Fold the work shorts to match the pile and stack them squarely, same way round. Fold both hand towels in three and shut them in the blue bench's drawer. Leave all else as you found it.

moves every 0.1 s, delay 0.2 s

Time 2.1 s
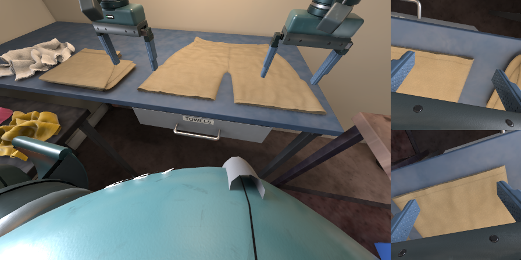C553 R559551329500600499403500526110e609508274 L459550346500600500403500525110e397508304 E515553

hold
E510496
E535486
E569472
E599460
E616454
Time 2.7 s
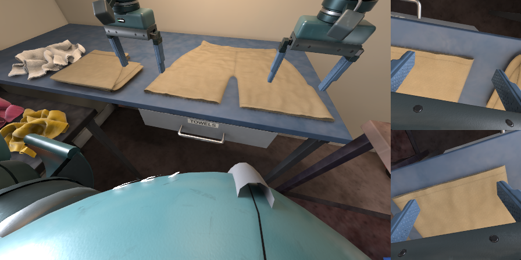C550 R570552321500600499407500537110e613509260 L472551349500600500407500536110e406509315 E522550

E614454
E593463
E559476
hold
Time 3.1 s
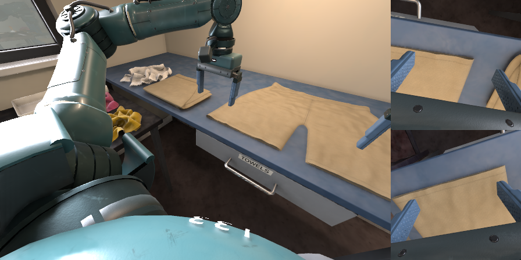C540 R603556278499600500434500575110e614513204 L529555347500600500433500575110e455513346 E549540

hold
hold
hold
hold
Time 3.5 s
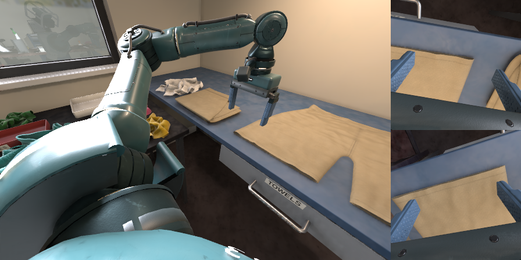C537 R608557266499600500442500581110e611514192 L541556343500600500441500581110e467513350 E554537

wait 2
R500498500 L500498500
R500493500e500493500 L500493500e500493500
R500488500e500488500 L500488500e500488500
R500484500e500483500 L500484500e500483500
R500482500e500481500 L500482500e500481500
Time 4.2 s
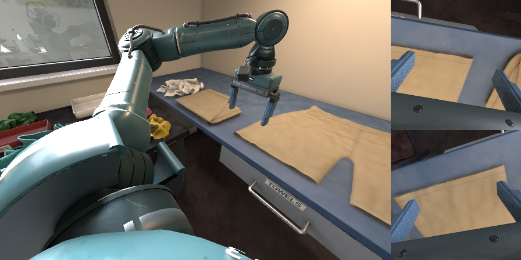C537 R608556266499600500442500581110e611513192 L541555343500600500441500581110e467513350 E554537

R500477500e500478500 L500477500e500478500
R500473500e499476501 L500473500e501477500
R500474500e499477501 L500474500e501477500
R500477500e500479500 L500477500e500478500
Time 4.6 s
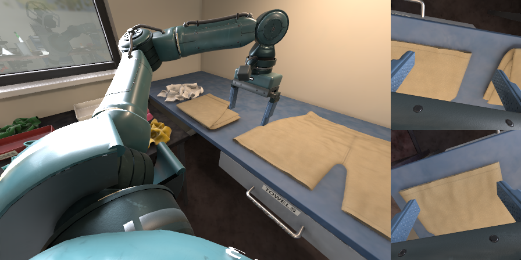C537 R608555266499600500442500581110e611513192 L541555343500600500441500581110e467513350 E554537

R500479500e500479500 L500480500e500479500
R500479500e500479500 L500479500e500479500
R500480500e500479500 L500480500e500479500
R500480500e500479500 L500479500e500479500
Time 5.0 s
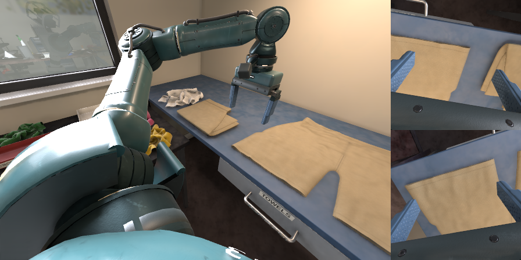C537 R608555266499600500442500581110e611513192 L541554343500600500441500581110e467513350 E554537

R500481500e500480500 L500481500e500480500
R500481500e500480500 L500481500e500480500
R500479500e500480500 L500479500e500480500
R500479500e500480500 L500479500e500480500
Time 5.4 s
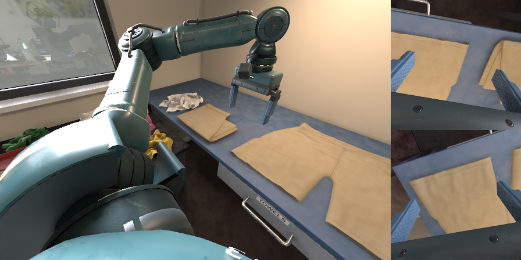C537 R608555266499600500442500581110e611513192 L541554343500600500441500581110e467513350 E554537

R500480500e500480500 L500481500e500480500
R500480500e500479500 L500480500e500480500
R500480500e500479500 L500480500e500480500
R500480500e500480500 L500480500e500480500
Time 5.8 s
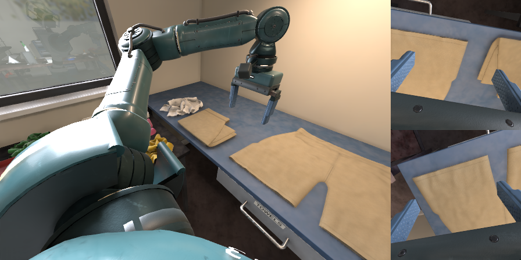C537 R608555266499600500442500581110e611513192 L541554343500600500441500581110e467513350 E554537

R500481500e500481500 L500481500e500480500
R500481500e500481500 L500480500e500480500
R500480500e500480500 L500480500e500480500
R500479500e500480500 L500480500e500480500
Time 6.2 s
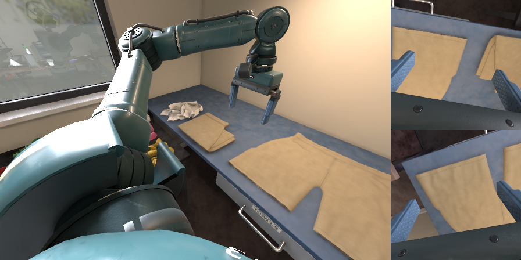C537 R608555266499600500442500581110e611513192 L541554343500600500441500581110e467513350 E554537

R500481500e500480500 L500481500e500480500
R500481500e500480500 L500481500e500480500
R500480500e500480500 L500480500e500480500
R500480500e500480500 L500480500e500480500
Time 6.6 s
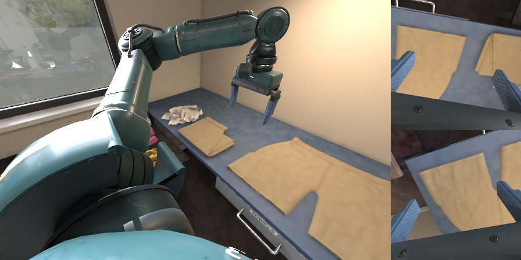C537 R608555266499600500442500581110e611513192 L541554343500600500441500581110e467513350 E554537

R500483500e501481500 L500482500e500481501
R500487500e501483499 L500487500e499482501
R500491500e501489499 L500492500e499488501
Re500496500 L500496500
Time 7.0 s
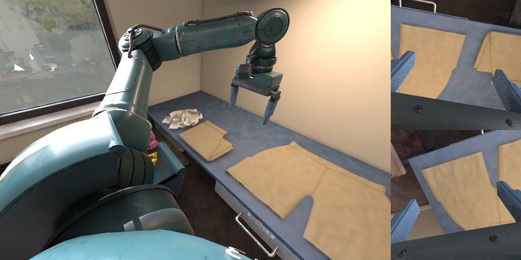C537 R608556266499600500442500581110e611513192 L541556343500600500441500581110e467513350 E554537

hold
hold
hold
hold
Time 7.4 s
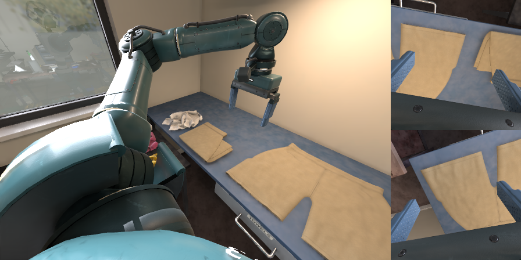C537 R608557266499600500442500581110e611514192 L541556343500600500441500581110e467513350 E554537

E501500
E517500
E545500
E574500
E589500
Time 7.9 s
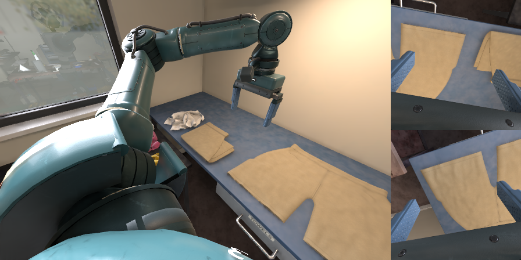C537 R610556260499600500447500585110e608514185 L548556340500600500446500584110e475513352 E558537

E582500
E556500
hold
hold
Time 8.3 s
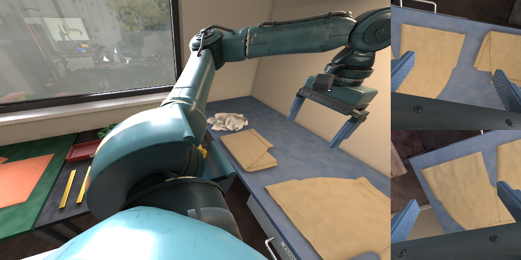C537 R614556222499600500478500598110e588513152 L583556318500600500478500597110e518513354 E577537

hold
hold
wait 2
E498500
E489500
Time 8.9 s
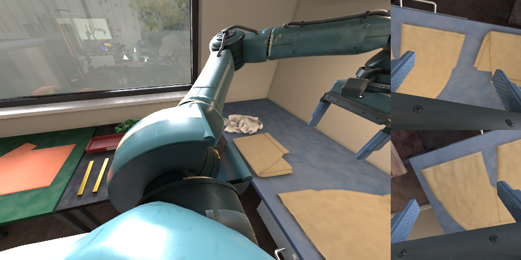C537 R614556217499600500482500598110e585513149 L586556315500600500482500598110e523513353 E580537

E471501
E446501
E420502
E395502
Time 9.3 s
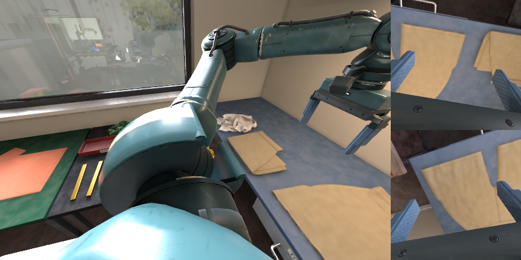C537 R615556228499600500473500596110e592513157 L577556323500600500472500596110e510513354 E574537

E372503
E353503
E337504
E327504
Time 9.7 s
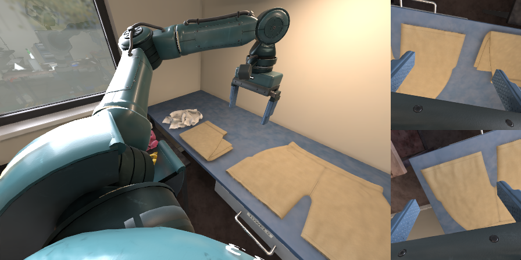C538 R600556283499600500430500571110e615513210 L522555348500600500429500571110e448513343 E545538

E321504
E320504
E323504
E332503
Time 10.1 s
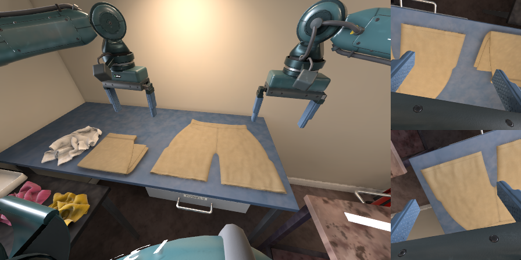C539 R536556336500600499400500504110e597513293 L435555330500600500400500503110e384513276 E502539

E345503
E363503
E385502
E410502
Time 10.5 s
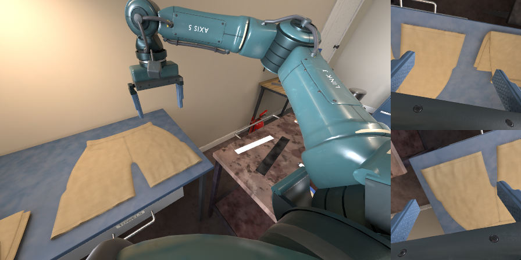C540 R459555334500600499420500439110e534513339 L385555265500600500421500439110e380512191 E463540

E437501
E464501
hold
hold
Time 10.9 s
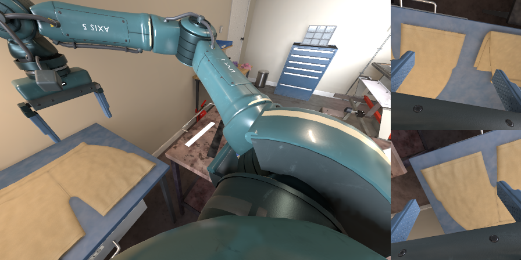C540 R428555315501600500444500417110e496512344 L379555226500600500445500417110e399512154 E444540

hold
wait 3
E502500
E517502
E543505
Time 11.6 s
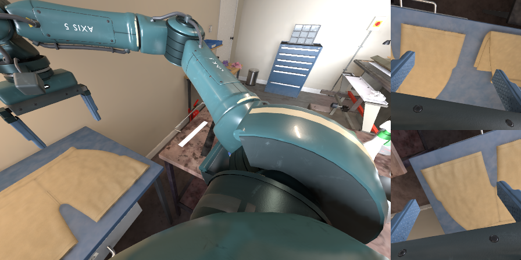C540 R426555314501600500446500416110e494512344 L379555223500600500446500416110e400512152 E443540

E576509
E607512
E632515
E648517
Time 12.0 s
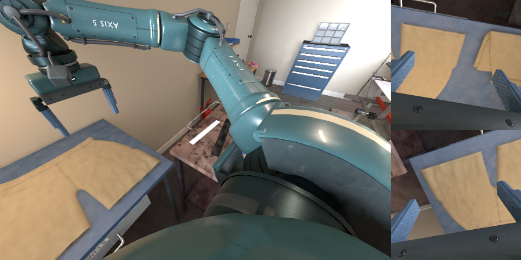C541 R444555327500600499430500428110e517512343 L381554248500600500431500428110e387512174 E454541

E654518
E648517
E632515
E607512
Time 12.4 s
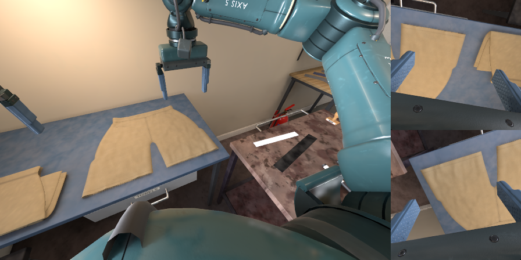C546 R512553343500600499402500482110e581510314 L414553315500600500402500482110e376510251 E490546

E573509
hold
hold
hold
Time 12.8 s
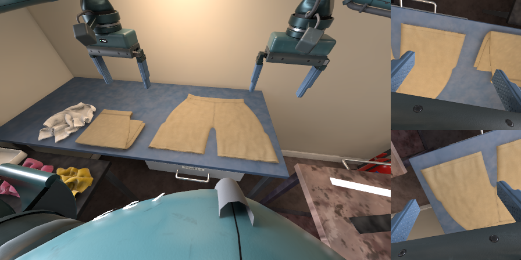C548 R559552328500600499403500526110e609509272 L459552345500600500403500526110e398509303 E515548

hold
hold
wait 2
B502502500
B508507500
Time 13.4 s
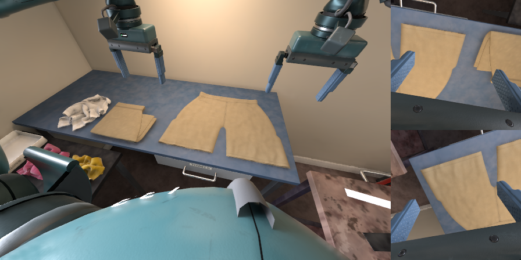C549 R563552326500600499404500529110e610509268 L463551346500600500404500529110e400509307 E517549

B517514500
B527522500
B534528500
B537531500
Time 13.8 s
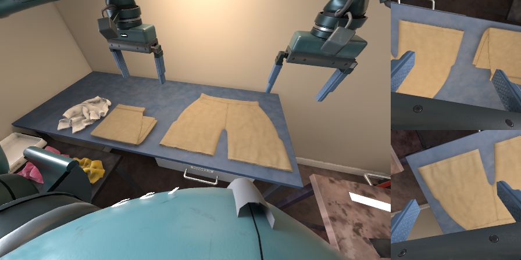C549 R563552326500600500404500529110e610509269 L463551346500600500404500529110e400509307 E517549

B538531500
B535529499
R501500500 B530525499
B523519500
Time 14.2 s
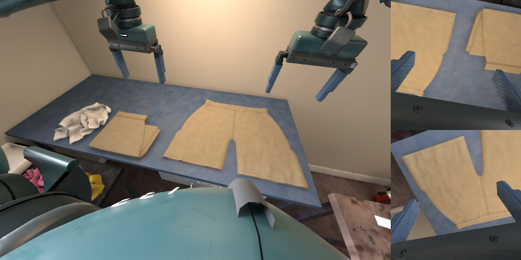C549 R563552326500600499404500529110e610509268 L463552346500600500404500529110e400509307 E517549

B514512500
hold
hold
B500500500
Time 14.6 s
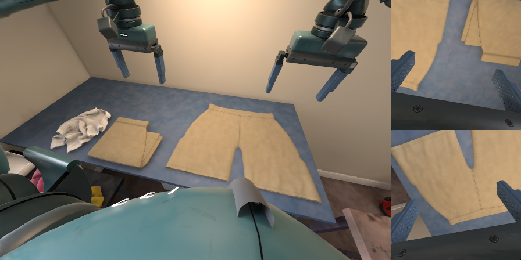C549 R563552326500600499404500529110e610509268 L463552346500600499404500529110e400509306 E517549

B502501500
B503503500
B504503500
B505504500
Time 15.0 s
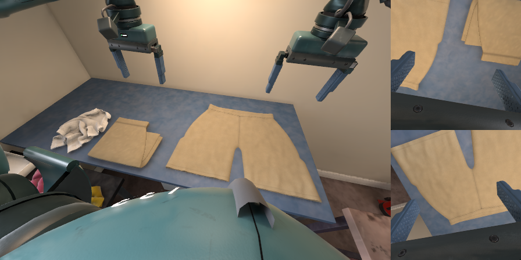C549 R563552326500600499404500529110e610509268 L463552346500600500404500529110e400509307 E517549

B506505500
B506505500
B506505500
B507506500
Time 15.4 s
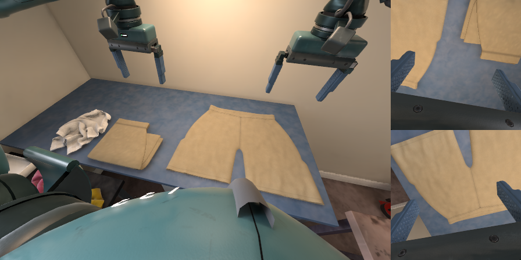C549 R563552326500600499404500529110e610509268 L463551346500600500404500529110e400509307 E517549

B507506500
B508506500
B508507500
B508507500
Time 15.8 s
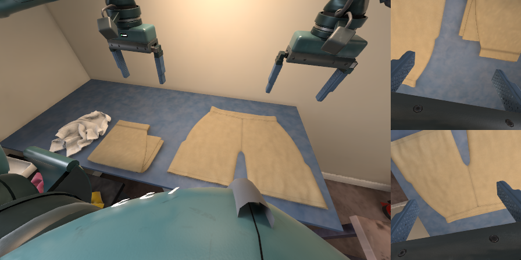C549 R563552326500600499404500529110e610509268 L463551346500600500404500529110e400509307 E517549

B508507500
B508507500
B509507500
B509507500
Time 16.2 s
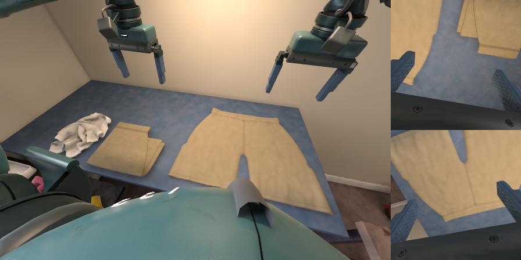C549 R563552326500600499404500529110e610509269 L463551346500600500404500529110e400509307 E517549

B508507500
B507506500
B507506500
B507506500
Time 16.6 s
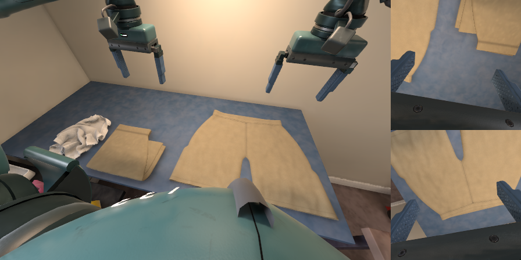C549 R563552326500600499404500529110e610509268 L463551346500600500404500529110e400509307 E517549

B507506500
B506505500
B505504500
B505504500
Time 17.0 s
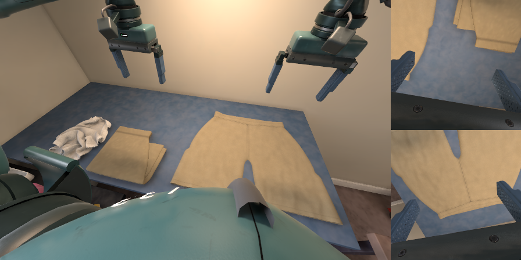C549 R563552326500600499404500529110e610509268 L463552346500600500404500529110e400509307 E517549

B504503500
B503503500
B503502500
hold
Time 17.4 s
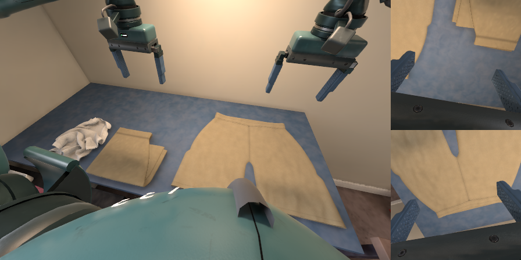C549 R563552326500600499404500529110e610509268 L463552346500600500404500529110e400509307 E517549

hold
B500501500
hold
B502501500
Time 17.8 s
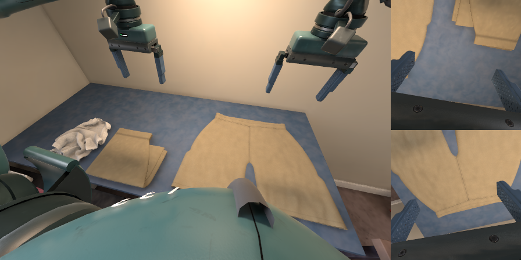C549 R563552326500600499404500529110e610509269 L463551346500600500404500529110e400509307 E517549

B502502500
B503502500
B503503500
B504503500
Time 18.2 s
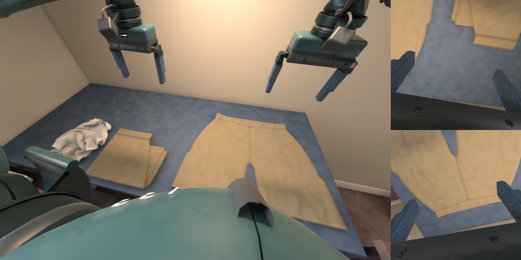C549 R563552326500600499404500529110e610509268 L463551346500600500404500529110e400509307 E517549

B504503500
B504503500
B504503500
B504503500
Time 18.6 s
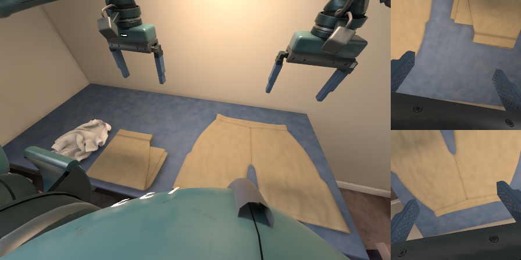C549 R563552326500600499404500529110e610509268 L463551346500600500404500529110e400509307 E517549

B503503500
B503503500
hold
B495495500
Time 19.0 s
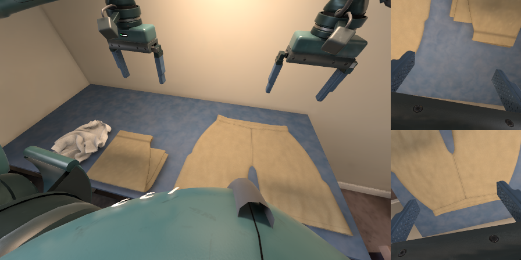C549 R563552326500600499404500529110e610509269 L463551346500600500404500529110e400509307 E517549

B491492500
hold
hold
hold
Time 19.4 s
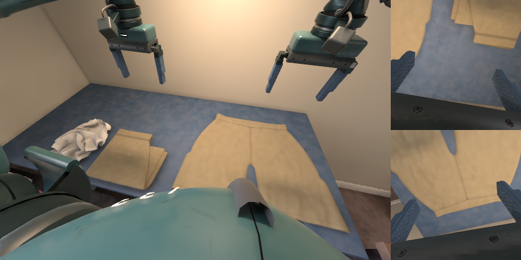C549 R563552326500600500404500530110e610509269 L463551346500600500404500529110e400509308 E517549

hold
hold
hold
hold
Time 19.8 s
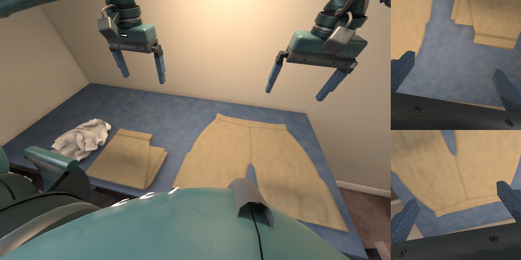C549 R563552326500600499404500529110e610509269 L463551346500600500404500529110e400509307 E517549

hold
hold
hold
hold
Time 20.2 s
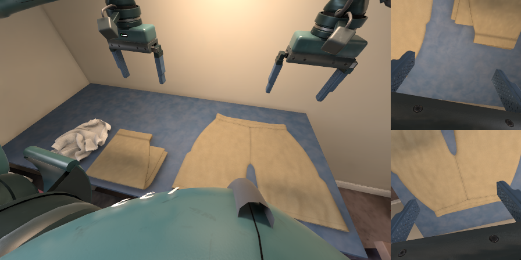C549 R563552326500600499404500529110e610509268 L463551346500600500404500529110e400509307 E517549

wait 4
R500502500 L500502500
R500507500e500507500 L500507500e500507500
R500513500e500514500 L500513500e500514500
R500519500e500519500 L500519500e500519500
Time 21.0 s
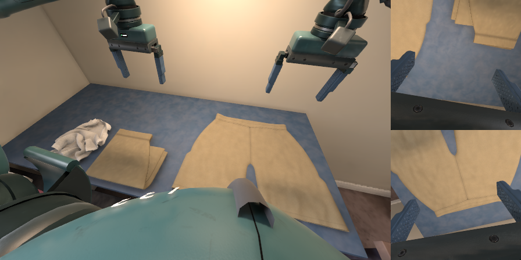C549 R563553326500600499404500529110e610510269 L463552346500600500404500529110e400510307 E517549

R500523500e500521500 L500523500e500521500
R500527500e501524500 L500527500e499524500
R500525500e501524500 L500525500e499524500
R500522500e500522500 L500522500e500522500
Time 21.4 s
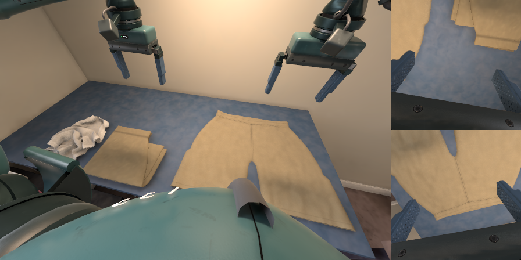C549 R563553326500600499404500530110e610511269 L463553346500600500404500529110e400511307 E517549

R500520500e500521500 L500521500e500521500
R500521500e500521500 L500521500e500521500
R500521500e500521500 L500521500e500521500
R500521500e500521500 L500521500e500521500
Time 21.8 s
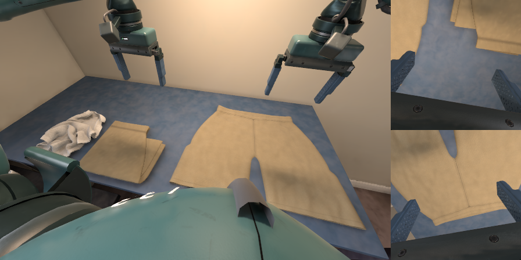C549 R563554326500600499404500529110e611511269 L463553346500600500404500529110e400511307 E517549

R500520500e500521500 L500521500e500521500
R500521500e500521500 L500520500e500521500
R500520500e500520500 L500520500e500521500
R500520500e500520500 L500520500e500520500
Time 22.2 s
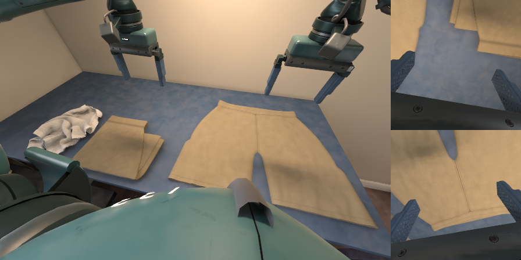C549 R563554326500600499404500529110e611511269 L463553346500600500404500529110e400511307 E517549

R500520500e500520500 L500520500e500520500
R500519500e500520500 L500519500e500520500
R500518500e500519500 L500518500e500519500
R500515500e499517500 L500515500e501517500
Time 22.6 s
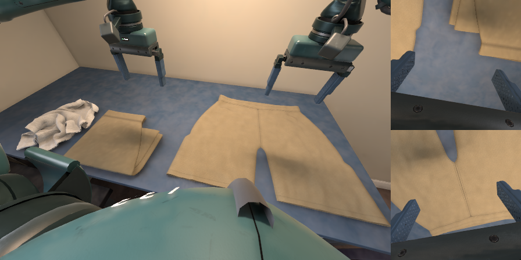C549 R563554326500600499404500530110e611511269 L463553346500600500404500529110e400511307 E517549

R500510500e499513500 L500510500e501513499
hold
L500500500
hold
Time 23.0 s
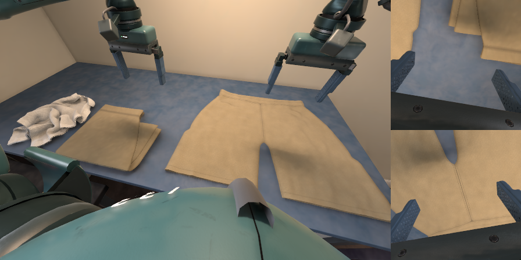C549 R563552326500600499404500529110e610509268 L463552346500600500404500529110e400509307 E517549

hold
hold
E496500
E478500
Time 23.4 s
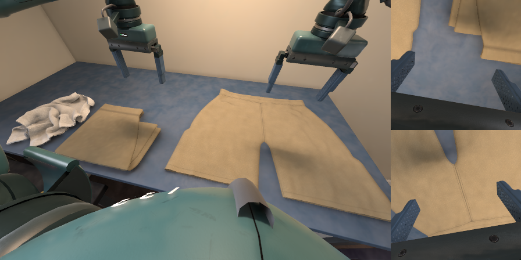C549 R563552326500600499404500529110e610509268 L463551346500600500404500529110e400509307 E517549

E453500
E434500
E437500
E458500
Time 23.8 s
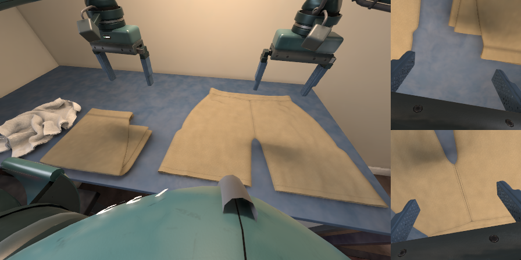C549 R548552334500600499401500515110e603509284 L446552339500600500401500514110e390509291 E508549

hold
hold
hold
hold
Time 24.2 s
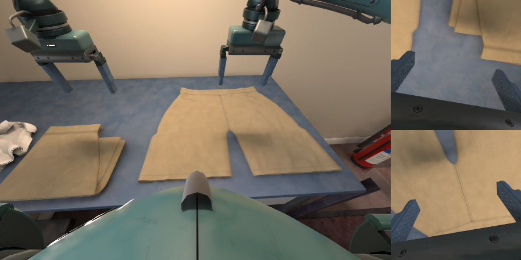C549 R533552340500600499400500501110e595509299 L431552330500600500400500500110e382509274 E500549

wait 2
R492501496500500500497 L500502504502500500497
R484503492 L500504508503500500500
R480504490500500500496 L500505510504500500500
R481504489500500500493 L500504510504500500495
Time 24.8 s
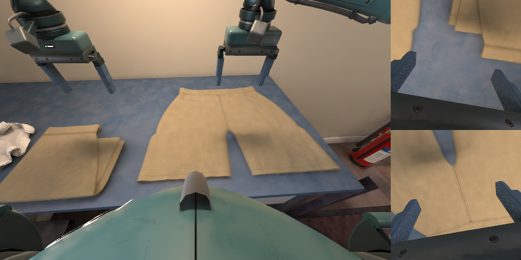C549 R529553338500600499400500500107e593509300 L431552332500600502400500500107e382510274 E500549

R481505489 L500504511504499500500
R480505489500500500495 L500505511504499500496
R479506489 L500506512505500500500
R478507488500500500496 L500505512505500500497
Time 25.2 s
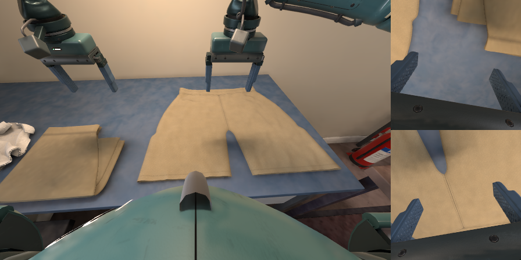C549 R521555333500600499400500500095e588509302 L431554336500600508400500499098e382510275 E500549

R477508487 L500505513505499501500
R477508486500499501495e486497504 L500506513505499500496
R476509486 L500506514506500500500
R476510486501500500495 L499506514506500500496
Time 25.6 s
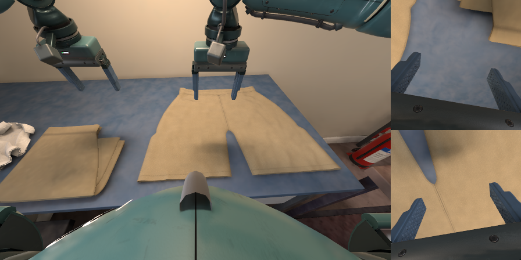C549 R511558328500600499400500500086e583508304 L431557342499599515400500498091e383511276 E500549

R475512485 L500506515506499500500
R475513485500500500495 L500507515506499500496
R476513485 L500507515506500501500
R476514485500500500495 L500507516507500500495e502499502
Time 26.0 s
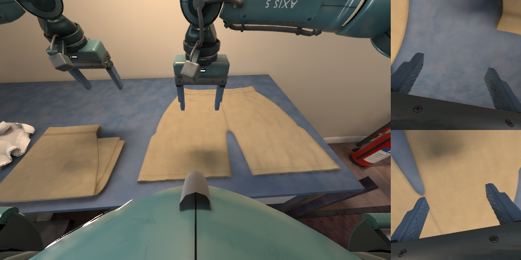C549 R501563321500600500400500500076e575509306 L431559348499597524400500497083e383513278 E500549

R476514485 L500506516507499500500e502499502
R476514485500500500497 L500506516507499500496
R477515485 L500507516506500500500
R479516485500499501497 L500507515506500500496
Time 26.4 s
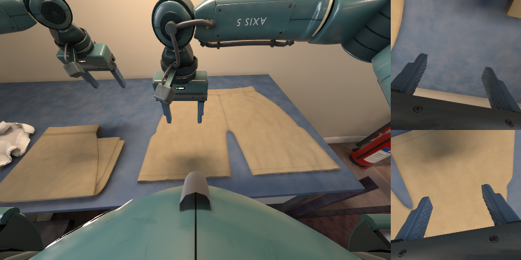C549 R491569315501600500400501500068e566510308 L431562355498594533400500496074e384513279 E500549

R480517486 L500506515506499500500
R480517486 L500505514506499500497
R481518487e480504501 L500505514506500500500
R482518487500500500496 L500505513506500500496
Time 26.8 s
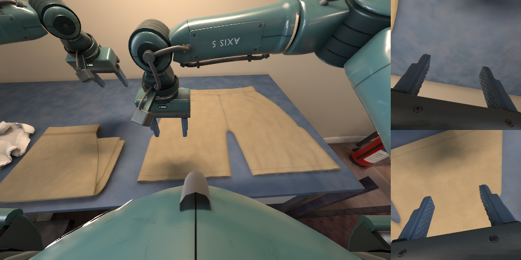C549 R482576308500600500400500499065e557513309 L431565361498591541400500495067e384515280 E500549

R484518488 L500505513505499501500
R485518488 L500505512505499501497
R486517489500499500500 L500505512505500500500
R487516490500499500496 L500504511504500500500
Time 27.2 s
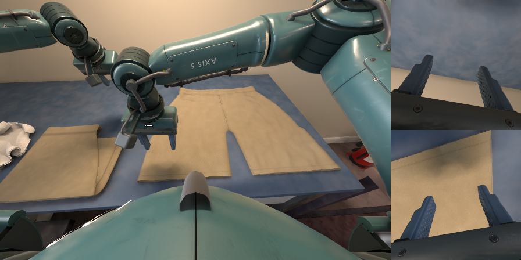C549 R475584303500600500400500499061e549515310 L431567367497588548400499494060e385516282 E500549

R487517490 L500504510504500500500
R488517491 L500504510504500500495
R489516491 L500504510504500500500
R490514492 L500504509504499500500
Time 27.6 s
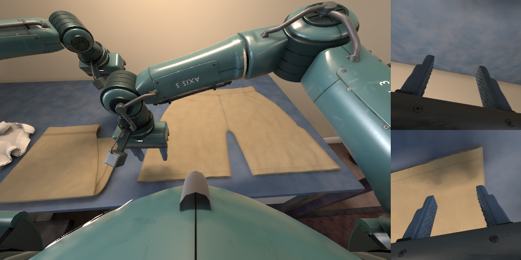C549 R469591299500600500400500498057e542519309 L431569371497585553400500494055e386517283 E500549

R494509495 L500502505
R498503498500500500497 L500500502501500500500
R500500500
L500500500
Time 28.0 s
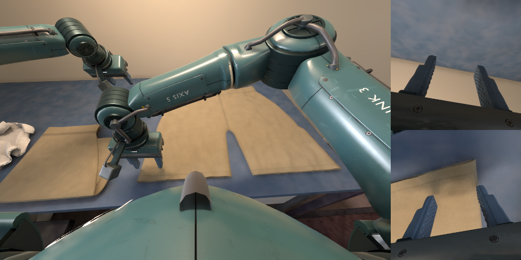C549 R467595297500600500400500498054e539521309 L431570374496583556400500494055e386518284 E500549

hold
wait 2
R500506499
R500512498
R500513498
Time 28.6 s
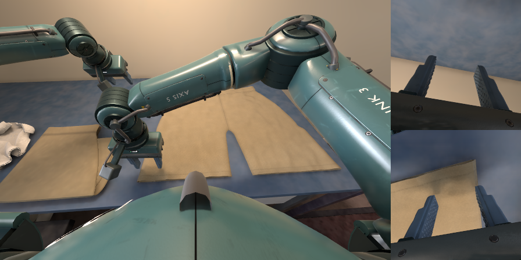C549 R467595297500600500400500498054e539522309 L431570374497583556400500494055e386518284 E500549

R500512500
R500510500
R500508500
R500506500
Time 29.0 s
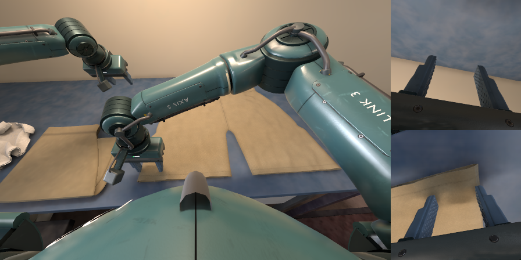C549 R467600296500600500400500498054e538524309 L431570374497583556400500494055e386518284 E500549

R500505500
hold
hold
hold
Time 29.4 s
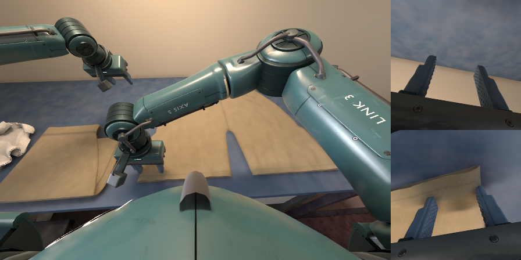C549 R467603296500600500400500498054e538525310 L431570374497583556400500494055e386518284 E500549

R500502500
R500503500
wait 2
R501502500500499500492
R503502500500499500490
R504503501500500500490
R503502500500500501490
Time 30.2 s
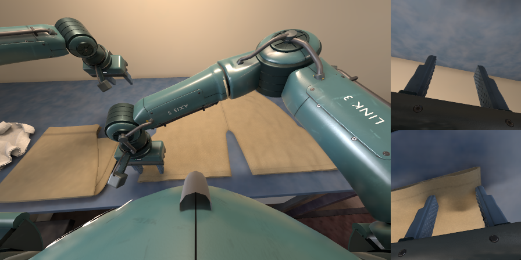C549 R467603296501600500400501498045e538525310 L431570374497583556400500494055e386518284 E500549

R503502500
R503503500500500500490
R503503500500500500490
R503502499500500500492
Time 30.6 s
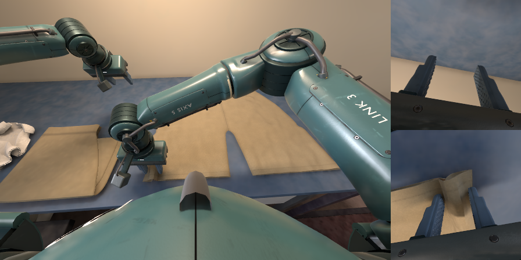C549 R469603296500600500400500498027e539525310 L431570374497583556400500494055e386518284 E500549

R503502499
R503503500500500500493
R503503500
R503503500500500500493
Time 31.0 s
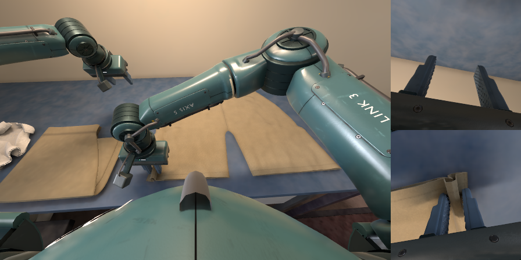C549 R470603296500600500400500498014e540525310 L431570374497583556400500494055e386518284 E500549

R504503500499500500493
R504503499499500500494
R505503499500500500494
R504503499500500500495
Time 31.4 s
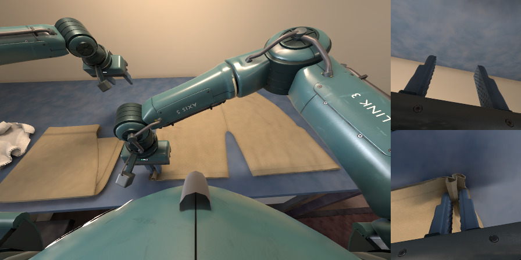C549 R471603296500600500400500498011e541525310 L431570374497583556400500494055e386518284 E500549

R503503500
hold
hold
hold
hold
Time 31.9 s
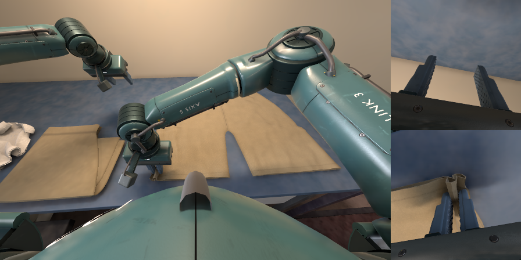C549 R471603296499600500400499498011e542525311 L431570374497583556400500494055e386518284 E500549

R503498500
R504493501
R505490501
R505489501
R505489501
R505489502 L501500501
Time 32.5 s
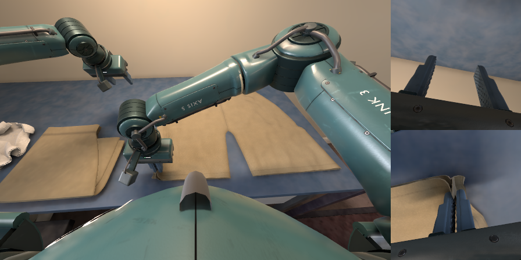C549 R473600296500600500400500498005e545523311 L431570374497583556400500494055e386518284 E500549

R506488502e506490499 L506503504e506496505
R507489502 L512506508
R508489502500500501500 L515507511
R509489503 L515508511
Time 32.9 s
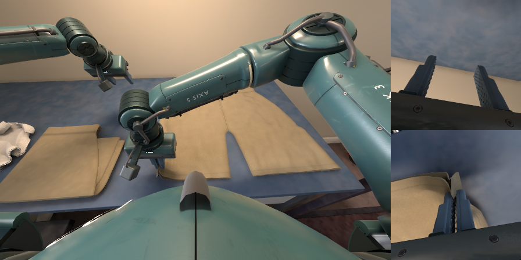C549 R475595297500600500400500498005e548519310 L433570375497583556400500494055e388517286 E500549

R510489503500500501500 L516507512
R510489503500500502500 L518508512
R511489503 L520509512
R512490503500499501500 L520510513
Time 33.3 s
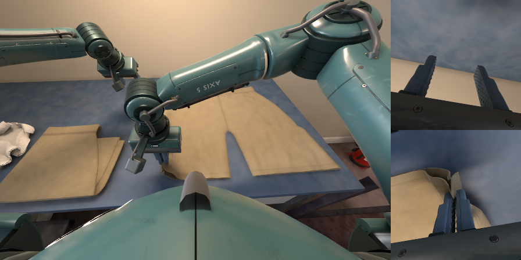C549 R479590298498600500400498498005e554517310 L439574380497583556400500494055e394518293 E500549

R513490503500499501500 L521509514
R514490503500500502500 L522510514500501500497
R514491503500500502500 L524510514500501500497e523502515
R514492504 L524511513
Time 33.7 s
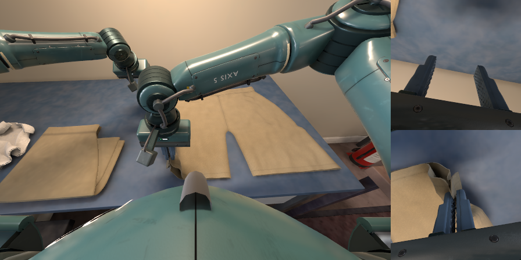C549 R485586300496600500400496497005e561515310 L448578386497583556400500494055e403520299 E500549

R514493504500500501500 L525511514
R514494503500500501500 L525512514
R514495503499500501500 L526511513501501500500
R514495503499499501500 L526510512
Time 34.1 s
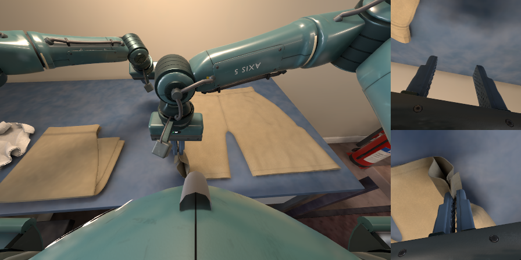C549 R491582301493600500400493497005e569514309 L459583392497583556400500495052e414523306 E500549

R513496503500499501500 L525510512
R513497503500500501500 L524511511
R513497503500500501500 L523510511
R512498502500500501500 L522510510500501500500e527507507
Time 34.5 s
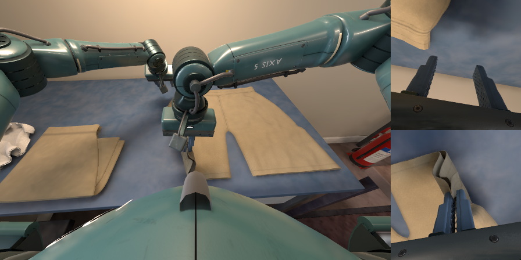C549 R496580303491600499400491496005e576514308 L469587397497583556400500495052e424527310 E500549

R507499501 L521509509
L520508508
L519508508
L518508507
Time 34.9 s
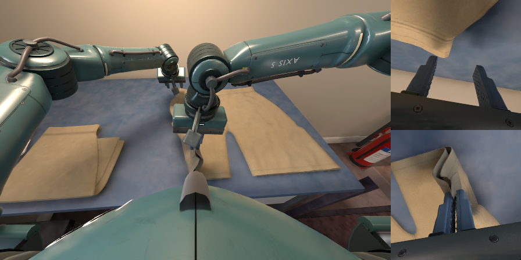C549 R500580303490600499401490496005e580514307 L479591401498583556400500496052e435531313 E500549

L517507507
L515506506
L510504504
hold
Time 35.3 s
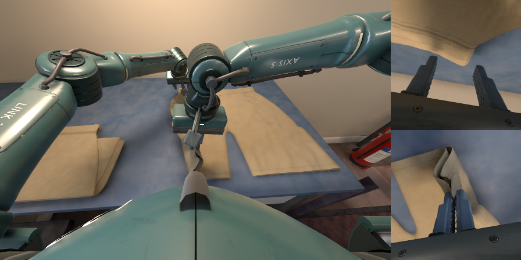C549 R500580303490600499401490496005e580514307 L486595404498583556400500496052e445536313 E500549

hold
hold
hold
L499504504
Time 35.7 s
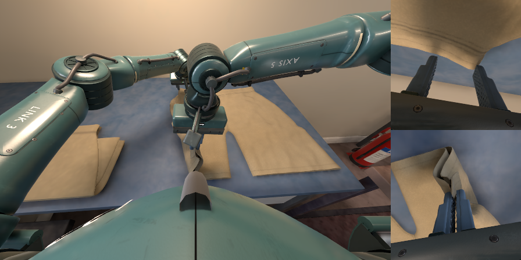C549 R500580303490600499401490496005e580514307 L488595405498583556400500496052e447536313 E500549

L498508507
L499510506500501500500
L499510505
L500508503
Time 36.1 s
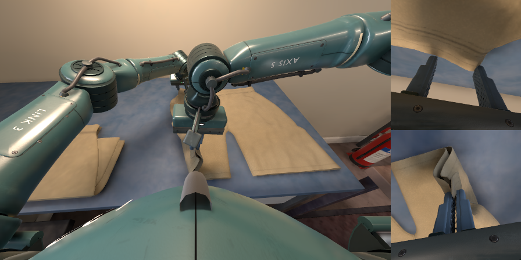C549 R500580303490600499401490496005e580514307 L488598407498583556400500497052e449539313 E500549

L500507502
L500506501
L500505500500500500497
L500504500500500500496
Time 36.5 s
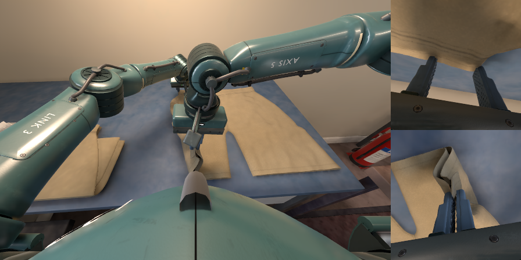C549 R500580303490600499401490496005e580514307 L487601408499583556400500497052e451542313 E500549

hold
hold
L500504500500500501495
L501503500500500501490
L501503500
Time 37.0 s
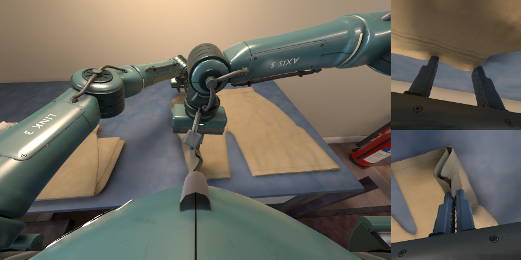C549 R500580304490600500401490496005e580514307 L488601408499582557400501497044e451542313 E500549

L501504500499499500490
L502503500499499500490
L501503500499500501494
L501503499
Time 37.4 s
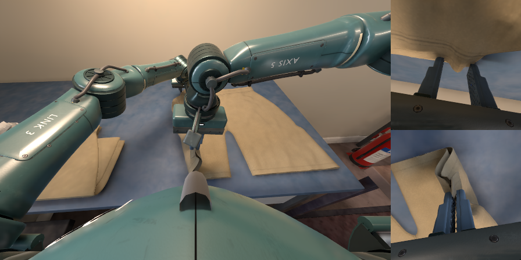C549 R500580304490600499401490496005e580514307 L489601408499582557400501497029e453542313 E500549

L501503499500500500493
L502503500
L501503500499500500493
L502503499
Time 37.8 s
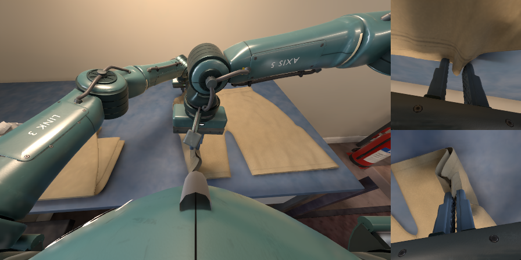C549 R500580304490600499401490496005e580514307 L489601408499582557400500497018e454542313 E500549

L501503499500500501496
L502503500
L502503500
hold
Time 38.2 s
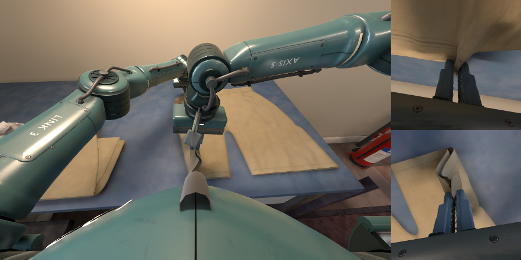C549 R500580304490600499401490496005e580514307 L490601408498582557400500497007e455543312 E500549

L502503499
L502503499499500500500
hold
hold
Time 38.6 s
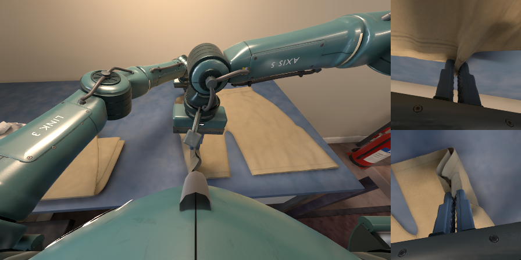C549 R500580303490600499401490496005e580514307 L491601408498582557400500497007e456543312 E500549

hold
hold
R506496500500500501500 L501499499
R512492500 L502495498500500500500
R516491500500500501500 L502491498501500500500
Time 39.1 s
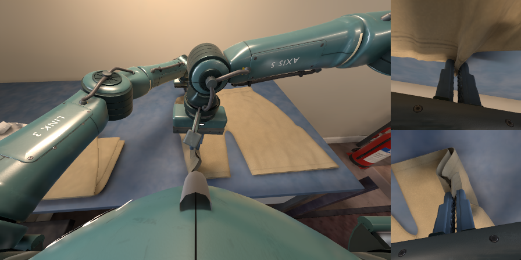C549 R501579303490599499401490496005e581514306 L491601408498582557400500497007e456543312 E500549

R517491499500499501500e521494490 L502489498
R518491498500499502500e522496489 L501488499501500500500
R519490498 L503489498501500500500
R521491499499500501500 L504489498
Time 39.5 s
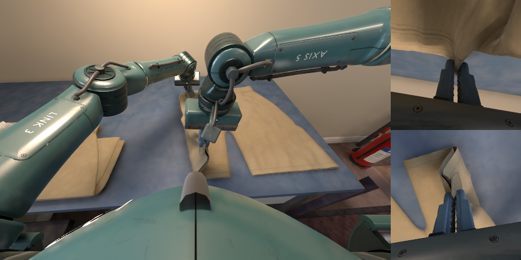C549 R508575303488599500401488495005e590513302 L492596407498582558400500497007e453539313 E500549

R522491499500500501500 L504488498501500500500
R524492499500500502500 L505487498502500500500
R525493499 L506488497502500500500e499488500
R526494500500500501500 L507488498502500500500
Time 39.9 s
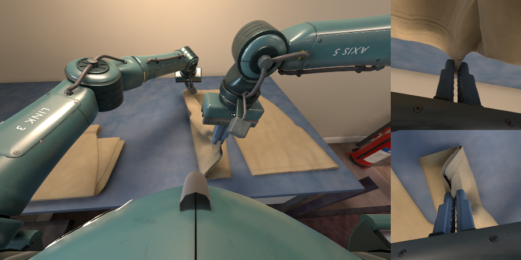C549 R518572303485599500401485495005e601514297 L494592406498581559400500497007e452536313 E500549

R526494500500500501500 L508488498
R526494500 L509489498502499500500
R525495500499499501500e522505480 L510490498
R523496500e521504480 L510491498502500500500
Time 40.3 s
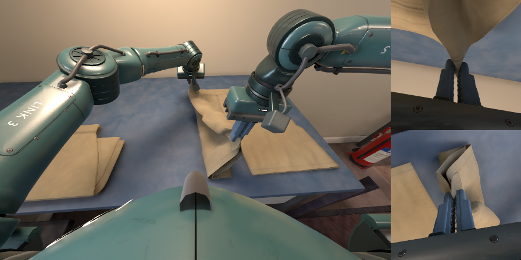C549 R529569303484599499401484495005e612516288 L497586405498579561400500496007e453532313 E500549

R522497499500500501500e519505480 L510491498
R520498499500500501500e517506481 L509493498501500500500
R519498500500500501500 L509493499501500500500
R518499500500500501500 L509494499502500500500
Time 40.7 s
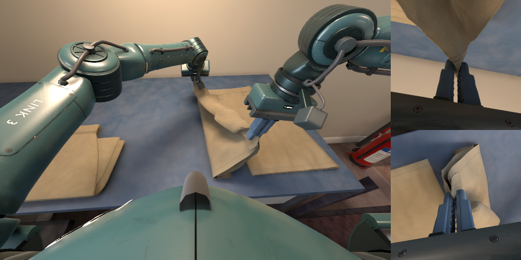C549 R538567303481598499402481494005e620519280 L501583404497578563400500496007e455530312 E500549

R517499500 L509494499
R511499500
hold
hold
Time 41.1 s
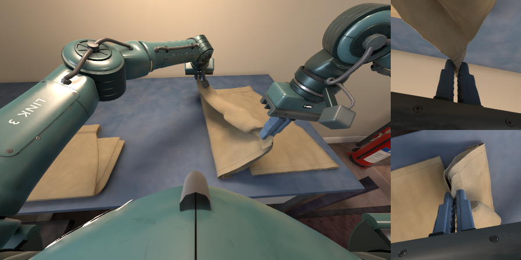C549 R544567303480598499402480494005e624521274 L505581404497577564400500496007e457529312 E500549

hold
hold
hold
R499500500 L499500501
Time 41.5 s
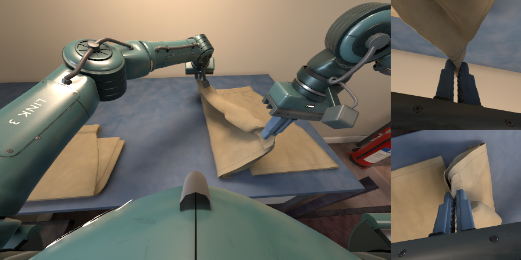C549 R545567303481598499402481494005e624521274 L505581404497577564400500496007e457529312 E500549

R496500501 L495500501500499500500 B499498498
R492500503500499500500 L490500502 B499495496
R489500504 L485500502501499500500 B498492494
R487500505500498500500 L481500503500498500500 B497490492
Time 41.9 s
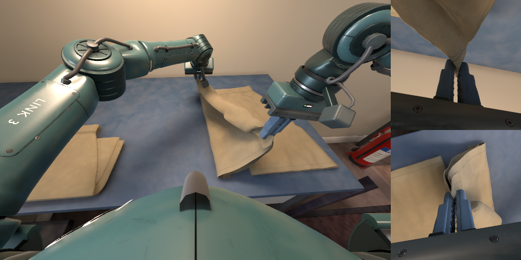C549 R543567303481598499402481494005e623521276 L502581404497577564400500495007e456529312 E500549

R484500505 L476500503500498500500 B496489491
R481500506500498501500 L474499503500498500500 B496488490
R479500507500497501500 L471500504500498500500 B496486489
R479499507500497500500e483492517 L471501504500498500500e480495500 B496485488
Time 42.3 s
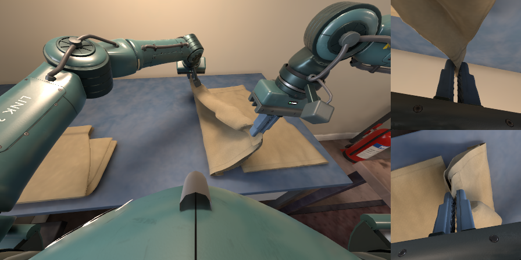C549 R536567306480598498402480491005e618519282 L493580406495576564400500492007e448528313 E500549

R480499507500498500500e482491516 L471500503500498500500 B495485488
R479499506500498500500 L471500502500497500500 B495486488
R480500505500498500500 L473500502 B496487489
R483500505500498500500 L477500502500498500500 B497489490
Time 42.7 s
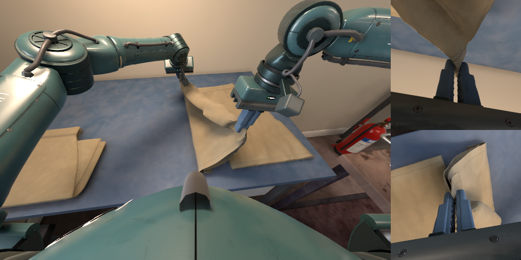C549 R527567309481598497403480487005e610516290 L480580407493576564401500489007e439526313 E500549

R486500505 L480500502 B497491492
R489500503500499500500 L485500501500499500500 B497493494
R493500501 L489500501500499500500 B498495496
R497500501
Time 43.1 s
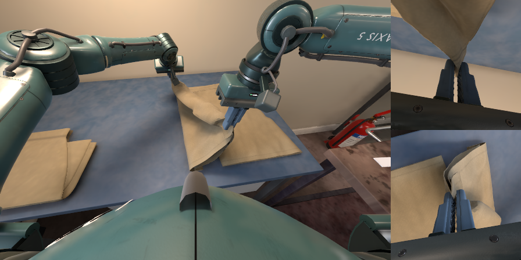C549 R521567311481598497403481485005e605515294 L472580408492576564401500487007e433526312 E500549

R497500501 L496501500 B500499499
R495500500500499500500 L493500499 B501498498
R494499499 L490500498500499500500 B501497495
R492500500500498500500 L488500498500498500500 B501496493
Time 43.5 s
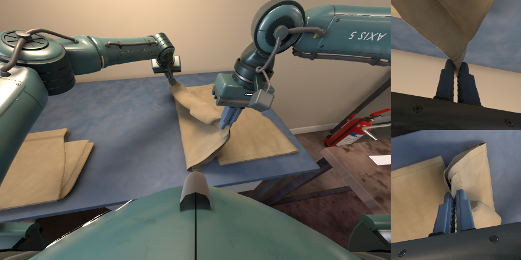C549 R519567311481598497403481485005e603515295 L469581407491577564401500486007e431526312 E500549

R489500500500498500500 L483500497500498500500 B501494491
R485500499500498500500 L478500496500498500500e485493496 B501492489
R484499499500498500500 L475500494500497501500 B502491487
R482499499500497500500 L472499493500497500500 B502490485
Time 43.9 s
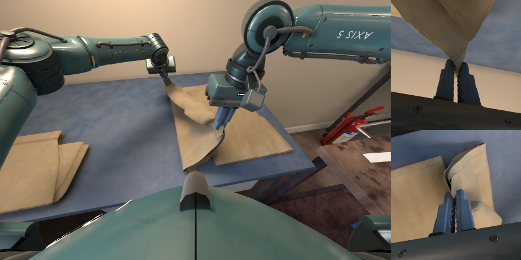C549 R514567311481598496404481482005e599515298 L462581406490577563401500483007e426525310 E500549

R479500499500496500500e482496509 L467500493500497500500 B502490484
R477500499500496501500e480495509 L464500492500496500500 B502489482
R475500498500496500500 L463500490500496500500 B503487480
R474500497500496500500 L461500489500496500500 B503486479
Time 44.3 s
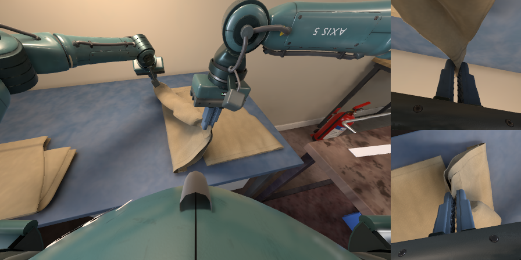C549 R506567310481598495405480477005e591513302 L449580403486576563402500478007e416523307 E500549

R473500497500496500500 L459501488500496500500 B503486478
R471499496500496500500 L457500486500495500500e472497483 B502485477
R470500495500495500500 L456500485500495500500e473496482 B503485477
R471500495500495501500 L456499484500495500500e473498481 B503484477
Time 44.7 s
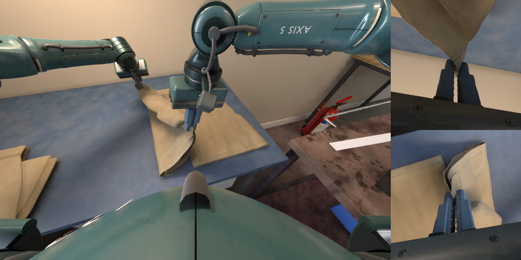C549 R494567309482598494406481471005e579512306 L431581398482576562404500472007e404522300 E500549

R470500495500495501500 L454500483500495500500e473499479 B503484476
R470500494500495500500 L455501482499495500500 B503484475
R470499493500495500500 L456500482500495500500 B503484475
R471499493500495500500 L457500481500495500500 B503484476
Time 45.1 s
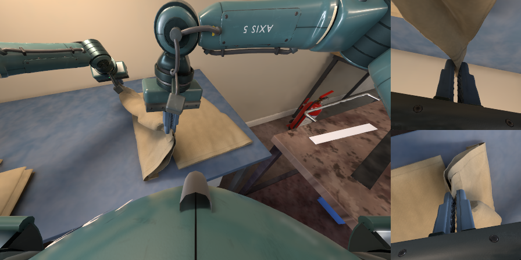C549 R481567307482598492409481464005e566512309 L412581390478577560406500465007e392521291 E500549

R472500492500496500500 L458500480500495501500 B503485477
R473500492500496501500 L460499481500496501500e481502477 B503486478
R473500492500496501500 L461500481500496500500e483501477 B503486478
R475500492500496500500 L464500481500496500500e485502479 B502486479
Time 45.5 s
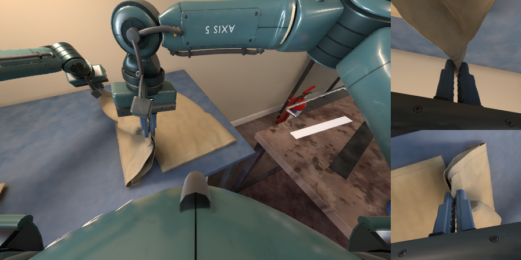C549 R469567303482598491411480458005e554513309 L394581382473576559409500459007e382523281 E500549

R477500492501496500500 L467500482500496500500 B502487480
R479499493501496500500 L469500483500496500500 B502488482
R480500493500496500500 L472501484500496500500 B502489484
R483500493 L475500485500497500500 B502491485
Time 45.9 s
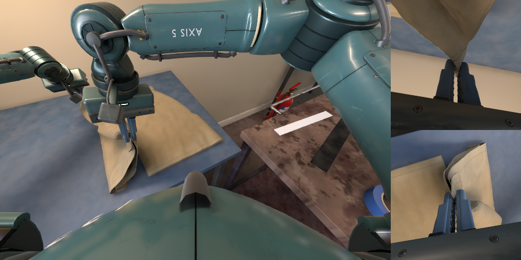C549 R459567300483598491414481453005e543513308 L379581374470576557411500454007e376525272 E500549

R485500494500498500500 L478499487500498500500 B502492487
R487499495500498500500 L482500489500498500500 B502493489
R490500496500498500500 L486500491500498500500 B501494491
R493500497 L489500493 B501495493
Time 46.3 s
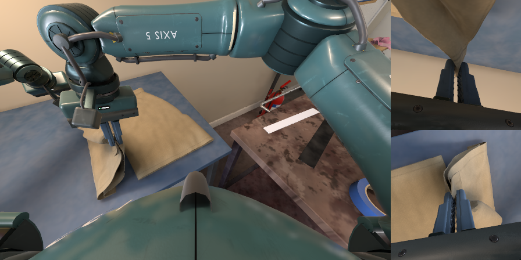C549 R452567297484598490416481450005e536514306 L370581369468576556413500450007e373527265 E500549

R495500498500499501500 L492500495500499500500 B501497495
R497500499e497496498
R499500499e498495498 L499500500
Re500497499 L499500499
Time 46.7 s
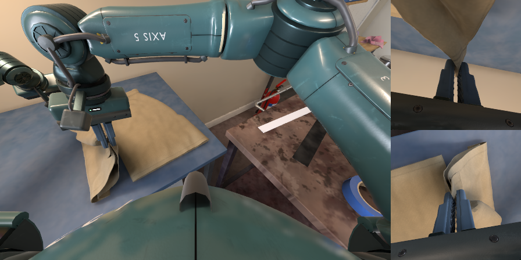C549 R450567296483598489417480449005e534513306 L367581366467576555414500449007e371528262 E500549

hold
hold
hold
hold
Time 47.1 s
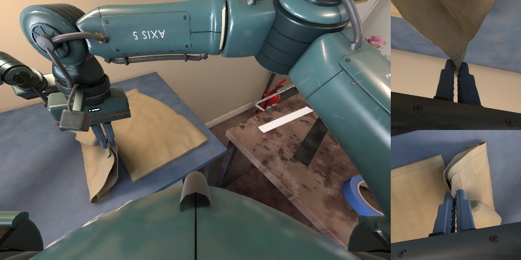C549 R450567296483598489417480448005e534513305 L366581366467576556414500449007e371528262 E500549

E503499
E520497
R500500500 E548494
E574491
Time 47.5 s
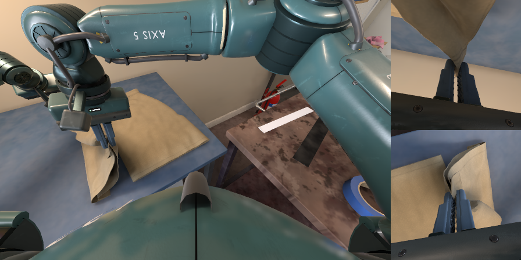C549 R451567297483598490416480450005e536513305 L369581369468576556413500450007e372528265 E501549

E584489
E570491
hold
hold
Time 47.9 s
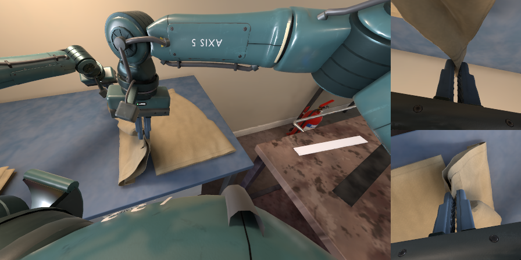C546 R474568309480598495404480478005e557514290 L418581402487576563402500480007e389529302 E519546

hold
hold
hold
hold
hold
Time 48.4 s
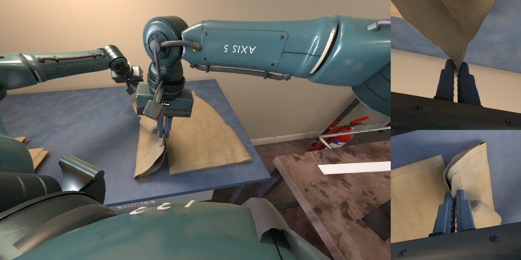C546 R479568310480598497403480485005e561514286 L430582407491576564401500486007e394529309 E523546

R506500501500500501500 L505497501
R512499501 L511494502
R516499502499500502500 L514492503500499501500
R516499502499500502500 L513492503
R516500502500500502500 L514493503
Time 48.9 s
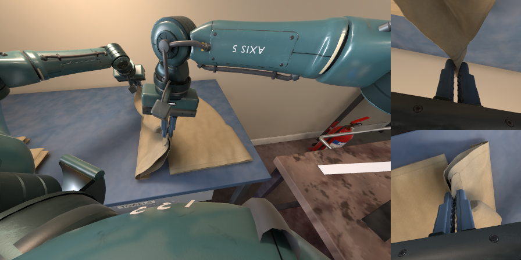C546 R483568311478598496404478485005e565514286 L433580408491576564401500486007e396528311 E523546

R516500502500499502500 L514494503499500501500
R516500502499499503500 L515494503499499501500
R517499503 L515495503
R518499503500500502500 L516495503
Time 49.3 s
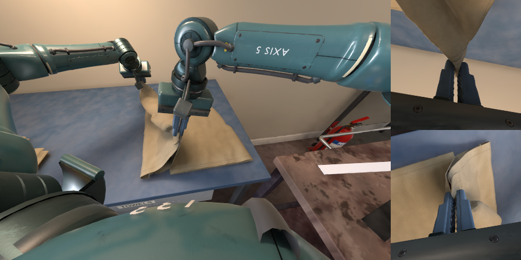C546 R490568312475597496405474484005e573516285 L439577409489577563401498485007e400526315 E523546

R518499502500500503500 L517495504500500501500
R519500502499499503500 L518495504499499501500
R519500503499499503500 L518496504
R519500503499500503500 L518498505500499501500
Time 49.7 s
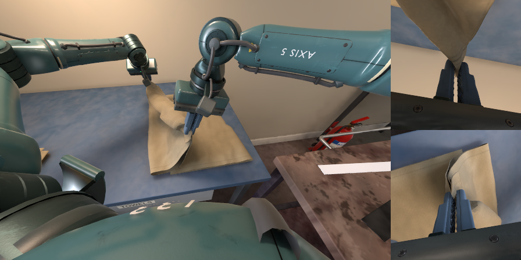C546 R498568313471596495406471484005e581518283 L447575411488577562401498484007e406524319 E523546

R519500502499500503500 L519498505500499501500e518493510
R520500502499499503500 L521499505499499501500
R520501503499499503500 L521500505499499501500
R520503503500500503500 L521502505499499502500
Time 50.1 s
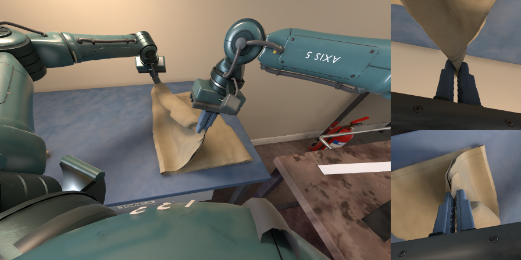C546 R506568314466594494407466484005e589521280 L455574413486578561402496482007e413521323 E523546

R520506503500500503500 L521503506499498502500
R520509503499499503500 L522504506499498502500
R520512504499499504490 L522506506499498502500
R519514503499500504500 L521506506500498502500
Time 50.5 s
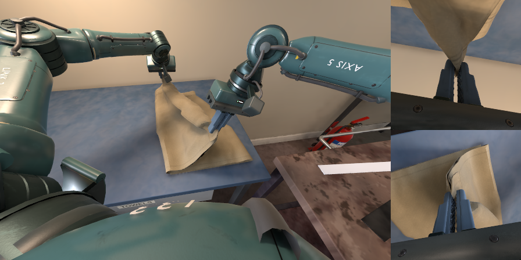C546 R514570316462592493409461483005e597525277 L464575415482578559402493480007e423521328 E523546

R518515503499500503500e516511490 L520507506500498502500
R517516503499499503500e512509492 L519507505499498502500
R517516503499499503500e513512491 L517509505499498502500
R516516502499500503500 L516509505499499502500
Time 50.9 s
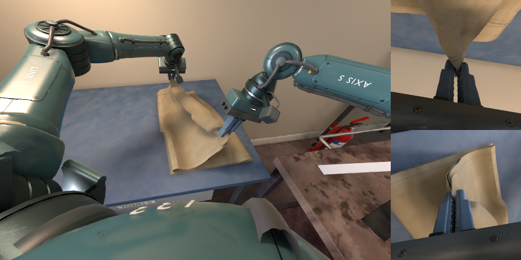C546 R522576318457590492412456483004e603530273 L473578417478579558403490477007e434523331 E523546

R514514502500500503500 L514509504499499503500
R513514502500499503500 L512509503499498503500
R512513502499499502500 L512511503
R511513502 L511512503500499502500
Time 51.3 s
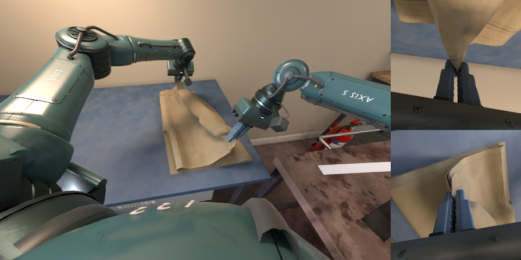C546 R528583319453588491414452483004e607537270 L479583419474579556404486475007e444526333 E523546

R511513502499500501500 L509513503499498502500
R510513502500499502500 L509513503499498502500
R509513501500499502500 L509513502499499502500
R509513501 L508513502
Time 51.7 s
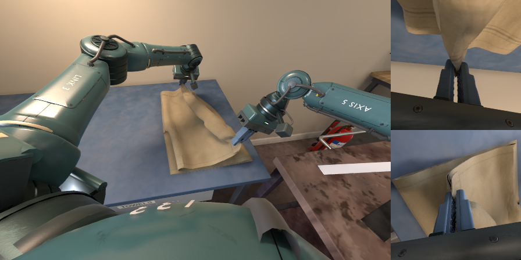C546 R533589320451587490415450482004e609541269 L484588420471579554405483473007e452530334 E523546

R508512501500500501500 L507513502500499501500
R508512501 L506514501499498502500
R507512501499499501500 L506513501
L504508501
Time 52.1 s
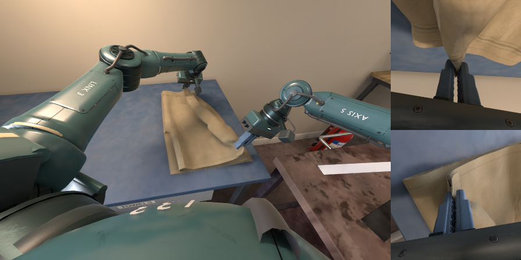C546 R536594320450586490416448482004e611544267 L487594420468579552406481471007e459535334 E523546

R501502500 L501503501
hold
hold
hold
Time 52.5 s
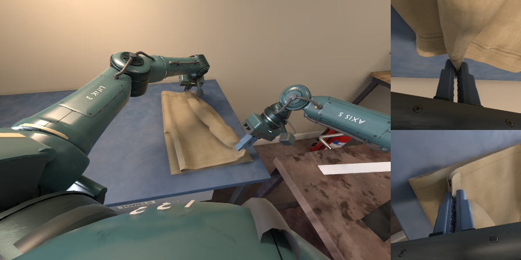C546 R537596320449585488417448482004e611545267 L488596421467579552406480471007e461537334 E523546

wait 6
R500503499 L500502499
R499506499 L501505498
R498508499 L502506498
R498507499500500500510e499502501 L502506498500500501505e504500499
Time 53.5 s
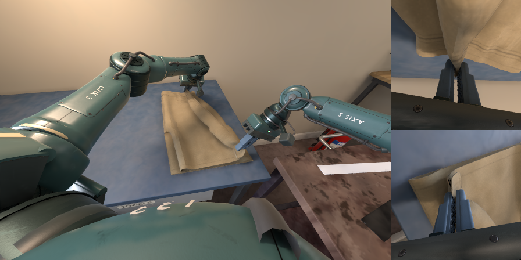C546 R537597320449585488417448482004e611546267 L488597420467579552406480471007e461537334 E523546

R500504499500500500505e501500499 L502504499
R502501500501500500510e502499498 L503501500500500500508
R504500501 L503500500
R505500501500500500517 L504500500500500500511
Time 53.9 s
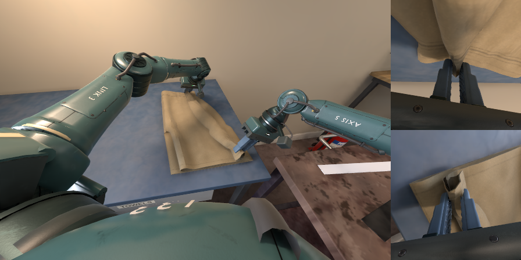C546 R537599320449585489417448481014e611546267 L489598420467579552407480471020e463537334 E523546

R505500500 L504500500
R505500500500500500521 L504500500500500500510
R504500500 L504500500
R504500501500500500505 L504500500500500500503
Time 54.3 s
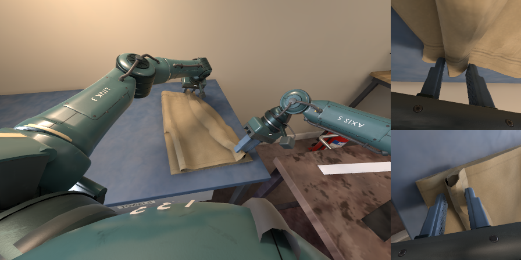C546 R539599320449585489417448481036e611546266 L491598420467579552407480471038e464538333 E523546

R509499501 L508499500
R514498501500500500503 L513497499500500500503
R516496501 L515496498
R516494501 L512494497500500499500
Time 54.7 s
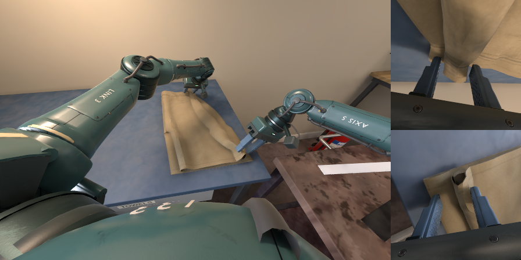C546 R542599321449585489417448481044e613546264 L494598420467579552407480471044e468539332 E523546

R513491502500501498500 L509492496500501498500
R510489502501501496500 L506489496501503496500
R508485502501501494500 L504487494501504495500
R507482502501501494500 L503484493500503495500
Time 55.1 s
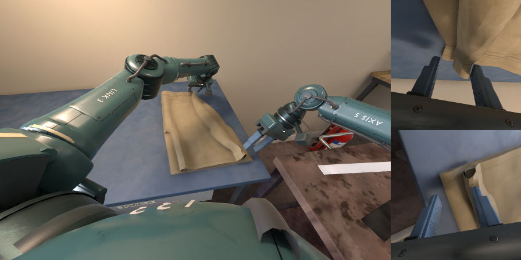C546 R548595321451587490415450482044e614544263 L498595418470579553405483473044e467536333 E523546

R505479502501500495500 L504482493500503496500
R504478502501500495500 L503482494501503496500
R503479502501501496500 L502483494501503497500
R501481502501501496500 L501484495500502497500e489486499
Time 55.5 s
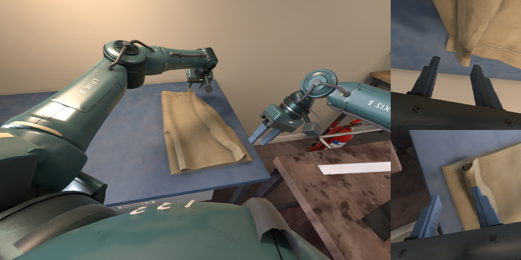C546 R551587322459591492411458482044e614538263 L500587415478580555403489477044e459530334 E523546

R501488501 L501490497
hold
hold
hold
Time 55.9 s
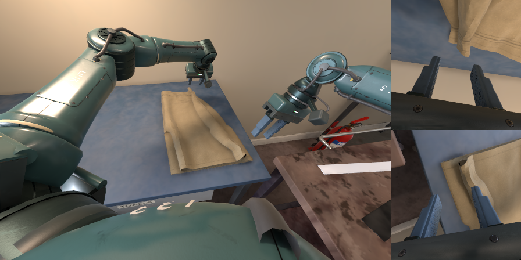C546 R551581323462592493410461482044e614534264 L500583414481581556403492479044e456526333 E523546

L500501494500499499508
L500503489499499498518
L499504487499498498500
L499505486499498498518
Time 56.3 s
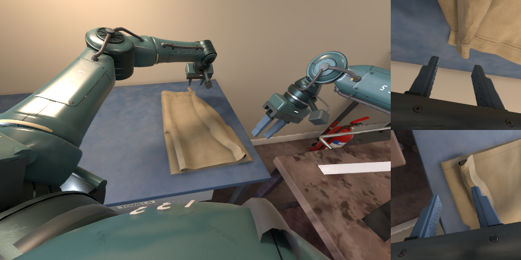C546 R551581323462592493410461482044e614534264 L500583412482581555403493478056e454525333 E523546

L500505485499498498500
L500506485499497498517
L501508485499497498500
L501509485498497497518
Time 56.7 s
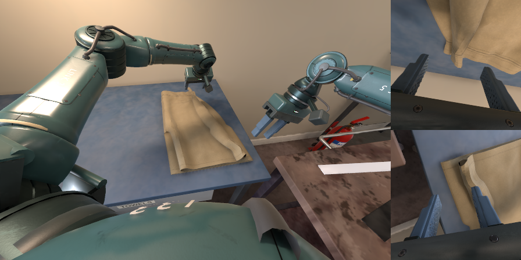C546 R551581323462592493410461482044e614534264 L500586405482583553403496475083e450525333 E523546

L501510485498497497500
L501511486498497497513
L501512488e497501500
Re500496500 L501512490499499498500e498500500
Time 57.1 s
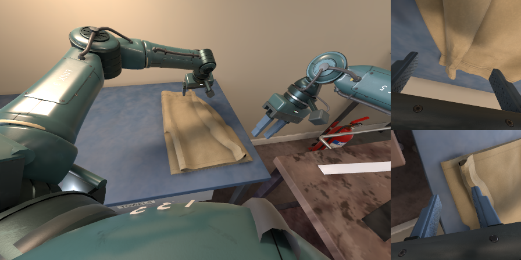C546 R551581323462592493410461482044e614534264 L501590399483585551404499470109e447525333 E523546

L503512491499499499500
L503512492
L504513493
L503513495
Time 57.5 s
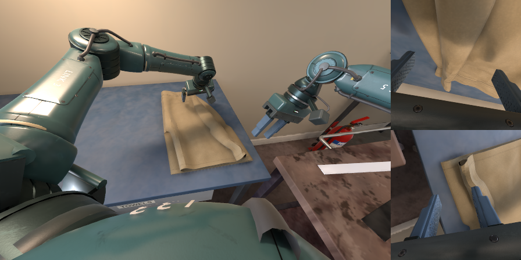C546 R551581323462592493410461482044e614533264 L502595395484585550405500469110e447526334 E523546

L504512496
L504510497
L507506499
L509503501
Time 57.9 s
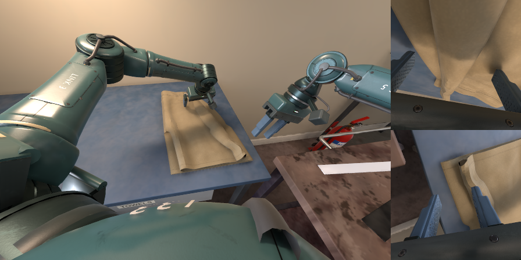C546 R551581323462592493410461482044e614533264 L503600393484585549405500469110e448529334 E523546

L511500503
L511499504
L512500504
L513500504
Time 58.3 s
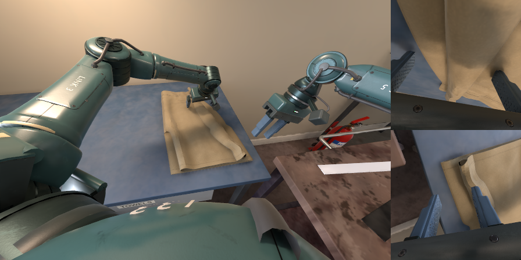C546 R551581323462592493410461482044e614533264 L507600394484585549405500469110e453530334 E523546

L513499504
L513498504
L514496505
L515494505
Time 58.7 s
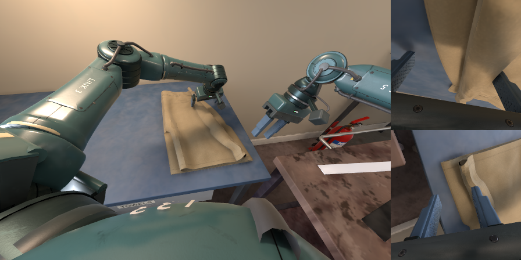C546 R551581323462592493410461482044e614533264 L513600396484585549405500469110e459532334 E523546

L515493505
L516494505
L517497506
L518499507501500500500
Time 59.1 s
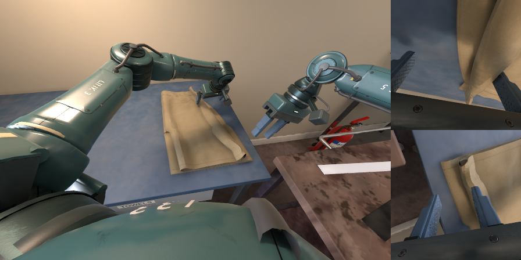C546 R551581323462592493410461482044e614533264 L519598398484586549405500469110e466533333 E523546

L519500507
L519500506
L516500505
L513499504
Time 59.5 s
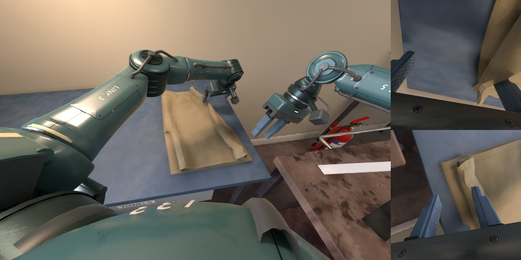C546 R551581323462592493410461482044e614533264 L527598401484585550405500469110e477536330 E523546

L509497502
L507494501
L506491500
L506488500
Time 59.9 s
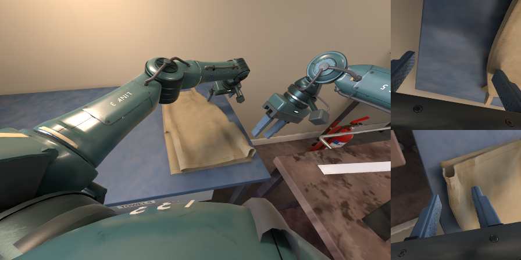C546 R551581323462592493410461482044e614533264 L531596402484585550405500469110e483538327 E523546

L504486501
L503485500
L502485499
L501486499
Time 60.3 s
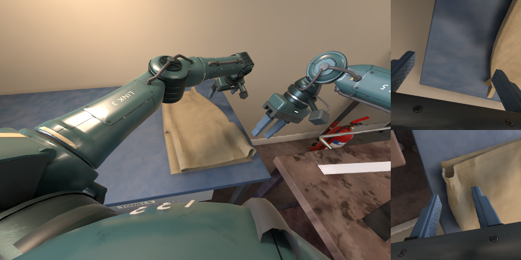C546 R551581323462592493410461482044e614533264 L533591402484585550405500469110e485536326 E523546

L500491500
hold
hold
hold
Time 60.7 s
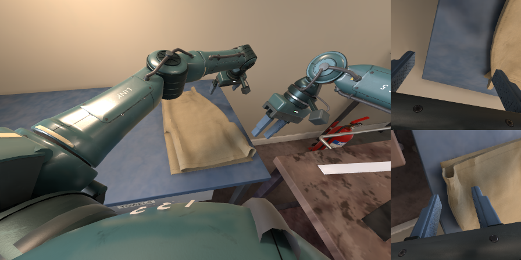C546 R551581323462592493410461482044e614533264 L534587402484585550405500469110e485534326 E523546

B500500503
B500501513
B499502528
R499500500 B499503543
L499500500 B499504555
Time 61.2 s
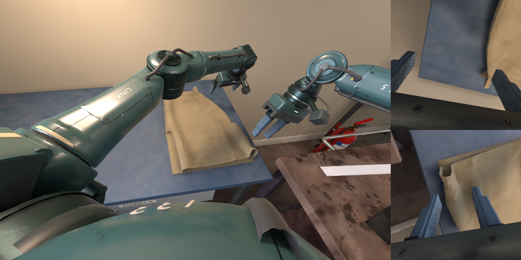C546 R551581323462592493410461482044e614533264 L534587402484585550405500469110e485534326 E523546

B499505564
B499505571
B499505574
B498505574
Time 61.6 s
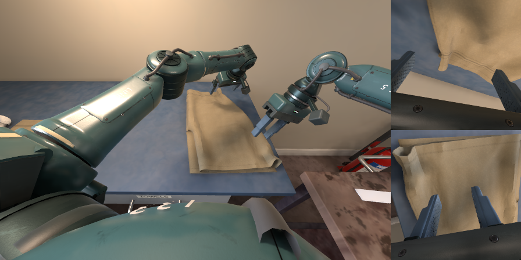C546 R551581323462592493410461482044e614533264 L534587402484585550405500469110e485534326 E523546

B498505570
B499504563
B499503553
B499503542
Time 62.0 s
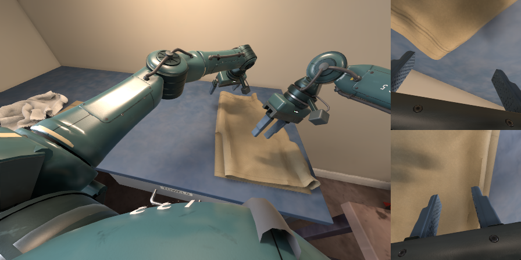C546 R551581323462592493410461482044e614533264 L534587402484585550405500469110e485534326 E523546

B500502528
B500501513
hold
hold
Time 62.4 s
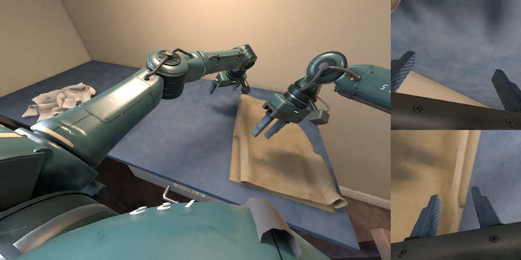C546 R551581322462592493410461482044e614533264 L534587402484585550405500469110e485534326 E523546

hold
hold
E494500
E473500
E443500
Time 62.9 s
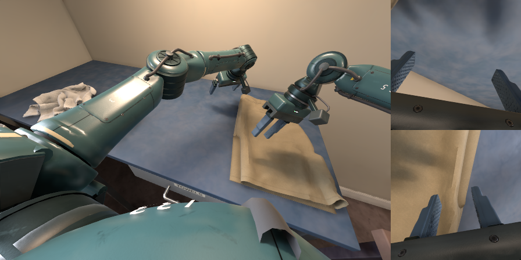C546 R551581323462592493410461482044e614533264 L534587402484585550405500469110e485534326 E523546

E417500
E409500
E424500
hold
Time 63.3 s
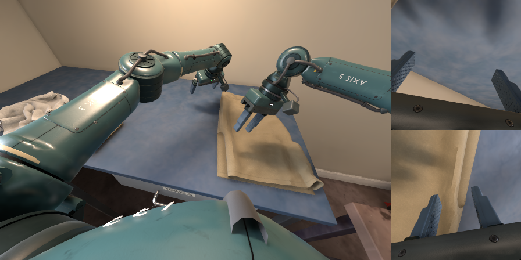C546 R528581332465592484416461461044e603533289 L492587405473585545415500448110e463534320 E509546

hold
hold
hold
hold
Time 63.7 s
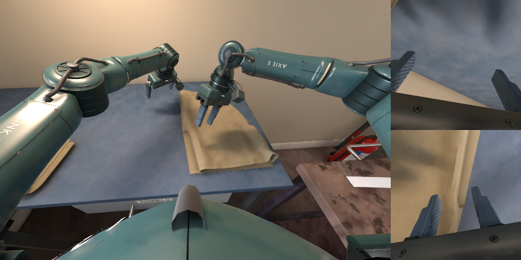C546 R506581335469592477426461445044e588533309 L456587399464585538428500431110e445534310 E497546

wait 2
R505500502500504499500 L501497496498504500500
R510500504500508498503 L502495491497509500496
R512500505500510498500 L503494489497511499500
R512500505500511497500 L503494489496511499495
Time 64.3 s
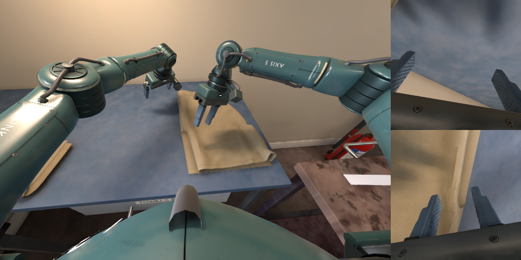C546 R507581336469592478424462447044e589533309 L456586398465586538425499434110e440532309 E497546

R513500505500511497500 L504495489496511500500
R513500505500511497500 L504495489496511500500
R512500505500511498500 L504495489496511499500
R512500506500511498504 L504495489495511499495
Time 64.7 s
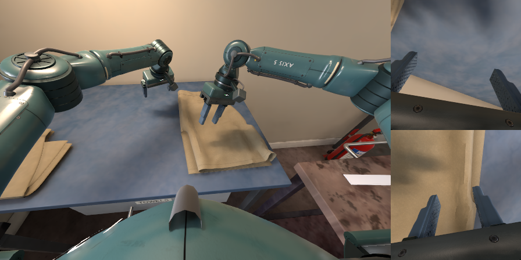C546 R512581338469594483415465460047e593532307 L457584393472588539415496447104e432528308 E497546

R513501506500511497500 L505496488495512500500
R514501506500512497500 L506496488495513500500
R513501506500513497500 L506497487495513499500
R514500506500514497503 L506497487495514499495e489495497
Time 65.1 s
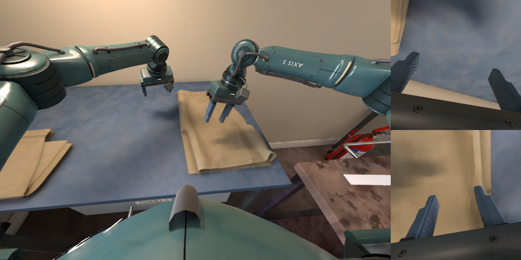C546 R518581340471595488408469475051e597531305 L459582388479591537407494463099e426527307 E497546

R514500506500514496500 L507497487495514500500e491493496
R514500506500514496500 L508497487495515500497
R514501507500514496500 L509498487494515499500
R514501507500515497504 L508499486494515499497
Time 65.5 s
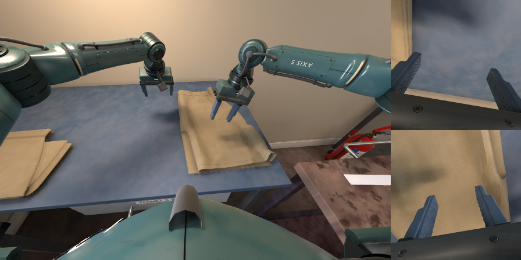C546 R523582343474596494404473494054e600529303 L462580382487593534402492484091e421524305 E497546

R513501507500516497500e503493497 L509499486494516500500
R513501507500516496500 L510498486494517500497
R513501507500516496500 L510499486494517499500
R513501507500516496504 L510500486494516499496
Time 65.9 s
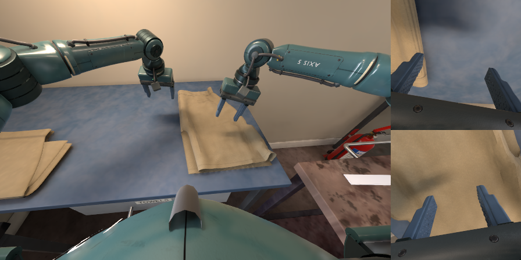C546 R529582346478598499404478517058e602527301 L466579377495596528401493508085e419525305 E497546

R512501507500516496500 L511500487494517500500
R512501507500516496500 L511500487494517500497
R511501507500517496500 L511500487493517499500
R510501506500517496504 L510500487494517499500
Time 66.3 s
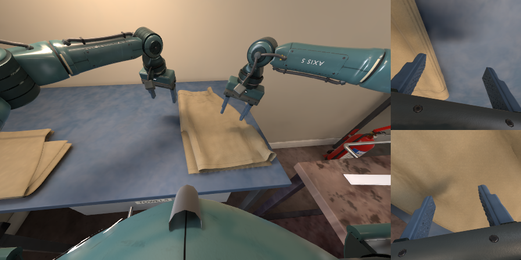C546 R535582349484599503409484539062e603526300 L471579371502598520406495533078e418526305 E497546

R508501506499516496500 L511501488495517500500
R507501506499515497500 L511501489496517501496e506498502
R507502506499515498500 L511502490497516502500
R507502505499516498500 L511502490499516502500
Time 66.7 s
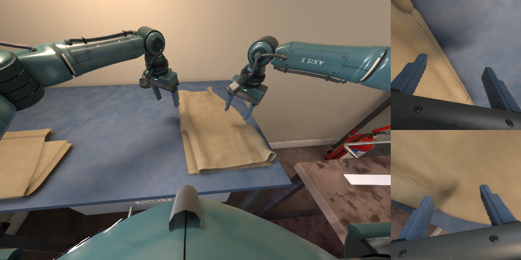C546 R539583352491599506421490560066e602525301 L475579365507599510417500556074e420526305 E497546

R506503505498515499500 L512505490499516502500
R506504505498515499500 L512505492499516502500
R506505505499514499500 L513506492499515502500
R505505505499514499500 L513506493499515502496
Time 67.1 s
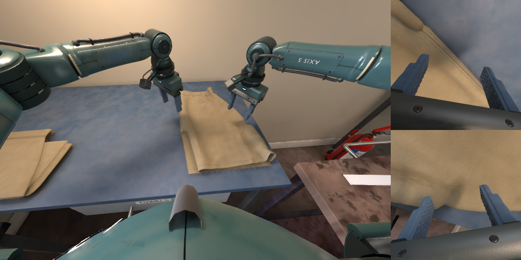C546 R541584354495600505436493577066e601525302 L480581361506600507433499574074e423527306 E497546

R504505504499513500500 L513507493498514502500
R503505504498513500500 L513508494498513502496
R504505504498512499500e496498502 L513508493499513501500
R503505504499512499500 L512508494500513501500
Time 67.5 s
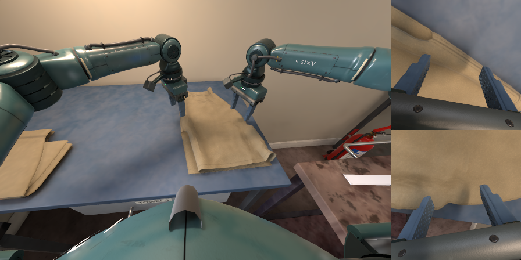C546 R543586356497600504453495588066e600526302 L486584358504600503451499587070e427529307 E497546

R502504504499511499500 L512508495499512501500
R503505504499511499500 L513508495499512502497e512501502
R502506503499511499500 L512508496499511502500e513499502
R502505503499511500500 L512507496499511501500e512501502
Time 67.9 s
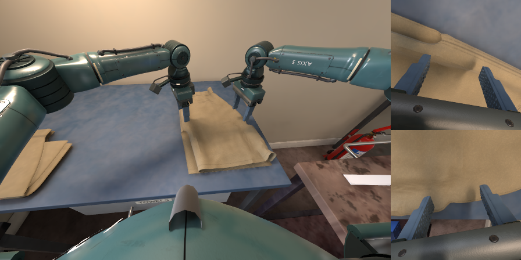C546 R545588358499600502469498595066e598526303 L491587356503600501468499595067e431530308 E497546

R501505503499510500500 L511507496499511501500e509504501
R501506504499509499500 L510509496500510501500
R501513502 L507515497500506501500
R500519500500502500500 L503520499
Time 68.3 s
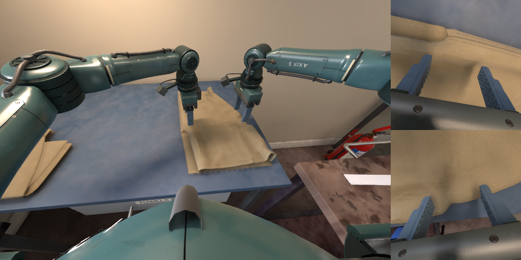C546 R545591359500600500485500599066e596526304 L496590354501600500484500599067e436531309 E497546

R500521500 L500521501
R500518500 L500518500
R500515500 L500514500
R500511500 L500511500500501500497
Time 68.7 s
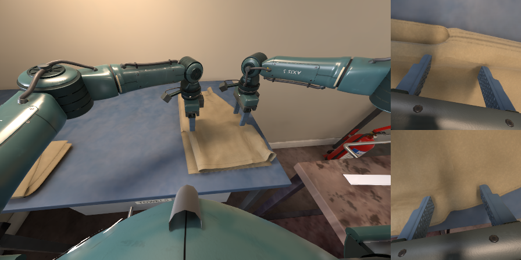C546 R545598359500600500488500599066e596530305 L497598354500600500487500599067e437536309 E497546

R500509500 L500509500
R500507500 L500508500500500500490
R500504500
L499504499500500500509
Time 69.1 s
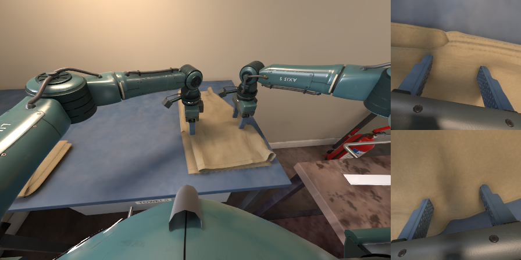C546 R545603359500600500488500599066e596532305 L497603354500600500488500599060e437538309 E497546

hold
hold
L500504500
hold
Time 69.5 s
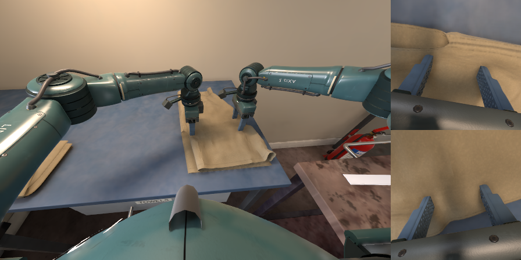C546 R545603360500600500488500599066e596532306 L497603354500600500488500599065e437538310 E497546

hold
hold
R500502500500500500490 L500504500500500500493
R500503500500500500490 L500504500500500500490
R500503501500500500490 L500504500500500500490
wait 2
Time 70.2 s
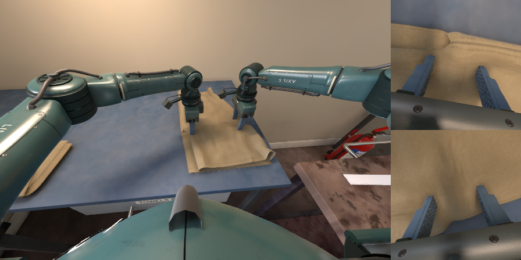C546 R545603360500600500488500599057e596532306 L497603354500600500488500599053e437538310 E497546

R501502500500500500491 L499504500499500501490
L499504500500500501490
L499504500500500500500
hold
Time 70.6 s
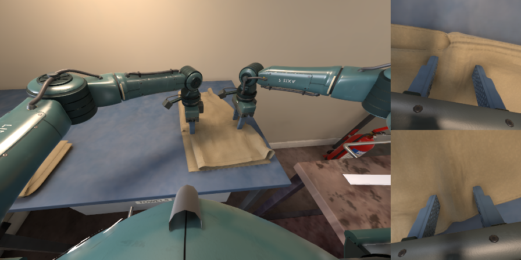C546 R545603360500600500488500599044e596532306 L497603354500600500488500599044e437538310 E497546

hold
R500502500500500500494 L500504500500500501494
hold
hold
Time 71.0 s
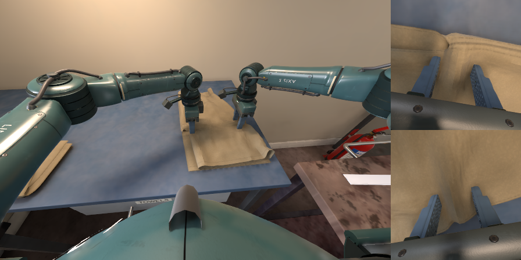C546 R545603360500600500488500599040e596532306 L497603354500600500488500599040e437538310 E497546

R501502501500500500493 L499504500499499500492
hold
L499504500500500500500
hold
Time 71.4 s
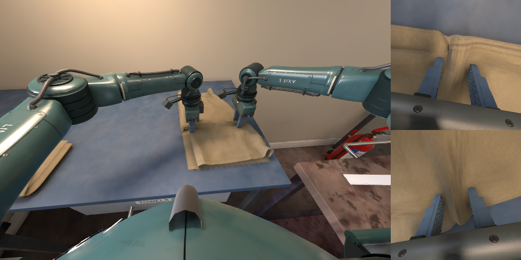C546 R545603360500600500488499599032e596532306 L497603354500600500488500599031e437538310 E497546

hold
hold
R500503500499500500493 L499504500500500500493
hold
hold
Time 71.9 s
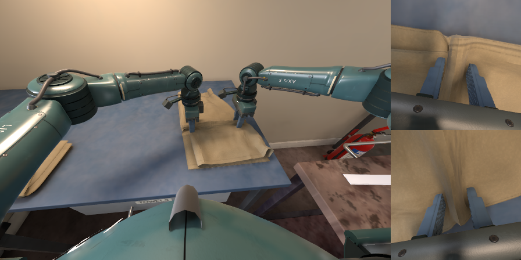C546 R545603360500600500488500599032e596532306 L497603354500600500488500599031e437538310 E497546

hold
R501502500500500500492 L499504500499500501492
hold
hold
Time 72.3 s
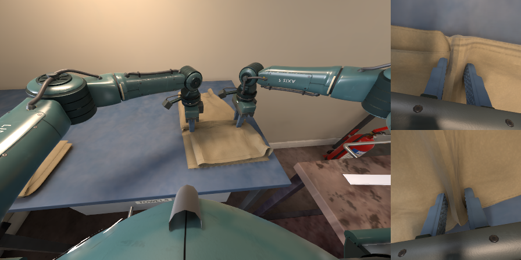C546 R545603360500600500488500599022e596532306 L497603354501600501488500599022e437538310 E497546

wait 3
R500501501 L500501501500500500500
hold
hold
L500501500
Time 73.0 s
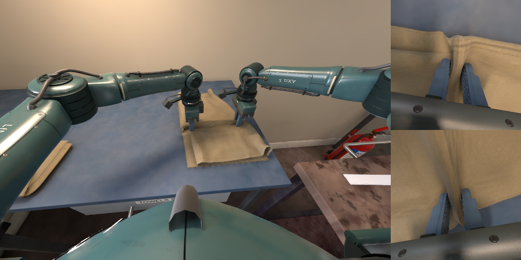C546 R545603360499600500488500599018e596532306 L497602354500600500488500599018e437538310 E497546

R500501500500500500503
R500501500500500500491 L500502500500500500491
R501502500500500500491 L499503499500500500491
R502502500500500500495 L499503499499500500491
hold
R501502500 L499504500
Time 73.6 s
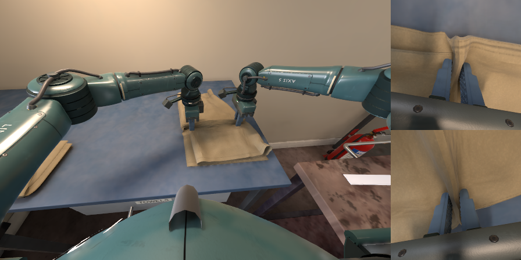C546 R545603360499600500488500599013e596532306 L497602354500600500488500599010e437538310 E497546

R501502500500500499494 L499504500500500501496
hold
hold
hold
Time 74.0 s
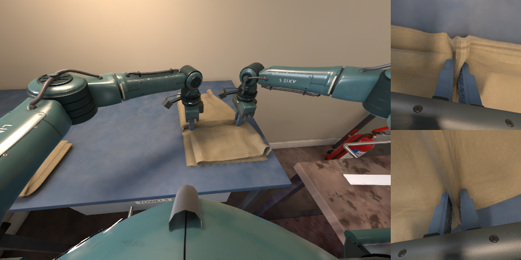C546 R546603360500600500488500599012e596532306 L497603354500600500488500599009e437538310 E497546

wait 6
R500497500 L499499500
R500492500 L499494500
R501488500 L499489500
R500485500 L500486500
R500484500 L500484500
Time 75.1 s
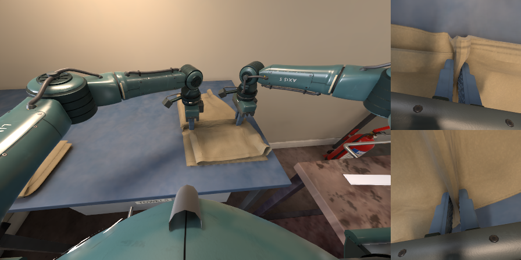C546 R546601359500600500488500599011e596531305 L497601353500600500488500599009e437537309 E497546

R500484500 L500483500
R500482500 L500482500
R500481500 L500482500
R500482500 L500482500
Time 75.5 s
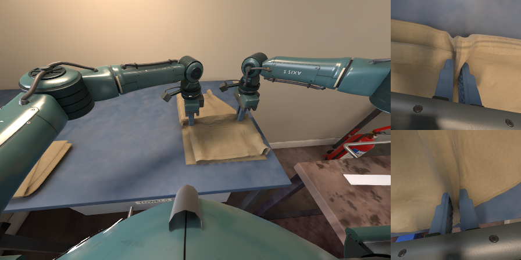C546 R546594359500600500488500599011e597528304 L497594353500600500488500599009e437534309 E497546

R500483500 L500483500
R500484500 L500484500
R500485500 L500485500e501488499
R500487500 L500487500e501490499
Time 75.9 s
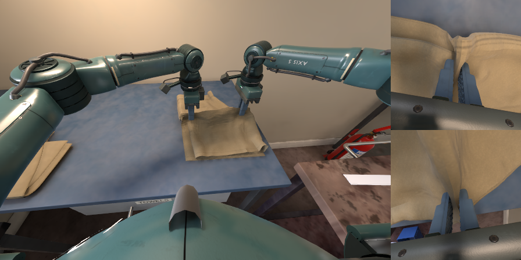C546 R546587359500600500488500599011e597525304 L497587353500600500488500599008e437531309 E497546

R500489500 L500489500
R500493500 L500494500
hold
hold
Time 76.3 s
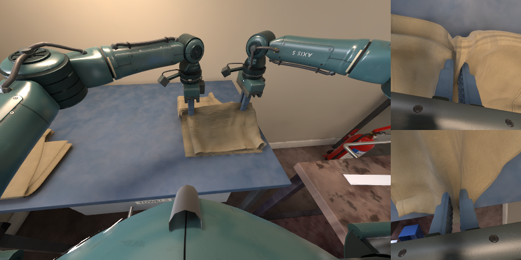C546 R546581359500600500488500599011e597523304 L497582353500600500488500599008e437528309 E497546

L500500500
hold
R500496500 L500496500
R500490500 L500489500
R500484500 L500484500
R500482500 L499482500
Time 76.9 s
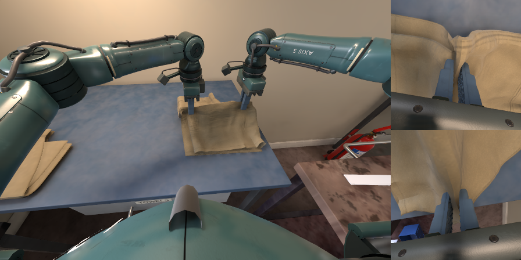C546 R546580359500600500488500599011e596522303 L497580353500600500488500599008e437527309 E497546

R500480500 L500480500
R500478500 L500478499
R500476499 L500476499
R500475500 L500475500500499500500
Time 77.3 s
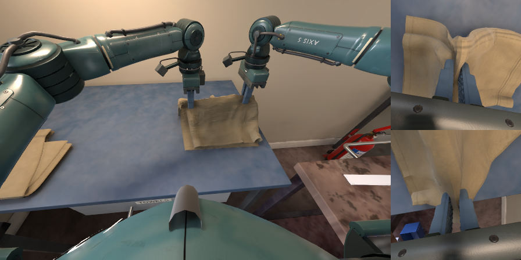C546 R546572359500600500487500599011e596519303 L497572353500600500489500599008e438523308 E497546

R500476500 L500475500
R500477500e496487498 L500476500e504486496
R500477500 L500478500e504486496
R500479499 L500479500
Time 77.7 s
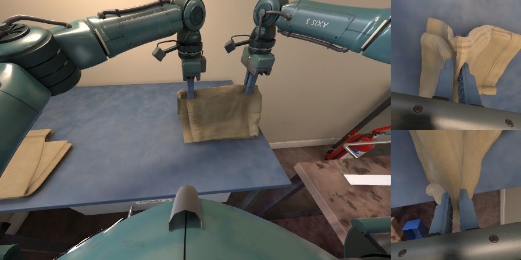C546 R546562359500600500487500599011e594514302 L497562353500600500488500599008e439518307 E497546

R500482500 L500482500
R500483500 L500484500
R500488500500501501500 L500488500
L500494500
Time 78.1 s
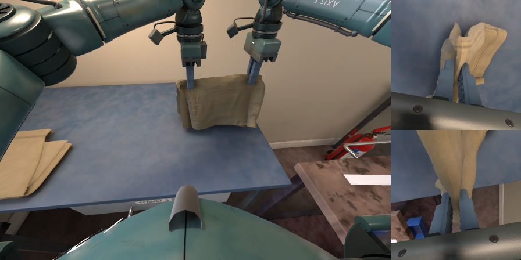C546 R546553359500600500487500599011e593511302 L497554353500600499488500599008e441514306 E497546

hold
R500500500
hold
R500499500 L500499500
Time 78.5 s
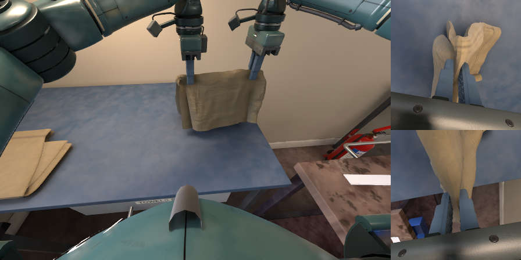C546 R546551359500600500488500599011e593510302 L497551353500600500488500599008e442513306 E497546

R500495500e499494500 L500495500e499494500
R500488500e499487500 L500487500e499487500
R500480499e499480500 L499480500e499480500
R500474499e499477500 L500475500e500477499
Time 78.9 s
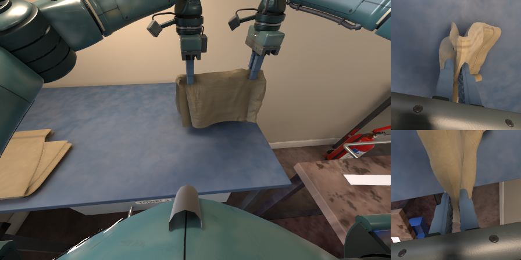C546 R546551359500600500488500599011e593509302 L497551353500600500488500599008e442512305 E497546

R500471500e498475500 L500472500e501475499
R500475500e498477500 L500474499e500477500
R500479500e499479500 L500477499e500478500
R500481500e500480500 L500480500e499480500
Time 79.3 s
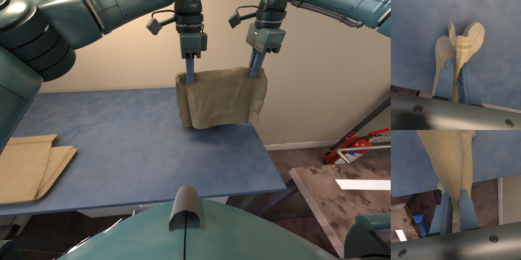C546 R546549359499600500488500599011e592508302 L497550353500600500488500599008e442511305 E497546

R500479500e500479500 L500479500e500479500
R500479500e500479500 L500480500e499479500
R500480500e500479500 L500481500e499479500
R500486500e501482501 L500485500e498481501
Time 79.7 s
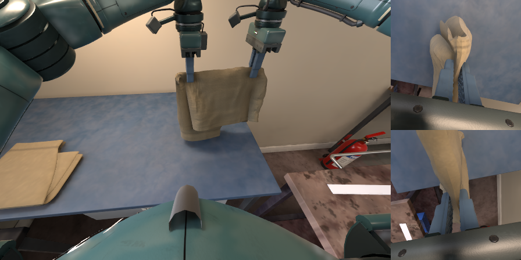C546 R546550359500600500488500599011e592508302 L497550353500600500488500599008e442511305 E497546

R500493500e501490501 L500492500
hold
hold
hold
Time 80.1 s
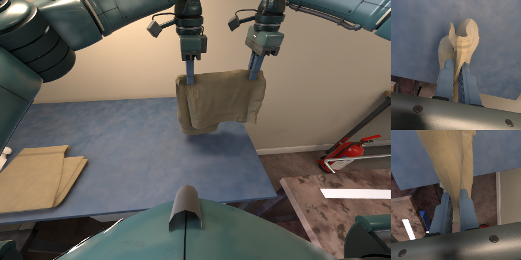C546 R545552360500600500488500599011e593511302 L497552353500600500488500599008e441513306 E497546

R500498499
hold
hold
hold
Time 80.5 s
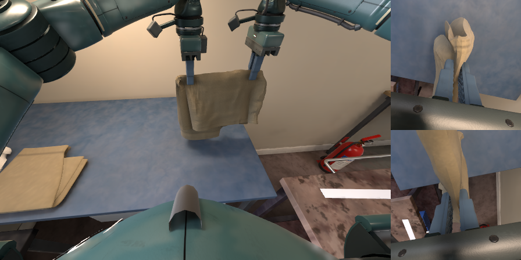C546 R546551359500600500488500599011e593510302 L497552353500600500488500599008e442513306 E497546

hold
hold
hold
B500503503
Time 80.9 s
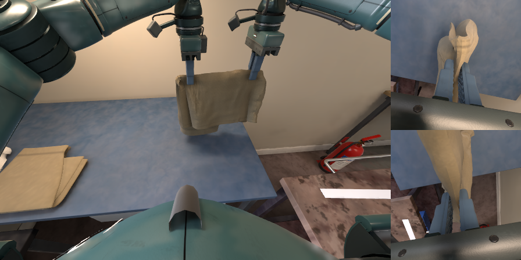C546 R546551359500600500488500599011e593510302 L497552353500600500488500599008e442513306 E497546

B500509507
B499516513
B498523518
B498528523
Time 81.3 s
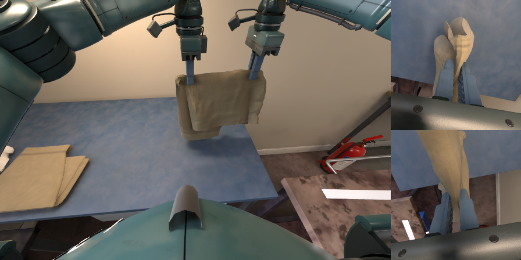C546 R545551359499600500488500599011e591510302 L497552353499600500488500599008e440513305 E497546

B498532526
B498534528
B498534528
B498533527
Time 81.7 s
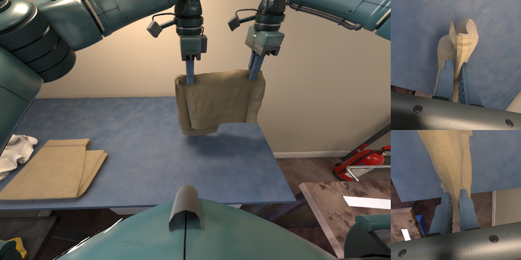C546 R546551359500600500488500599011e590510302 L497552353500600500488500599008e439513305 E497546

B497531525
B498527522
B499522518
B499515513
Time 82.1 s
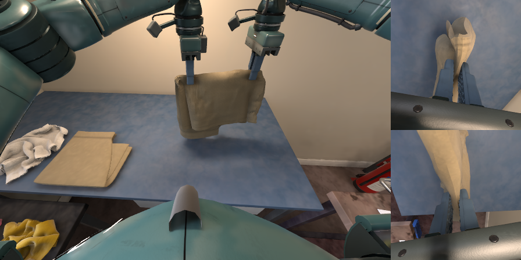C546 R546551359500600500488500599011e591510302 L497552353500600500488500599008e440513305 E497546

B499508508
hold
B500501501
B501501503
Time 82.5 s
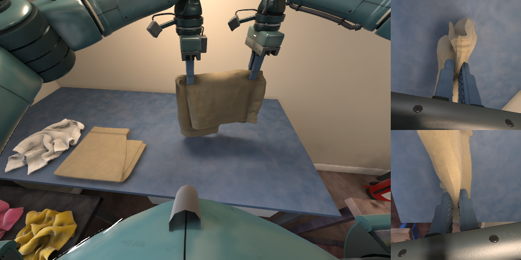C546 R546551359500600500488500599011e593510302 L497552353500600500488500599008e442513306 E497546

B501503505
B501504508
B502505509
B502505511
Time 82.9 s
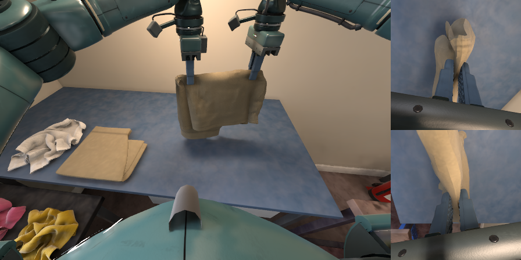C546 R546551359499600500488500599011e592510302 L497552353500600500488500599008e441513305 E497546

B502506512
B502506514
B502507515
B502507516
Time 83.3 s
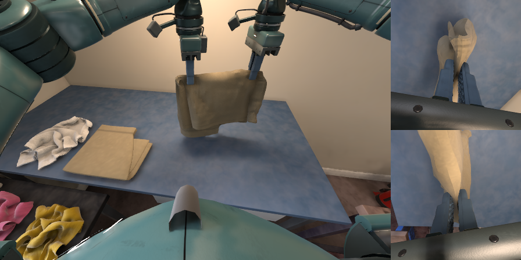C546 R545551359499600500488500599009e592510302 L497552353500600500488500599008e441513305 E497546

B503508516
B503508517
B503508517
B503508518
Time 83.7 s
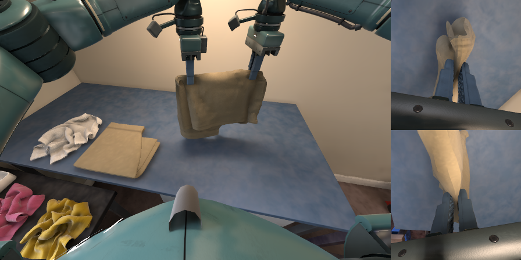C546 R545551359500600500488500599009e592510303 L497552353500600500488500599008e441513305 E497546

B503509518
B502509517
B502508516
B503507516
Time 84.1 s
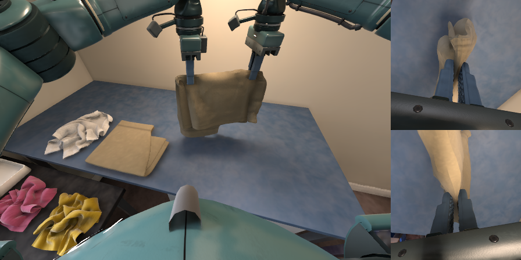C546 R545551359500600500488500599009e592510302 L497552353500600500488500599008e441513305 E497546

B503507515
B502507514
B502506513
B502505512
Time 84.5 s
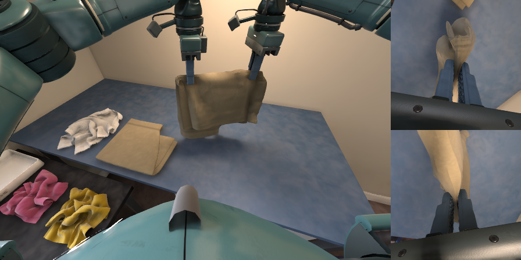C546 R545551359500600500488500599009e592510302 L497552353500600499488500599008e441513305 E497546

B501504510
B501504508
B501503506
B501502504
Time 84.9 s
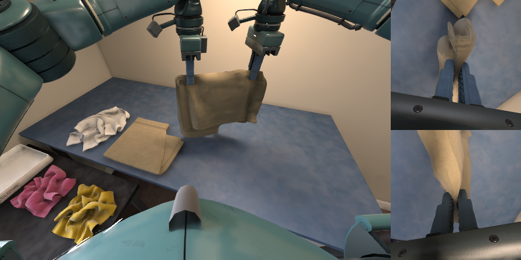C546 R546551359500600500488500599009e592510302 L497552353500600499488500599008e441513305 E497546

hold
hold
B500500501
hold
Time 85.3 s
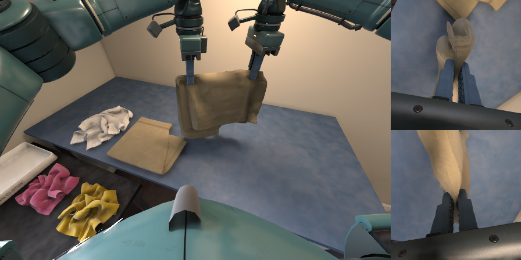C546 R546551359500600500488500599009e593510302 L497552353500600500488500599008e442513306 E497546

B500501502
B501502503
B501502504
B501502504
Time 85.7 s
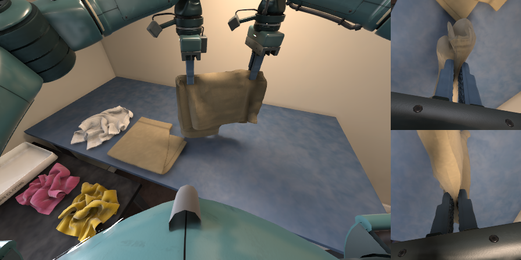C546 R545551359499600500488500599009e592510302 L497552353500600500488500599008e441513306 E497546

B500502504
B501502505
B501503506
B501503506
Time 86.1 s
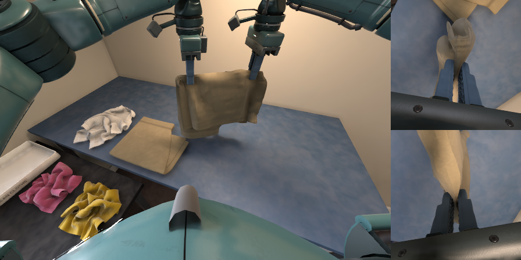C546 R546551359500600500488500599009e592510302 L497552353500600500488500599008e441513306 E497546

B501503507
B501503507
B501504508
B501504508
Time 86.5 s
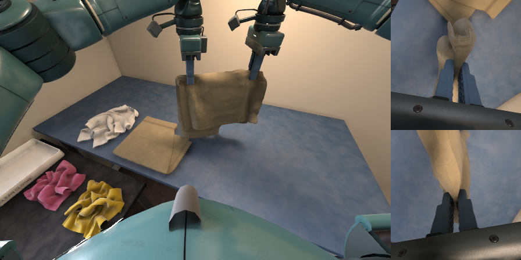C546 R546551359500600500488500599009e592510302 L497552353500600500488500599008e441513306 E497546

B502504508
B502504508
B501504509
B499497494
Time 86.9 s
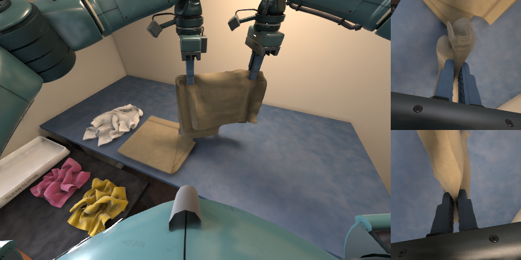C546 R545551359500600500488500599009e593510302 L497551353500600500488500599008e441513306 E497546

B496493484
B496493484
hold
hold
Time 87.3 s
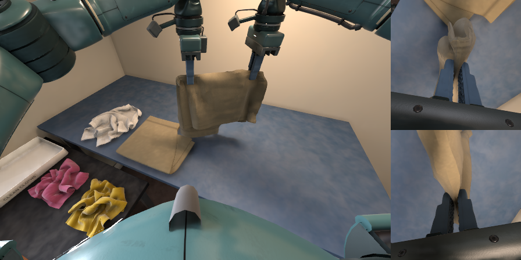C546 R546551359500600500488500599009e593510301 L497552353500600499488501599008e442513306 E497546

hold
R500500500
hold
hold
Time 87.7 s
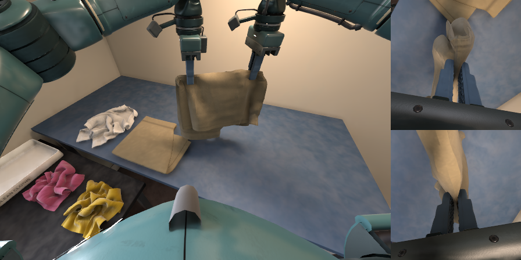C546 R545551359500600500488500599009e593510302 L497552353500600499488500599008e442513305 E497546

hold
hold
hold
hold
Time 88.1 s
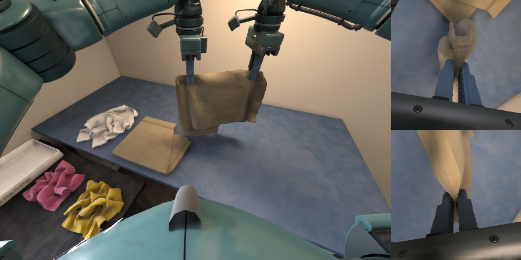C546 R546551359500600500488500599009e593510302 L497552353500600500488500599008e442513306 E497546

hold
hold
hold
hold
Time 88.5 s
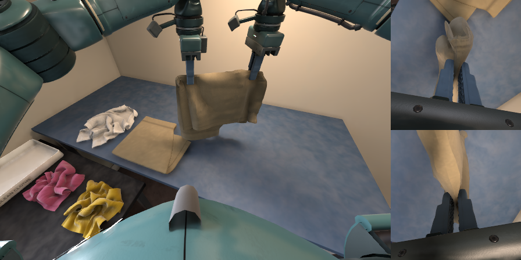C546 R546551359500600500488500599009e593510302 L497552353500600500488500599008e442513306 E497546

hold
E504500
E519500
E539500
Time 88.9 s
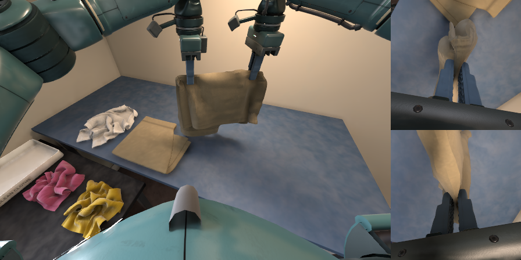C546 R546551359500600500488500599009e593510302 L497552353500600500488500599008e442513306 E497546

E549500
E539500
hold
hold
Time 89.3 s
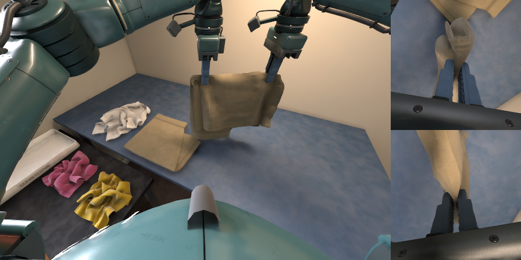C546 R564551351500600500503500600009e602510287 L515552353500600500503500600008e453513314 E506546

hold
hold
hold
hold
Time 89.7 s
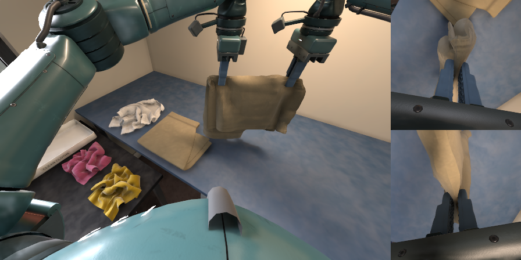C546 R570551348500600500508500600009e605510282 L522552352500600500508500600008e458513316 E509546

hold
hold
hold
hold
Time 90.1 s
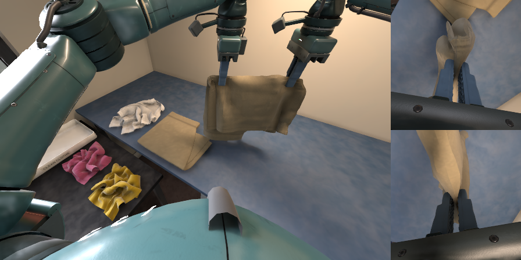C546 R570551348500600500508500600009e605510282 L522552352500600500508500600008e458513316 E509546

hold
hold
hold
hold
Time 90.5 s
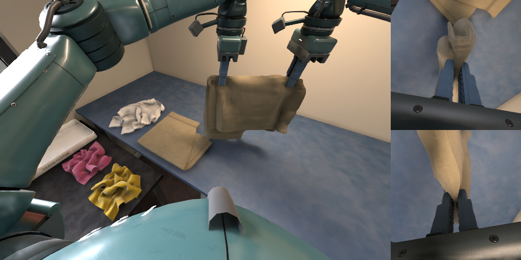C546 R570551348500600500508500600009e605510282 L522552352500600500508500600008e458513316 E509546

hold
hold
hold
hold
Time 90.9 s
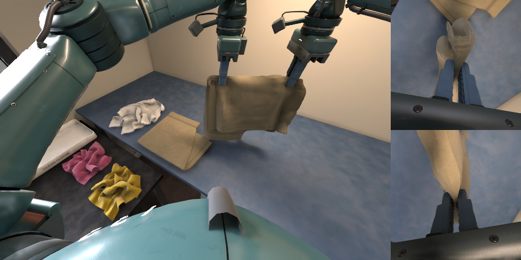C546 R570551348500600500508500600009e605510282 L522552352500600500508500600008e458513316 E509546

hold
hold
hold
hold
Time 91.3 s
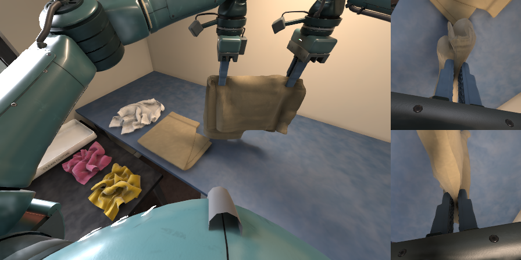C546 R570551348500600500508500600009e605510282 L522552352500600500508500600008e458513316 E509546

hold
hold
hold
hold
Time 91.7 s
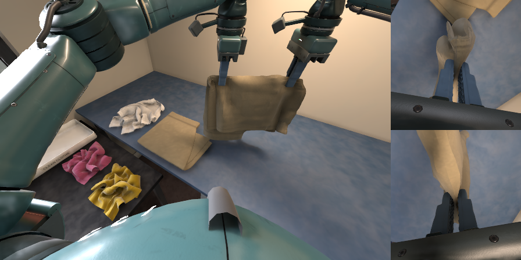C546 R570551348500600500508500600009e605510282 L522552352500600500508500600008e458513316 E509546

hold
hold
R497500503501501499500 L497499506502501500500
R493500507503502499500 L494499511504502499500
R491499509504502499500 L491499515504503499500
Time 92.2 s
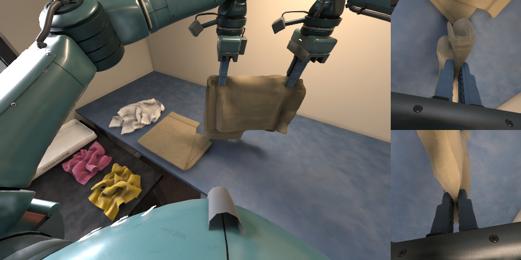C546 R570551348500600500508500600009e605510282 L522552352500600500508500600008e458513316 E509546

R491499509504503499500 L491499515504503499500
R492499510505503499500 L492499515505503499500
R491499510505503499500 L492499515505503499500
R490499510505503499500 L491499516505503499500
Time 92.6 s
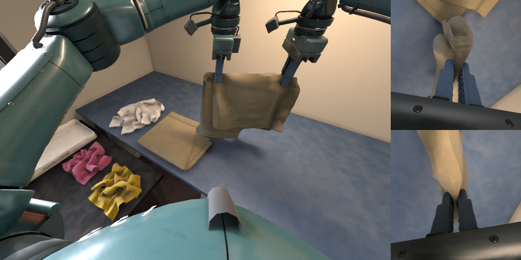C546 R567551352501600506512494599009e602510284 L518551358501600506512494599008e455513316 E509546

R490499511505504499500 L490499517505503499500
R490499512506504498500 L490499517506504499500
R489499512506504498500 L489499518506504498500
R488498512506504499500 L489499519506504498500
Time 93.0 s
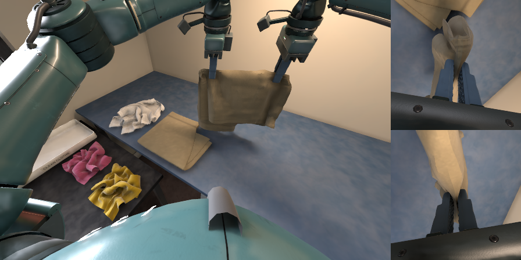C546 R562551356503599513517486598008e599509286 L515551365503599513517487598008e451514317 E509546

R487498512506504499500 L489498520506504499500
R487499513507504498500 L489498520507504499500
R486499514507504498500 L488499521507504499500e488500499
R486499514507504498500 L487499522507505498500e488500500
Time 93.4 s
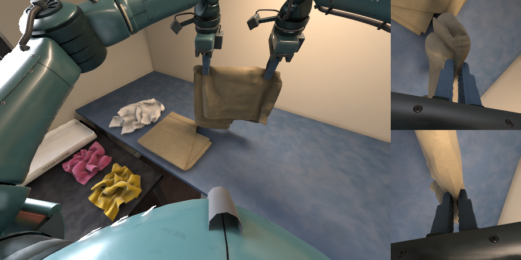C546 R557551362506597522523478595008e595508288 L510551373506597521523478595008e447515317 E509546

R485499514507505498500 L487498522507505498500e488501500
R485499514507505499500 L487499522507505498500
R485499514507505499500 L487499521507504498500
R485499514507504498500 L487499521507504498500
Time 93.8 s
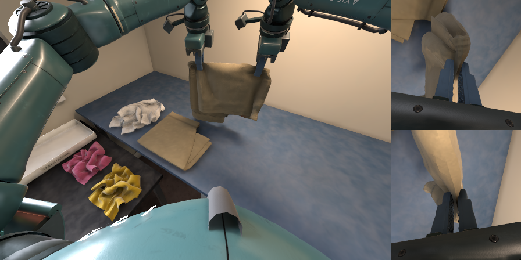C546 R551551368511595531528467590008e589508291 L504551383511595530528468590008e443515318 E509546

R485499514507504497500 L487499521507505498500
R485499513506505497500 L487500521507505498500
R485500513506505497500 L488500521507504497500
R486501513506504497500 L488500520506504497500
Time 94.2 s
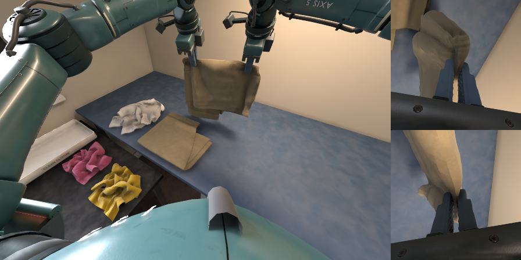C546 R544551374516591539533458585008e581507294 L499551392516591539533458585008e438518318 E509546

R486501512506504497500 L488501519506504497500
R486501512505504498500 L489501518506504497500
R486502511505504498500 L489502517505504498500
R487502510505504497500 L490502516505504498500
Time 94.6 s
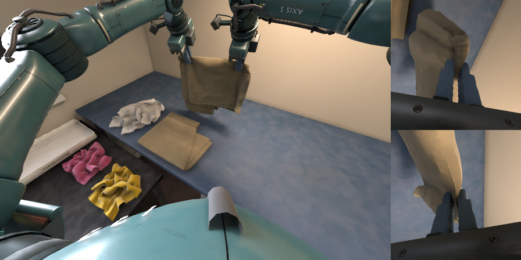C546 R538551379522586545536450578008e572508297 L494551400522586545536450578008e435521318 E509546

R488502510505503497500 L491502515505504498500
R488502510505503498500 L491501515505503498500
R489502509505503498500 L491502514504503498500
R489502509504503498500 L491502513504503498500
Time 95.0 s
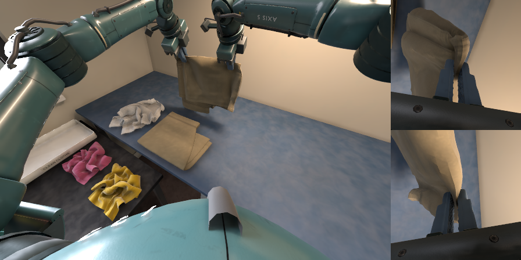C546 R532552384528582549538443573008e564510299 L490552407527582550539443573008e434524319 E509546

R489502508504503498500 L491502513505503498500
R489502508504503498500 L491502513505503498500
R490501508504503498500 L492501512504503498500
R494501505 L495500507
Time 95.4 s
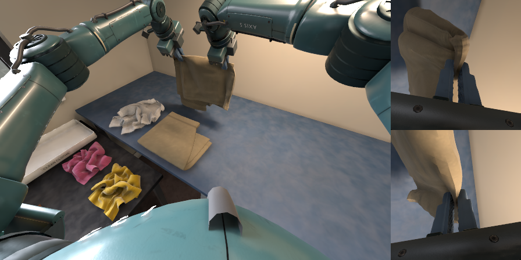C546 R528554388532578553540438567008e556512300 L486554413532578553540438567008e433527319 E509546

L499500502
hold
hold
hold
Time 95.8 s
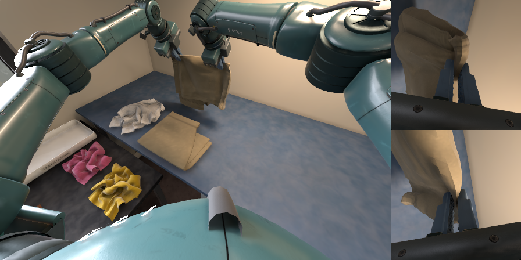C546 R526554390534577554541436565008e553514300 L484554416534577554541436565008e433527319 E509546

hold
hold
hold
hold
hold
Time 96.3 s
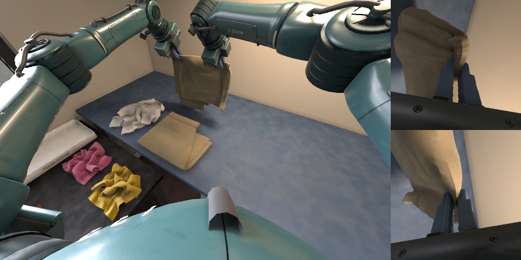C546 R526554390534577554541436565008e553514300 L484554415534577554541436565008e433527319 E509546

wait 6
R497503496 L498503496
R495507492 L495507492501500499500e480500496
R493509489501500500500 L493510489e476502496
R493509489 L493509489
R493510489 L494509489
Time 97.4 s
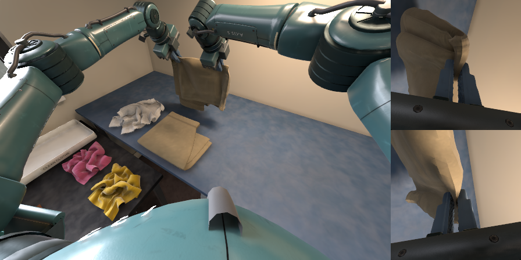C546 R524556387534576555540435565008e555513300 L483557413534576555540435565008e427528318 E509546

R493512489 L493511488
R492512488500500499500 L491511487
R492512486501500499500 L491512486501500499500
R491512485 L491513486
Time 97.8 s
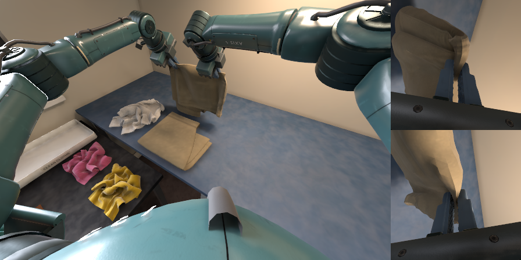C546 R521562382535576555540435565008e556513300 L479562408534576555540435564008e418530316 E509546

R491513486 L491514485
R490514485 L491513485501501500500
R489514484501500500500 L490514484
R489514484 L490514484
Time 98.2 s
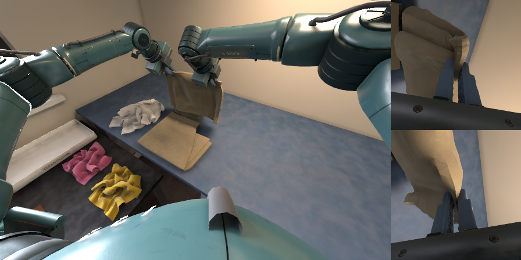C546 R517567376535575556540434564008e557513300 L476567402535575556540434564008e410533312 E509546

R490514485e494498499 L490513484501500499500
R490514485500500499500e493499499 L490514484e482503489
R490513485 L490514485
R490513485 L491512486
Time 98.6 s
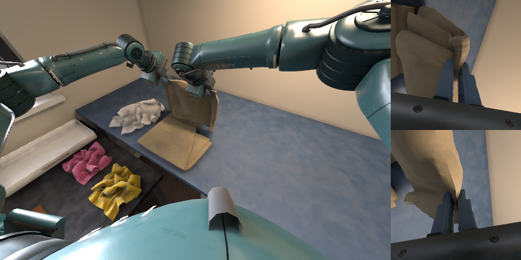C546 R513573369535575556540433563008e555512300 L471573395535574557540433563008e402536307 E509546

R491513486501500500500 L492513486
R492512487 L492512487501500499500
R492511488 L492511488
R493510489 L493510488
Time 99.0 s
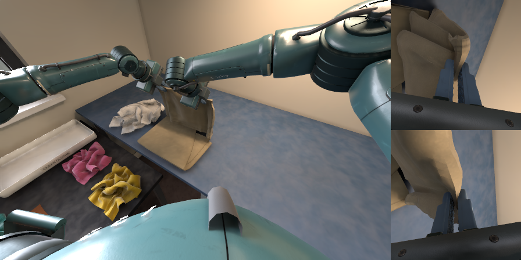C546 R509579363536574557539433563008e553514300 L467579389536574557539432563008e396537303 E509546

R493509490 L494509489
R493509490501500499500 L494509490
R494508490 L494508491
R497505494 L496505494
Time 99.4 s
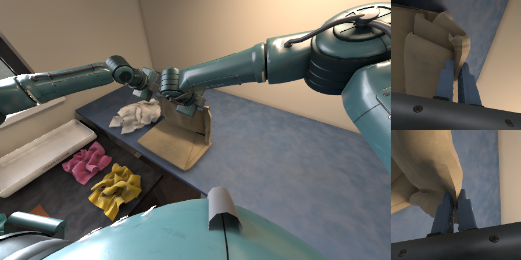C546 R506583359536573558539432562008e551515300 L465583385536573558539432562008e392539299 E509546

hold
R500500500
hold
hold
hold
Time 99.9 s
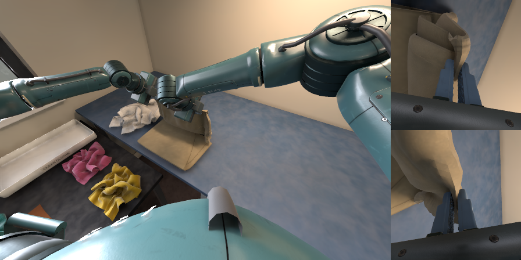C546 R505584357536573558539432562008e550516300 L464584383536574557539432562008e390540298 E509546

R497502496 L498502496
R495505492 L495504492
R493506489 L493506489
R493506490 L493506489
R493507490 L493507489
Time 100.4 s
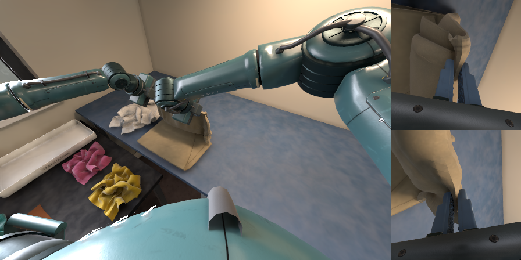C546 R503586354536573558538432562008e549516300 L462586380536573558539432562008e388540296 E509546

R493508489 L493507489
R492508488 L492508489
R492508488 L492508488
R492509488 L492509487
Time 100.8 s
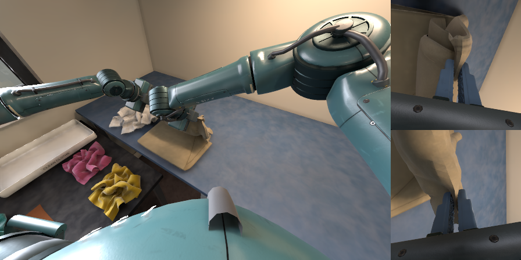C546 R500589349536573558539432562008e546517300 L459589376536573558539432562008e385541292 E509546

R492510487 L492510487
R492511487 L493511487
R492512487e494513502 L492511487
R491513486e495518503 L491512486
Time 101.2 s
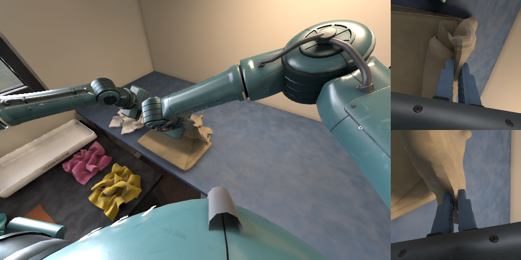C546 R497593344536573558538432562008e543519300 L455593370536573558539432562008e381542287 E509546

R491513486499500501500e495515502 L491513486
R491514487e495513501 L491514486499501500500
R491514487499500501500e494515501 L492514486
R492515487e495518501 L492514487499500500500
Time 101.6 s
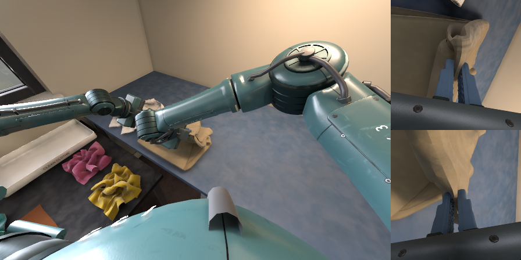C546 R493599338536574557539433563008e541526301 L452599364536574557539433562008e378543282 E509546

R492515488499500500500e495517501 L492515487499500501500e495499492
R493515489 L493514489499500501500
R494514490499500501500 L494513490
R494515491e497516500 L494515490499500500500
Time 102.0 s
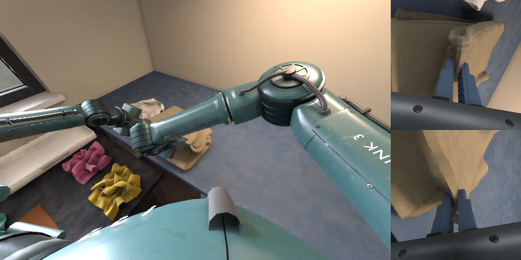C546 R489605333536575556539434564008e539533301 L448605359535575556540434563008e376543279 E509546

R495514492e499521500 L494513491e498501495
R495514492e498518499 L496513492e498501496
R496513493499500500500 L496513493499500501500e499504497
R496513494 L496513494e499505497
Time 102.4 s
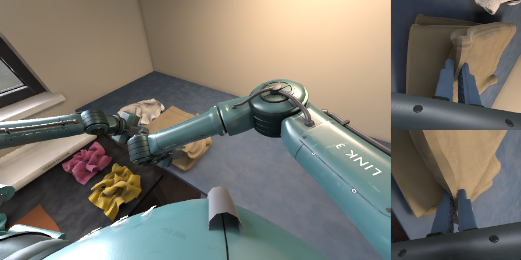C546 R487611330535575556540434564008e537540301 L446611356535575556540434564008e375544276 E509546

R497512495 L496512495e500502499
R497512495500500501500 L497512495
R497511496e500513499 L497511495
R498507497 L498507496499501500500
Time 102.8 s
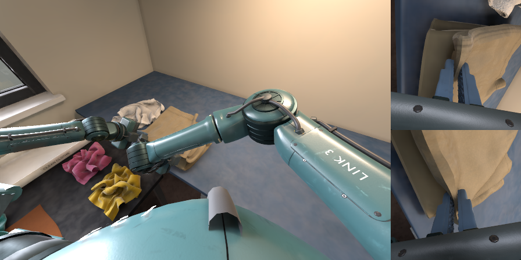C546 R486617327535576555540435565008e535543300 L445616354534576555540435564008e375545276 E509546

hold
L500500500
hold
hold
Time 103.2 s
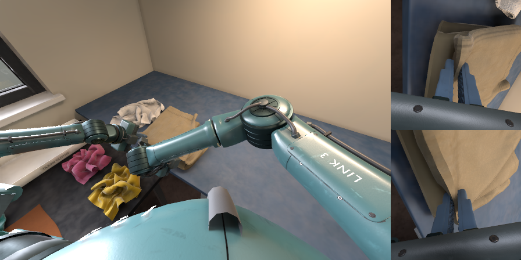C546 R485618326534576555540435565008e535545300 L444618353535576554541435565008e375545275 E509546

hold
R500501499499501500500 L500500499
R499503497 L500501497
R499504495500501500500 L500502496500501500500
R499504494500502500500 L500502496500502500500
R499503494 L500502496
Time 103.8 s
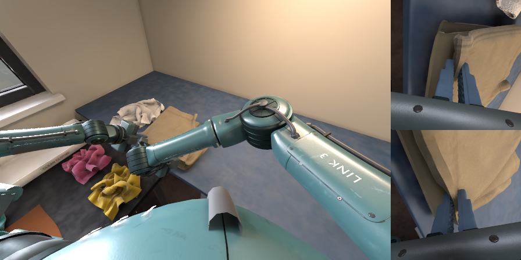C546 R485618326535577554541436565008e535546300 L444618352535576554541435565008e375545275 E509546

R499503496500501500507 L500502497500501500506
R500501498 L501501499500501500500
R501499501500500500509 L501499501500501500511
R502497502 L502497503
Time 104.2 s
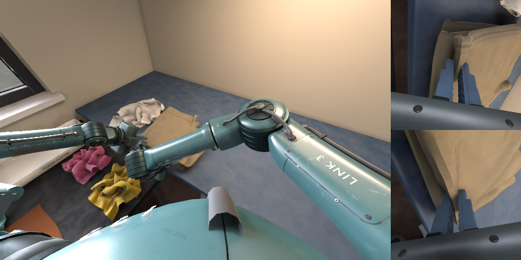C546 R485620324536577553542436564015e534547299 L444619351536576554542435564014e375545274 E509546

R502497502 L502497503
R501498502500500500503
L501499501
hold
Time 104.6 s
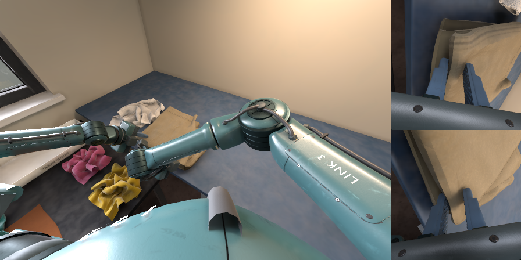C546 R485619324536577553542436564025e535546300 L445618352536576553543435563022e375545275 E509546

R500499500 L500499500500500500503
R498497496499500501500 L497496496499500501500
R495493492498500502500 L494493492498500502500
R493491490497501502500e502500500 L493491490497500502497
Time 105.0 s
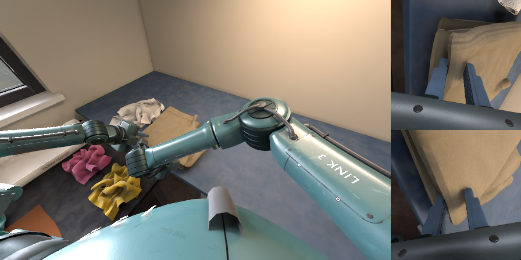C546 R485618325536577553542436564025e535546300 L445618352536577553543436564025e375545275 E509546

R493490490496501502500 L493490490496500502500
R494489491496500503500 L494488491496500503500
R495486493496500503500 L495487493495500504500
R496484495494500504500 L497485495494500504500
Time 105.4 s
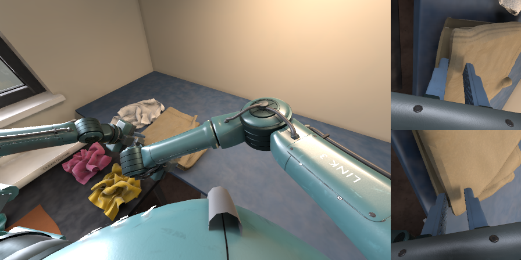C546 R483615320534580549545441567025e536546300 L442614347534580549545440567022e373543271 E509546

R497484496493500504500 L497484497494500504500
R498484497494500504500 L497484497494500504500
R498484497494500504500 L498484497493500504503
R498484497494500504500 L499484498494500504500
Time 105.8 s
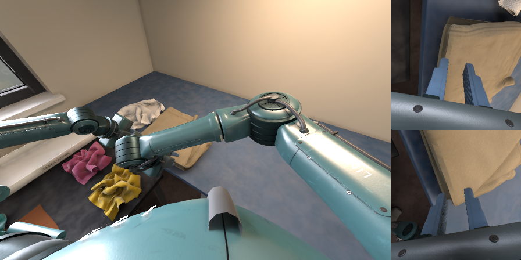C546 R481608318529586542548449571025e539543301 L440608345529586543548449571022e373541271 E509546

R498485498495500504500 L499485498495500504500
R498486499495500503500 L498486499495500503500
R499488499496500503500 L498488500496500503500
R500493500 L499493500
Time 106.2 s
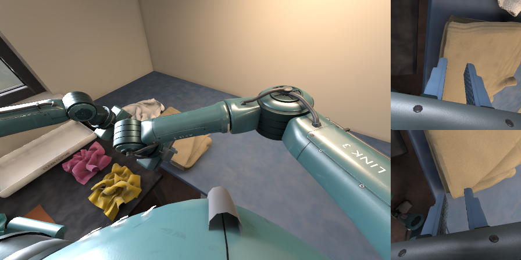C546 R480602317523591535550458575025e542540302 L440601344524591535551458575025e373540273 E509546

R500498500499500500500 L500497500499500501500
L500500500
R500500500500500500500
R500500500
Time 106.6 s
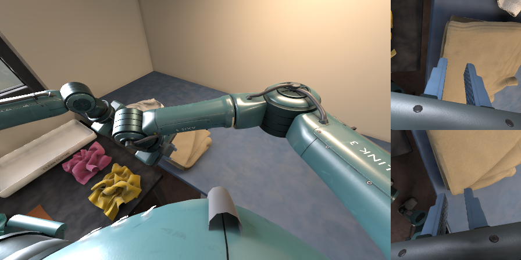C546 R480599317522592532551461577025e543540302 L439598344522592532552461576025e374539274 E509546

R502499500500500500503 L501500501500500500497
R511496500498497501500 L504500505
R523492500497493501505 L508500510501500499500
R530490500496492501500 L510500513
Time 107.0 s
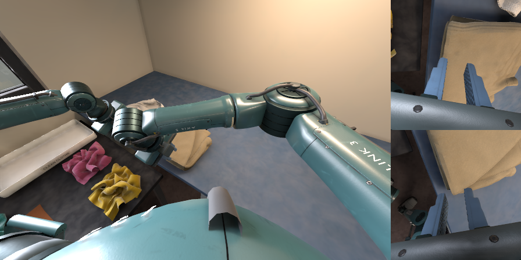C546 R481599317522592532551461577025e546539303 L440598345522592532552461576022e375539275 E509546

R530490500496491501509 L511500513501499499500
R529490500496491501500 L511500513502499499500
R531489500496491501505 L511500514502500499496
R532489499496490501500 L512499514
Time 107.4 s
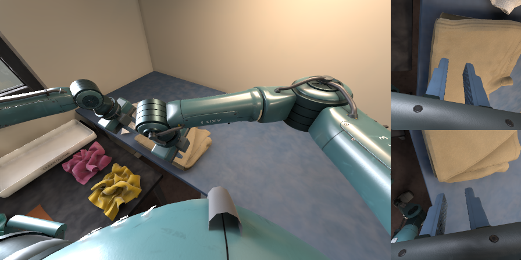C546 R493595317516594529541467585034e561537304 L444598350523591533550460576022e377540281 E509546

R533489499495490501504 L512500515501500499495
R534489499495489501500 L513500515502499499500e510497516
R534489499495489501504 L514500516e511498516
R535489499494488502500 L515499517502500499500
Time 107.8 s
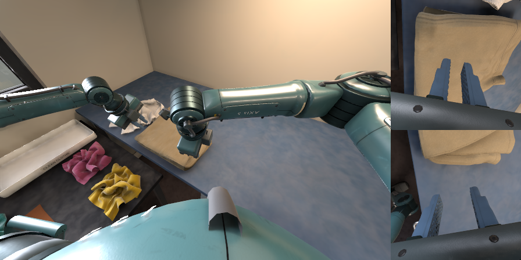C546 R507590317510596525529473592041e579534301 L449598356524590535550457576017e381540287 E509546

R535489499494488502505 L515501516502500499496
R535490498494488501500 L515500517502499499500
R534491498495487501500 L516500518502499499500
R534491499496485500500 L516500518
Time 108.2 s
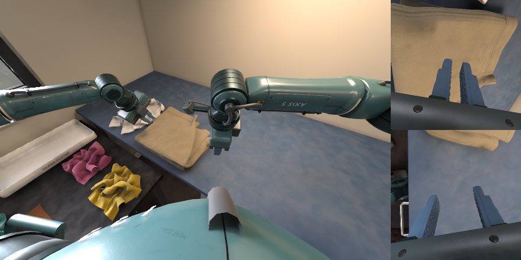C546 R522585316503598519512481597050e596533294 L455598363525589538549455575013e386541294 E509546

R534492498496483499500 L516500518502500499497
R534491498497483498500 L516501518
R533492498497483498503 L516502517501500499500
R531492498497483498500 L517503516501499499500
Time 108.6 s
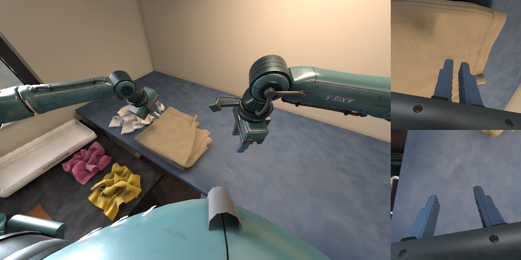C546 R536581316499599513490487599050e610533285 L462598371526588540548452574010e393542300 E509546

R530493499497483499500 L516505516
R529493499498483499500 L516506516501500499500
R528494498497483498500 L516507515502500499503e518501513
R526494498497484498500 L515508514502499500503
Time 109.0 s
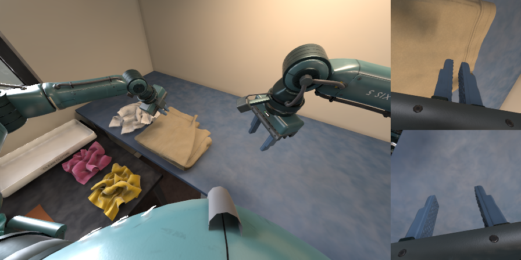C546 R549578315498600509465491593053e618533276 L469600378526587541547451574010e400543306 E509546

R524494498498485499500 L514508513501499500494
R522496498498486499500 L514509512
R520496498498486499500 L513508512501500499494
R519497498498487498500 L512509511
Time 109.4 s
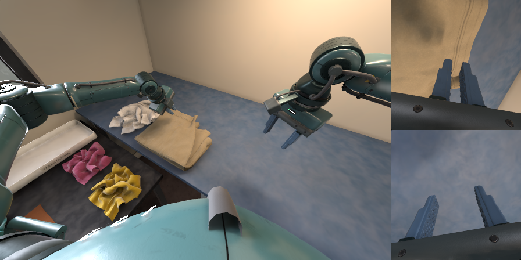C546 R560575314498600506444494583053e623533269 L476604384527587543546450574008e407545311 E509546

R517497499498488498500 L512509510501500500495
R516497499498488499500 L512508510501500500500
R515497498498489499503 L511508510
R514498498498489499500 L511508509501499499500
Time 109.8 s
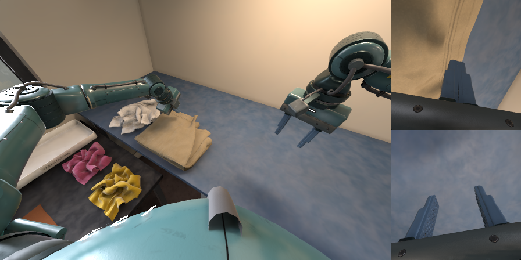C546 R568574314499600502429498571053e626533265 L481607388527586543546449573000e413548314 E509546

R512499498499490499500 L510508508
R508500499499494500500 L506505505
hold
hold
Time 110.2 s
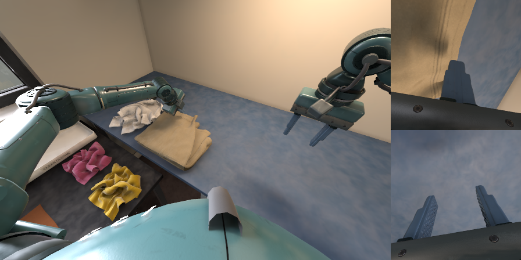C546 R574573313500600500420500559056e627534262 L485611392527585544544448573000e418550315 E509546

hold
hold
L502506500
L505512499
L507515498
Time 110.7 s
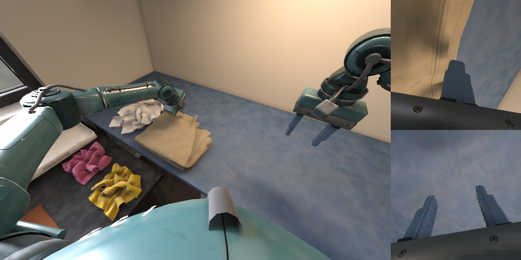C546 R574573313500600500419500559056e627534262 L486611392527585545544448573000e419550315 E509546

L507513498
L507510497
L508508496
L510506495
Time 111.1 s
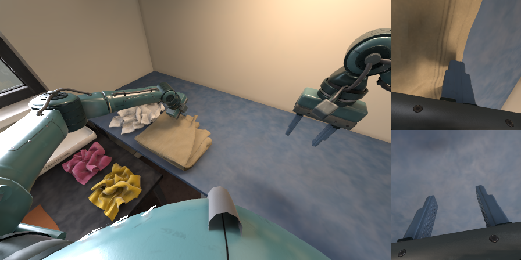C546 R574573313500600500419500559056e627534262 L489617392527585544544448573000e421553316 E509546

L512503494
L514502492
L516502490
L516501490e506498502
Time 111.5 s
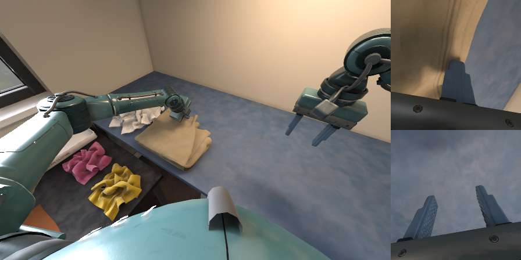C546 R574573313500600500419500559056e627534262 L493619389527585545544448573000e424554316 E509546

L516501490e508498503
L518501489e508499502
L518502489
L517501489
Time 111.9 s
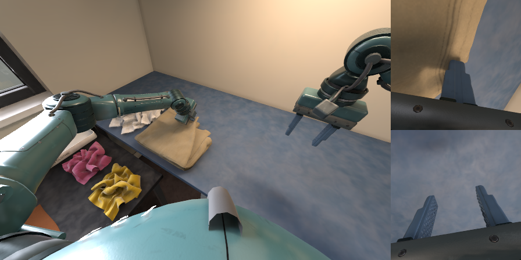C546 R574573313500600500419500559056e627534262 L500619385527585545544448573000e427553317 E509546

L516500489
L514494488
L512488487
L508484489
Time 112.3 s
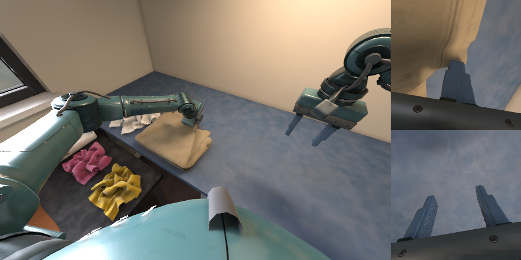C546 R574573313500600500419500559056e627534262 L507620380527585545544448573000e430554318 E509546

L502483492500500500510
L497483494500500500507
L495485494500500500509
L494486494
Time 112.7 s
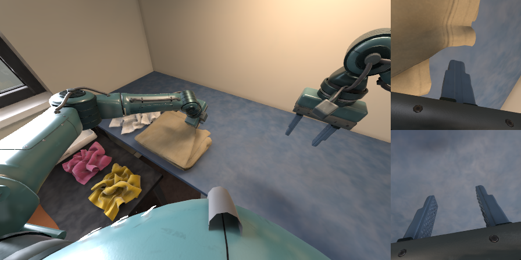C546 R574573313500600500419500559056e627534262 L509613376527585545544448573005e428551318 E509546

L493486493500500500504
L492486493
L492486493499500500503
L491487493
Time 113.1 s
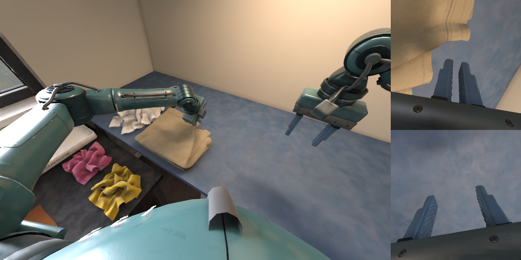C546 R574573313500600500419500559056e627534262 L507607373527585545544447573010e423548317 E509546

L490488493e488491497
L489488494e486489496
L489488494500501500505
L488489494
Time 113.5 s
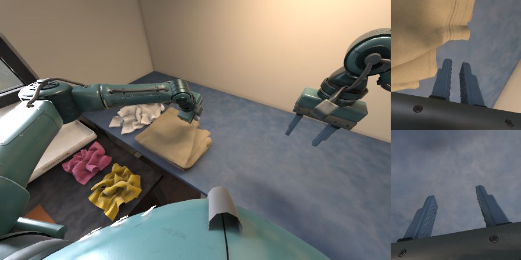C546 R574573313500600500419500559056e627534262 L503601370527585544544448573013e418544316 E509546

L487489495500500500500
L487490495
L486491495500500500504
L486491496
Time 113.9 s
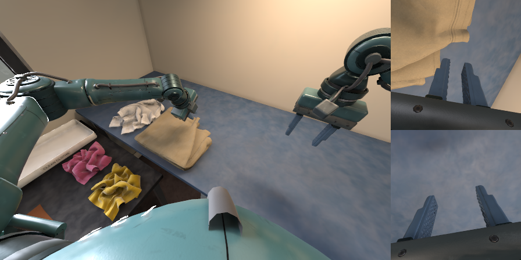C546 R574573313500600500419500559056e627534262 L497596368528585544545448573018e412541314 E509546

L486491497
L491494498
hold
hold
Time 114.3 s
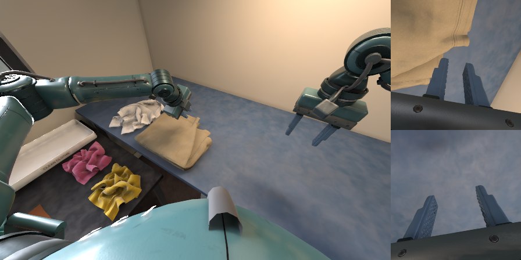C546 R574573313500600500419500559056e627534262 L492592366528585545545448573022e407540311 E509546

hold
B496500504
B485498517
B469495534
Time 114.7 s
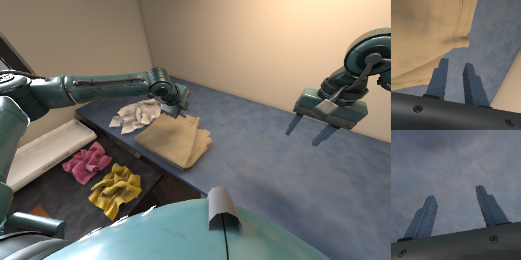C546 R574573313500600500419500559056e627534262 L491592366528585544545448573022e407540311 E509546

B455492548
B447491556
B446491559
B451491554
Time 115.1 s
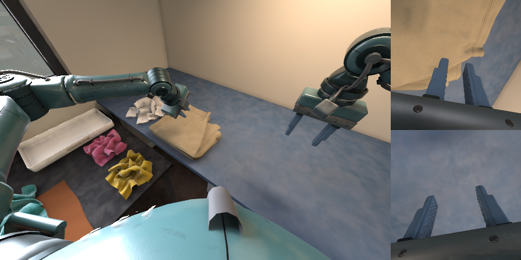C546 R574573313500600500419500559056e627534262 L491592366528585544545448573022e407540311 E509546

B461493543
B476496527
R501501502500500500500 B491499512
B500501507
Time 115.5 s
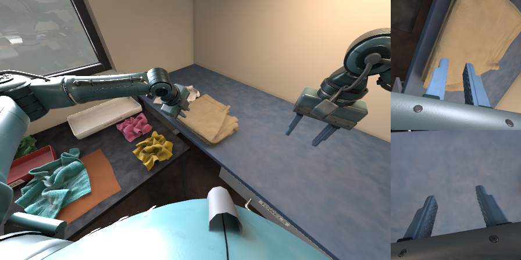C546 R574573313500600500419500559056e627534263 L491592366528585545545447572022e407540312 E509546

B500504513
B497506525
B495509535
B493510544
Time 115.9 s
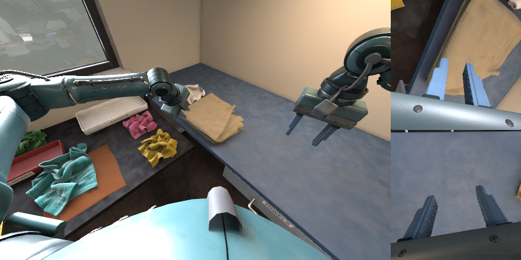C546 R574573313500600500419500559056e627534262 L491592366528585544545448573022e407540311 E509546

B492512553
B491514560
B490516566
B489517572
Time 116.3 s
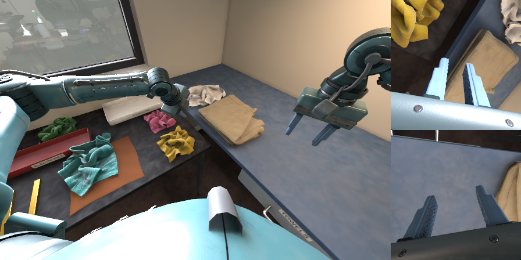C546 R574573313500600500419500559056e627534262 L491592366528585544545448573022e407540311 E509546

B488517577
B487518579
B487518581
B487519582
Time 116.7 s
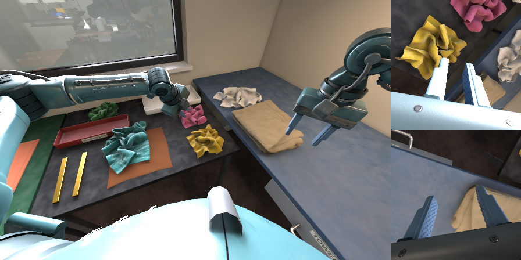C546 R574573313500600500419500559056e627534262 L491592366528585544545448573022e407540311 E509546

B488519582
B488518580
B488517577
B489517573
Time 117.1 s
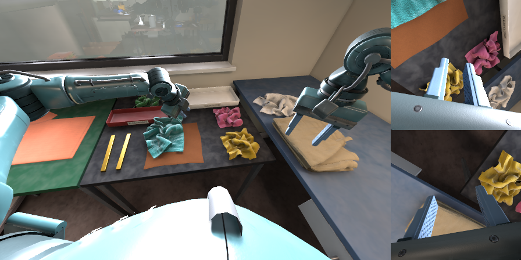C546 R574573313500600500419500559056e628534262 L491592366528585544545448573022e407540311 E509546

B490516568
B491514562
B491513555
B493511547
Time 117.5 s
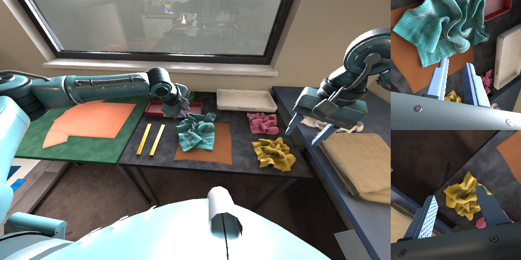C546 R574573313500600500419500559056e628534262 L491592366528585544545448573022e408540311 E509546

B495509539
B496506529
B497504519
B499502509
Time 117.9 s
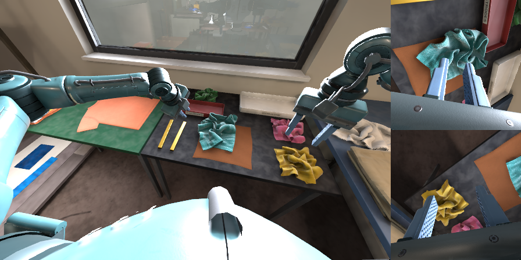C546 R574573313500600500419500559056e628534262 L491592366528585544545448573022e407540311 E509546

hold
hold
hold
hold
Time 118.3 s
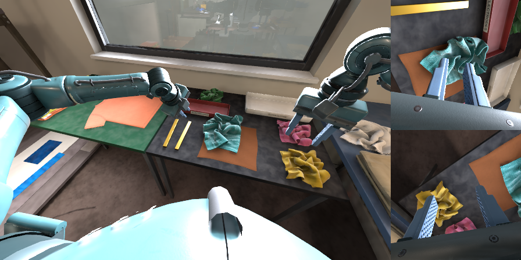C546 R574573313500600500419500559056e627534262 L491592366528585544545448573022e407540311 E509546

hold
hold
hold
E511499
E535496
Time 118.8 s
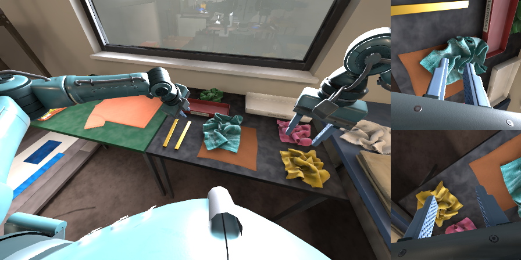C546 R574573313500600500419500559056e627534262 L491592366528585544545448573022e407540311 E509546

E568493
E601490
E626488
E639486
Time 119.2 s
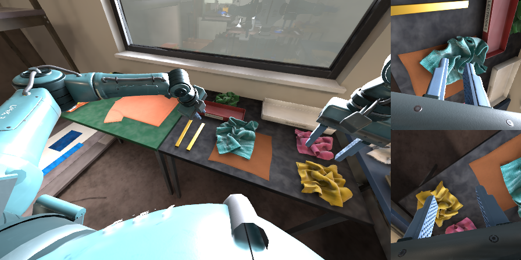C544 R591574294500600500435500576056e631534232 L522593364537585537560448561022e428540330 E522544

E637486
E621488
E592491
E556494
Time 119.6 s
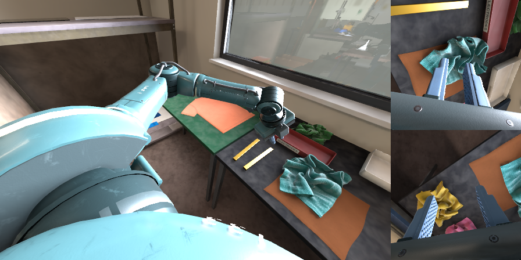C541 R612575234500600500487500599056e612535160 L592594330551585511583448518022e495541353 E555541

hold
hold
hold
hold
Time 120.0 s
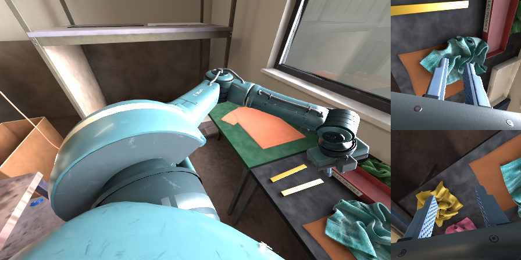C540 R611575213500600500506500600056e597536140 L610594311552585501585448502022e519542352 E566540

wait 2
E499500
E485500
E459500
E425500
E393500
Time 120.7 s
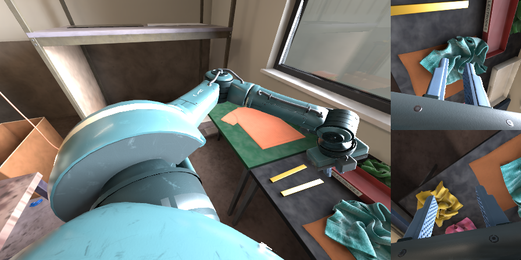C540 R611575218500600500500500600056e601536145 L606594316552585504585448506022e512542352 E563540

E368500
E352500
E348500
E355500
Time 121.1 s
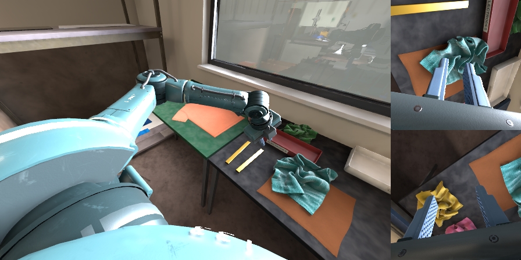C540 R602575273500600500452500588056e629536204 L550594356544585528571448547022e451542342 E534540

E373500
E401500
E436500
hold
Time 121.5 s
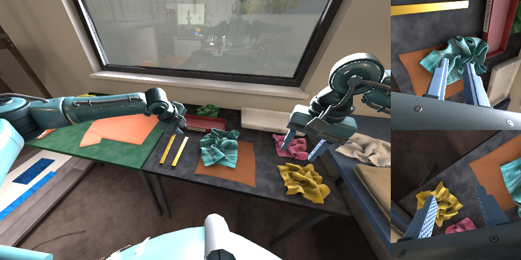C540 R562575321500600500412500548056e622536277 L473594362522585548535448578022e397542297 E501540

hold
hold
hold
hold
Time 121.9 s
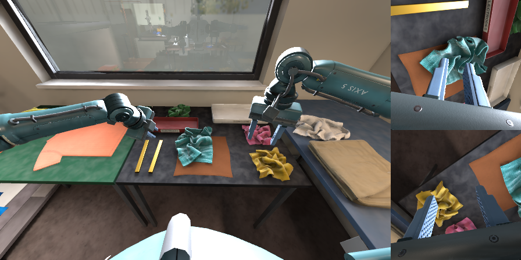C540 R551575327500600500407500537056e616536291 L458594358516585550526448581022e390542284 E494540

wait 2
B500500502
B501501508
B502502515
B503503522
B504503529
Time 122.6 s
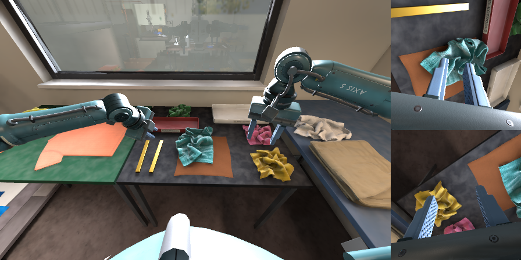C540 R551575327500600500407500537056e615536291 L458594358516585550526448581022e390542284 E494540

B504504537
B505505543
B506506549
B507507555
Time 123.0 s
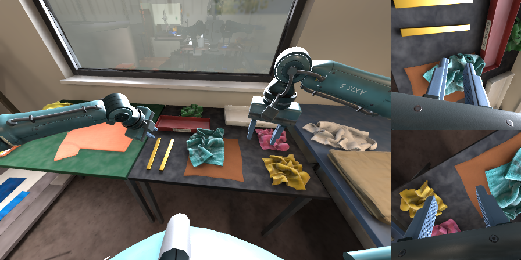C540 R551575327500600500407500537056e615536291 L458594358516585550526448581022e390542284 E494540

B507507561
B507508566
B508508570
B509509574
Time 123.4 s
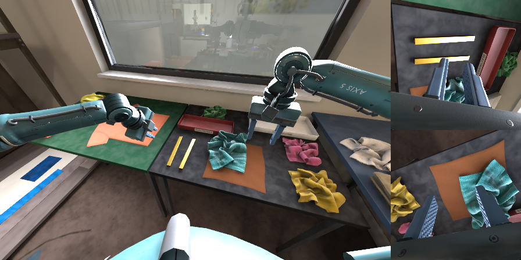C540 R551575327500600500407500537056e615536291 L458594358516585550525448581022e390542284 E494540

B509509577
B509510580
B510510582
B510510584
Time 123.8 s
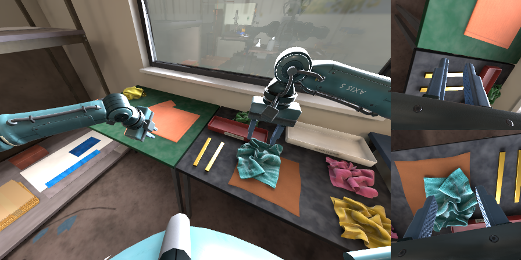C540 R551575327500600500407500537056e615536291 L458594358516585550525448581022e390542284 E494540

B510511585
B510511586
B510510586
B509510585
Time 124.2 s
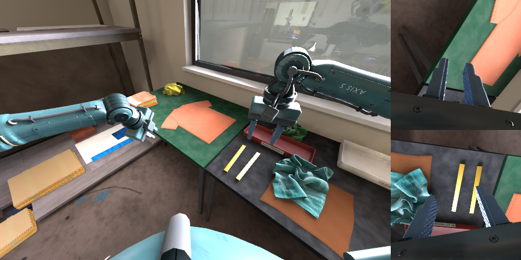C540 R551575327500600500407500537056e615536291 L458594358516585550525448581022e390542284 E494540

B509510583
B509510580
B509510578
B509509575
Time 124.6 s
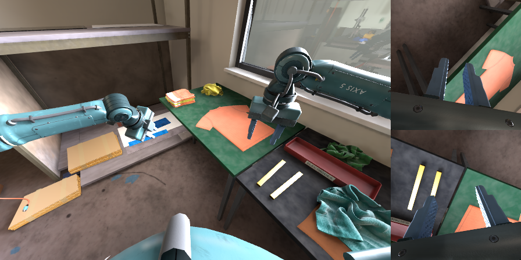C540 R551575327500600500407500537056e616536291 L458594358516585550525448581022e390542284 E494540

B509508571
B508508566
B507508561
B506507556
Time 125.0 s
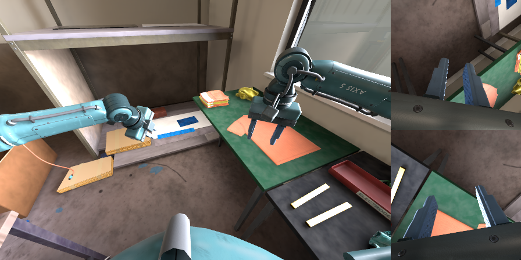C540 R551575327500600500407500537056e615536291 L458594358516585550525448581022e390542284 E494540

B506506551
B505505545
B505504538
B504503531
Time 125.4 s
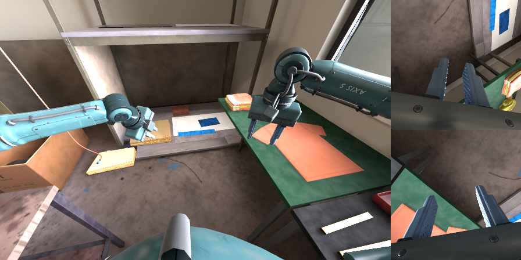C540 R551575327500600500407500537056e615536291 L458594358516585550525448581022e390542284 E494540

B503503524
B502502517
B501501510
hold
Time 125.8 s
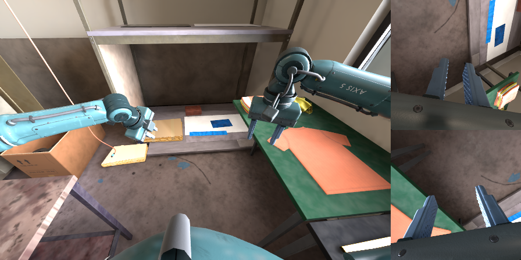C540 R551575327500600500407500537056e616536291 L458594358516585550525448581022e390542284 E494540

hold
hold
hold
hold
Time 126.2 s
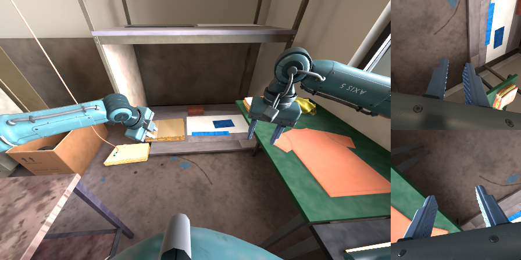C540 R551575327500600500407500537056e616536291 L458594358516585550525448581022e390542284 E494540

R500497500e500497500 L500497500e500497500
R500490500e500490500 L500490500e500490500
R500481500e500482500 L500481500e500482500
R500475500e500477500 L500475500e500477500
R500473500e499476501 L500473500e500476500
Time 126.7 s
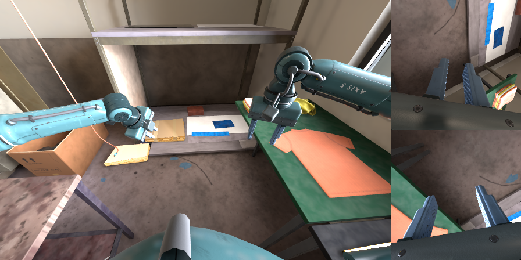C540 R551575327500600500407500537056e615536291 L458594358516585550525448581022e390542284 E494540

R500476500e500477500 L500476500e500477500
R500479500e500479500 L500479500e500479500
R500481500e500481500 L500482500e500481500
R500482500e500482500 L500482500e500482500
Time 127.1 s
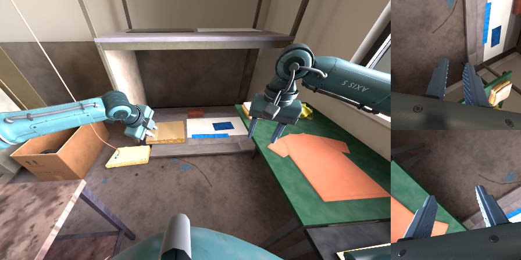C540 R551573327500600500407500537056e615535291 L458592358516585550525448581022e390541284 E494540

R500485500e500483500 L500484500e500483500
R500491500e501486499 L500490500e500486500
hold
hold
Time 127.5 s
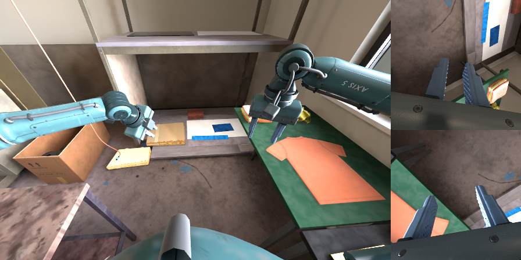C540 R551575327500600500407500537056e615535291 L458593358516585550525448581022e390541284 E494540

hold
hold
R500499500
E500490
E500466
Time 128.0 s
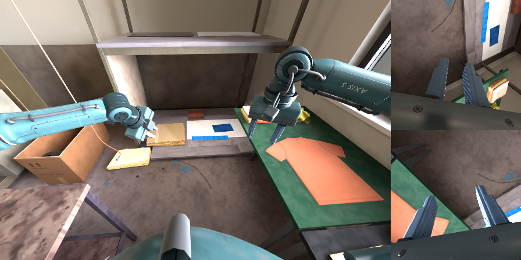C540 R551575327500600500407500537056e616535291 L458594358516585550525448581022e390541284 E494540

E500439
E500424
E500432
hold
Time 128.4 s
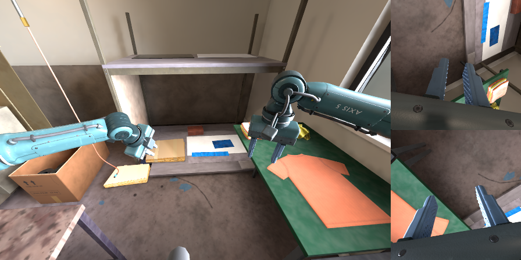C529 R551579326500600500407500537056e616539289 L458598357516585550526448581022e390546283 E494529

hold
hold
hold
hold
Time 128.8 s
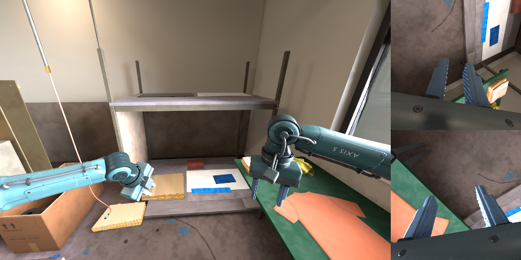C520 R551583325500600500407500537056e616543288 L458601356516585550526448581022e390549282 E494520

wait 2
E505500
E523502
E554505
E588509
E617511
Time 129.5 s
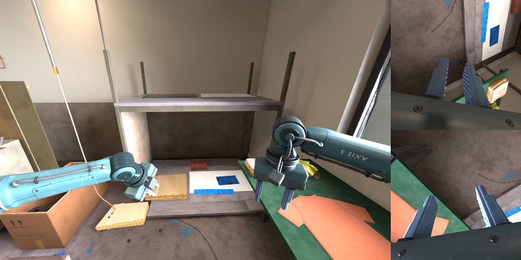C521 R559582320500600500411500545056e620543279 L469601359520585548532448579022e395549291 E499521

E636513
E642513
E635513
E614511
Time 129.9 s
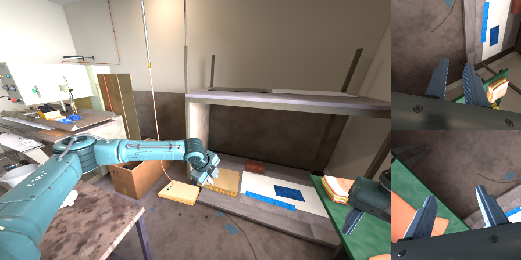C523 R599581278500600500446500584056e630542211 L541600357542585532568448552022e443548336 E529523

E582508
hold
hold
hold
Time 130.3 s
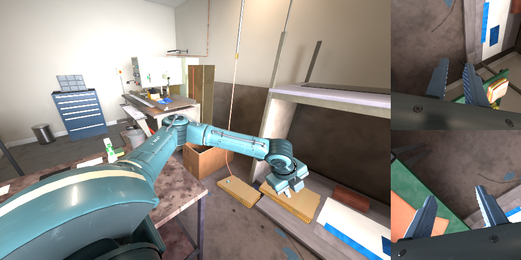C526 R611580235500600500484500599056e614541161 L590599331551585512583448520022e491547350 E553526

hold
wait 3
E496500
E480501
E454503
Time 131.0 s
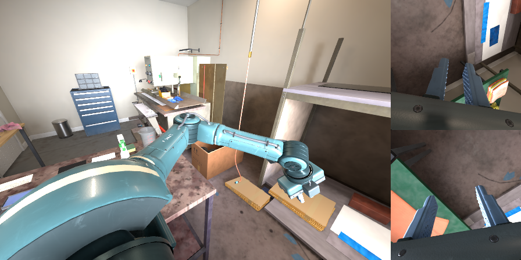C526 R612580232500600500486500599056e612541159 L592599329551585511583448518022e494547351 E554526

E423505
E392507
E367509
E348510
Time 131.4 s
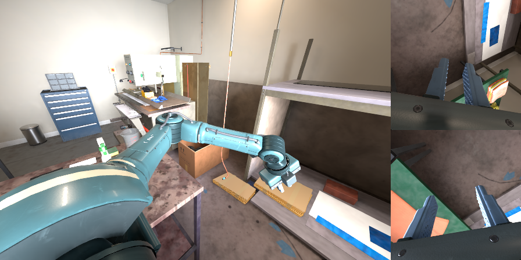C527 R608580255500600500466500594056e624540183 L569599345548585521578448535022e469546347 E542527

E338510
E337510
E346510
E363509
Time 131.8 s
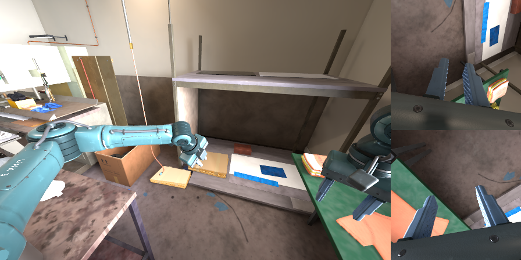C529 R570579314500600500416500555056e626539265 L485598363525585546541448575022e403545304 E506529

E387507
E417505
E451503
hold
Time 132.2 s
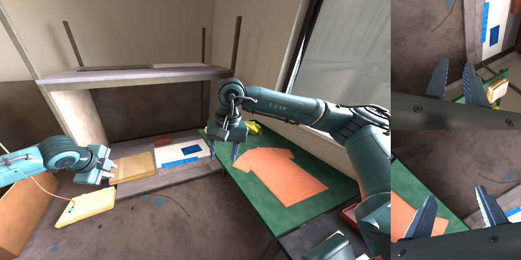C531 R511578337500600500400500500056e584539327 L413597332496585552494448585022e377545238 E473531

hold
hold
hold
hold
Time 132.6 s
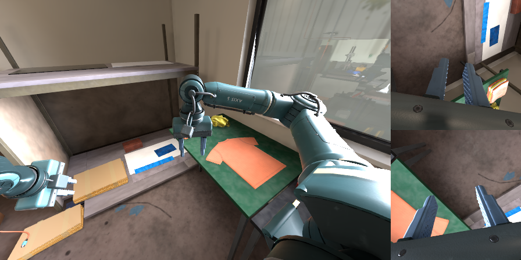C531 R498578338500600500401500488056e572538337 L401597321490585551484448584022e377544223 E466531

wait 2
B500499497
B500498491
B500497483
B499496476
B499495470
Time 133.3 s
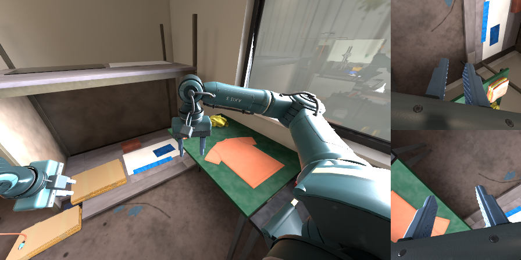C531 R498578338500600500401500488056e573538336 L401597321490585551483448584022e377544224 E466531

B499494464
B500493458
B499492452
B499491446
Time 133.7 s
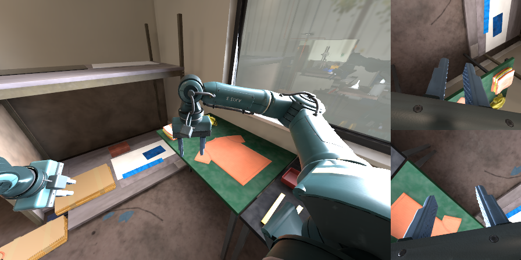C531 R498578338500600500401500488056e574538336 L401597321490585551483448584022e377544226 E466531

B499490440
B499490436
B498489432
B498488428
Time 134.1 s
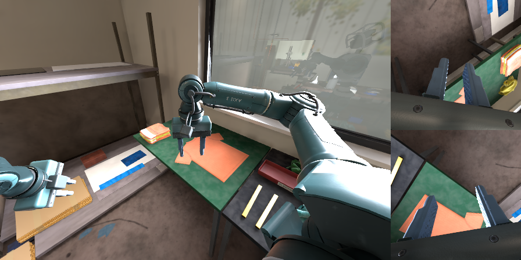C531 R498578338500600500401500488056e575538335 L401597321490585551483448584022e378544227 E466531

B498487424
B498487421
B498486418
B498486416
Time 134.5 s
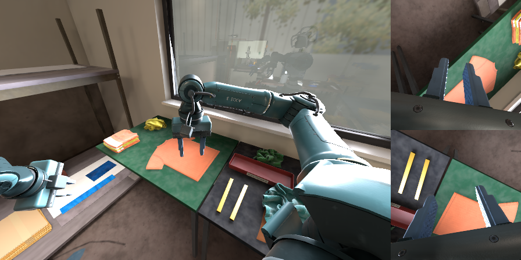C531 R498578338500600500401500488056e576538335 L401597321490585551483448584022e378544227 E466531

B498486415
B497486414
B497486414
B498486414
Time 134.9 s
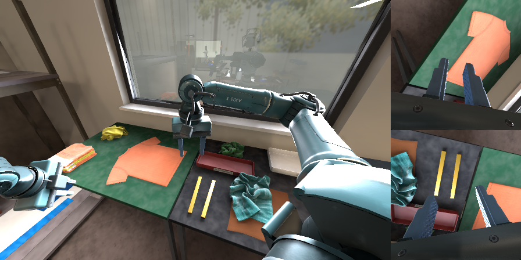C531 R498578338500600500401500488056e576538335 L401597321490585551483448584022e378544228 E466531

B498486415
B498486416
B498486418
B498487420
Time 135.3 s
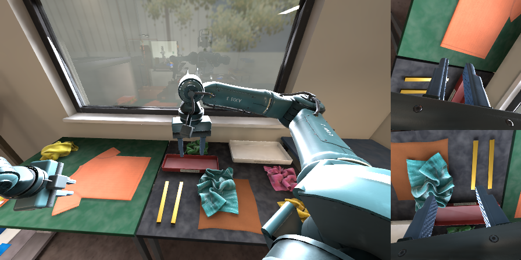C532 R498578338500600500401500488056e576538335 L401597320490585551483448584022e378544227 E466531

B498487423
B498488427
B499488431
B499489435
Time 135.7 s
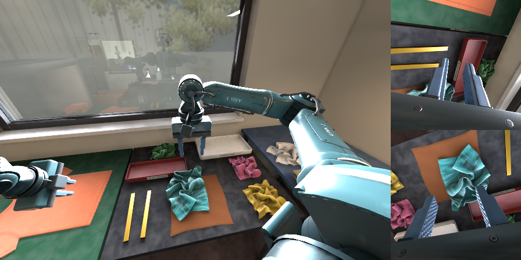C531 R498578338500600500401500488056e575538335 L401597321490585551483448584022e378544227 E466531

B499490439
B498491445
B499492450
B499493456
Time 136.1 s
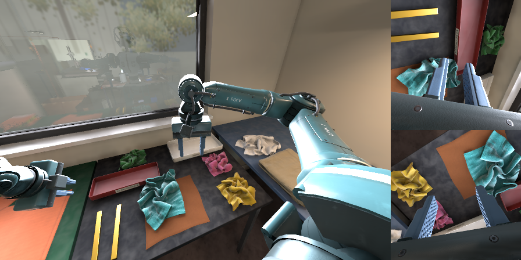C532 R498578338500600500401500488056e574538335 L401597320490585551483448584022e377544226 E466531

B499494462
B499494469
B500496475
B500497482
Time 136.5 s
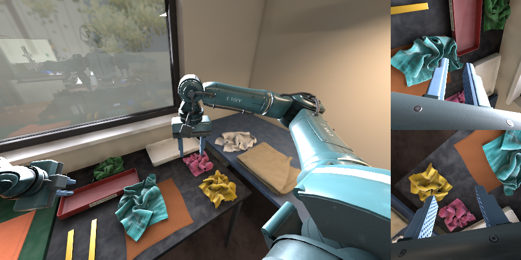C531 R498578338500600500401500488056e573538336 L401597320490585551483448584022e377544225 E466531

B500498489
hold
hold
hold
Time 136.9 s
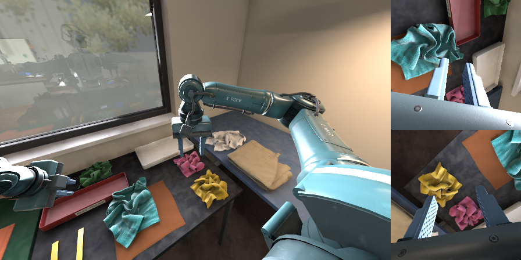C531 R498578338500600500401500488056e572538337 L401597321490585551483448584022e377544223 E466531

hold
hold
hold
R500504500e500504500 L500504500e500504500
R500510500e500510500 L500510500e500510500
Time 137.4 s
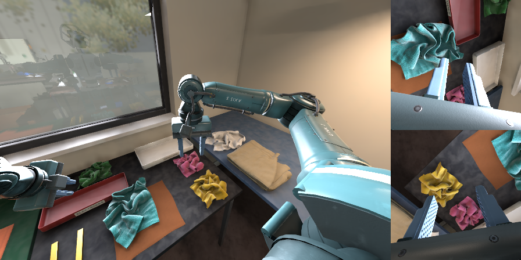C531 R498578338500600500401500488056e572538337 L401597321490585551483448584022e377544223 E466531

R500517500e500517500 L500518500e500517500
R500523500e500521500 L500523500e500521500
R500525500e501522500 L500525500e500523500
R500521500e501519500 L500521500e500520500
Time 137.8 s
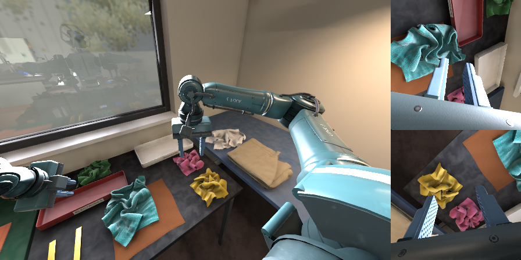C531 R498579338500600500401500488056e572539337 L401598320490585551483448584022e377545223 E466531

R500517500e500517500 L500517500e500517500
R500517500e500517500 L500516500e500516500
R500517500e500517500 L500516500e500516500
R500517500e500517500 L500517500e500517500
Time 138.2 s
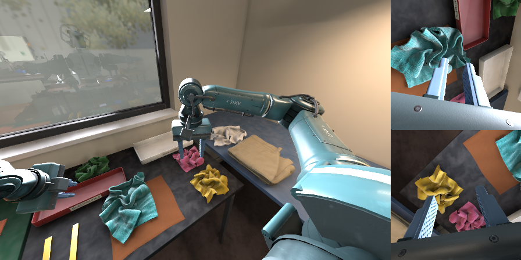C531 R498580338500600500401500488056e572540337 L401599320490585551483448584022e377546223 E466531

R500516500e500517500 L500517500e500517500
R500517500e500518500 L500517500e500518500
R500518500e500518500 L500517500e500518500
R500517500e500518500 L500517500e500518500
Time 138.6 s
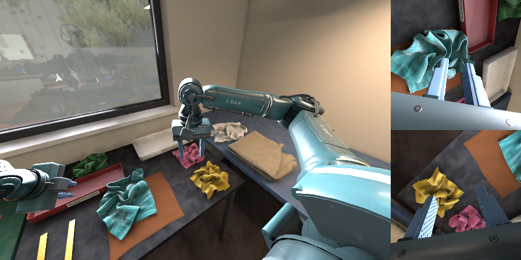C531 R498580338500600500401500488056e572539337 L401599320490585551483448584022e377545223 E466531

R500519500e500519500 L500519500e500519500
R500519500e500519500 L500519500e500519500
R500515500e500517500 L500515500e500517500
Re499511500 L500507500e500510500
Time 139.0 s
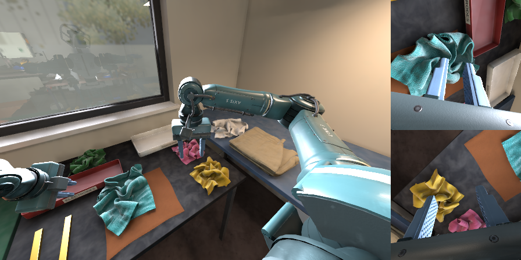C531 R498580338500600500401500488056e572539337 L401599320490585551483448584022e377545223 E466531

hold
hold
hold
hold
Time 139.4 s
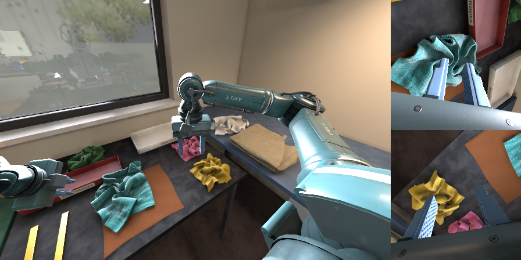C531 R498577338500600500401500488056e572538337 L401596320490585551483448584022e377544223 E466531

hold
E514507
E542521
E575538
E601551
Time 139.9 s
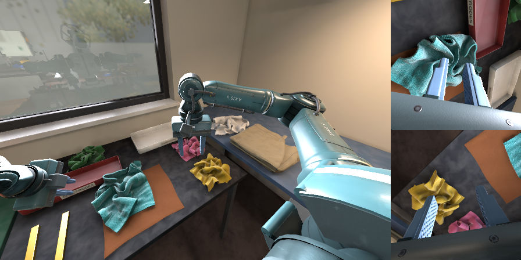C532 R501577338500600500400500491056e574538335 L404596323491585552486448584022e377544227 E467532

E609555
E596548
E565532
hold
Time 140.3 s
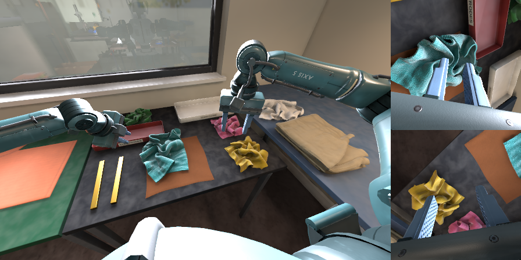C544 R544573331500600500405500531056e611533300 L449592356512585551520448583022e387539277 E490544

hold
hold
hold
hold
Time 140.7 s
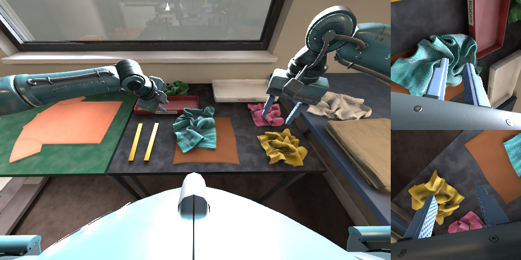C549 R560571324500600500411500546056e621532281 L471590363521585548533448578022e396538297 E500549

hold
L504500492501498500500
L507500485502495500503
L509500481503494500500
L509501481503494499505
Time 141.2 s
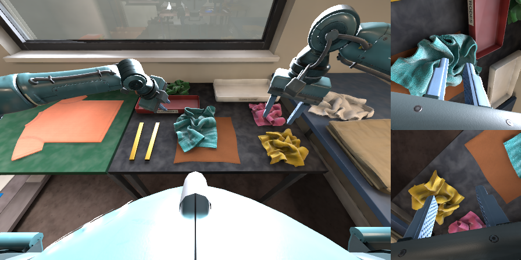C549 R561571324500600500411500546056e621532281 L472590361520585549532447579022e396538297 E500549

L510502480503493499500
L510502480503493500507
L510503480503493500500
L510504480503493500503
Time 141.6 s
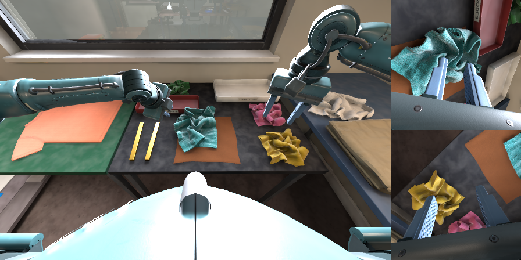C549 R561571324500600500411500546056e621532281 L476590353515582555523443579029e398539298 E500549

L510504480503492499500
L510504480503492499500
L511506480503491500500
L511506481504491500505
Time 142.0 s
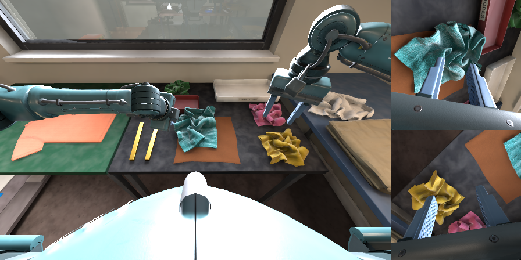C549 R561571324500600500411500546056e621532281 L480592345509579560514439578032e402542301 E500549

L511507483504491500500e521507511
L510508484504491499503e524508510
L510509486504490499500
L510509488504490500500
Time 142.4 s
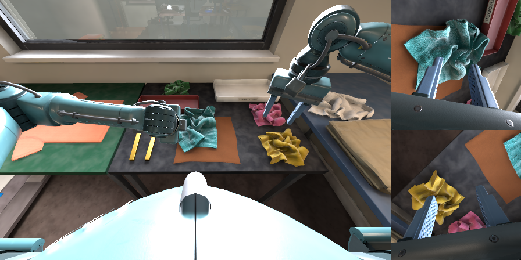C549 R561571324500600500411500546056e621532281 L485595337501576565504435576040e411546305 E500549

R500500500 L510509491504490500500
L510510494504491500504
L509511497504491500500
L508512499504492500500
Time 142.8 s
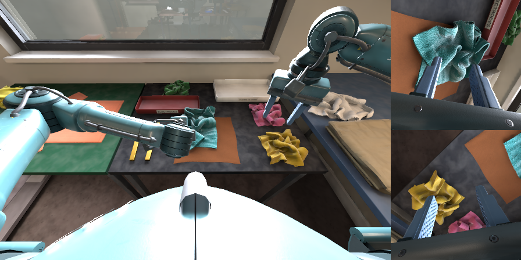C549 R561572324500600500411500546056e621532281 L489599332492571570492430571044e422551309 E500549

L507513500505493501500
L506515500505493502500
L506517500505493502500
L506519500505493501500
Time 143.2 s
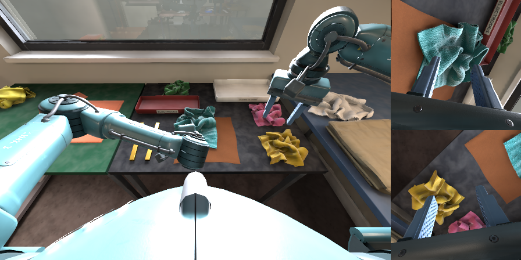C549 R561571324500600500411500546056e621532281 L493604332483566573485425565044e431557309 E500549

L505520500505494501500
L504519500505495501500
L504519500504495502500e516511497
L504519500504495501500e516511496
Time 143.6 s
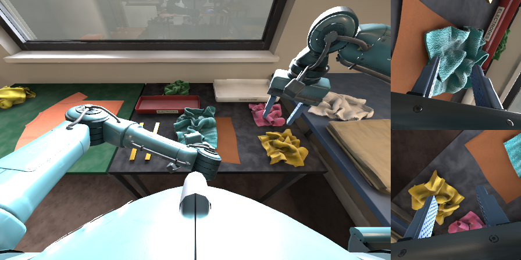C549 R561572324500600500411500546056e621532281 L495612332474560575481420557044e439564308 E500549

L503519500504495501500e515512495
L502518499503495501500
L502511499
hold
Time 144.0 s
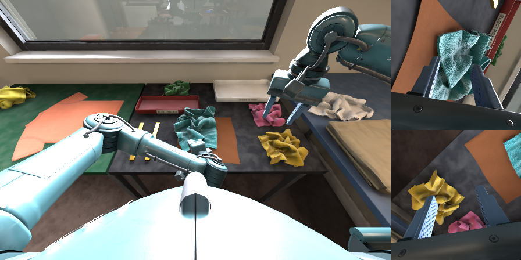C549 R561572324500600500411500546056e621532281 L496620332467555577478416551044e445569306 E500549

hold
hold
L499498503497500498500
L497496506493500497500
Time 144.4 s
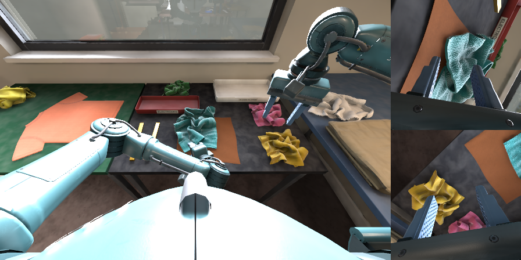C549 R561572324500600500411500546056e621532281 L497622331466554577478416550044e446570306 E500549

L496496507490500496500
L496497507489500496500
L496497507489500495500
L496497507489500494497
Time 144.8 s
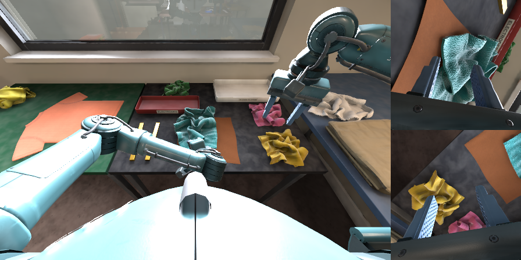C549 R561572324500600500411500546056e621532281 L495621334469566569473424560044e440567307 E500549

L496498506488500494500
L496500506487500494500
L497500506486500494500
L497501506485500494500
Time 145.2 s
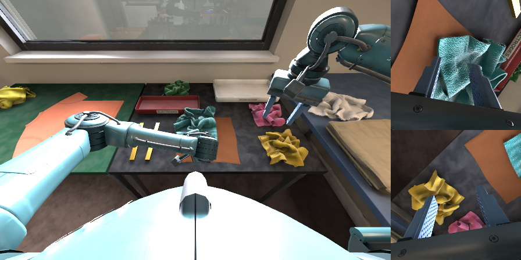C549 R561572324500600500411500546056e621532281 L494620337475579556467439572041e433565307 E500549

L498501505485500494500
L498502504486500494500
L498502502486500493500
L498503501486500494500
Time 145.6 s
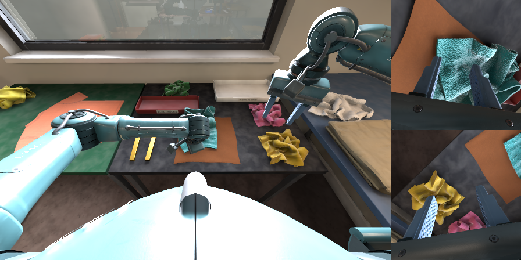C549 R561572324500600500411500546056e621532281 L493620339483591537463459583041e428564306 E500549

L499504501487500494500
L500505501488500495500
L500506501489500495500
L500506500490500495500
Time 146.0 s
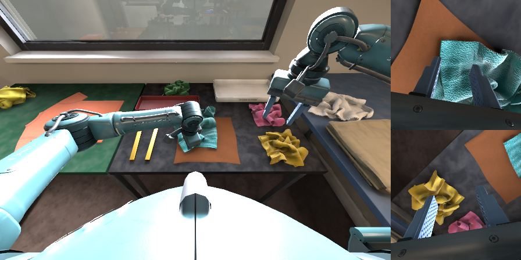C549 R561572324500600500411500546056e621532281 L492622339492598518460480589041e425565305 E500549

L499507500491500496500
L500507500492500497500e500501500
L500510499495500498500e501501500
L500512500
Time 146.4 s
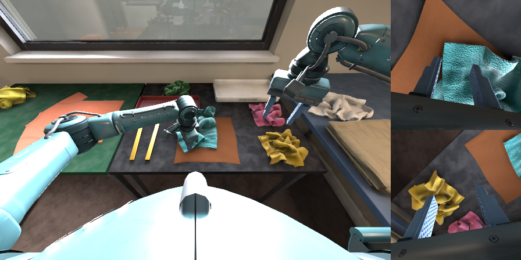C549 R561572324500600500411500546056e621532281 L492625339498600504459495591041e425566305 E500549

L500512500
L500509500500500500500
L500507500
L500505500
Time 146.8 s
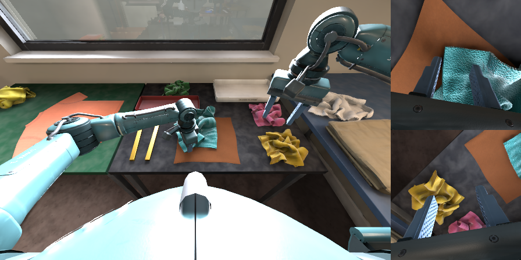C549 R561572324500600500411500546056e621532281 L492629339499600503459497591041e426568304 E500549

L500503500
hold
hold
hold
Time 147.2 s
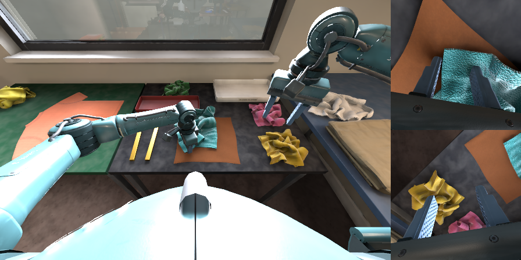C549 R561572324500600500411500546056e621532281 L492631339499600503459497591041e426569304 E500549

L500501500
L500503500
hold
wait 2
L500501501500500500494
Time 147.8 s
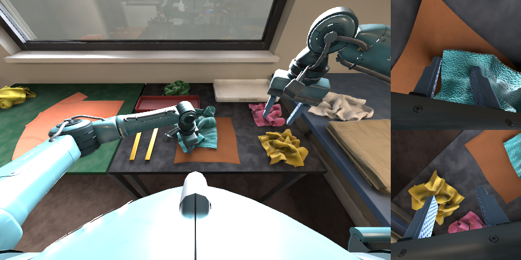C549 R561572324500600500411500546056e621532281 L492632339499600503459497591041e426569304 E500549

L499502502
L498501503
L498501504500500500494
L498501504
L499501503500500500494
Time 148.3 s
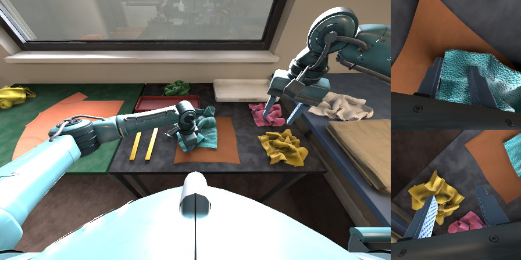C549 R561572324500600500411500546056e621532281 L492632340499600503459497591029e426569304 E500549

L499501503
L499501503500500500494
L498501504
L499501503500500500494
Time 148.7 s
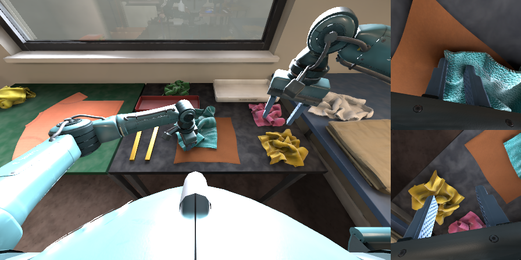C549 R561572324500600500411500546056e621532281 L491632342499600503459497591018e426568304 E500549

L499501503
L499501503500500500496
hold
L500501501500500500497
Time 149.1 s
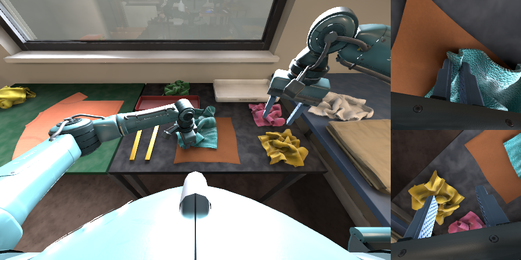C549 R561572324500600500411500546056e621532281 L491632343498600503459497591007e427568304 E500549

hold
hold
hold
R497503502500503500500 L498498500500501500500
R494506504500506500500 L496494499500502500500
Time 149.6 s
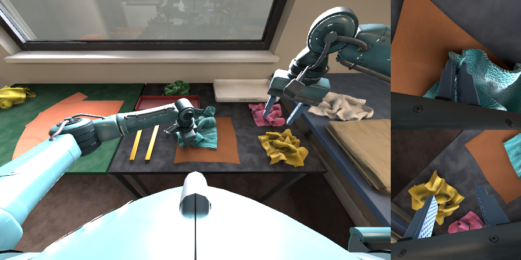C549 R561572324500600500411500546056e621532281 L491632343498600503459497591005e427568304 E500549

R492508505500508500500 L494492499500503499500
R492508505500508500497 L494491499500504499500
R491508505500508500500 L493491499500504500500
R491509505501508500500 L493491498500504501500
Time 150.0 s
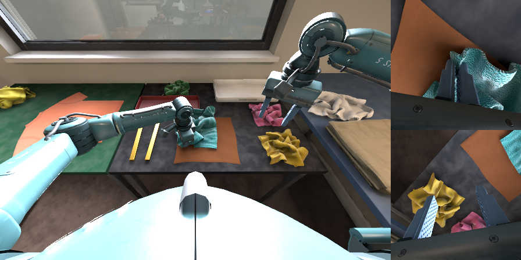C549 R558574325500600500417500555055e619533284 L489629343499600503463497593005e424567304 E500549

R491510505501509501500 L492492499500504500500
R490511505500509501500 L492493499500505500500
R489512506500509500500 L490495499499506500500
R489513507500510500500 L489495498499506500500
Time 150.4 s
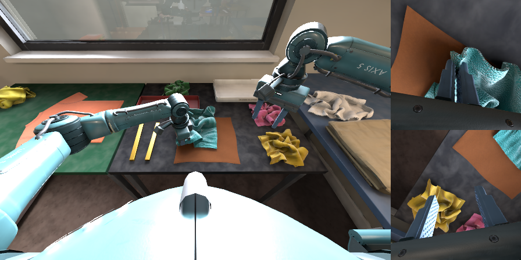C549 R554579328499600500424499566053e617534287 L485625342499600503469497595005e420565304 E500549

R488514506500511500497 L488495498500506500500
R487514507501511500500 L487495499500506500500
R487515507501511500500 L487495499500506500500
R487516507500511501500 L487495499500505500500
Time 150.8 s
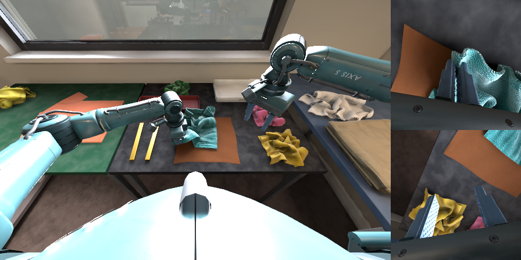C549 R548584330500600501436499577050e613536291 L480623341499600503478497597005e415564303 E500549

R486517507500512501500 L487496499500505500500
R486518507501512500500 L487497499500505500500
R485518507501512500500 L487498499500505500500
R485518507501512501497 L488498499500505501500
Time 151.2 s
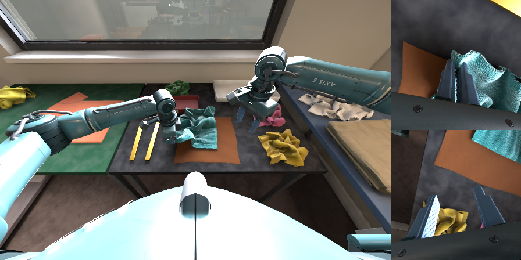C549 R542592333500600501450499587050e608540295 L475621341500600503485497599005e410562301 E500549

R485519506500512501500 L488498500500505501500
R486519507500512500500 L489499500500504500500
R486519506501511500500 L489499500500504500500
R486518506501511500500 L490500499500504500500
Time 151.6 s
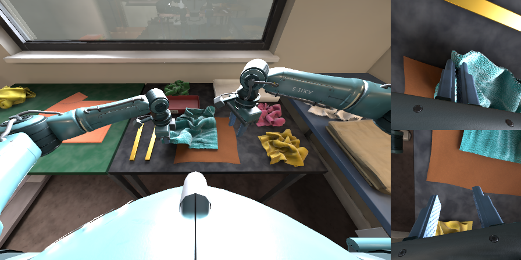C549 R536600336499600501466499594047e603543299 L469621341499600503492497600005e406561299 E500549

R487519506500511500500 L494500499
R487519506501510500497 L498500500
R487519505501510500500
R488518505501509500500
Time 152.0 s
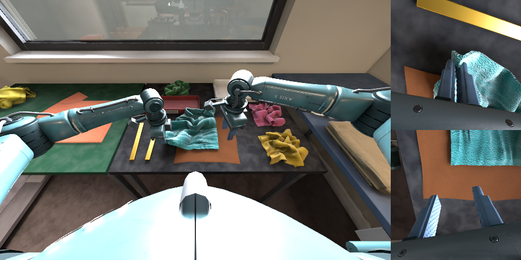C549 R530608339500600502482498598044e597548302 L467621341500600503495497600005e404561298 E500549

R488517505500509501500
R489517505500508501500
R489517504501508500500
R489517504501508500497
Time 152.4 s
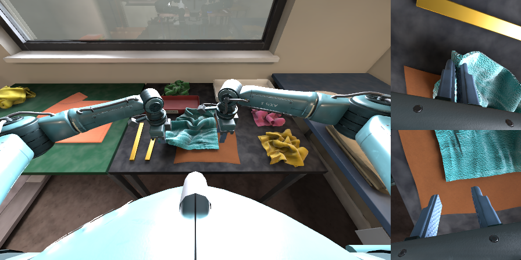C549 R525615341500600502495498600044e592552304 L467620341500600503495497600005e404561298 E500549

R489516504500508500500
R491515503500507500500
R494509502
hold
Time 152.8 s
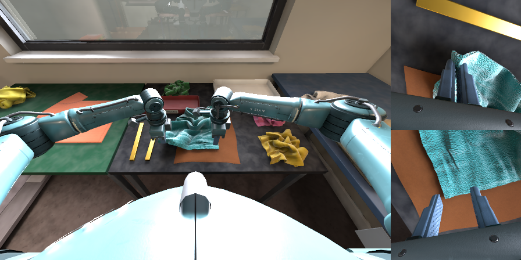C549 R521622342500600502507497600041e586556306 L467620341500600503495497600005e404561298 E500549

hold
R501500500
hold
hold
R503506495500501500500
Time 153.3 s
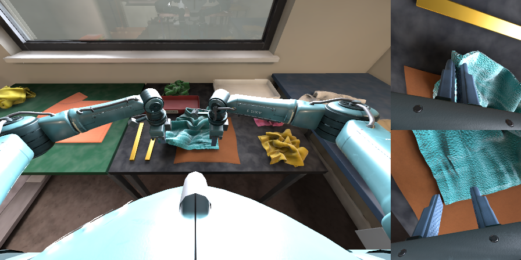C549 R520623343500600503508497600041e586556306 L467620341500600503495497600005e404561298 E500549

R505512491499501500500
R504515493499501500500
R502514498
R500512500
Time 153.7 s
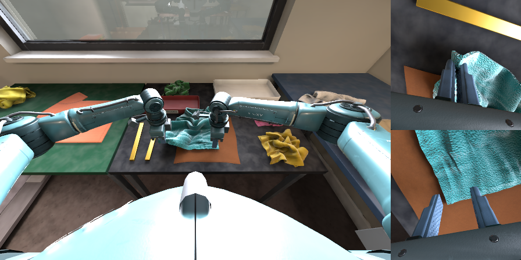C549 R521626340500600502509498600041e587558305 L467620341500600503495497600005e404561298 E500549

R500510500
R500507500
R500505500
hold
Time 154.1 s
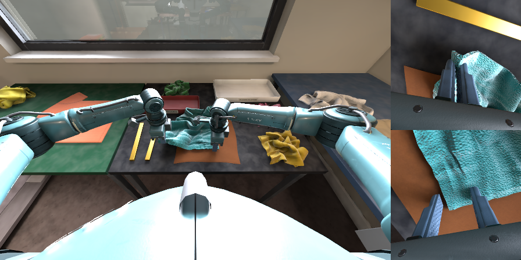C549 R522631340500600502509498600041e587560304 L467620341500600503495497600005e404561298 E500549

hold
R500501500
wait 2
R500502501500500500493
R500502503
R500502503
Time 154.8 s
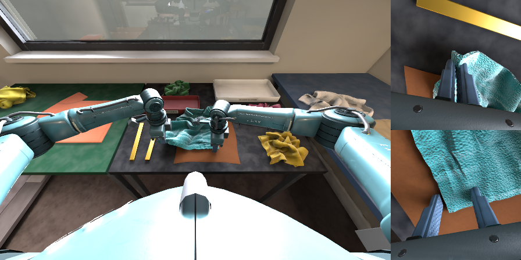C549 R522632340500600502509498600041e586560304 L467620341500600503495497600005e404561298 E500549

R501502504
R501502504
R501502504
R501502503499500500494
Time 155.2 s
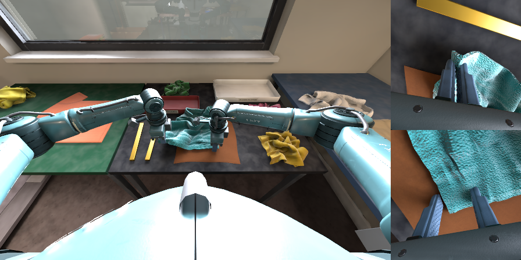C549 R522632342500600503509497600035e586560304 L467620341500600503495497600005e404561298 E500549

R501502503
R501502502499500500494
R501502503
R501502503500500500494
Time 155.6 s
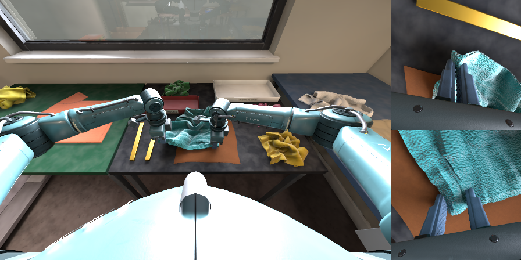C549 R522632343500600502509498600023e585560305 L467620341500600503495497600005e404561298 E500549

R501502504500500500500
R500502502499500500494
hold
R500502499500500500497
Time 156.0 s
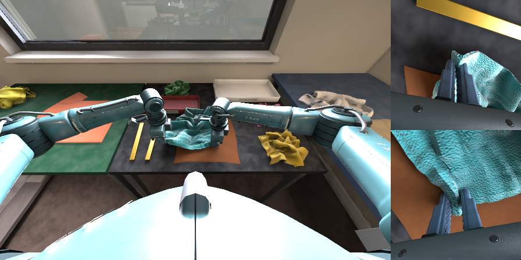C549 R522632345500600503509497600012e585560305 L467620341500600503495497600005e404561298 E500549

R500502499500500500500
R501502499499500500497
hold
hold
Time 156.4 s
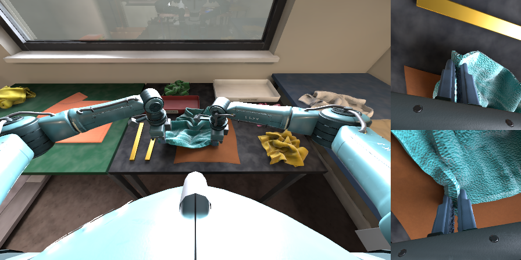C549 R522632345500600503509497600005e585560305 L467620341500600503495497600005e404561298 E500549

R500496500500499500500 L500496502500501500500
R500489500 L499491504500502500500
R500484500500499500504 L500487505500502500500
R501483500500499500500 L499487505500502500500
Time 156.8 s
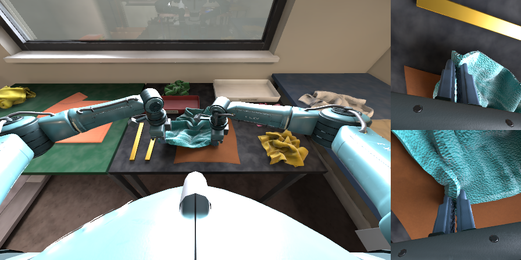C549 R522631344500600502508498600005e585559305 L467619341500600503496497600005e404560298 E500549

R501482500 L499487506500503500500
R500480501500498500500e502487503 L499486506500503500500e501490504
R500479501 L500485506500503500500
R500478501500498500500 L500484506500503500500
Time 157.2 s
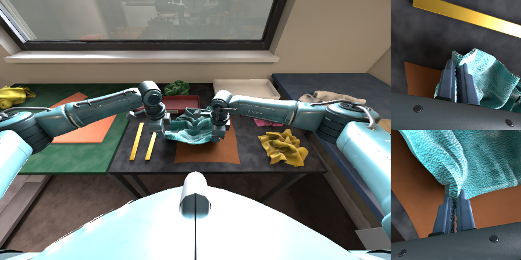C549 R522623344500600502507498600005e587555306 L466614344500600503499497600005e404557299 E500549

R500478502500498500500 L500483506
R501477502 L499482507500501500500
R501476502500499500500 L499482507
R501475502 L499481507
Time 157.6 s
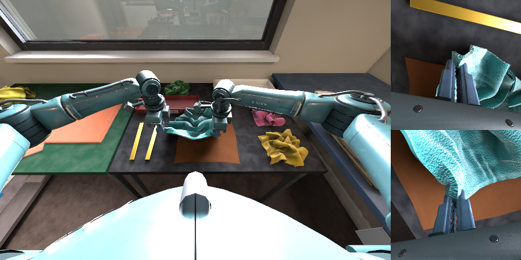C549 R522614345500600503504498600005e588550306 L466606346500600503502497600005e405553301 E500549

R500475503 L499481507
R501475504 L499481506
R501476505 L499481506
R501477506 L499482506
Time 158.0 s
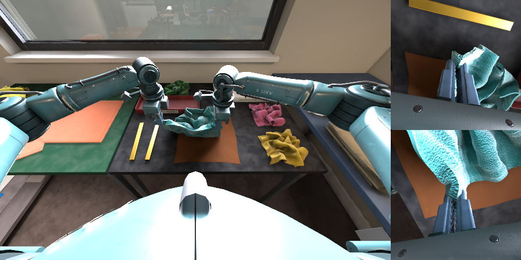C549 R523603346500600503503497600005e588545307 L466598349500600503503497600005e406550302 E500549

R500477506 L500482506
R501479506 L499483506
R501480506 L499484505
R501481505 L499485504
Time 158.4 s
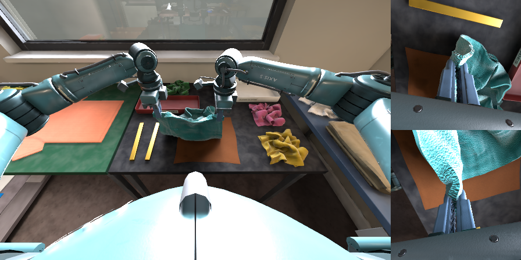C549 R523593349500600503503497600005e587540308 L466591351500600503503497600005e407546303 E500549

R501482505 L499486504
R501484506 L500487504
R501485506 L500488504
R501486505 L499489503
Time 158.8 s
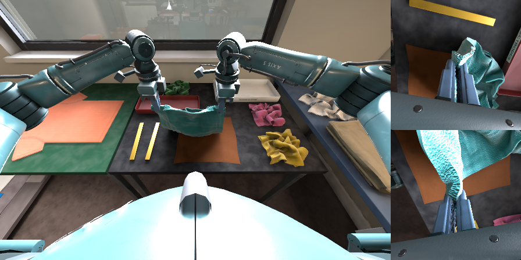C549 R524585351500600503503497600005e586537308 L465584353500600503503497600005e409543304 E500549

R501491503 L499492502
L500497501
hold
hold
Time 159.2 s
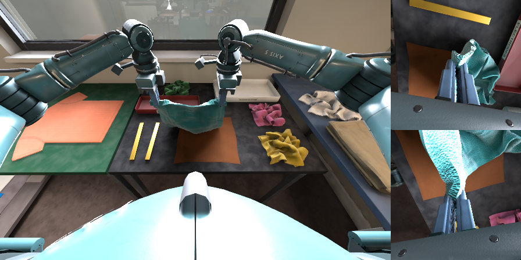C549 R524581353500600503503497600005e585535308 L465580355500600503503497600005e409542305 E500549

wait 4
R500499500 Le498496499
R500495500e500494500 L500496500e499492500
R500489500e500488500 L500488500e500487500
R500482500e500481500 L500481500e501482500
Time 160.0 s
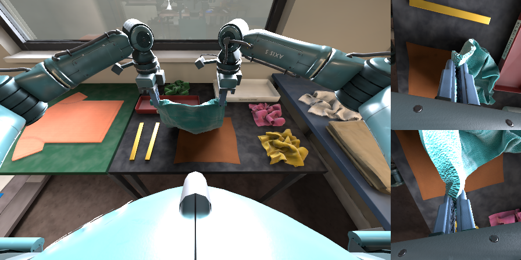C549 R524580353500600503503497600005e585534308 L465580354500600503503497600005e409540305 E500549

R500476500e500477500 L500476500e501477500
R500472500e500474500 L500472500e501474501
R500473500e500475500 L500473500e501475501
R500476500e500477500 L500475500e501476500
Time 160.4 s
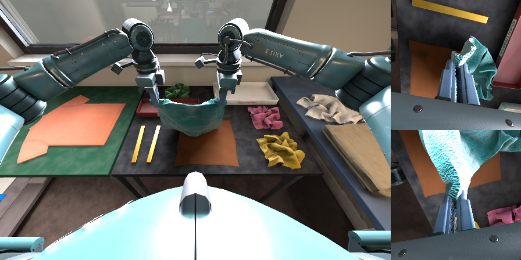C549 R524580353500600503503497600005e585533308 L465580355500600503503497600005e409539305 E500549

R500477500e500478500 L500477500e500477500
R500477500e500477500 L500477500e500477500
R500477499e500477500 L500477500e500477500
R500479500e500478500 L500479500e500478500
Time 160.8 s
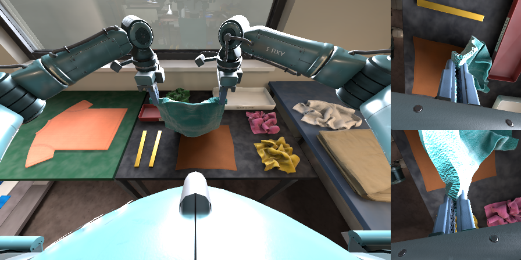C549 R524579353500600503503497600005e585533308 L465579355500600503503497600005e409539305 E500549

R500480500e500478500 L500479500e500478500
R500482500e501480500 L500482500e500480500
R500487500e501484500 L500487500e500484500
hold
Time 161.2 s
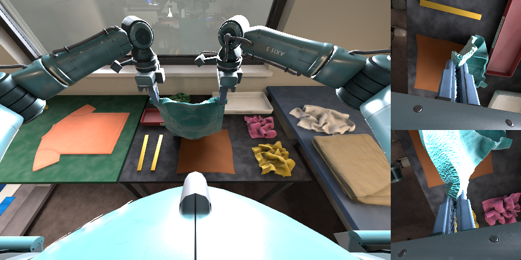C549 R524579353500600503503497600005e585533308 L465579355500600503503497600005e409539305 E500549

hold
hold
hold
hold
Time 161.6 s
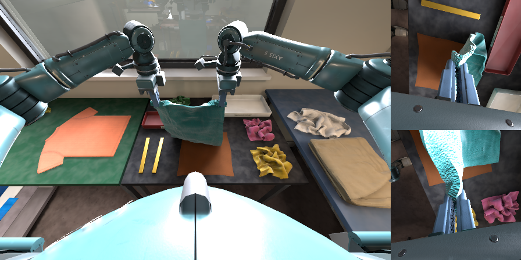C549 R524582353500600503503497600005e585535308 L465581355500600503503497600005e409542305 E500549

hold
R500492502503500500500 L500492502503500500500
R501485505506499500500 L500485504505500500500
R502481505507499500500 L500481504506500500500
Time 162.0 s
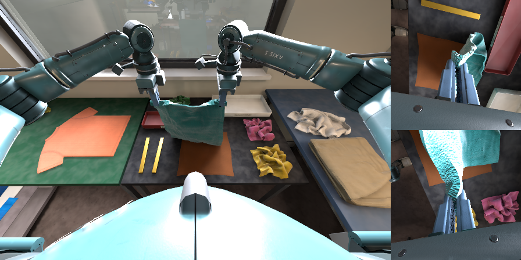C549 R524581353500600503503497600005e586534308 L465581355500600503503497600005e409541305 E500549

R502482505507500499500 L501482504507500500500
R502481505507500499500 L501481505507500500500
R502480505507500500500 L501480504507500500500
R503479504508500500500 L500479504508500500500
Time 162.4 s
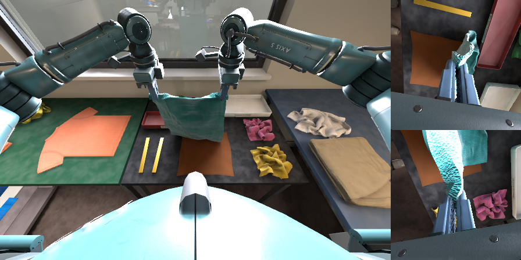C549 R525573355500599513503487599005e587530307 L465573356500599513502487599005e408538304 E500549

R503478504508500500500 L501478504509500500500
R502476504509499500500 L501476504509500500500
R503475504509499499500 L501475503509500500500
R503475503509500499500 L501475503510500500500
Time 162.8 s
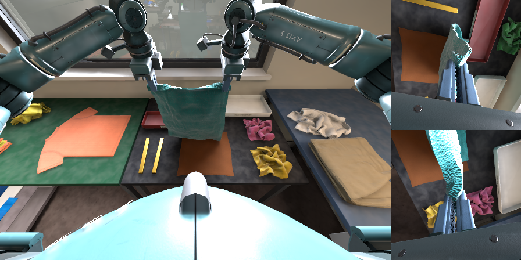C549 R526564357500597524502476597005e590526306 L466564358500597524502476597005e407534304 E500549

R503474502510500500500 L501474503510500499500
R503473502510500500500 L501473502510500499500e497487497
R504472502510500500500 L501473502510500500500e496487496
R504472501510500499500 L501473501510499500500e498487497
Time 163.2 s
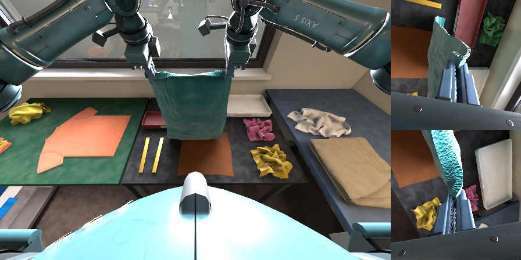C549 R527553358500593538502462593005e592522304 L466553360501593538502462593005e405530303 E500549

R504473500509500499500 L501473500509499500500
R503473498508500500500 L502473498508500500500
R503474496508500500500 L502474496508500500500
R503474495508500500500 L502475495508500500500
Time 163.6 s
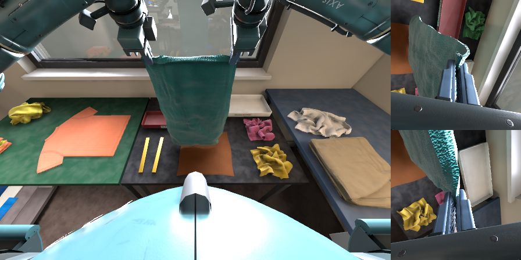C549 R529542359501587550501450587005e594517302 L467541360500587550501450587005e405524302 E500549

R504476495507499500500 L502476494507500500500
R504477494507499500500 L502478493507500500500
R503478493507500499500 L503479492507499500500
R503479492507500499500 L502479492506499500500
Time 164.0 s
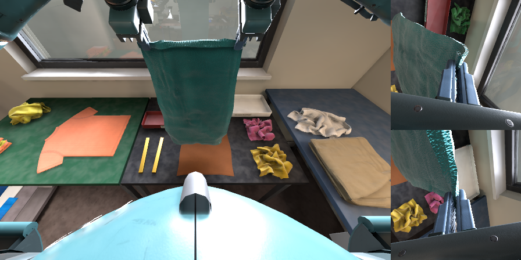C549 R530531357500581559501441581005e596513299 L468531357501581559502441581005e405520300 E500549

R503481492506500500500 L502480492506500500500
R503482493506500500500 L503482492506500500500
R502482493505500500500 L503483492505500500500
R502483492505500500500 L502483492505500500500
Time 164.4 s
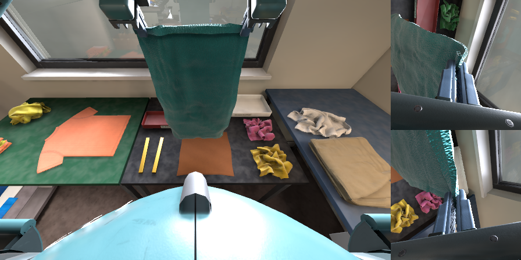C549 R531522353501575567500433575005e598510297 L469522354500575567501433575005e405517300 E500549

R502485492505500500500 L502485492505500500500e498487494
R502491495 L501491495e497489494
R501496499
hold
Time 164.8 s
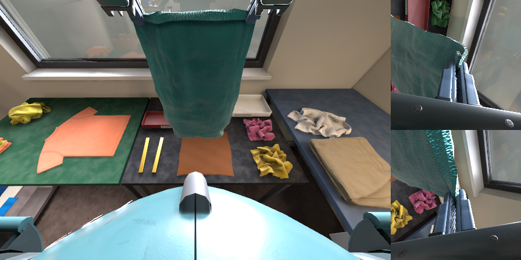C549 R532516350501570572500428570005e599507295 L470515351500570572501428570005e404512298 E500549

hold
hold
E500490
E500468
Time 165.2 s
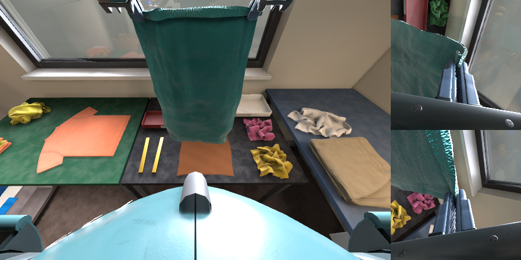C549 R532515350501570572500428570005e599507295 L470515350500570572501428570005e404512298 E500549

E500444
E500432
E500444
hold
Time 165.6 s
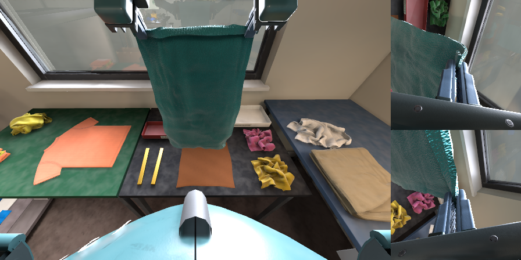C541 R532518348501570572500428570005e599510293 L470518349500570572501428570005e404515296 E500540

hold
hold
hold
hold
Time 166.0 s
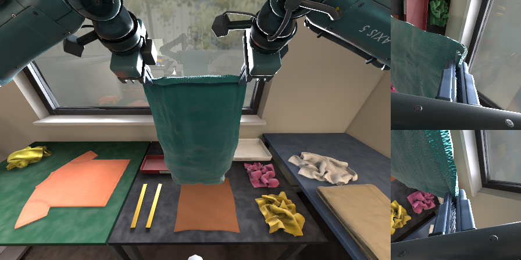C532 R532522347501570572500428570005e599514292 L470522347501570572501428570005e404519295 E500532

hold
hold
hold
hold
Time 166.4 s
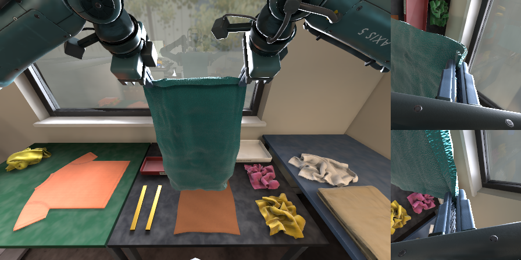C532 R532522347501570572500428570005e599514292 L470522347501570572501428570005e404519295 E500532

hold
hold
B499499495
B498498487
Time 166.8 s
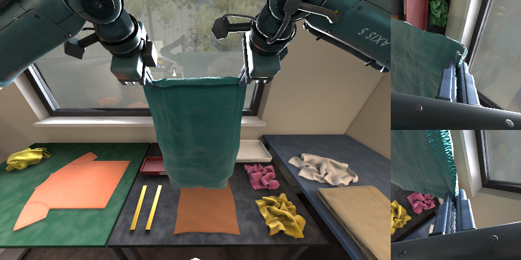C532 R532522347501570572500428570005e599514292 L470522347501570572501428570005e404519295 E500532

B497497478
B496496470
B495495462
B493494454
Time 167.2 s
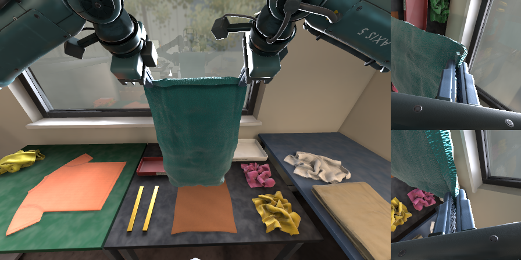C532 R532522347501570572500428570005e600514290 L470522347501570572501428570005e406519296 E500532

B492493446
B491492440
B491492434
B490491429
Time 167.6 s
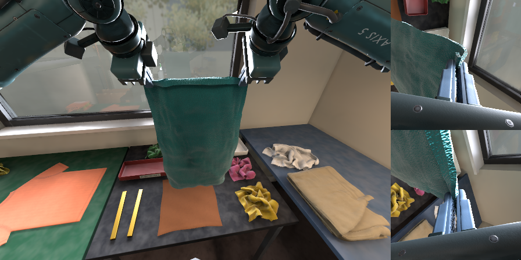C532 R532522347501570572500428570005e601514289 L470522347501570572501428570005e407519296 E500532

B489491425
B488490421
B488490418
B488489417
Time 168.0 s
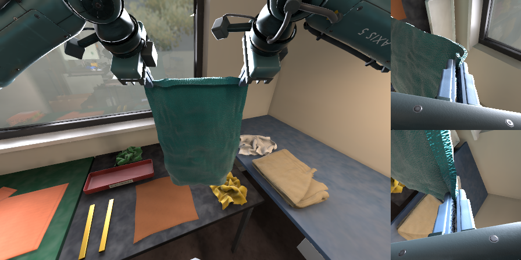C532 R532522347501570572500428570005e602514288 L470522347500570572501428570005e407519297 E500532

B488489417
B487489417
B487490417
B488490419
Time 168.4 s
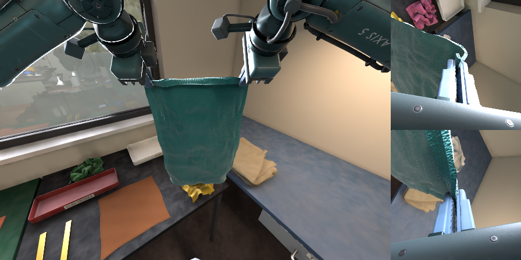C532 R532522347501570572500428570005e602514288 L470522347500570572501428570005e407519297 E500532

B489490423
B490491427
B490492431
B491492437
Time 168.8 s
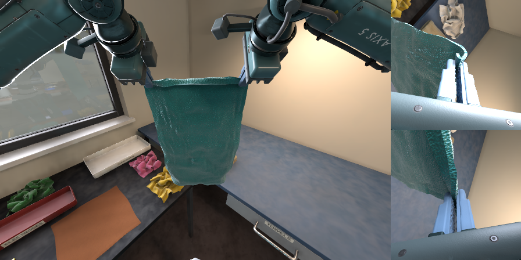C532 R532522347500569572500428569005e601514288 L470522347500570572501428570005e407519297 E500532

B492492443
B493493450
B494495457
B495496465
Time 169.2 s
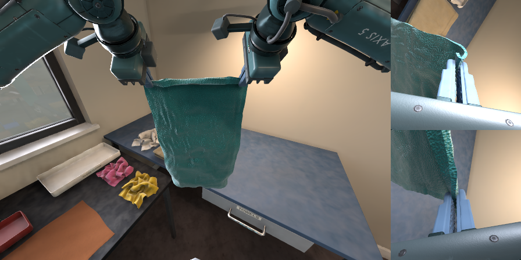C532 R532522347500569572500428569005e601514290 L470522347500570572501428570005e406519296 E500532

B496496474
B497497483
B499499491
B502498493
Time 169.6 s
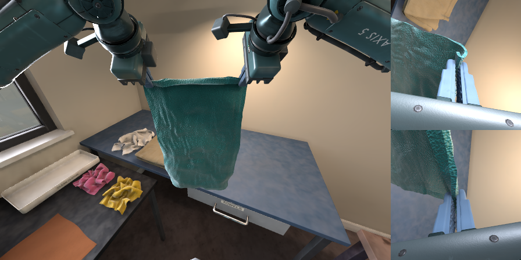C532 R532522347501569572500428569005e600514291 L470522347500570572501428570005e405519295 E500532

B509493487
B518485475
B526477462
B533471452
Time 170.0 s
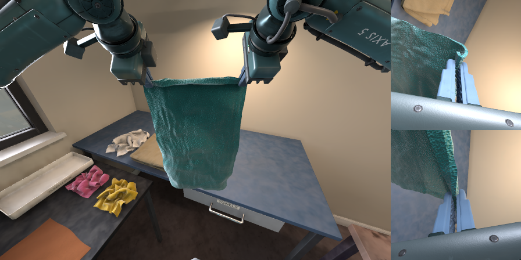C531 R532521347501569572500428569005e602514292 L470521347501569572501428569005e407519298 E500532

B537467445
B539465442
B539464441
B538466443
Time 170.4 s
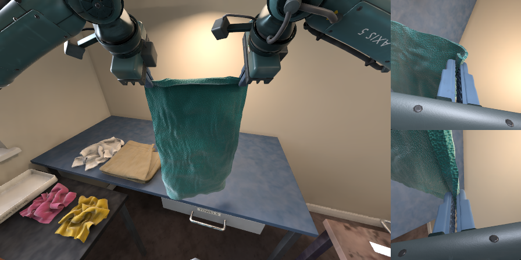C532 R532522347501569572500428569005e603514292 L470522347501570572501428570005e408519299 E500532

B535469448
B529474457
B522481468
B513489480
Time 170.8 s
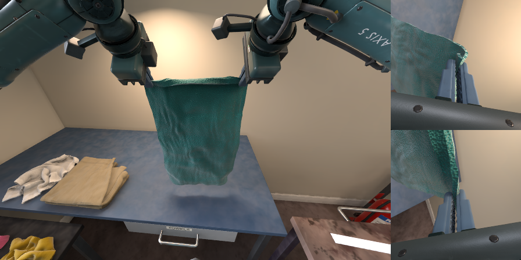C532 R532522347500570572500428570005e601514291 L470522347500570571501429570005e406518297 E500532

B505496491
hold
hold
hold
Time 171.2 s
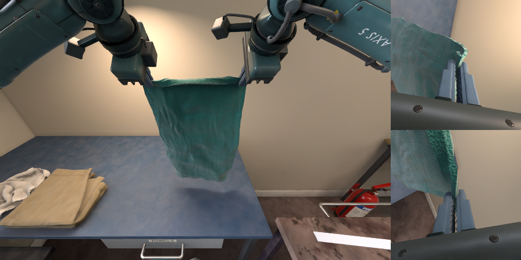C532 R532522347500570572500428570005e599514291 L470522347500570572501428570005e404518294 E500532

hold
hold
hold
hold
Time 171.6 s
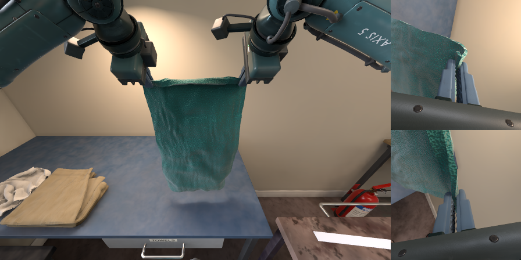C532 R532522347501570572500428570005e599514292 L470522347500570572501428570005e404519295 E500532

hold
hold
hold
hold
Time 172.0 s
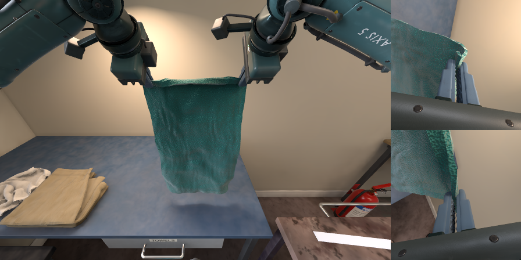C532 R532522347501569572500428569005e599514292 L470522347500570572501428570005e404519295 E500532

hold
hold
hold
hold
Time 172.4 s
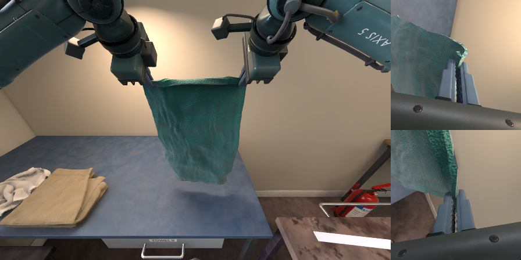C532 R532522347501569572500428569005e599514292 L470522347500570572501428570005e404519295 E500532

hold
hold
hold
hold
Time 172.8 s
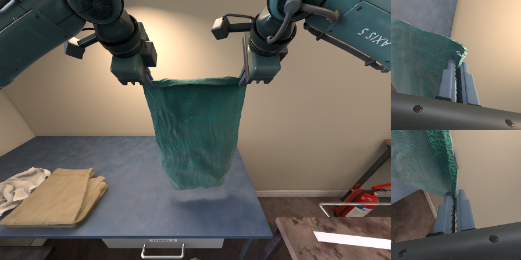C532 R532522347501569572500428569005e599514292 L470522347500570572501428570005e404519295 E500532

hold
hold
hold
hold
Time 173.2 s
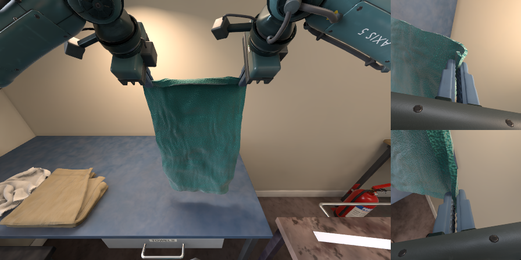C532 R532522347501569572500428569005e599514292 L470522347500570572501428570005e404519295 E500532

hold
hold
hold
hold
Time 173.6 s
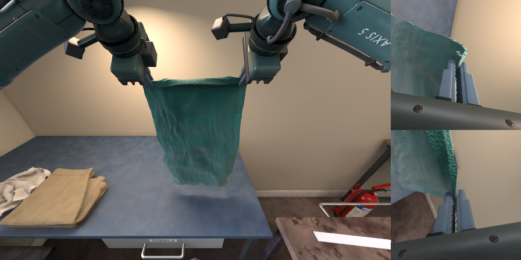C532 R532522347501569572500428569005e599514292 L470522347500570572501428570005e404519295 E500532

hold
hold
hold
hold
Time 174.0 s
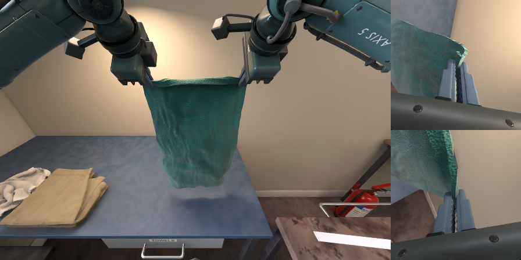C532 R532522347501569572500428569005e599514292 L470522347500570572501428570005e404519295 E500532

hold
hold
R505500506501500500500 L504500507501500500500
R509500513502500500500 L509500513502500500500
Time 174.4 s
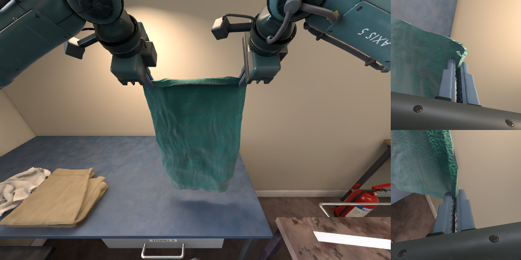C532 R532522347501569572500428569005e599514292 L470522347500570572501428570005e404519295 E500532

R512500517502500500500 L512500517503500500500
R512499518503500500500 L512499517503500500500
R512499518503500500500 L510499518503500500500
R512499519503500500500 L511499519503500500500
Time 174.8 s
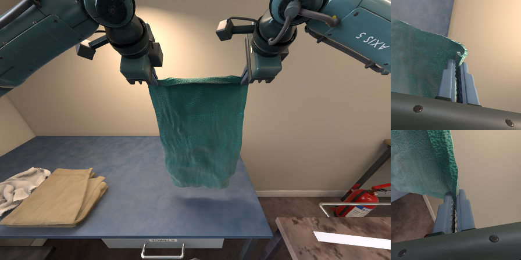C532 R536521352501568574500426568005e601516291 L474522353501568574501426568005e408519297 E500532

R513500520503500500500 L511499520504500500500
R513500521504501500500 L511499521504500500500
R512499522504500500500 L511499522504500500500
R512499524504500500500 L511499524504500500500
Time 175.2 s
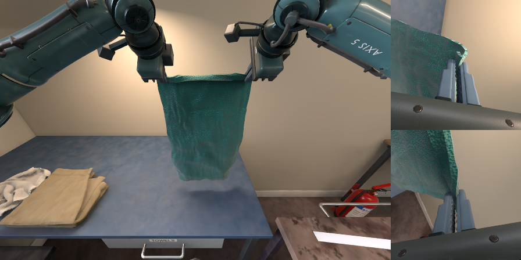C532 R541521361500565576500424565005e603518291 L478521361500564577500423564004e414519300 E500532

R512499525504500500500 L510500525504500500500
R511499526504500500500 L509500526504500500500
R509499526504500500500 L507499527505500500500
R508500527505500500500 L506498527505500500500
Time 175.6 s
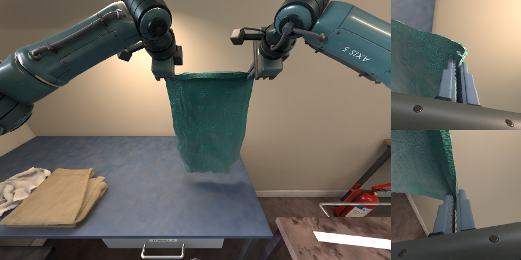C532 R546521371500560580500420560005e603521292 L483521372501560580500420560004e420520303 E500532

R506500528505500500500 L504499528505500500500
R505499528505501500500 L503499528504499500500e512499503
R503500528504501500500 L501500528504499500500
R502500527504500500500 L501500527504500500500
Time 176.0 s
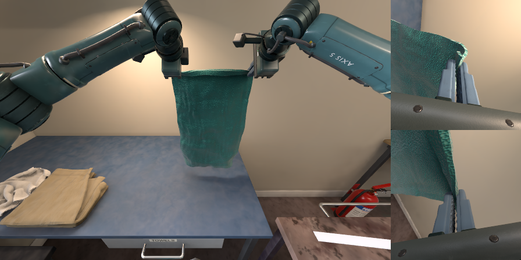C532 R549521383500555583500417555005e601522294 L486521383501555583500417555004e425520304 E500532

R502501526504500500500 L500502527504500500500
R502502526504500500500 L499502526504500500500
R501503525503500500500 L499502524504500500500
R501503523503500500500 L499503523
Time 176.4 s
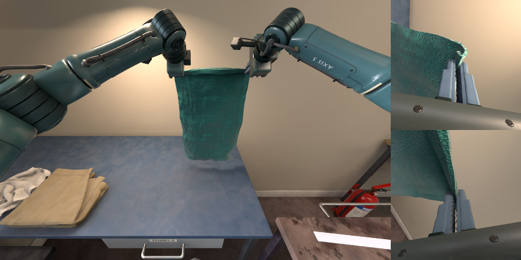C532 R549521395500551586500414551005e596524297 L487522395501551586500414551004e431522306 E500532

R501504522503501500500 L498504522503499500500
R501504521503501500500 L498504522503499501500
R500504520503500499500 L497503521503500501500
R500503519503500500500 L497503519503500500500
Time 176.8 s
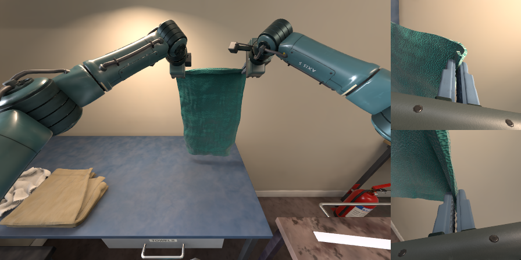C532 R550523405500548588501412548005e591525301 L487523405500547588500412547004e437524307 E500532

R500503519503501500500 L496503518
R499503517 L496503517502499500500
R500502510501500500500 L496502511
R501501503501500500500
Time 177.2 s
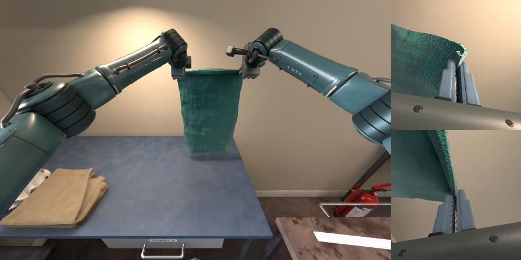C532 R549525413500544590500410544005e585526303 L486525413501545589500411545004e442525308 E500532

R501499500
hold
hold
hold
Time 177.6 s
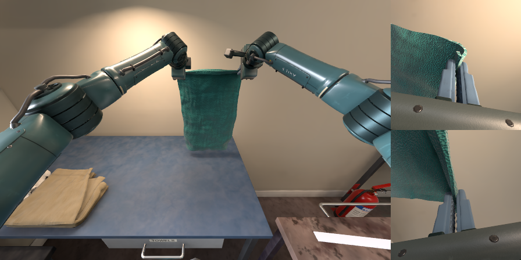C532 R549525415500544590500410544005e584526304 L486525414500544590500410544004e443525308 E500532

R501504495 L498505496
R501510490 L498510490
R501513487 L497513488
R500513487 L497513488
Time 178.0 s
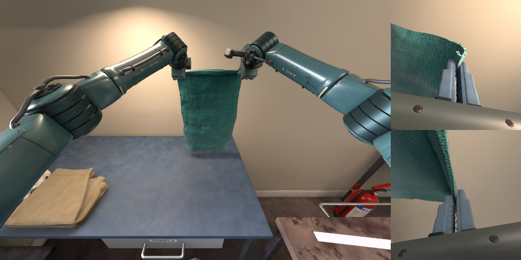C532 R549526414500544590500410544005e587528303 L486527413500544590500410544004e440527308 E500532

R501513487499501500500 L498514487499500500500e483503499
R501514486 L498514486
R501514485499500500500 L497513485499499500500
R501514485 L498514485
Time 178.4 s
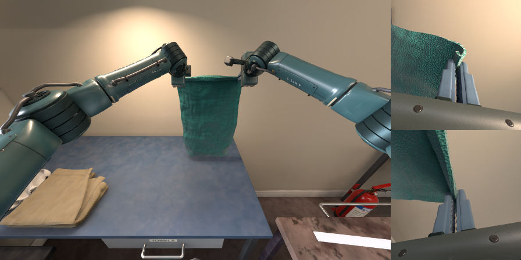C532 R549532408500544590500410544005e593530301 L486532408501544590501410544004e433529308 E500532

R501514484 L498514484499499500500
R500515483499501500500 L498515483498500500500
R500515482498501500500 L498515483498500500500
R500516481497500500500 L497516482498499500500
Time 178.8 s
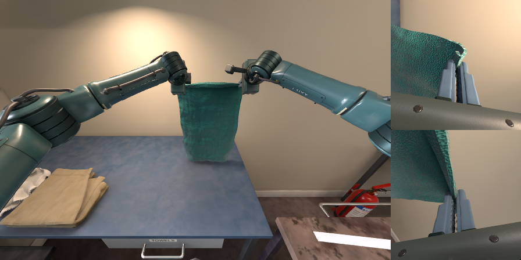C532 R549538402500545589500411545005e598533298 L486538402500545589500411545004e427531307 E500532

R501517480497500501500 L498517480497499500500
R501517479497500501500 L498518479497499500500
R501517479497501500500 L498518479497500500500
R500518478497501500500 L498518478497500500500
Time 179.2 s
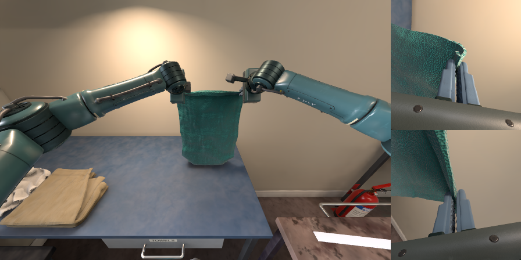C532 R549545394500548588500412548005e604536295 L486545394500548588500412548004e423534307 E500532

R500518477497500500500 L498518477497499500500
R501517476497500500500e511502491 L498517477497499500500
R501517476497501500500e511501490 L499517476497500500500e489504497
R500517475497501500500 L498517476496500500500e489502496
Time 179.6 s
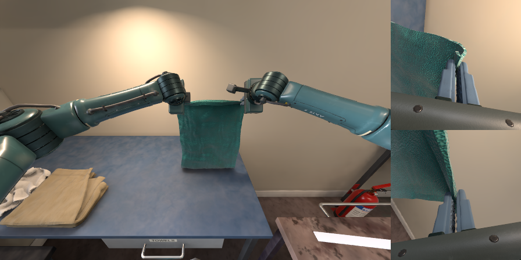C532 R549552385500551586500414551005e608538292 L486552385500551586500414551004e418538305 E500532

R500517475497500500500 L498517475496499500500
R501517474496500500500 L499517475497499500500
R501516474496501500500 L499515475497499500500
R500515475497501500500 L498515475496499500500
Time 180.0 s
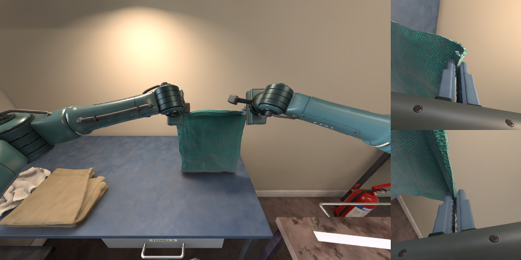C532 R549559375500555584500416555005e613540288 L486559374501555583500417555004e414539304 E500532

R500514475496500500500 L499514475495500500500
R501514475494500500500 L499513476495500501500
R501513475493501500500 L499512476494499501500
R500512475493501500500 L499512476493499500500
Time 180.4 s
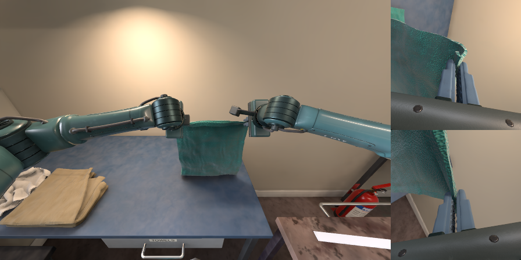C532 R549565364500559581500419559005e616541284 L486565364501559581500419559004e412542303 E500532

R500512475493500500500 L499512477493500500500
R500511476494500500500 L499511477494500500500
R501510477494501500500 L500510477494500500500
R501510477494501500500 L500509478494500500500e499498500
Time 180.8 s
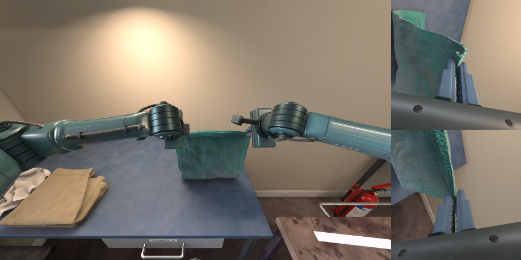C532 R549570354499566575500425566005e618542282 L486570354500566575500425566004e411543303 E500532

R500509477494500500500 L499509479494500500500
R500509478494500500500 L499508480495499500500
R500508479494501500500 L500507481495499501500
R501507480494501500500 L500507481495500501500
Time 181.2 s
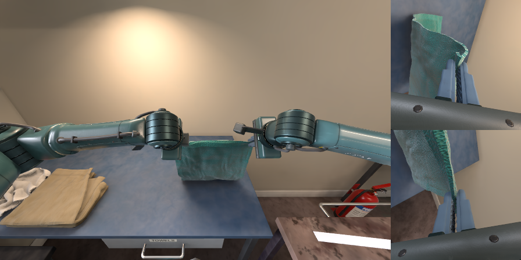C532 R549574345499572570500430572005e620543280 L486574345501572569500431572004e410544303 E500532

R501507481495500500500e503496495 L500507481495500500500
R500506481495500500500 L500506482495500500500
R500506481495500500500 L499505482495500500500
R500505483496500500500 L499505483496500500500
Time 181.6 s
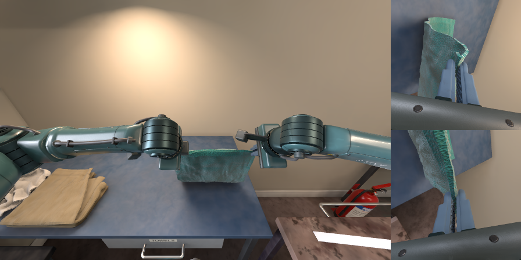C532 R549577337500576564500436576005e621542278 L486577336500577564500436577004e411545303 E500532

R500503489 L500503490
hold
L500501500499500500500
hold
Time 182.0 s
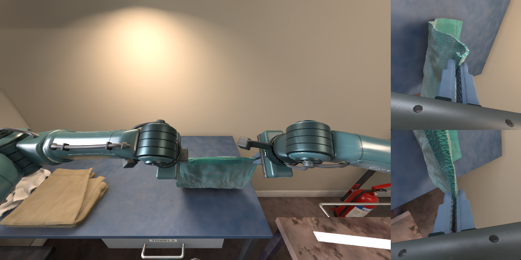C532 R549579331500579561500439579005e622542277 L486579331500579561500439579004e411546303 E500532

hold
hold
hold
R500500500499500500500
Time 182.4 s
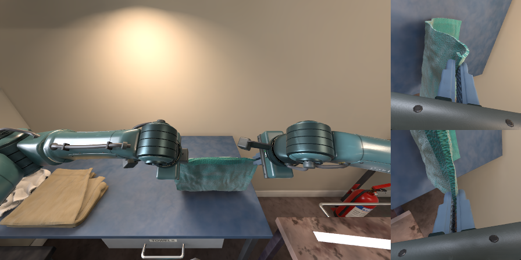C532 R549579331500579561500439579005e622542277 L486579331501580561500439580004e411546303 E500532

hold
hold
R501500500
hold
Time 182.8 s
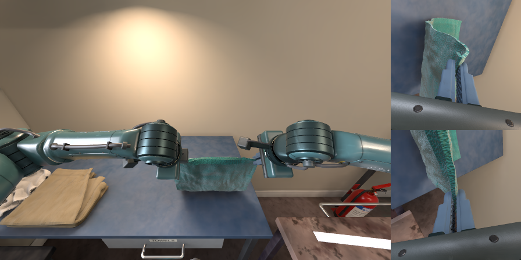C532 R549579331499580560500440580005e622542277 L486579331501580561500439580004e411546303 E500532

hold
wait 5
R500502500 L499501500
R500507500e499506501 L499506500e500506500
R500514500e499514501 L500514500e500513501
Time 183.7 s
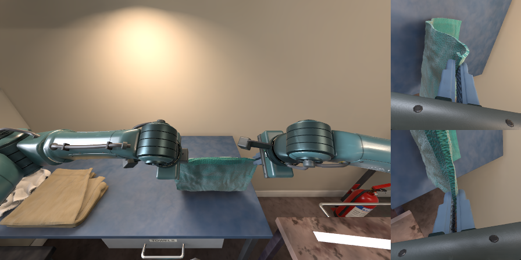C532 R549579331499580560500440580005e622542277 L486579331501580561500439580004e411546303 E500532

R501520500e499521501 L500521500e501520501
R501524500e500524500 L500525500e501524500
R500526500e500523500 L499526500e500524500
R500524500e500521501 L499524500e500522500
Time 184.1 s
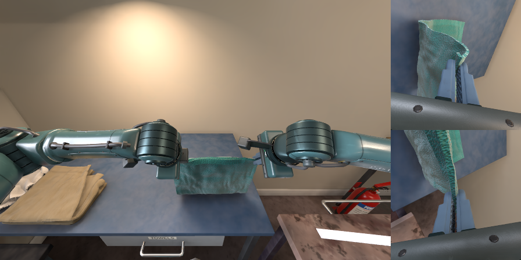C532 R549580331500580560500440580005e622542277 L486580331501580561500439580004e411546303 E500532

R500523500e500522501 L499523500e500522500
R501523500e500523501 L500522500e501522500
R501519500e500519501 L500518500e501519501
R501519500e500519501 L500520500e501520500
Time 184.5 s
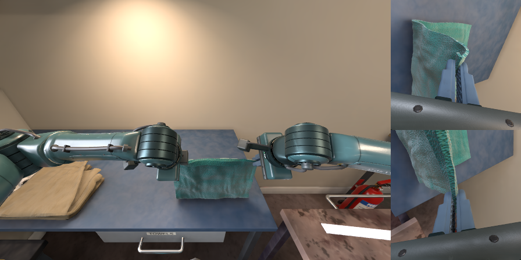C532 R549581331499580560500440580005e622543277 L486581331501580561500439580004e411546303 E500532

R500517500e499518501 L499517500e501518500
R500519500e499519501 L499519500e501519500
R500521500e500521501 L500521500e500520501
R501519500e500521501 L500520499e501521501
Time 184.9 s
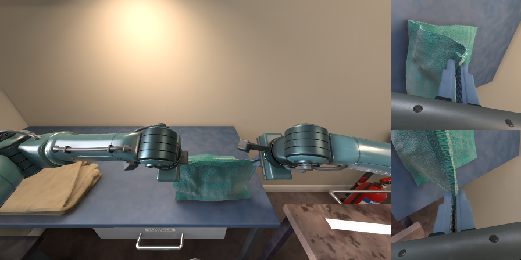C532 R549580331500580561500439580005e622542277 L486580331501580561500439580004e411546303 E500532

R501513500e500516501 L500512500e501515501
L499505500
L499501500
hold
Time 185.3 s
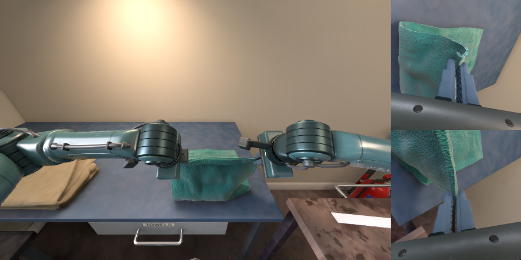C532 R549579331499580560500440580005e622542277 L486579331501580560500439580004e411545303 E500532

hold
hold
hold
R500504494497500499500 L500505495497499501500
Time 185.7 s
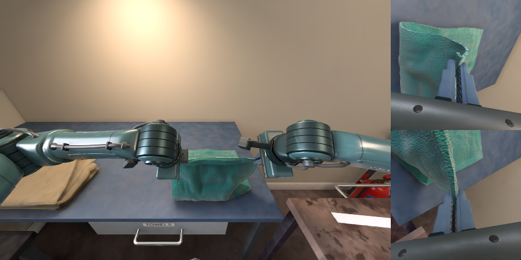C532 R549579331499580561500439580005e622542277 L486579331501580561500439580004e411546303 E500532

R500508489494500499500 L500508489494499501500
R500511487493501500500 L500510487493500500500
R500511488493501500500 L499510488493500500500
R500511489492500500500 L499511489492500500500
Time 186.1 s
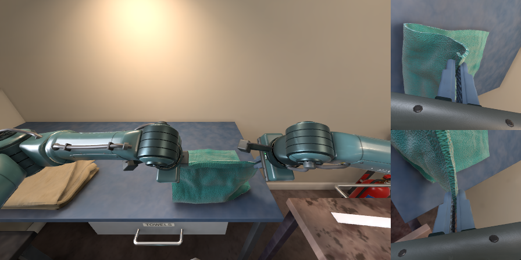C532 R549582328500583555500445583005e622542278 L486582328500583555500445583004e411547303 E500532

R501510490492500500500 L500510490492500500500
R501510491492500500500 L500510491492500500500
R500511491491500500500 L500511491491500501500
R500511492491500500500 L500511492491500501500
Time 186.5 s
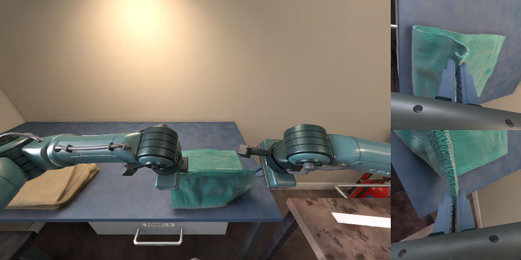C532 R549586323500589546500454589005e622543278 L486586323500589546500454589004e411549303 E500532

R500511494491500500500 L499511494491499500500
R501511495490500500500 L499511495490499500500
R500511497489500499500 L499511497489500500500
R501510500489500499500 L500510500490500500500
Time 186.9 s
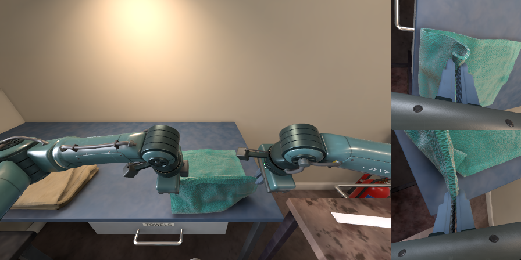C532 R549591320500594533500467594005e621544279 L486591320500594533500467594004e412552303 E500532

R501509502489500500500 L499509502490500500500
R501508505489500500500 L499509505489500501500
R500508508489500500500 L499508508489500501500
R500509511489500500500 L500508511489500500500
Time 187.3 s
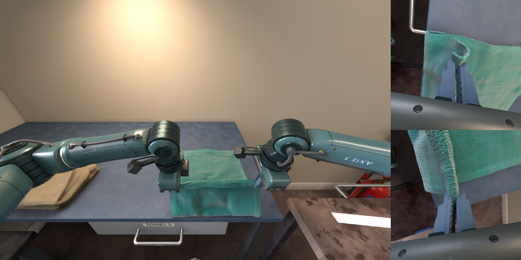C532 R549595321500599517500483599005e618545282 L486595321500598518500482598004e412554303 E500532

R501509512489500500500 L500508513489500500500
R501508513489500500500 L499509513488500501500
R501508513489500500500 L499509513489500501500
R501509513489500499500 L499509513489500500500
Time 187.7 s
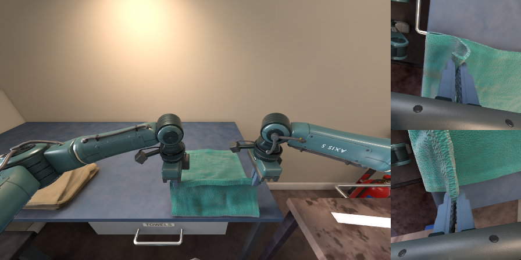C532 R549598326500600501500499600005e614547287 L486598326499600501500499600004e415556303 E500532

R501510512489500499500 L499510513489500500500
R501511511490500500500 L499511512490500501500
R501511511490500500500 L499511512490500501500
R501511512491500499500 L499511512490500501500
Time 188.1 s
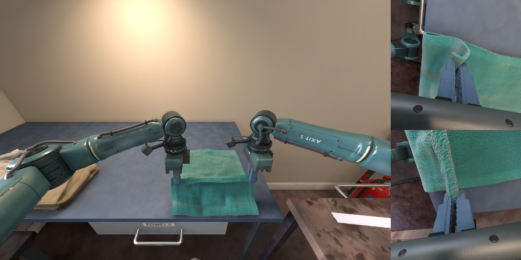C532 R549602331500599485500515599005e608549292 L486602331500599484500516599004e420558305 E500532

R501511512491500499500 L499511512491500501500
R501512512491500500500 L499512512492500500500
R501512511491500500500 L499512511492500500500
R501512510492500499500 L498512510492500501500
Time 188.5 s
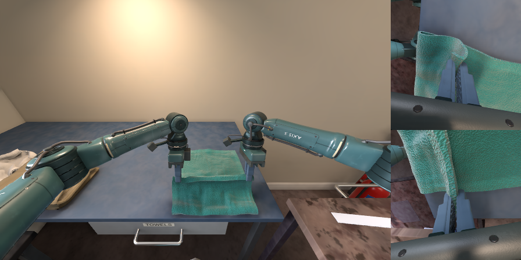C532 R549607336500596471500529596005e601551297 L486607336500596471500529596004e426560306 E500532

R501512509493500499500 L499512510492500501500
R501512508493500499500 L499512509493500501500
R502513508493500499500 L499513509493500501500
R501514508493500500500 L499514508493501501500
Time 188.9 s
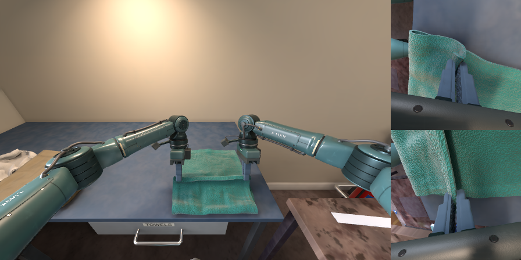C532 R549612340500592460500540592005e593554301 L486612340500591460500540591004e434561307 E500532

R501513507494500500500 L499514508494501501500
R501509504496500499500 L498509505497500501500
L498503502499500501500
hold
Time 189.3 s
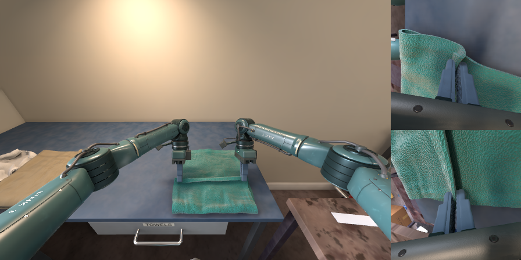C532 R549617343500588452500548588005e585557304 L486617343500588452500548588004e443562308 E500532

hold
E499502
E495516
E488539
E482556
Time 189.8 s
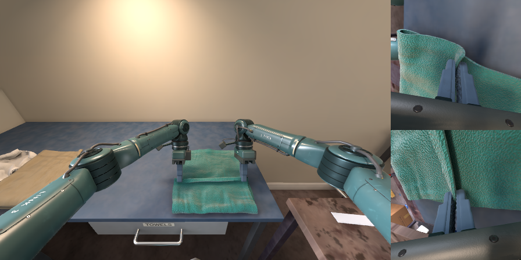C532 R549617343500588452500548588005e585557304 L486617343500587452500548587004e443562308 E500532

E482555
hold
hold
hold
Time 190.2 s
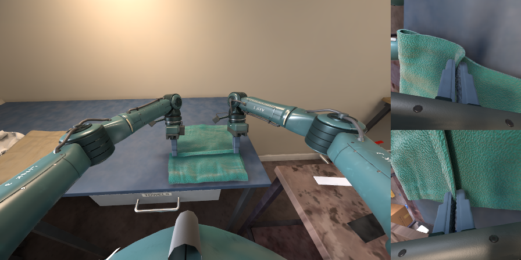C544 R541613348503588452494548587005e579553312 L478613343503587452494548587004e438557306 E496544

hold
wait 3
R503501501 L500501500
R505502501 L502503500
R506503500 L503503501
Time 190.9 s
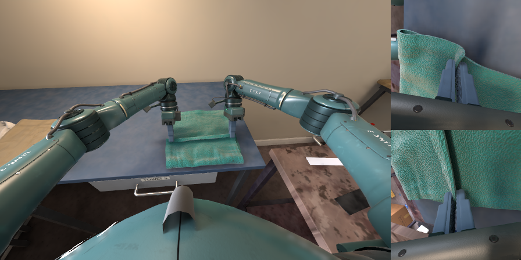C546 R539612349504588452493548587005e578552313 L476612344504588452493548587004e437557305 E495546

R505502500 L503503501
R504501500
hold
hold
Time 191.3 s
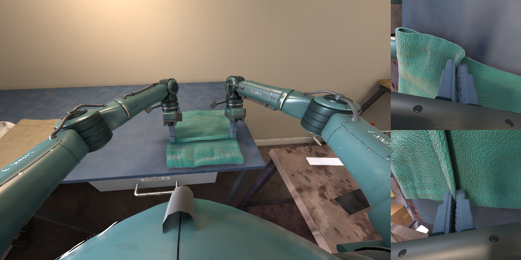C546 R541613349504588452493548587005e579552313 L478613344504588452493548587004e439557305 E495546

hold
R501499502503500500510 L499500501503500501510
R501499503506500500516 L498499503506500501517
R501499504507500500500 L498499503507500501500
R499499504507500501509 L500499503507500501506
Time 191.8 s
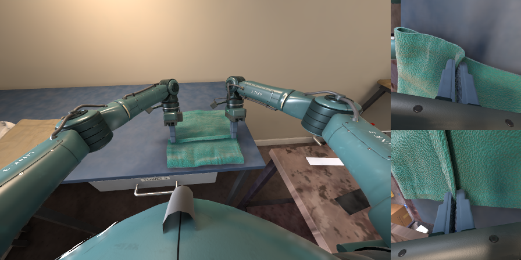C546 R541613349504589454493546589010e581552312 L478613344503589454492546588013e436557305 E495546

R499500504507500501500 L500500503507500501500
R499500503507500500500 L500501503507500500500
R500500502507500500500 L500501503507500500500
R500501503507500501505 L500501503507500500505
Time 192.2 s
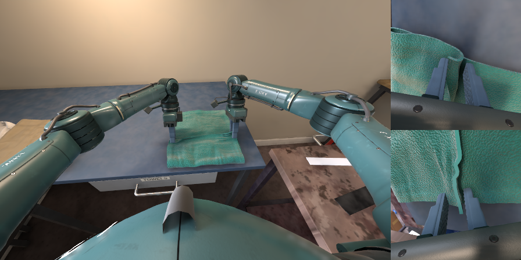C546 R541613351503593464492536593023e585551311 L478613345502593464492536593023e431557304 E495546

R500501503507500501500 L500500503506500501500
R500501503507500501500 L500500503506500501500e493497500
R500500504507500500500e507496498 L500500504507500500500
R500500504506500500505e506495498 L500500504507500500505
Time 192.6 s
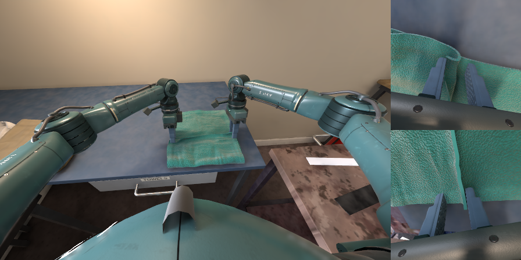C546 R541613352502596474492526596028e589550309 L478613347501596473491527596028e428557304 E495546

R499500504506499501500 L499500504507500501500
R500501505507500501500 L499501505507500501500
R499500509507500500500 L500500509507500500500
R499500513507500500503 L499500514506500500503
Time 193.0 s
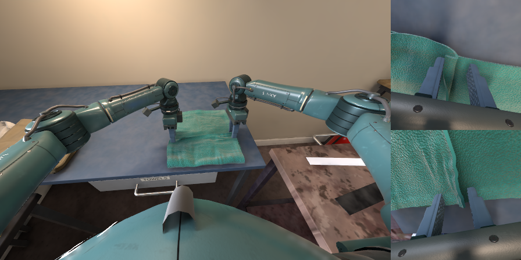C546 R541613354502599483492517598033e592549308 L477613348501599483491517598033e425556303 E495546

R498500519507500501500 L498500519506500501500
R499500522506500501500 L498500521507501501500
R498500521506500500500 L499500521507501500500
R499500519506500500503 L498500520506500500503
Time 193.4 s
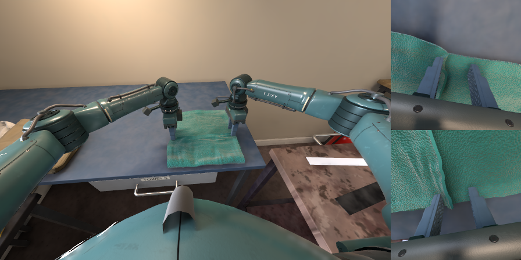C546 R540613360501600493492507599036e590549309 L477613355500600493491507599036e426555304 E495546

R499497516 L499497516
R499494513502500500500 L499494513
R499489511 L500490511501500500500
R499486510 L499486510
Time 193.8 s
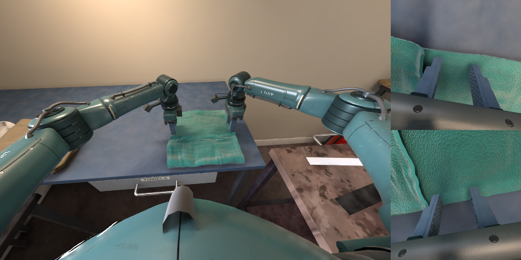C546 R540612368501600499492501600039e587548311 L476612362500600499492501600039e429554305 E495546

R499482509 L499482509
R499481507 L499481507
R499488504 L500488504
R500496502 L500496502
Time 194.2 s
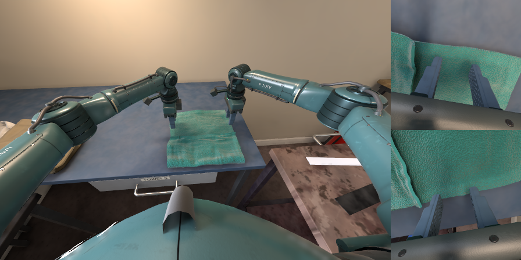C546 R540606372501600500492500600039e585545312 L476606367500600500492500600039e432550306 E495546

hold
hold
B501500500
B510500500
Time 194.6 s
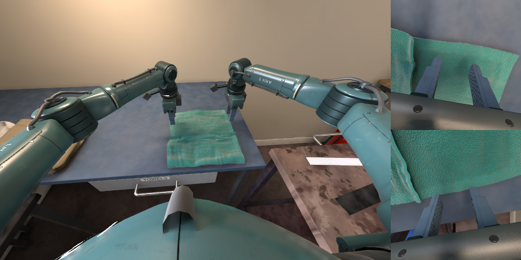C546 R539604373501600500492500600039e584544312 L476604367500600500492500600039e432550306 E495546

B525499500
B539498501
B544498501
B539498500
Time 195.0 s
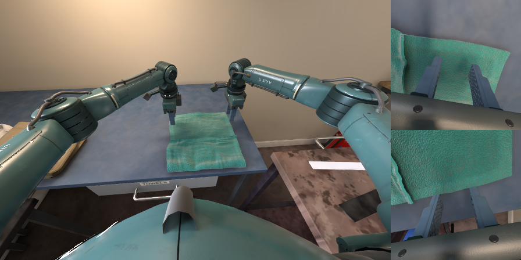C546 R539604373501600501492500600039e584544312 L476604367500600500492500600039e432550306 E495546

B524499500
R500498498
hold
hold
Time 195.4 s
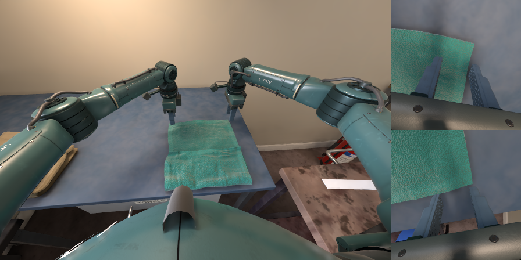C546 R539604372501600500492500600039e584544312 L476604367500600500492500600039e432549306 E495546

hold
hold
hold
hold
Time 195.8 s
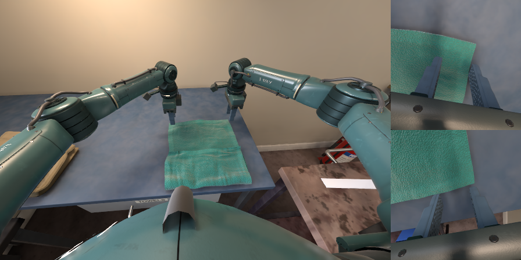C546 R539604372501600500492500600039e584544312 L476604367500600500492500600039e432550306 E495546

R498504502 L499504501
R496508503 L497508503
R494511504499500500500 L496511504499499500500
R494511505499501500500 L496512504
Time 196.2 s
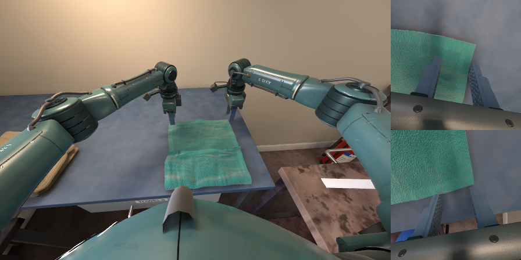C546 R539606373501600500492500600039e583545313 L475606368500600500492500600039e432550306 E495546

R493512505 L496512504499499500500
R493512505499501500500 L496512504
R494511504 L496511504
R495510504 L497510504500499499500
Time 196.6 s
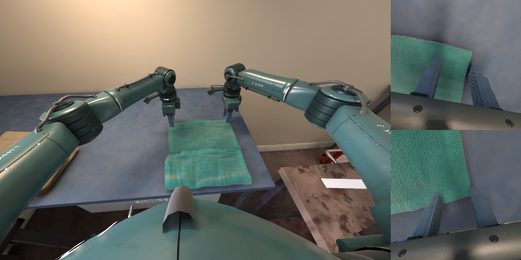C546 R536611375501600498493502600039e578547314 L474611370500600498490502599039e435552306 E495546

R497510502500500501500 L498510502
R499511501 L500510500
R500510500500500500500 L500510500
R500508500 L500507501
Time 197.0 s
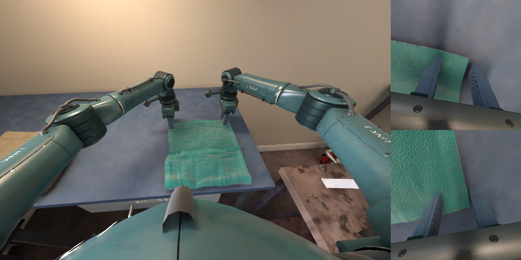C546 R534615376500600498493502600039e575550314 L473615370501600498489502599039e436554306 E495546

R500504500 L500504500
L500502500
hold
hold
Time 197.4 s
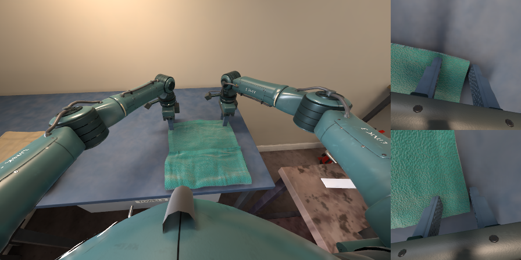C546 R534617376500600498493502600039e574551315 L473617371501600498489502599039e437555306 E495546

R500501499500500500494 L500502499500500501495
R500501498 L500502498
R501501497500500500494 L500502497500500500494
R501501497 L500502496500500500494
R500501497500500500494 L500502496500500500494
R500501497 L500502496500500500494
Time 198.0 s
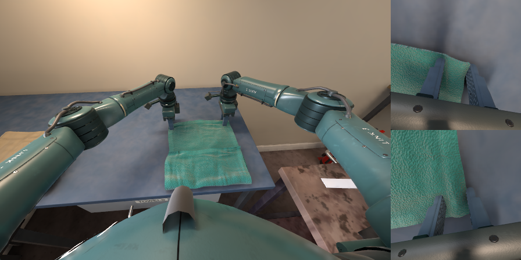C546 R535617375500600498493502600029e576551314 L473617370500600498489502599028e435555306 E495546

R500501497500500500494 L501502497500500500494
R500502497 L501502497500500500494
R500501497500500500494 L500502496500500500494
R500501497 L500502496500500500494
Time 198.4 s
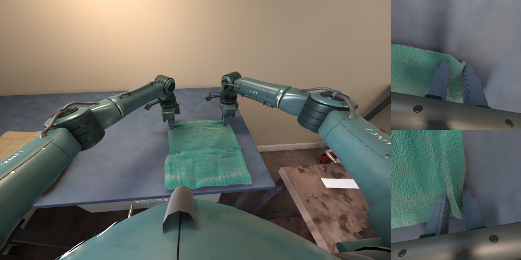C546 R535617374500600498493502600017e577551314 L473616368500600498489502599016e434556305 E495546

R500501497500500500497 L500502497500500500496
R500502497 L500502497499500500497
R501501498500500500497 L500502497
L500502498500500500497
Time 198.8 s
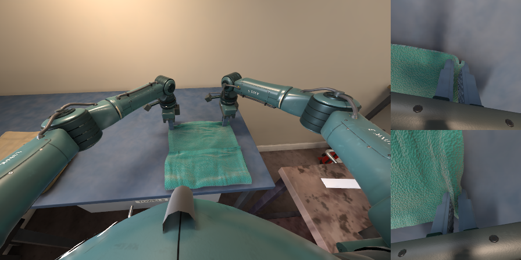C546 R535617373500600498493502600008e579551313 L473616367501600498489502599006e432556305 E495546

hold
hold
hold
R500496499 L500496499
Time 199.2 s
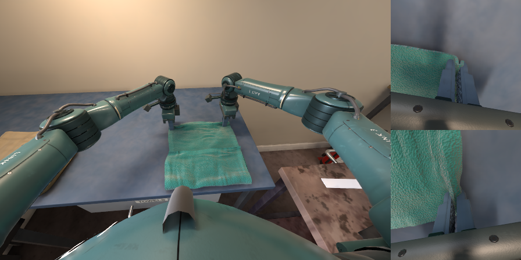C546 R535617372500600498493502600005e579551313 L473616367501600498490502599005e432556305 E495546

R501489498 L500490498500501500504
R501484497501500500500 L501485497
R501483495 L501483496501501500500
R501483494501499500500 L502482495
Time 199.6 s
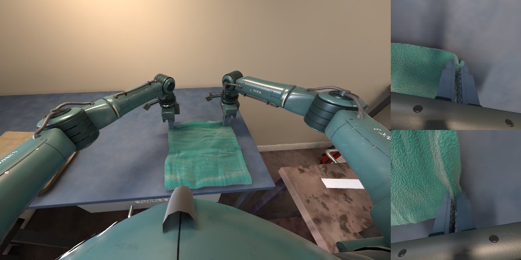C546 R535613371500600499493501600005e581549313 L474613366501600498490502600005e430555305 E495546

R502482493 L501482494501501501500
R501481492501499501500 L501482492e490490499
R502482490502500501500 L501482491502501500500e487489499
R502482489503500500500 L501483490503500500500e486492498
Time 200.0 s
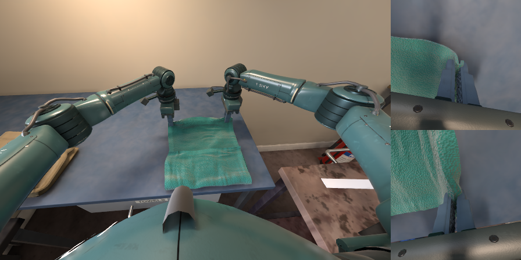C546 R536605368500600500492500600005e586545312 L474605363500600500492500600005e427552305 E495546

R501483488503500500500 L501484488503500500500
R501484487503500500500 L501484487503500500500
R501485487503500500500 L501485487503500500500
R501487487503500500500 L501487487503500500500
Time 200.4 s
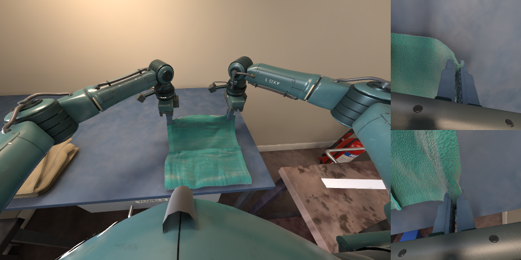C546 R537598363500600505492495600005e592542309 L475598358500600505492495600005e420549304 E495546

R501489487502500501500 L500489487502500500500
R501490488502500501500 L500491487502500500500
R501491489502500500500 L500492488502500500500
R501495493 L501495493
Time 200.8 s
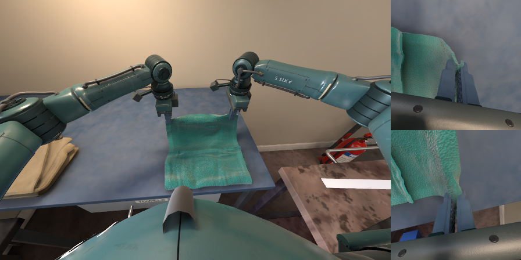C546 R537593358499600509492491599005e597540306 L475593353500600509492491599005e416548302 E495546

hold
hold
hold
B498500500
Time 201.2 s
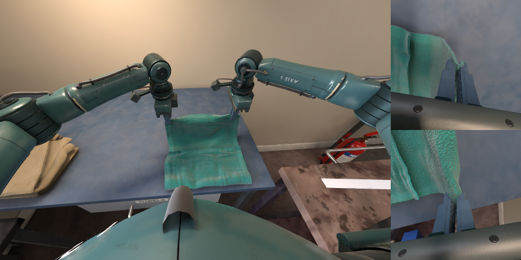C546 R537592356499600510492490599005e598539306 L475592351500600510492490599005e415547302 E495546

B490500500
L500500499 B475500500
B460500500
B452500500
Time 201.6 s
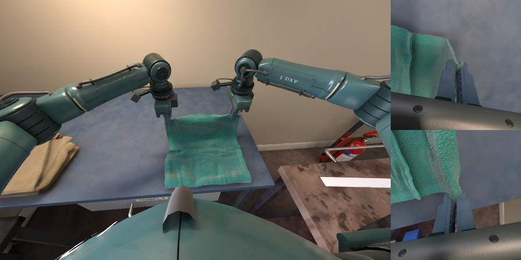C546 R537592355499600509492491599005e598539305 L475592350500600509492491599005e415547301 E495546

B453500500
B462500500
B478500500
hold
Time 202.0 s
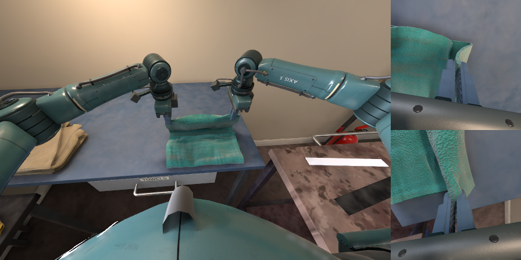C546 R537591356499600510492490599005e598540306 L475592351500600510492490599005e414547302 E495546

hold
hold
hold
hold
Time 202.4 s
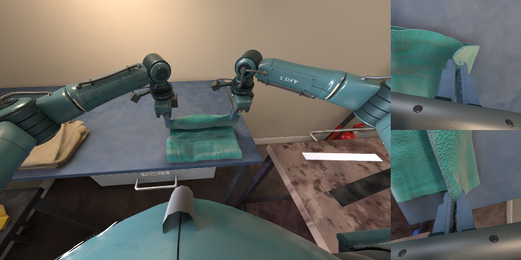C546 R537592356499600509492491599005e598539305 L475592351500600509492491599005e415547301 E495546

hold
hold
hold
R501500496502500500500 L501500496502500500500
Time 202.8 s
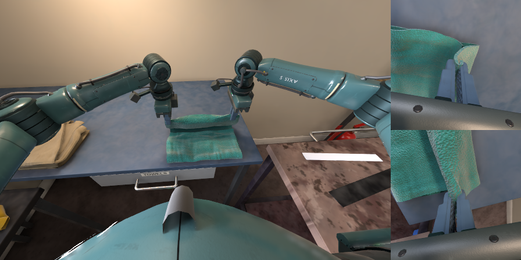C546 R537592356499600510492490599005e598539306 L475592351500600510492490599005e415547302 E495546

R502501492505500500500 L502501492505500500500
R503502490506500500500 L502502489506500501500
R502503489506500501500 L502503489506500501500
R502504488507500501500 L502504489506500501500
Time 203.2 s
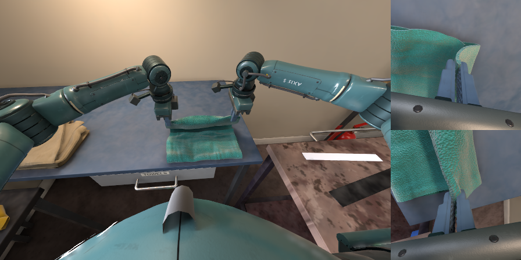C546 R538592353499599515492485599005e602540304 L476592348499599515492485598005e412548301 E495546

R502505488507500501500 L502505488507500500500
R502506487508500501500 L502506487508500500500
R502507487508500500500 L502507487508500501500
R502508487509500500500 L502508486509500501500
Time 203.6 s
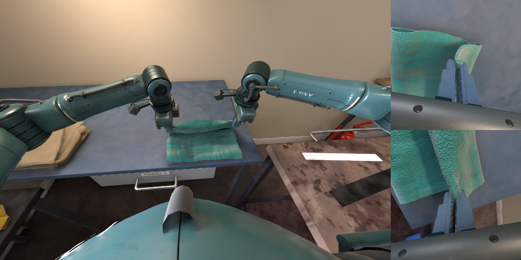C546 R539594348498597526493474596005e607541299 L476594343499597526492474596005e409550299 E495546

R502510487508500501500 L502509487509500501500
R502511487508500501500 L501511487508500501500
R502512488508500500500 L501512488507500501500
R501514489507499500500 L501514488507500500500
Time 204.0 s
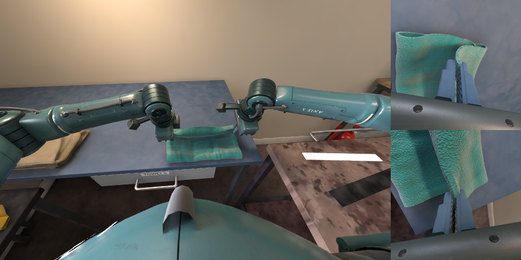C546 R540598342497593537493463592005e612544295 L477598337497593538492462592005e406553297 E495546

R501515489506500501500 L501514489507500500500
R501514491506500501500 L501515491506500501500
R501514492506500500500 L501514492505500501500
R501514492506500500500 L500514492505500500500
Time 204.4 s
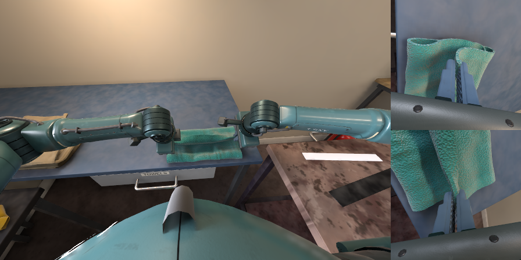C546 R540604338496589546493454588005e614547292 L478604333496588547493453588005e405557295 E495546

R500513493505500500500 L500513493505500500500
R500508496 L500508496
hold
R500500500
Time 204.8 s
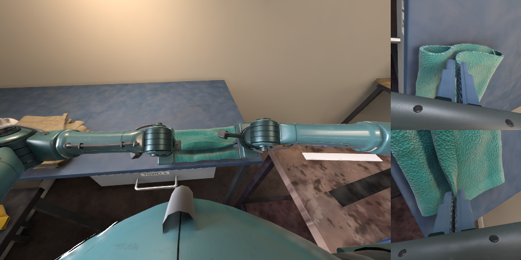C546 R540609335496585552493448585005e615550290 L478609330496585552493448585005e405560294 E495546

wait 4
L500500501
hold
hold
hold
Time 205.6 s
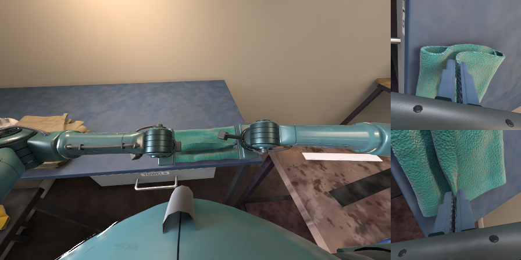C546 R540609335496586552493448585005e615550290 L478609330496585552493448585005e405560294 E495546

R500501497497500500510 L500500497497500500510
R500501494494500500517 L500500494494500500517
R501501494493500499500 L500501494493500499500
R501501495492500499508 L500502494492500499507
R500501495492500500500 L500502495492500500500
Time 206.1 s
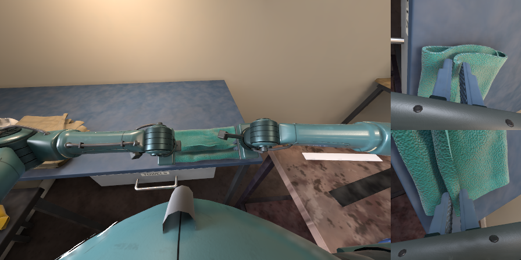C546 R540609333496588547493453588021e615550291 L478609329496588547493453588021e405560294 E495546

R500501496492500500503 L500501496492500500503e501496502
R500502496492500499500 L501501497492500499500e500495502
R500501497492500499500 L500501497493500499500
R501501497493500499500 L500501496493500499500
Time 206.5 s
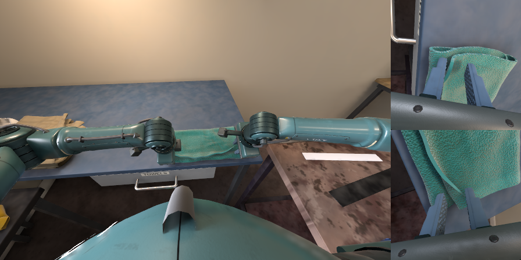C546 R541610332497593536492464593027e614549292 L478610327497593536492464593027e405559294 E495546

R501501496493500500505e497496503 L501501496492500499505
R500502495492500500500e496496504 L501501496492500500500
R500501495492500499500 L501501495492500500500
R501501494492500499500 L500501493492500499500
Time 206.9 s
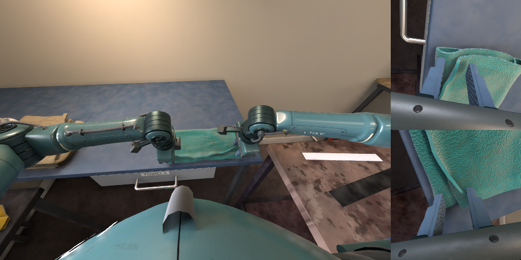C546 R541610330498597526492474596032e613547293 L478610325498597525492475596032e406558295 E495546

R500501491492500500504 L500501490492500499504
R501501486492500500500 L501501486492500500500
R502501481492500499500 L502501482492500500500
R502501478492500499500 L502501479493500499500
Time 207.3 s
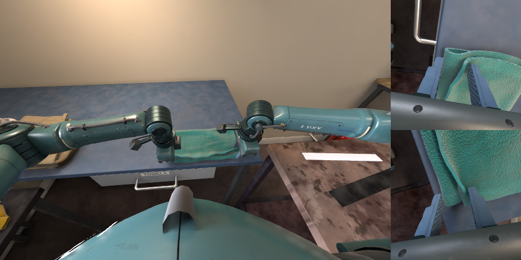C546 R541611327499599514492486599036e612547294 L478611322499599514492486599036e406559295 E495546

R501500478493501499503 L501501478493500499503
R501499481494500500500 L500499481494500500500
R502496486495500500500 L500496485495500500500
R502489489 L500489489
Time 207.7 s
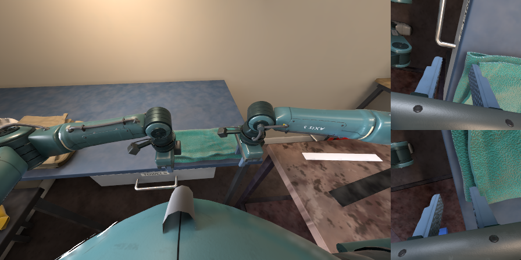C546 R542611318500600503492497600039e613548293 L479611313500600503492497600039e406560294 E495546

R502483492 L499483491
R503480495 L498479494
R504479497 L498479497
R504480499 L497481499
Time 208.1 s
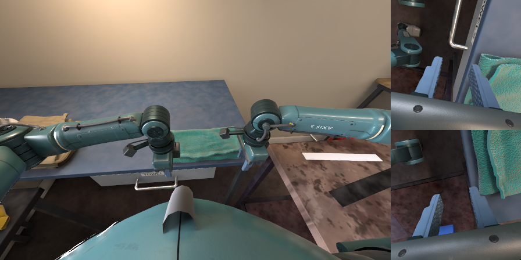C546 R543606313500600500492500600039e615545292 L479606308500600500492500600039e405558294 E495546

R504481500 L496482500
R505482501 L494482501
R506483502 L494483501
R507483504e504490496 L493483502
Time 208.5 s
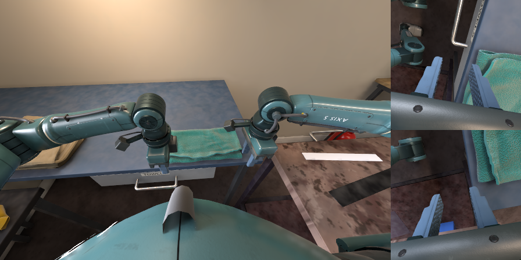C546 R544597313500600500492500600039e617542290 L477597308500600500492500600039e404554295 E495546

R508483505e504489495 L492483503e492481499
R508482506 L491482505e490477498
R508482507 L490482506e491481497
R509483509 L489483507e491486496
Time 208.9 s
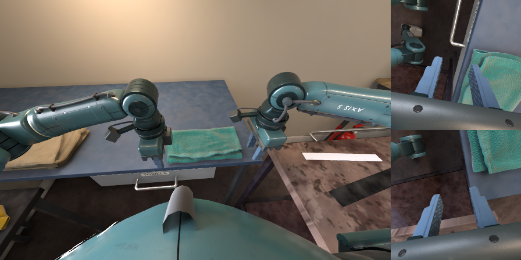C546 R548590315500600500492500600039e618538288 L474590309500600500492500600039e401547294 E495546

R510485509 L489485508e492491496
R506490506 L493490506
hold
hold
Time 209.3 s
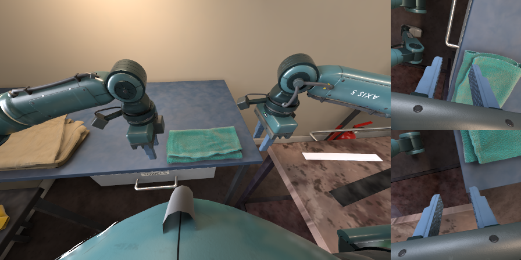C546 R551582318500600500492500600039e619535287 L469582312500600500492500600039e398542293 E495546

R500500500
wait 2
B501501501
B502504503
B504509505
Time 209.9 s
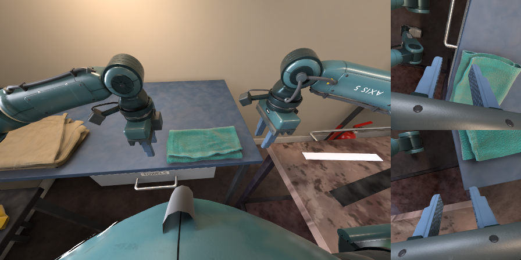C546 R551582318500600500492500600039e619535287 L469582312500600500492500600039e398542293 E495546

B507515508
B509519512
B511523515
B512527517
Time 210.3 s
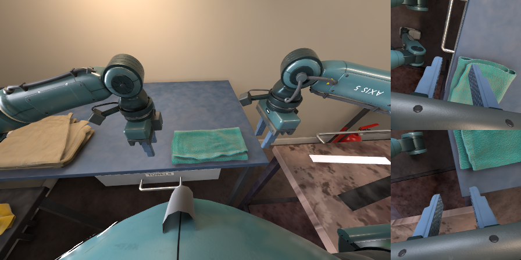C546 R551582318500600500492500600039e619535287 L469582312500600500492500600039e398542293 E495546

B513531518
B515533520
B516535521
B516537523
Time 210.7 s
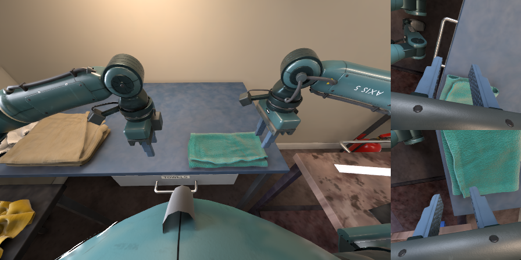C546 R551582318500600500492500600039e619535287 L469582312500600500492500600039e398542293 E495546

B517538523
B517538523
B517538523
L500500500 B516537523
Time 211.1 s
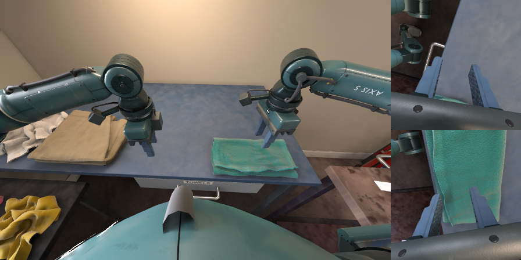C546 R551582318500600500492500600039e619535287 L469582312500600500492500600039e398542293 E495546

B515535522
B514533520
B513530518
B512526516
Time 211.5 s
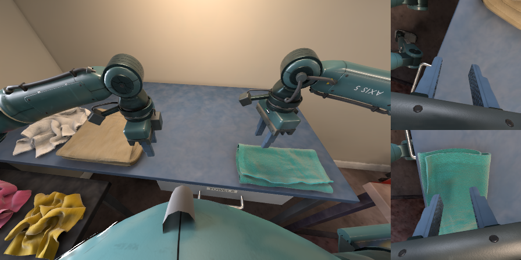C546 R551582318500600500492500600039e619535287 L469582312500600500492500600039e398542293 E495546

B511522514
B509519512
B506514509
B504509506
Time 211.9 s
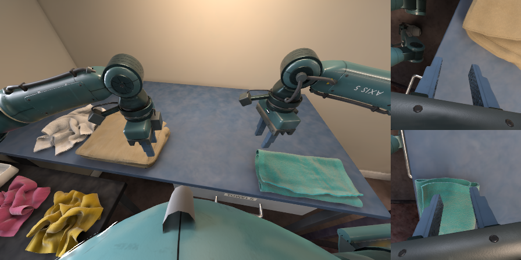C546 R551582318500600500492500600039e619535287 L469582312500600500492500600039e398542293 E495546

hold
hold
hold
hold
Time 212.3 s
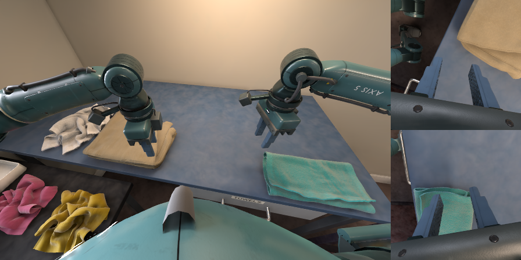C546 R551582318500600500492500600039e619535287 L469582312500600500492500600039e398542293 E495546

hold
E501500
E513498
E539493
E573488
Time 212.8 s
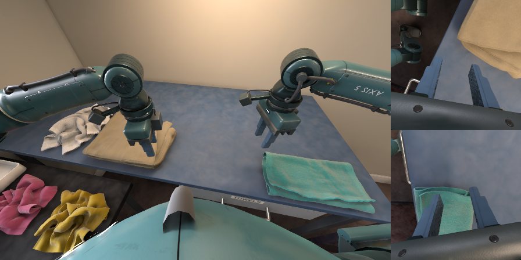C546 R552582318500600500493500600039e620535286 L470582312500600500493500600039e399542294 E496546

E605482
E626479
E632477
E622479
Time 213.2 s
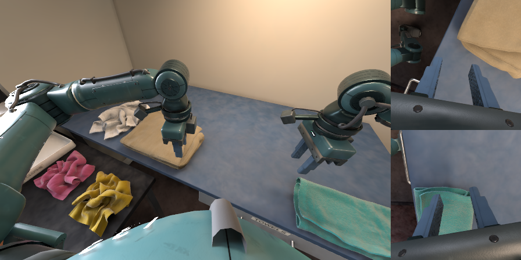C542 R581583292500600500530500595039e632537237 L503583317500600500530500595039e429544326 E518542

E597483
E561490
hold
hold
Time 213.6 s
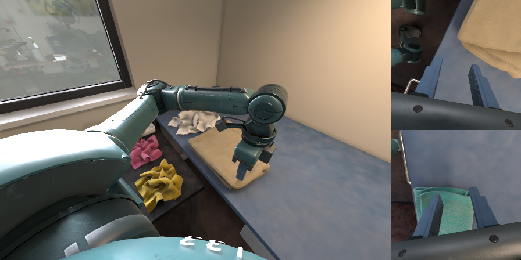C538 R601585250500600500569500573039e622538178 L541585307500600500569500572039e479545347 E543538

hold
hold
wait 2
L494500509500499500500
L489500519500498500500
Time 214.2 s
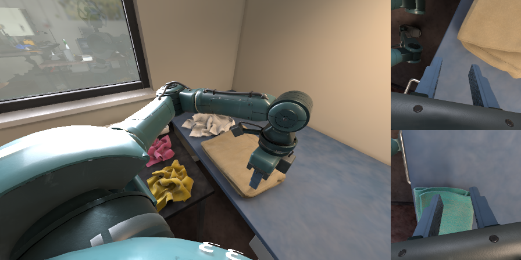C537 R601585246500600500572500570039e620538173 L544585305500600500572500570039e484545348 E546537

L486500523500497500500
L486500523
L486500524500498500500
L486500525500497500500
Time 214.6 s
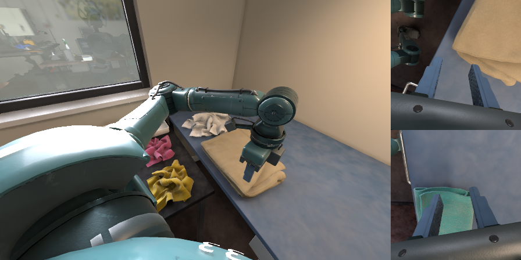C537 R601585246500600500572500570039e620538173 L540585313500600500570500572039e474546350 E546537

L485500526500497500500
L484501527500497500500
L483501529500497500500
L483501530500497501500
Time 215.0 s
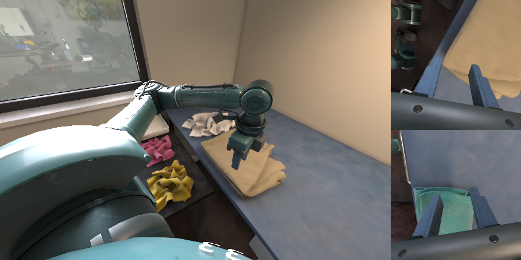C537 R601585246500600500572500570039e620538173 L533585323501600500567500574039e463546350 E546537

L483500531501496501500
L482500533501496500500
L481501534500496500500
L481501535500496500500
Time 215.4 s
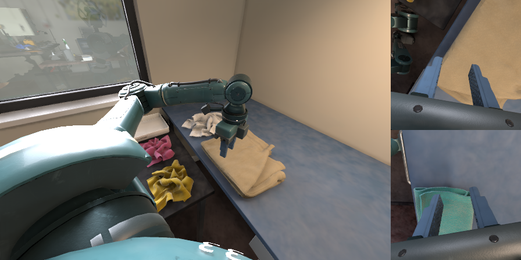C537 R601585246500600500572500570039e620538173 L526586336500600500563500578039e452546349 E546537

L481501535500497500500
L481501536500497500500e480496495
L481502536501496500500e483496495
L481502536501496500500e487497496
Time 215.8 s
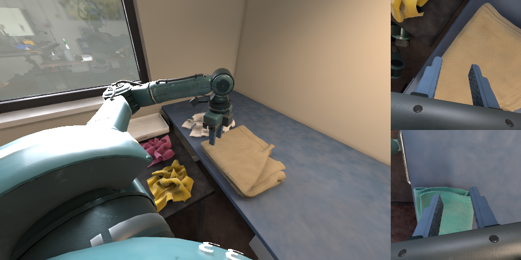C537 R601585246500600500572500570039e620538173 L518586351500600499559500581039e443545347 E546537

L481502536501496500500
L481502537501495500500
L482504536501496500500
L482507535501496500500
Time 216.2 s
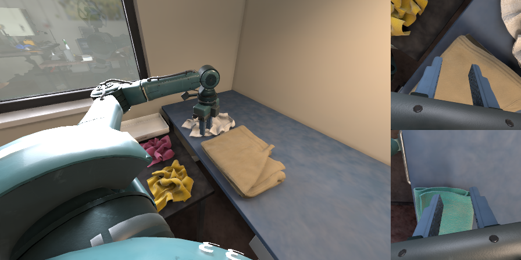C537 R601585246500600500572500570039e620538173 L510587367501600500554500584039e438544345 E546537

L483508534501496500500
L483508533501496500500
L484509532501496500500
L485510530501496500500
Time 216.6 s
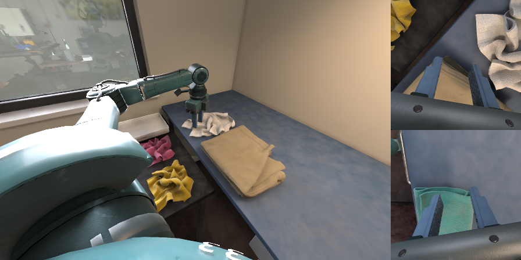C537 R601585246500600500572500570039e620539173 L502590382501600501549499587039e437545345 E546537

L486511528501497500500
L487511528501497500500
L487510527501497500500
L488510525501497500500
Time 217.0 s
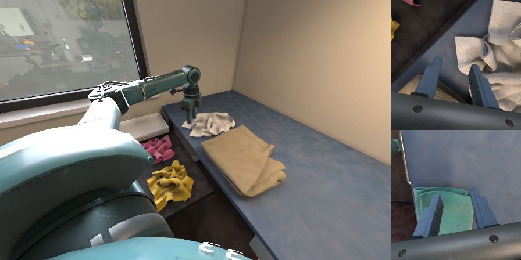C537 R601585246500600500572500570039e620539173 L496594395501600501544498590039e438546346 E546537

L488510524501497500500
L488510523501497500500e509500503
L489510523501497500500e510498503
L491509520501497500500e511501503
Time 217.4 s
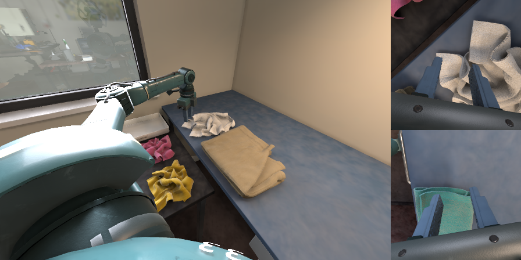C537 R601585246500600500572500570039e620538173 L490599405501600502540498592039e442547347 E546537

L494505513
hold
hold
hold
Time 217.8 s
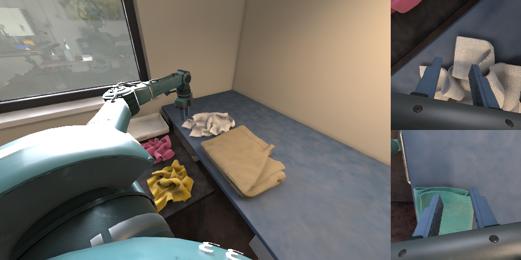C537 R601585246500600500572500570039e620539173 L487602412501600503537497593039e445547348 E546537

hold
L500500504500499500500
L499500508500497500500
L500500511501496499500
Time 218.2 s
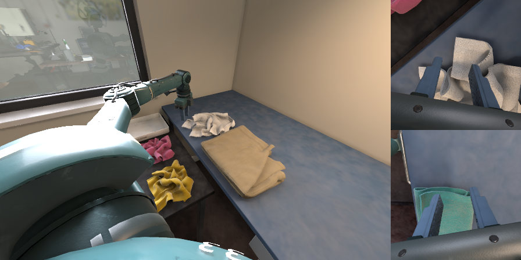C537 R601585246500600500572500570039e620539173 L487602412501600503537497593039e446547348 E546537

L499500512501495499500
L499500511501496500500
L500500509501497500500
L500500506500498500500
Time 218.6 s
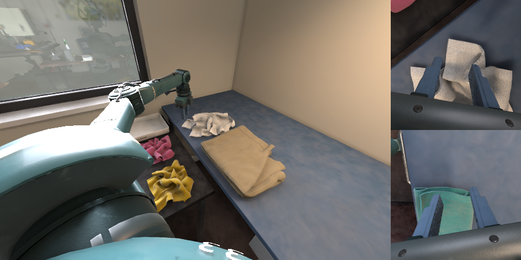C537 R601585246500600500572500570039e620539173 L487602417502600504531496595039e451547349 E546537

L499500502500499500500
hold
hold
hold
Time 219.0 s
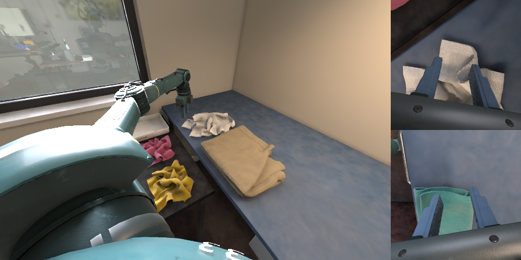C537 R601585246500600500572500570039e620539173 L487602419501600504529496596039e452547349 E546537

hold
R500502500e500503500 L500502500e500501500
R500509500e500509500 L500509500e501508501
R500517500e500516500 L500517500e500515501
R500524500e500522500 L501524500e500522500
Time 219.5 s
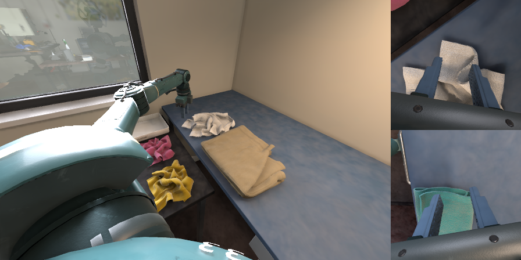C537 R602586246500600500572500570039e620539173 L487602419501600504529495596039e452547349 E546537

R500526500e500524500 L500525500e500524500
R500523500e500522500 L500523500e501522500
R500518500e500518500 L500518500e500517500
R500512500e500515500 L500512500e500515501
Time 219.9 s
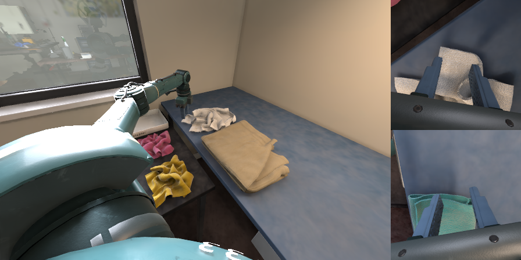C537 R601587246500600500572500570039e620540173 L487603419501600504529496596039e452548349 E546537

Re500509500 Le499509500
hold
hold
hold
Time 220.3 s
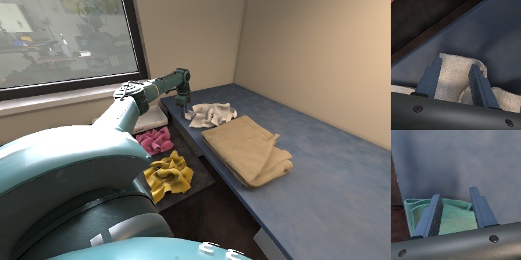C537 R601585246500600500572500570039e620538173 L487601419501600504529495596039e452547349 E546537

hold
L501504500
L501507500
L501508500
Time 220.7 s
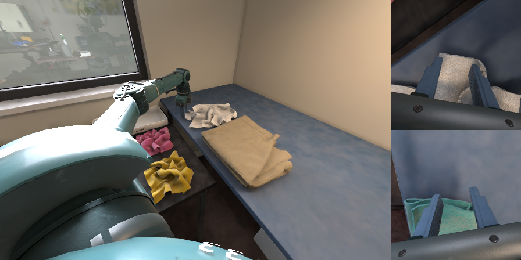C537 R601585246500600500572500570039e620538173 L487602419501600504529495596039e452547349 E546537

L500507500
hold
L500503500500500500503
L500503500500500500503
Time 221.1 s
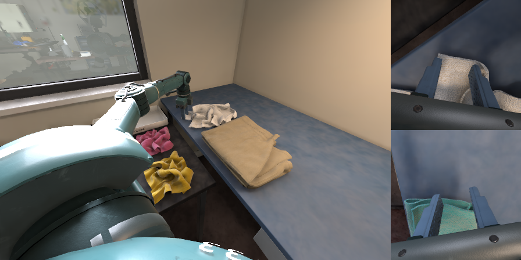C537 R601585246500600500572500570039e620539174 L487604419502600504529495596039e453548349 E546537

hold
L499503500500500501497
hold
hold
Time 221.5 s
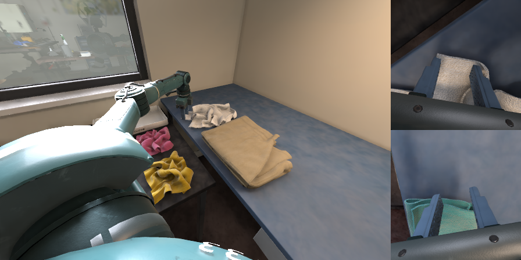C537 R601585246500600500572500570039e620539174 L487604419501600504529496596039e453548349 E546537

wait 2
L500503502500500500494
L500503503
L501503503500500500494
L501503503
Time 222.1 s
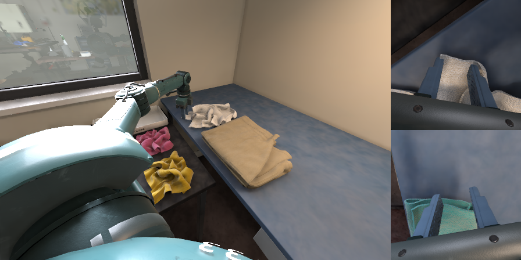C537 R601585246500600500572500570039e620539174 L487604419501600504529496596033e454548349 E546537

L501502503500500500494
L501503504
L501503503501500500494
L501502503
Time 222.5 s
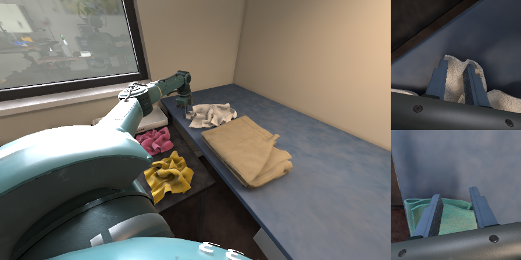C537 R601585246500600500572500570039e620539173 L487604420501600504529496596021e456548350 E546537

L500502503500499500495
L501502504
L501502504500500500497
hold
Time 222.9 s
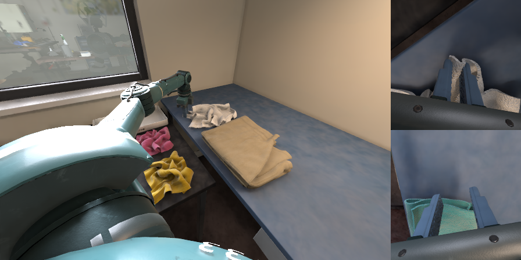C537 R601585246500600500572500570039e620539173 L488604421501600504528496596011e458548350 E546537

L500502502500500500497
hold
hold
hold
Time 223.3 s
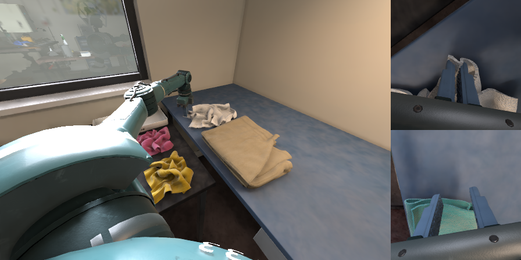C537 R601585246500600500572500570039e620539173 L488604422502600504528496596005e460548350 E546537

hold
R500498504501504500500 L498499500502500500500
R500497507502509500500 L497496499504501499500
R500496508502511500500 L495494498505501499500
R500496508502512500500 L496492497505501499500
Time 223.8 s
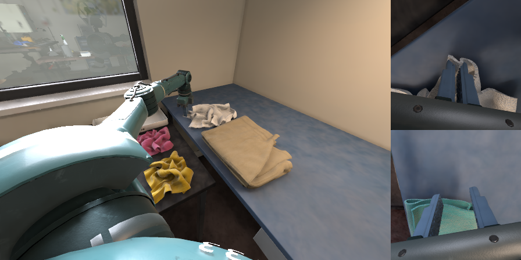C537 R601585247500600501574499567039e620538174 L488604422502600506529494596005e455548350 E546537

R500496509503512500500 L496491497505501498500
R500496509503512499500 L496492497505501498500
R500495509502513499500 L495492497505501498500
R501495510502514500500 L495492497505501498500
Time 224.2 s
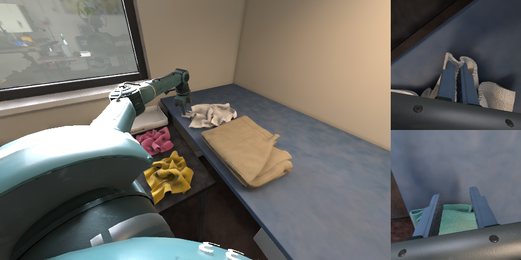C537 R601583250501600504585497553039e621538176 L486600421504599513530486594005e445547348 E546537

R501495511503514500500 L494493498505501498500
R500495511504514500500 L493494497506501498500
R500495511504515499500 L493495497506502497500
R500494512503516499500 L492496497506502497500
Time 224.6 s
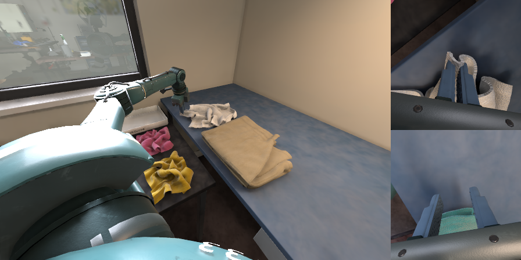C537 R602581255502600508594495534039e621537179 L483597420507598521531478593005e437546345 E546537

R500494513503517500500 L492497497506503497500
R501494512504517500500 L492497497506503497500
R501494512504517500500e500494509 L491496497507503497500
R501493513504518500500 L491496497507502497500
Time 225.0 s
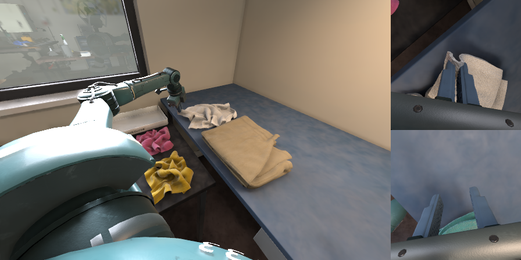C537 R602578260505599511599494510039e622536183 L480595418511595529533468589004e428545341 E546537

R501493513504518500500 L490497497507502497500
R501494513504518499500 L490497496506503497500
R501494512503517499500 L490497496506503497500
R500494512503517500500 L490497496506503497500
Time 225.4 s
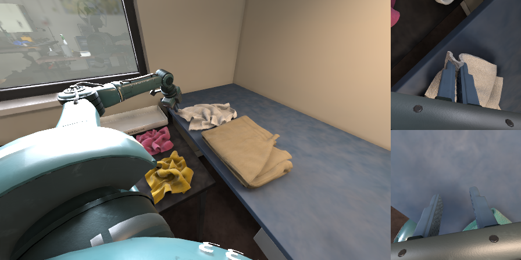C537 R602576265509598515598494484039e622534187 L476594417516591539534458584004e420543336 E546537

R500494512504517500500 L490498496507503497500
R501494511504516500500 L490498496507502497500
R501494511503516499500 L490498496506502497500
R501494511503515499500 L491498497505502497500
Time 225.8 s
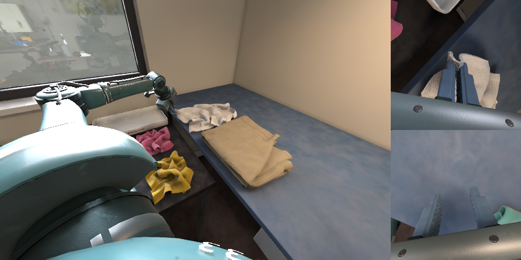C537 R602573270514598517591494459039e622532192 L472593416522586546536449578004e412540330 E546537

R500495510503514500500 L491498497505502497500
R501495509503514500500 L491498496505502498500
R501495509503513500500 L492498496505502498500
R500496509503512500500 L492499496505502498500
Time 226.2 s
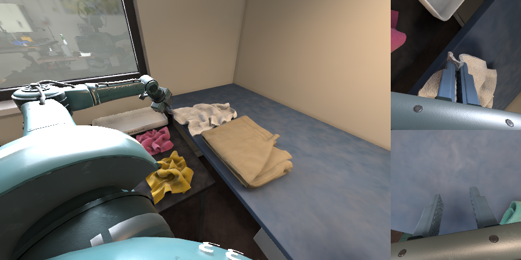C537 R603571275518597518580496440039e621531197 L468592414527581552535441573004e407538325 E546537

R500496508502512500500e498493509 L492499496505502498500
R500496508502512499500 L492499496504502498500
R501496507502511499500 L492499497504502498500
R501496507502510500500 L493499497504502498500
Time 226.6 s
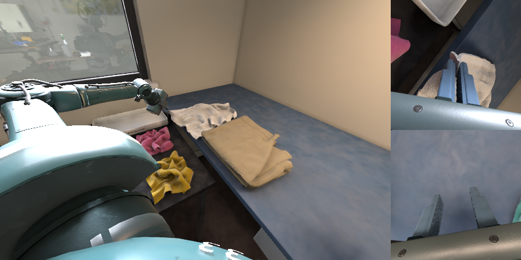C537 R603569278522596517567498426039e621529201 L464591412531576557536435567004e404536320 E546537

R501497504502506500500 L496499498
hold
hold
hold
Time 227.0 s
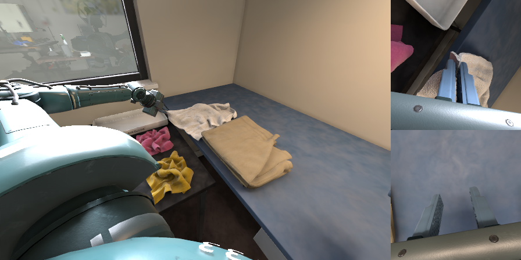C537 R603567281524595517558500418039e620528203 L462591411533573559536432564004e402534318 E546537

L502500501
L505500501501501500500 B499500503
L510500502 B499500507
R499500500 L515500503500502500500 B498501510
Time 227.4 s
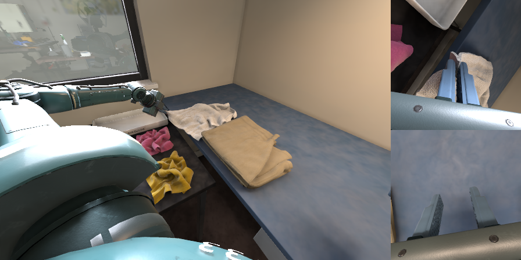C537 R603567281524595517558500419039e620528203 L463591412533573559536432564004e402535318 E546537

L520500504500503500500 B498502512
L524500504500503500500 B497502515
L527500504500503500500 B496502518
L531500503500504500500 B496502520
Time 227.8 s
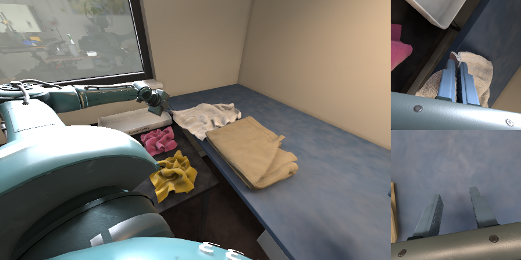C537 R603567281524595517558500419039e620528203 L471591413535573558538432563004e406537323 E546537

R500500500 L533499503501505499500 B496502522
L534500504501505500500 B496503523
L535500503500504500500 B496503523
L535500502500504500500 B496503522
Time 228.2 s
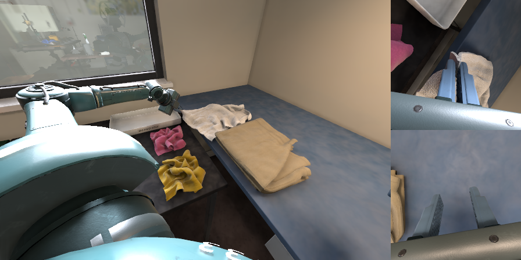C537 R603567281524595517558500419039e620528203 L484591415539573556542432560004e412540330 E546537

L533500502501504500500 B496502522
L532499501501504499500 B496502521
L529499500500504499500 B496502519
L526500500500504500500 B496502517
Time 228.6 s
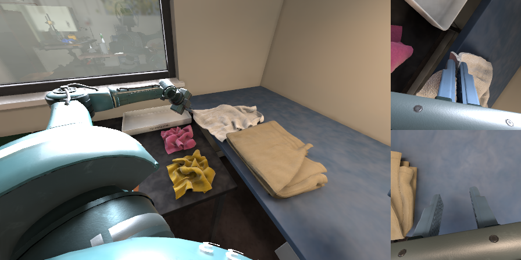C537 R603567281524595517558500419039e620528203 L499591415543573554545432557004e420544336 E546537

L522500500500503500500 B497502515
L518500500500502500500 B498501512
L513500500500502500500e509499506 B498501509
L509500500 B499501506
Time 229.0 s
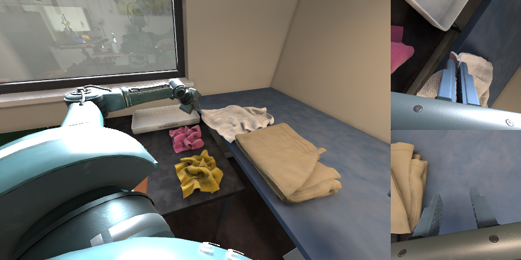C537 R603567281524595517558500419039e620528203 L509591415545573551548432555004e426546340 E546537

L505499500
L504501500
L505500499500501500500 B500500501
L506499499 B500500504
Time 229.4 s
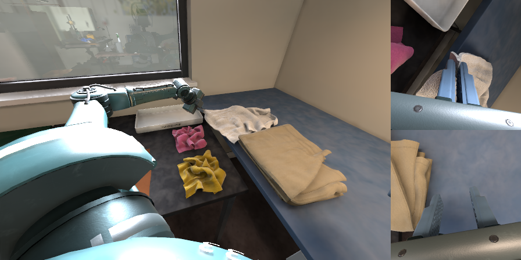C537 R603567281524595517558500419039e620528203 L512591415545573551549432555004e428546341 E546537

L507500499501501500500 B500500506
L509500499501502500500 B500500507
L511500498500502500500 B500500508
L514500498500502500500 B500501510
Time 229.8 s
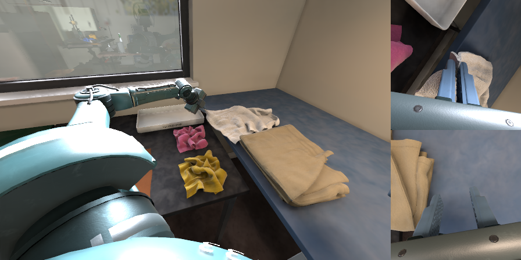C537 R603567281524595517558500419039e620528203 L515591415546573550550432553004e429546342 E546537

L516500498500502500500 B500501512
L517500498500503500500 B500501513
L519500497500503500500 B500500514
L521500496500503500500 B500501515
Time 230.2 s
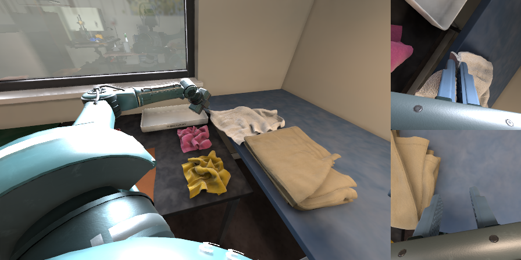C537 R603567281524595517558500419039e620528203 L521591414548573548552432552004e434547344 E546537

L523500495500503499500 B500501516
L524500495501504499500 B501501518
L525500495501504500500 B501501519
L527499494500504500500 B500501520
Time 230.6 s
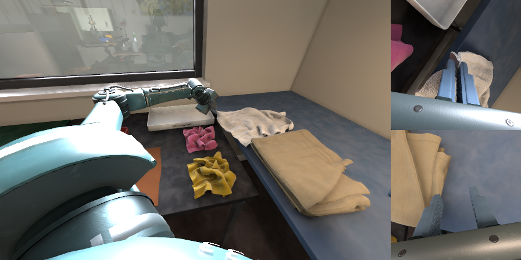C537 R603567281524595517558500419039e620528203 L531591412551573546554432549004e440549346 E546537

L528499493500504500500 B500501521
L528499492500504500500 B500501522
L530500492500505500500 B500501522
L531500491500505499500 B500501523
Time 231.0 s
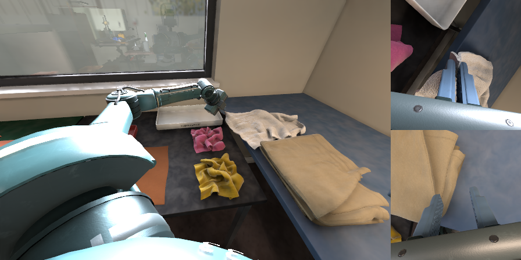C537 R603567281524595517558500419039e620528203 L543591409553573543557432546004e448550348 E546537

L531500490501505499500 B501501524
L531500490501505500500e523499503 B501501524
L532500489500505500500 B500502524
L532500488500505500500 B500502525
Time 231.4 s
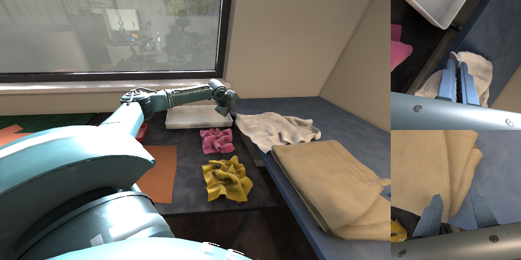C537 R603567281524595517558500419039e620528203 L556591405556573539560432541004e458551349 E546537

L531500487500505500500 B500501525
L531500486500505500500 B500501525
L531500485500505500500 B500501525
L530500486501505499500 B501501525
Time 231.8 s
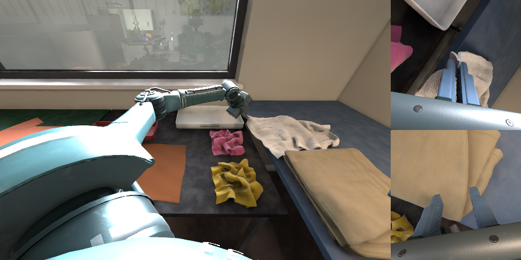C537 R603568281524595517558500419039e620528203 L569591399559573534563432537004e468552350 E546537

L531500485500505499500 B501501525
L531500484500505500500 B500502524
L529499485500504500500 B500502524
L527499485500504500500 B500501523
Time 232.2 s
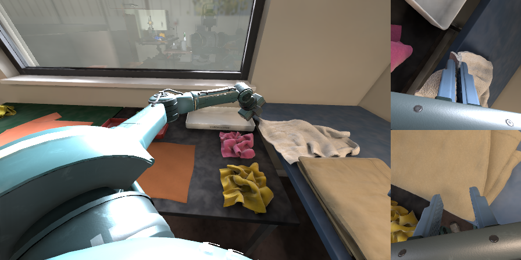C537 R603568281524595517558500419039e620528203 L583591393561573530566432532004e479553348 E546537

L527500485501505500500e523496495 B500501523
L526500484501505500500 B500501522
L524499484500504499500 B501501521
L523500485500504499500 B501501520
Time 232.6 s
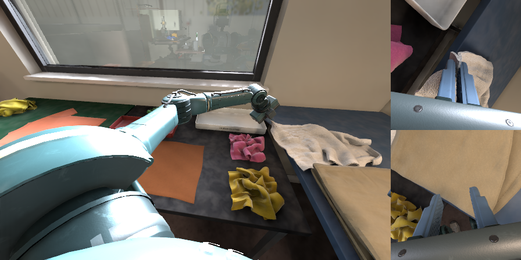C537 R603568281524595517558500419039e620528203 L594591386563573526568432527004e489552346 E546537

L523500485500504500500 B500501520
L521500486500504500500 B500501519
L519499486500503500500 B500501517
L518500487500503500500 B500501516
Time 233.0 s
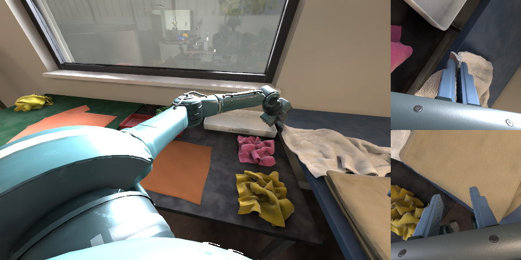C537 R603568281524595517558500419039e620528203 L604591380564573522569432524004e497552342 E546537

L516500488500503500500 B500501515
L514499489501503499500 B500501514
L513499490 B500501512
L512500491500502500500 B500500511
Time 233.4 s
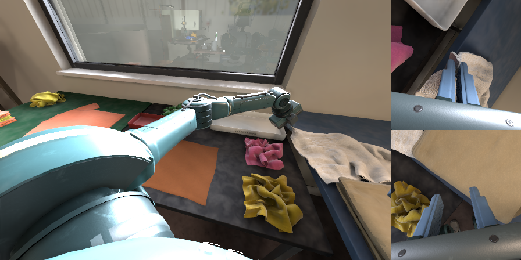C537 R603568281524595517558500419039e620528203 L611591374565573519570432521004e504552339 E546537

L510500492500502500500 B501500509
L508500493500502500500 B501500508
L507500495 B500501506
L505500496 B500501505
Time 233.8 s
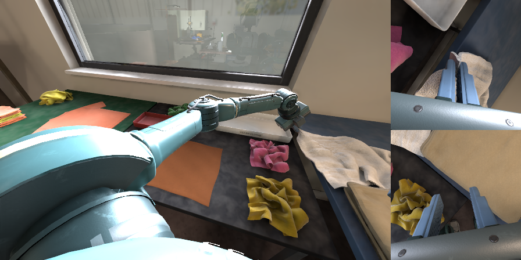C537 R603568281524595517558500419039e620528203 L615591371566573517571432519004e508552337 E546537

L503499497 B500500503
L502500499500501500500
hold
hold
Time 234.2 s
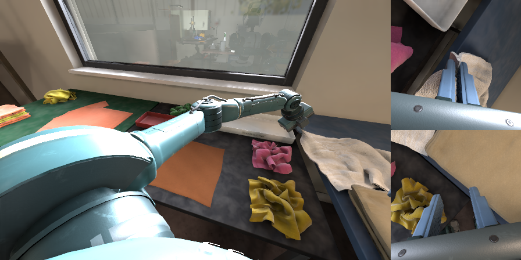C537 R603568281524595517558500419039e620528203 L617591370566573517571432518004e509552335 E546537

hold
R502500506499497501500 L500500500
R504501512497493502500
R505501515497491502500
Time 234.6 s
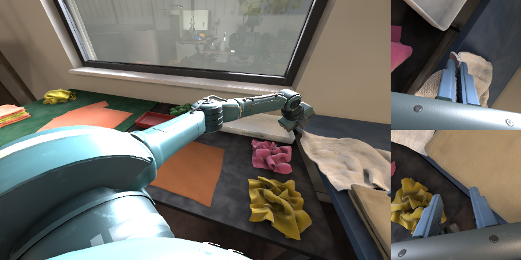C537 R603568282523596517559500420039e620528204 L617591370566573517571432518004e510552335 E546537

R505501515497491502500
R505502515496490503500
R506502516496489503500
R507503517496489502500
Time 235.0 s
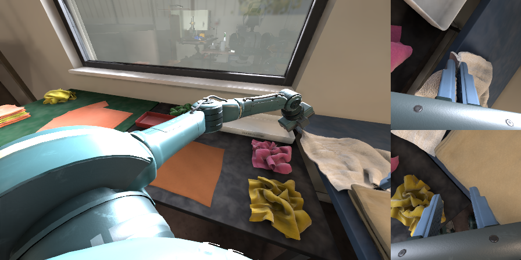C537 R605568288517597515570498429039e619529210 L617591369566573517571432518004e510552335 E546537

R506504517496488503500
R506505517495488503500
R507505518495487503500
R507506518495487503500
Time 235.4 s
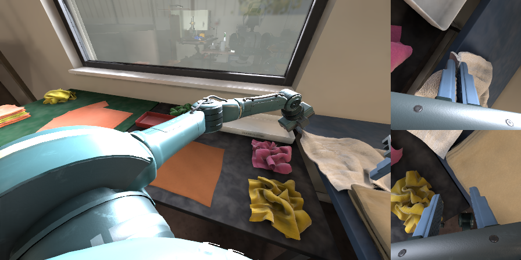C537 R608570295511599511581497442039e617529217 L617591369566573517571432518004e509552335 E546537

R506507517495487503500
R506507516496486503500
R506508516496486503500
R506509515496487503500
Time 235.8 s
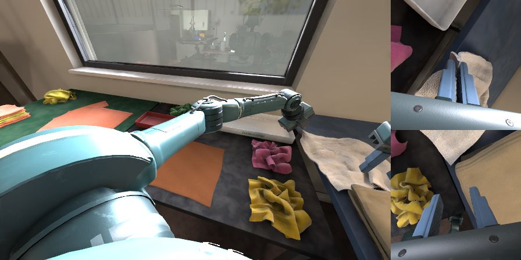C537 R611572303504600505591498460039e613531226 L617591369566573517571432518004e510552335 E546537

R506510514496488503500
R506512512498488501500
R506516511499488500500
R505519511500489499500
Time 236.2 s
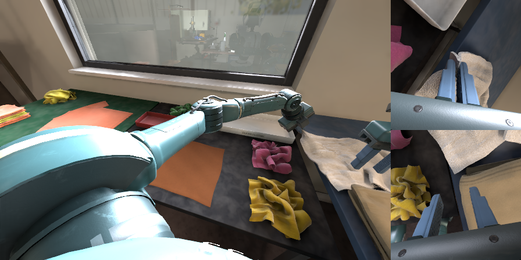C537 R613577309500600500597500477039e608532234 L617591369566573517571432518004e510552335 E546537

R505521510500490499500
R505522509500490500500
R504521508500491500500
R502513504
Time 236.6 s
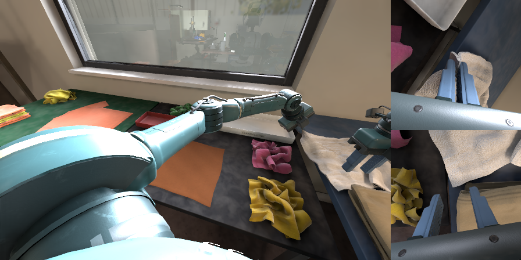C537 R615586313500600500600500493039e605536239 L617591369566573517571432518004e510552335 E546537

hold
hold
hold
E498500
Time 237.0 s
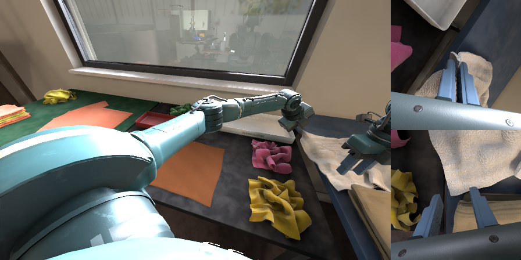C537 R616589314500600500600500497039e605538240 L617591369566573517571432518004e510552335 E546537

E482498
E453496
E419494
E392493
E382492
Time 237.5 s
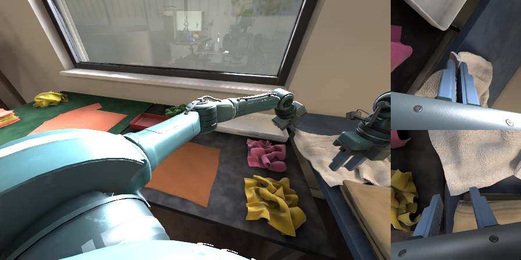C537 R606589326500600500600500508039e603538251 L601591381564573523569432525004e498552336 E540537

E390492
R500500500500499500500 E417494
hold
hold
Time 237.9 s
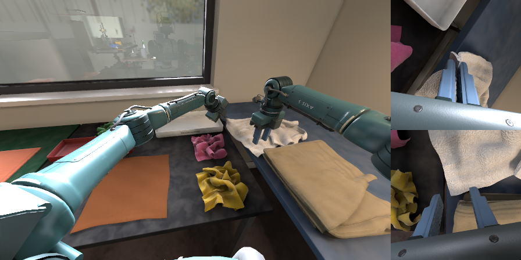C535 R550590363500600500585500553039e581539294 L520592409546573550550432554004e449553322 E513535

hold
hold
hold
hold
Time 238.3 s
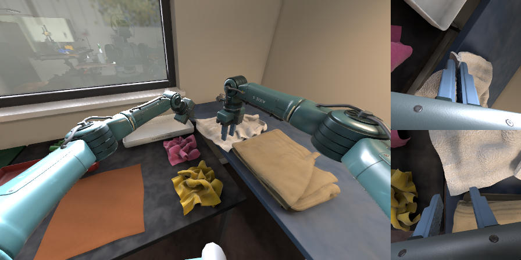C534 R534590367500600500578500563039e573539303 L499592410540573555543432559004e439553315 E506534

hold
R501508498501500499500
R503515497
R503520497
R501520499
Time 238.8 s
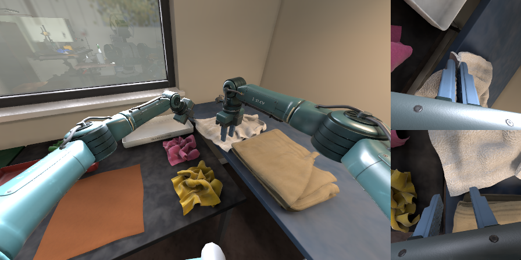C534 R534593367501600501578498563039e575541303 L499592410540573555543432559004e439553315 E506534

R500519500
R500517500
R500514500
R500512500
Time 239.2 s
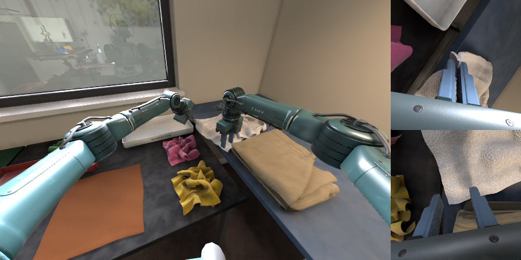C534 R534601366501600501578499563039e575545303 L499592410540573555543432559004e439553315 E506534

R500510500
R500508500
R500504500
hold
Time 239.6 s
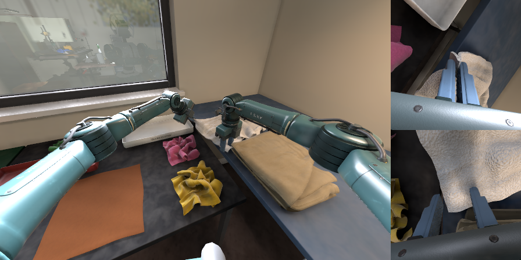C534 R534606366501600501578499563039e575547303 L499592410540573555543432559004e439553315 E506534

R500501500
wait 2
R501501501500500500495
R502501502
R502501502500500500494
R503501502
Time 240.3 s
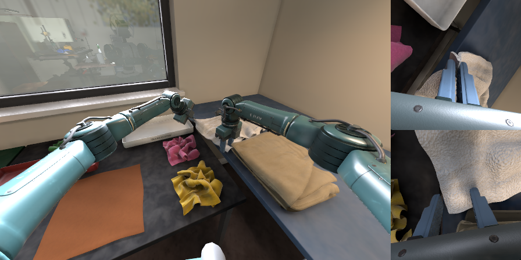C534 R535606367501600501578498563034e575547303 L499592410540573555543432559004e439553315 E506534

R503501502500500500494
R503501502
R502501502500500500494
R503501502
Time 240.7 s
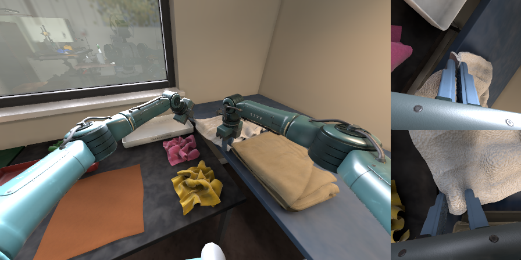C534 R536606368501600501578498563024e575547303 L499592410540573555543432559004e439553315 E506534

R502501502500500500494
R503501502
R502501502500500500496
R503501502
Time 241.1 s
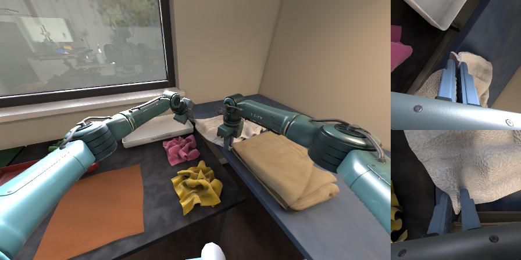C534 R537606368502600501578498562012e574547303 L499592410540573555543432559004e439553315 E506534

R502501501500500500497
hold
hold
hold
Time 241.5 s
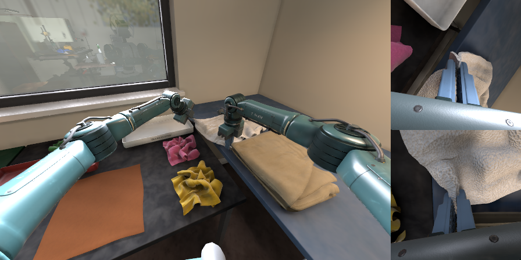C534 R537606369502600501578498562005e574547303 L499592410540573555543432559004e439553315 E506534

hold
R499495502501499499504 L500496500
R498489503502498497500 L500491500501501499500
R497485504503497496500 L500488500501502499500
R497484504503497496500 L499488500501502499500
R498483504503497496500 L500487500502502499500
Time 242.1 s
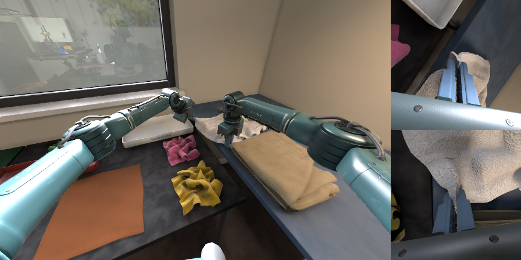C534 R537602370505600504576494564005e573544303 L499589410541573555543431558004e438552315 E506534

R498482503504497496500 L500486500502502499500
R498480503505497496500 L499485500
R499479503504498495500 L499485500501501499500
R499478503504498495500 L499484500501501499500
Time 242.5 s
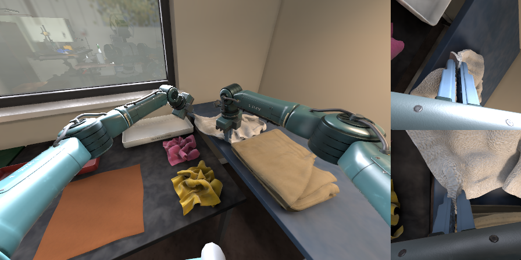C534 R536594371510599510573486567005e573540303 L499583410543571555544430556004e436550315 E506534

R499477502505497495500 L498484501501501499500
R500476502506497495500 L498482501501501499500
R500476502506497495500 L499482500502501499500
R500476502505497495500 L499483500
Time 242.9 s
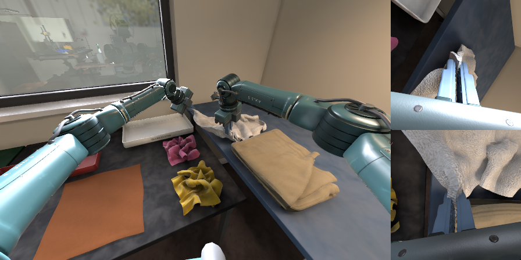C534 R536585372517597518569475568005e573534303 L498576410545570556544428555004e435548316 E506534

R500476502505498495500 L499484500501500499500
R500478502505498495500 L499483501501500499500
R499478502505498495500 L498483501501501499500
R499479502504497495500 L498485500501501499500
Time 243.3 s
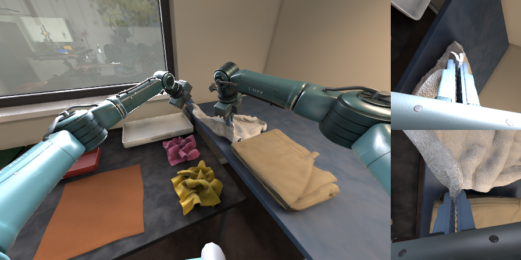C534 R536575373523594526564465568005e572529302 L498569411546568557543427553004e434545316 E506534

R500480501504498496500 L498487500
R501482501504498496500 L498487501501500499500
R501483501504498496500 L499487501
R500484501504498496500 L499489501501500499500
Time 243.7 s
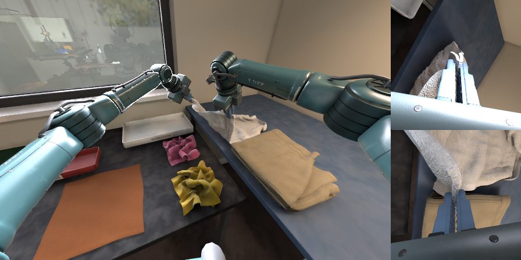C534 R536566374528590532560457568005e572524301 L497563411547567557543426552004e434542316 E506534

R500485501503498497500 L499490500501501500500
R500491501 L499494500501501500500
hold
R500500500
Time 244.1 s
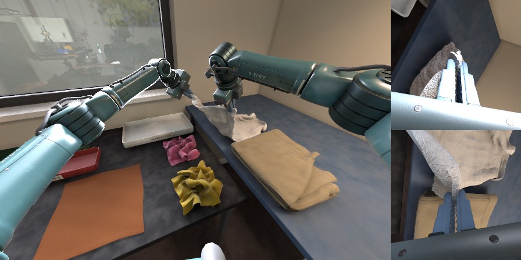C534 R536560374531588537556452568005e572521301 L496559411548566557543425551004e434541316 E506534

hold
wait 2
L500499500
R500497500e500496500 L500496500e499493500
R500491500e500491500 L500491500e499488500
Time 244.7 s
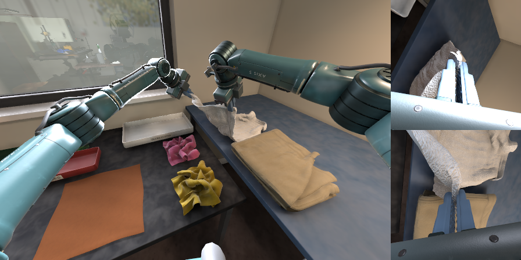C534 R536560374531588537556452568005e572521301 L496559411548566557543425551004e434541316 E506534

R500485500e500485500 L500485500e499484500
R500481500e500481500 L500481500e500481500
R500476500e500477500 L500476500e500477500
R500473500e499475499 L500473500e501475500
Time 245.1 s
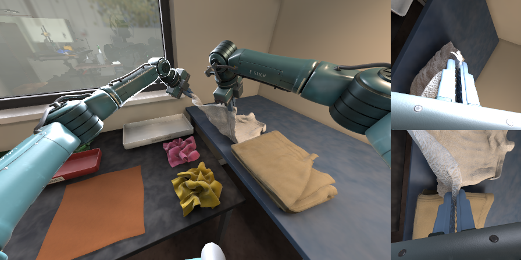C534 R536560374531588536556452568005e571520301 L496558411548566557543425551004e434539315 E506534

R500475500e499477500 L500475500e500478500
R500477500e500478500 L500477500e500479500
R500478500e500478500 L500478500e499478500
R500479500e500479500 L500478500e500478500
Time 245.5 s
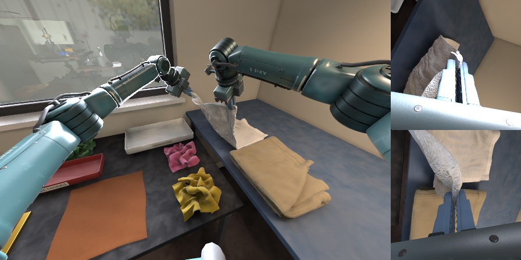C534 R536559374530588536556452568005e571519300 L496557411548566557543425551004e434538316 E506534

R500480500e500480500 L500480500e499480500
R500480500e500479500 L500480500e500480500
R500481500e501480500 L500481500e499481500
R500478500e500478500 L500478500e499479500
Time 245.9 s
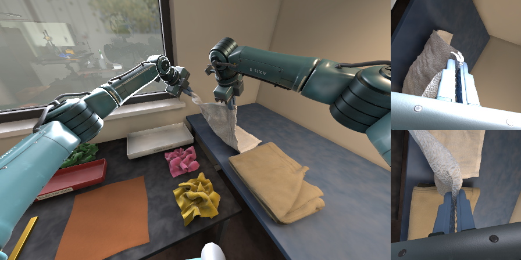C534 R536559374530588536556452568005e571519300 L496557411548566557543425551004e434538316 E506534

R500478500e500478500 L500478500e499478500
R500477500e500478500 L500477500e500478500
R500478500e500478500 L500478500e500478500
R500480500e500479500 L500480500e499479500
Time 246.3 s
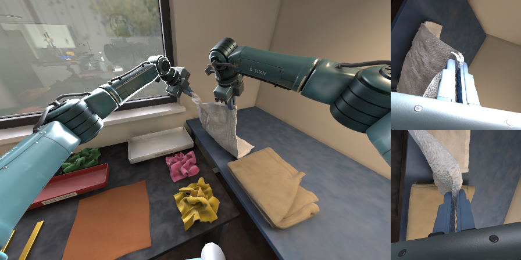C534 R536559374530588536556452568005e571519300 L496557411548566557543425551004e434538316 E506534

R500480500e500480500 L500480500e499480500
R500480500e500480500 L500480500e500481500
R500482500e501481500 L500482500e499482500
R500487500e502483501 L500487500e498484500
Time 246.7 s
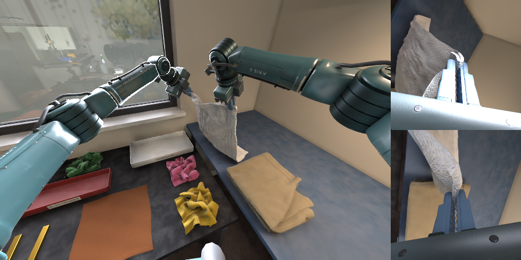C534 R536559374530588536556452568005e571519300 L496557411548566557543425551004e434538315 E506534

R500493500 L500493500
hold
hold
hold
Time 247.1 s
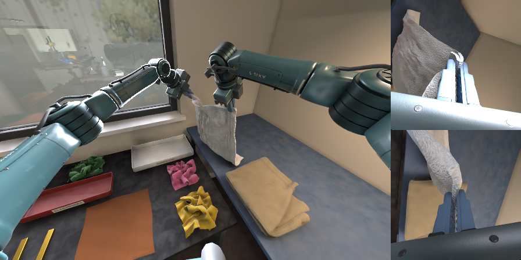C534 R536561374531588537556452568005e572522301 L496559411548566557543425551004e434541316 E506534

hold
hold
hold
hold
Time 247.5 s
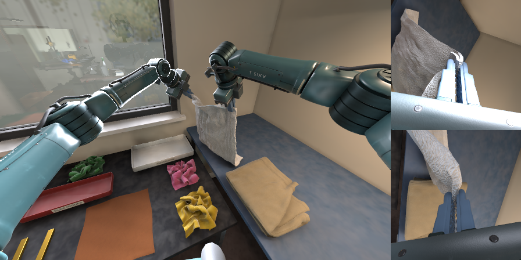C534 R536561374531588536556452568005e572521301 L496559411548566557543425551004e434540316 E506534

hold
hold
hold
hold
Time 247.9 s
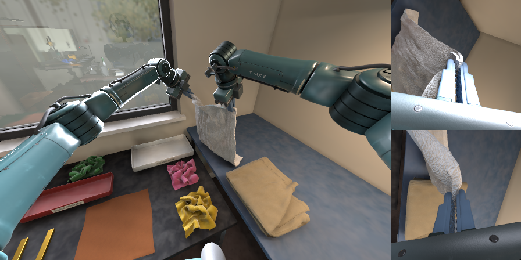C534 R536561374531588536556452568005e572521301 L496559411548566557543425551004e434540315 E506534

hold
hold
hold
hold
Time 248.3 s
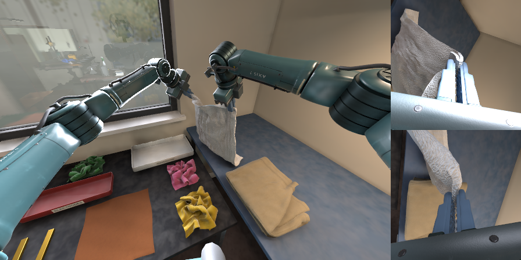C534 R536561374531588536556452568005e572521301 L496559411548566557543425551004e434540315 E506534

hold
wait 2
R500494500502500498500 L500493500501499499500
R501488501504500497500 L500486500502499498500
R501484501504500497500 L500482500503500498500
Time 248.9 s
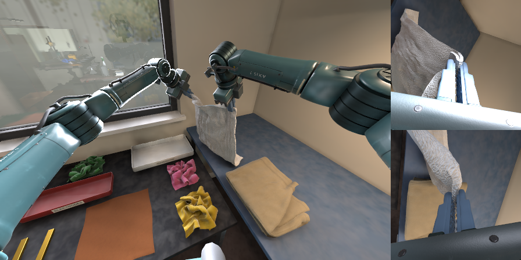C534 R536560374531588537556452568005e572521301 L496559411548566557542425551004e434540315 E506534

R502484500504499497500 L500483500503500498500
R502484501504499496500 L501483500503500498500
R502484501505500496500 L501482500503499497500
R501484500505500496500 L500481500503499497500
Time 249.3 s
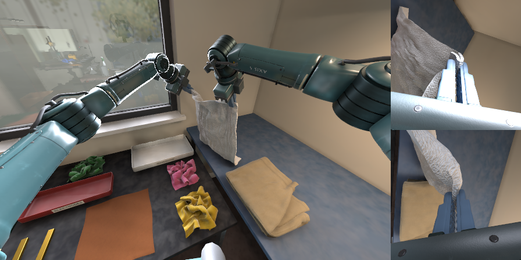C534 R536554374534584542553446565005e572517299 L496552411550563560540422548004e433538315 E506534

R502483500505500496500 L500482500503500498500
R502483500504499497500 L500482499503500498500
R502482500505499497500 L500481499503499497500
R502481500505500496500 L500479499503499497500
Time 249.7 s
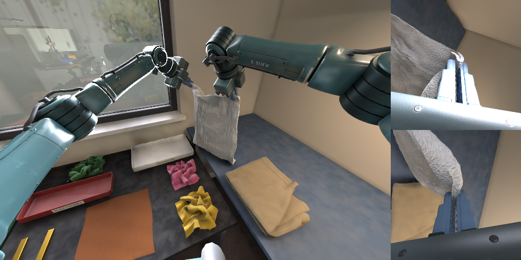C534 R537547375539579548550438561005e572514298 L497544411551558563537419545004e432536315 E506534

R502481500505500495500 L500479499504499497500
R502480500505499495500 L500479499504499497500
R503480500506499495500 L500479499503499497500e497492498
R503479500506500496500 L500477498503499498500e497487498
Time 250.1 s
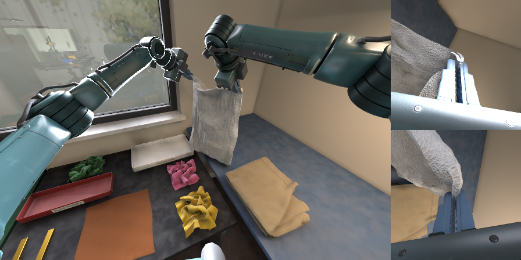C534 R538539375543573553546431557005e571510297 L497536410552553567533415542004e430534315 E506534

R503479499506499496500 L500476497503499498500e499489499
R503477498505498496500 L499475495502498498500e499490499
R503476497504498497500 L499474493501498499500e500489498
R504474495503498497500 L499472491502498499500e497486498
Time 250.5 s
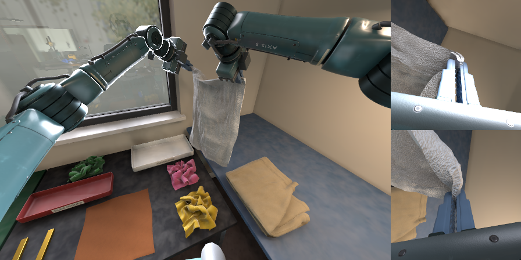C534 R539530375546565560540424551005e572506294 L496526409553549569530413539004e430529314 E506534

R504474493503498497500 L499474489501497499500
R504474492504498497500 L497476488501497499500
R505476492504498498500 L497480487501497499500
R505479492504498498500 L498486487501497499500
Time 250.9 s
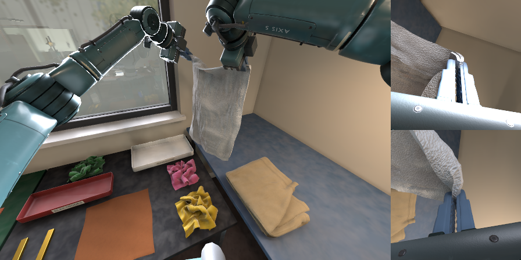C534 R541520372547560565535420549005e574501291 L496515405551547572527412539004e428524312 E506534

R504483492503497497500 L498492486501496499500
R504488492503496497500 L496496486500494499500
R503493492502495498500 L495497485499493500500
R502496492501493500500 L496498484498493501500
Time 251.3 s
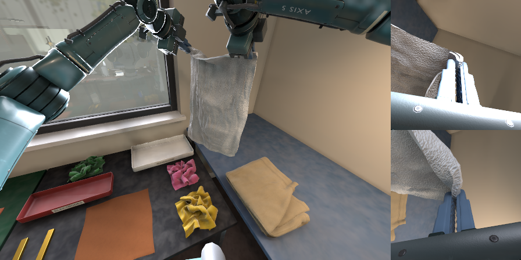C534 R543511369546555569531417546005e578498288 L495510400547546576524411539004e423522311 E506534

R501497492500492500500 L496498482498492501500
R501498492500492500500 L495498482499492500500
R501498492500492500500 L494499481499493500500
R501498492500492500500 L494500481498493500500
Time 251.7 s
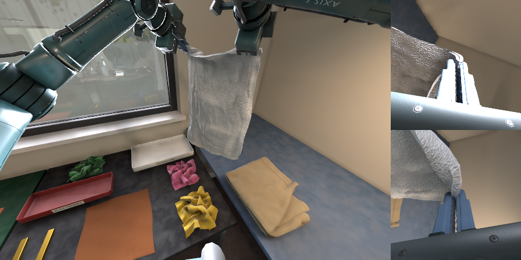C534 R544509365539554575525416547005e585498285 L493508392538548579520412543004e420520309 E506534

R501498492500492500500 L494499481498493501500e493491494
R501498492500493500500 L495499480498494501500
R501499492500493500500 L494499480498494500500
R501499493500493500500 L494499480499494500500
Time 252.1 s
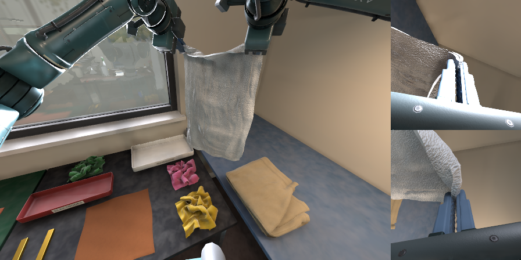C534 R544509362530554579520416550005e592498282 L490508384529549582516413547004e416517307 E506534

R501499493500493500500 L494499480499494500500
R501499493500493500500 L495500480499494500500
R500499493500494500500 L494500481498494500500
R500499493500494500500 L494500481498494501500
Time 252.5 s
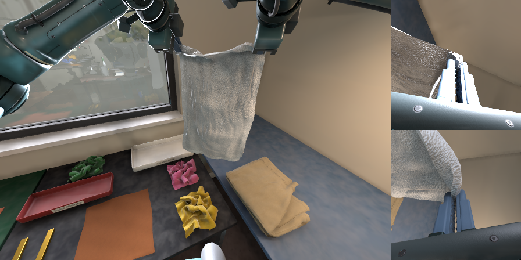C534 R545508359522553582515416551005e597500279 L488508376522551583512414549004e414516305 E506534

R500500493500494500500 L494500481499495501500
R501500493500494499500 L495500480499495500500
R501500493500494499500 L495499480499495500500
R500500493500495500500 L494500481499495500500
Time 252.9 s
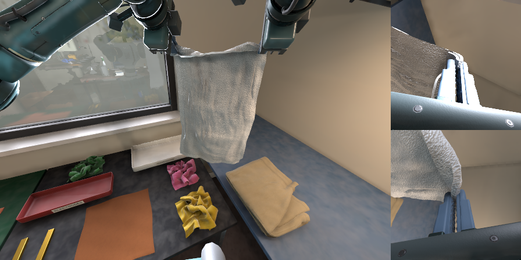C534 R545508356515553583510415552005e602501277 L485508367515552584509415552004e412514303 E506534

R500500493499495500500 L494500482499495500500e498492495
L496500489
R500500499500499500500 L499500496499499500500
hold
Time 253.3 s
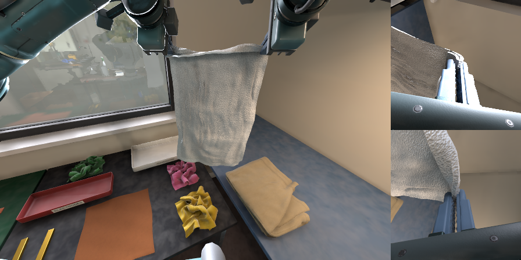C534 R545508353508554584505416554005e605502275 L483507359509553584505415553004e411511302 E506534

hold
hold
hold
hold
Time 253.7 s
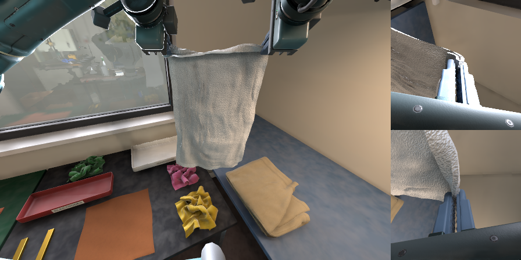C534 R545508353508554584506416553005e605502275 L483508359509554584505416554004e411511302 E506534

L501500499
hold
hold
hold
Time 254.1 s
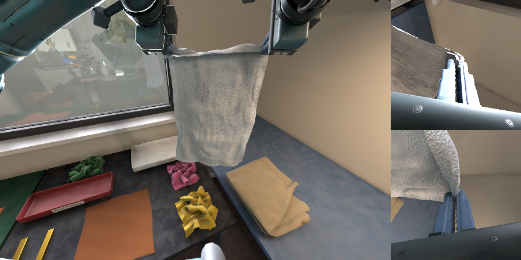C534 R545508353508554584506416553005e605502275 L483508359509554584505416554004e412511302 E506534

hold
hold
hold
hold
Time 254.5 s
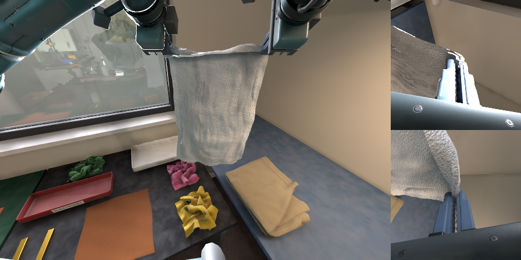C534 R545508353508554584506416553005e605502275 L483508359509554584505416554004e412511302 E506534

B500500498
B500500492
B499500483
B499500473
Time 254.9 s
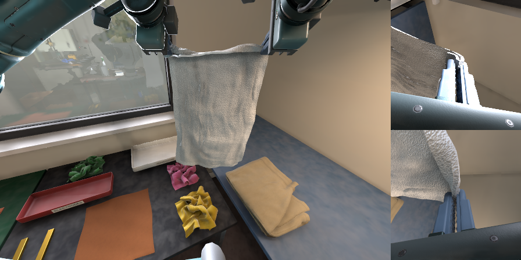C534 R545508353508554584506416553005e605502275 L483508359509554584505416554004e412511302 E506534

B499499464
B499499456
B498499448
B498500441
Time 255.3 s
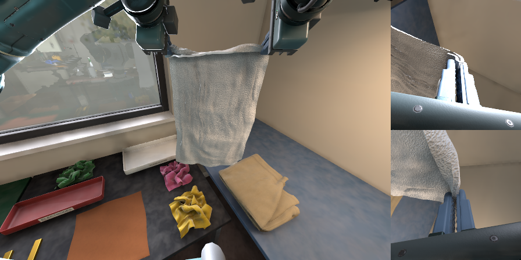C534 R545508353508554584506416553005e606502273 L483508359509554584505416554004e413511303 E506534

B498500434
B497500429
B497499425
B497499422
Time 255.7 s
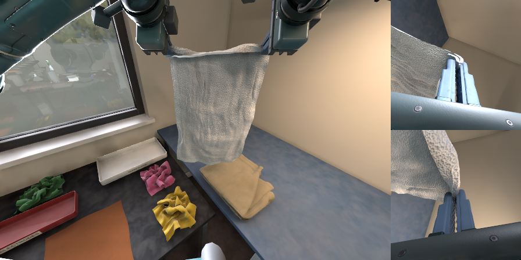C534 R545508353508554584505416553005e606502272 L483508359509554584505416554004e414511304 E506534

B497499419
B497499417
B497499416
L500499499500500501500 B498500417
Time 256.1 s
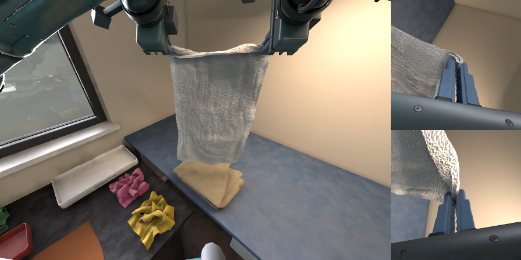C534 R545508353508554584505416553005e606502272 L483508359508554584505416554004e414511304 E506534

B498500419
L499500500 B497499422
B497499426
B497499431
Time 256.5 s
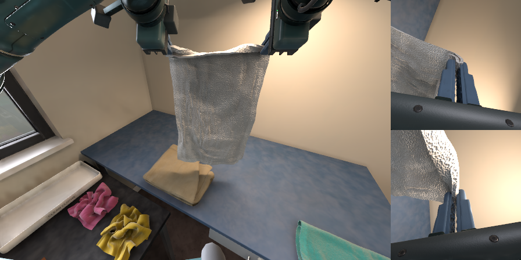C534 R545508353508554584505416553005e606502272 L483507359508554584505416554004e414511304 E506534

B498500437
B498500443
B499500450
B499499458
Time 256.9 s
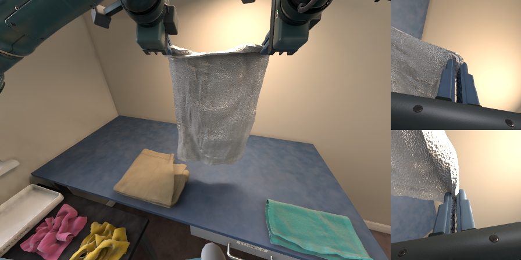C534 R545508353508554584505416553005e606502273 L483508359508554584505416554004e413511303 E506534

B499499467
B499500476
B499500485
B500500493
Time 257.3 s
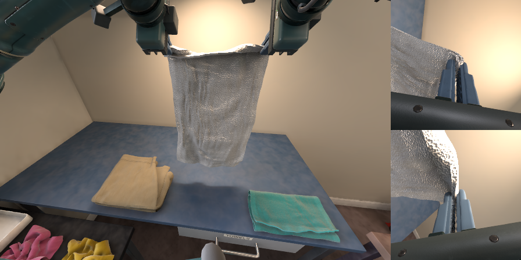C534 R545508353508554584505416553005e605502275 L483508359508554584505416554004e412511302 E506534

hold
hold
hold
hold
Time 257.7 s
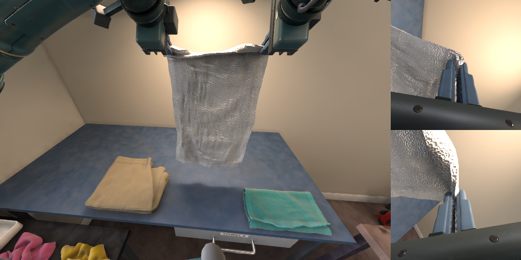C534 R545508353508554584505416553005e605502275 L483508359508554584505416554004e412511302 E506534

hold
hold
hold
E498500
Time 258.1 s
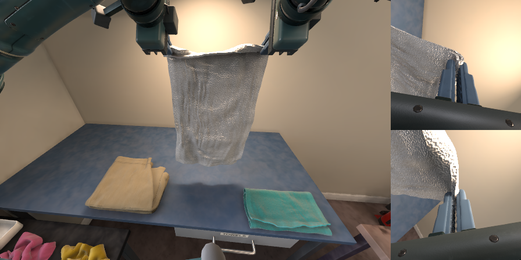C534 R545508353508554584505416553005e605502275 L483508359508554584505416554004e412511302 E506534

E488500
E477500
E474500
hold
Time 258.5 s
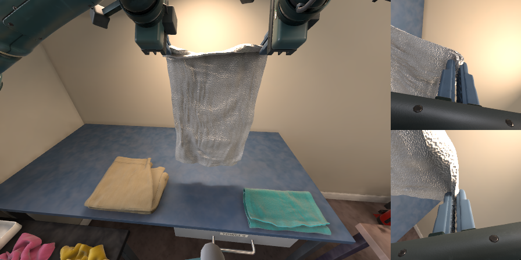C534 R542508354506554584504416553005e603502278 L480508358506554584504416554004e410511300 E504534

hold
hold
hold
hold
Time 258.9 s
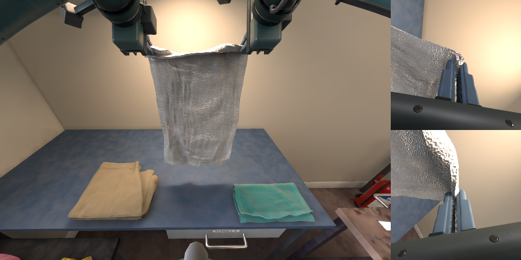C534 R532508357500554584500416554005e599502286 L470508356500554584500416554004e405511292 E500534

hold
hold
hold
hold
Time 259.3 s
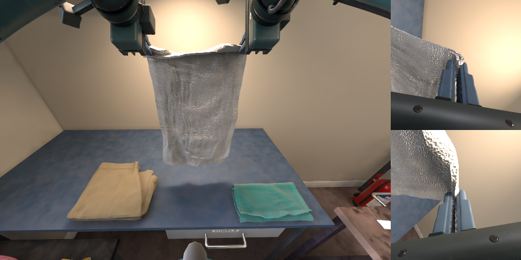C534 R532508357500554584500416554005e599502286 L470508356499554584500416554004e405511292 E500534

hold
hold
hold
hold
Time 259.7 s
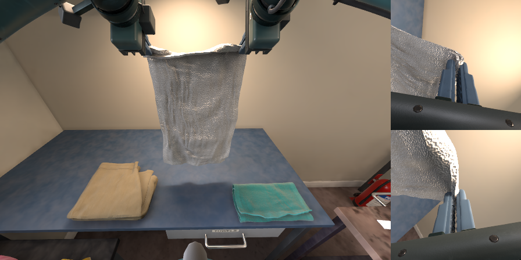C534 R532508357500554584500416554005e599502286 L470508356499554584500416554004e405511292 E500534

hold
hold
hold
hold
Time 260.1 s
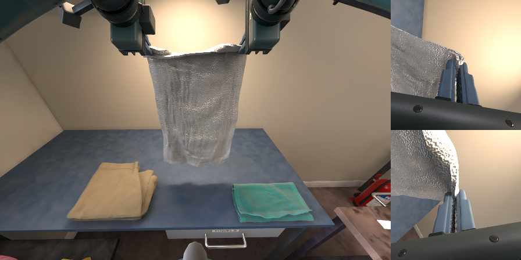C534 R532508357500554584500416554005e599502286 L470508356499554584500416554004e405511292 E500534

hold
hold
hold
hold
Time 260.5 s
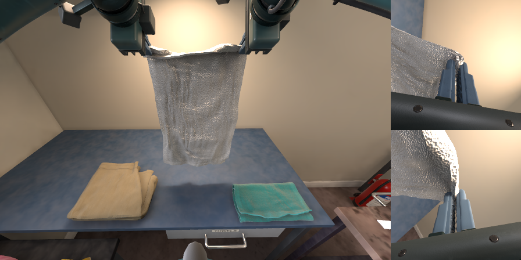C534 R532508357500554584500416554005e599502286 L470508356499554584500416554004e405511292 E500534

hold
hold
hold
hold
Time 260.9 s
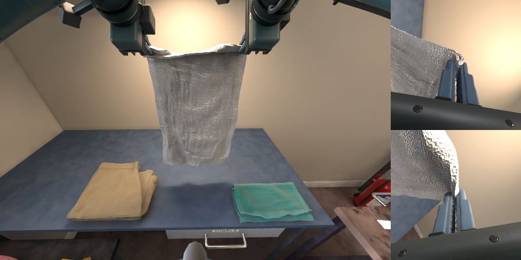C534 R532508357500554584500416554005e599502286 L470508356499554584500416554004e405511292 E500534

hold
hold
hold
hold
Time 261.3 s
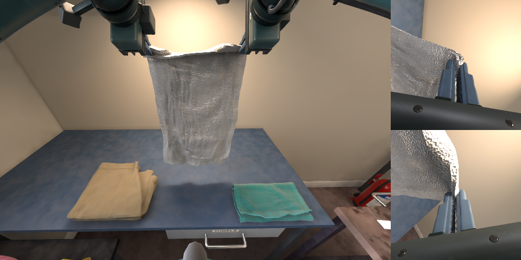C534 R532508357500554584500416554005e599502286 L470508356499554584500416554004e405511292 E500534

R500500507 L499500507
R499500514501500500500 L498500514501500500500
R498501518 L498501518
R498501518501500500500 L498501518501500500500
R499501518502500500500 L498501518502500500500
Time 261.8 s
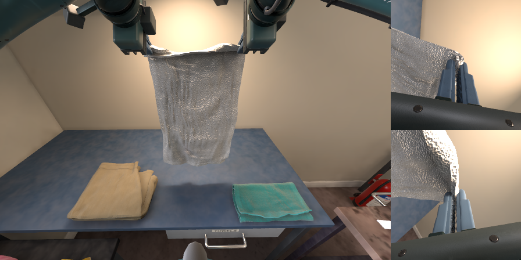C534 R531508361500553585500415553005e598503287 L469508361499553585499415553004e405512293 E500534

R499501519 L498502519
R499502520 L498502520502500501500
R499502522501500500500 L498503521
R499503523502500500500 L498503522502500500500
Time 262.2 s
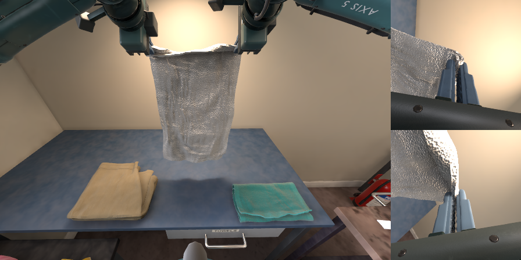C534 R531509370500552585500415552005e595504290 L468508369499552586500414552004e407514295 E500534

R499504523502500500500 L498503523
R499504524502500500500 L498504524502500500500
R499504524502500500500 L498505524
R499505525502500500500 L498505525502500500500
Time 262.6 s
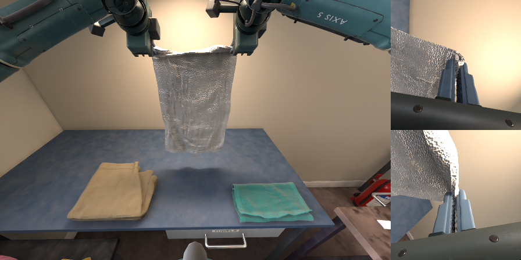C534 R530510380499550587499413550005e591506294 L467510379499550587499413550004e410516297 E500534

R499504525502500500500 L498505525502500500500e507502504
R499505525502499500500 L498505525502500500500
R500505525 L498504524502500500500
R500507524502500500500 L499507524502500501500
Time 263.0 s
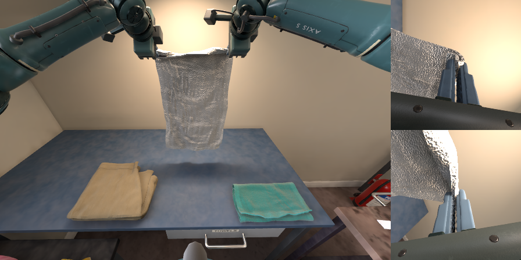C534 R530512391499548588499412548005e586509297 L466512390499548588499412548004e413517299 E500534

R500508524 L499508524502500501500
R500508523 L499508523502500500500
R500508522501500500500 L499508521
R500509520502500501500 L500509520501500500500
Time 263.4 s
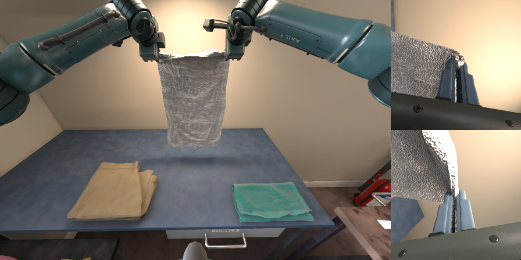C534 R529515401499547588499412547005e580512301 L466515400499546589500411546004e418519302 E500534

R500510519 L500509519
R501509518501500500500 L500509518502500500500
R500509517 L499509517
R500508516502500500500 L499509516
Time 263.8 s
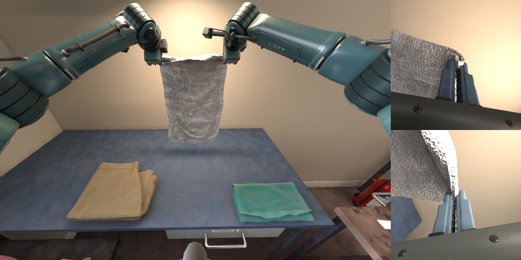C534 R529519409498546589500411546005e575515304 L466519408499545589499411545004e423522305 E500534

R501509515 L499509515
R501509514 L500508514501500501500
R500508513 L500508513
R500505508 L500505508501500500500
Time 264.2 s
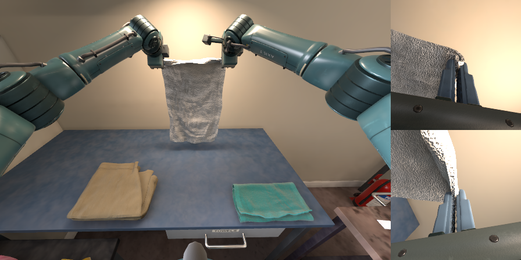C534 R529523416498544590500410544005e570518306 L466523415499544590500410544004e427524306 E500534

hold
L500499500
hold
hold
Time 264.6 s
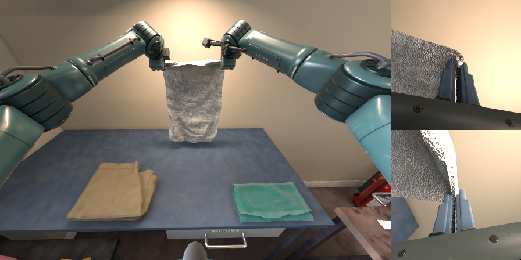C534 R529525418498544590500410544005e568519306 L466525417499544590499410544004e429525307 E500534

hold
hold
L499499500
hold
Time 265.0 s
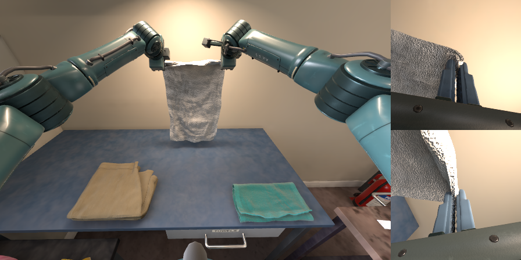C534 R529525418498544590500410544005e568519306 L466525417499544590499410544004e429525307 E500534

hold
hold
hold
R500505496 L500505495
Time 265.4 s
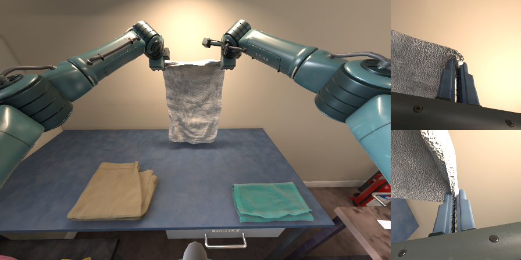C534 R529525418498544590500410544005e568519306 L466524417499544590499410544004e429525307 E500534

R500510491 L500511490
R501513488 L500514488
R500513488 L500513488499500500500e485503497
R500513488499500500500 L500513488e486501496
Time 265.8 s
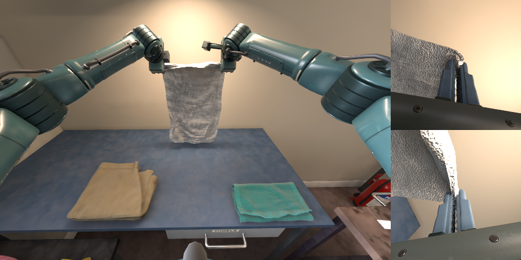C534 R529528415498544590500410544005e573520306 L466528414499543590499410543004e424527306 E500534

R500513487 L500513487e485505496
R500513487 L500514486499500500500e487506497
R500513486 L500513486
R501515485499500500500 L500513485
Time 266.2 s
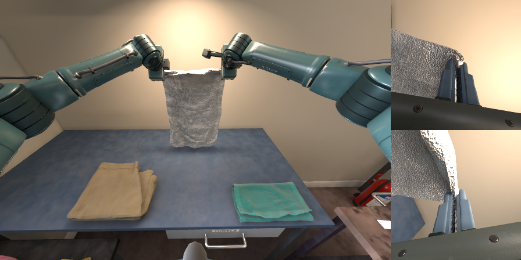C534 R529534410498545590500410545005e580521305 L466534409499545590499410545004e418528305 E500534

R501515485e513499496 L500514484499500500500
R500515484498500500500e511498496 L500516484498500500500
R500514483e512502496 L500516483498500500500
R500516481497501500500 L500516482498500500500
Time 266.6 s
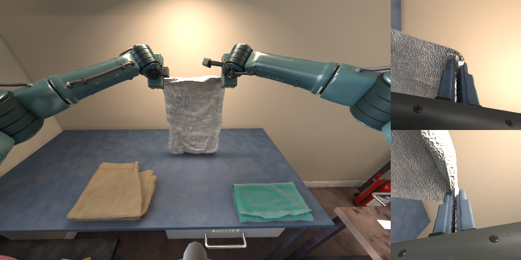C534 R530540403498546589499411546005e585522303 L466540402499546589499411546004e413531303 E500534

R500516481 L500516481497500500500
R501516480497500500500 L501516480497500500500
R500517480497500500500 L500516479497500500500
R500517479497500500500 L501517478
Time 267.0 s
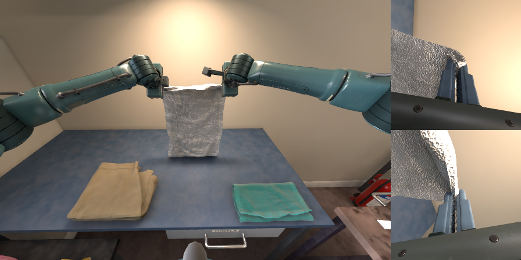C534 R530547395499549587499413549005e591523301 L466547394499549587499413549004e408533301 E500534

R500517478497500500500 L500517478497500500500
R501517477497500500500 L500517477497500500500
R501517477497500500500 L501516477497500500500
R500517477497500500500 L501517477497500501500
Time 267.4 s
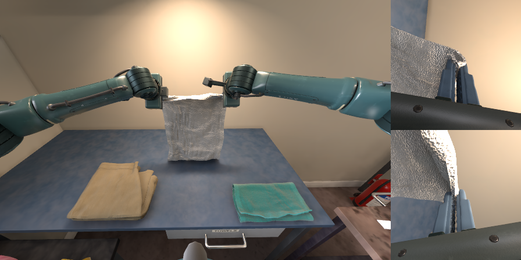C534 R530554385499553585499415553005e595525299 L466554384499552585499415552004e403536299 E500534

R500516477497500500500 L500516477497500501500
R500515477497500500500 L500515477497500500500
R500514477497500500500 L500514476496500500500
R500514477496501500500e506499496 L501514476496500500500e493500495
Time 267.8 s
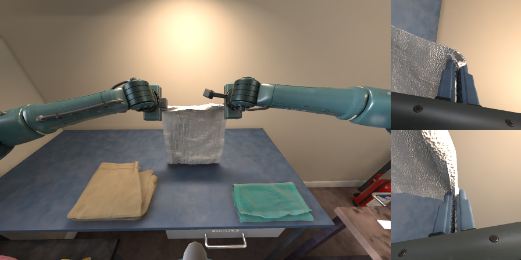C534 R530561375498556583499417556005e599527297 L466561374498555583499417555004e400539296 E500534

R500514477495500500500 L500514477495500500500
R500512477494500500500 L500513477494500500500
R500512477494500500500 L501512477493500500500
R500512478494500500500 L501512478494500500500
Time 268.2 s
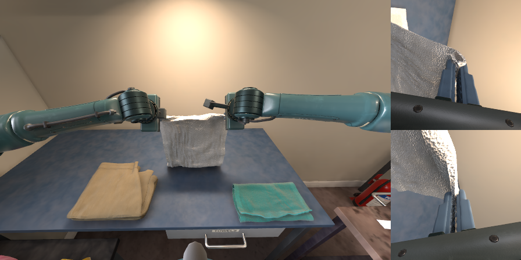C534 R530566365499561579499421561005e602527296 L467566364499561579499421561004e397539295 E500534

R500512478493500500500 L500511478494500500500
R501510479493500500500 L500510479494500500500
R500509479494500500500 L500509479494500500500
R500509480494500500500 L501509480494500500500
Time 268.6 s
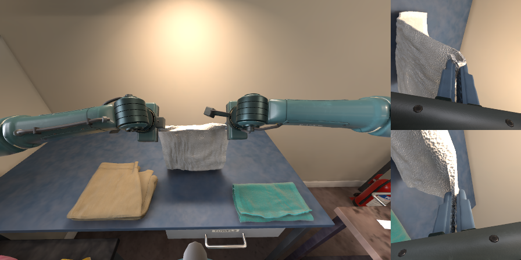C534 R530571356499568573499427568005e604528294 L467571355499567574499426567004e395540293 E500534

R500509481494501500500 L500509481494500500500
R500508482495500500500 L500509481494500500500
R500508482495500500500 L500508482495500500500
R500507482495500500500e502496498 L501507482495500500500
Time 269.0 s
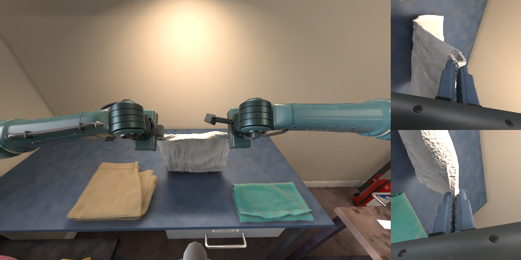C534 R531575347499574568499432574005e605529294 L467575347499573568499432573004e394541292 E500534

R500507482495500500500 L501506482495500500500
R500506483495500500500 L500506483495500500500
R500506484495500500500 L500506485495500500500
R500503490 L500503490
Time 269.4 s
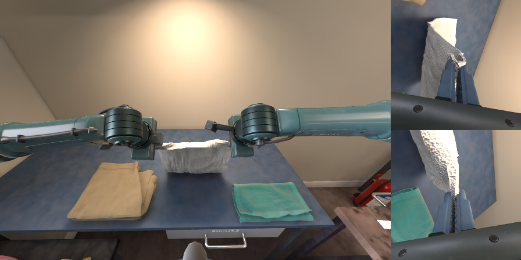C534 R531578340499578562499438578005e605528293 L467578339499578563499437578004e394542292 E500534

L500501496
R500500500
hold
hold
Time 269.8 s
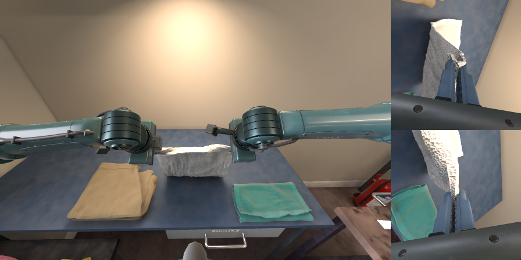C534 R531579337499580560499440580005e606528293 L467579336499579561499439579004e393542292 E500534

hold
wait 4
R500502500 L500502500
R500508500e500507500 L500507500e499504499
R500515500e500515500 L500515500e499512499
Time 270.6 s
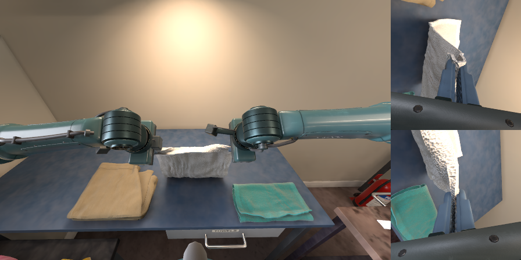C534 R531579337499580560499440580005e606528293 L467579336499579561499439579004e394542292 E500534

R500521500e500521500 L499521500e499519499
R500525500e500524501 L500526500e499524499
R500523500e500521501 L500523500e500521500
R500518500e500516500 L500518500e500517500
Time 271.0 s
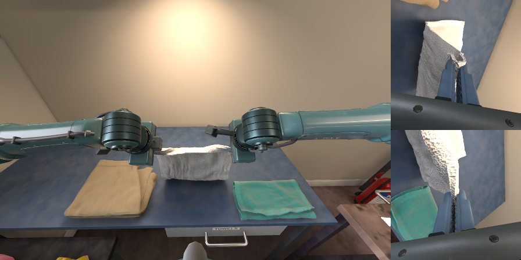C534 R531580337499580560499440580005e606529293 L467580336499579561499439579004e393542292 E500534

R500516500e500516500 L500516500e500516500
R500516500e500517500 L500516500e500516500
R500517500e500517500 L500516500e500516500
R501517500e500516499 L500517500e499518500
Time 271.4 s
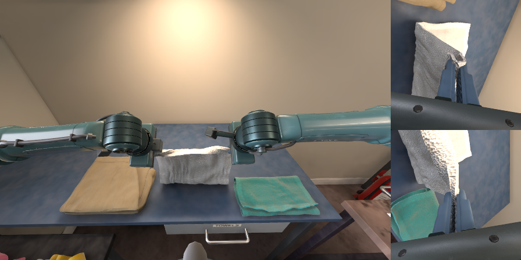C534 R531581337499580560499440580005e606530293 L467581337499579561499439579004e393542292 E500534

R500518500e500518500 L500518500e500519500
R500517500e500518500 L500517500e500517500
R500518500e499518500 L500518500e500517500
R500520500e500520500 L500520500e500520500
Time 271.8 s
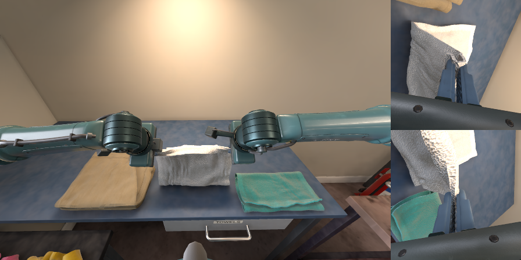C534 R531581337499580560499440580005e606529293 L467581337499579561499439579004e393542292 E500534

R500520500e500521500 L500520500e500521500
R500518500e500519500 L500517500e500519500
R500513499e500515499 L500512500e500515500
Re500508499 L500506500
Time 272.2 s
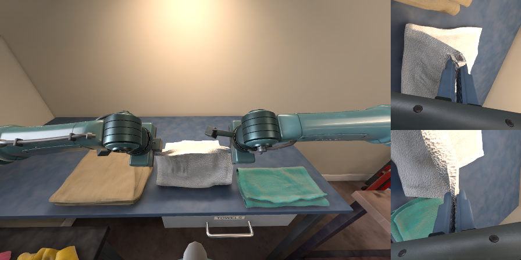C534 R531580337499580560499440580005e606529293 L467580337499579561499439579004e393542292 E500534

hold
hold
hold
hold
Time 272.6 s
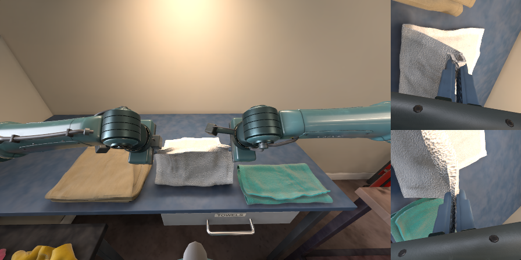C534 R531578337499580561499439580005e606528293 L467578337499579561499439579004e393541292 E500534

hold
R500504495497500500500 L500504494497500499500
R500508489494500500500 L500507488494500499500
R500509487493500500500 L500509486493500500500
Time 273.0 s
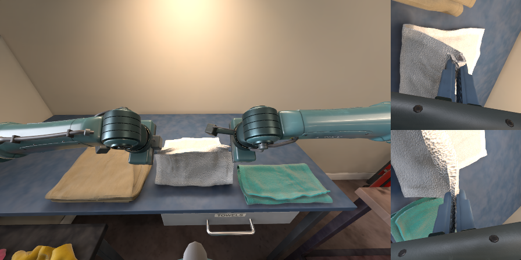C534 R531579336499581559499441581005e606528293 L467579336499580560499440580004e393541292 E500534

R501509487493500499500 L500509487492500500500
R501509488492500499500 L501509488492500500500
R500509489492500500500 L500509489492499500500
R499509490492500500500 L500509489492500500500
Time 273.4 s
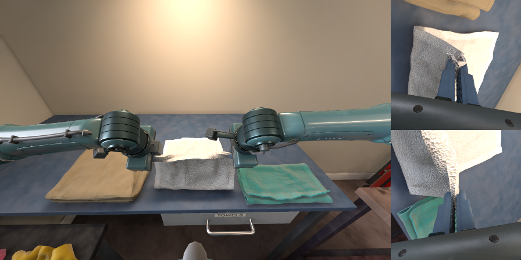C534 R531583331500586551498449586005e606529293 L467583330499586551499449586004e393542292 E500534

R500510490492500500500 L500509490492500500500
R500510491491500500500 L500510491491500499500
R500510493491500500500 L501510492490500499500
R500510494490500500500 L500510494490500500500
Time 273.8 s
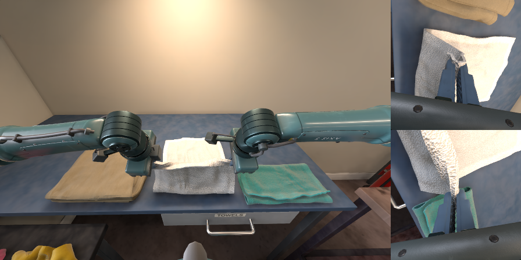C534 R531587327500592540498460592005e605530294 L467587326500592540498460592004e393543292 E500534

R500510496490500500500 L500510496490500500500
R500509498490500500500 L500510498490500500500
R500509501490500500500 L500509500490500500500
R501509504489500500500 L500509503489500500500
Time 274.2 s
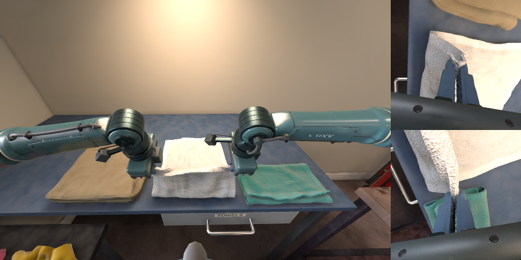C534 R531591325500597526498474596005e604532295 L467591324500597526498474597004e394545293 E500534

R500509506489500500500 L500508506489500500500
R500508508489500500500 L500508509489500500500
R500508509489500500500 L499508510489500500500
R500508511489500500500 L499508511489500500500
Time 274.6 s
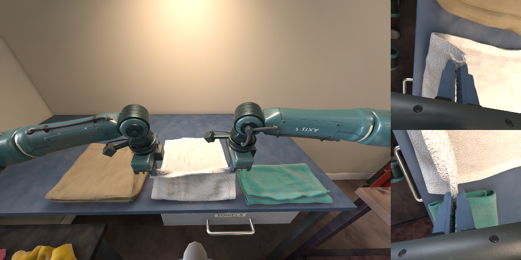C534 R531594327500599510498490599005e602535297 L467594326500599510498490599004e397547295 E500534

R500508512489500499500 L500508511490500500500
R500509511489500499500 L500509511490500500500
R501510510490500500500 L500510511490500500500
R501510511491500500500 L500510512490499500500
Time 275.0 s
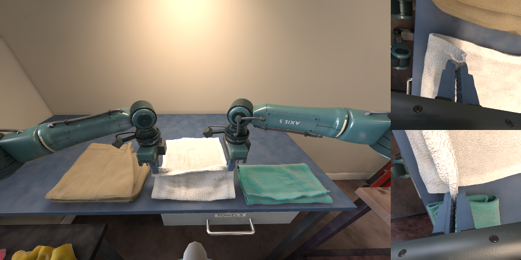C534 R531598332501600494498506600005e597537300 L467598331500600494499506600004e401549297 E500534

R500510512490500500500 L500510512490500500500
R500510512490500500500 L499511512490500500500
R500511512491500500500 L499511512491500500500
R500511512492500499500 L499511512492500500500
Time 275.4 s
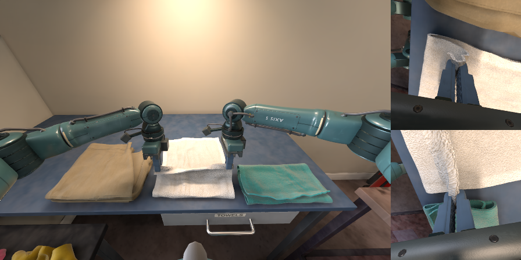C534 R531602337500598479498521598005e591541303 L467602336501598479498521598004e408551301 E500534

R500511512492500499500 L500511512492500500500
R500511511492500500500 L500511511492500500500
R501511510493500500500 L500511510493500500500
R501512508493500500500 L500512509493500500500
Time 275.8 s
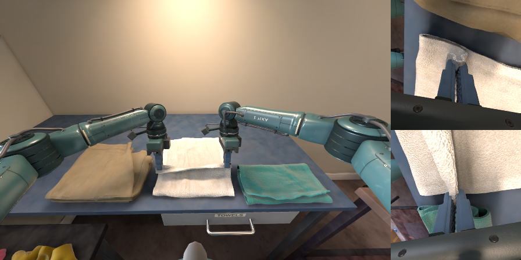C534 R531607342501594467498533594005e582545307 L467607341501594467498533594004e415553304 E500534

R500513507493500499500 L499513508493500500500
R500515507494500499500 L499514507493500500500
R500514506494500500500 L499514506494500500500
R500509503 L500509503
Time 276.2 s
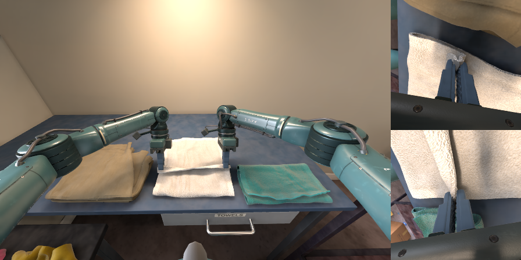C534 R531612345501591458499542591005e574549309 L467612344501590457498543590004e423556306 E500534

hold
L500500500
hold
E501502
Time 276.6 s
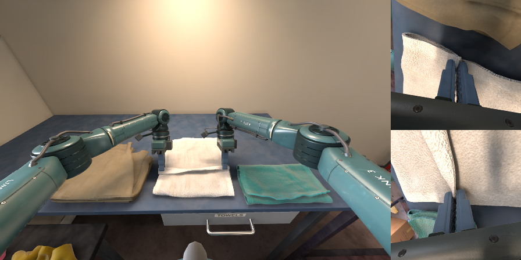C534 R531615346501589455498545589005e571551309 L467615345501589455498545589004e426557307 E500534

L500500500499500500500 E504516
E509535
E512548
E511542
hold
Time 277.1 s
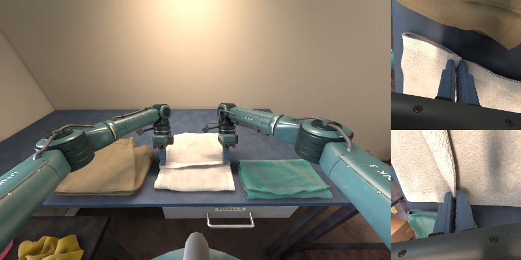C539 R533613346500589455500545589005e572549308 L469613347500589454500546589004e428556309 E501539

hold
hold
R500500500499500500500
hold
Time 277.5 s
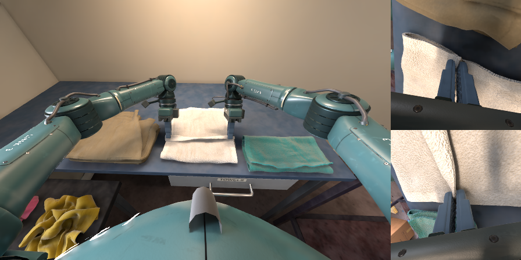C546 R537610347498589455503545589005e575547307 L473610349499589454503546589004e431553313 E503546

R500500500
R500500500500500500510 L500500500500500500510
R500500501502500500500 L500500501502500500500
R500500503505500500517 L500500502505500500517e491494499
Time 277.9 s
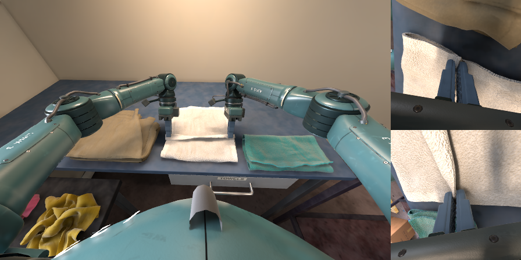C546 R537610347498589454503546589005e574547308 L473610349499589454503546589004e431553313 E503546

R501500503507500499500 L500500502507500500500e489495499
R501499502507500499507 L500499502507500500507
R500499501507500500500 L501499501507500499500
R500499501507500500506 L500499501507500500506
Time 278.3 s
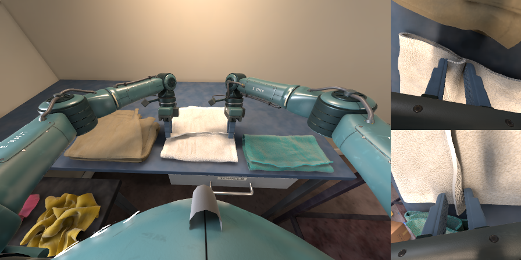C546 R537610348499592461503539592028e578545307 L473611350499592461503539592028e427552312 E503546

R500499500507500500500 L500499500507500500500
R500499500507500500506 L500499500507500500506
R500499500507500500500 L500499500507500499500
R500498499507500500506 L500499499507500499506
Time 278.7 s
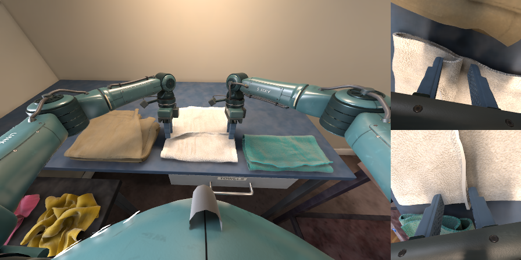C546 R537610348499596471503529596040e584544305 L473610350499596471503529596040e422551311 E503546

R500499499507500500500 L500499498507500500500
R500499499507500499506e510492496 L500499498507500500506
R500499499507500499500 L500499499506500500500
R500499499507500500507 L500499499506500499507
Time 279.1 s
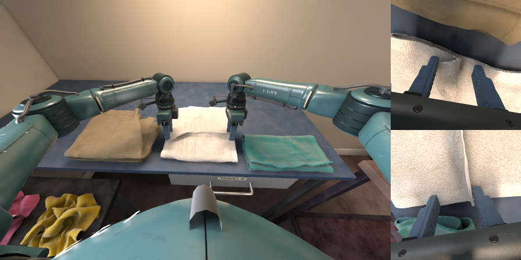C546 R537610347499598481503519598052e589542304 L473610349499598481503519598052e417551309 E503546

R500502499507500500500 L500501499507500499500
R500504498507500500507 L500504498507500500507
R500506498507500500500 L500507498507500500500
R500507499506500500500 L500507499507500500500e493499497
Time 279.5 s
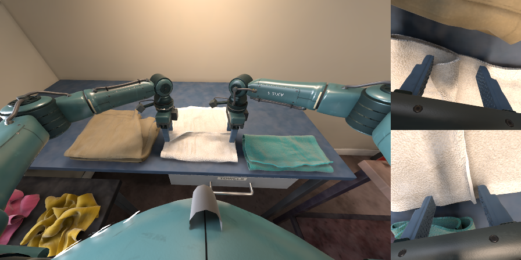C546 R537610347500600492504508600066e592540302 L473610349500600491503509600065e413551308 E503546

R500505502504500500500 L500505502
R500502507502500500495 L500501507502500500495
R501501513 L500500513
R500500518500500500497 L501500518500500500494
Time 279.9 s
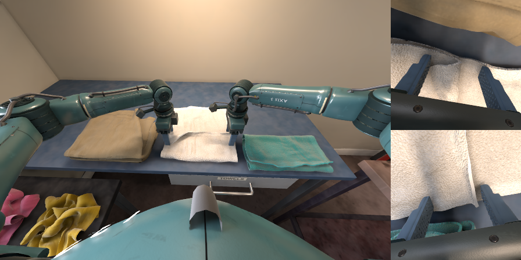C546 R537612347500600500504500600068e594541301 L473612349500600499503501600068e412550307 E503546

R501500520 L501500521
R501500521500500500494 L501500522500500500494
R501500521 L501500522
R501499521500500500494 L501500521501500500494
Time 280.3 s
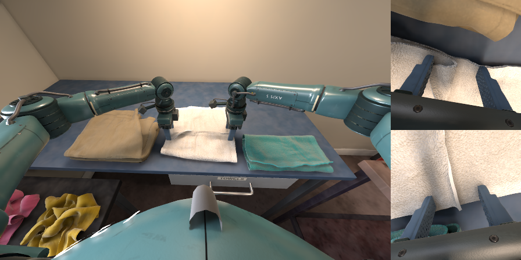C546 R537612355500600500504500600057e589542303 L473612357500600499503501600057e417550309 E503546

R501499520 L500499520
R501498519501500500496 L500499519500500500495
R501498516 L501498516500500500496
R500496512 L501496512
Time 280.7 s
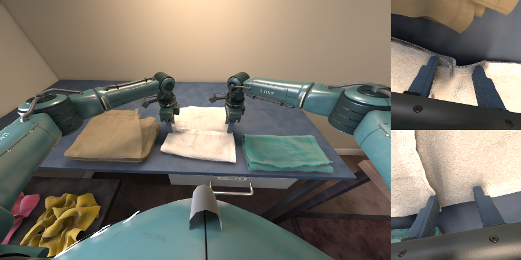C546 R537612364500600499504501600046e582543306 L474612366500600499503501600045e423550312 E503546

R500492509500500499500 L500492510
R500487508500500499496 L500487508501500500496
R500482506 L501482506
R501479504 L500479504
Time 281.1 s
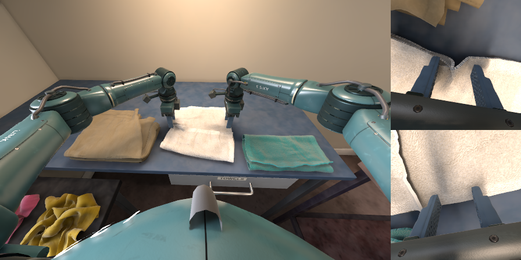C546 R538609369500600500504500600042e578542307 L474609371500600499503501600045e427549313 E503546

R500484502 L500484502
R500493501 L500493501
hold
hold
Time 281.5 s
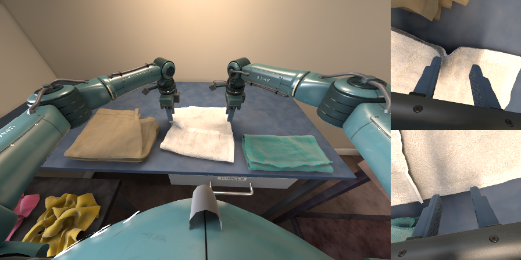C546 R538602370501600500504500600041e578539307 L474602372500600500503500600041e427546313 E503546

hold
B502500500
B512500501
B528501502
B542501502
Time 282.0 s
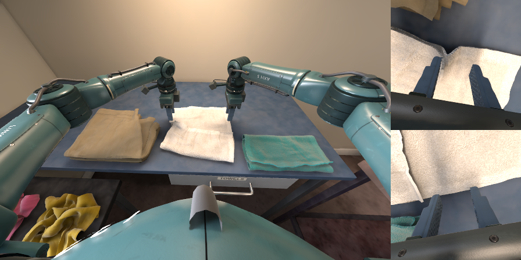C546 R538602370501600500504500600041e578539309 L474602372500600500503500600041e427546315 E503546

B547501502
B542501502
B529501502
hold
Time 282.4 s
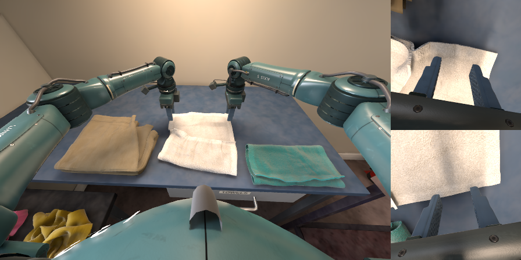C546 R538603370501600500504500600041e578539309 L474603372500600500503500600041e427546315 E503546

hold
hold
hold
R500501501
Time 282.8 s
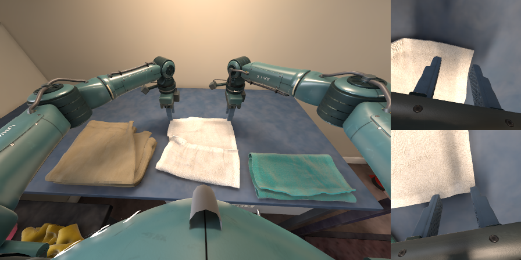C546 R538602370501600500504500600041e578539307 L474602372500600500503500600041e427546313 E503546

hold
hold
hold
L500500499
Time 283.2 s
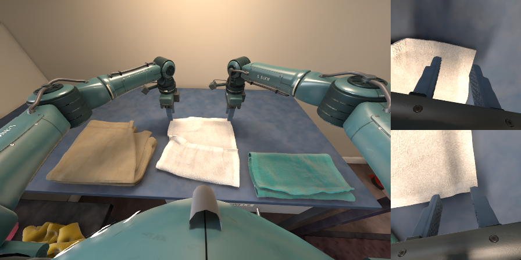C546 R538602370501600500504500600041e578539307 L474602372500600500503500600041e427546313 E503546

L500500492
L500500486
L499500482
L499499481
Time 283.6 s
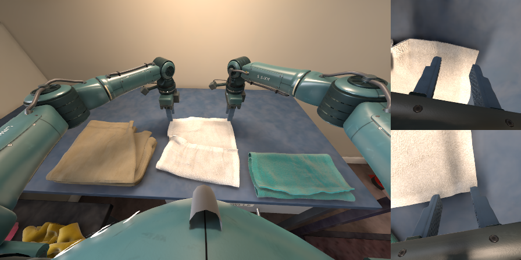C546 R538602370501600500504500600041e578539307 L474602369500600500503500600041e424546312 E503546

L499499479
L500500478
L500500477500501500500
L500500476
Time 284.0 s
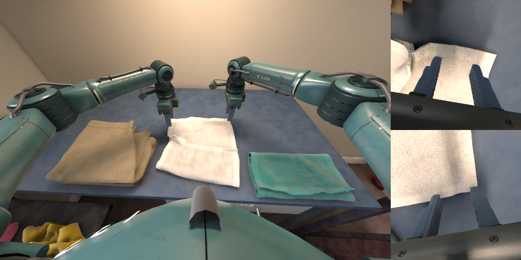C546 R538602370501600500504500600041e578539307 L474602360500600500503500600041e417547310 E503546

L499500474
L499500473e486499494
L499500472e487499494
L500501472e486499493
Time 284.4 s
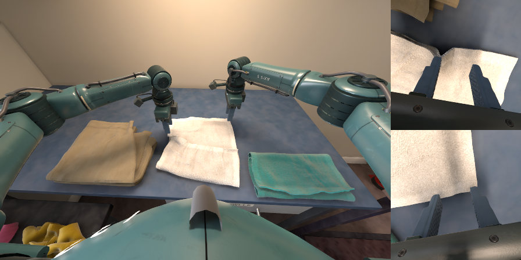C546 R538602370501600500504500600041e578539307 L473602350500600501504499600041e411548307 E503546

L500503470
L499505470
L499507471
L500508474
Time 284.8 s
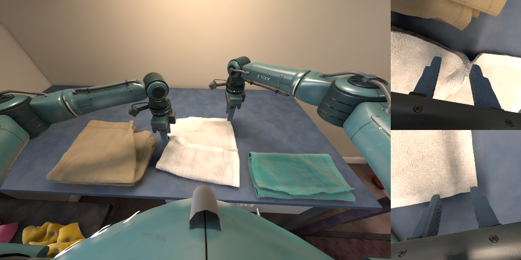C546 R538602370501600500504500600041e578539307 L473603337500600501504499600041e405548304 E503546

L500509479
L500510483
L500512488499500500500
L500513492
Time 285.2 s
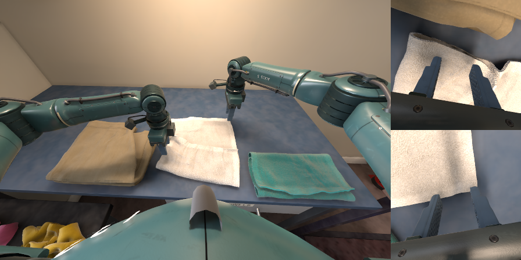C546 R538602370501600500504500600041e578539307 L473607328500600501504499600041e402550302 E503546

L500516495
L500517496
L500511497
L500504499
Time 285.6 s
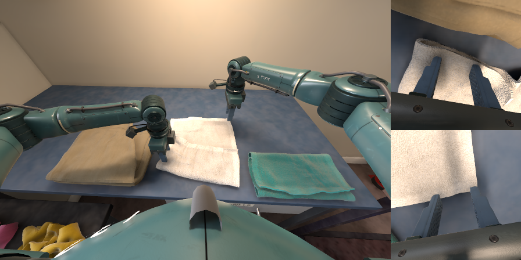C546 R538602370501600500504500600041e578539307 L473613325500600500504500600041e402554301 E503546

L500503496
L501503493
L501503491
L500503490
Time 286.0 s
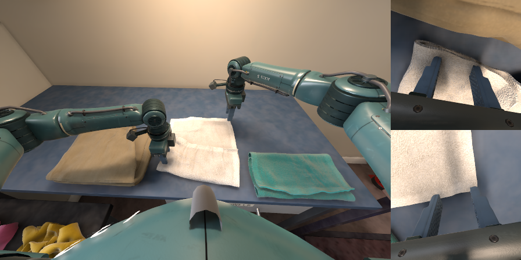C546 R538602370501600500504500600041e578539307 L473614324500600501504499600041e402554301 E503546

L500503488
L500503487
L500503488
L500503488
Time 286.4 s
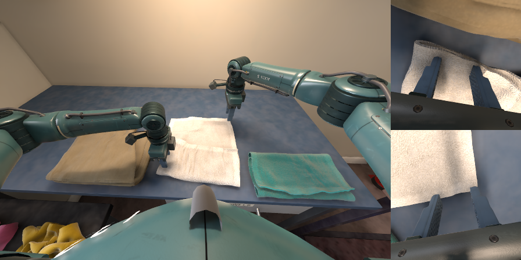C546 R538602370501600500504500600041e578539307 L474614320500600501504499600041e401554300 E503546

L500503488
L500503489
L500503490
L500501491
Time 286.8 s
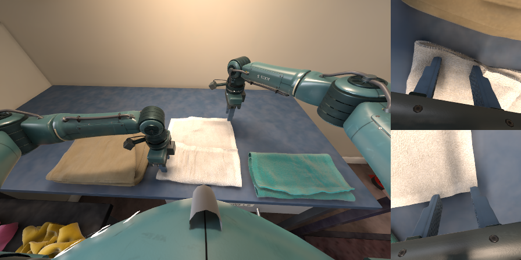C546 R538602370501600500504500600041e578539307 L474614316500600501504499600041e400555300 E503546

L500495494
L500488498
L500484501
L500482502e501488503
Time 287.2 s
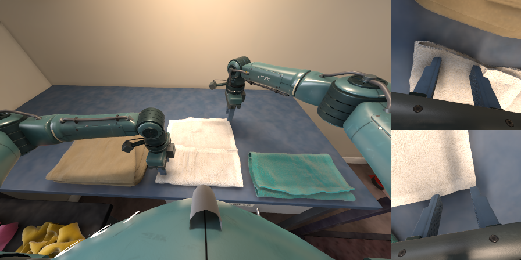C546 R538602370501600500504500600041e578539307 L474611313500600500504500600041e400554300 E503546

L500482505
L500484509
L500486515
L500487519
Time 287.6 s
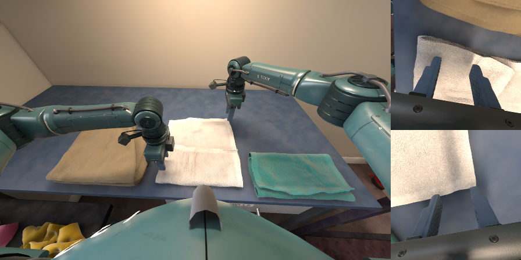C546 R538602370501600500504500600041e578539307 L474604315500600500504500600041e400550301 E503546

L500489522
L499492524
L499494524
L499496522
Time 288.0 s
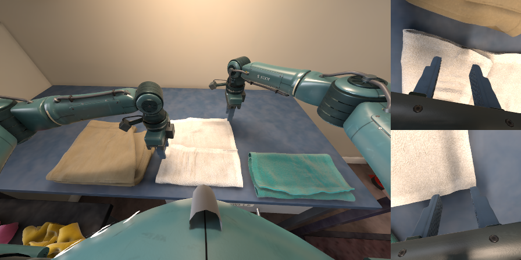C546 R538602370501600500504500600041e578539307 L474599324500600500504500600041e402547302 E503546

L500498513
L500500505
hold
hold
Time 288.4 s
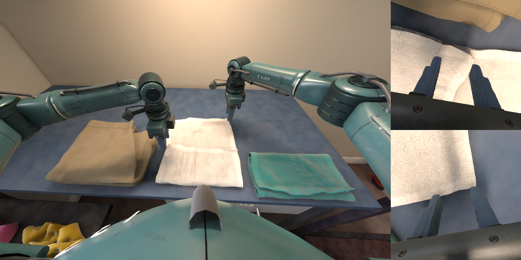C546 R538602370501600500504500600041e578539307 L474598330500600500504500600041e403547303 E503546

hold
hold
L500500499
hold
L500501499
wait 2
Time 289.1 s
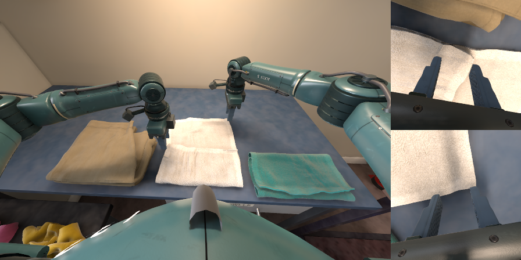C546 R538602370501600500504500600041e578539307 L474598330500600500504500600041e403547303 E503546

hold
R500501501 L500500509
R500502502 L500500518500499500500
R500503502 L500500523500498500500
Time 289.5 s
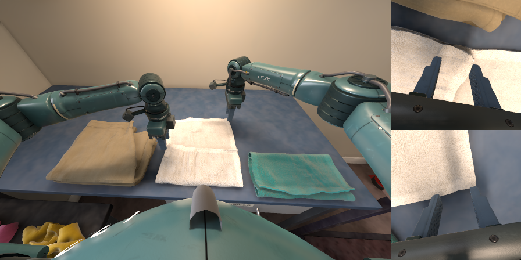C546 R538602370501600500504500600041e578539307 L474599331500600500504500600041e404547304 E503546

R500503502 L500501525500498500500
R499503503 L500501527500498500500
R499503503499499500500 L501502528499498500500
R500504503 L500503530499498500500e515497508
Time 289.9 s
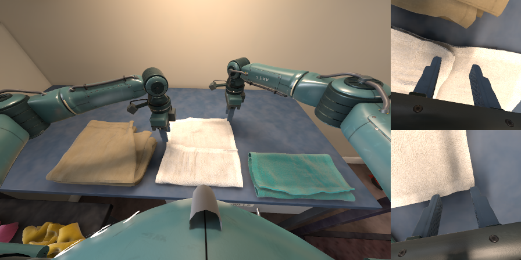C546 R537604371501600500504500600041e576539308 L474599342500600499501501600041e408547306 E503546

R500504503 L500503531500497500500e516497508
R500504504 L500503531501497500500e517498508
R500504504 L501504530500498500500
R500504503 L500506529500498500500
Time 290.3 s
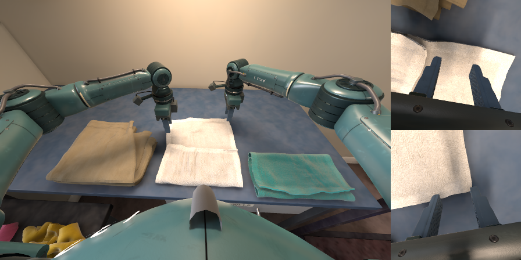C546 R537605373501600499503501600041e574541308 L474600355500600498497502600041e415546309 E503546

R500503503499500500500 L500508527
R500503503 L500510524
R499503503 L500511522
R500502502500499501500 L500512520
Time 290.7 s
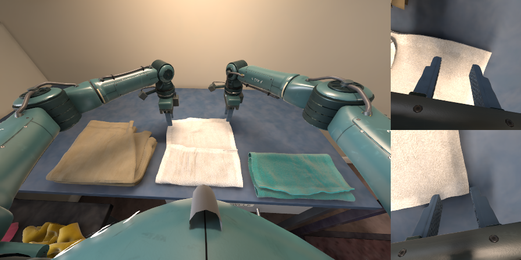C546 R537607374500600498503502600041e571542309 L474604366500600497496503600041e423547312 E503546

R500502502 L500511517
R500502501500500500500 L500507510
hold
L500500500
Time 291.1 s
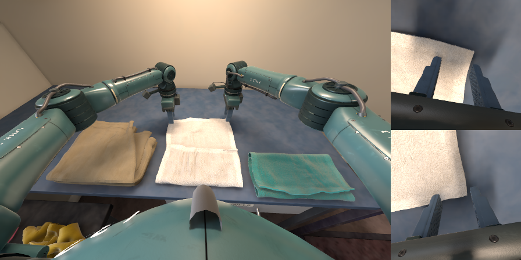C546 R537608375500600498502502600041e570543309 L474608373500600497496503600041e430549313 E503546

hold
hold
R500503500 L500503500
R500506500 L500506501
R499509500 L501509501
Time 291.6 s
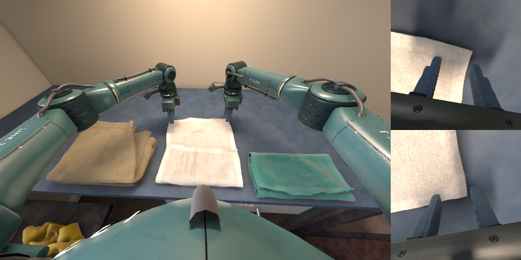C546 R537608375500600498502502600041e570543309 L474608373500600498496502600041e430549313 E503546

R499510500 L501510501
R499511500 L500511501
R499510500 L500510501
R499509500 L501509501
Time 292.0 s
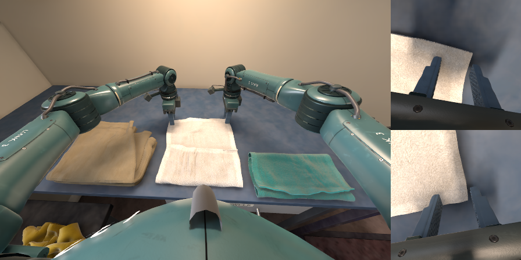C546 R537612375500600498502502600041e568545309 L474612373500600498496502600041e431551313 E503546

R499508500 L501507501
L500505500
R500502500 L500503500500500500497
L500503500500500500490
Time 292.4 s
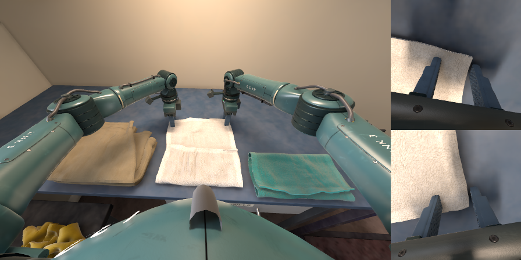C546 R536615375500600498502502600041e567547309 L474615374500600498496502600041e432552313 E503546

hold
L499503500500500500509
hold
hold
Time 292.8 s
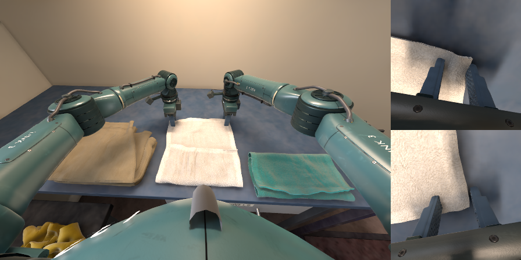C546 R536615375500600498502502600041e567547309 L475615374500600498496502600032e432552313 E503546

R500501500
hold
R500501500500500500494 L499503500500500501494
R500501499 L500503499
R500501498 L500503497
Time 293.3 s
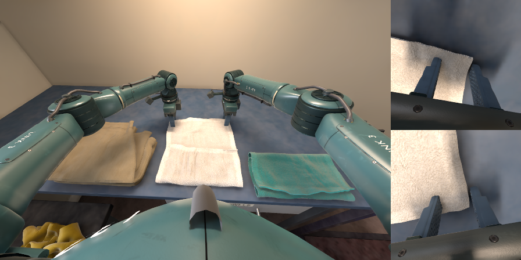C546 R536615375500600498502502600039e567547309 L475615374500600498496502600039e432552313 E503546

R500501497500500500494 L499503497501500500494
R500501497 L499503496
R500501497500500500494 L499503497500500500494
R500501497 L500503496
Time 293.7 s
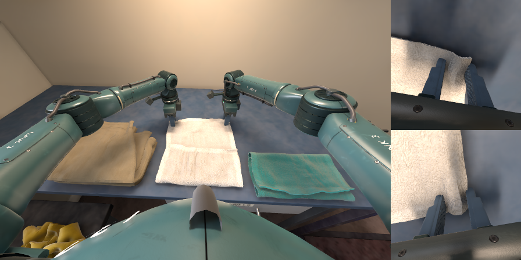C546 R536615374500600498502502600029e569546309 L475615373500600498496502600028e431553313 E503546

R500502497500500500494 L500503497500500500494
R500502497 L499503496
R500501498500500500494 L499503497500500500494
R501501497 L499503496
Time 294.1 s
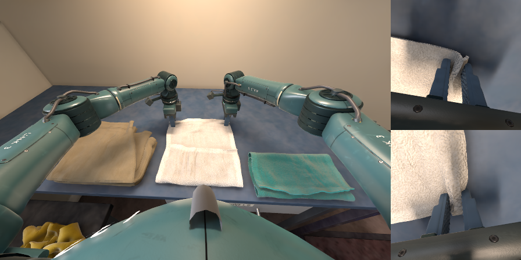C546 R536615372500600498502502600017e571546308 L475615371500600498496502600017e429553313 E503546

R501502497500500500497 L500503496500500500496
R500502497 L500503496
R500501498500500500497 L499503497500500500497
hold
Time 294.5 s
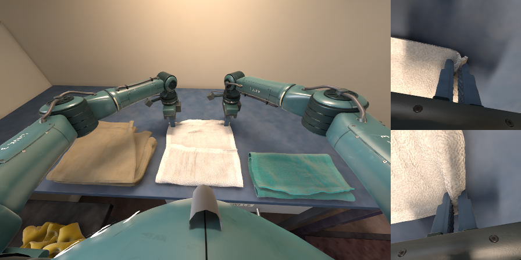C546 R536615371500600498502502600008e573546308 L475615370500600499496501600008e428553312 E503546

L499503499
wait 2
R500496498 L499497498e498495501
R499491495501501500500 L498491497500502500500
R499486492 L498486496500503500500
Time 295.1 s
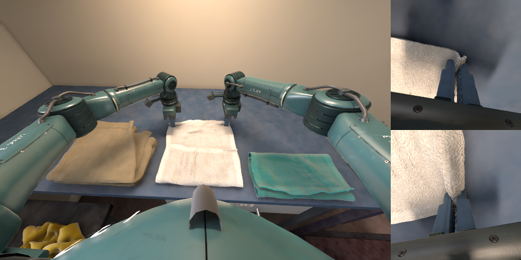C546 R536615370500600498502502600005e574545308 L475615370500600499496501600005e427552312 E503546

R499484491501501500500 L498483494500503500500
R499483490 L498483493501503500500
R499484489500501500500 L498483493501504500500
R498483488501501500500 L499482492501504500500
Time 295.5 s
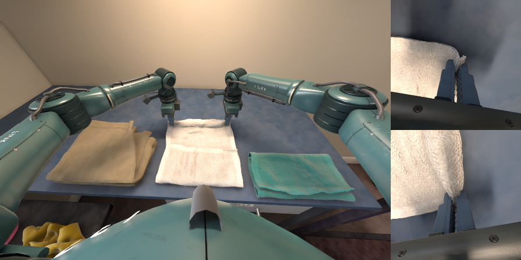C546 R536609367500600499503501600005e580541307 L474609368500600499500501600005e423549312 E503546

R498482487502501500500 L499482490502502500500
R498482486503501500500 L499483488503501500500
R498483485503500500500 L499484488503500500500
R499484485503500500500 L499485487503500500500
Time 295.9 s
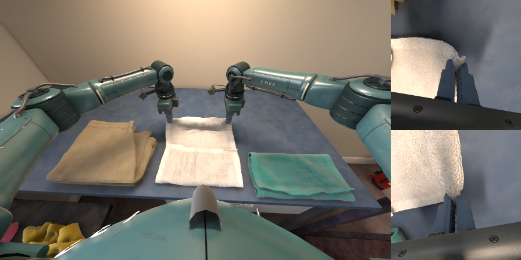C546 R535602362500600502504498600005e586537305 L473601364500600502504498600005e418546310 E503546

R500485486503500500500 L499486486503500500500
R500487487503500500500 L499488486503500500500
R500489487502500500500 L499489487502500500500e490494496
R500490488502500500500 L500491487502501500500e490492496
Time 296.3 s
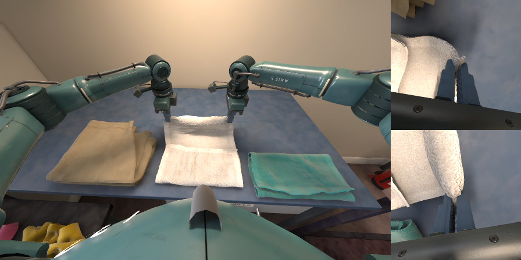C546 R535595355500600507504493600005e592533302 L473595358500600507504493600005e412544308 E503546

R500491489502500500500 L500492488
R500495493 L500496493501500500500
L500498498
hold
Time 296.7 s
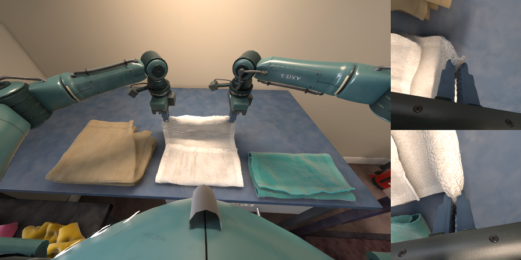C546 R535590350500600510504490599005e596531300 L473590353500600510505490599005e409541307 E503546

hold
R500500500501500500500
B495500500
B483500500
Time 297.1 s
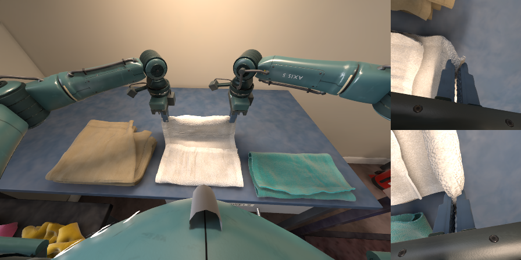C546 R535590350500600509504491599005e596531300 L473590353500600510504490599005e409541307 E503546

B468500500
B456500500
B452500499
B457500499
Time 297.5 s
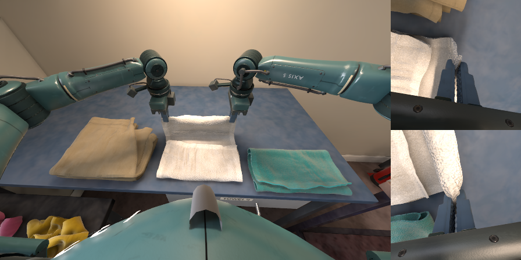C546 R535590350500600510504490599005e596531297 L473591353500600510504490599005e409541304 E503546

B470500500
B487500500
hold
hold
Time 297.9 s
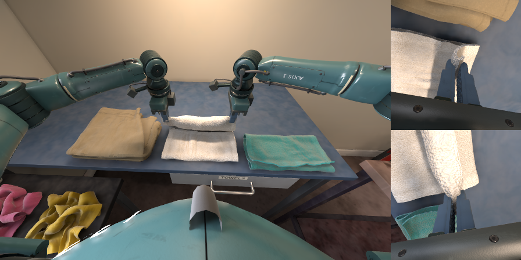C546 R535590350500599511504489599005e596531300 L473590353500599510504490599005e409541308 E503546

hold
hold
hold
hold
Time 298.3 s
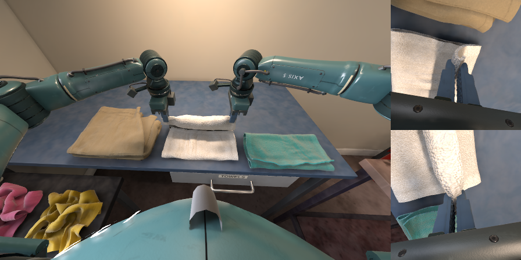C546 R535590350500599510504490599005e596531300 L473590353500600510504490599005e409541307 E503546

R500500496502500500500 L500500496502500500500
R499501492505500500500 L500500492505500500500
R499501490506500499500 L499501490506500499500
R499502489506500499500 L499503490506500499500
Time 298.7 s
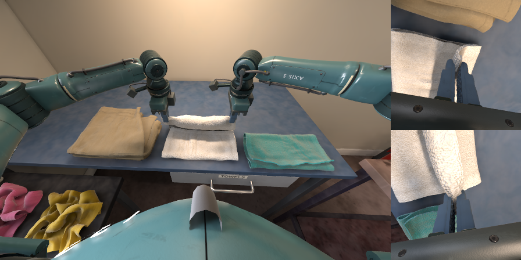C546 R535590349500599512504488599005e597530299 L473590352500599512504488599005e408541306 E503546

R499504489507500500500 L499504490506500500500
R500505488507500500500 L500505489507500500500
R499506487507500500500 L500505488508500499500
R499507487508500500500 L499507488508500499500
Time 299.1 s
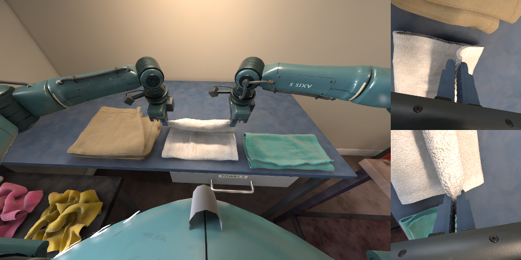C546 R535592344501598522504478597005e601530297 L472592347500598521504479598005e403542304 E503546

R499508486509500500500 L499508487508500500500
R499509486509500500500 L500508487508500500500
R499510487508500499500 L499509487508500499500
R500512488507500499500 L499512488508500499500
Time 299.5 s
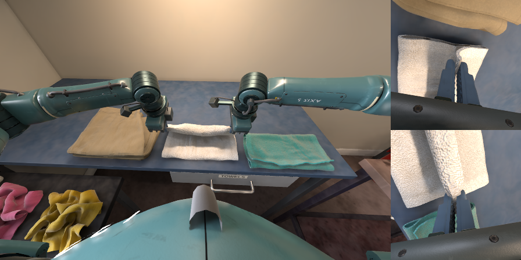C546 R535595339501594534504466594005e604532294 L472595342501594533504467594005e399545301 E503546

R500513488507500499500 L499513489507500500500
R500514488507500500500 L500514490506500500500
R499514490506500500500 L500514491506500500500
R499514491505500499500 L499514491506500500500
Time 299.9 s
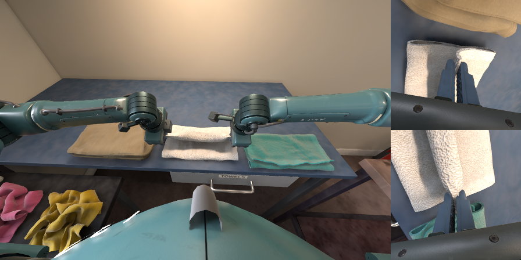C546 R534600333502590544504456590005e606535294 L472600337502590543504457590005e397548298 E503546

R500513492505500499500 L499513492506500500500
R500513492505500500500 L500512492505501500500
R500508495 L500508495
hold
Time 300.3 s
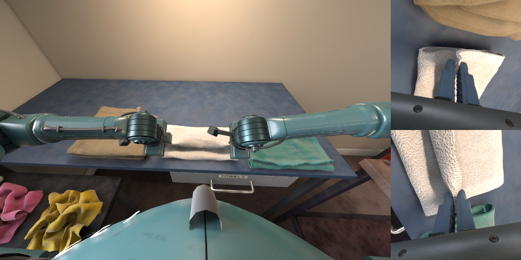C546 R534606329503586551504449586005e606539294 L472606333502586551504449586005e396552297 E503546

hold
hold
hold
L500499501
R500500501 L500499502
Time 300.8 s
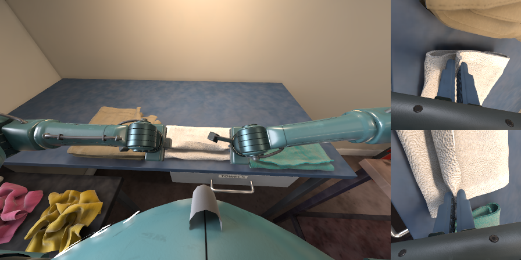C546 R534607329502586552504448585005e606540294 L471607333502585552504448585005e396553296 E503546

hold
hold
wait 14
R500500496497500500510 L500500497497499500510
R500500493494500500517e499493501 L500500494494499500516
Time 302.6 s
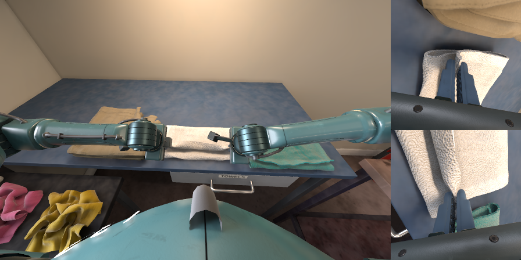C546 R534607329502586552504448585005e606540294 L471607333502585552504448585005e396553297 E503546

R500500494493500500500e500493500 L500500493493500500500e501494502
R500501496492500500506 L499501494492500500506
R500501497492500501500 L499501495492500500500
R500501497493500501500 L500501496492500500500
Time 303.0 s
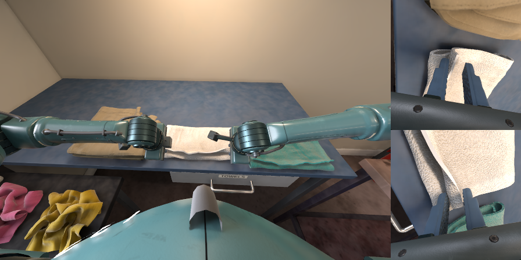C546 R534607327502590544504455589023e606538294 L471607331502590545504455589023e396551297 E503546

R500501498493500500500 L500501497493500501500
R500501497492500500505 L500501497493500501505
R499501497492500501500 L500501496492500500500
R500501496492500501500 L500501496492500500500
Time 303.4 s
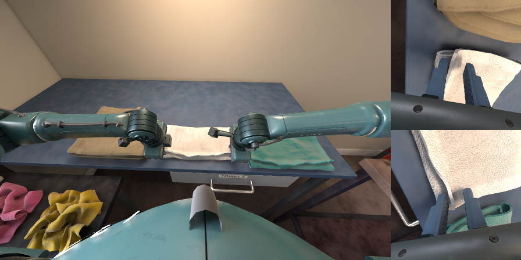C546 R534607325502594534504466594027e605537294 L471607329501594534504466594027e397550298 E503546

R500501496492500500500 L500501496492500500500
R500501495492500500504 L499501496492500501503
R499500494493500500500 L499500494493500501500
R499500492493500501500 L500500491493500500500
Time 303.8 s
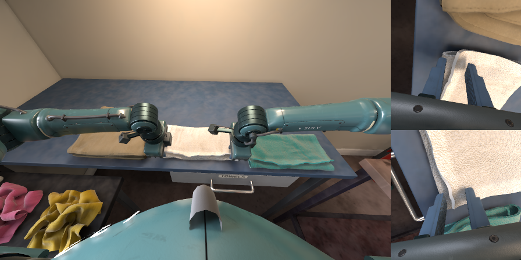C546 R534608324501597523504477597032e605537294 L471608327501597523504477597031e397550299 E503546

R499500487492500501500 L500500487492500500500
R500501483492500500500 L499501483492500500503
R499501480492500500500 L499501479493500500500
R499500479493500500504 L499500478493500501500
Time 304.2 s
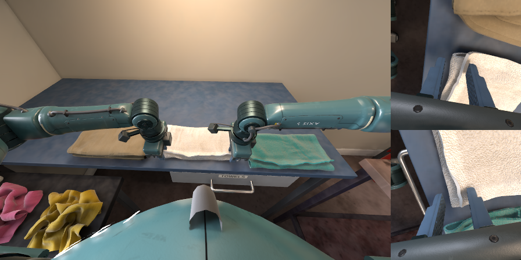C546 R534608319500599512504488599032e605537294 L471608323501599511504489599034e397550299 E503546

R499499482494500500500 L499499481493500501500
R500497486495500500500 L499497485494500500503
R501491489e503492498 L498491489e498500498
R501484491499500501503 L497484491e497489499
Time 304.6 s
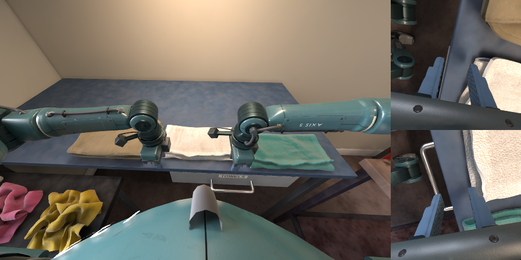C546 R534608311500600502504498600036e606538294 L471607314500600502504498600037e397550298 E503546

R502480494 L497480494
R503479496 L497479497
R504480499 L497481499
R505481501 L496482500500500500503
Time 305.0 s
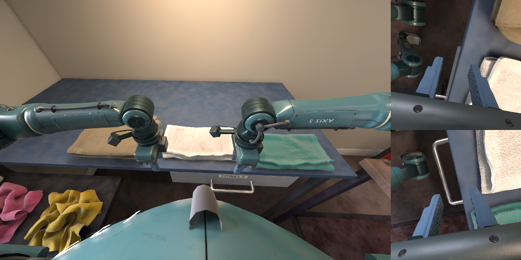C546 R534601308500600500504500600039e608533292 L470601311500600500504500600037e395546297 E503546

R505483501 L495482501
R506483501 L494482502
R507483502 L493483503
R508482504 L492483505
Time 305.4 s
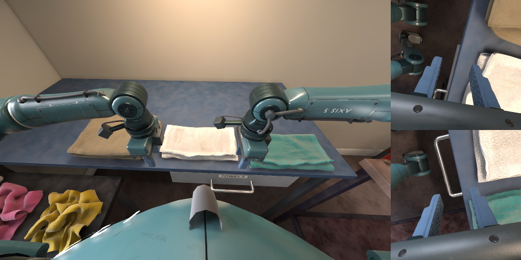C546 R537593308500600500504500600039e610530290 L468593311500600500504500600040e393542296 E503546

R509483505 L491483506
R510483506 L491483507
R511483508 L490484509
R510485508 L490485510
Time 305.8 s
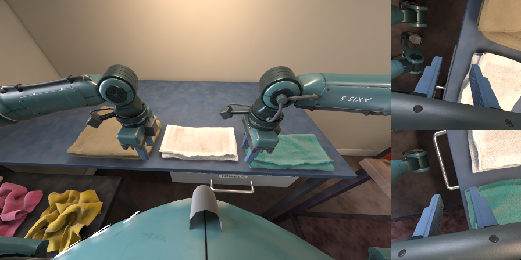C546 R540585310500600500504500600039e613527287 L464585313501600500504500600040e391539295 E503546

R507490506 L494490506
hold
hold
hold
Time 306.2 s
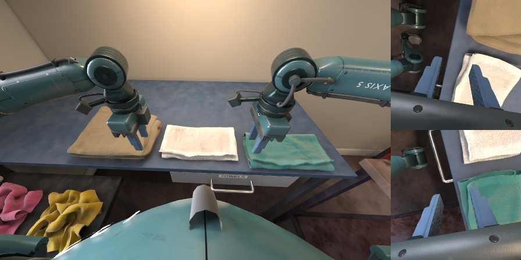C546 R544580312500600500504500600039e614526285 L461580316501600500504500600040e390537293 E503546

L500500500
hold
R499501500
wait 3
B497500500
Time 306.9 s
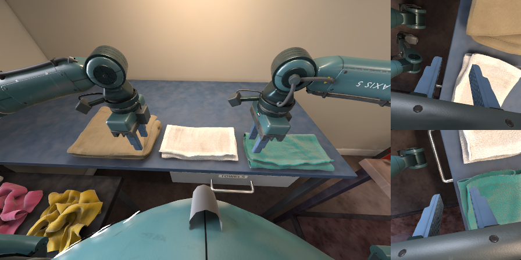C546 R543580312500600500504500600039e614526285 L461580316500600500504500600040e390537293 E503546

B487500500
B472500500
B458500500
B448500501
B441500501
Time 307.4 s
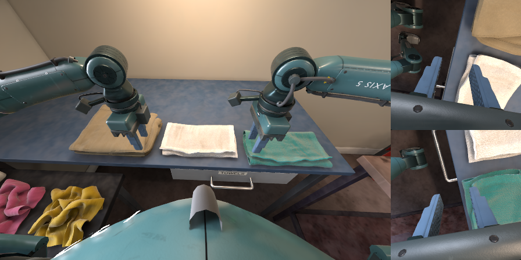C546 R543580312500600500504500600039e614526282 L461580316500600500504500600040e390537290 E503546

L500500500 B439500500
B442500500
B450499500
B460499501
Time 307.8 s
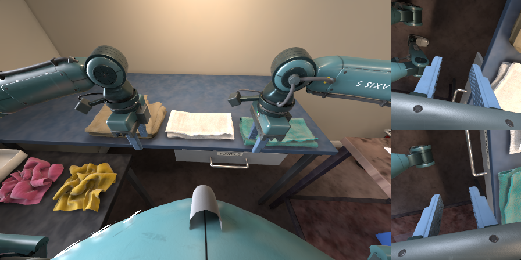C546 R543580312500600500504500600039e614526282 L461580316500600500504500600040e390537291 E503546

B473500500
B487500500
hold
R500501502499500500500
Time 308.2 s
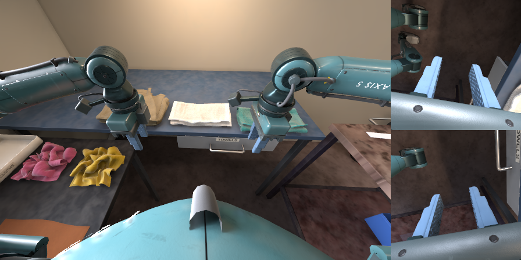C546 R543580313500600501504499600039e614526285 L461580316500600500504500600040e390538294 E503546

hold
hold
hold
hold
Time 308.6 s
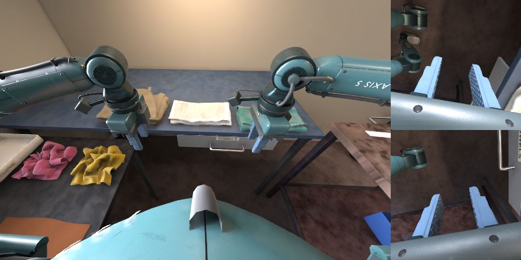C546 R543580312500600500504500600039e614526285 L461580316500600500504500600040e390537293 E503546

R499506502504500500500
R499513504507500500500
R499517506509500500500
R499518507510500499500
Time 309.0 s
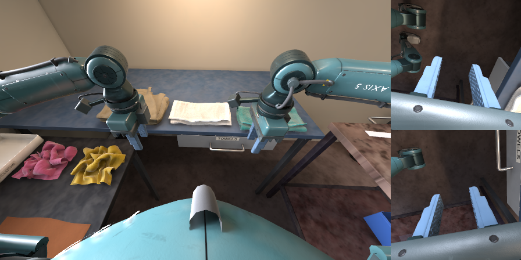C546 R543583313500600505504495600039e614527285 L461580316500600500504500600040e390537293 E503546

R499519508511500499500
R499520510512500499500
R499523511512500499500
R498524512513500499497
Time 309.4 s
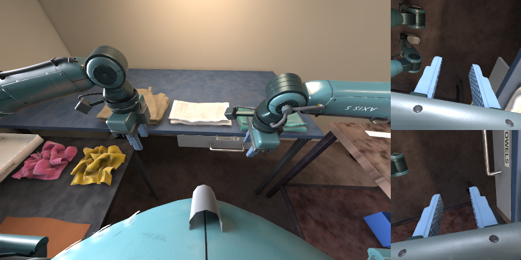C546 R543591317501598521504479598039e615530285 L461580316500600500504500600040e390537293 E503546

R499525513514500500500
R499526514514500500500
R499527515514500499500
R499527516514500499500e495516505
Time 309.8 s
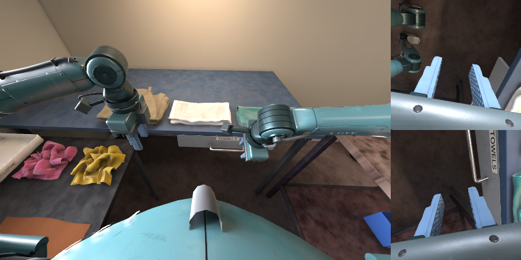C546 R542602322502592539504461592036e614537287 L461580316500600500504500600040e390537293 E503546

R500526517513500499500
R500526517512500499500
R500525517511499499500
R500523518510499500497
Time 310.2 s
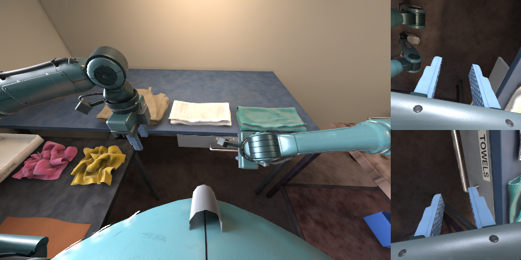C546 R542614329503583556504444583036e611545289 L461580316500600500504500600040e390538293 E503546

R501522517509500500500
R500520516508500500500e493512504
R500517513507500499500e489500510
R496513510505499500500e479482520
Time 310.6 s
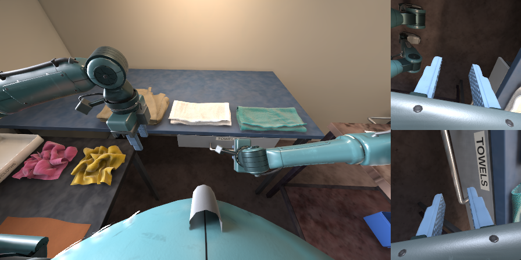C546 R542623337503575566504434575033e608552290 L461580316500600500504500600040e390538293 E503546

R496511508504499501500e462457532
R502506507503500500500e464457527
R505501505502501499500e481477512
hold
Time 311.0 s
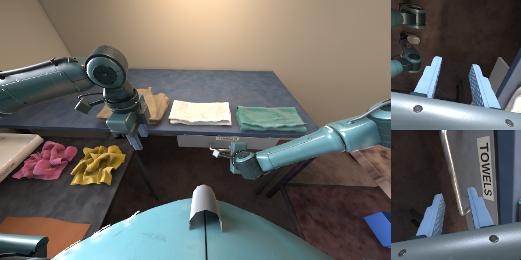C546 R541628340502570572503428570033e596539300 L461580316500600500504500600040e390537293 E503546

R501500500
hold
hold
R500505504e494499503
R501510509e486495507
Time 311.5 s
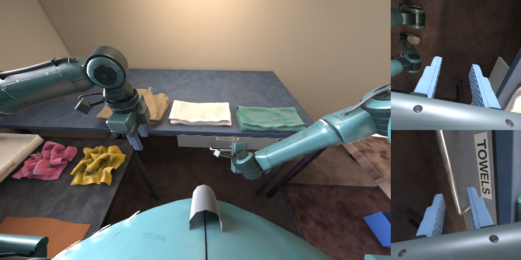C546 R542628341503570572503428570033e595538301 L461580316500600500504500600040e390537293 E503546

R500513513e481495509
R500514514e479497509
R501516514e480500508
R501515514e484504506
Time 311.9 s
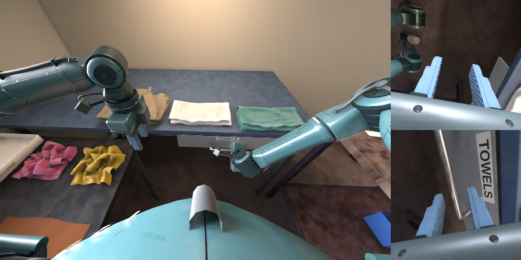C546 R542632345503570572503428569033e588536304 L461580316500600500504500600040e390537293 E503546

R500514512e490506505
R500512510e493508502
R500507506e497504501
Re500501500
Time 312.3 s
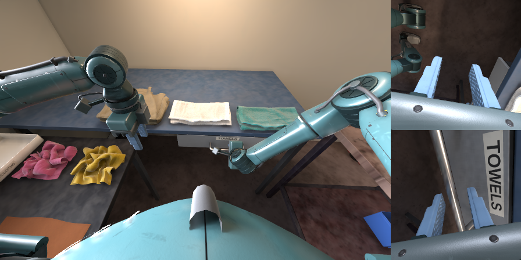C546 R542638350503570572503428570033e582538306 L461580316500600500504500600040e390537293 E503546

hold
R500500500500500500467
R500500500
hold
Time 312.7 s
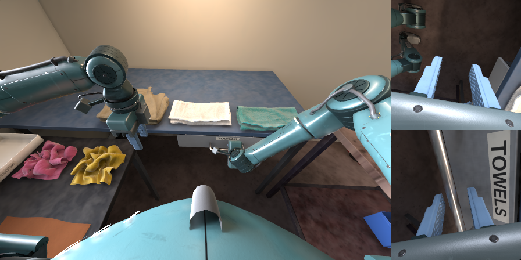C546 R542640351503570572503428570033e582539306 L461580316500600500504500600040e390537293 E503546

hold
hold
hold
hold
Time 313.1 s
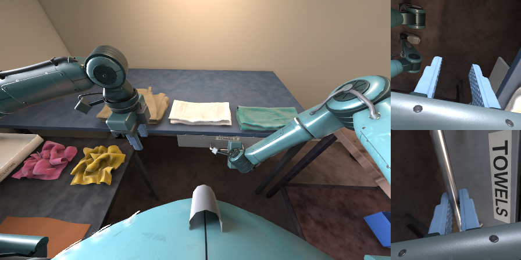C546 R542640351503570571503429570012e582539306 L461580316500600500504500600040e390537293 E503546

hold
R500499499500500499500
R500499497
R499499494
R499499491
R498499487499500499500
R498499484
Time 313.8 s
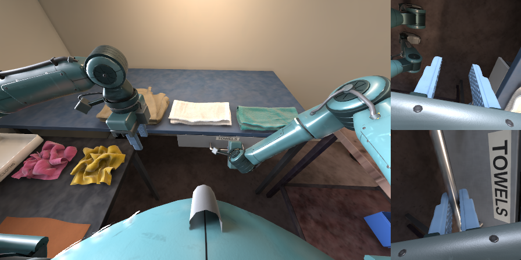C546 R542640351503569572504428569012e582539306 L461580316500600500504500600040e390537293 E503546

R498499486
hold
hold
hold
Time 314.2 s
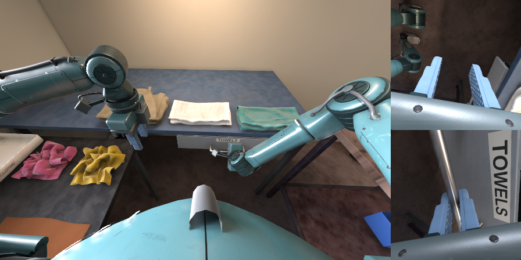C546 R542640348504569572504428569012e583540305 L461580316500600500504500600040e390537293 E503546

R498499487497500500500
R498499480495500500500e509499497
R498499476494499500500e514502495
R498499476494499500500e516503494
R498499475493499500500e517505493
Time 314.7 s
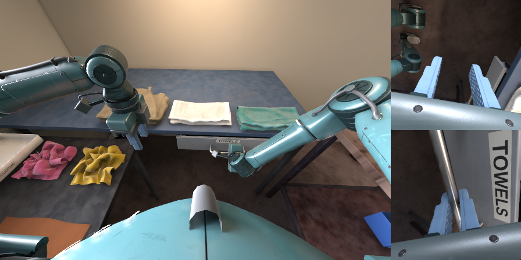C546 R542640345504572569504431572012e586540304 L461580316500600500504500600040e390537293 E503546

R498499473493499500500e517507492
R498500471492499500500e516507492
R498500470492499500500e515507492
R498500470491499500500e515509491
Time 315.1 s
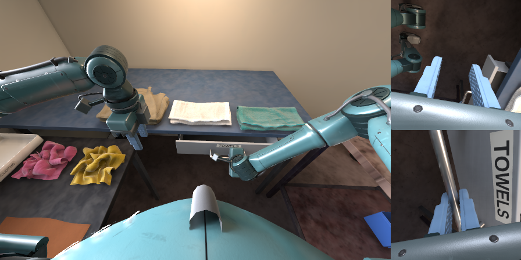C546 R541640337504577563504437577012e592543301 L461580316500600500504500600040e390537293 E503546

R498501468490499500500e515508491
R497501467490499500500e514509491
R497501467491499500500e514511490
R497502468491499501500e511510491
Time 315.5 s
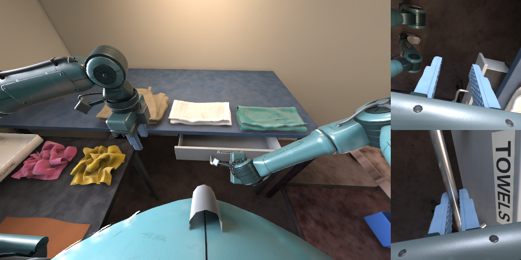C546 R541640328503584554504445584012e598547298 L461580316500600500504500600040e390537293 E503546

R498502469491499501500e509506493
R497502469491499501500
R498502470491499500500
R498502472491499500500
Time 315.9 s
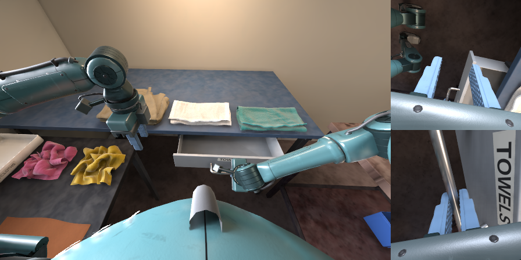C546 R541640318503589546504454589012e602550295 L461580316500600500504500600040e390537293 E503546

R498503474492499500500
R498503475492499500500
R498503476493499500500e503505497
R498503481494499500500
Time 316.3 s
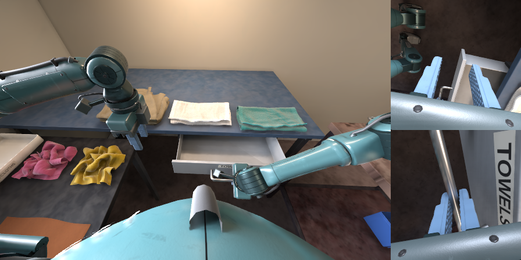C546 R540640310502592539504461592012e603550294 L461580316500600500504500600040e390537293 E503546

hold
hold
hold
R498502488
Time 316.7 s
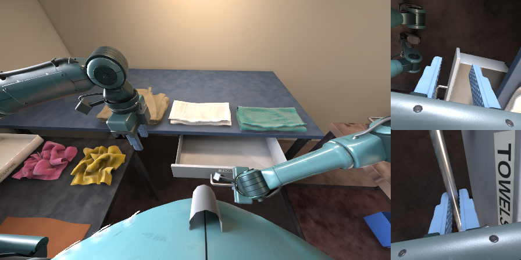C546 R540640307502594535504465594012e604551294 L461580316500600500504500600040e390538293 E503546

R498502485496499500500
R498502482495499500500
R498501481494499501500
R498501481494499501500
R498501481495500500500
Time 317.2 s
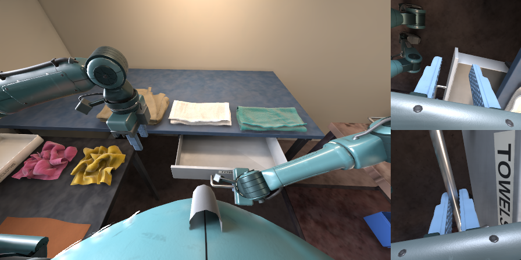C546 R540640304502594533504467594012e604551293 L461580316500600500504500600040e390538293 E503546

R498500480495500500500
R497500479494499500500
R497500479494499501500
R497500478494499501500
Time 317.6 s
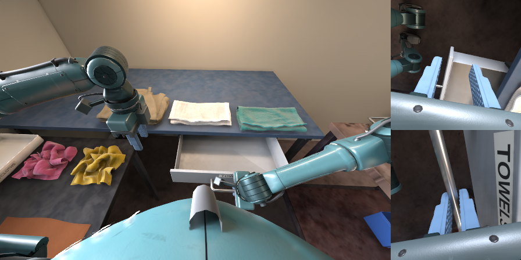C546 R540640300502596529505471596012e604551293 L461580316500600500504500600040e390537293 E503546

R497500477494499501500
R497500477
R497500478495499501500
R497500478495499501500
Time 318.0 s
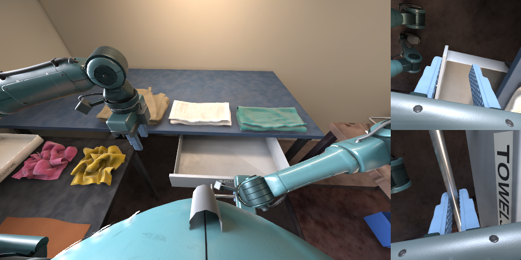C546 R540640294502597524504476597012e605552293 L461580316500600500504500600040e390537293 E503546

R497500479495499501500e499501501
R497501479495499501500e497501502
R497501480495500501500
R497501480495500501500
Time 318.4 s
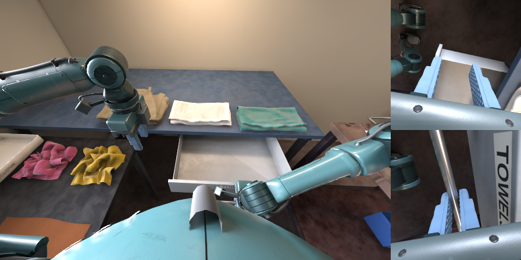C546 R539640289502598521504479598012e604553293 L461580316500600500504500600040e390537293 E503546

R497501481495499501500
R497501481495499500500
R497501482495499501500
R497501483495499501500
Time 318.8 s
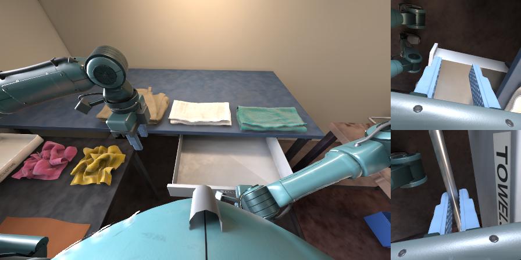C546 R539640285502598518505482598012e604554293 L461580316500600500504500600040e390537293 E503546

R497501486
hold
hold
hold
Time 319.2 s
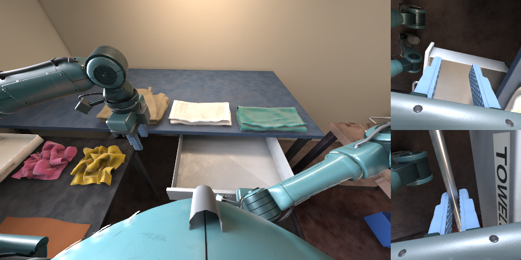C546 R539640282501599516504484599012e604554292 L461580316500600500504500600040e390537293 E503546

R498500491497499501519
hold
R498499493498500500500
hold
hold
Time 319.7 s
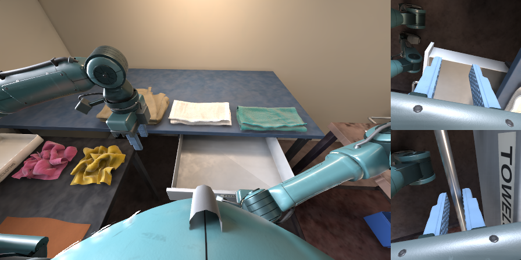C546 R539640280501599514504486599029e604555293 L461580316500600500504500600040e390537293 E503546

hold
hold
hold
R500491499496500501500
R499482498493500501500
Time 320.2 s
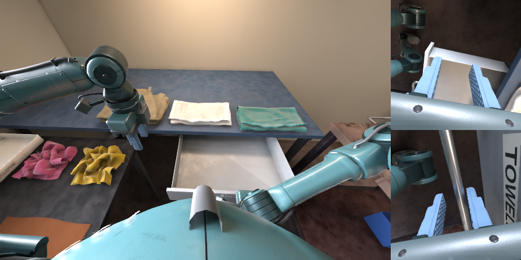C546 R539640280501599513504486599031e604555293 L461580316500600500504500600040e390537293 E503546

R499477498491500500500
R500477497490500500500
R500476498490500501500
R500475499490500501503e505477498
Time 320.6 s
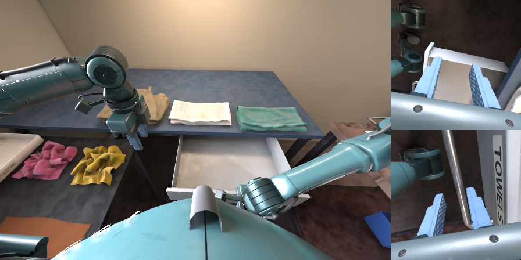C546 R539631279501600501504499600031e606547293 L461580316500600500504500600040e390537293 E503546

R499475500489500500500
R499474502490500500500
R499475507493500500500
R499478512
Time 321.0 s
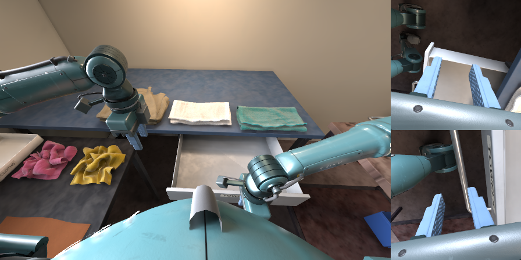C546 R538620279500599487504513599034e608537292 L461580316500600500504500600040e390537293 E503546

R499480521
R499481529502500500505 L500500501
R498483532503500500500e498485501 L503502508
R498485533504500500504 L506503515501500500503
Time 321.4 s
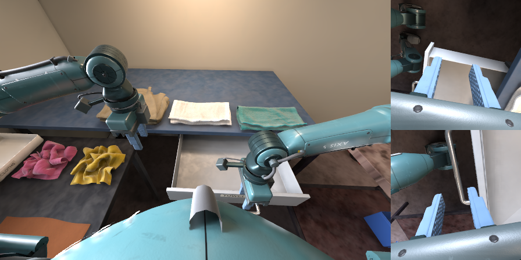C546 R538611288500599485504515599037e609532291 L461580316500600500504500600040e390537293 E503546

R497486535504500500500 L508505518
R498487536504500500500 L507505519501500500500
R498487537505500500500 L508505521501500500500
R498488537505500499505 L508506522502500500500
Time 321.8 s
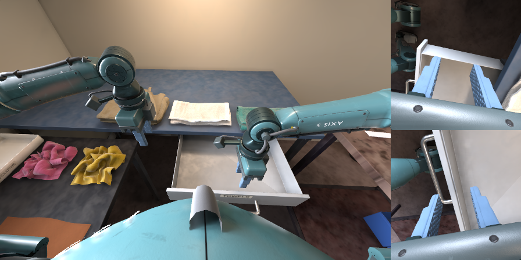C546 R537605302500600490504510599041e607528292 L464582323500600501504499600043e394538297 E503546

R498489538505500499500 L509507523
R497490539505500500500 L509507525502500500504
R498492539505500500500e490494506 L509507526502500500500
R498495538505500500504 L509508527502500500500
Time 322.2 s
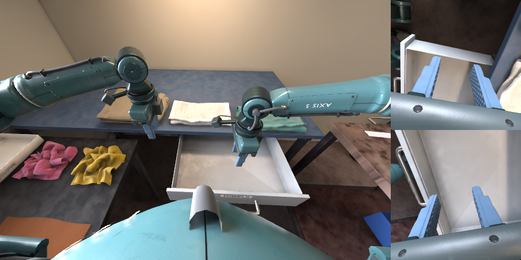C546 R536600319500600497504503600046e604526294 L468585333500600503504497600047e399540301 E503546

R498497537505500500500 L508510528502500500500
R498499536504500500500 L509510529502500500503
R498499535 L509510529502500500500
R497500533502500499503 L508510528502500500500e517500509
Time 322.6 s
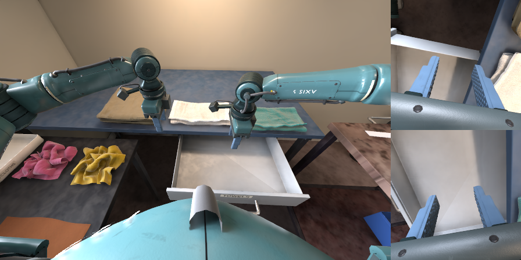C546 R535599335500600503504497600050e599526297 L471588345500600505504495600050e406541305 E503546

R498501531 L507511528502500500500
R498501530 L506510527502500500503
R498501530502500500500 L506511526
R498502529 L506511525501500500500
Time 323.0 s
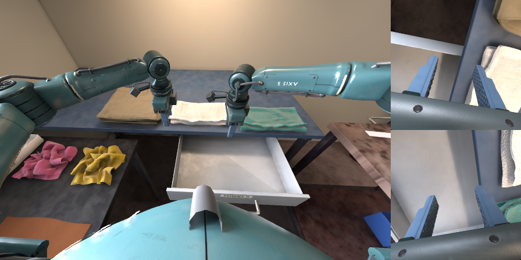C546 R533599348501600505504495600053e592527301 L475593357500600507504493600053e413542309 E503546

R498502527 L506511523502500500500
R498502526501500500503 L505511521502500500503
R498503525502500500500 L504510520
R498504524502500500504 L504509519
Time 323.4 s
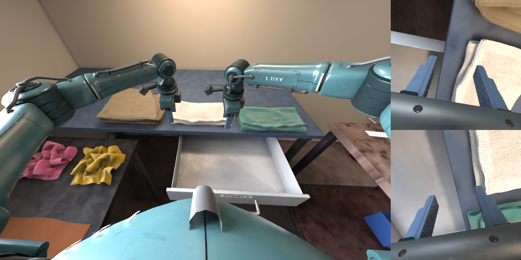C546 R532600360501600506504494600054e585530305 L477598367500600509504491600056e421544312 E503546

R499504524 L504509518501500500500
R499505522 L503509516
R499503513 L501506510501500500500
R499501505501500500500
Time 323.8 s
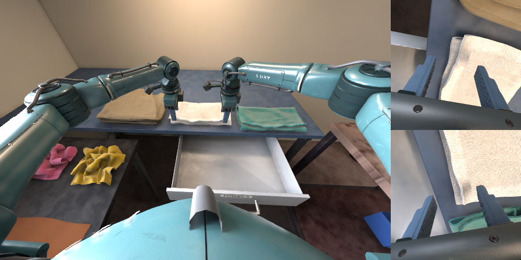C546 R532602370501600508504492600058e577534307 L479602375500600509504491599056e428546313 E503546

hold
hold
R500504499 L500504501
R500507499500500500497 L501507502
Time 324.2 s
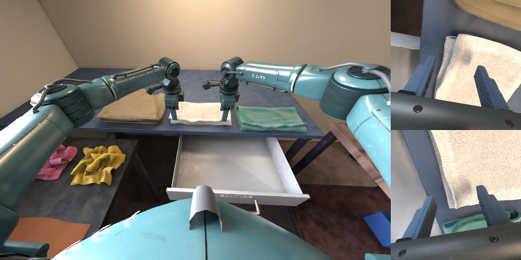C546 R531602372501600509504491600058e576534308 L479602375500600510504490599056e429546313 E503546

R500511498 L501510502
R500512499 L500511501500500500497
R500513499 L499512501
R500513499 L500513501
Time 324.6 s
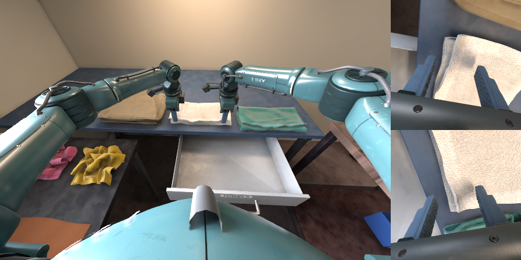C546 R531606371501600508504492600055e576536308 L479606376500600510504490599055e430548313 E503546

R500513499 L501513501
R500512500 L501512500
R500510501 L500510500
R500509500 L500509500
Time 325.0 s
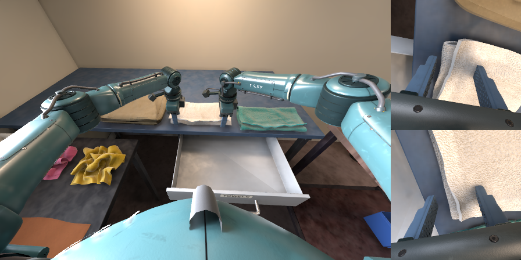C546 R531611371501600509504491600055e575539308 L479611376500600510504490599053e431551313 E503546

R500506500
hold
R500501500
hold
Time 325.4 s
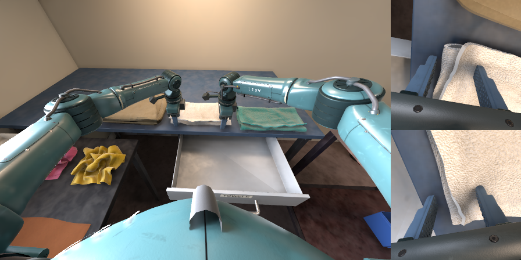C546 R531614371501600509504491600055e575540308 L479613377500599510504490599053e431552313 E503546

R500501500500500500494 L499502500500500500494
R500501501 L500502501
R500502503 L500502502
R500502503499500500494 L500502502499500500494
R500501504 L500502503
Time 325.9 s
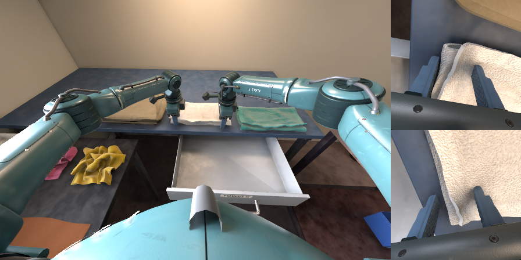C546 R531614371501600509504491599049e575540308 L479613377500599511504489599047e431552313 E503546

R500501503499500500494 L500502502499500500494
R501501503 L500502503
R501502503500500500494 L500502502499501500494
R501501504 L500502503
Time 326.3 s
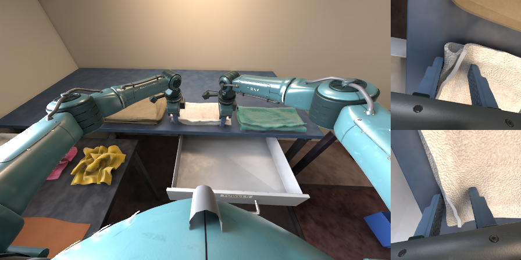C546 R531613373501600509504491600037e573541308 L479613378501599511504489599036e433552314 E503546

R500502503500500500494 L499502503499500500494
R501501503 L499502503
R501502503499500500494 L499502502500500501494
R500501504 L499502502
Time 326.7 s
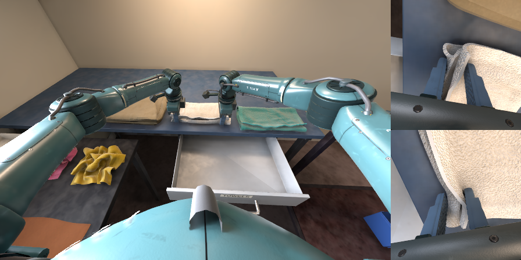C546 R531613374500600509504491599025e573541309 L479613379501599510505490599025e434552314 E503546

R500503503499500499494 L500502503499500500494
R500504503 L500502503
R501504502500501500494 L499502502500500500494
hold
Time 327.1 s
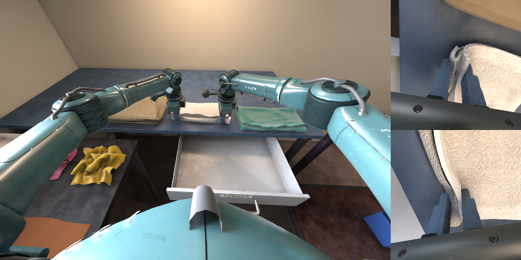C546 R531613376501600508504491600016e570542309 L479613381501600510505490599016e435551314 E503546

R501503500500500500496 L499503500500500501496
hold
hold
hold
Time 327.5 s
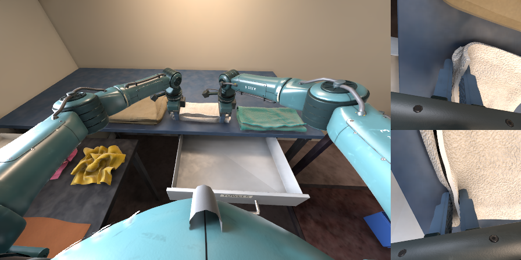C546 R531613376501600509504491599012e571542309 L479613381500599511505489599010e435551314 E503546

R500504500499500500497 L499502500499500500497
R500504500499500500504
L499503501500500500497
R501503500500500500504
hold
R501502500 L499501500
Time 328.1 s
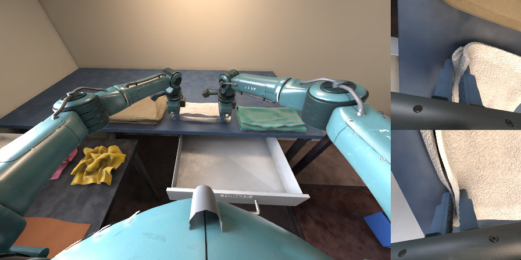C546 R531613376500600509504491600010e570542309 L479613381501599511505489599009e435551314 E503546

R501496501 L499495499e497493501
R501488502501500500500 L499488498
R501483502502501500504 L499482497501500500497
R500480501 L499480496
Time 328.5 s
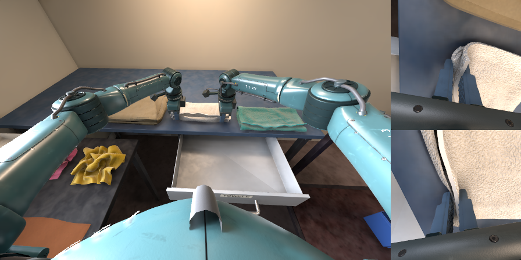C546 R532612376500600509504491599009e571540309 L479611380501599510505490599009e434549314 E503546

R500479500501500500504 L499480495501500500500
R500479499502500500500 L499480495501500500500
R501478497 L500479493501500500500
R501477495e507481497 L500477492501500500500
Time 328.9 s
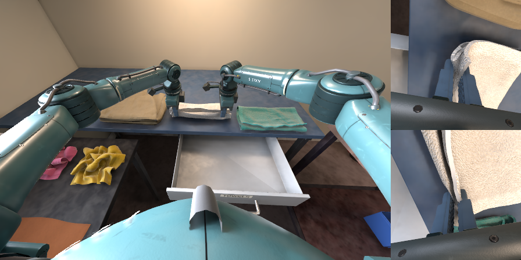C546 R532603376500599512505488599008e574535308 L479603378501599512505488599008e430545314 E503546

R500476491501500500500e509480497 L499476491501500500500
R499476488e513484495 L499476489501500500500
R500477486501500500500e514487495 L500477488501500500500
R500478484e513484494 L500479486501500500500
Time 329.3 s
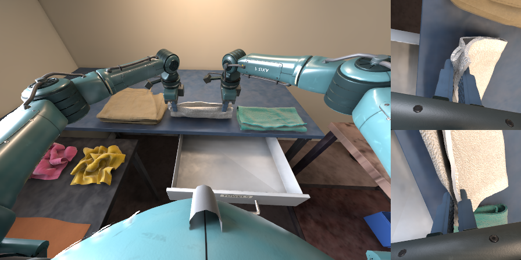C546 R532593373500599514505486599008e578528307 L479593375501599514505486599008e425541313 E503546

R499480480e513485494 L500481481499500500500
R500481477498500500500 L500481476498500500500
R501482473497500500500 L501483472497500500500
R502485470496500500500 L502485470496500500500
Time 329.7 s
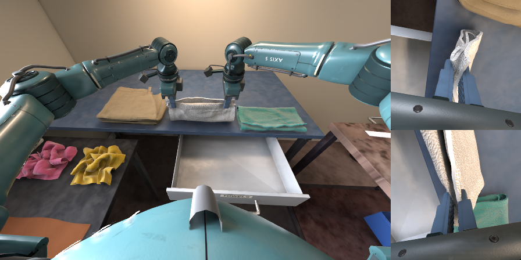C546 R532585366501599514505486599008e584522304 L479584368501599514505486599008e420538312 E503546

R503489472496500500500 L505489473496500500500
R507494477496500500500 L508494478496500501500
R514498482497500500500 L515499483497500501500e507495502
R521500485497500500500e520499489 L522500485497500500500
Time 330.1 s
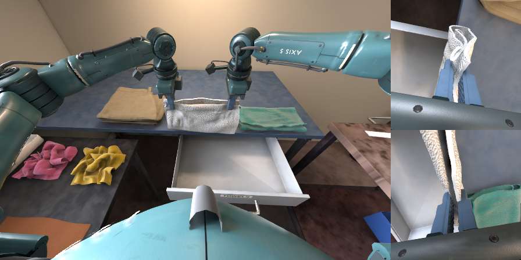C546 R533579354501600509505491599008e591518300 L480578356501600509504491599008e418536311 E503546

R527501487497500501500e523499487 L527500487497500500500
R529500489 L530501489
R529502491498500500500 L529503491498500500500
R527502493498500499500 L527502494498500500500
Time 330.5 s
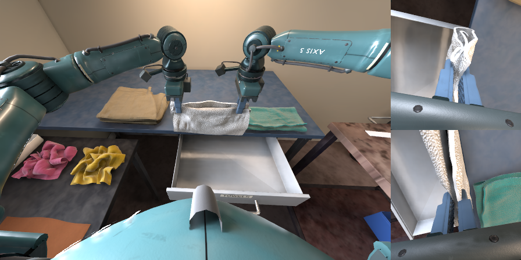C546 R542578348500600505505495600008e601518294 L490578350500600505504495600008e425534313 E503546

R524504495 L523504496
R522506497 L521506497
R520509498 L519508498
R518511498 L518510498501500499500
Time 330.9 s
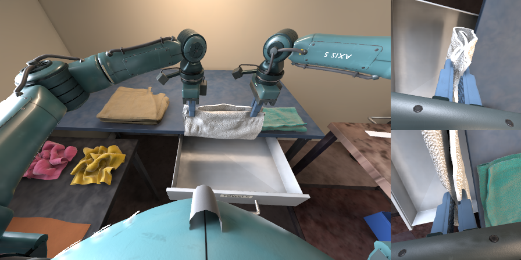C546 R553579345500600504505496600008e608520290 L501580347500600503504497600008e434535315 E503546

R517512498501500500500 L516513499
R516513499 L516514499501501500500
R515514499 L515514498
R514514498 L514512498
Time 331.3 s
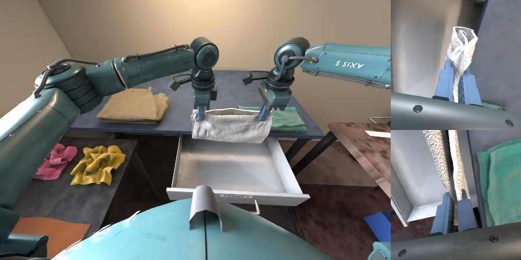C546 R561584344500600505505495600008e612523286 L508584347500600504504496600008e440538315 E503546

R508508499 L508508499
R503503500
R500500500
L500500500
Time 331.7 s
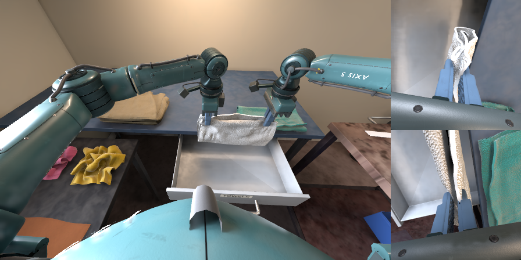C546 R566589344500600505505495600008e614525284 L513589346500600505505495600008e443540315 E503546

hold
hold
R500499500
hold
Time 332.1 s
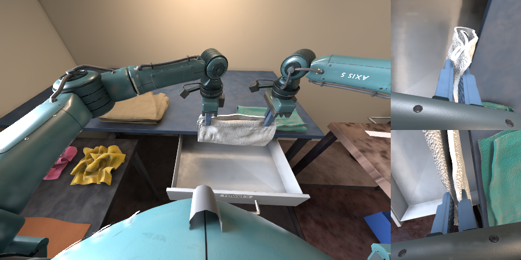C546 R566589344500600505505495600008e614525284 L513589346500600505505495600008e443540315 E503546

hold
hold
R500507501502500500500 L500507501502500500500
R500515503505500500500 L500515503504500500500
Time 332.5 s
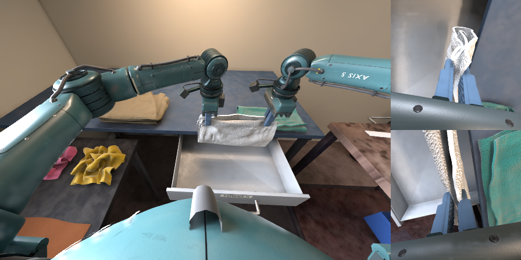C546 R566589344500600505505495600008e614525284 L513589346500600505505495600008e443540315 E503546

R501519503506500500500 L500519504505500500500
R501519503506500500500e502505499 L500519503506500500500
R501520503505500499500e502505499 L500520502506500500500
R500521503506500499500e502506499 L500520502506500499500
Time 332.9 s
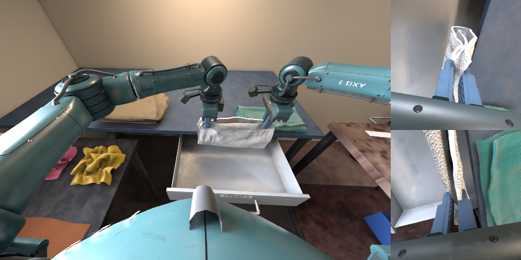C546 R566595345500599511505489599008e616527284 L513595347500599510505490599008e442543315 E503546

R500522502507500500500 L500522502506500499500
R500523501507500500500 L500524501507500500500
R500525500506500500500 L500525499506500500500
R500527498505500500500 L500526498505500499500
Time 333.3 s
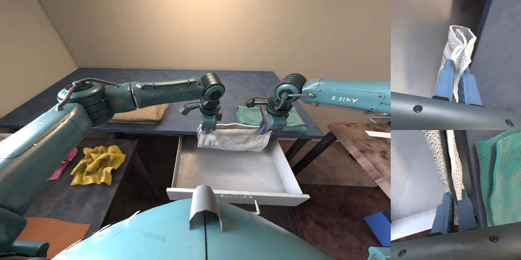C546 R566604346501598520505480598008e617531283 L513604348501598519505481598008e441548315 E503546

R500526495504500500500 L500526495504500499500
R500525492 L500525492
R500524487 L499524487e498509498
R499522483499500500500 L499522483499500500500
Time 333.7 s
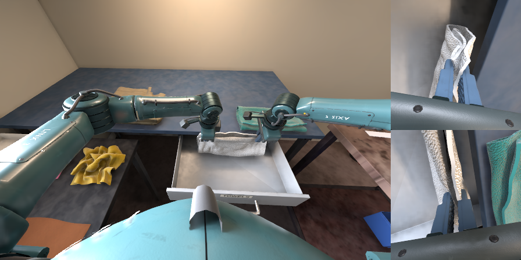C546 R566615344501597526505474597008e617536283 L513615347501597526504474596008e440554314 E503546

R499521479497500500500 L498521479497500501500
R499520476497500500500 L499519476497500500500
R499518475497499500500e502504497 L499518475497500500500
R499516476497500500500 L499517475497500500500
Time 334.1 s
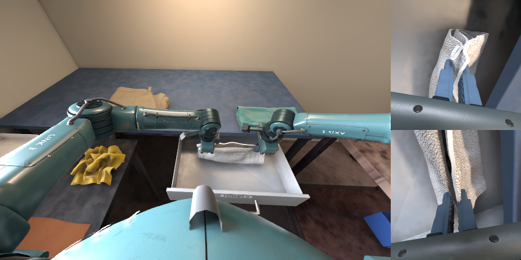C546 R565625337501597523505477597008e619540281 L513625339501597523504477597008e439558313 E503546

R499515477495500500500 L499516477495500500500
R499516477493500500500 L499515478493500501500
R499514479493500500500 L499513479492500501500
R499513480492500500500 L499512480492500500500
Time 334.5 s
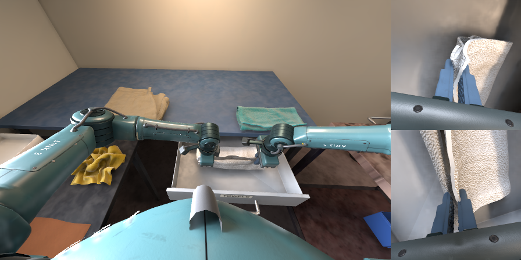C546 R565632327501598517505483598008e620542280 L512632329501598518504482598008e438562311 E503546

R499511481492500501500 L499511481493500500500
R499510482493500501500 L499510481493500501500
R499509481493500500500 L499509481493500501500
R499508483494500500500 L499508483494500500500
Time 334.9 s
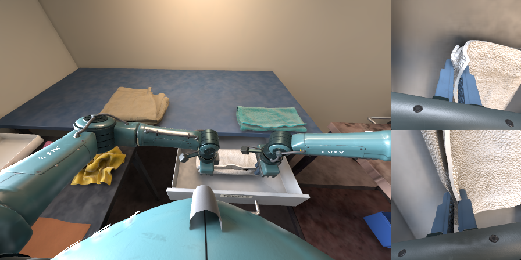C546 R565637318500600507505493600008e620544280 L512637320500600507504493600008e439566310 E503546

R499505489496500500500 L499505490496500500500
hold
hold
L500500499
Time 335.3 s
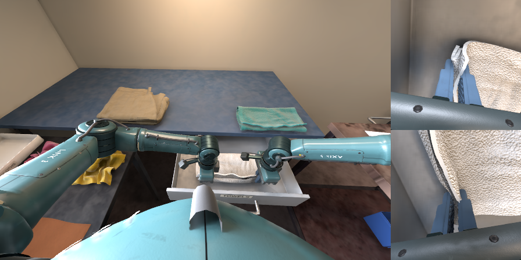C546 R564640313500600500505500600008e620545280 L511640315500600500504500600008e438568309 E503546

hold
R501500499500500500510 L500500499500500500504
R500501497500500500505 L500501497
R500501495500500500515 L500501495500500500512
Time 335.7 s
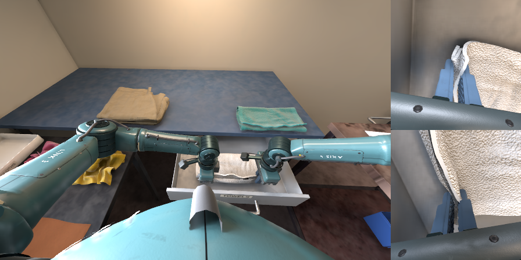C546 R564640312500600500505500600009e620545279 L512640315500600500504500600012e438568309 E503546

R500500495 L500500495
R500500495500500500520 L499500495500500500515
R500500495 L500500495e500498501
R500500495500500500516 L500500495500500500515e500498501
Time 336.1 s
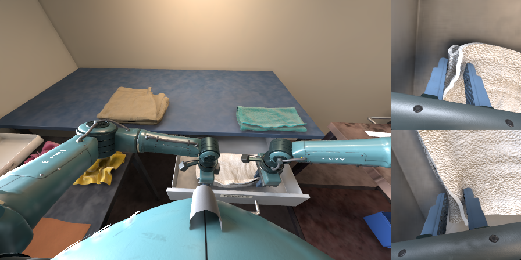C546 R564640310500600500505500600033e620545279 L511640313500600500504500600033e438569309 E503546

R500500496 L500499495e500498501
R500500497
L500500499
hold
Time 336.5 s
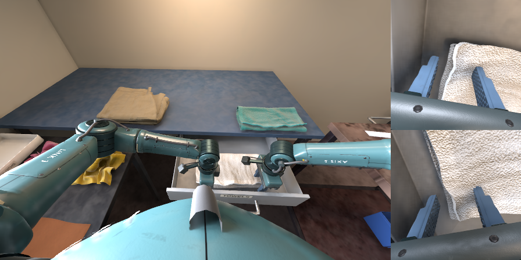C546 R564640308500600500505500600049e621545278 L511640311500600500504500600048e438568309 E503546

hold
R499489500 L500490500
R499479500e503489497 L500479500
R500474501e504485496 L500474501
R500475501 L500474501
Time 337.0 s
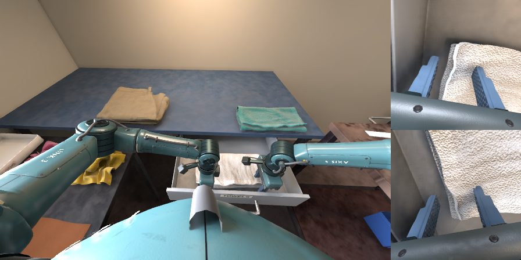C546 R564637308500600500505500600049e622543277 L511637311500600500504500600048e437566310 E503546

R500474503 L500473504
R500472505 L500472506
R499470510501500500500 L499471510501500500500
R498469515 L499470515502500500503
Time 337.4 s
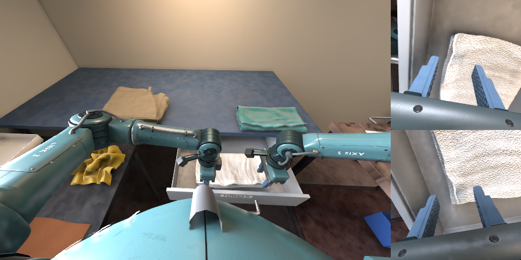C546 R564625309500600500505500600049e624537275 L511625312500600500504500600048e436560312 E503546

R498469520501500500500 L498470520
R497471524502500500503 L497471524501500500500
R497475527 L497474527502500500500
R497478529502500500504e490488512 L497478529502500500500
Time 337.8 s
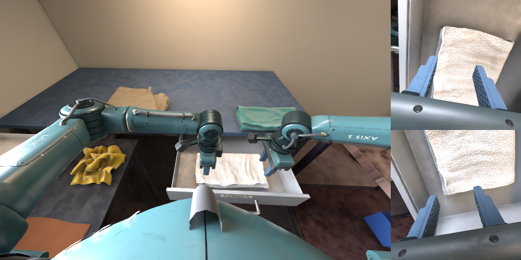C546 R564612316500600502505498600049e623533275 L511612319500600502504498600051e435553313 E503546

R496480532502500500500 L495481532502500500500
R495482536502500500505 L494482535502500500503
R495485537502500500500 L494485538502500500500e502486502
R495488537502500499500 L495489538502500500504
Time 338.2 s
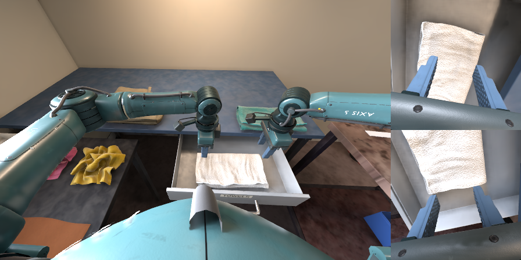C546 R562603329500600505505495600054e618529281 L509603331500600505504495600051e435548314 E503546

R496493536502500499500 L496493536503500500500
R496497534502500500500 L497496534
R498499532 L498498532502500500500
R498500530502500500503 L499500530
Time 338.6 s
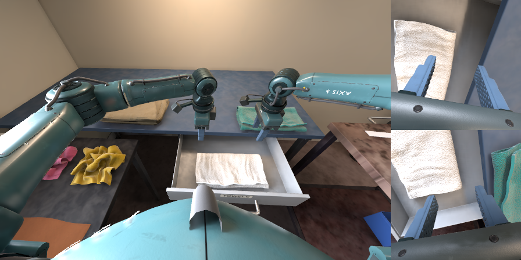C546 R560599345501600507505493600054e610528289 L507599347500600508504492600056e437545315 E503546

R498501528 L499501528
R499502526 L499502527501500500500
R500502525501500500500 L500503526502500500500
R500502523 L500503523
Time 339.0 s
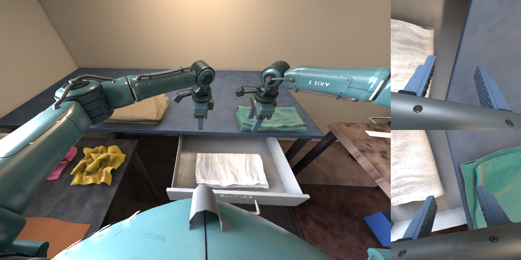C546 R559599357500600509505491600057e603530295 L506599360500600508504492600056e443545315 E503546

R499502514 L500502514
R499501505
hold
hold
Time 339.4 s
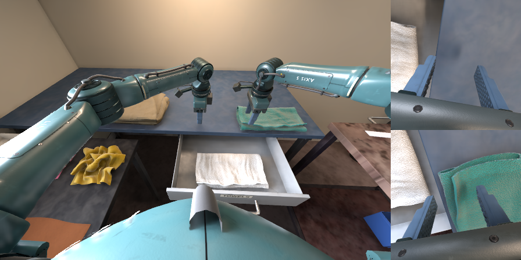C546 R558600365500600509505491599057e599531298 L506600367500600510504490599056e447545315 E503546

hold
R501500500 B501497500
B501493500
B500488500
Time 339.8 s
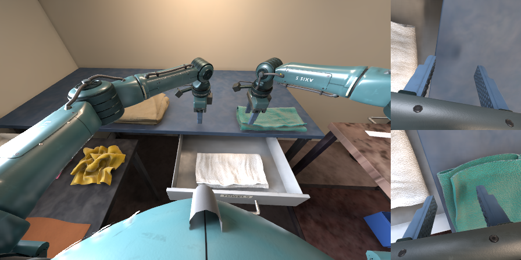C546 R559600365500600510505490599057e600531298 L506600367501599510504490599056e447545315 E503546

B500483500
B500478500
B500474501
B500470501
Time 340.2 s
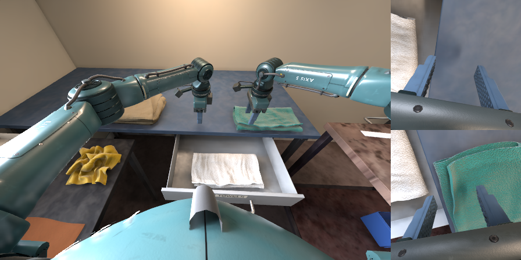C546 R559600365500600510505490599057e600531298 L506600367501599510504490599056e447545315 E503546

B500467501
L500500500 B500465500
B500464500
B500463500
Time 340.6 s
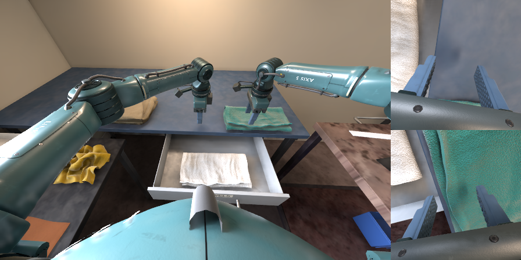C546 R559600365500600510505490599057e599531298 L506600367500599510504490599056e447545315 E503546

B500463501
B500463501
B500464501
B500466500
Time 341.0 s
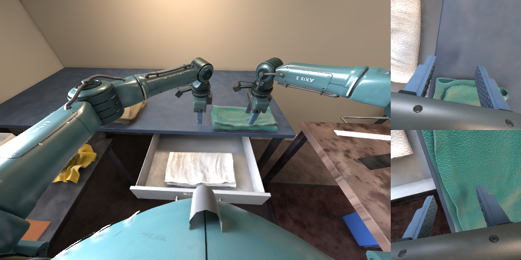C546 R559600365500600510505490599057e599531298 L506600367500599510504490599056e447545315 E503546

B500469500
B500473500
B500477501
B500481501
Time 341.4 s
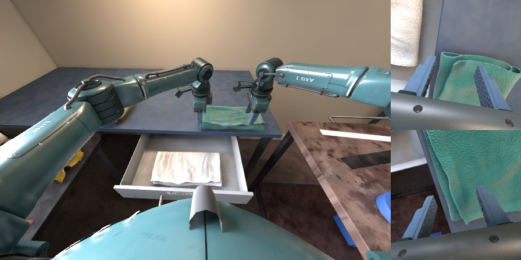C546 R559600365500600510505490599057e599531298 L506600367500599510504490599056e447545315 E503546

B500486500
B500491500
B500495500
hold
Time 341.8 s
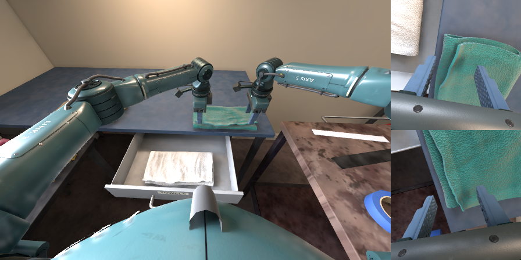C546 R559600365500600510505490599057e599531298 L506600367500599510504490599056e447545315 E503546

hold
hold
R500504500 L501503501
R500507500 L502507502
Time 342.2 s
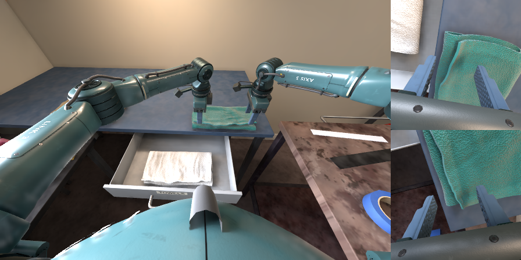C546 R559600365500600510505490599057e599531298 L506600367500599510504490599056e447545315 E503546

R499510500 L503510502
R499511501 L503510502
R500512501 L503511502
R500513501 L503513502
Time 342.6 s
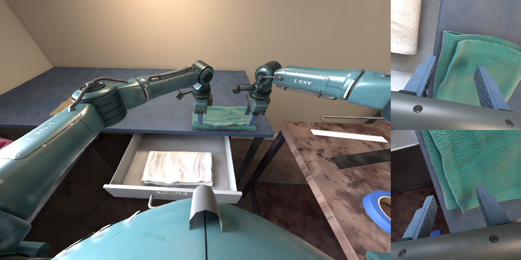C546 R558604365500600510505490599057e599533298 L507603368500600510504490599056e449546315 E503546

R500513500 L502513502500501500500
R500513500 L502512501
R500512500 L502512500
R500511500 L501512500
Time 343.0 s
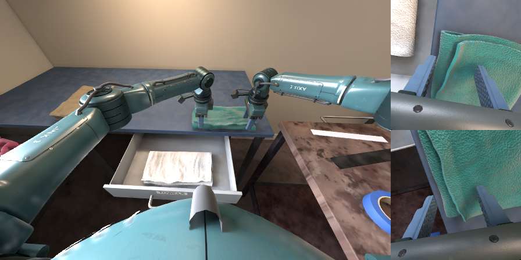C546 R558609365500600510505490599057e598536299 L508609369500600510505490599056e451549314 E503546

R500510500 L500510501
R500509500 L500508500
L500505500
R500502501
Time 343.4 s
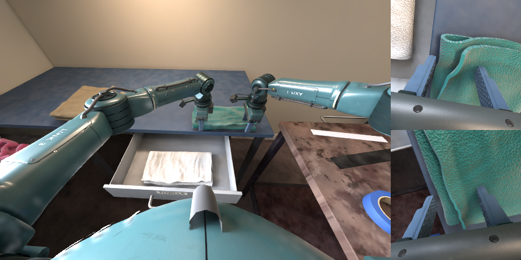C546 R558613365500600510505490599057e598538299 L508613369500599510505490599056e452551314 E503546

hold
hold
R500501501500500500494 L500502501500500500494
R500501502 L500502502
R500501503500500500494 L500501503499500500494
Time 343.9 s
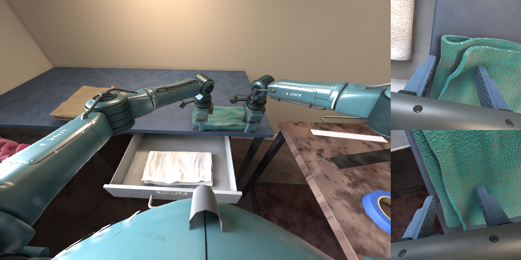C546 R558614366500600510505490599057e598538299 L508613369500599510505490599056e452552314 E503546

R500501503 L500501503499500500494
R500501503500500500494 L500502503499500500494
R500501503 L500502503500500500494
R500501503499500500494 L500501502500500500494
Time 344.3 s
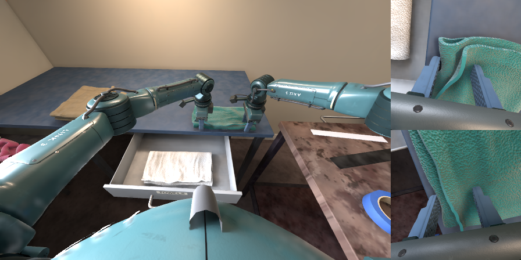C546 R558613367500599510505490599043e597538300 L508613371501599510505489599041e453551314 E503546

R500501503 L500501502499500500494
R500501503500500500494 L500502502499500500494
R501501503 L500501503500500500494
R501501503500500500494 L500501503500500500494
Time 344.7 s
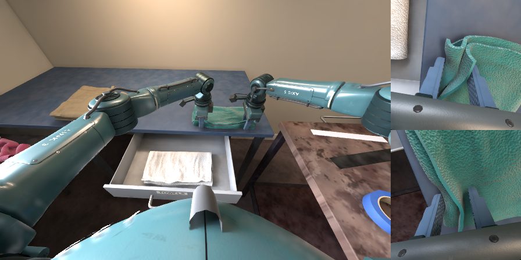C546 R558613368500599510505490599032e596539300 L509613372501599510505490599030e455551314 E503546

R500501503 L500501503499500500494
R500501502499500500494 L499502503499500500494
R500501503
R500501502500501500494 L499502502500499500494
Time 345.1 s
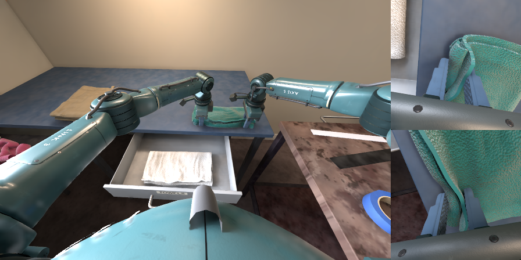C546 R558613369500599511505489599021e595539301 L509613373501599510505490599020e456551314 E503546

hold
R501502500500500500494 L500502501500500501494
hold
L499503500499500500496
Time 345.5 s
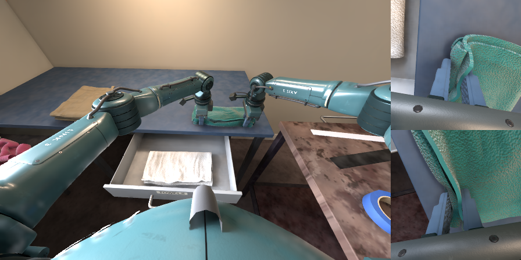C546 R558613370500599511505489599015e595539301 L509613373501599510505490599013e457551314 E503546

hold
R501501500499500499495 L499503500
hold
R501502500500500500504 L499503500500500500496
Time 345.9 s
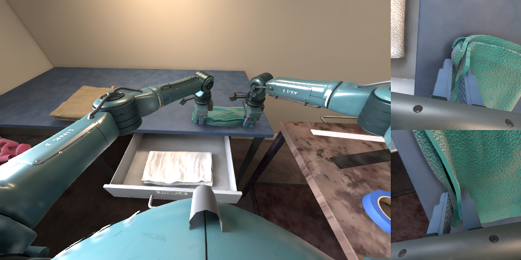C546 R558613370500599511505489599014e595539301 L509612373501599510505490599011e457551314 E503546

hold
hold
hold
L499503500499500501497
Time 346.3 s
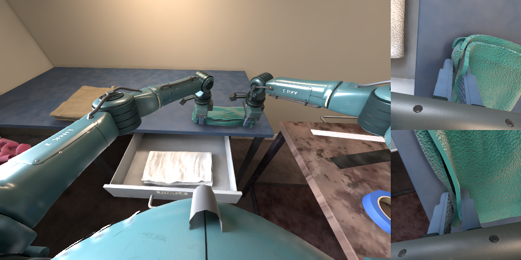C546 R558613370500599511505489599014e595539301 L509612374501599511505489599010e456551314 E503546

hold
hold
L499503500500499500500
hold
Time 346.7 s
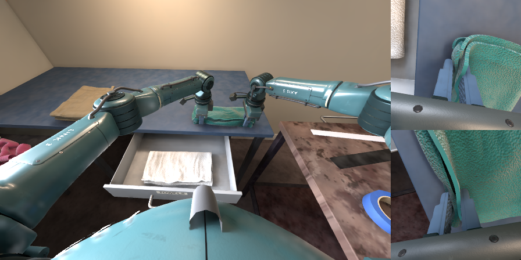C546 R558613370500599511505489599014e595539301 L509612374501599510506490599010e457551314 E503546

hold
hold
R500494501 L499496499500500500500
R500486501 L499488499
R500482500501500500500 L499483498501500500497
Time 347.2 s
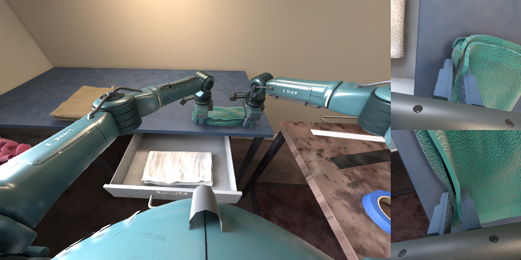C546 R558613370500599511505489599014e595538301 L509612373501599511505489599010e456551314 E503546

R500481499502500500504 L500481497
R501480499 L499481497501500500497
R501480499 L499480497501500500504e491486502
R500480497500500500500 L500479495e492485502
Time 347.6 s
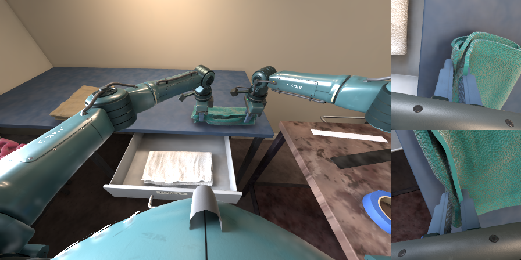C546 R558605370500599512505488599013e597534300 L508605372501599512505488599009e453547315 E503546

R499478495501500500500 L500478494501500500500e491490501
R499477492 L499478492e490492501
R499477491501500500500 L499477491501500500500e490490501
R499478489501500500500 L499478490e490488501
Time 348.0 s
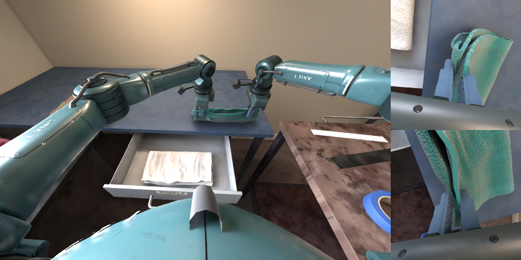C546 R558596368500599513505487599013e599530298 L508596370501599513505487599009e449542315 E503546

R498479487e509487491 L499479488501500500500
R497481484 L497480485500499500500
R496481481498500500500 L496481481498500500500
R494483477496500500500 L494483477497500500500
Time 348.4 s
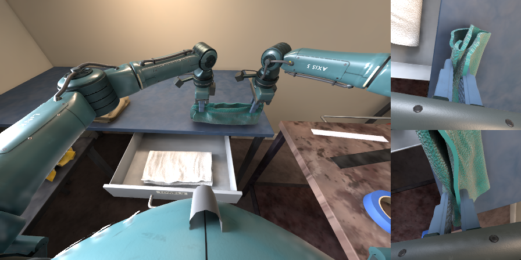C546 R558587363501599515505485599013e603524294 L508587365501599515505485599009e444537315 E503546

R491483474496500500500 L492484474496500500500
R489487475496500500500 L489487475496500500500
R487492479497500500500 L488492479496500501500
R484497485497500500500 L484497485497500501500
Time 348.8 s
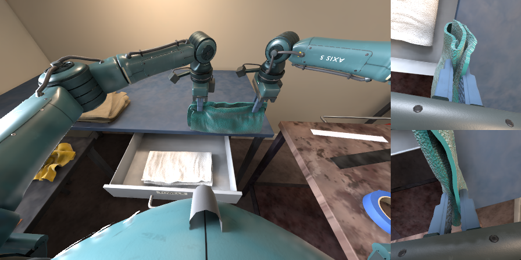C546 R555579353501599510505489599013e606520291 L505579355501599511505489599009e437535315 E503546

R479499489497500501500 L480500489497500500500
R473500492 L474501492
R469501494498500500500 L470501494498500500500
R468501496498500500500 L468500495498500500500
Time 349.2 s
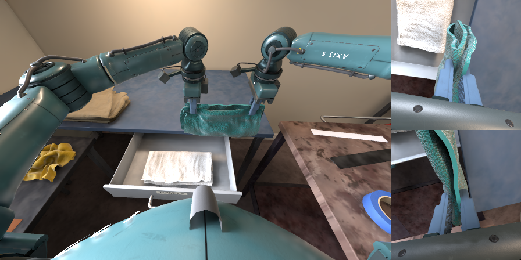C546 R547578347500600506505494600013e603520293 L497578349501600507505493600009e428536314 E503546

R468500498498500500500 L468500497497500500500
R471500499 L470501498
R473501500e480496509 L473502499499500501500
R476503500 L476503500
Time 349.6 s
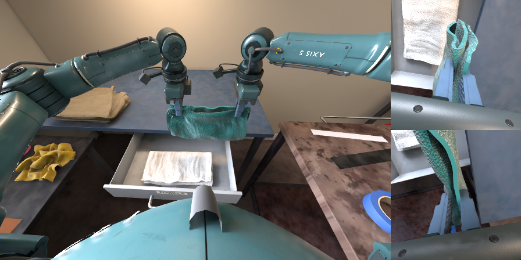C546 R534578345501600504505496600013e593519299 L484578347501600504505496600009e416537310 E503546

R477504500 L478504501
R478506501 L479505501
R479506501 L479506501e482499491
R480507501 L480507501501500500500e483500490
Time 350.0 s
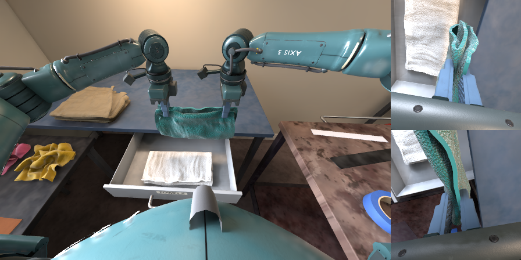C546 R524580345501600504505496600013e585519302 L473579347500600504505496600009e409539307 E503546

R481507501501500501500 L481508501
R482508502 L482508501
R483508502501500500500 L483508501
R483509502 L483509501
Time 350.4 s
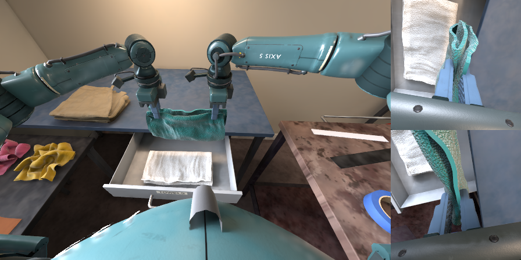C546 R515582345500600504505496600013e579520305 L465582348500600505505495600009e402539303 E503546

R485508502 L484508501
R491505501 L490505501
hold
R500500500
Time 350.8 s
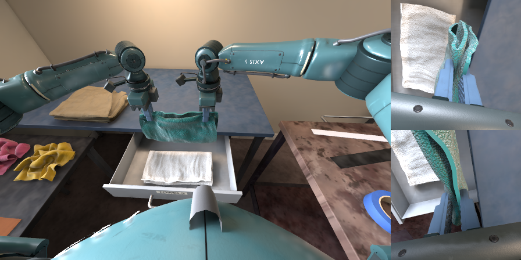C546 R508585346500600505506495600013e573522307 L458585348500600504505495600009e399540300 E503546

hold
hold
hold
hold
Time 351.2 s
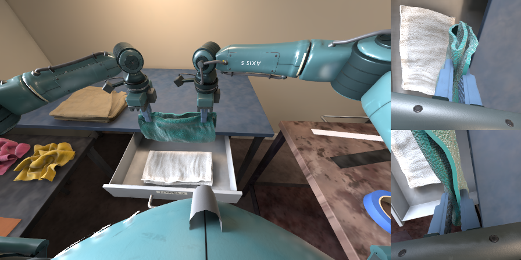C546 R508586346500600505506495600013e573522307 L458586348500600504505495600009e398540301 E503546

hold
L500500499
hold
hold
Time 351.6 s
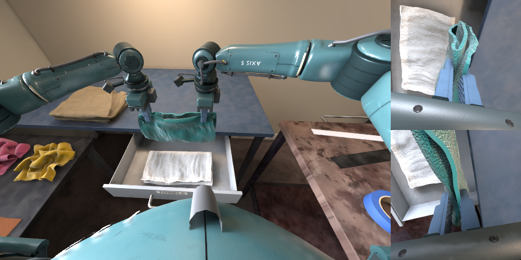C546 R508586346500600505506495600013e573522307 L458586348500600505505495600009e398540301 E503546

hold
hold
hold
hold
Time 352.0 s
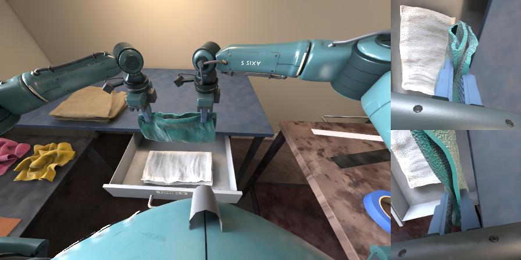C546 R508586346500600505506495600013e573522307 L458586348500600505505495600009e398540300 E503546

hold
hold
hold
hold
hold
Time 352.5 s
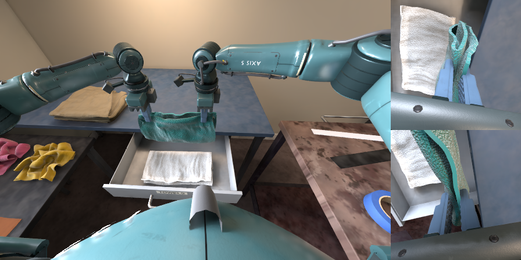C546 R508586346500600505506495600013e573522307 L458586348500600505505495600009e398540300 E503546

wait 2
R500508502503499500500 L500507502503500500500
R501515504506499499500 L501515504506500500500
R501519504507500499500 L501519504507500499500
R500519503507500500500 L500519503507500499500
R500520502507500500500 L500520502508500499500
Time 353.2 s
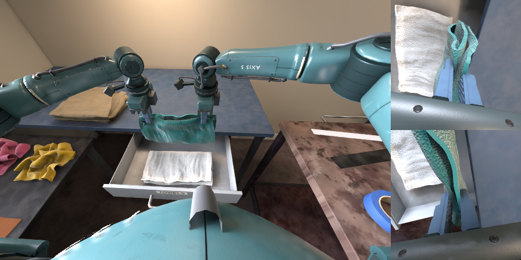C546 R508590347501599510505490599013e574523307 L458590349500599510505490599009e397543299 E503546

R500521502507500500500 L500521502508500500500
R500523501507500500500e500503501 L500523501507500500500
R500525499506500500500e497505502 L500525499506500500500
R499525497505500499500e497509502 L500525496505500499500
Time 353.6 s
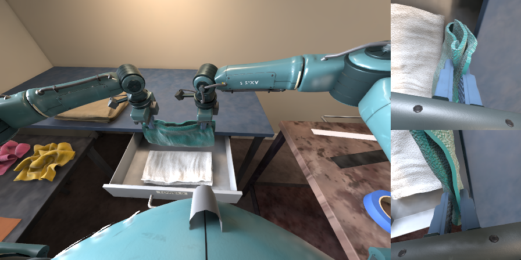C546 R508599348501598520505480598013e575526307 L458599350501598521505479598009e395547297 E503546

R499526494504500499500e497512502 L500526493504500499500
R500524490501500500500 L499524490501500500500
R500523485498500500500 L499523485499500500500
R499522481497500500500 L499521481497500500500
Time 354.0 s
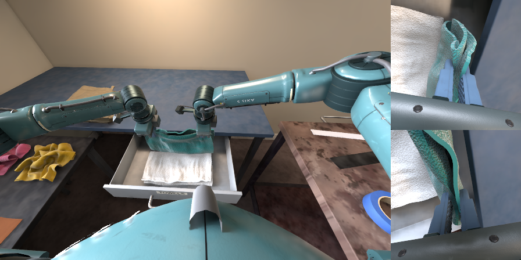C546 R508610346502596527505473596012e574531308 L458610348502596527505473596009e393552294 E503546

R498521477497499500500 L499521477497500500500
R499520475496500501500 L499519476497500500500
R499518475496500501500 L499518475496500500500
R499517476495500500500 L499517476495500501500
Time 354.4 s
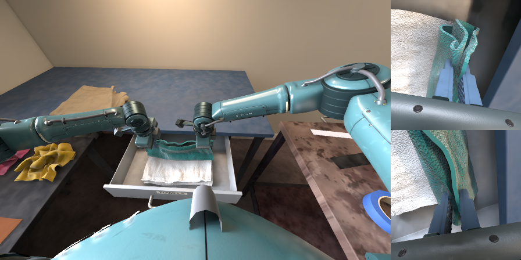C546 R508620338501597523505477597013e574535308 L458620340502597523505477597009e391556291 E503546

R499516478494500500500 L499516478494500501500
R499515479492500500500 L499515479492500500500e499502498
R499514480492500500500 L499513479492500500500
R499513481493500501500 L499512480492500500500
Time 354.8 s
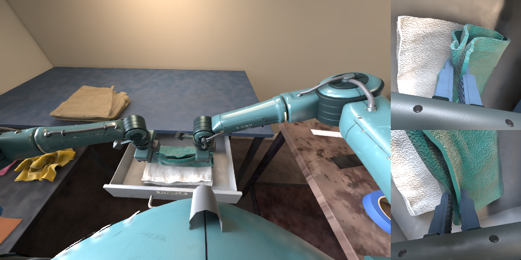C546 R507627328501599515505485599013e574540308 L457627330501599516505484599009e390558290 E503546

R499511481493500501500 L499511481492500501500
R499510482493500500500 L498510482493500501500
R499509484494500500500 L499509484494500500500
R499505490496500500500 L499506489496500500500
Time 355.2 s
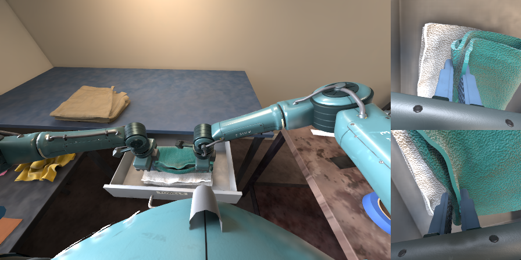C546 R507632319500600505505495600013e574544308 L457632322500600505505495600009e390560289 E503546

R500502496
hold
R500500500
R500500500500500500510 L500500500500500500510
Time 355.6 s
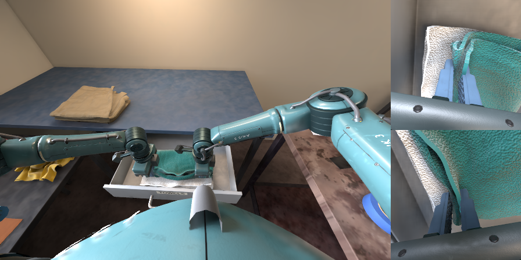C546 R507634316500600500505500600013e574545308 L456634318500600500505500600008e390560288 E503546

R500500498 L500500498500500500505
R500500496500500500512 L500500496500500500515
R500499495 L500499495
R499499495500500500513 L500499495500500500523
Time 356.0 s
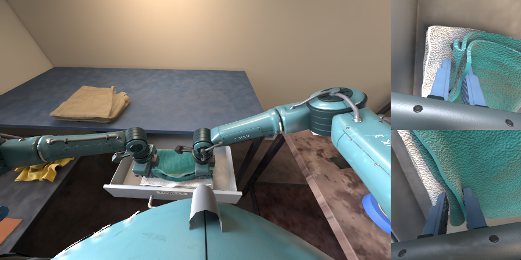C546 R507634315500600500505500600027e574545308 L457634317500600500505500600016e389560288 E503546

R499500495 L500500495
R500500495500500500517 L499500495500500500518
R500500495 L499500495
R500500496 L500500495
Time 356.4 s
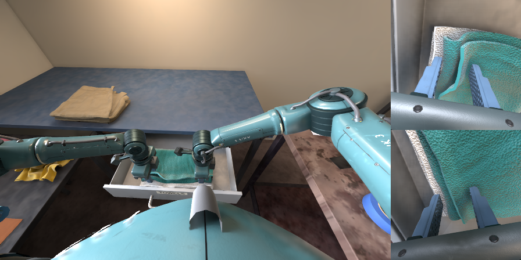C546 R506634313500600500505500600049e574545308 L456634315500600500505500600048e389560287 E503546

R500500497
hold
hold
hold
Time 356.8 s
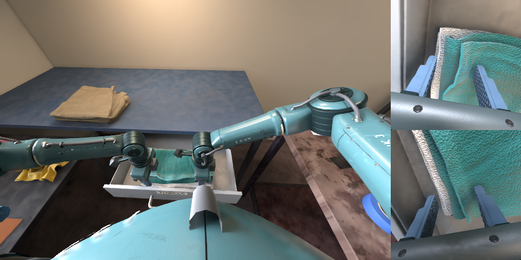C546 R506634312500600500505500600053e574545308 L456634314500600500505500600052e388561287 E503546

R500488500e500488501 L500495500
R500475501500500500503e505483500 L500490500
R500469501e506480500 L500487501
R502469500500500500508 L500487501
R509467500 L500487500
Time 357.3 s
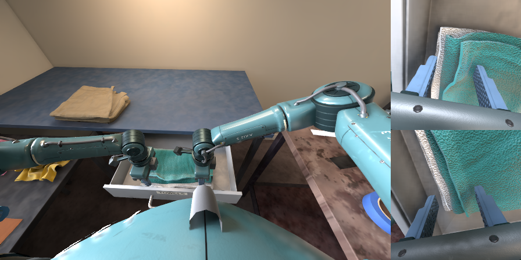C546 R507628312500600500505500600055e575540308 L456632314500600501505499600052e388560287 E503546

R517464500500500500506 L500485500500500500497
R526466499 L500485499499500500500
R531468499499500500507 L500485499499500500495
R535473498 L500484498498500500500
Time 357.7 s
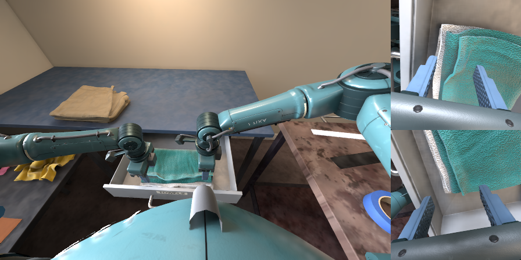C546 R512612312500600501505499600067e584530305 L456625314500600500505500600049e387557287 E503546

R535477497500500500505 L501484496497500500497e501491503
R536481497 L502486494497500500500
R536484497500500500505 L502487493497500501500
R536487497 L501488492
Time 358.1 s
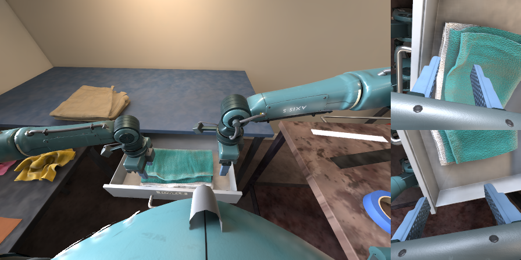C546 R526601311500600501505499600079e600524297 L457618313500600497505503600044e387554287 E503546

R535490498499500500505 L501489492498500500496
R533493497 L501490492498500500500
R530496497500500499500e522498477 L502491493498500500500
R519498498 L501495495
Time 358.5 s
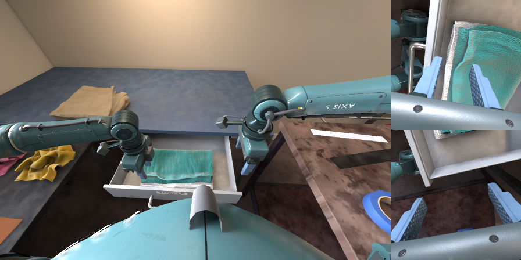C546 R542596310499600500505500600089e613524286 L457613309500600494505506600040e386552288 E503546

L500498498499500500500
hold
hold
R500500500 L505501492499500500500
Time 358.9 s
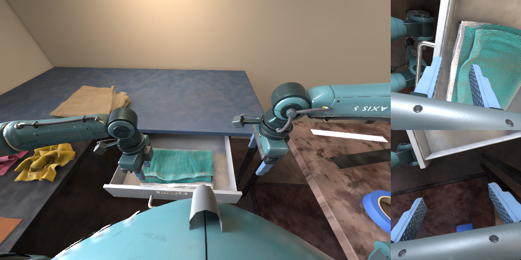C546 R548595309500600500505500600089e616523282 L457611308500600492505508600040e386552288 E503546

L510501483498500500497
L513502478497500500500
L514504477497500500500
L515506476497500500500
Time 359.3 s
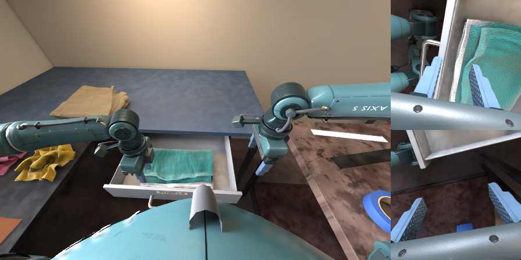C546 R548595309500600500505500600089e616523282 L460611303500600490505510599037e388553289 E503546

L516507476497500500497
L517510475
L517514476
L516518480501500500500e515513508
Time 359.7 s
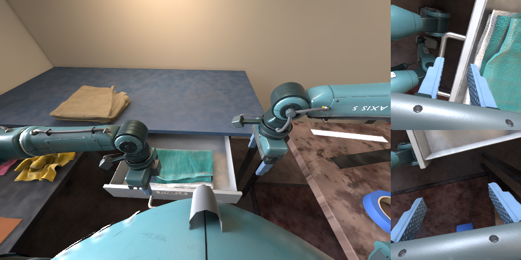C546 R548595309500600500505500600089e616523282 L467614293499599486505514599034e393558293 E503546

L513522484503500500500
L509522491506500499500
L504522496508500499500
L501521500509500499500
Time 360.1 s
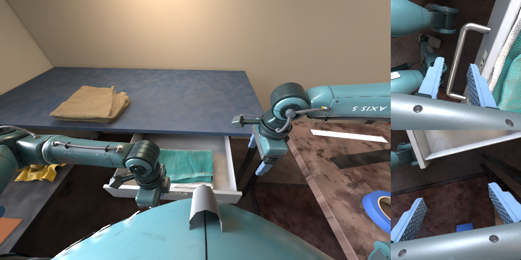C546 R548595309500600500505500600089e616523282 L473623285499599489505511599034e398564295 E503546

L501519501508500499500
L501511501505500500500
L500504500502500500500
hold
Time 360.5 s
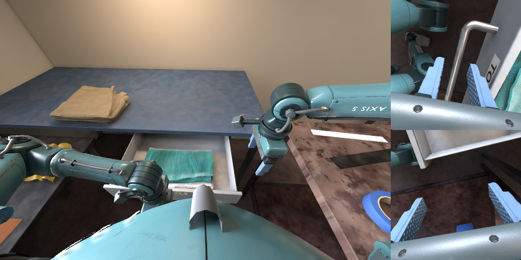C546 R548595309500600500505500600089e616523282 L474631285500600501505499600034e399568293 E503546

L500500500
L500501500500500500497
L500506501502500500500
L500511501503500500497
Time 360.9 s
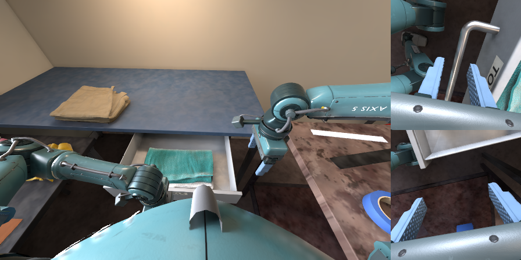C546 R548595309500600500505500600089e616523282 L474632285500600502505498600034e399569293 E503546

L500515501504500500500
L500517501505500500500
L500517501505500500500
L500514501504500499494
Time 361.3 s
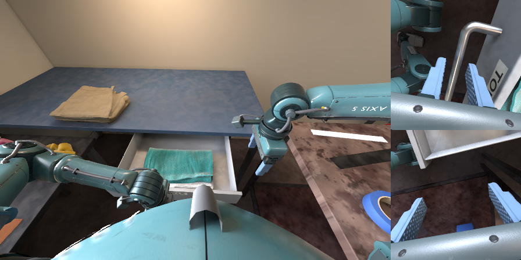C546 R548595309500600500505500600089e616523282 L474637286500600507505493600030e400572292 E503546

L500508501
L500503501501500500494
hold
L500500501500500500494
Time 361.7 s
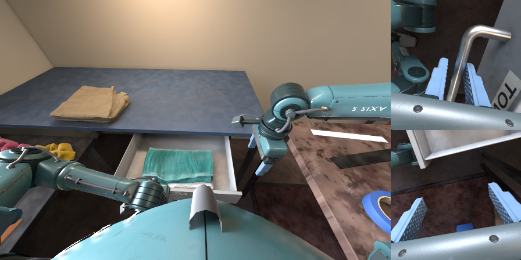C546 R548595309500600500505500600089e616523282 L474642286501599512505488599019e400574290 E503546

hold
L500500498500500500496
hold
hold
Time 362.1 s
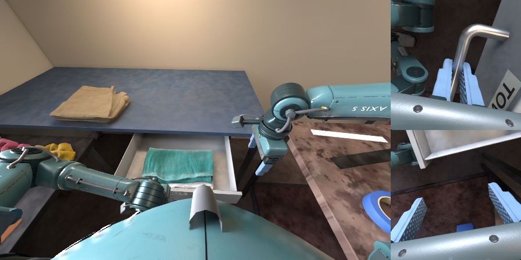C546 R548595309500600500505500600089e616523282 L474642287501599512505488599012e400574291 E503546

L500500500499501500500
L500500502499502501500
L500500506500502501500
L500500511502501501500
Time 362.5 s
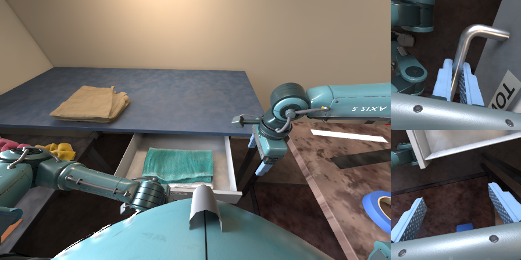C546 R548595309500600500505500600089e616523282 L474642287501599512504488599012e400574291 E503546

L500500517503501500500
L501500522504501500500
L501500525505500500500
L501500527506500500500e501493506
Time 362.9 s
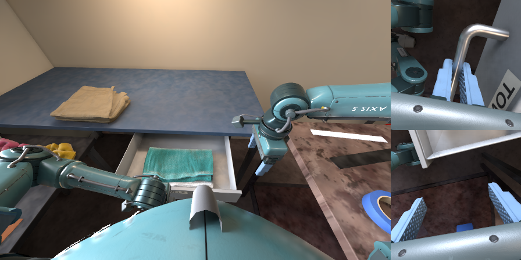C546 R548595309500600500505500600089e616523282 L474642289501599512505488599012e400573292 E503546

L501501530506501499500
L501501531507501499500
L501501532508501500500
L501501532509501500500
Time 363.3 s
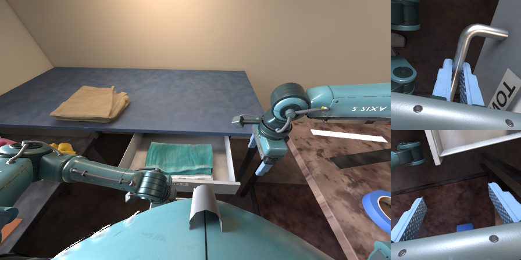C546 R548595309500600500505500600089e616523282 L474641298501598518505482598012e401571293 E503546

L501501533509501499500
L501501532509501499500
L501501532510500500500
L501501532510500500500
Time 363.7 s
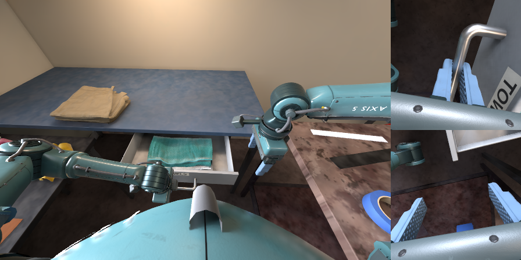C546 R548595309500600500505500600089e616523282 L475641309502596528505472596012e401570294 E503546

L501501532509501500500
L501501532509501500500
L501500532510501500500e504497504
L501500532510501500500e504498504
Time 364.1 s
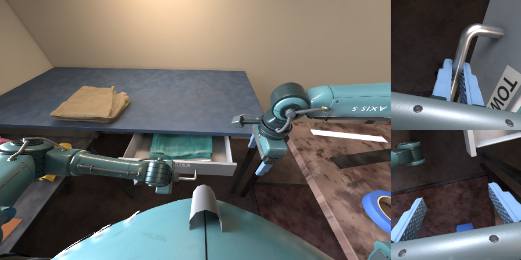C546 R548595309500600500505500600089e616523282 L476641319502592539505461592012e402570295 E503546

L501500532510501500500e504500503
L501500531510501500500e504500503
L501500530509501500500
L501500528508501500500
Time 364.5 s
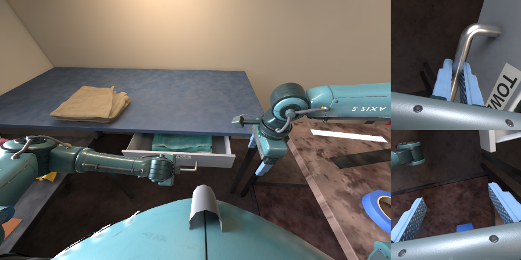C546 R548595309500600500505500600089e616523282 L476641330502586550505449586012e404570296 E503546

L501500527508501500500
L501500526508501500500
L501500524508500500500
L501501523507500500500
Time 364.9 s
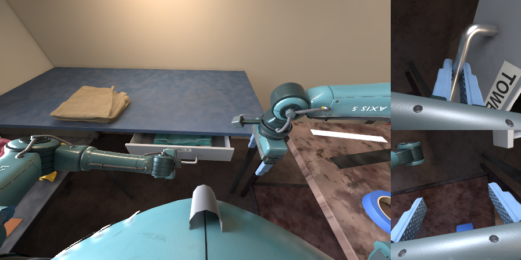C546 R548595309500600500505500600089e616523282 L477641339503581559504441580012e405571297 E503546

L501501521
L501501519
L500501517
L500501516
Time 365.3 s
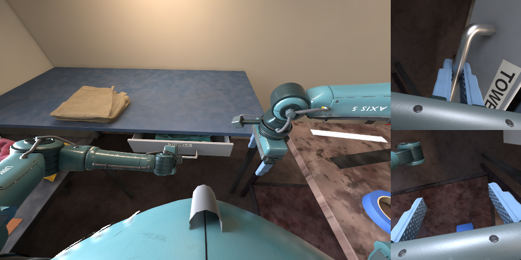C546 R548595309500600500505500600089e616523282 L477641346503576564504436576012e407571297 E503546

L500501515
L500501514
L500501513
L500501512
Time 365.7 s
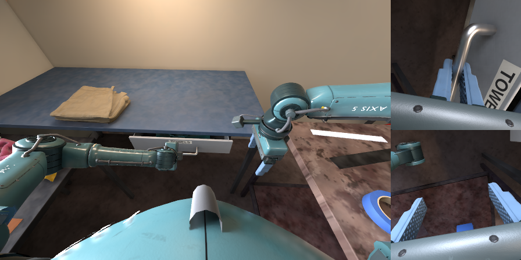C546 R548595309500600500505500600089e616523282 L477641350503576564504436576012e408571298 E503546

hold
hold
hold
L500501507
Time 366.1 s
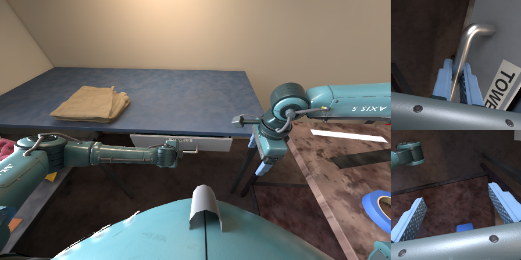C546 R548595309500600500505500600089e616523282 L477641352503576564504435576012e408571299 E503546

L500501509
L500501510
L500501510
L500501510
L500501510
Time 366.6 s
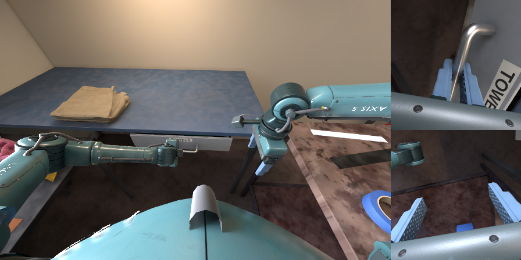C546 R548595309500600500505500600089e616523282 L477641353503576564504435576012e409571299 E503546

hold
L500501507
hold
hold
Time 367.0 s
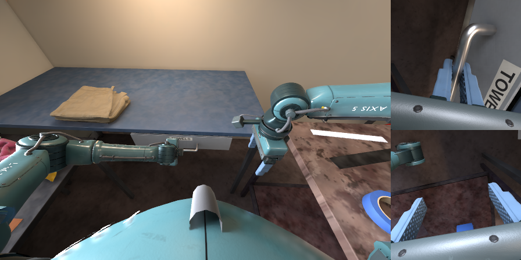C546 R548595309500600500505500600089e616523282 L477641354503576564504435576012e409570299 E503546

L500501507
L500501509
L500501510
L500501510
L500501509
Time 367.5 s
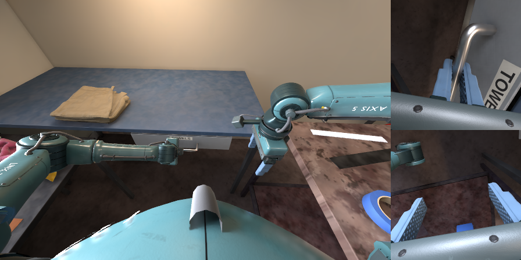C546 R548595309500600500505500600089e616523282 L477641355503576564504436576012e409570299 E503546

L500501509e503496504
L500501509
hold
L500501507
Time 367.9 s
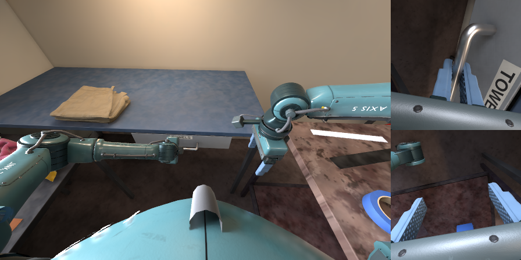C546 R548595309500600500505500600089e616523282 L477641356503576564504435576012e410569300 E503546

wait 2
L500501508
L500501509
hold
L500500510
hold
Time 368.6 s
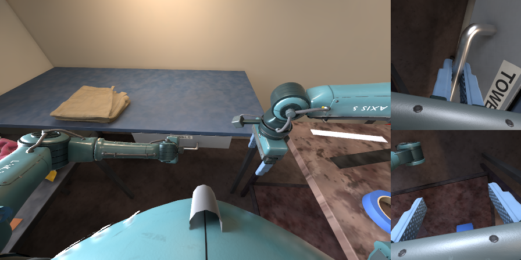C546 R548595309500600500505500600089e616523282 L478641357503577564504436577012e410569300 E503546

hold
L500499507502501500515
L500499504
hold
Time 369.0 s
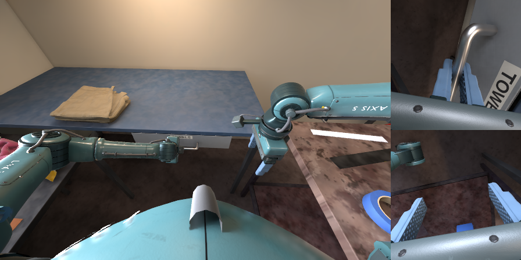C546 R548595309500600500505500600089e616523282 L478641357503576564504435576013e410569300 E503546

L500499499500501501506
L500493494
L500487489500500500500
L500484486
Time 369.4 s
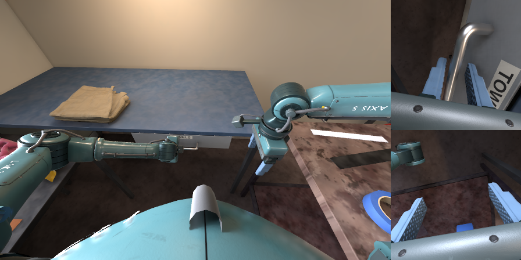C546 R548595309500600500505500600089e616523282 L477640357503576565505435576028e409569300 E503546

L498484486500500500506
L498484485498500500500
L497483484495500500509
L495483482493500501500
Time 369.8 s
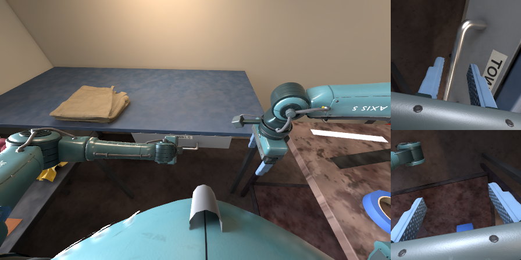C546 R548595309500600500505500600089e616523282 L477633350503576564505436576034e406566299 E503546

L492483480491500501510
L490483478489500501500
L487482478488500501511
L485481478488499501500
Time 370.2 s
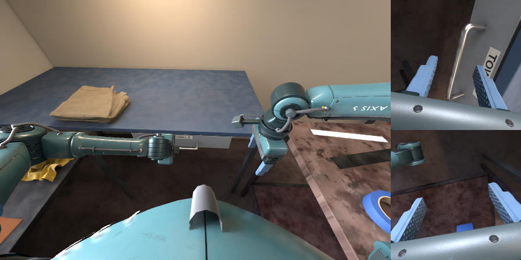C546 R548595309500600500505500600089e616523282 L474625342503584554505446584052e401561298 E503546

R500500500500500500504 L483480478488499500512e484480493
L483480479488500500500
R500500500500500500503 L483480480488500501511
L483480481488500501500
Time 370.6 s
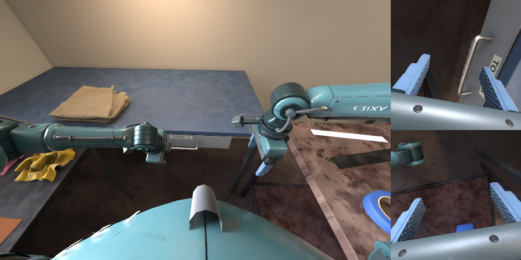C546 R548595309500600500505500600093e616523282 L467617332502592539505461592073e394553295 E503546

R500500500500500500504 L484480483489500501509
L484480485490500501500
R500500500500500500504 L484481487491500501507
L484482488491500500500
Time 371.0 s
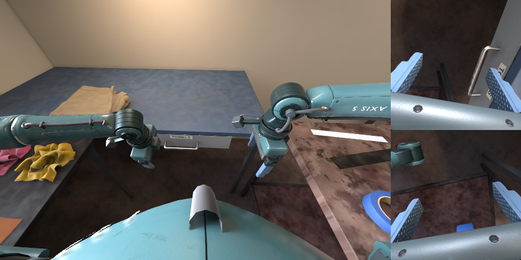C546 R548595309500600500505500600100e616523282 L460608325501597523506477597091e388547290 E503546

R500500500500500500503 L485482489491500500507
L486483490492500501500
R500500500500500500504 L486485491493499501506
L486486492493500501500
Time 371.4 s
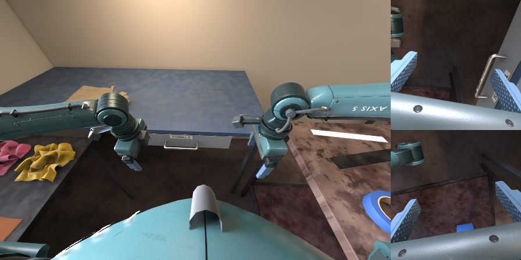C546 R548595309500600500505500600107e616523282 L454600320501599511506489599104e383543286 E503546

L487486493494500500500
L492491496496500500500
hold
hold
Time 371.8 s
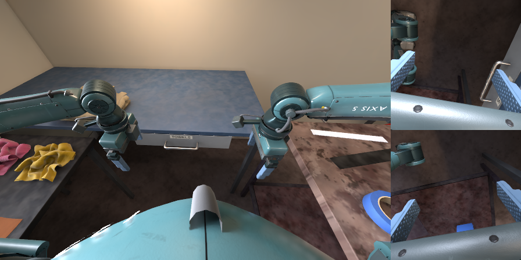C546 R548595309500600500505500600110e616523282 L449595317500600502506497600110e381541282 E503546

hold
hold
hold
hold
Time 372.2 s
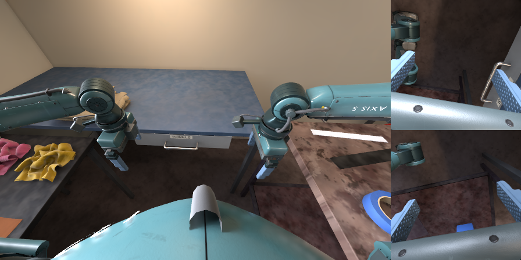C546 R548595309500600500505500600110e616523282 L449595317500600502506498600110e381541283 E503546

hold
hold
hold
hold
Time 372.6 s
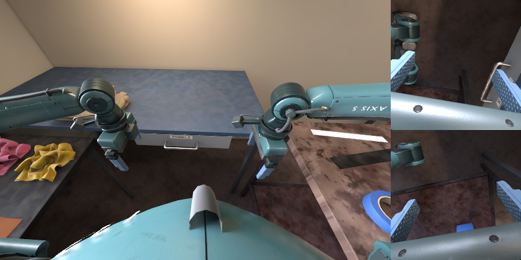C546 R548595309500600500505500600110e616523282 L449595317500600502506498600110e381541283 E503546

hold
hold
hold
hold
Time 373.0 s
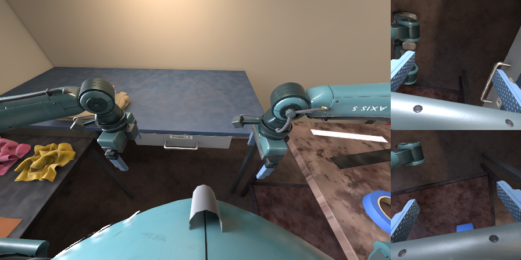C546 R548595309500600500505500600110e616523282 L449595317500600502506498600110e381541283 E503546

done
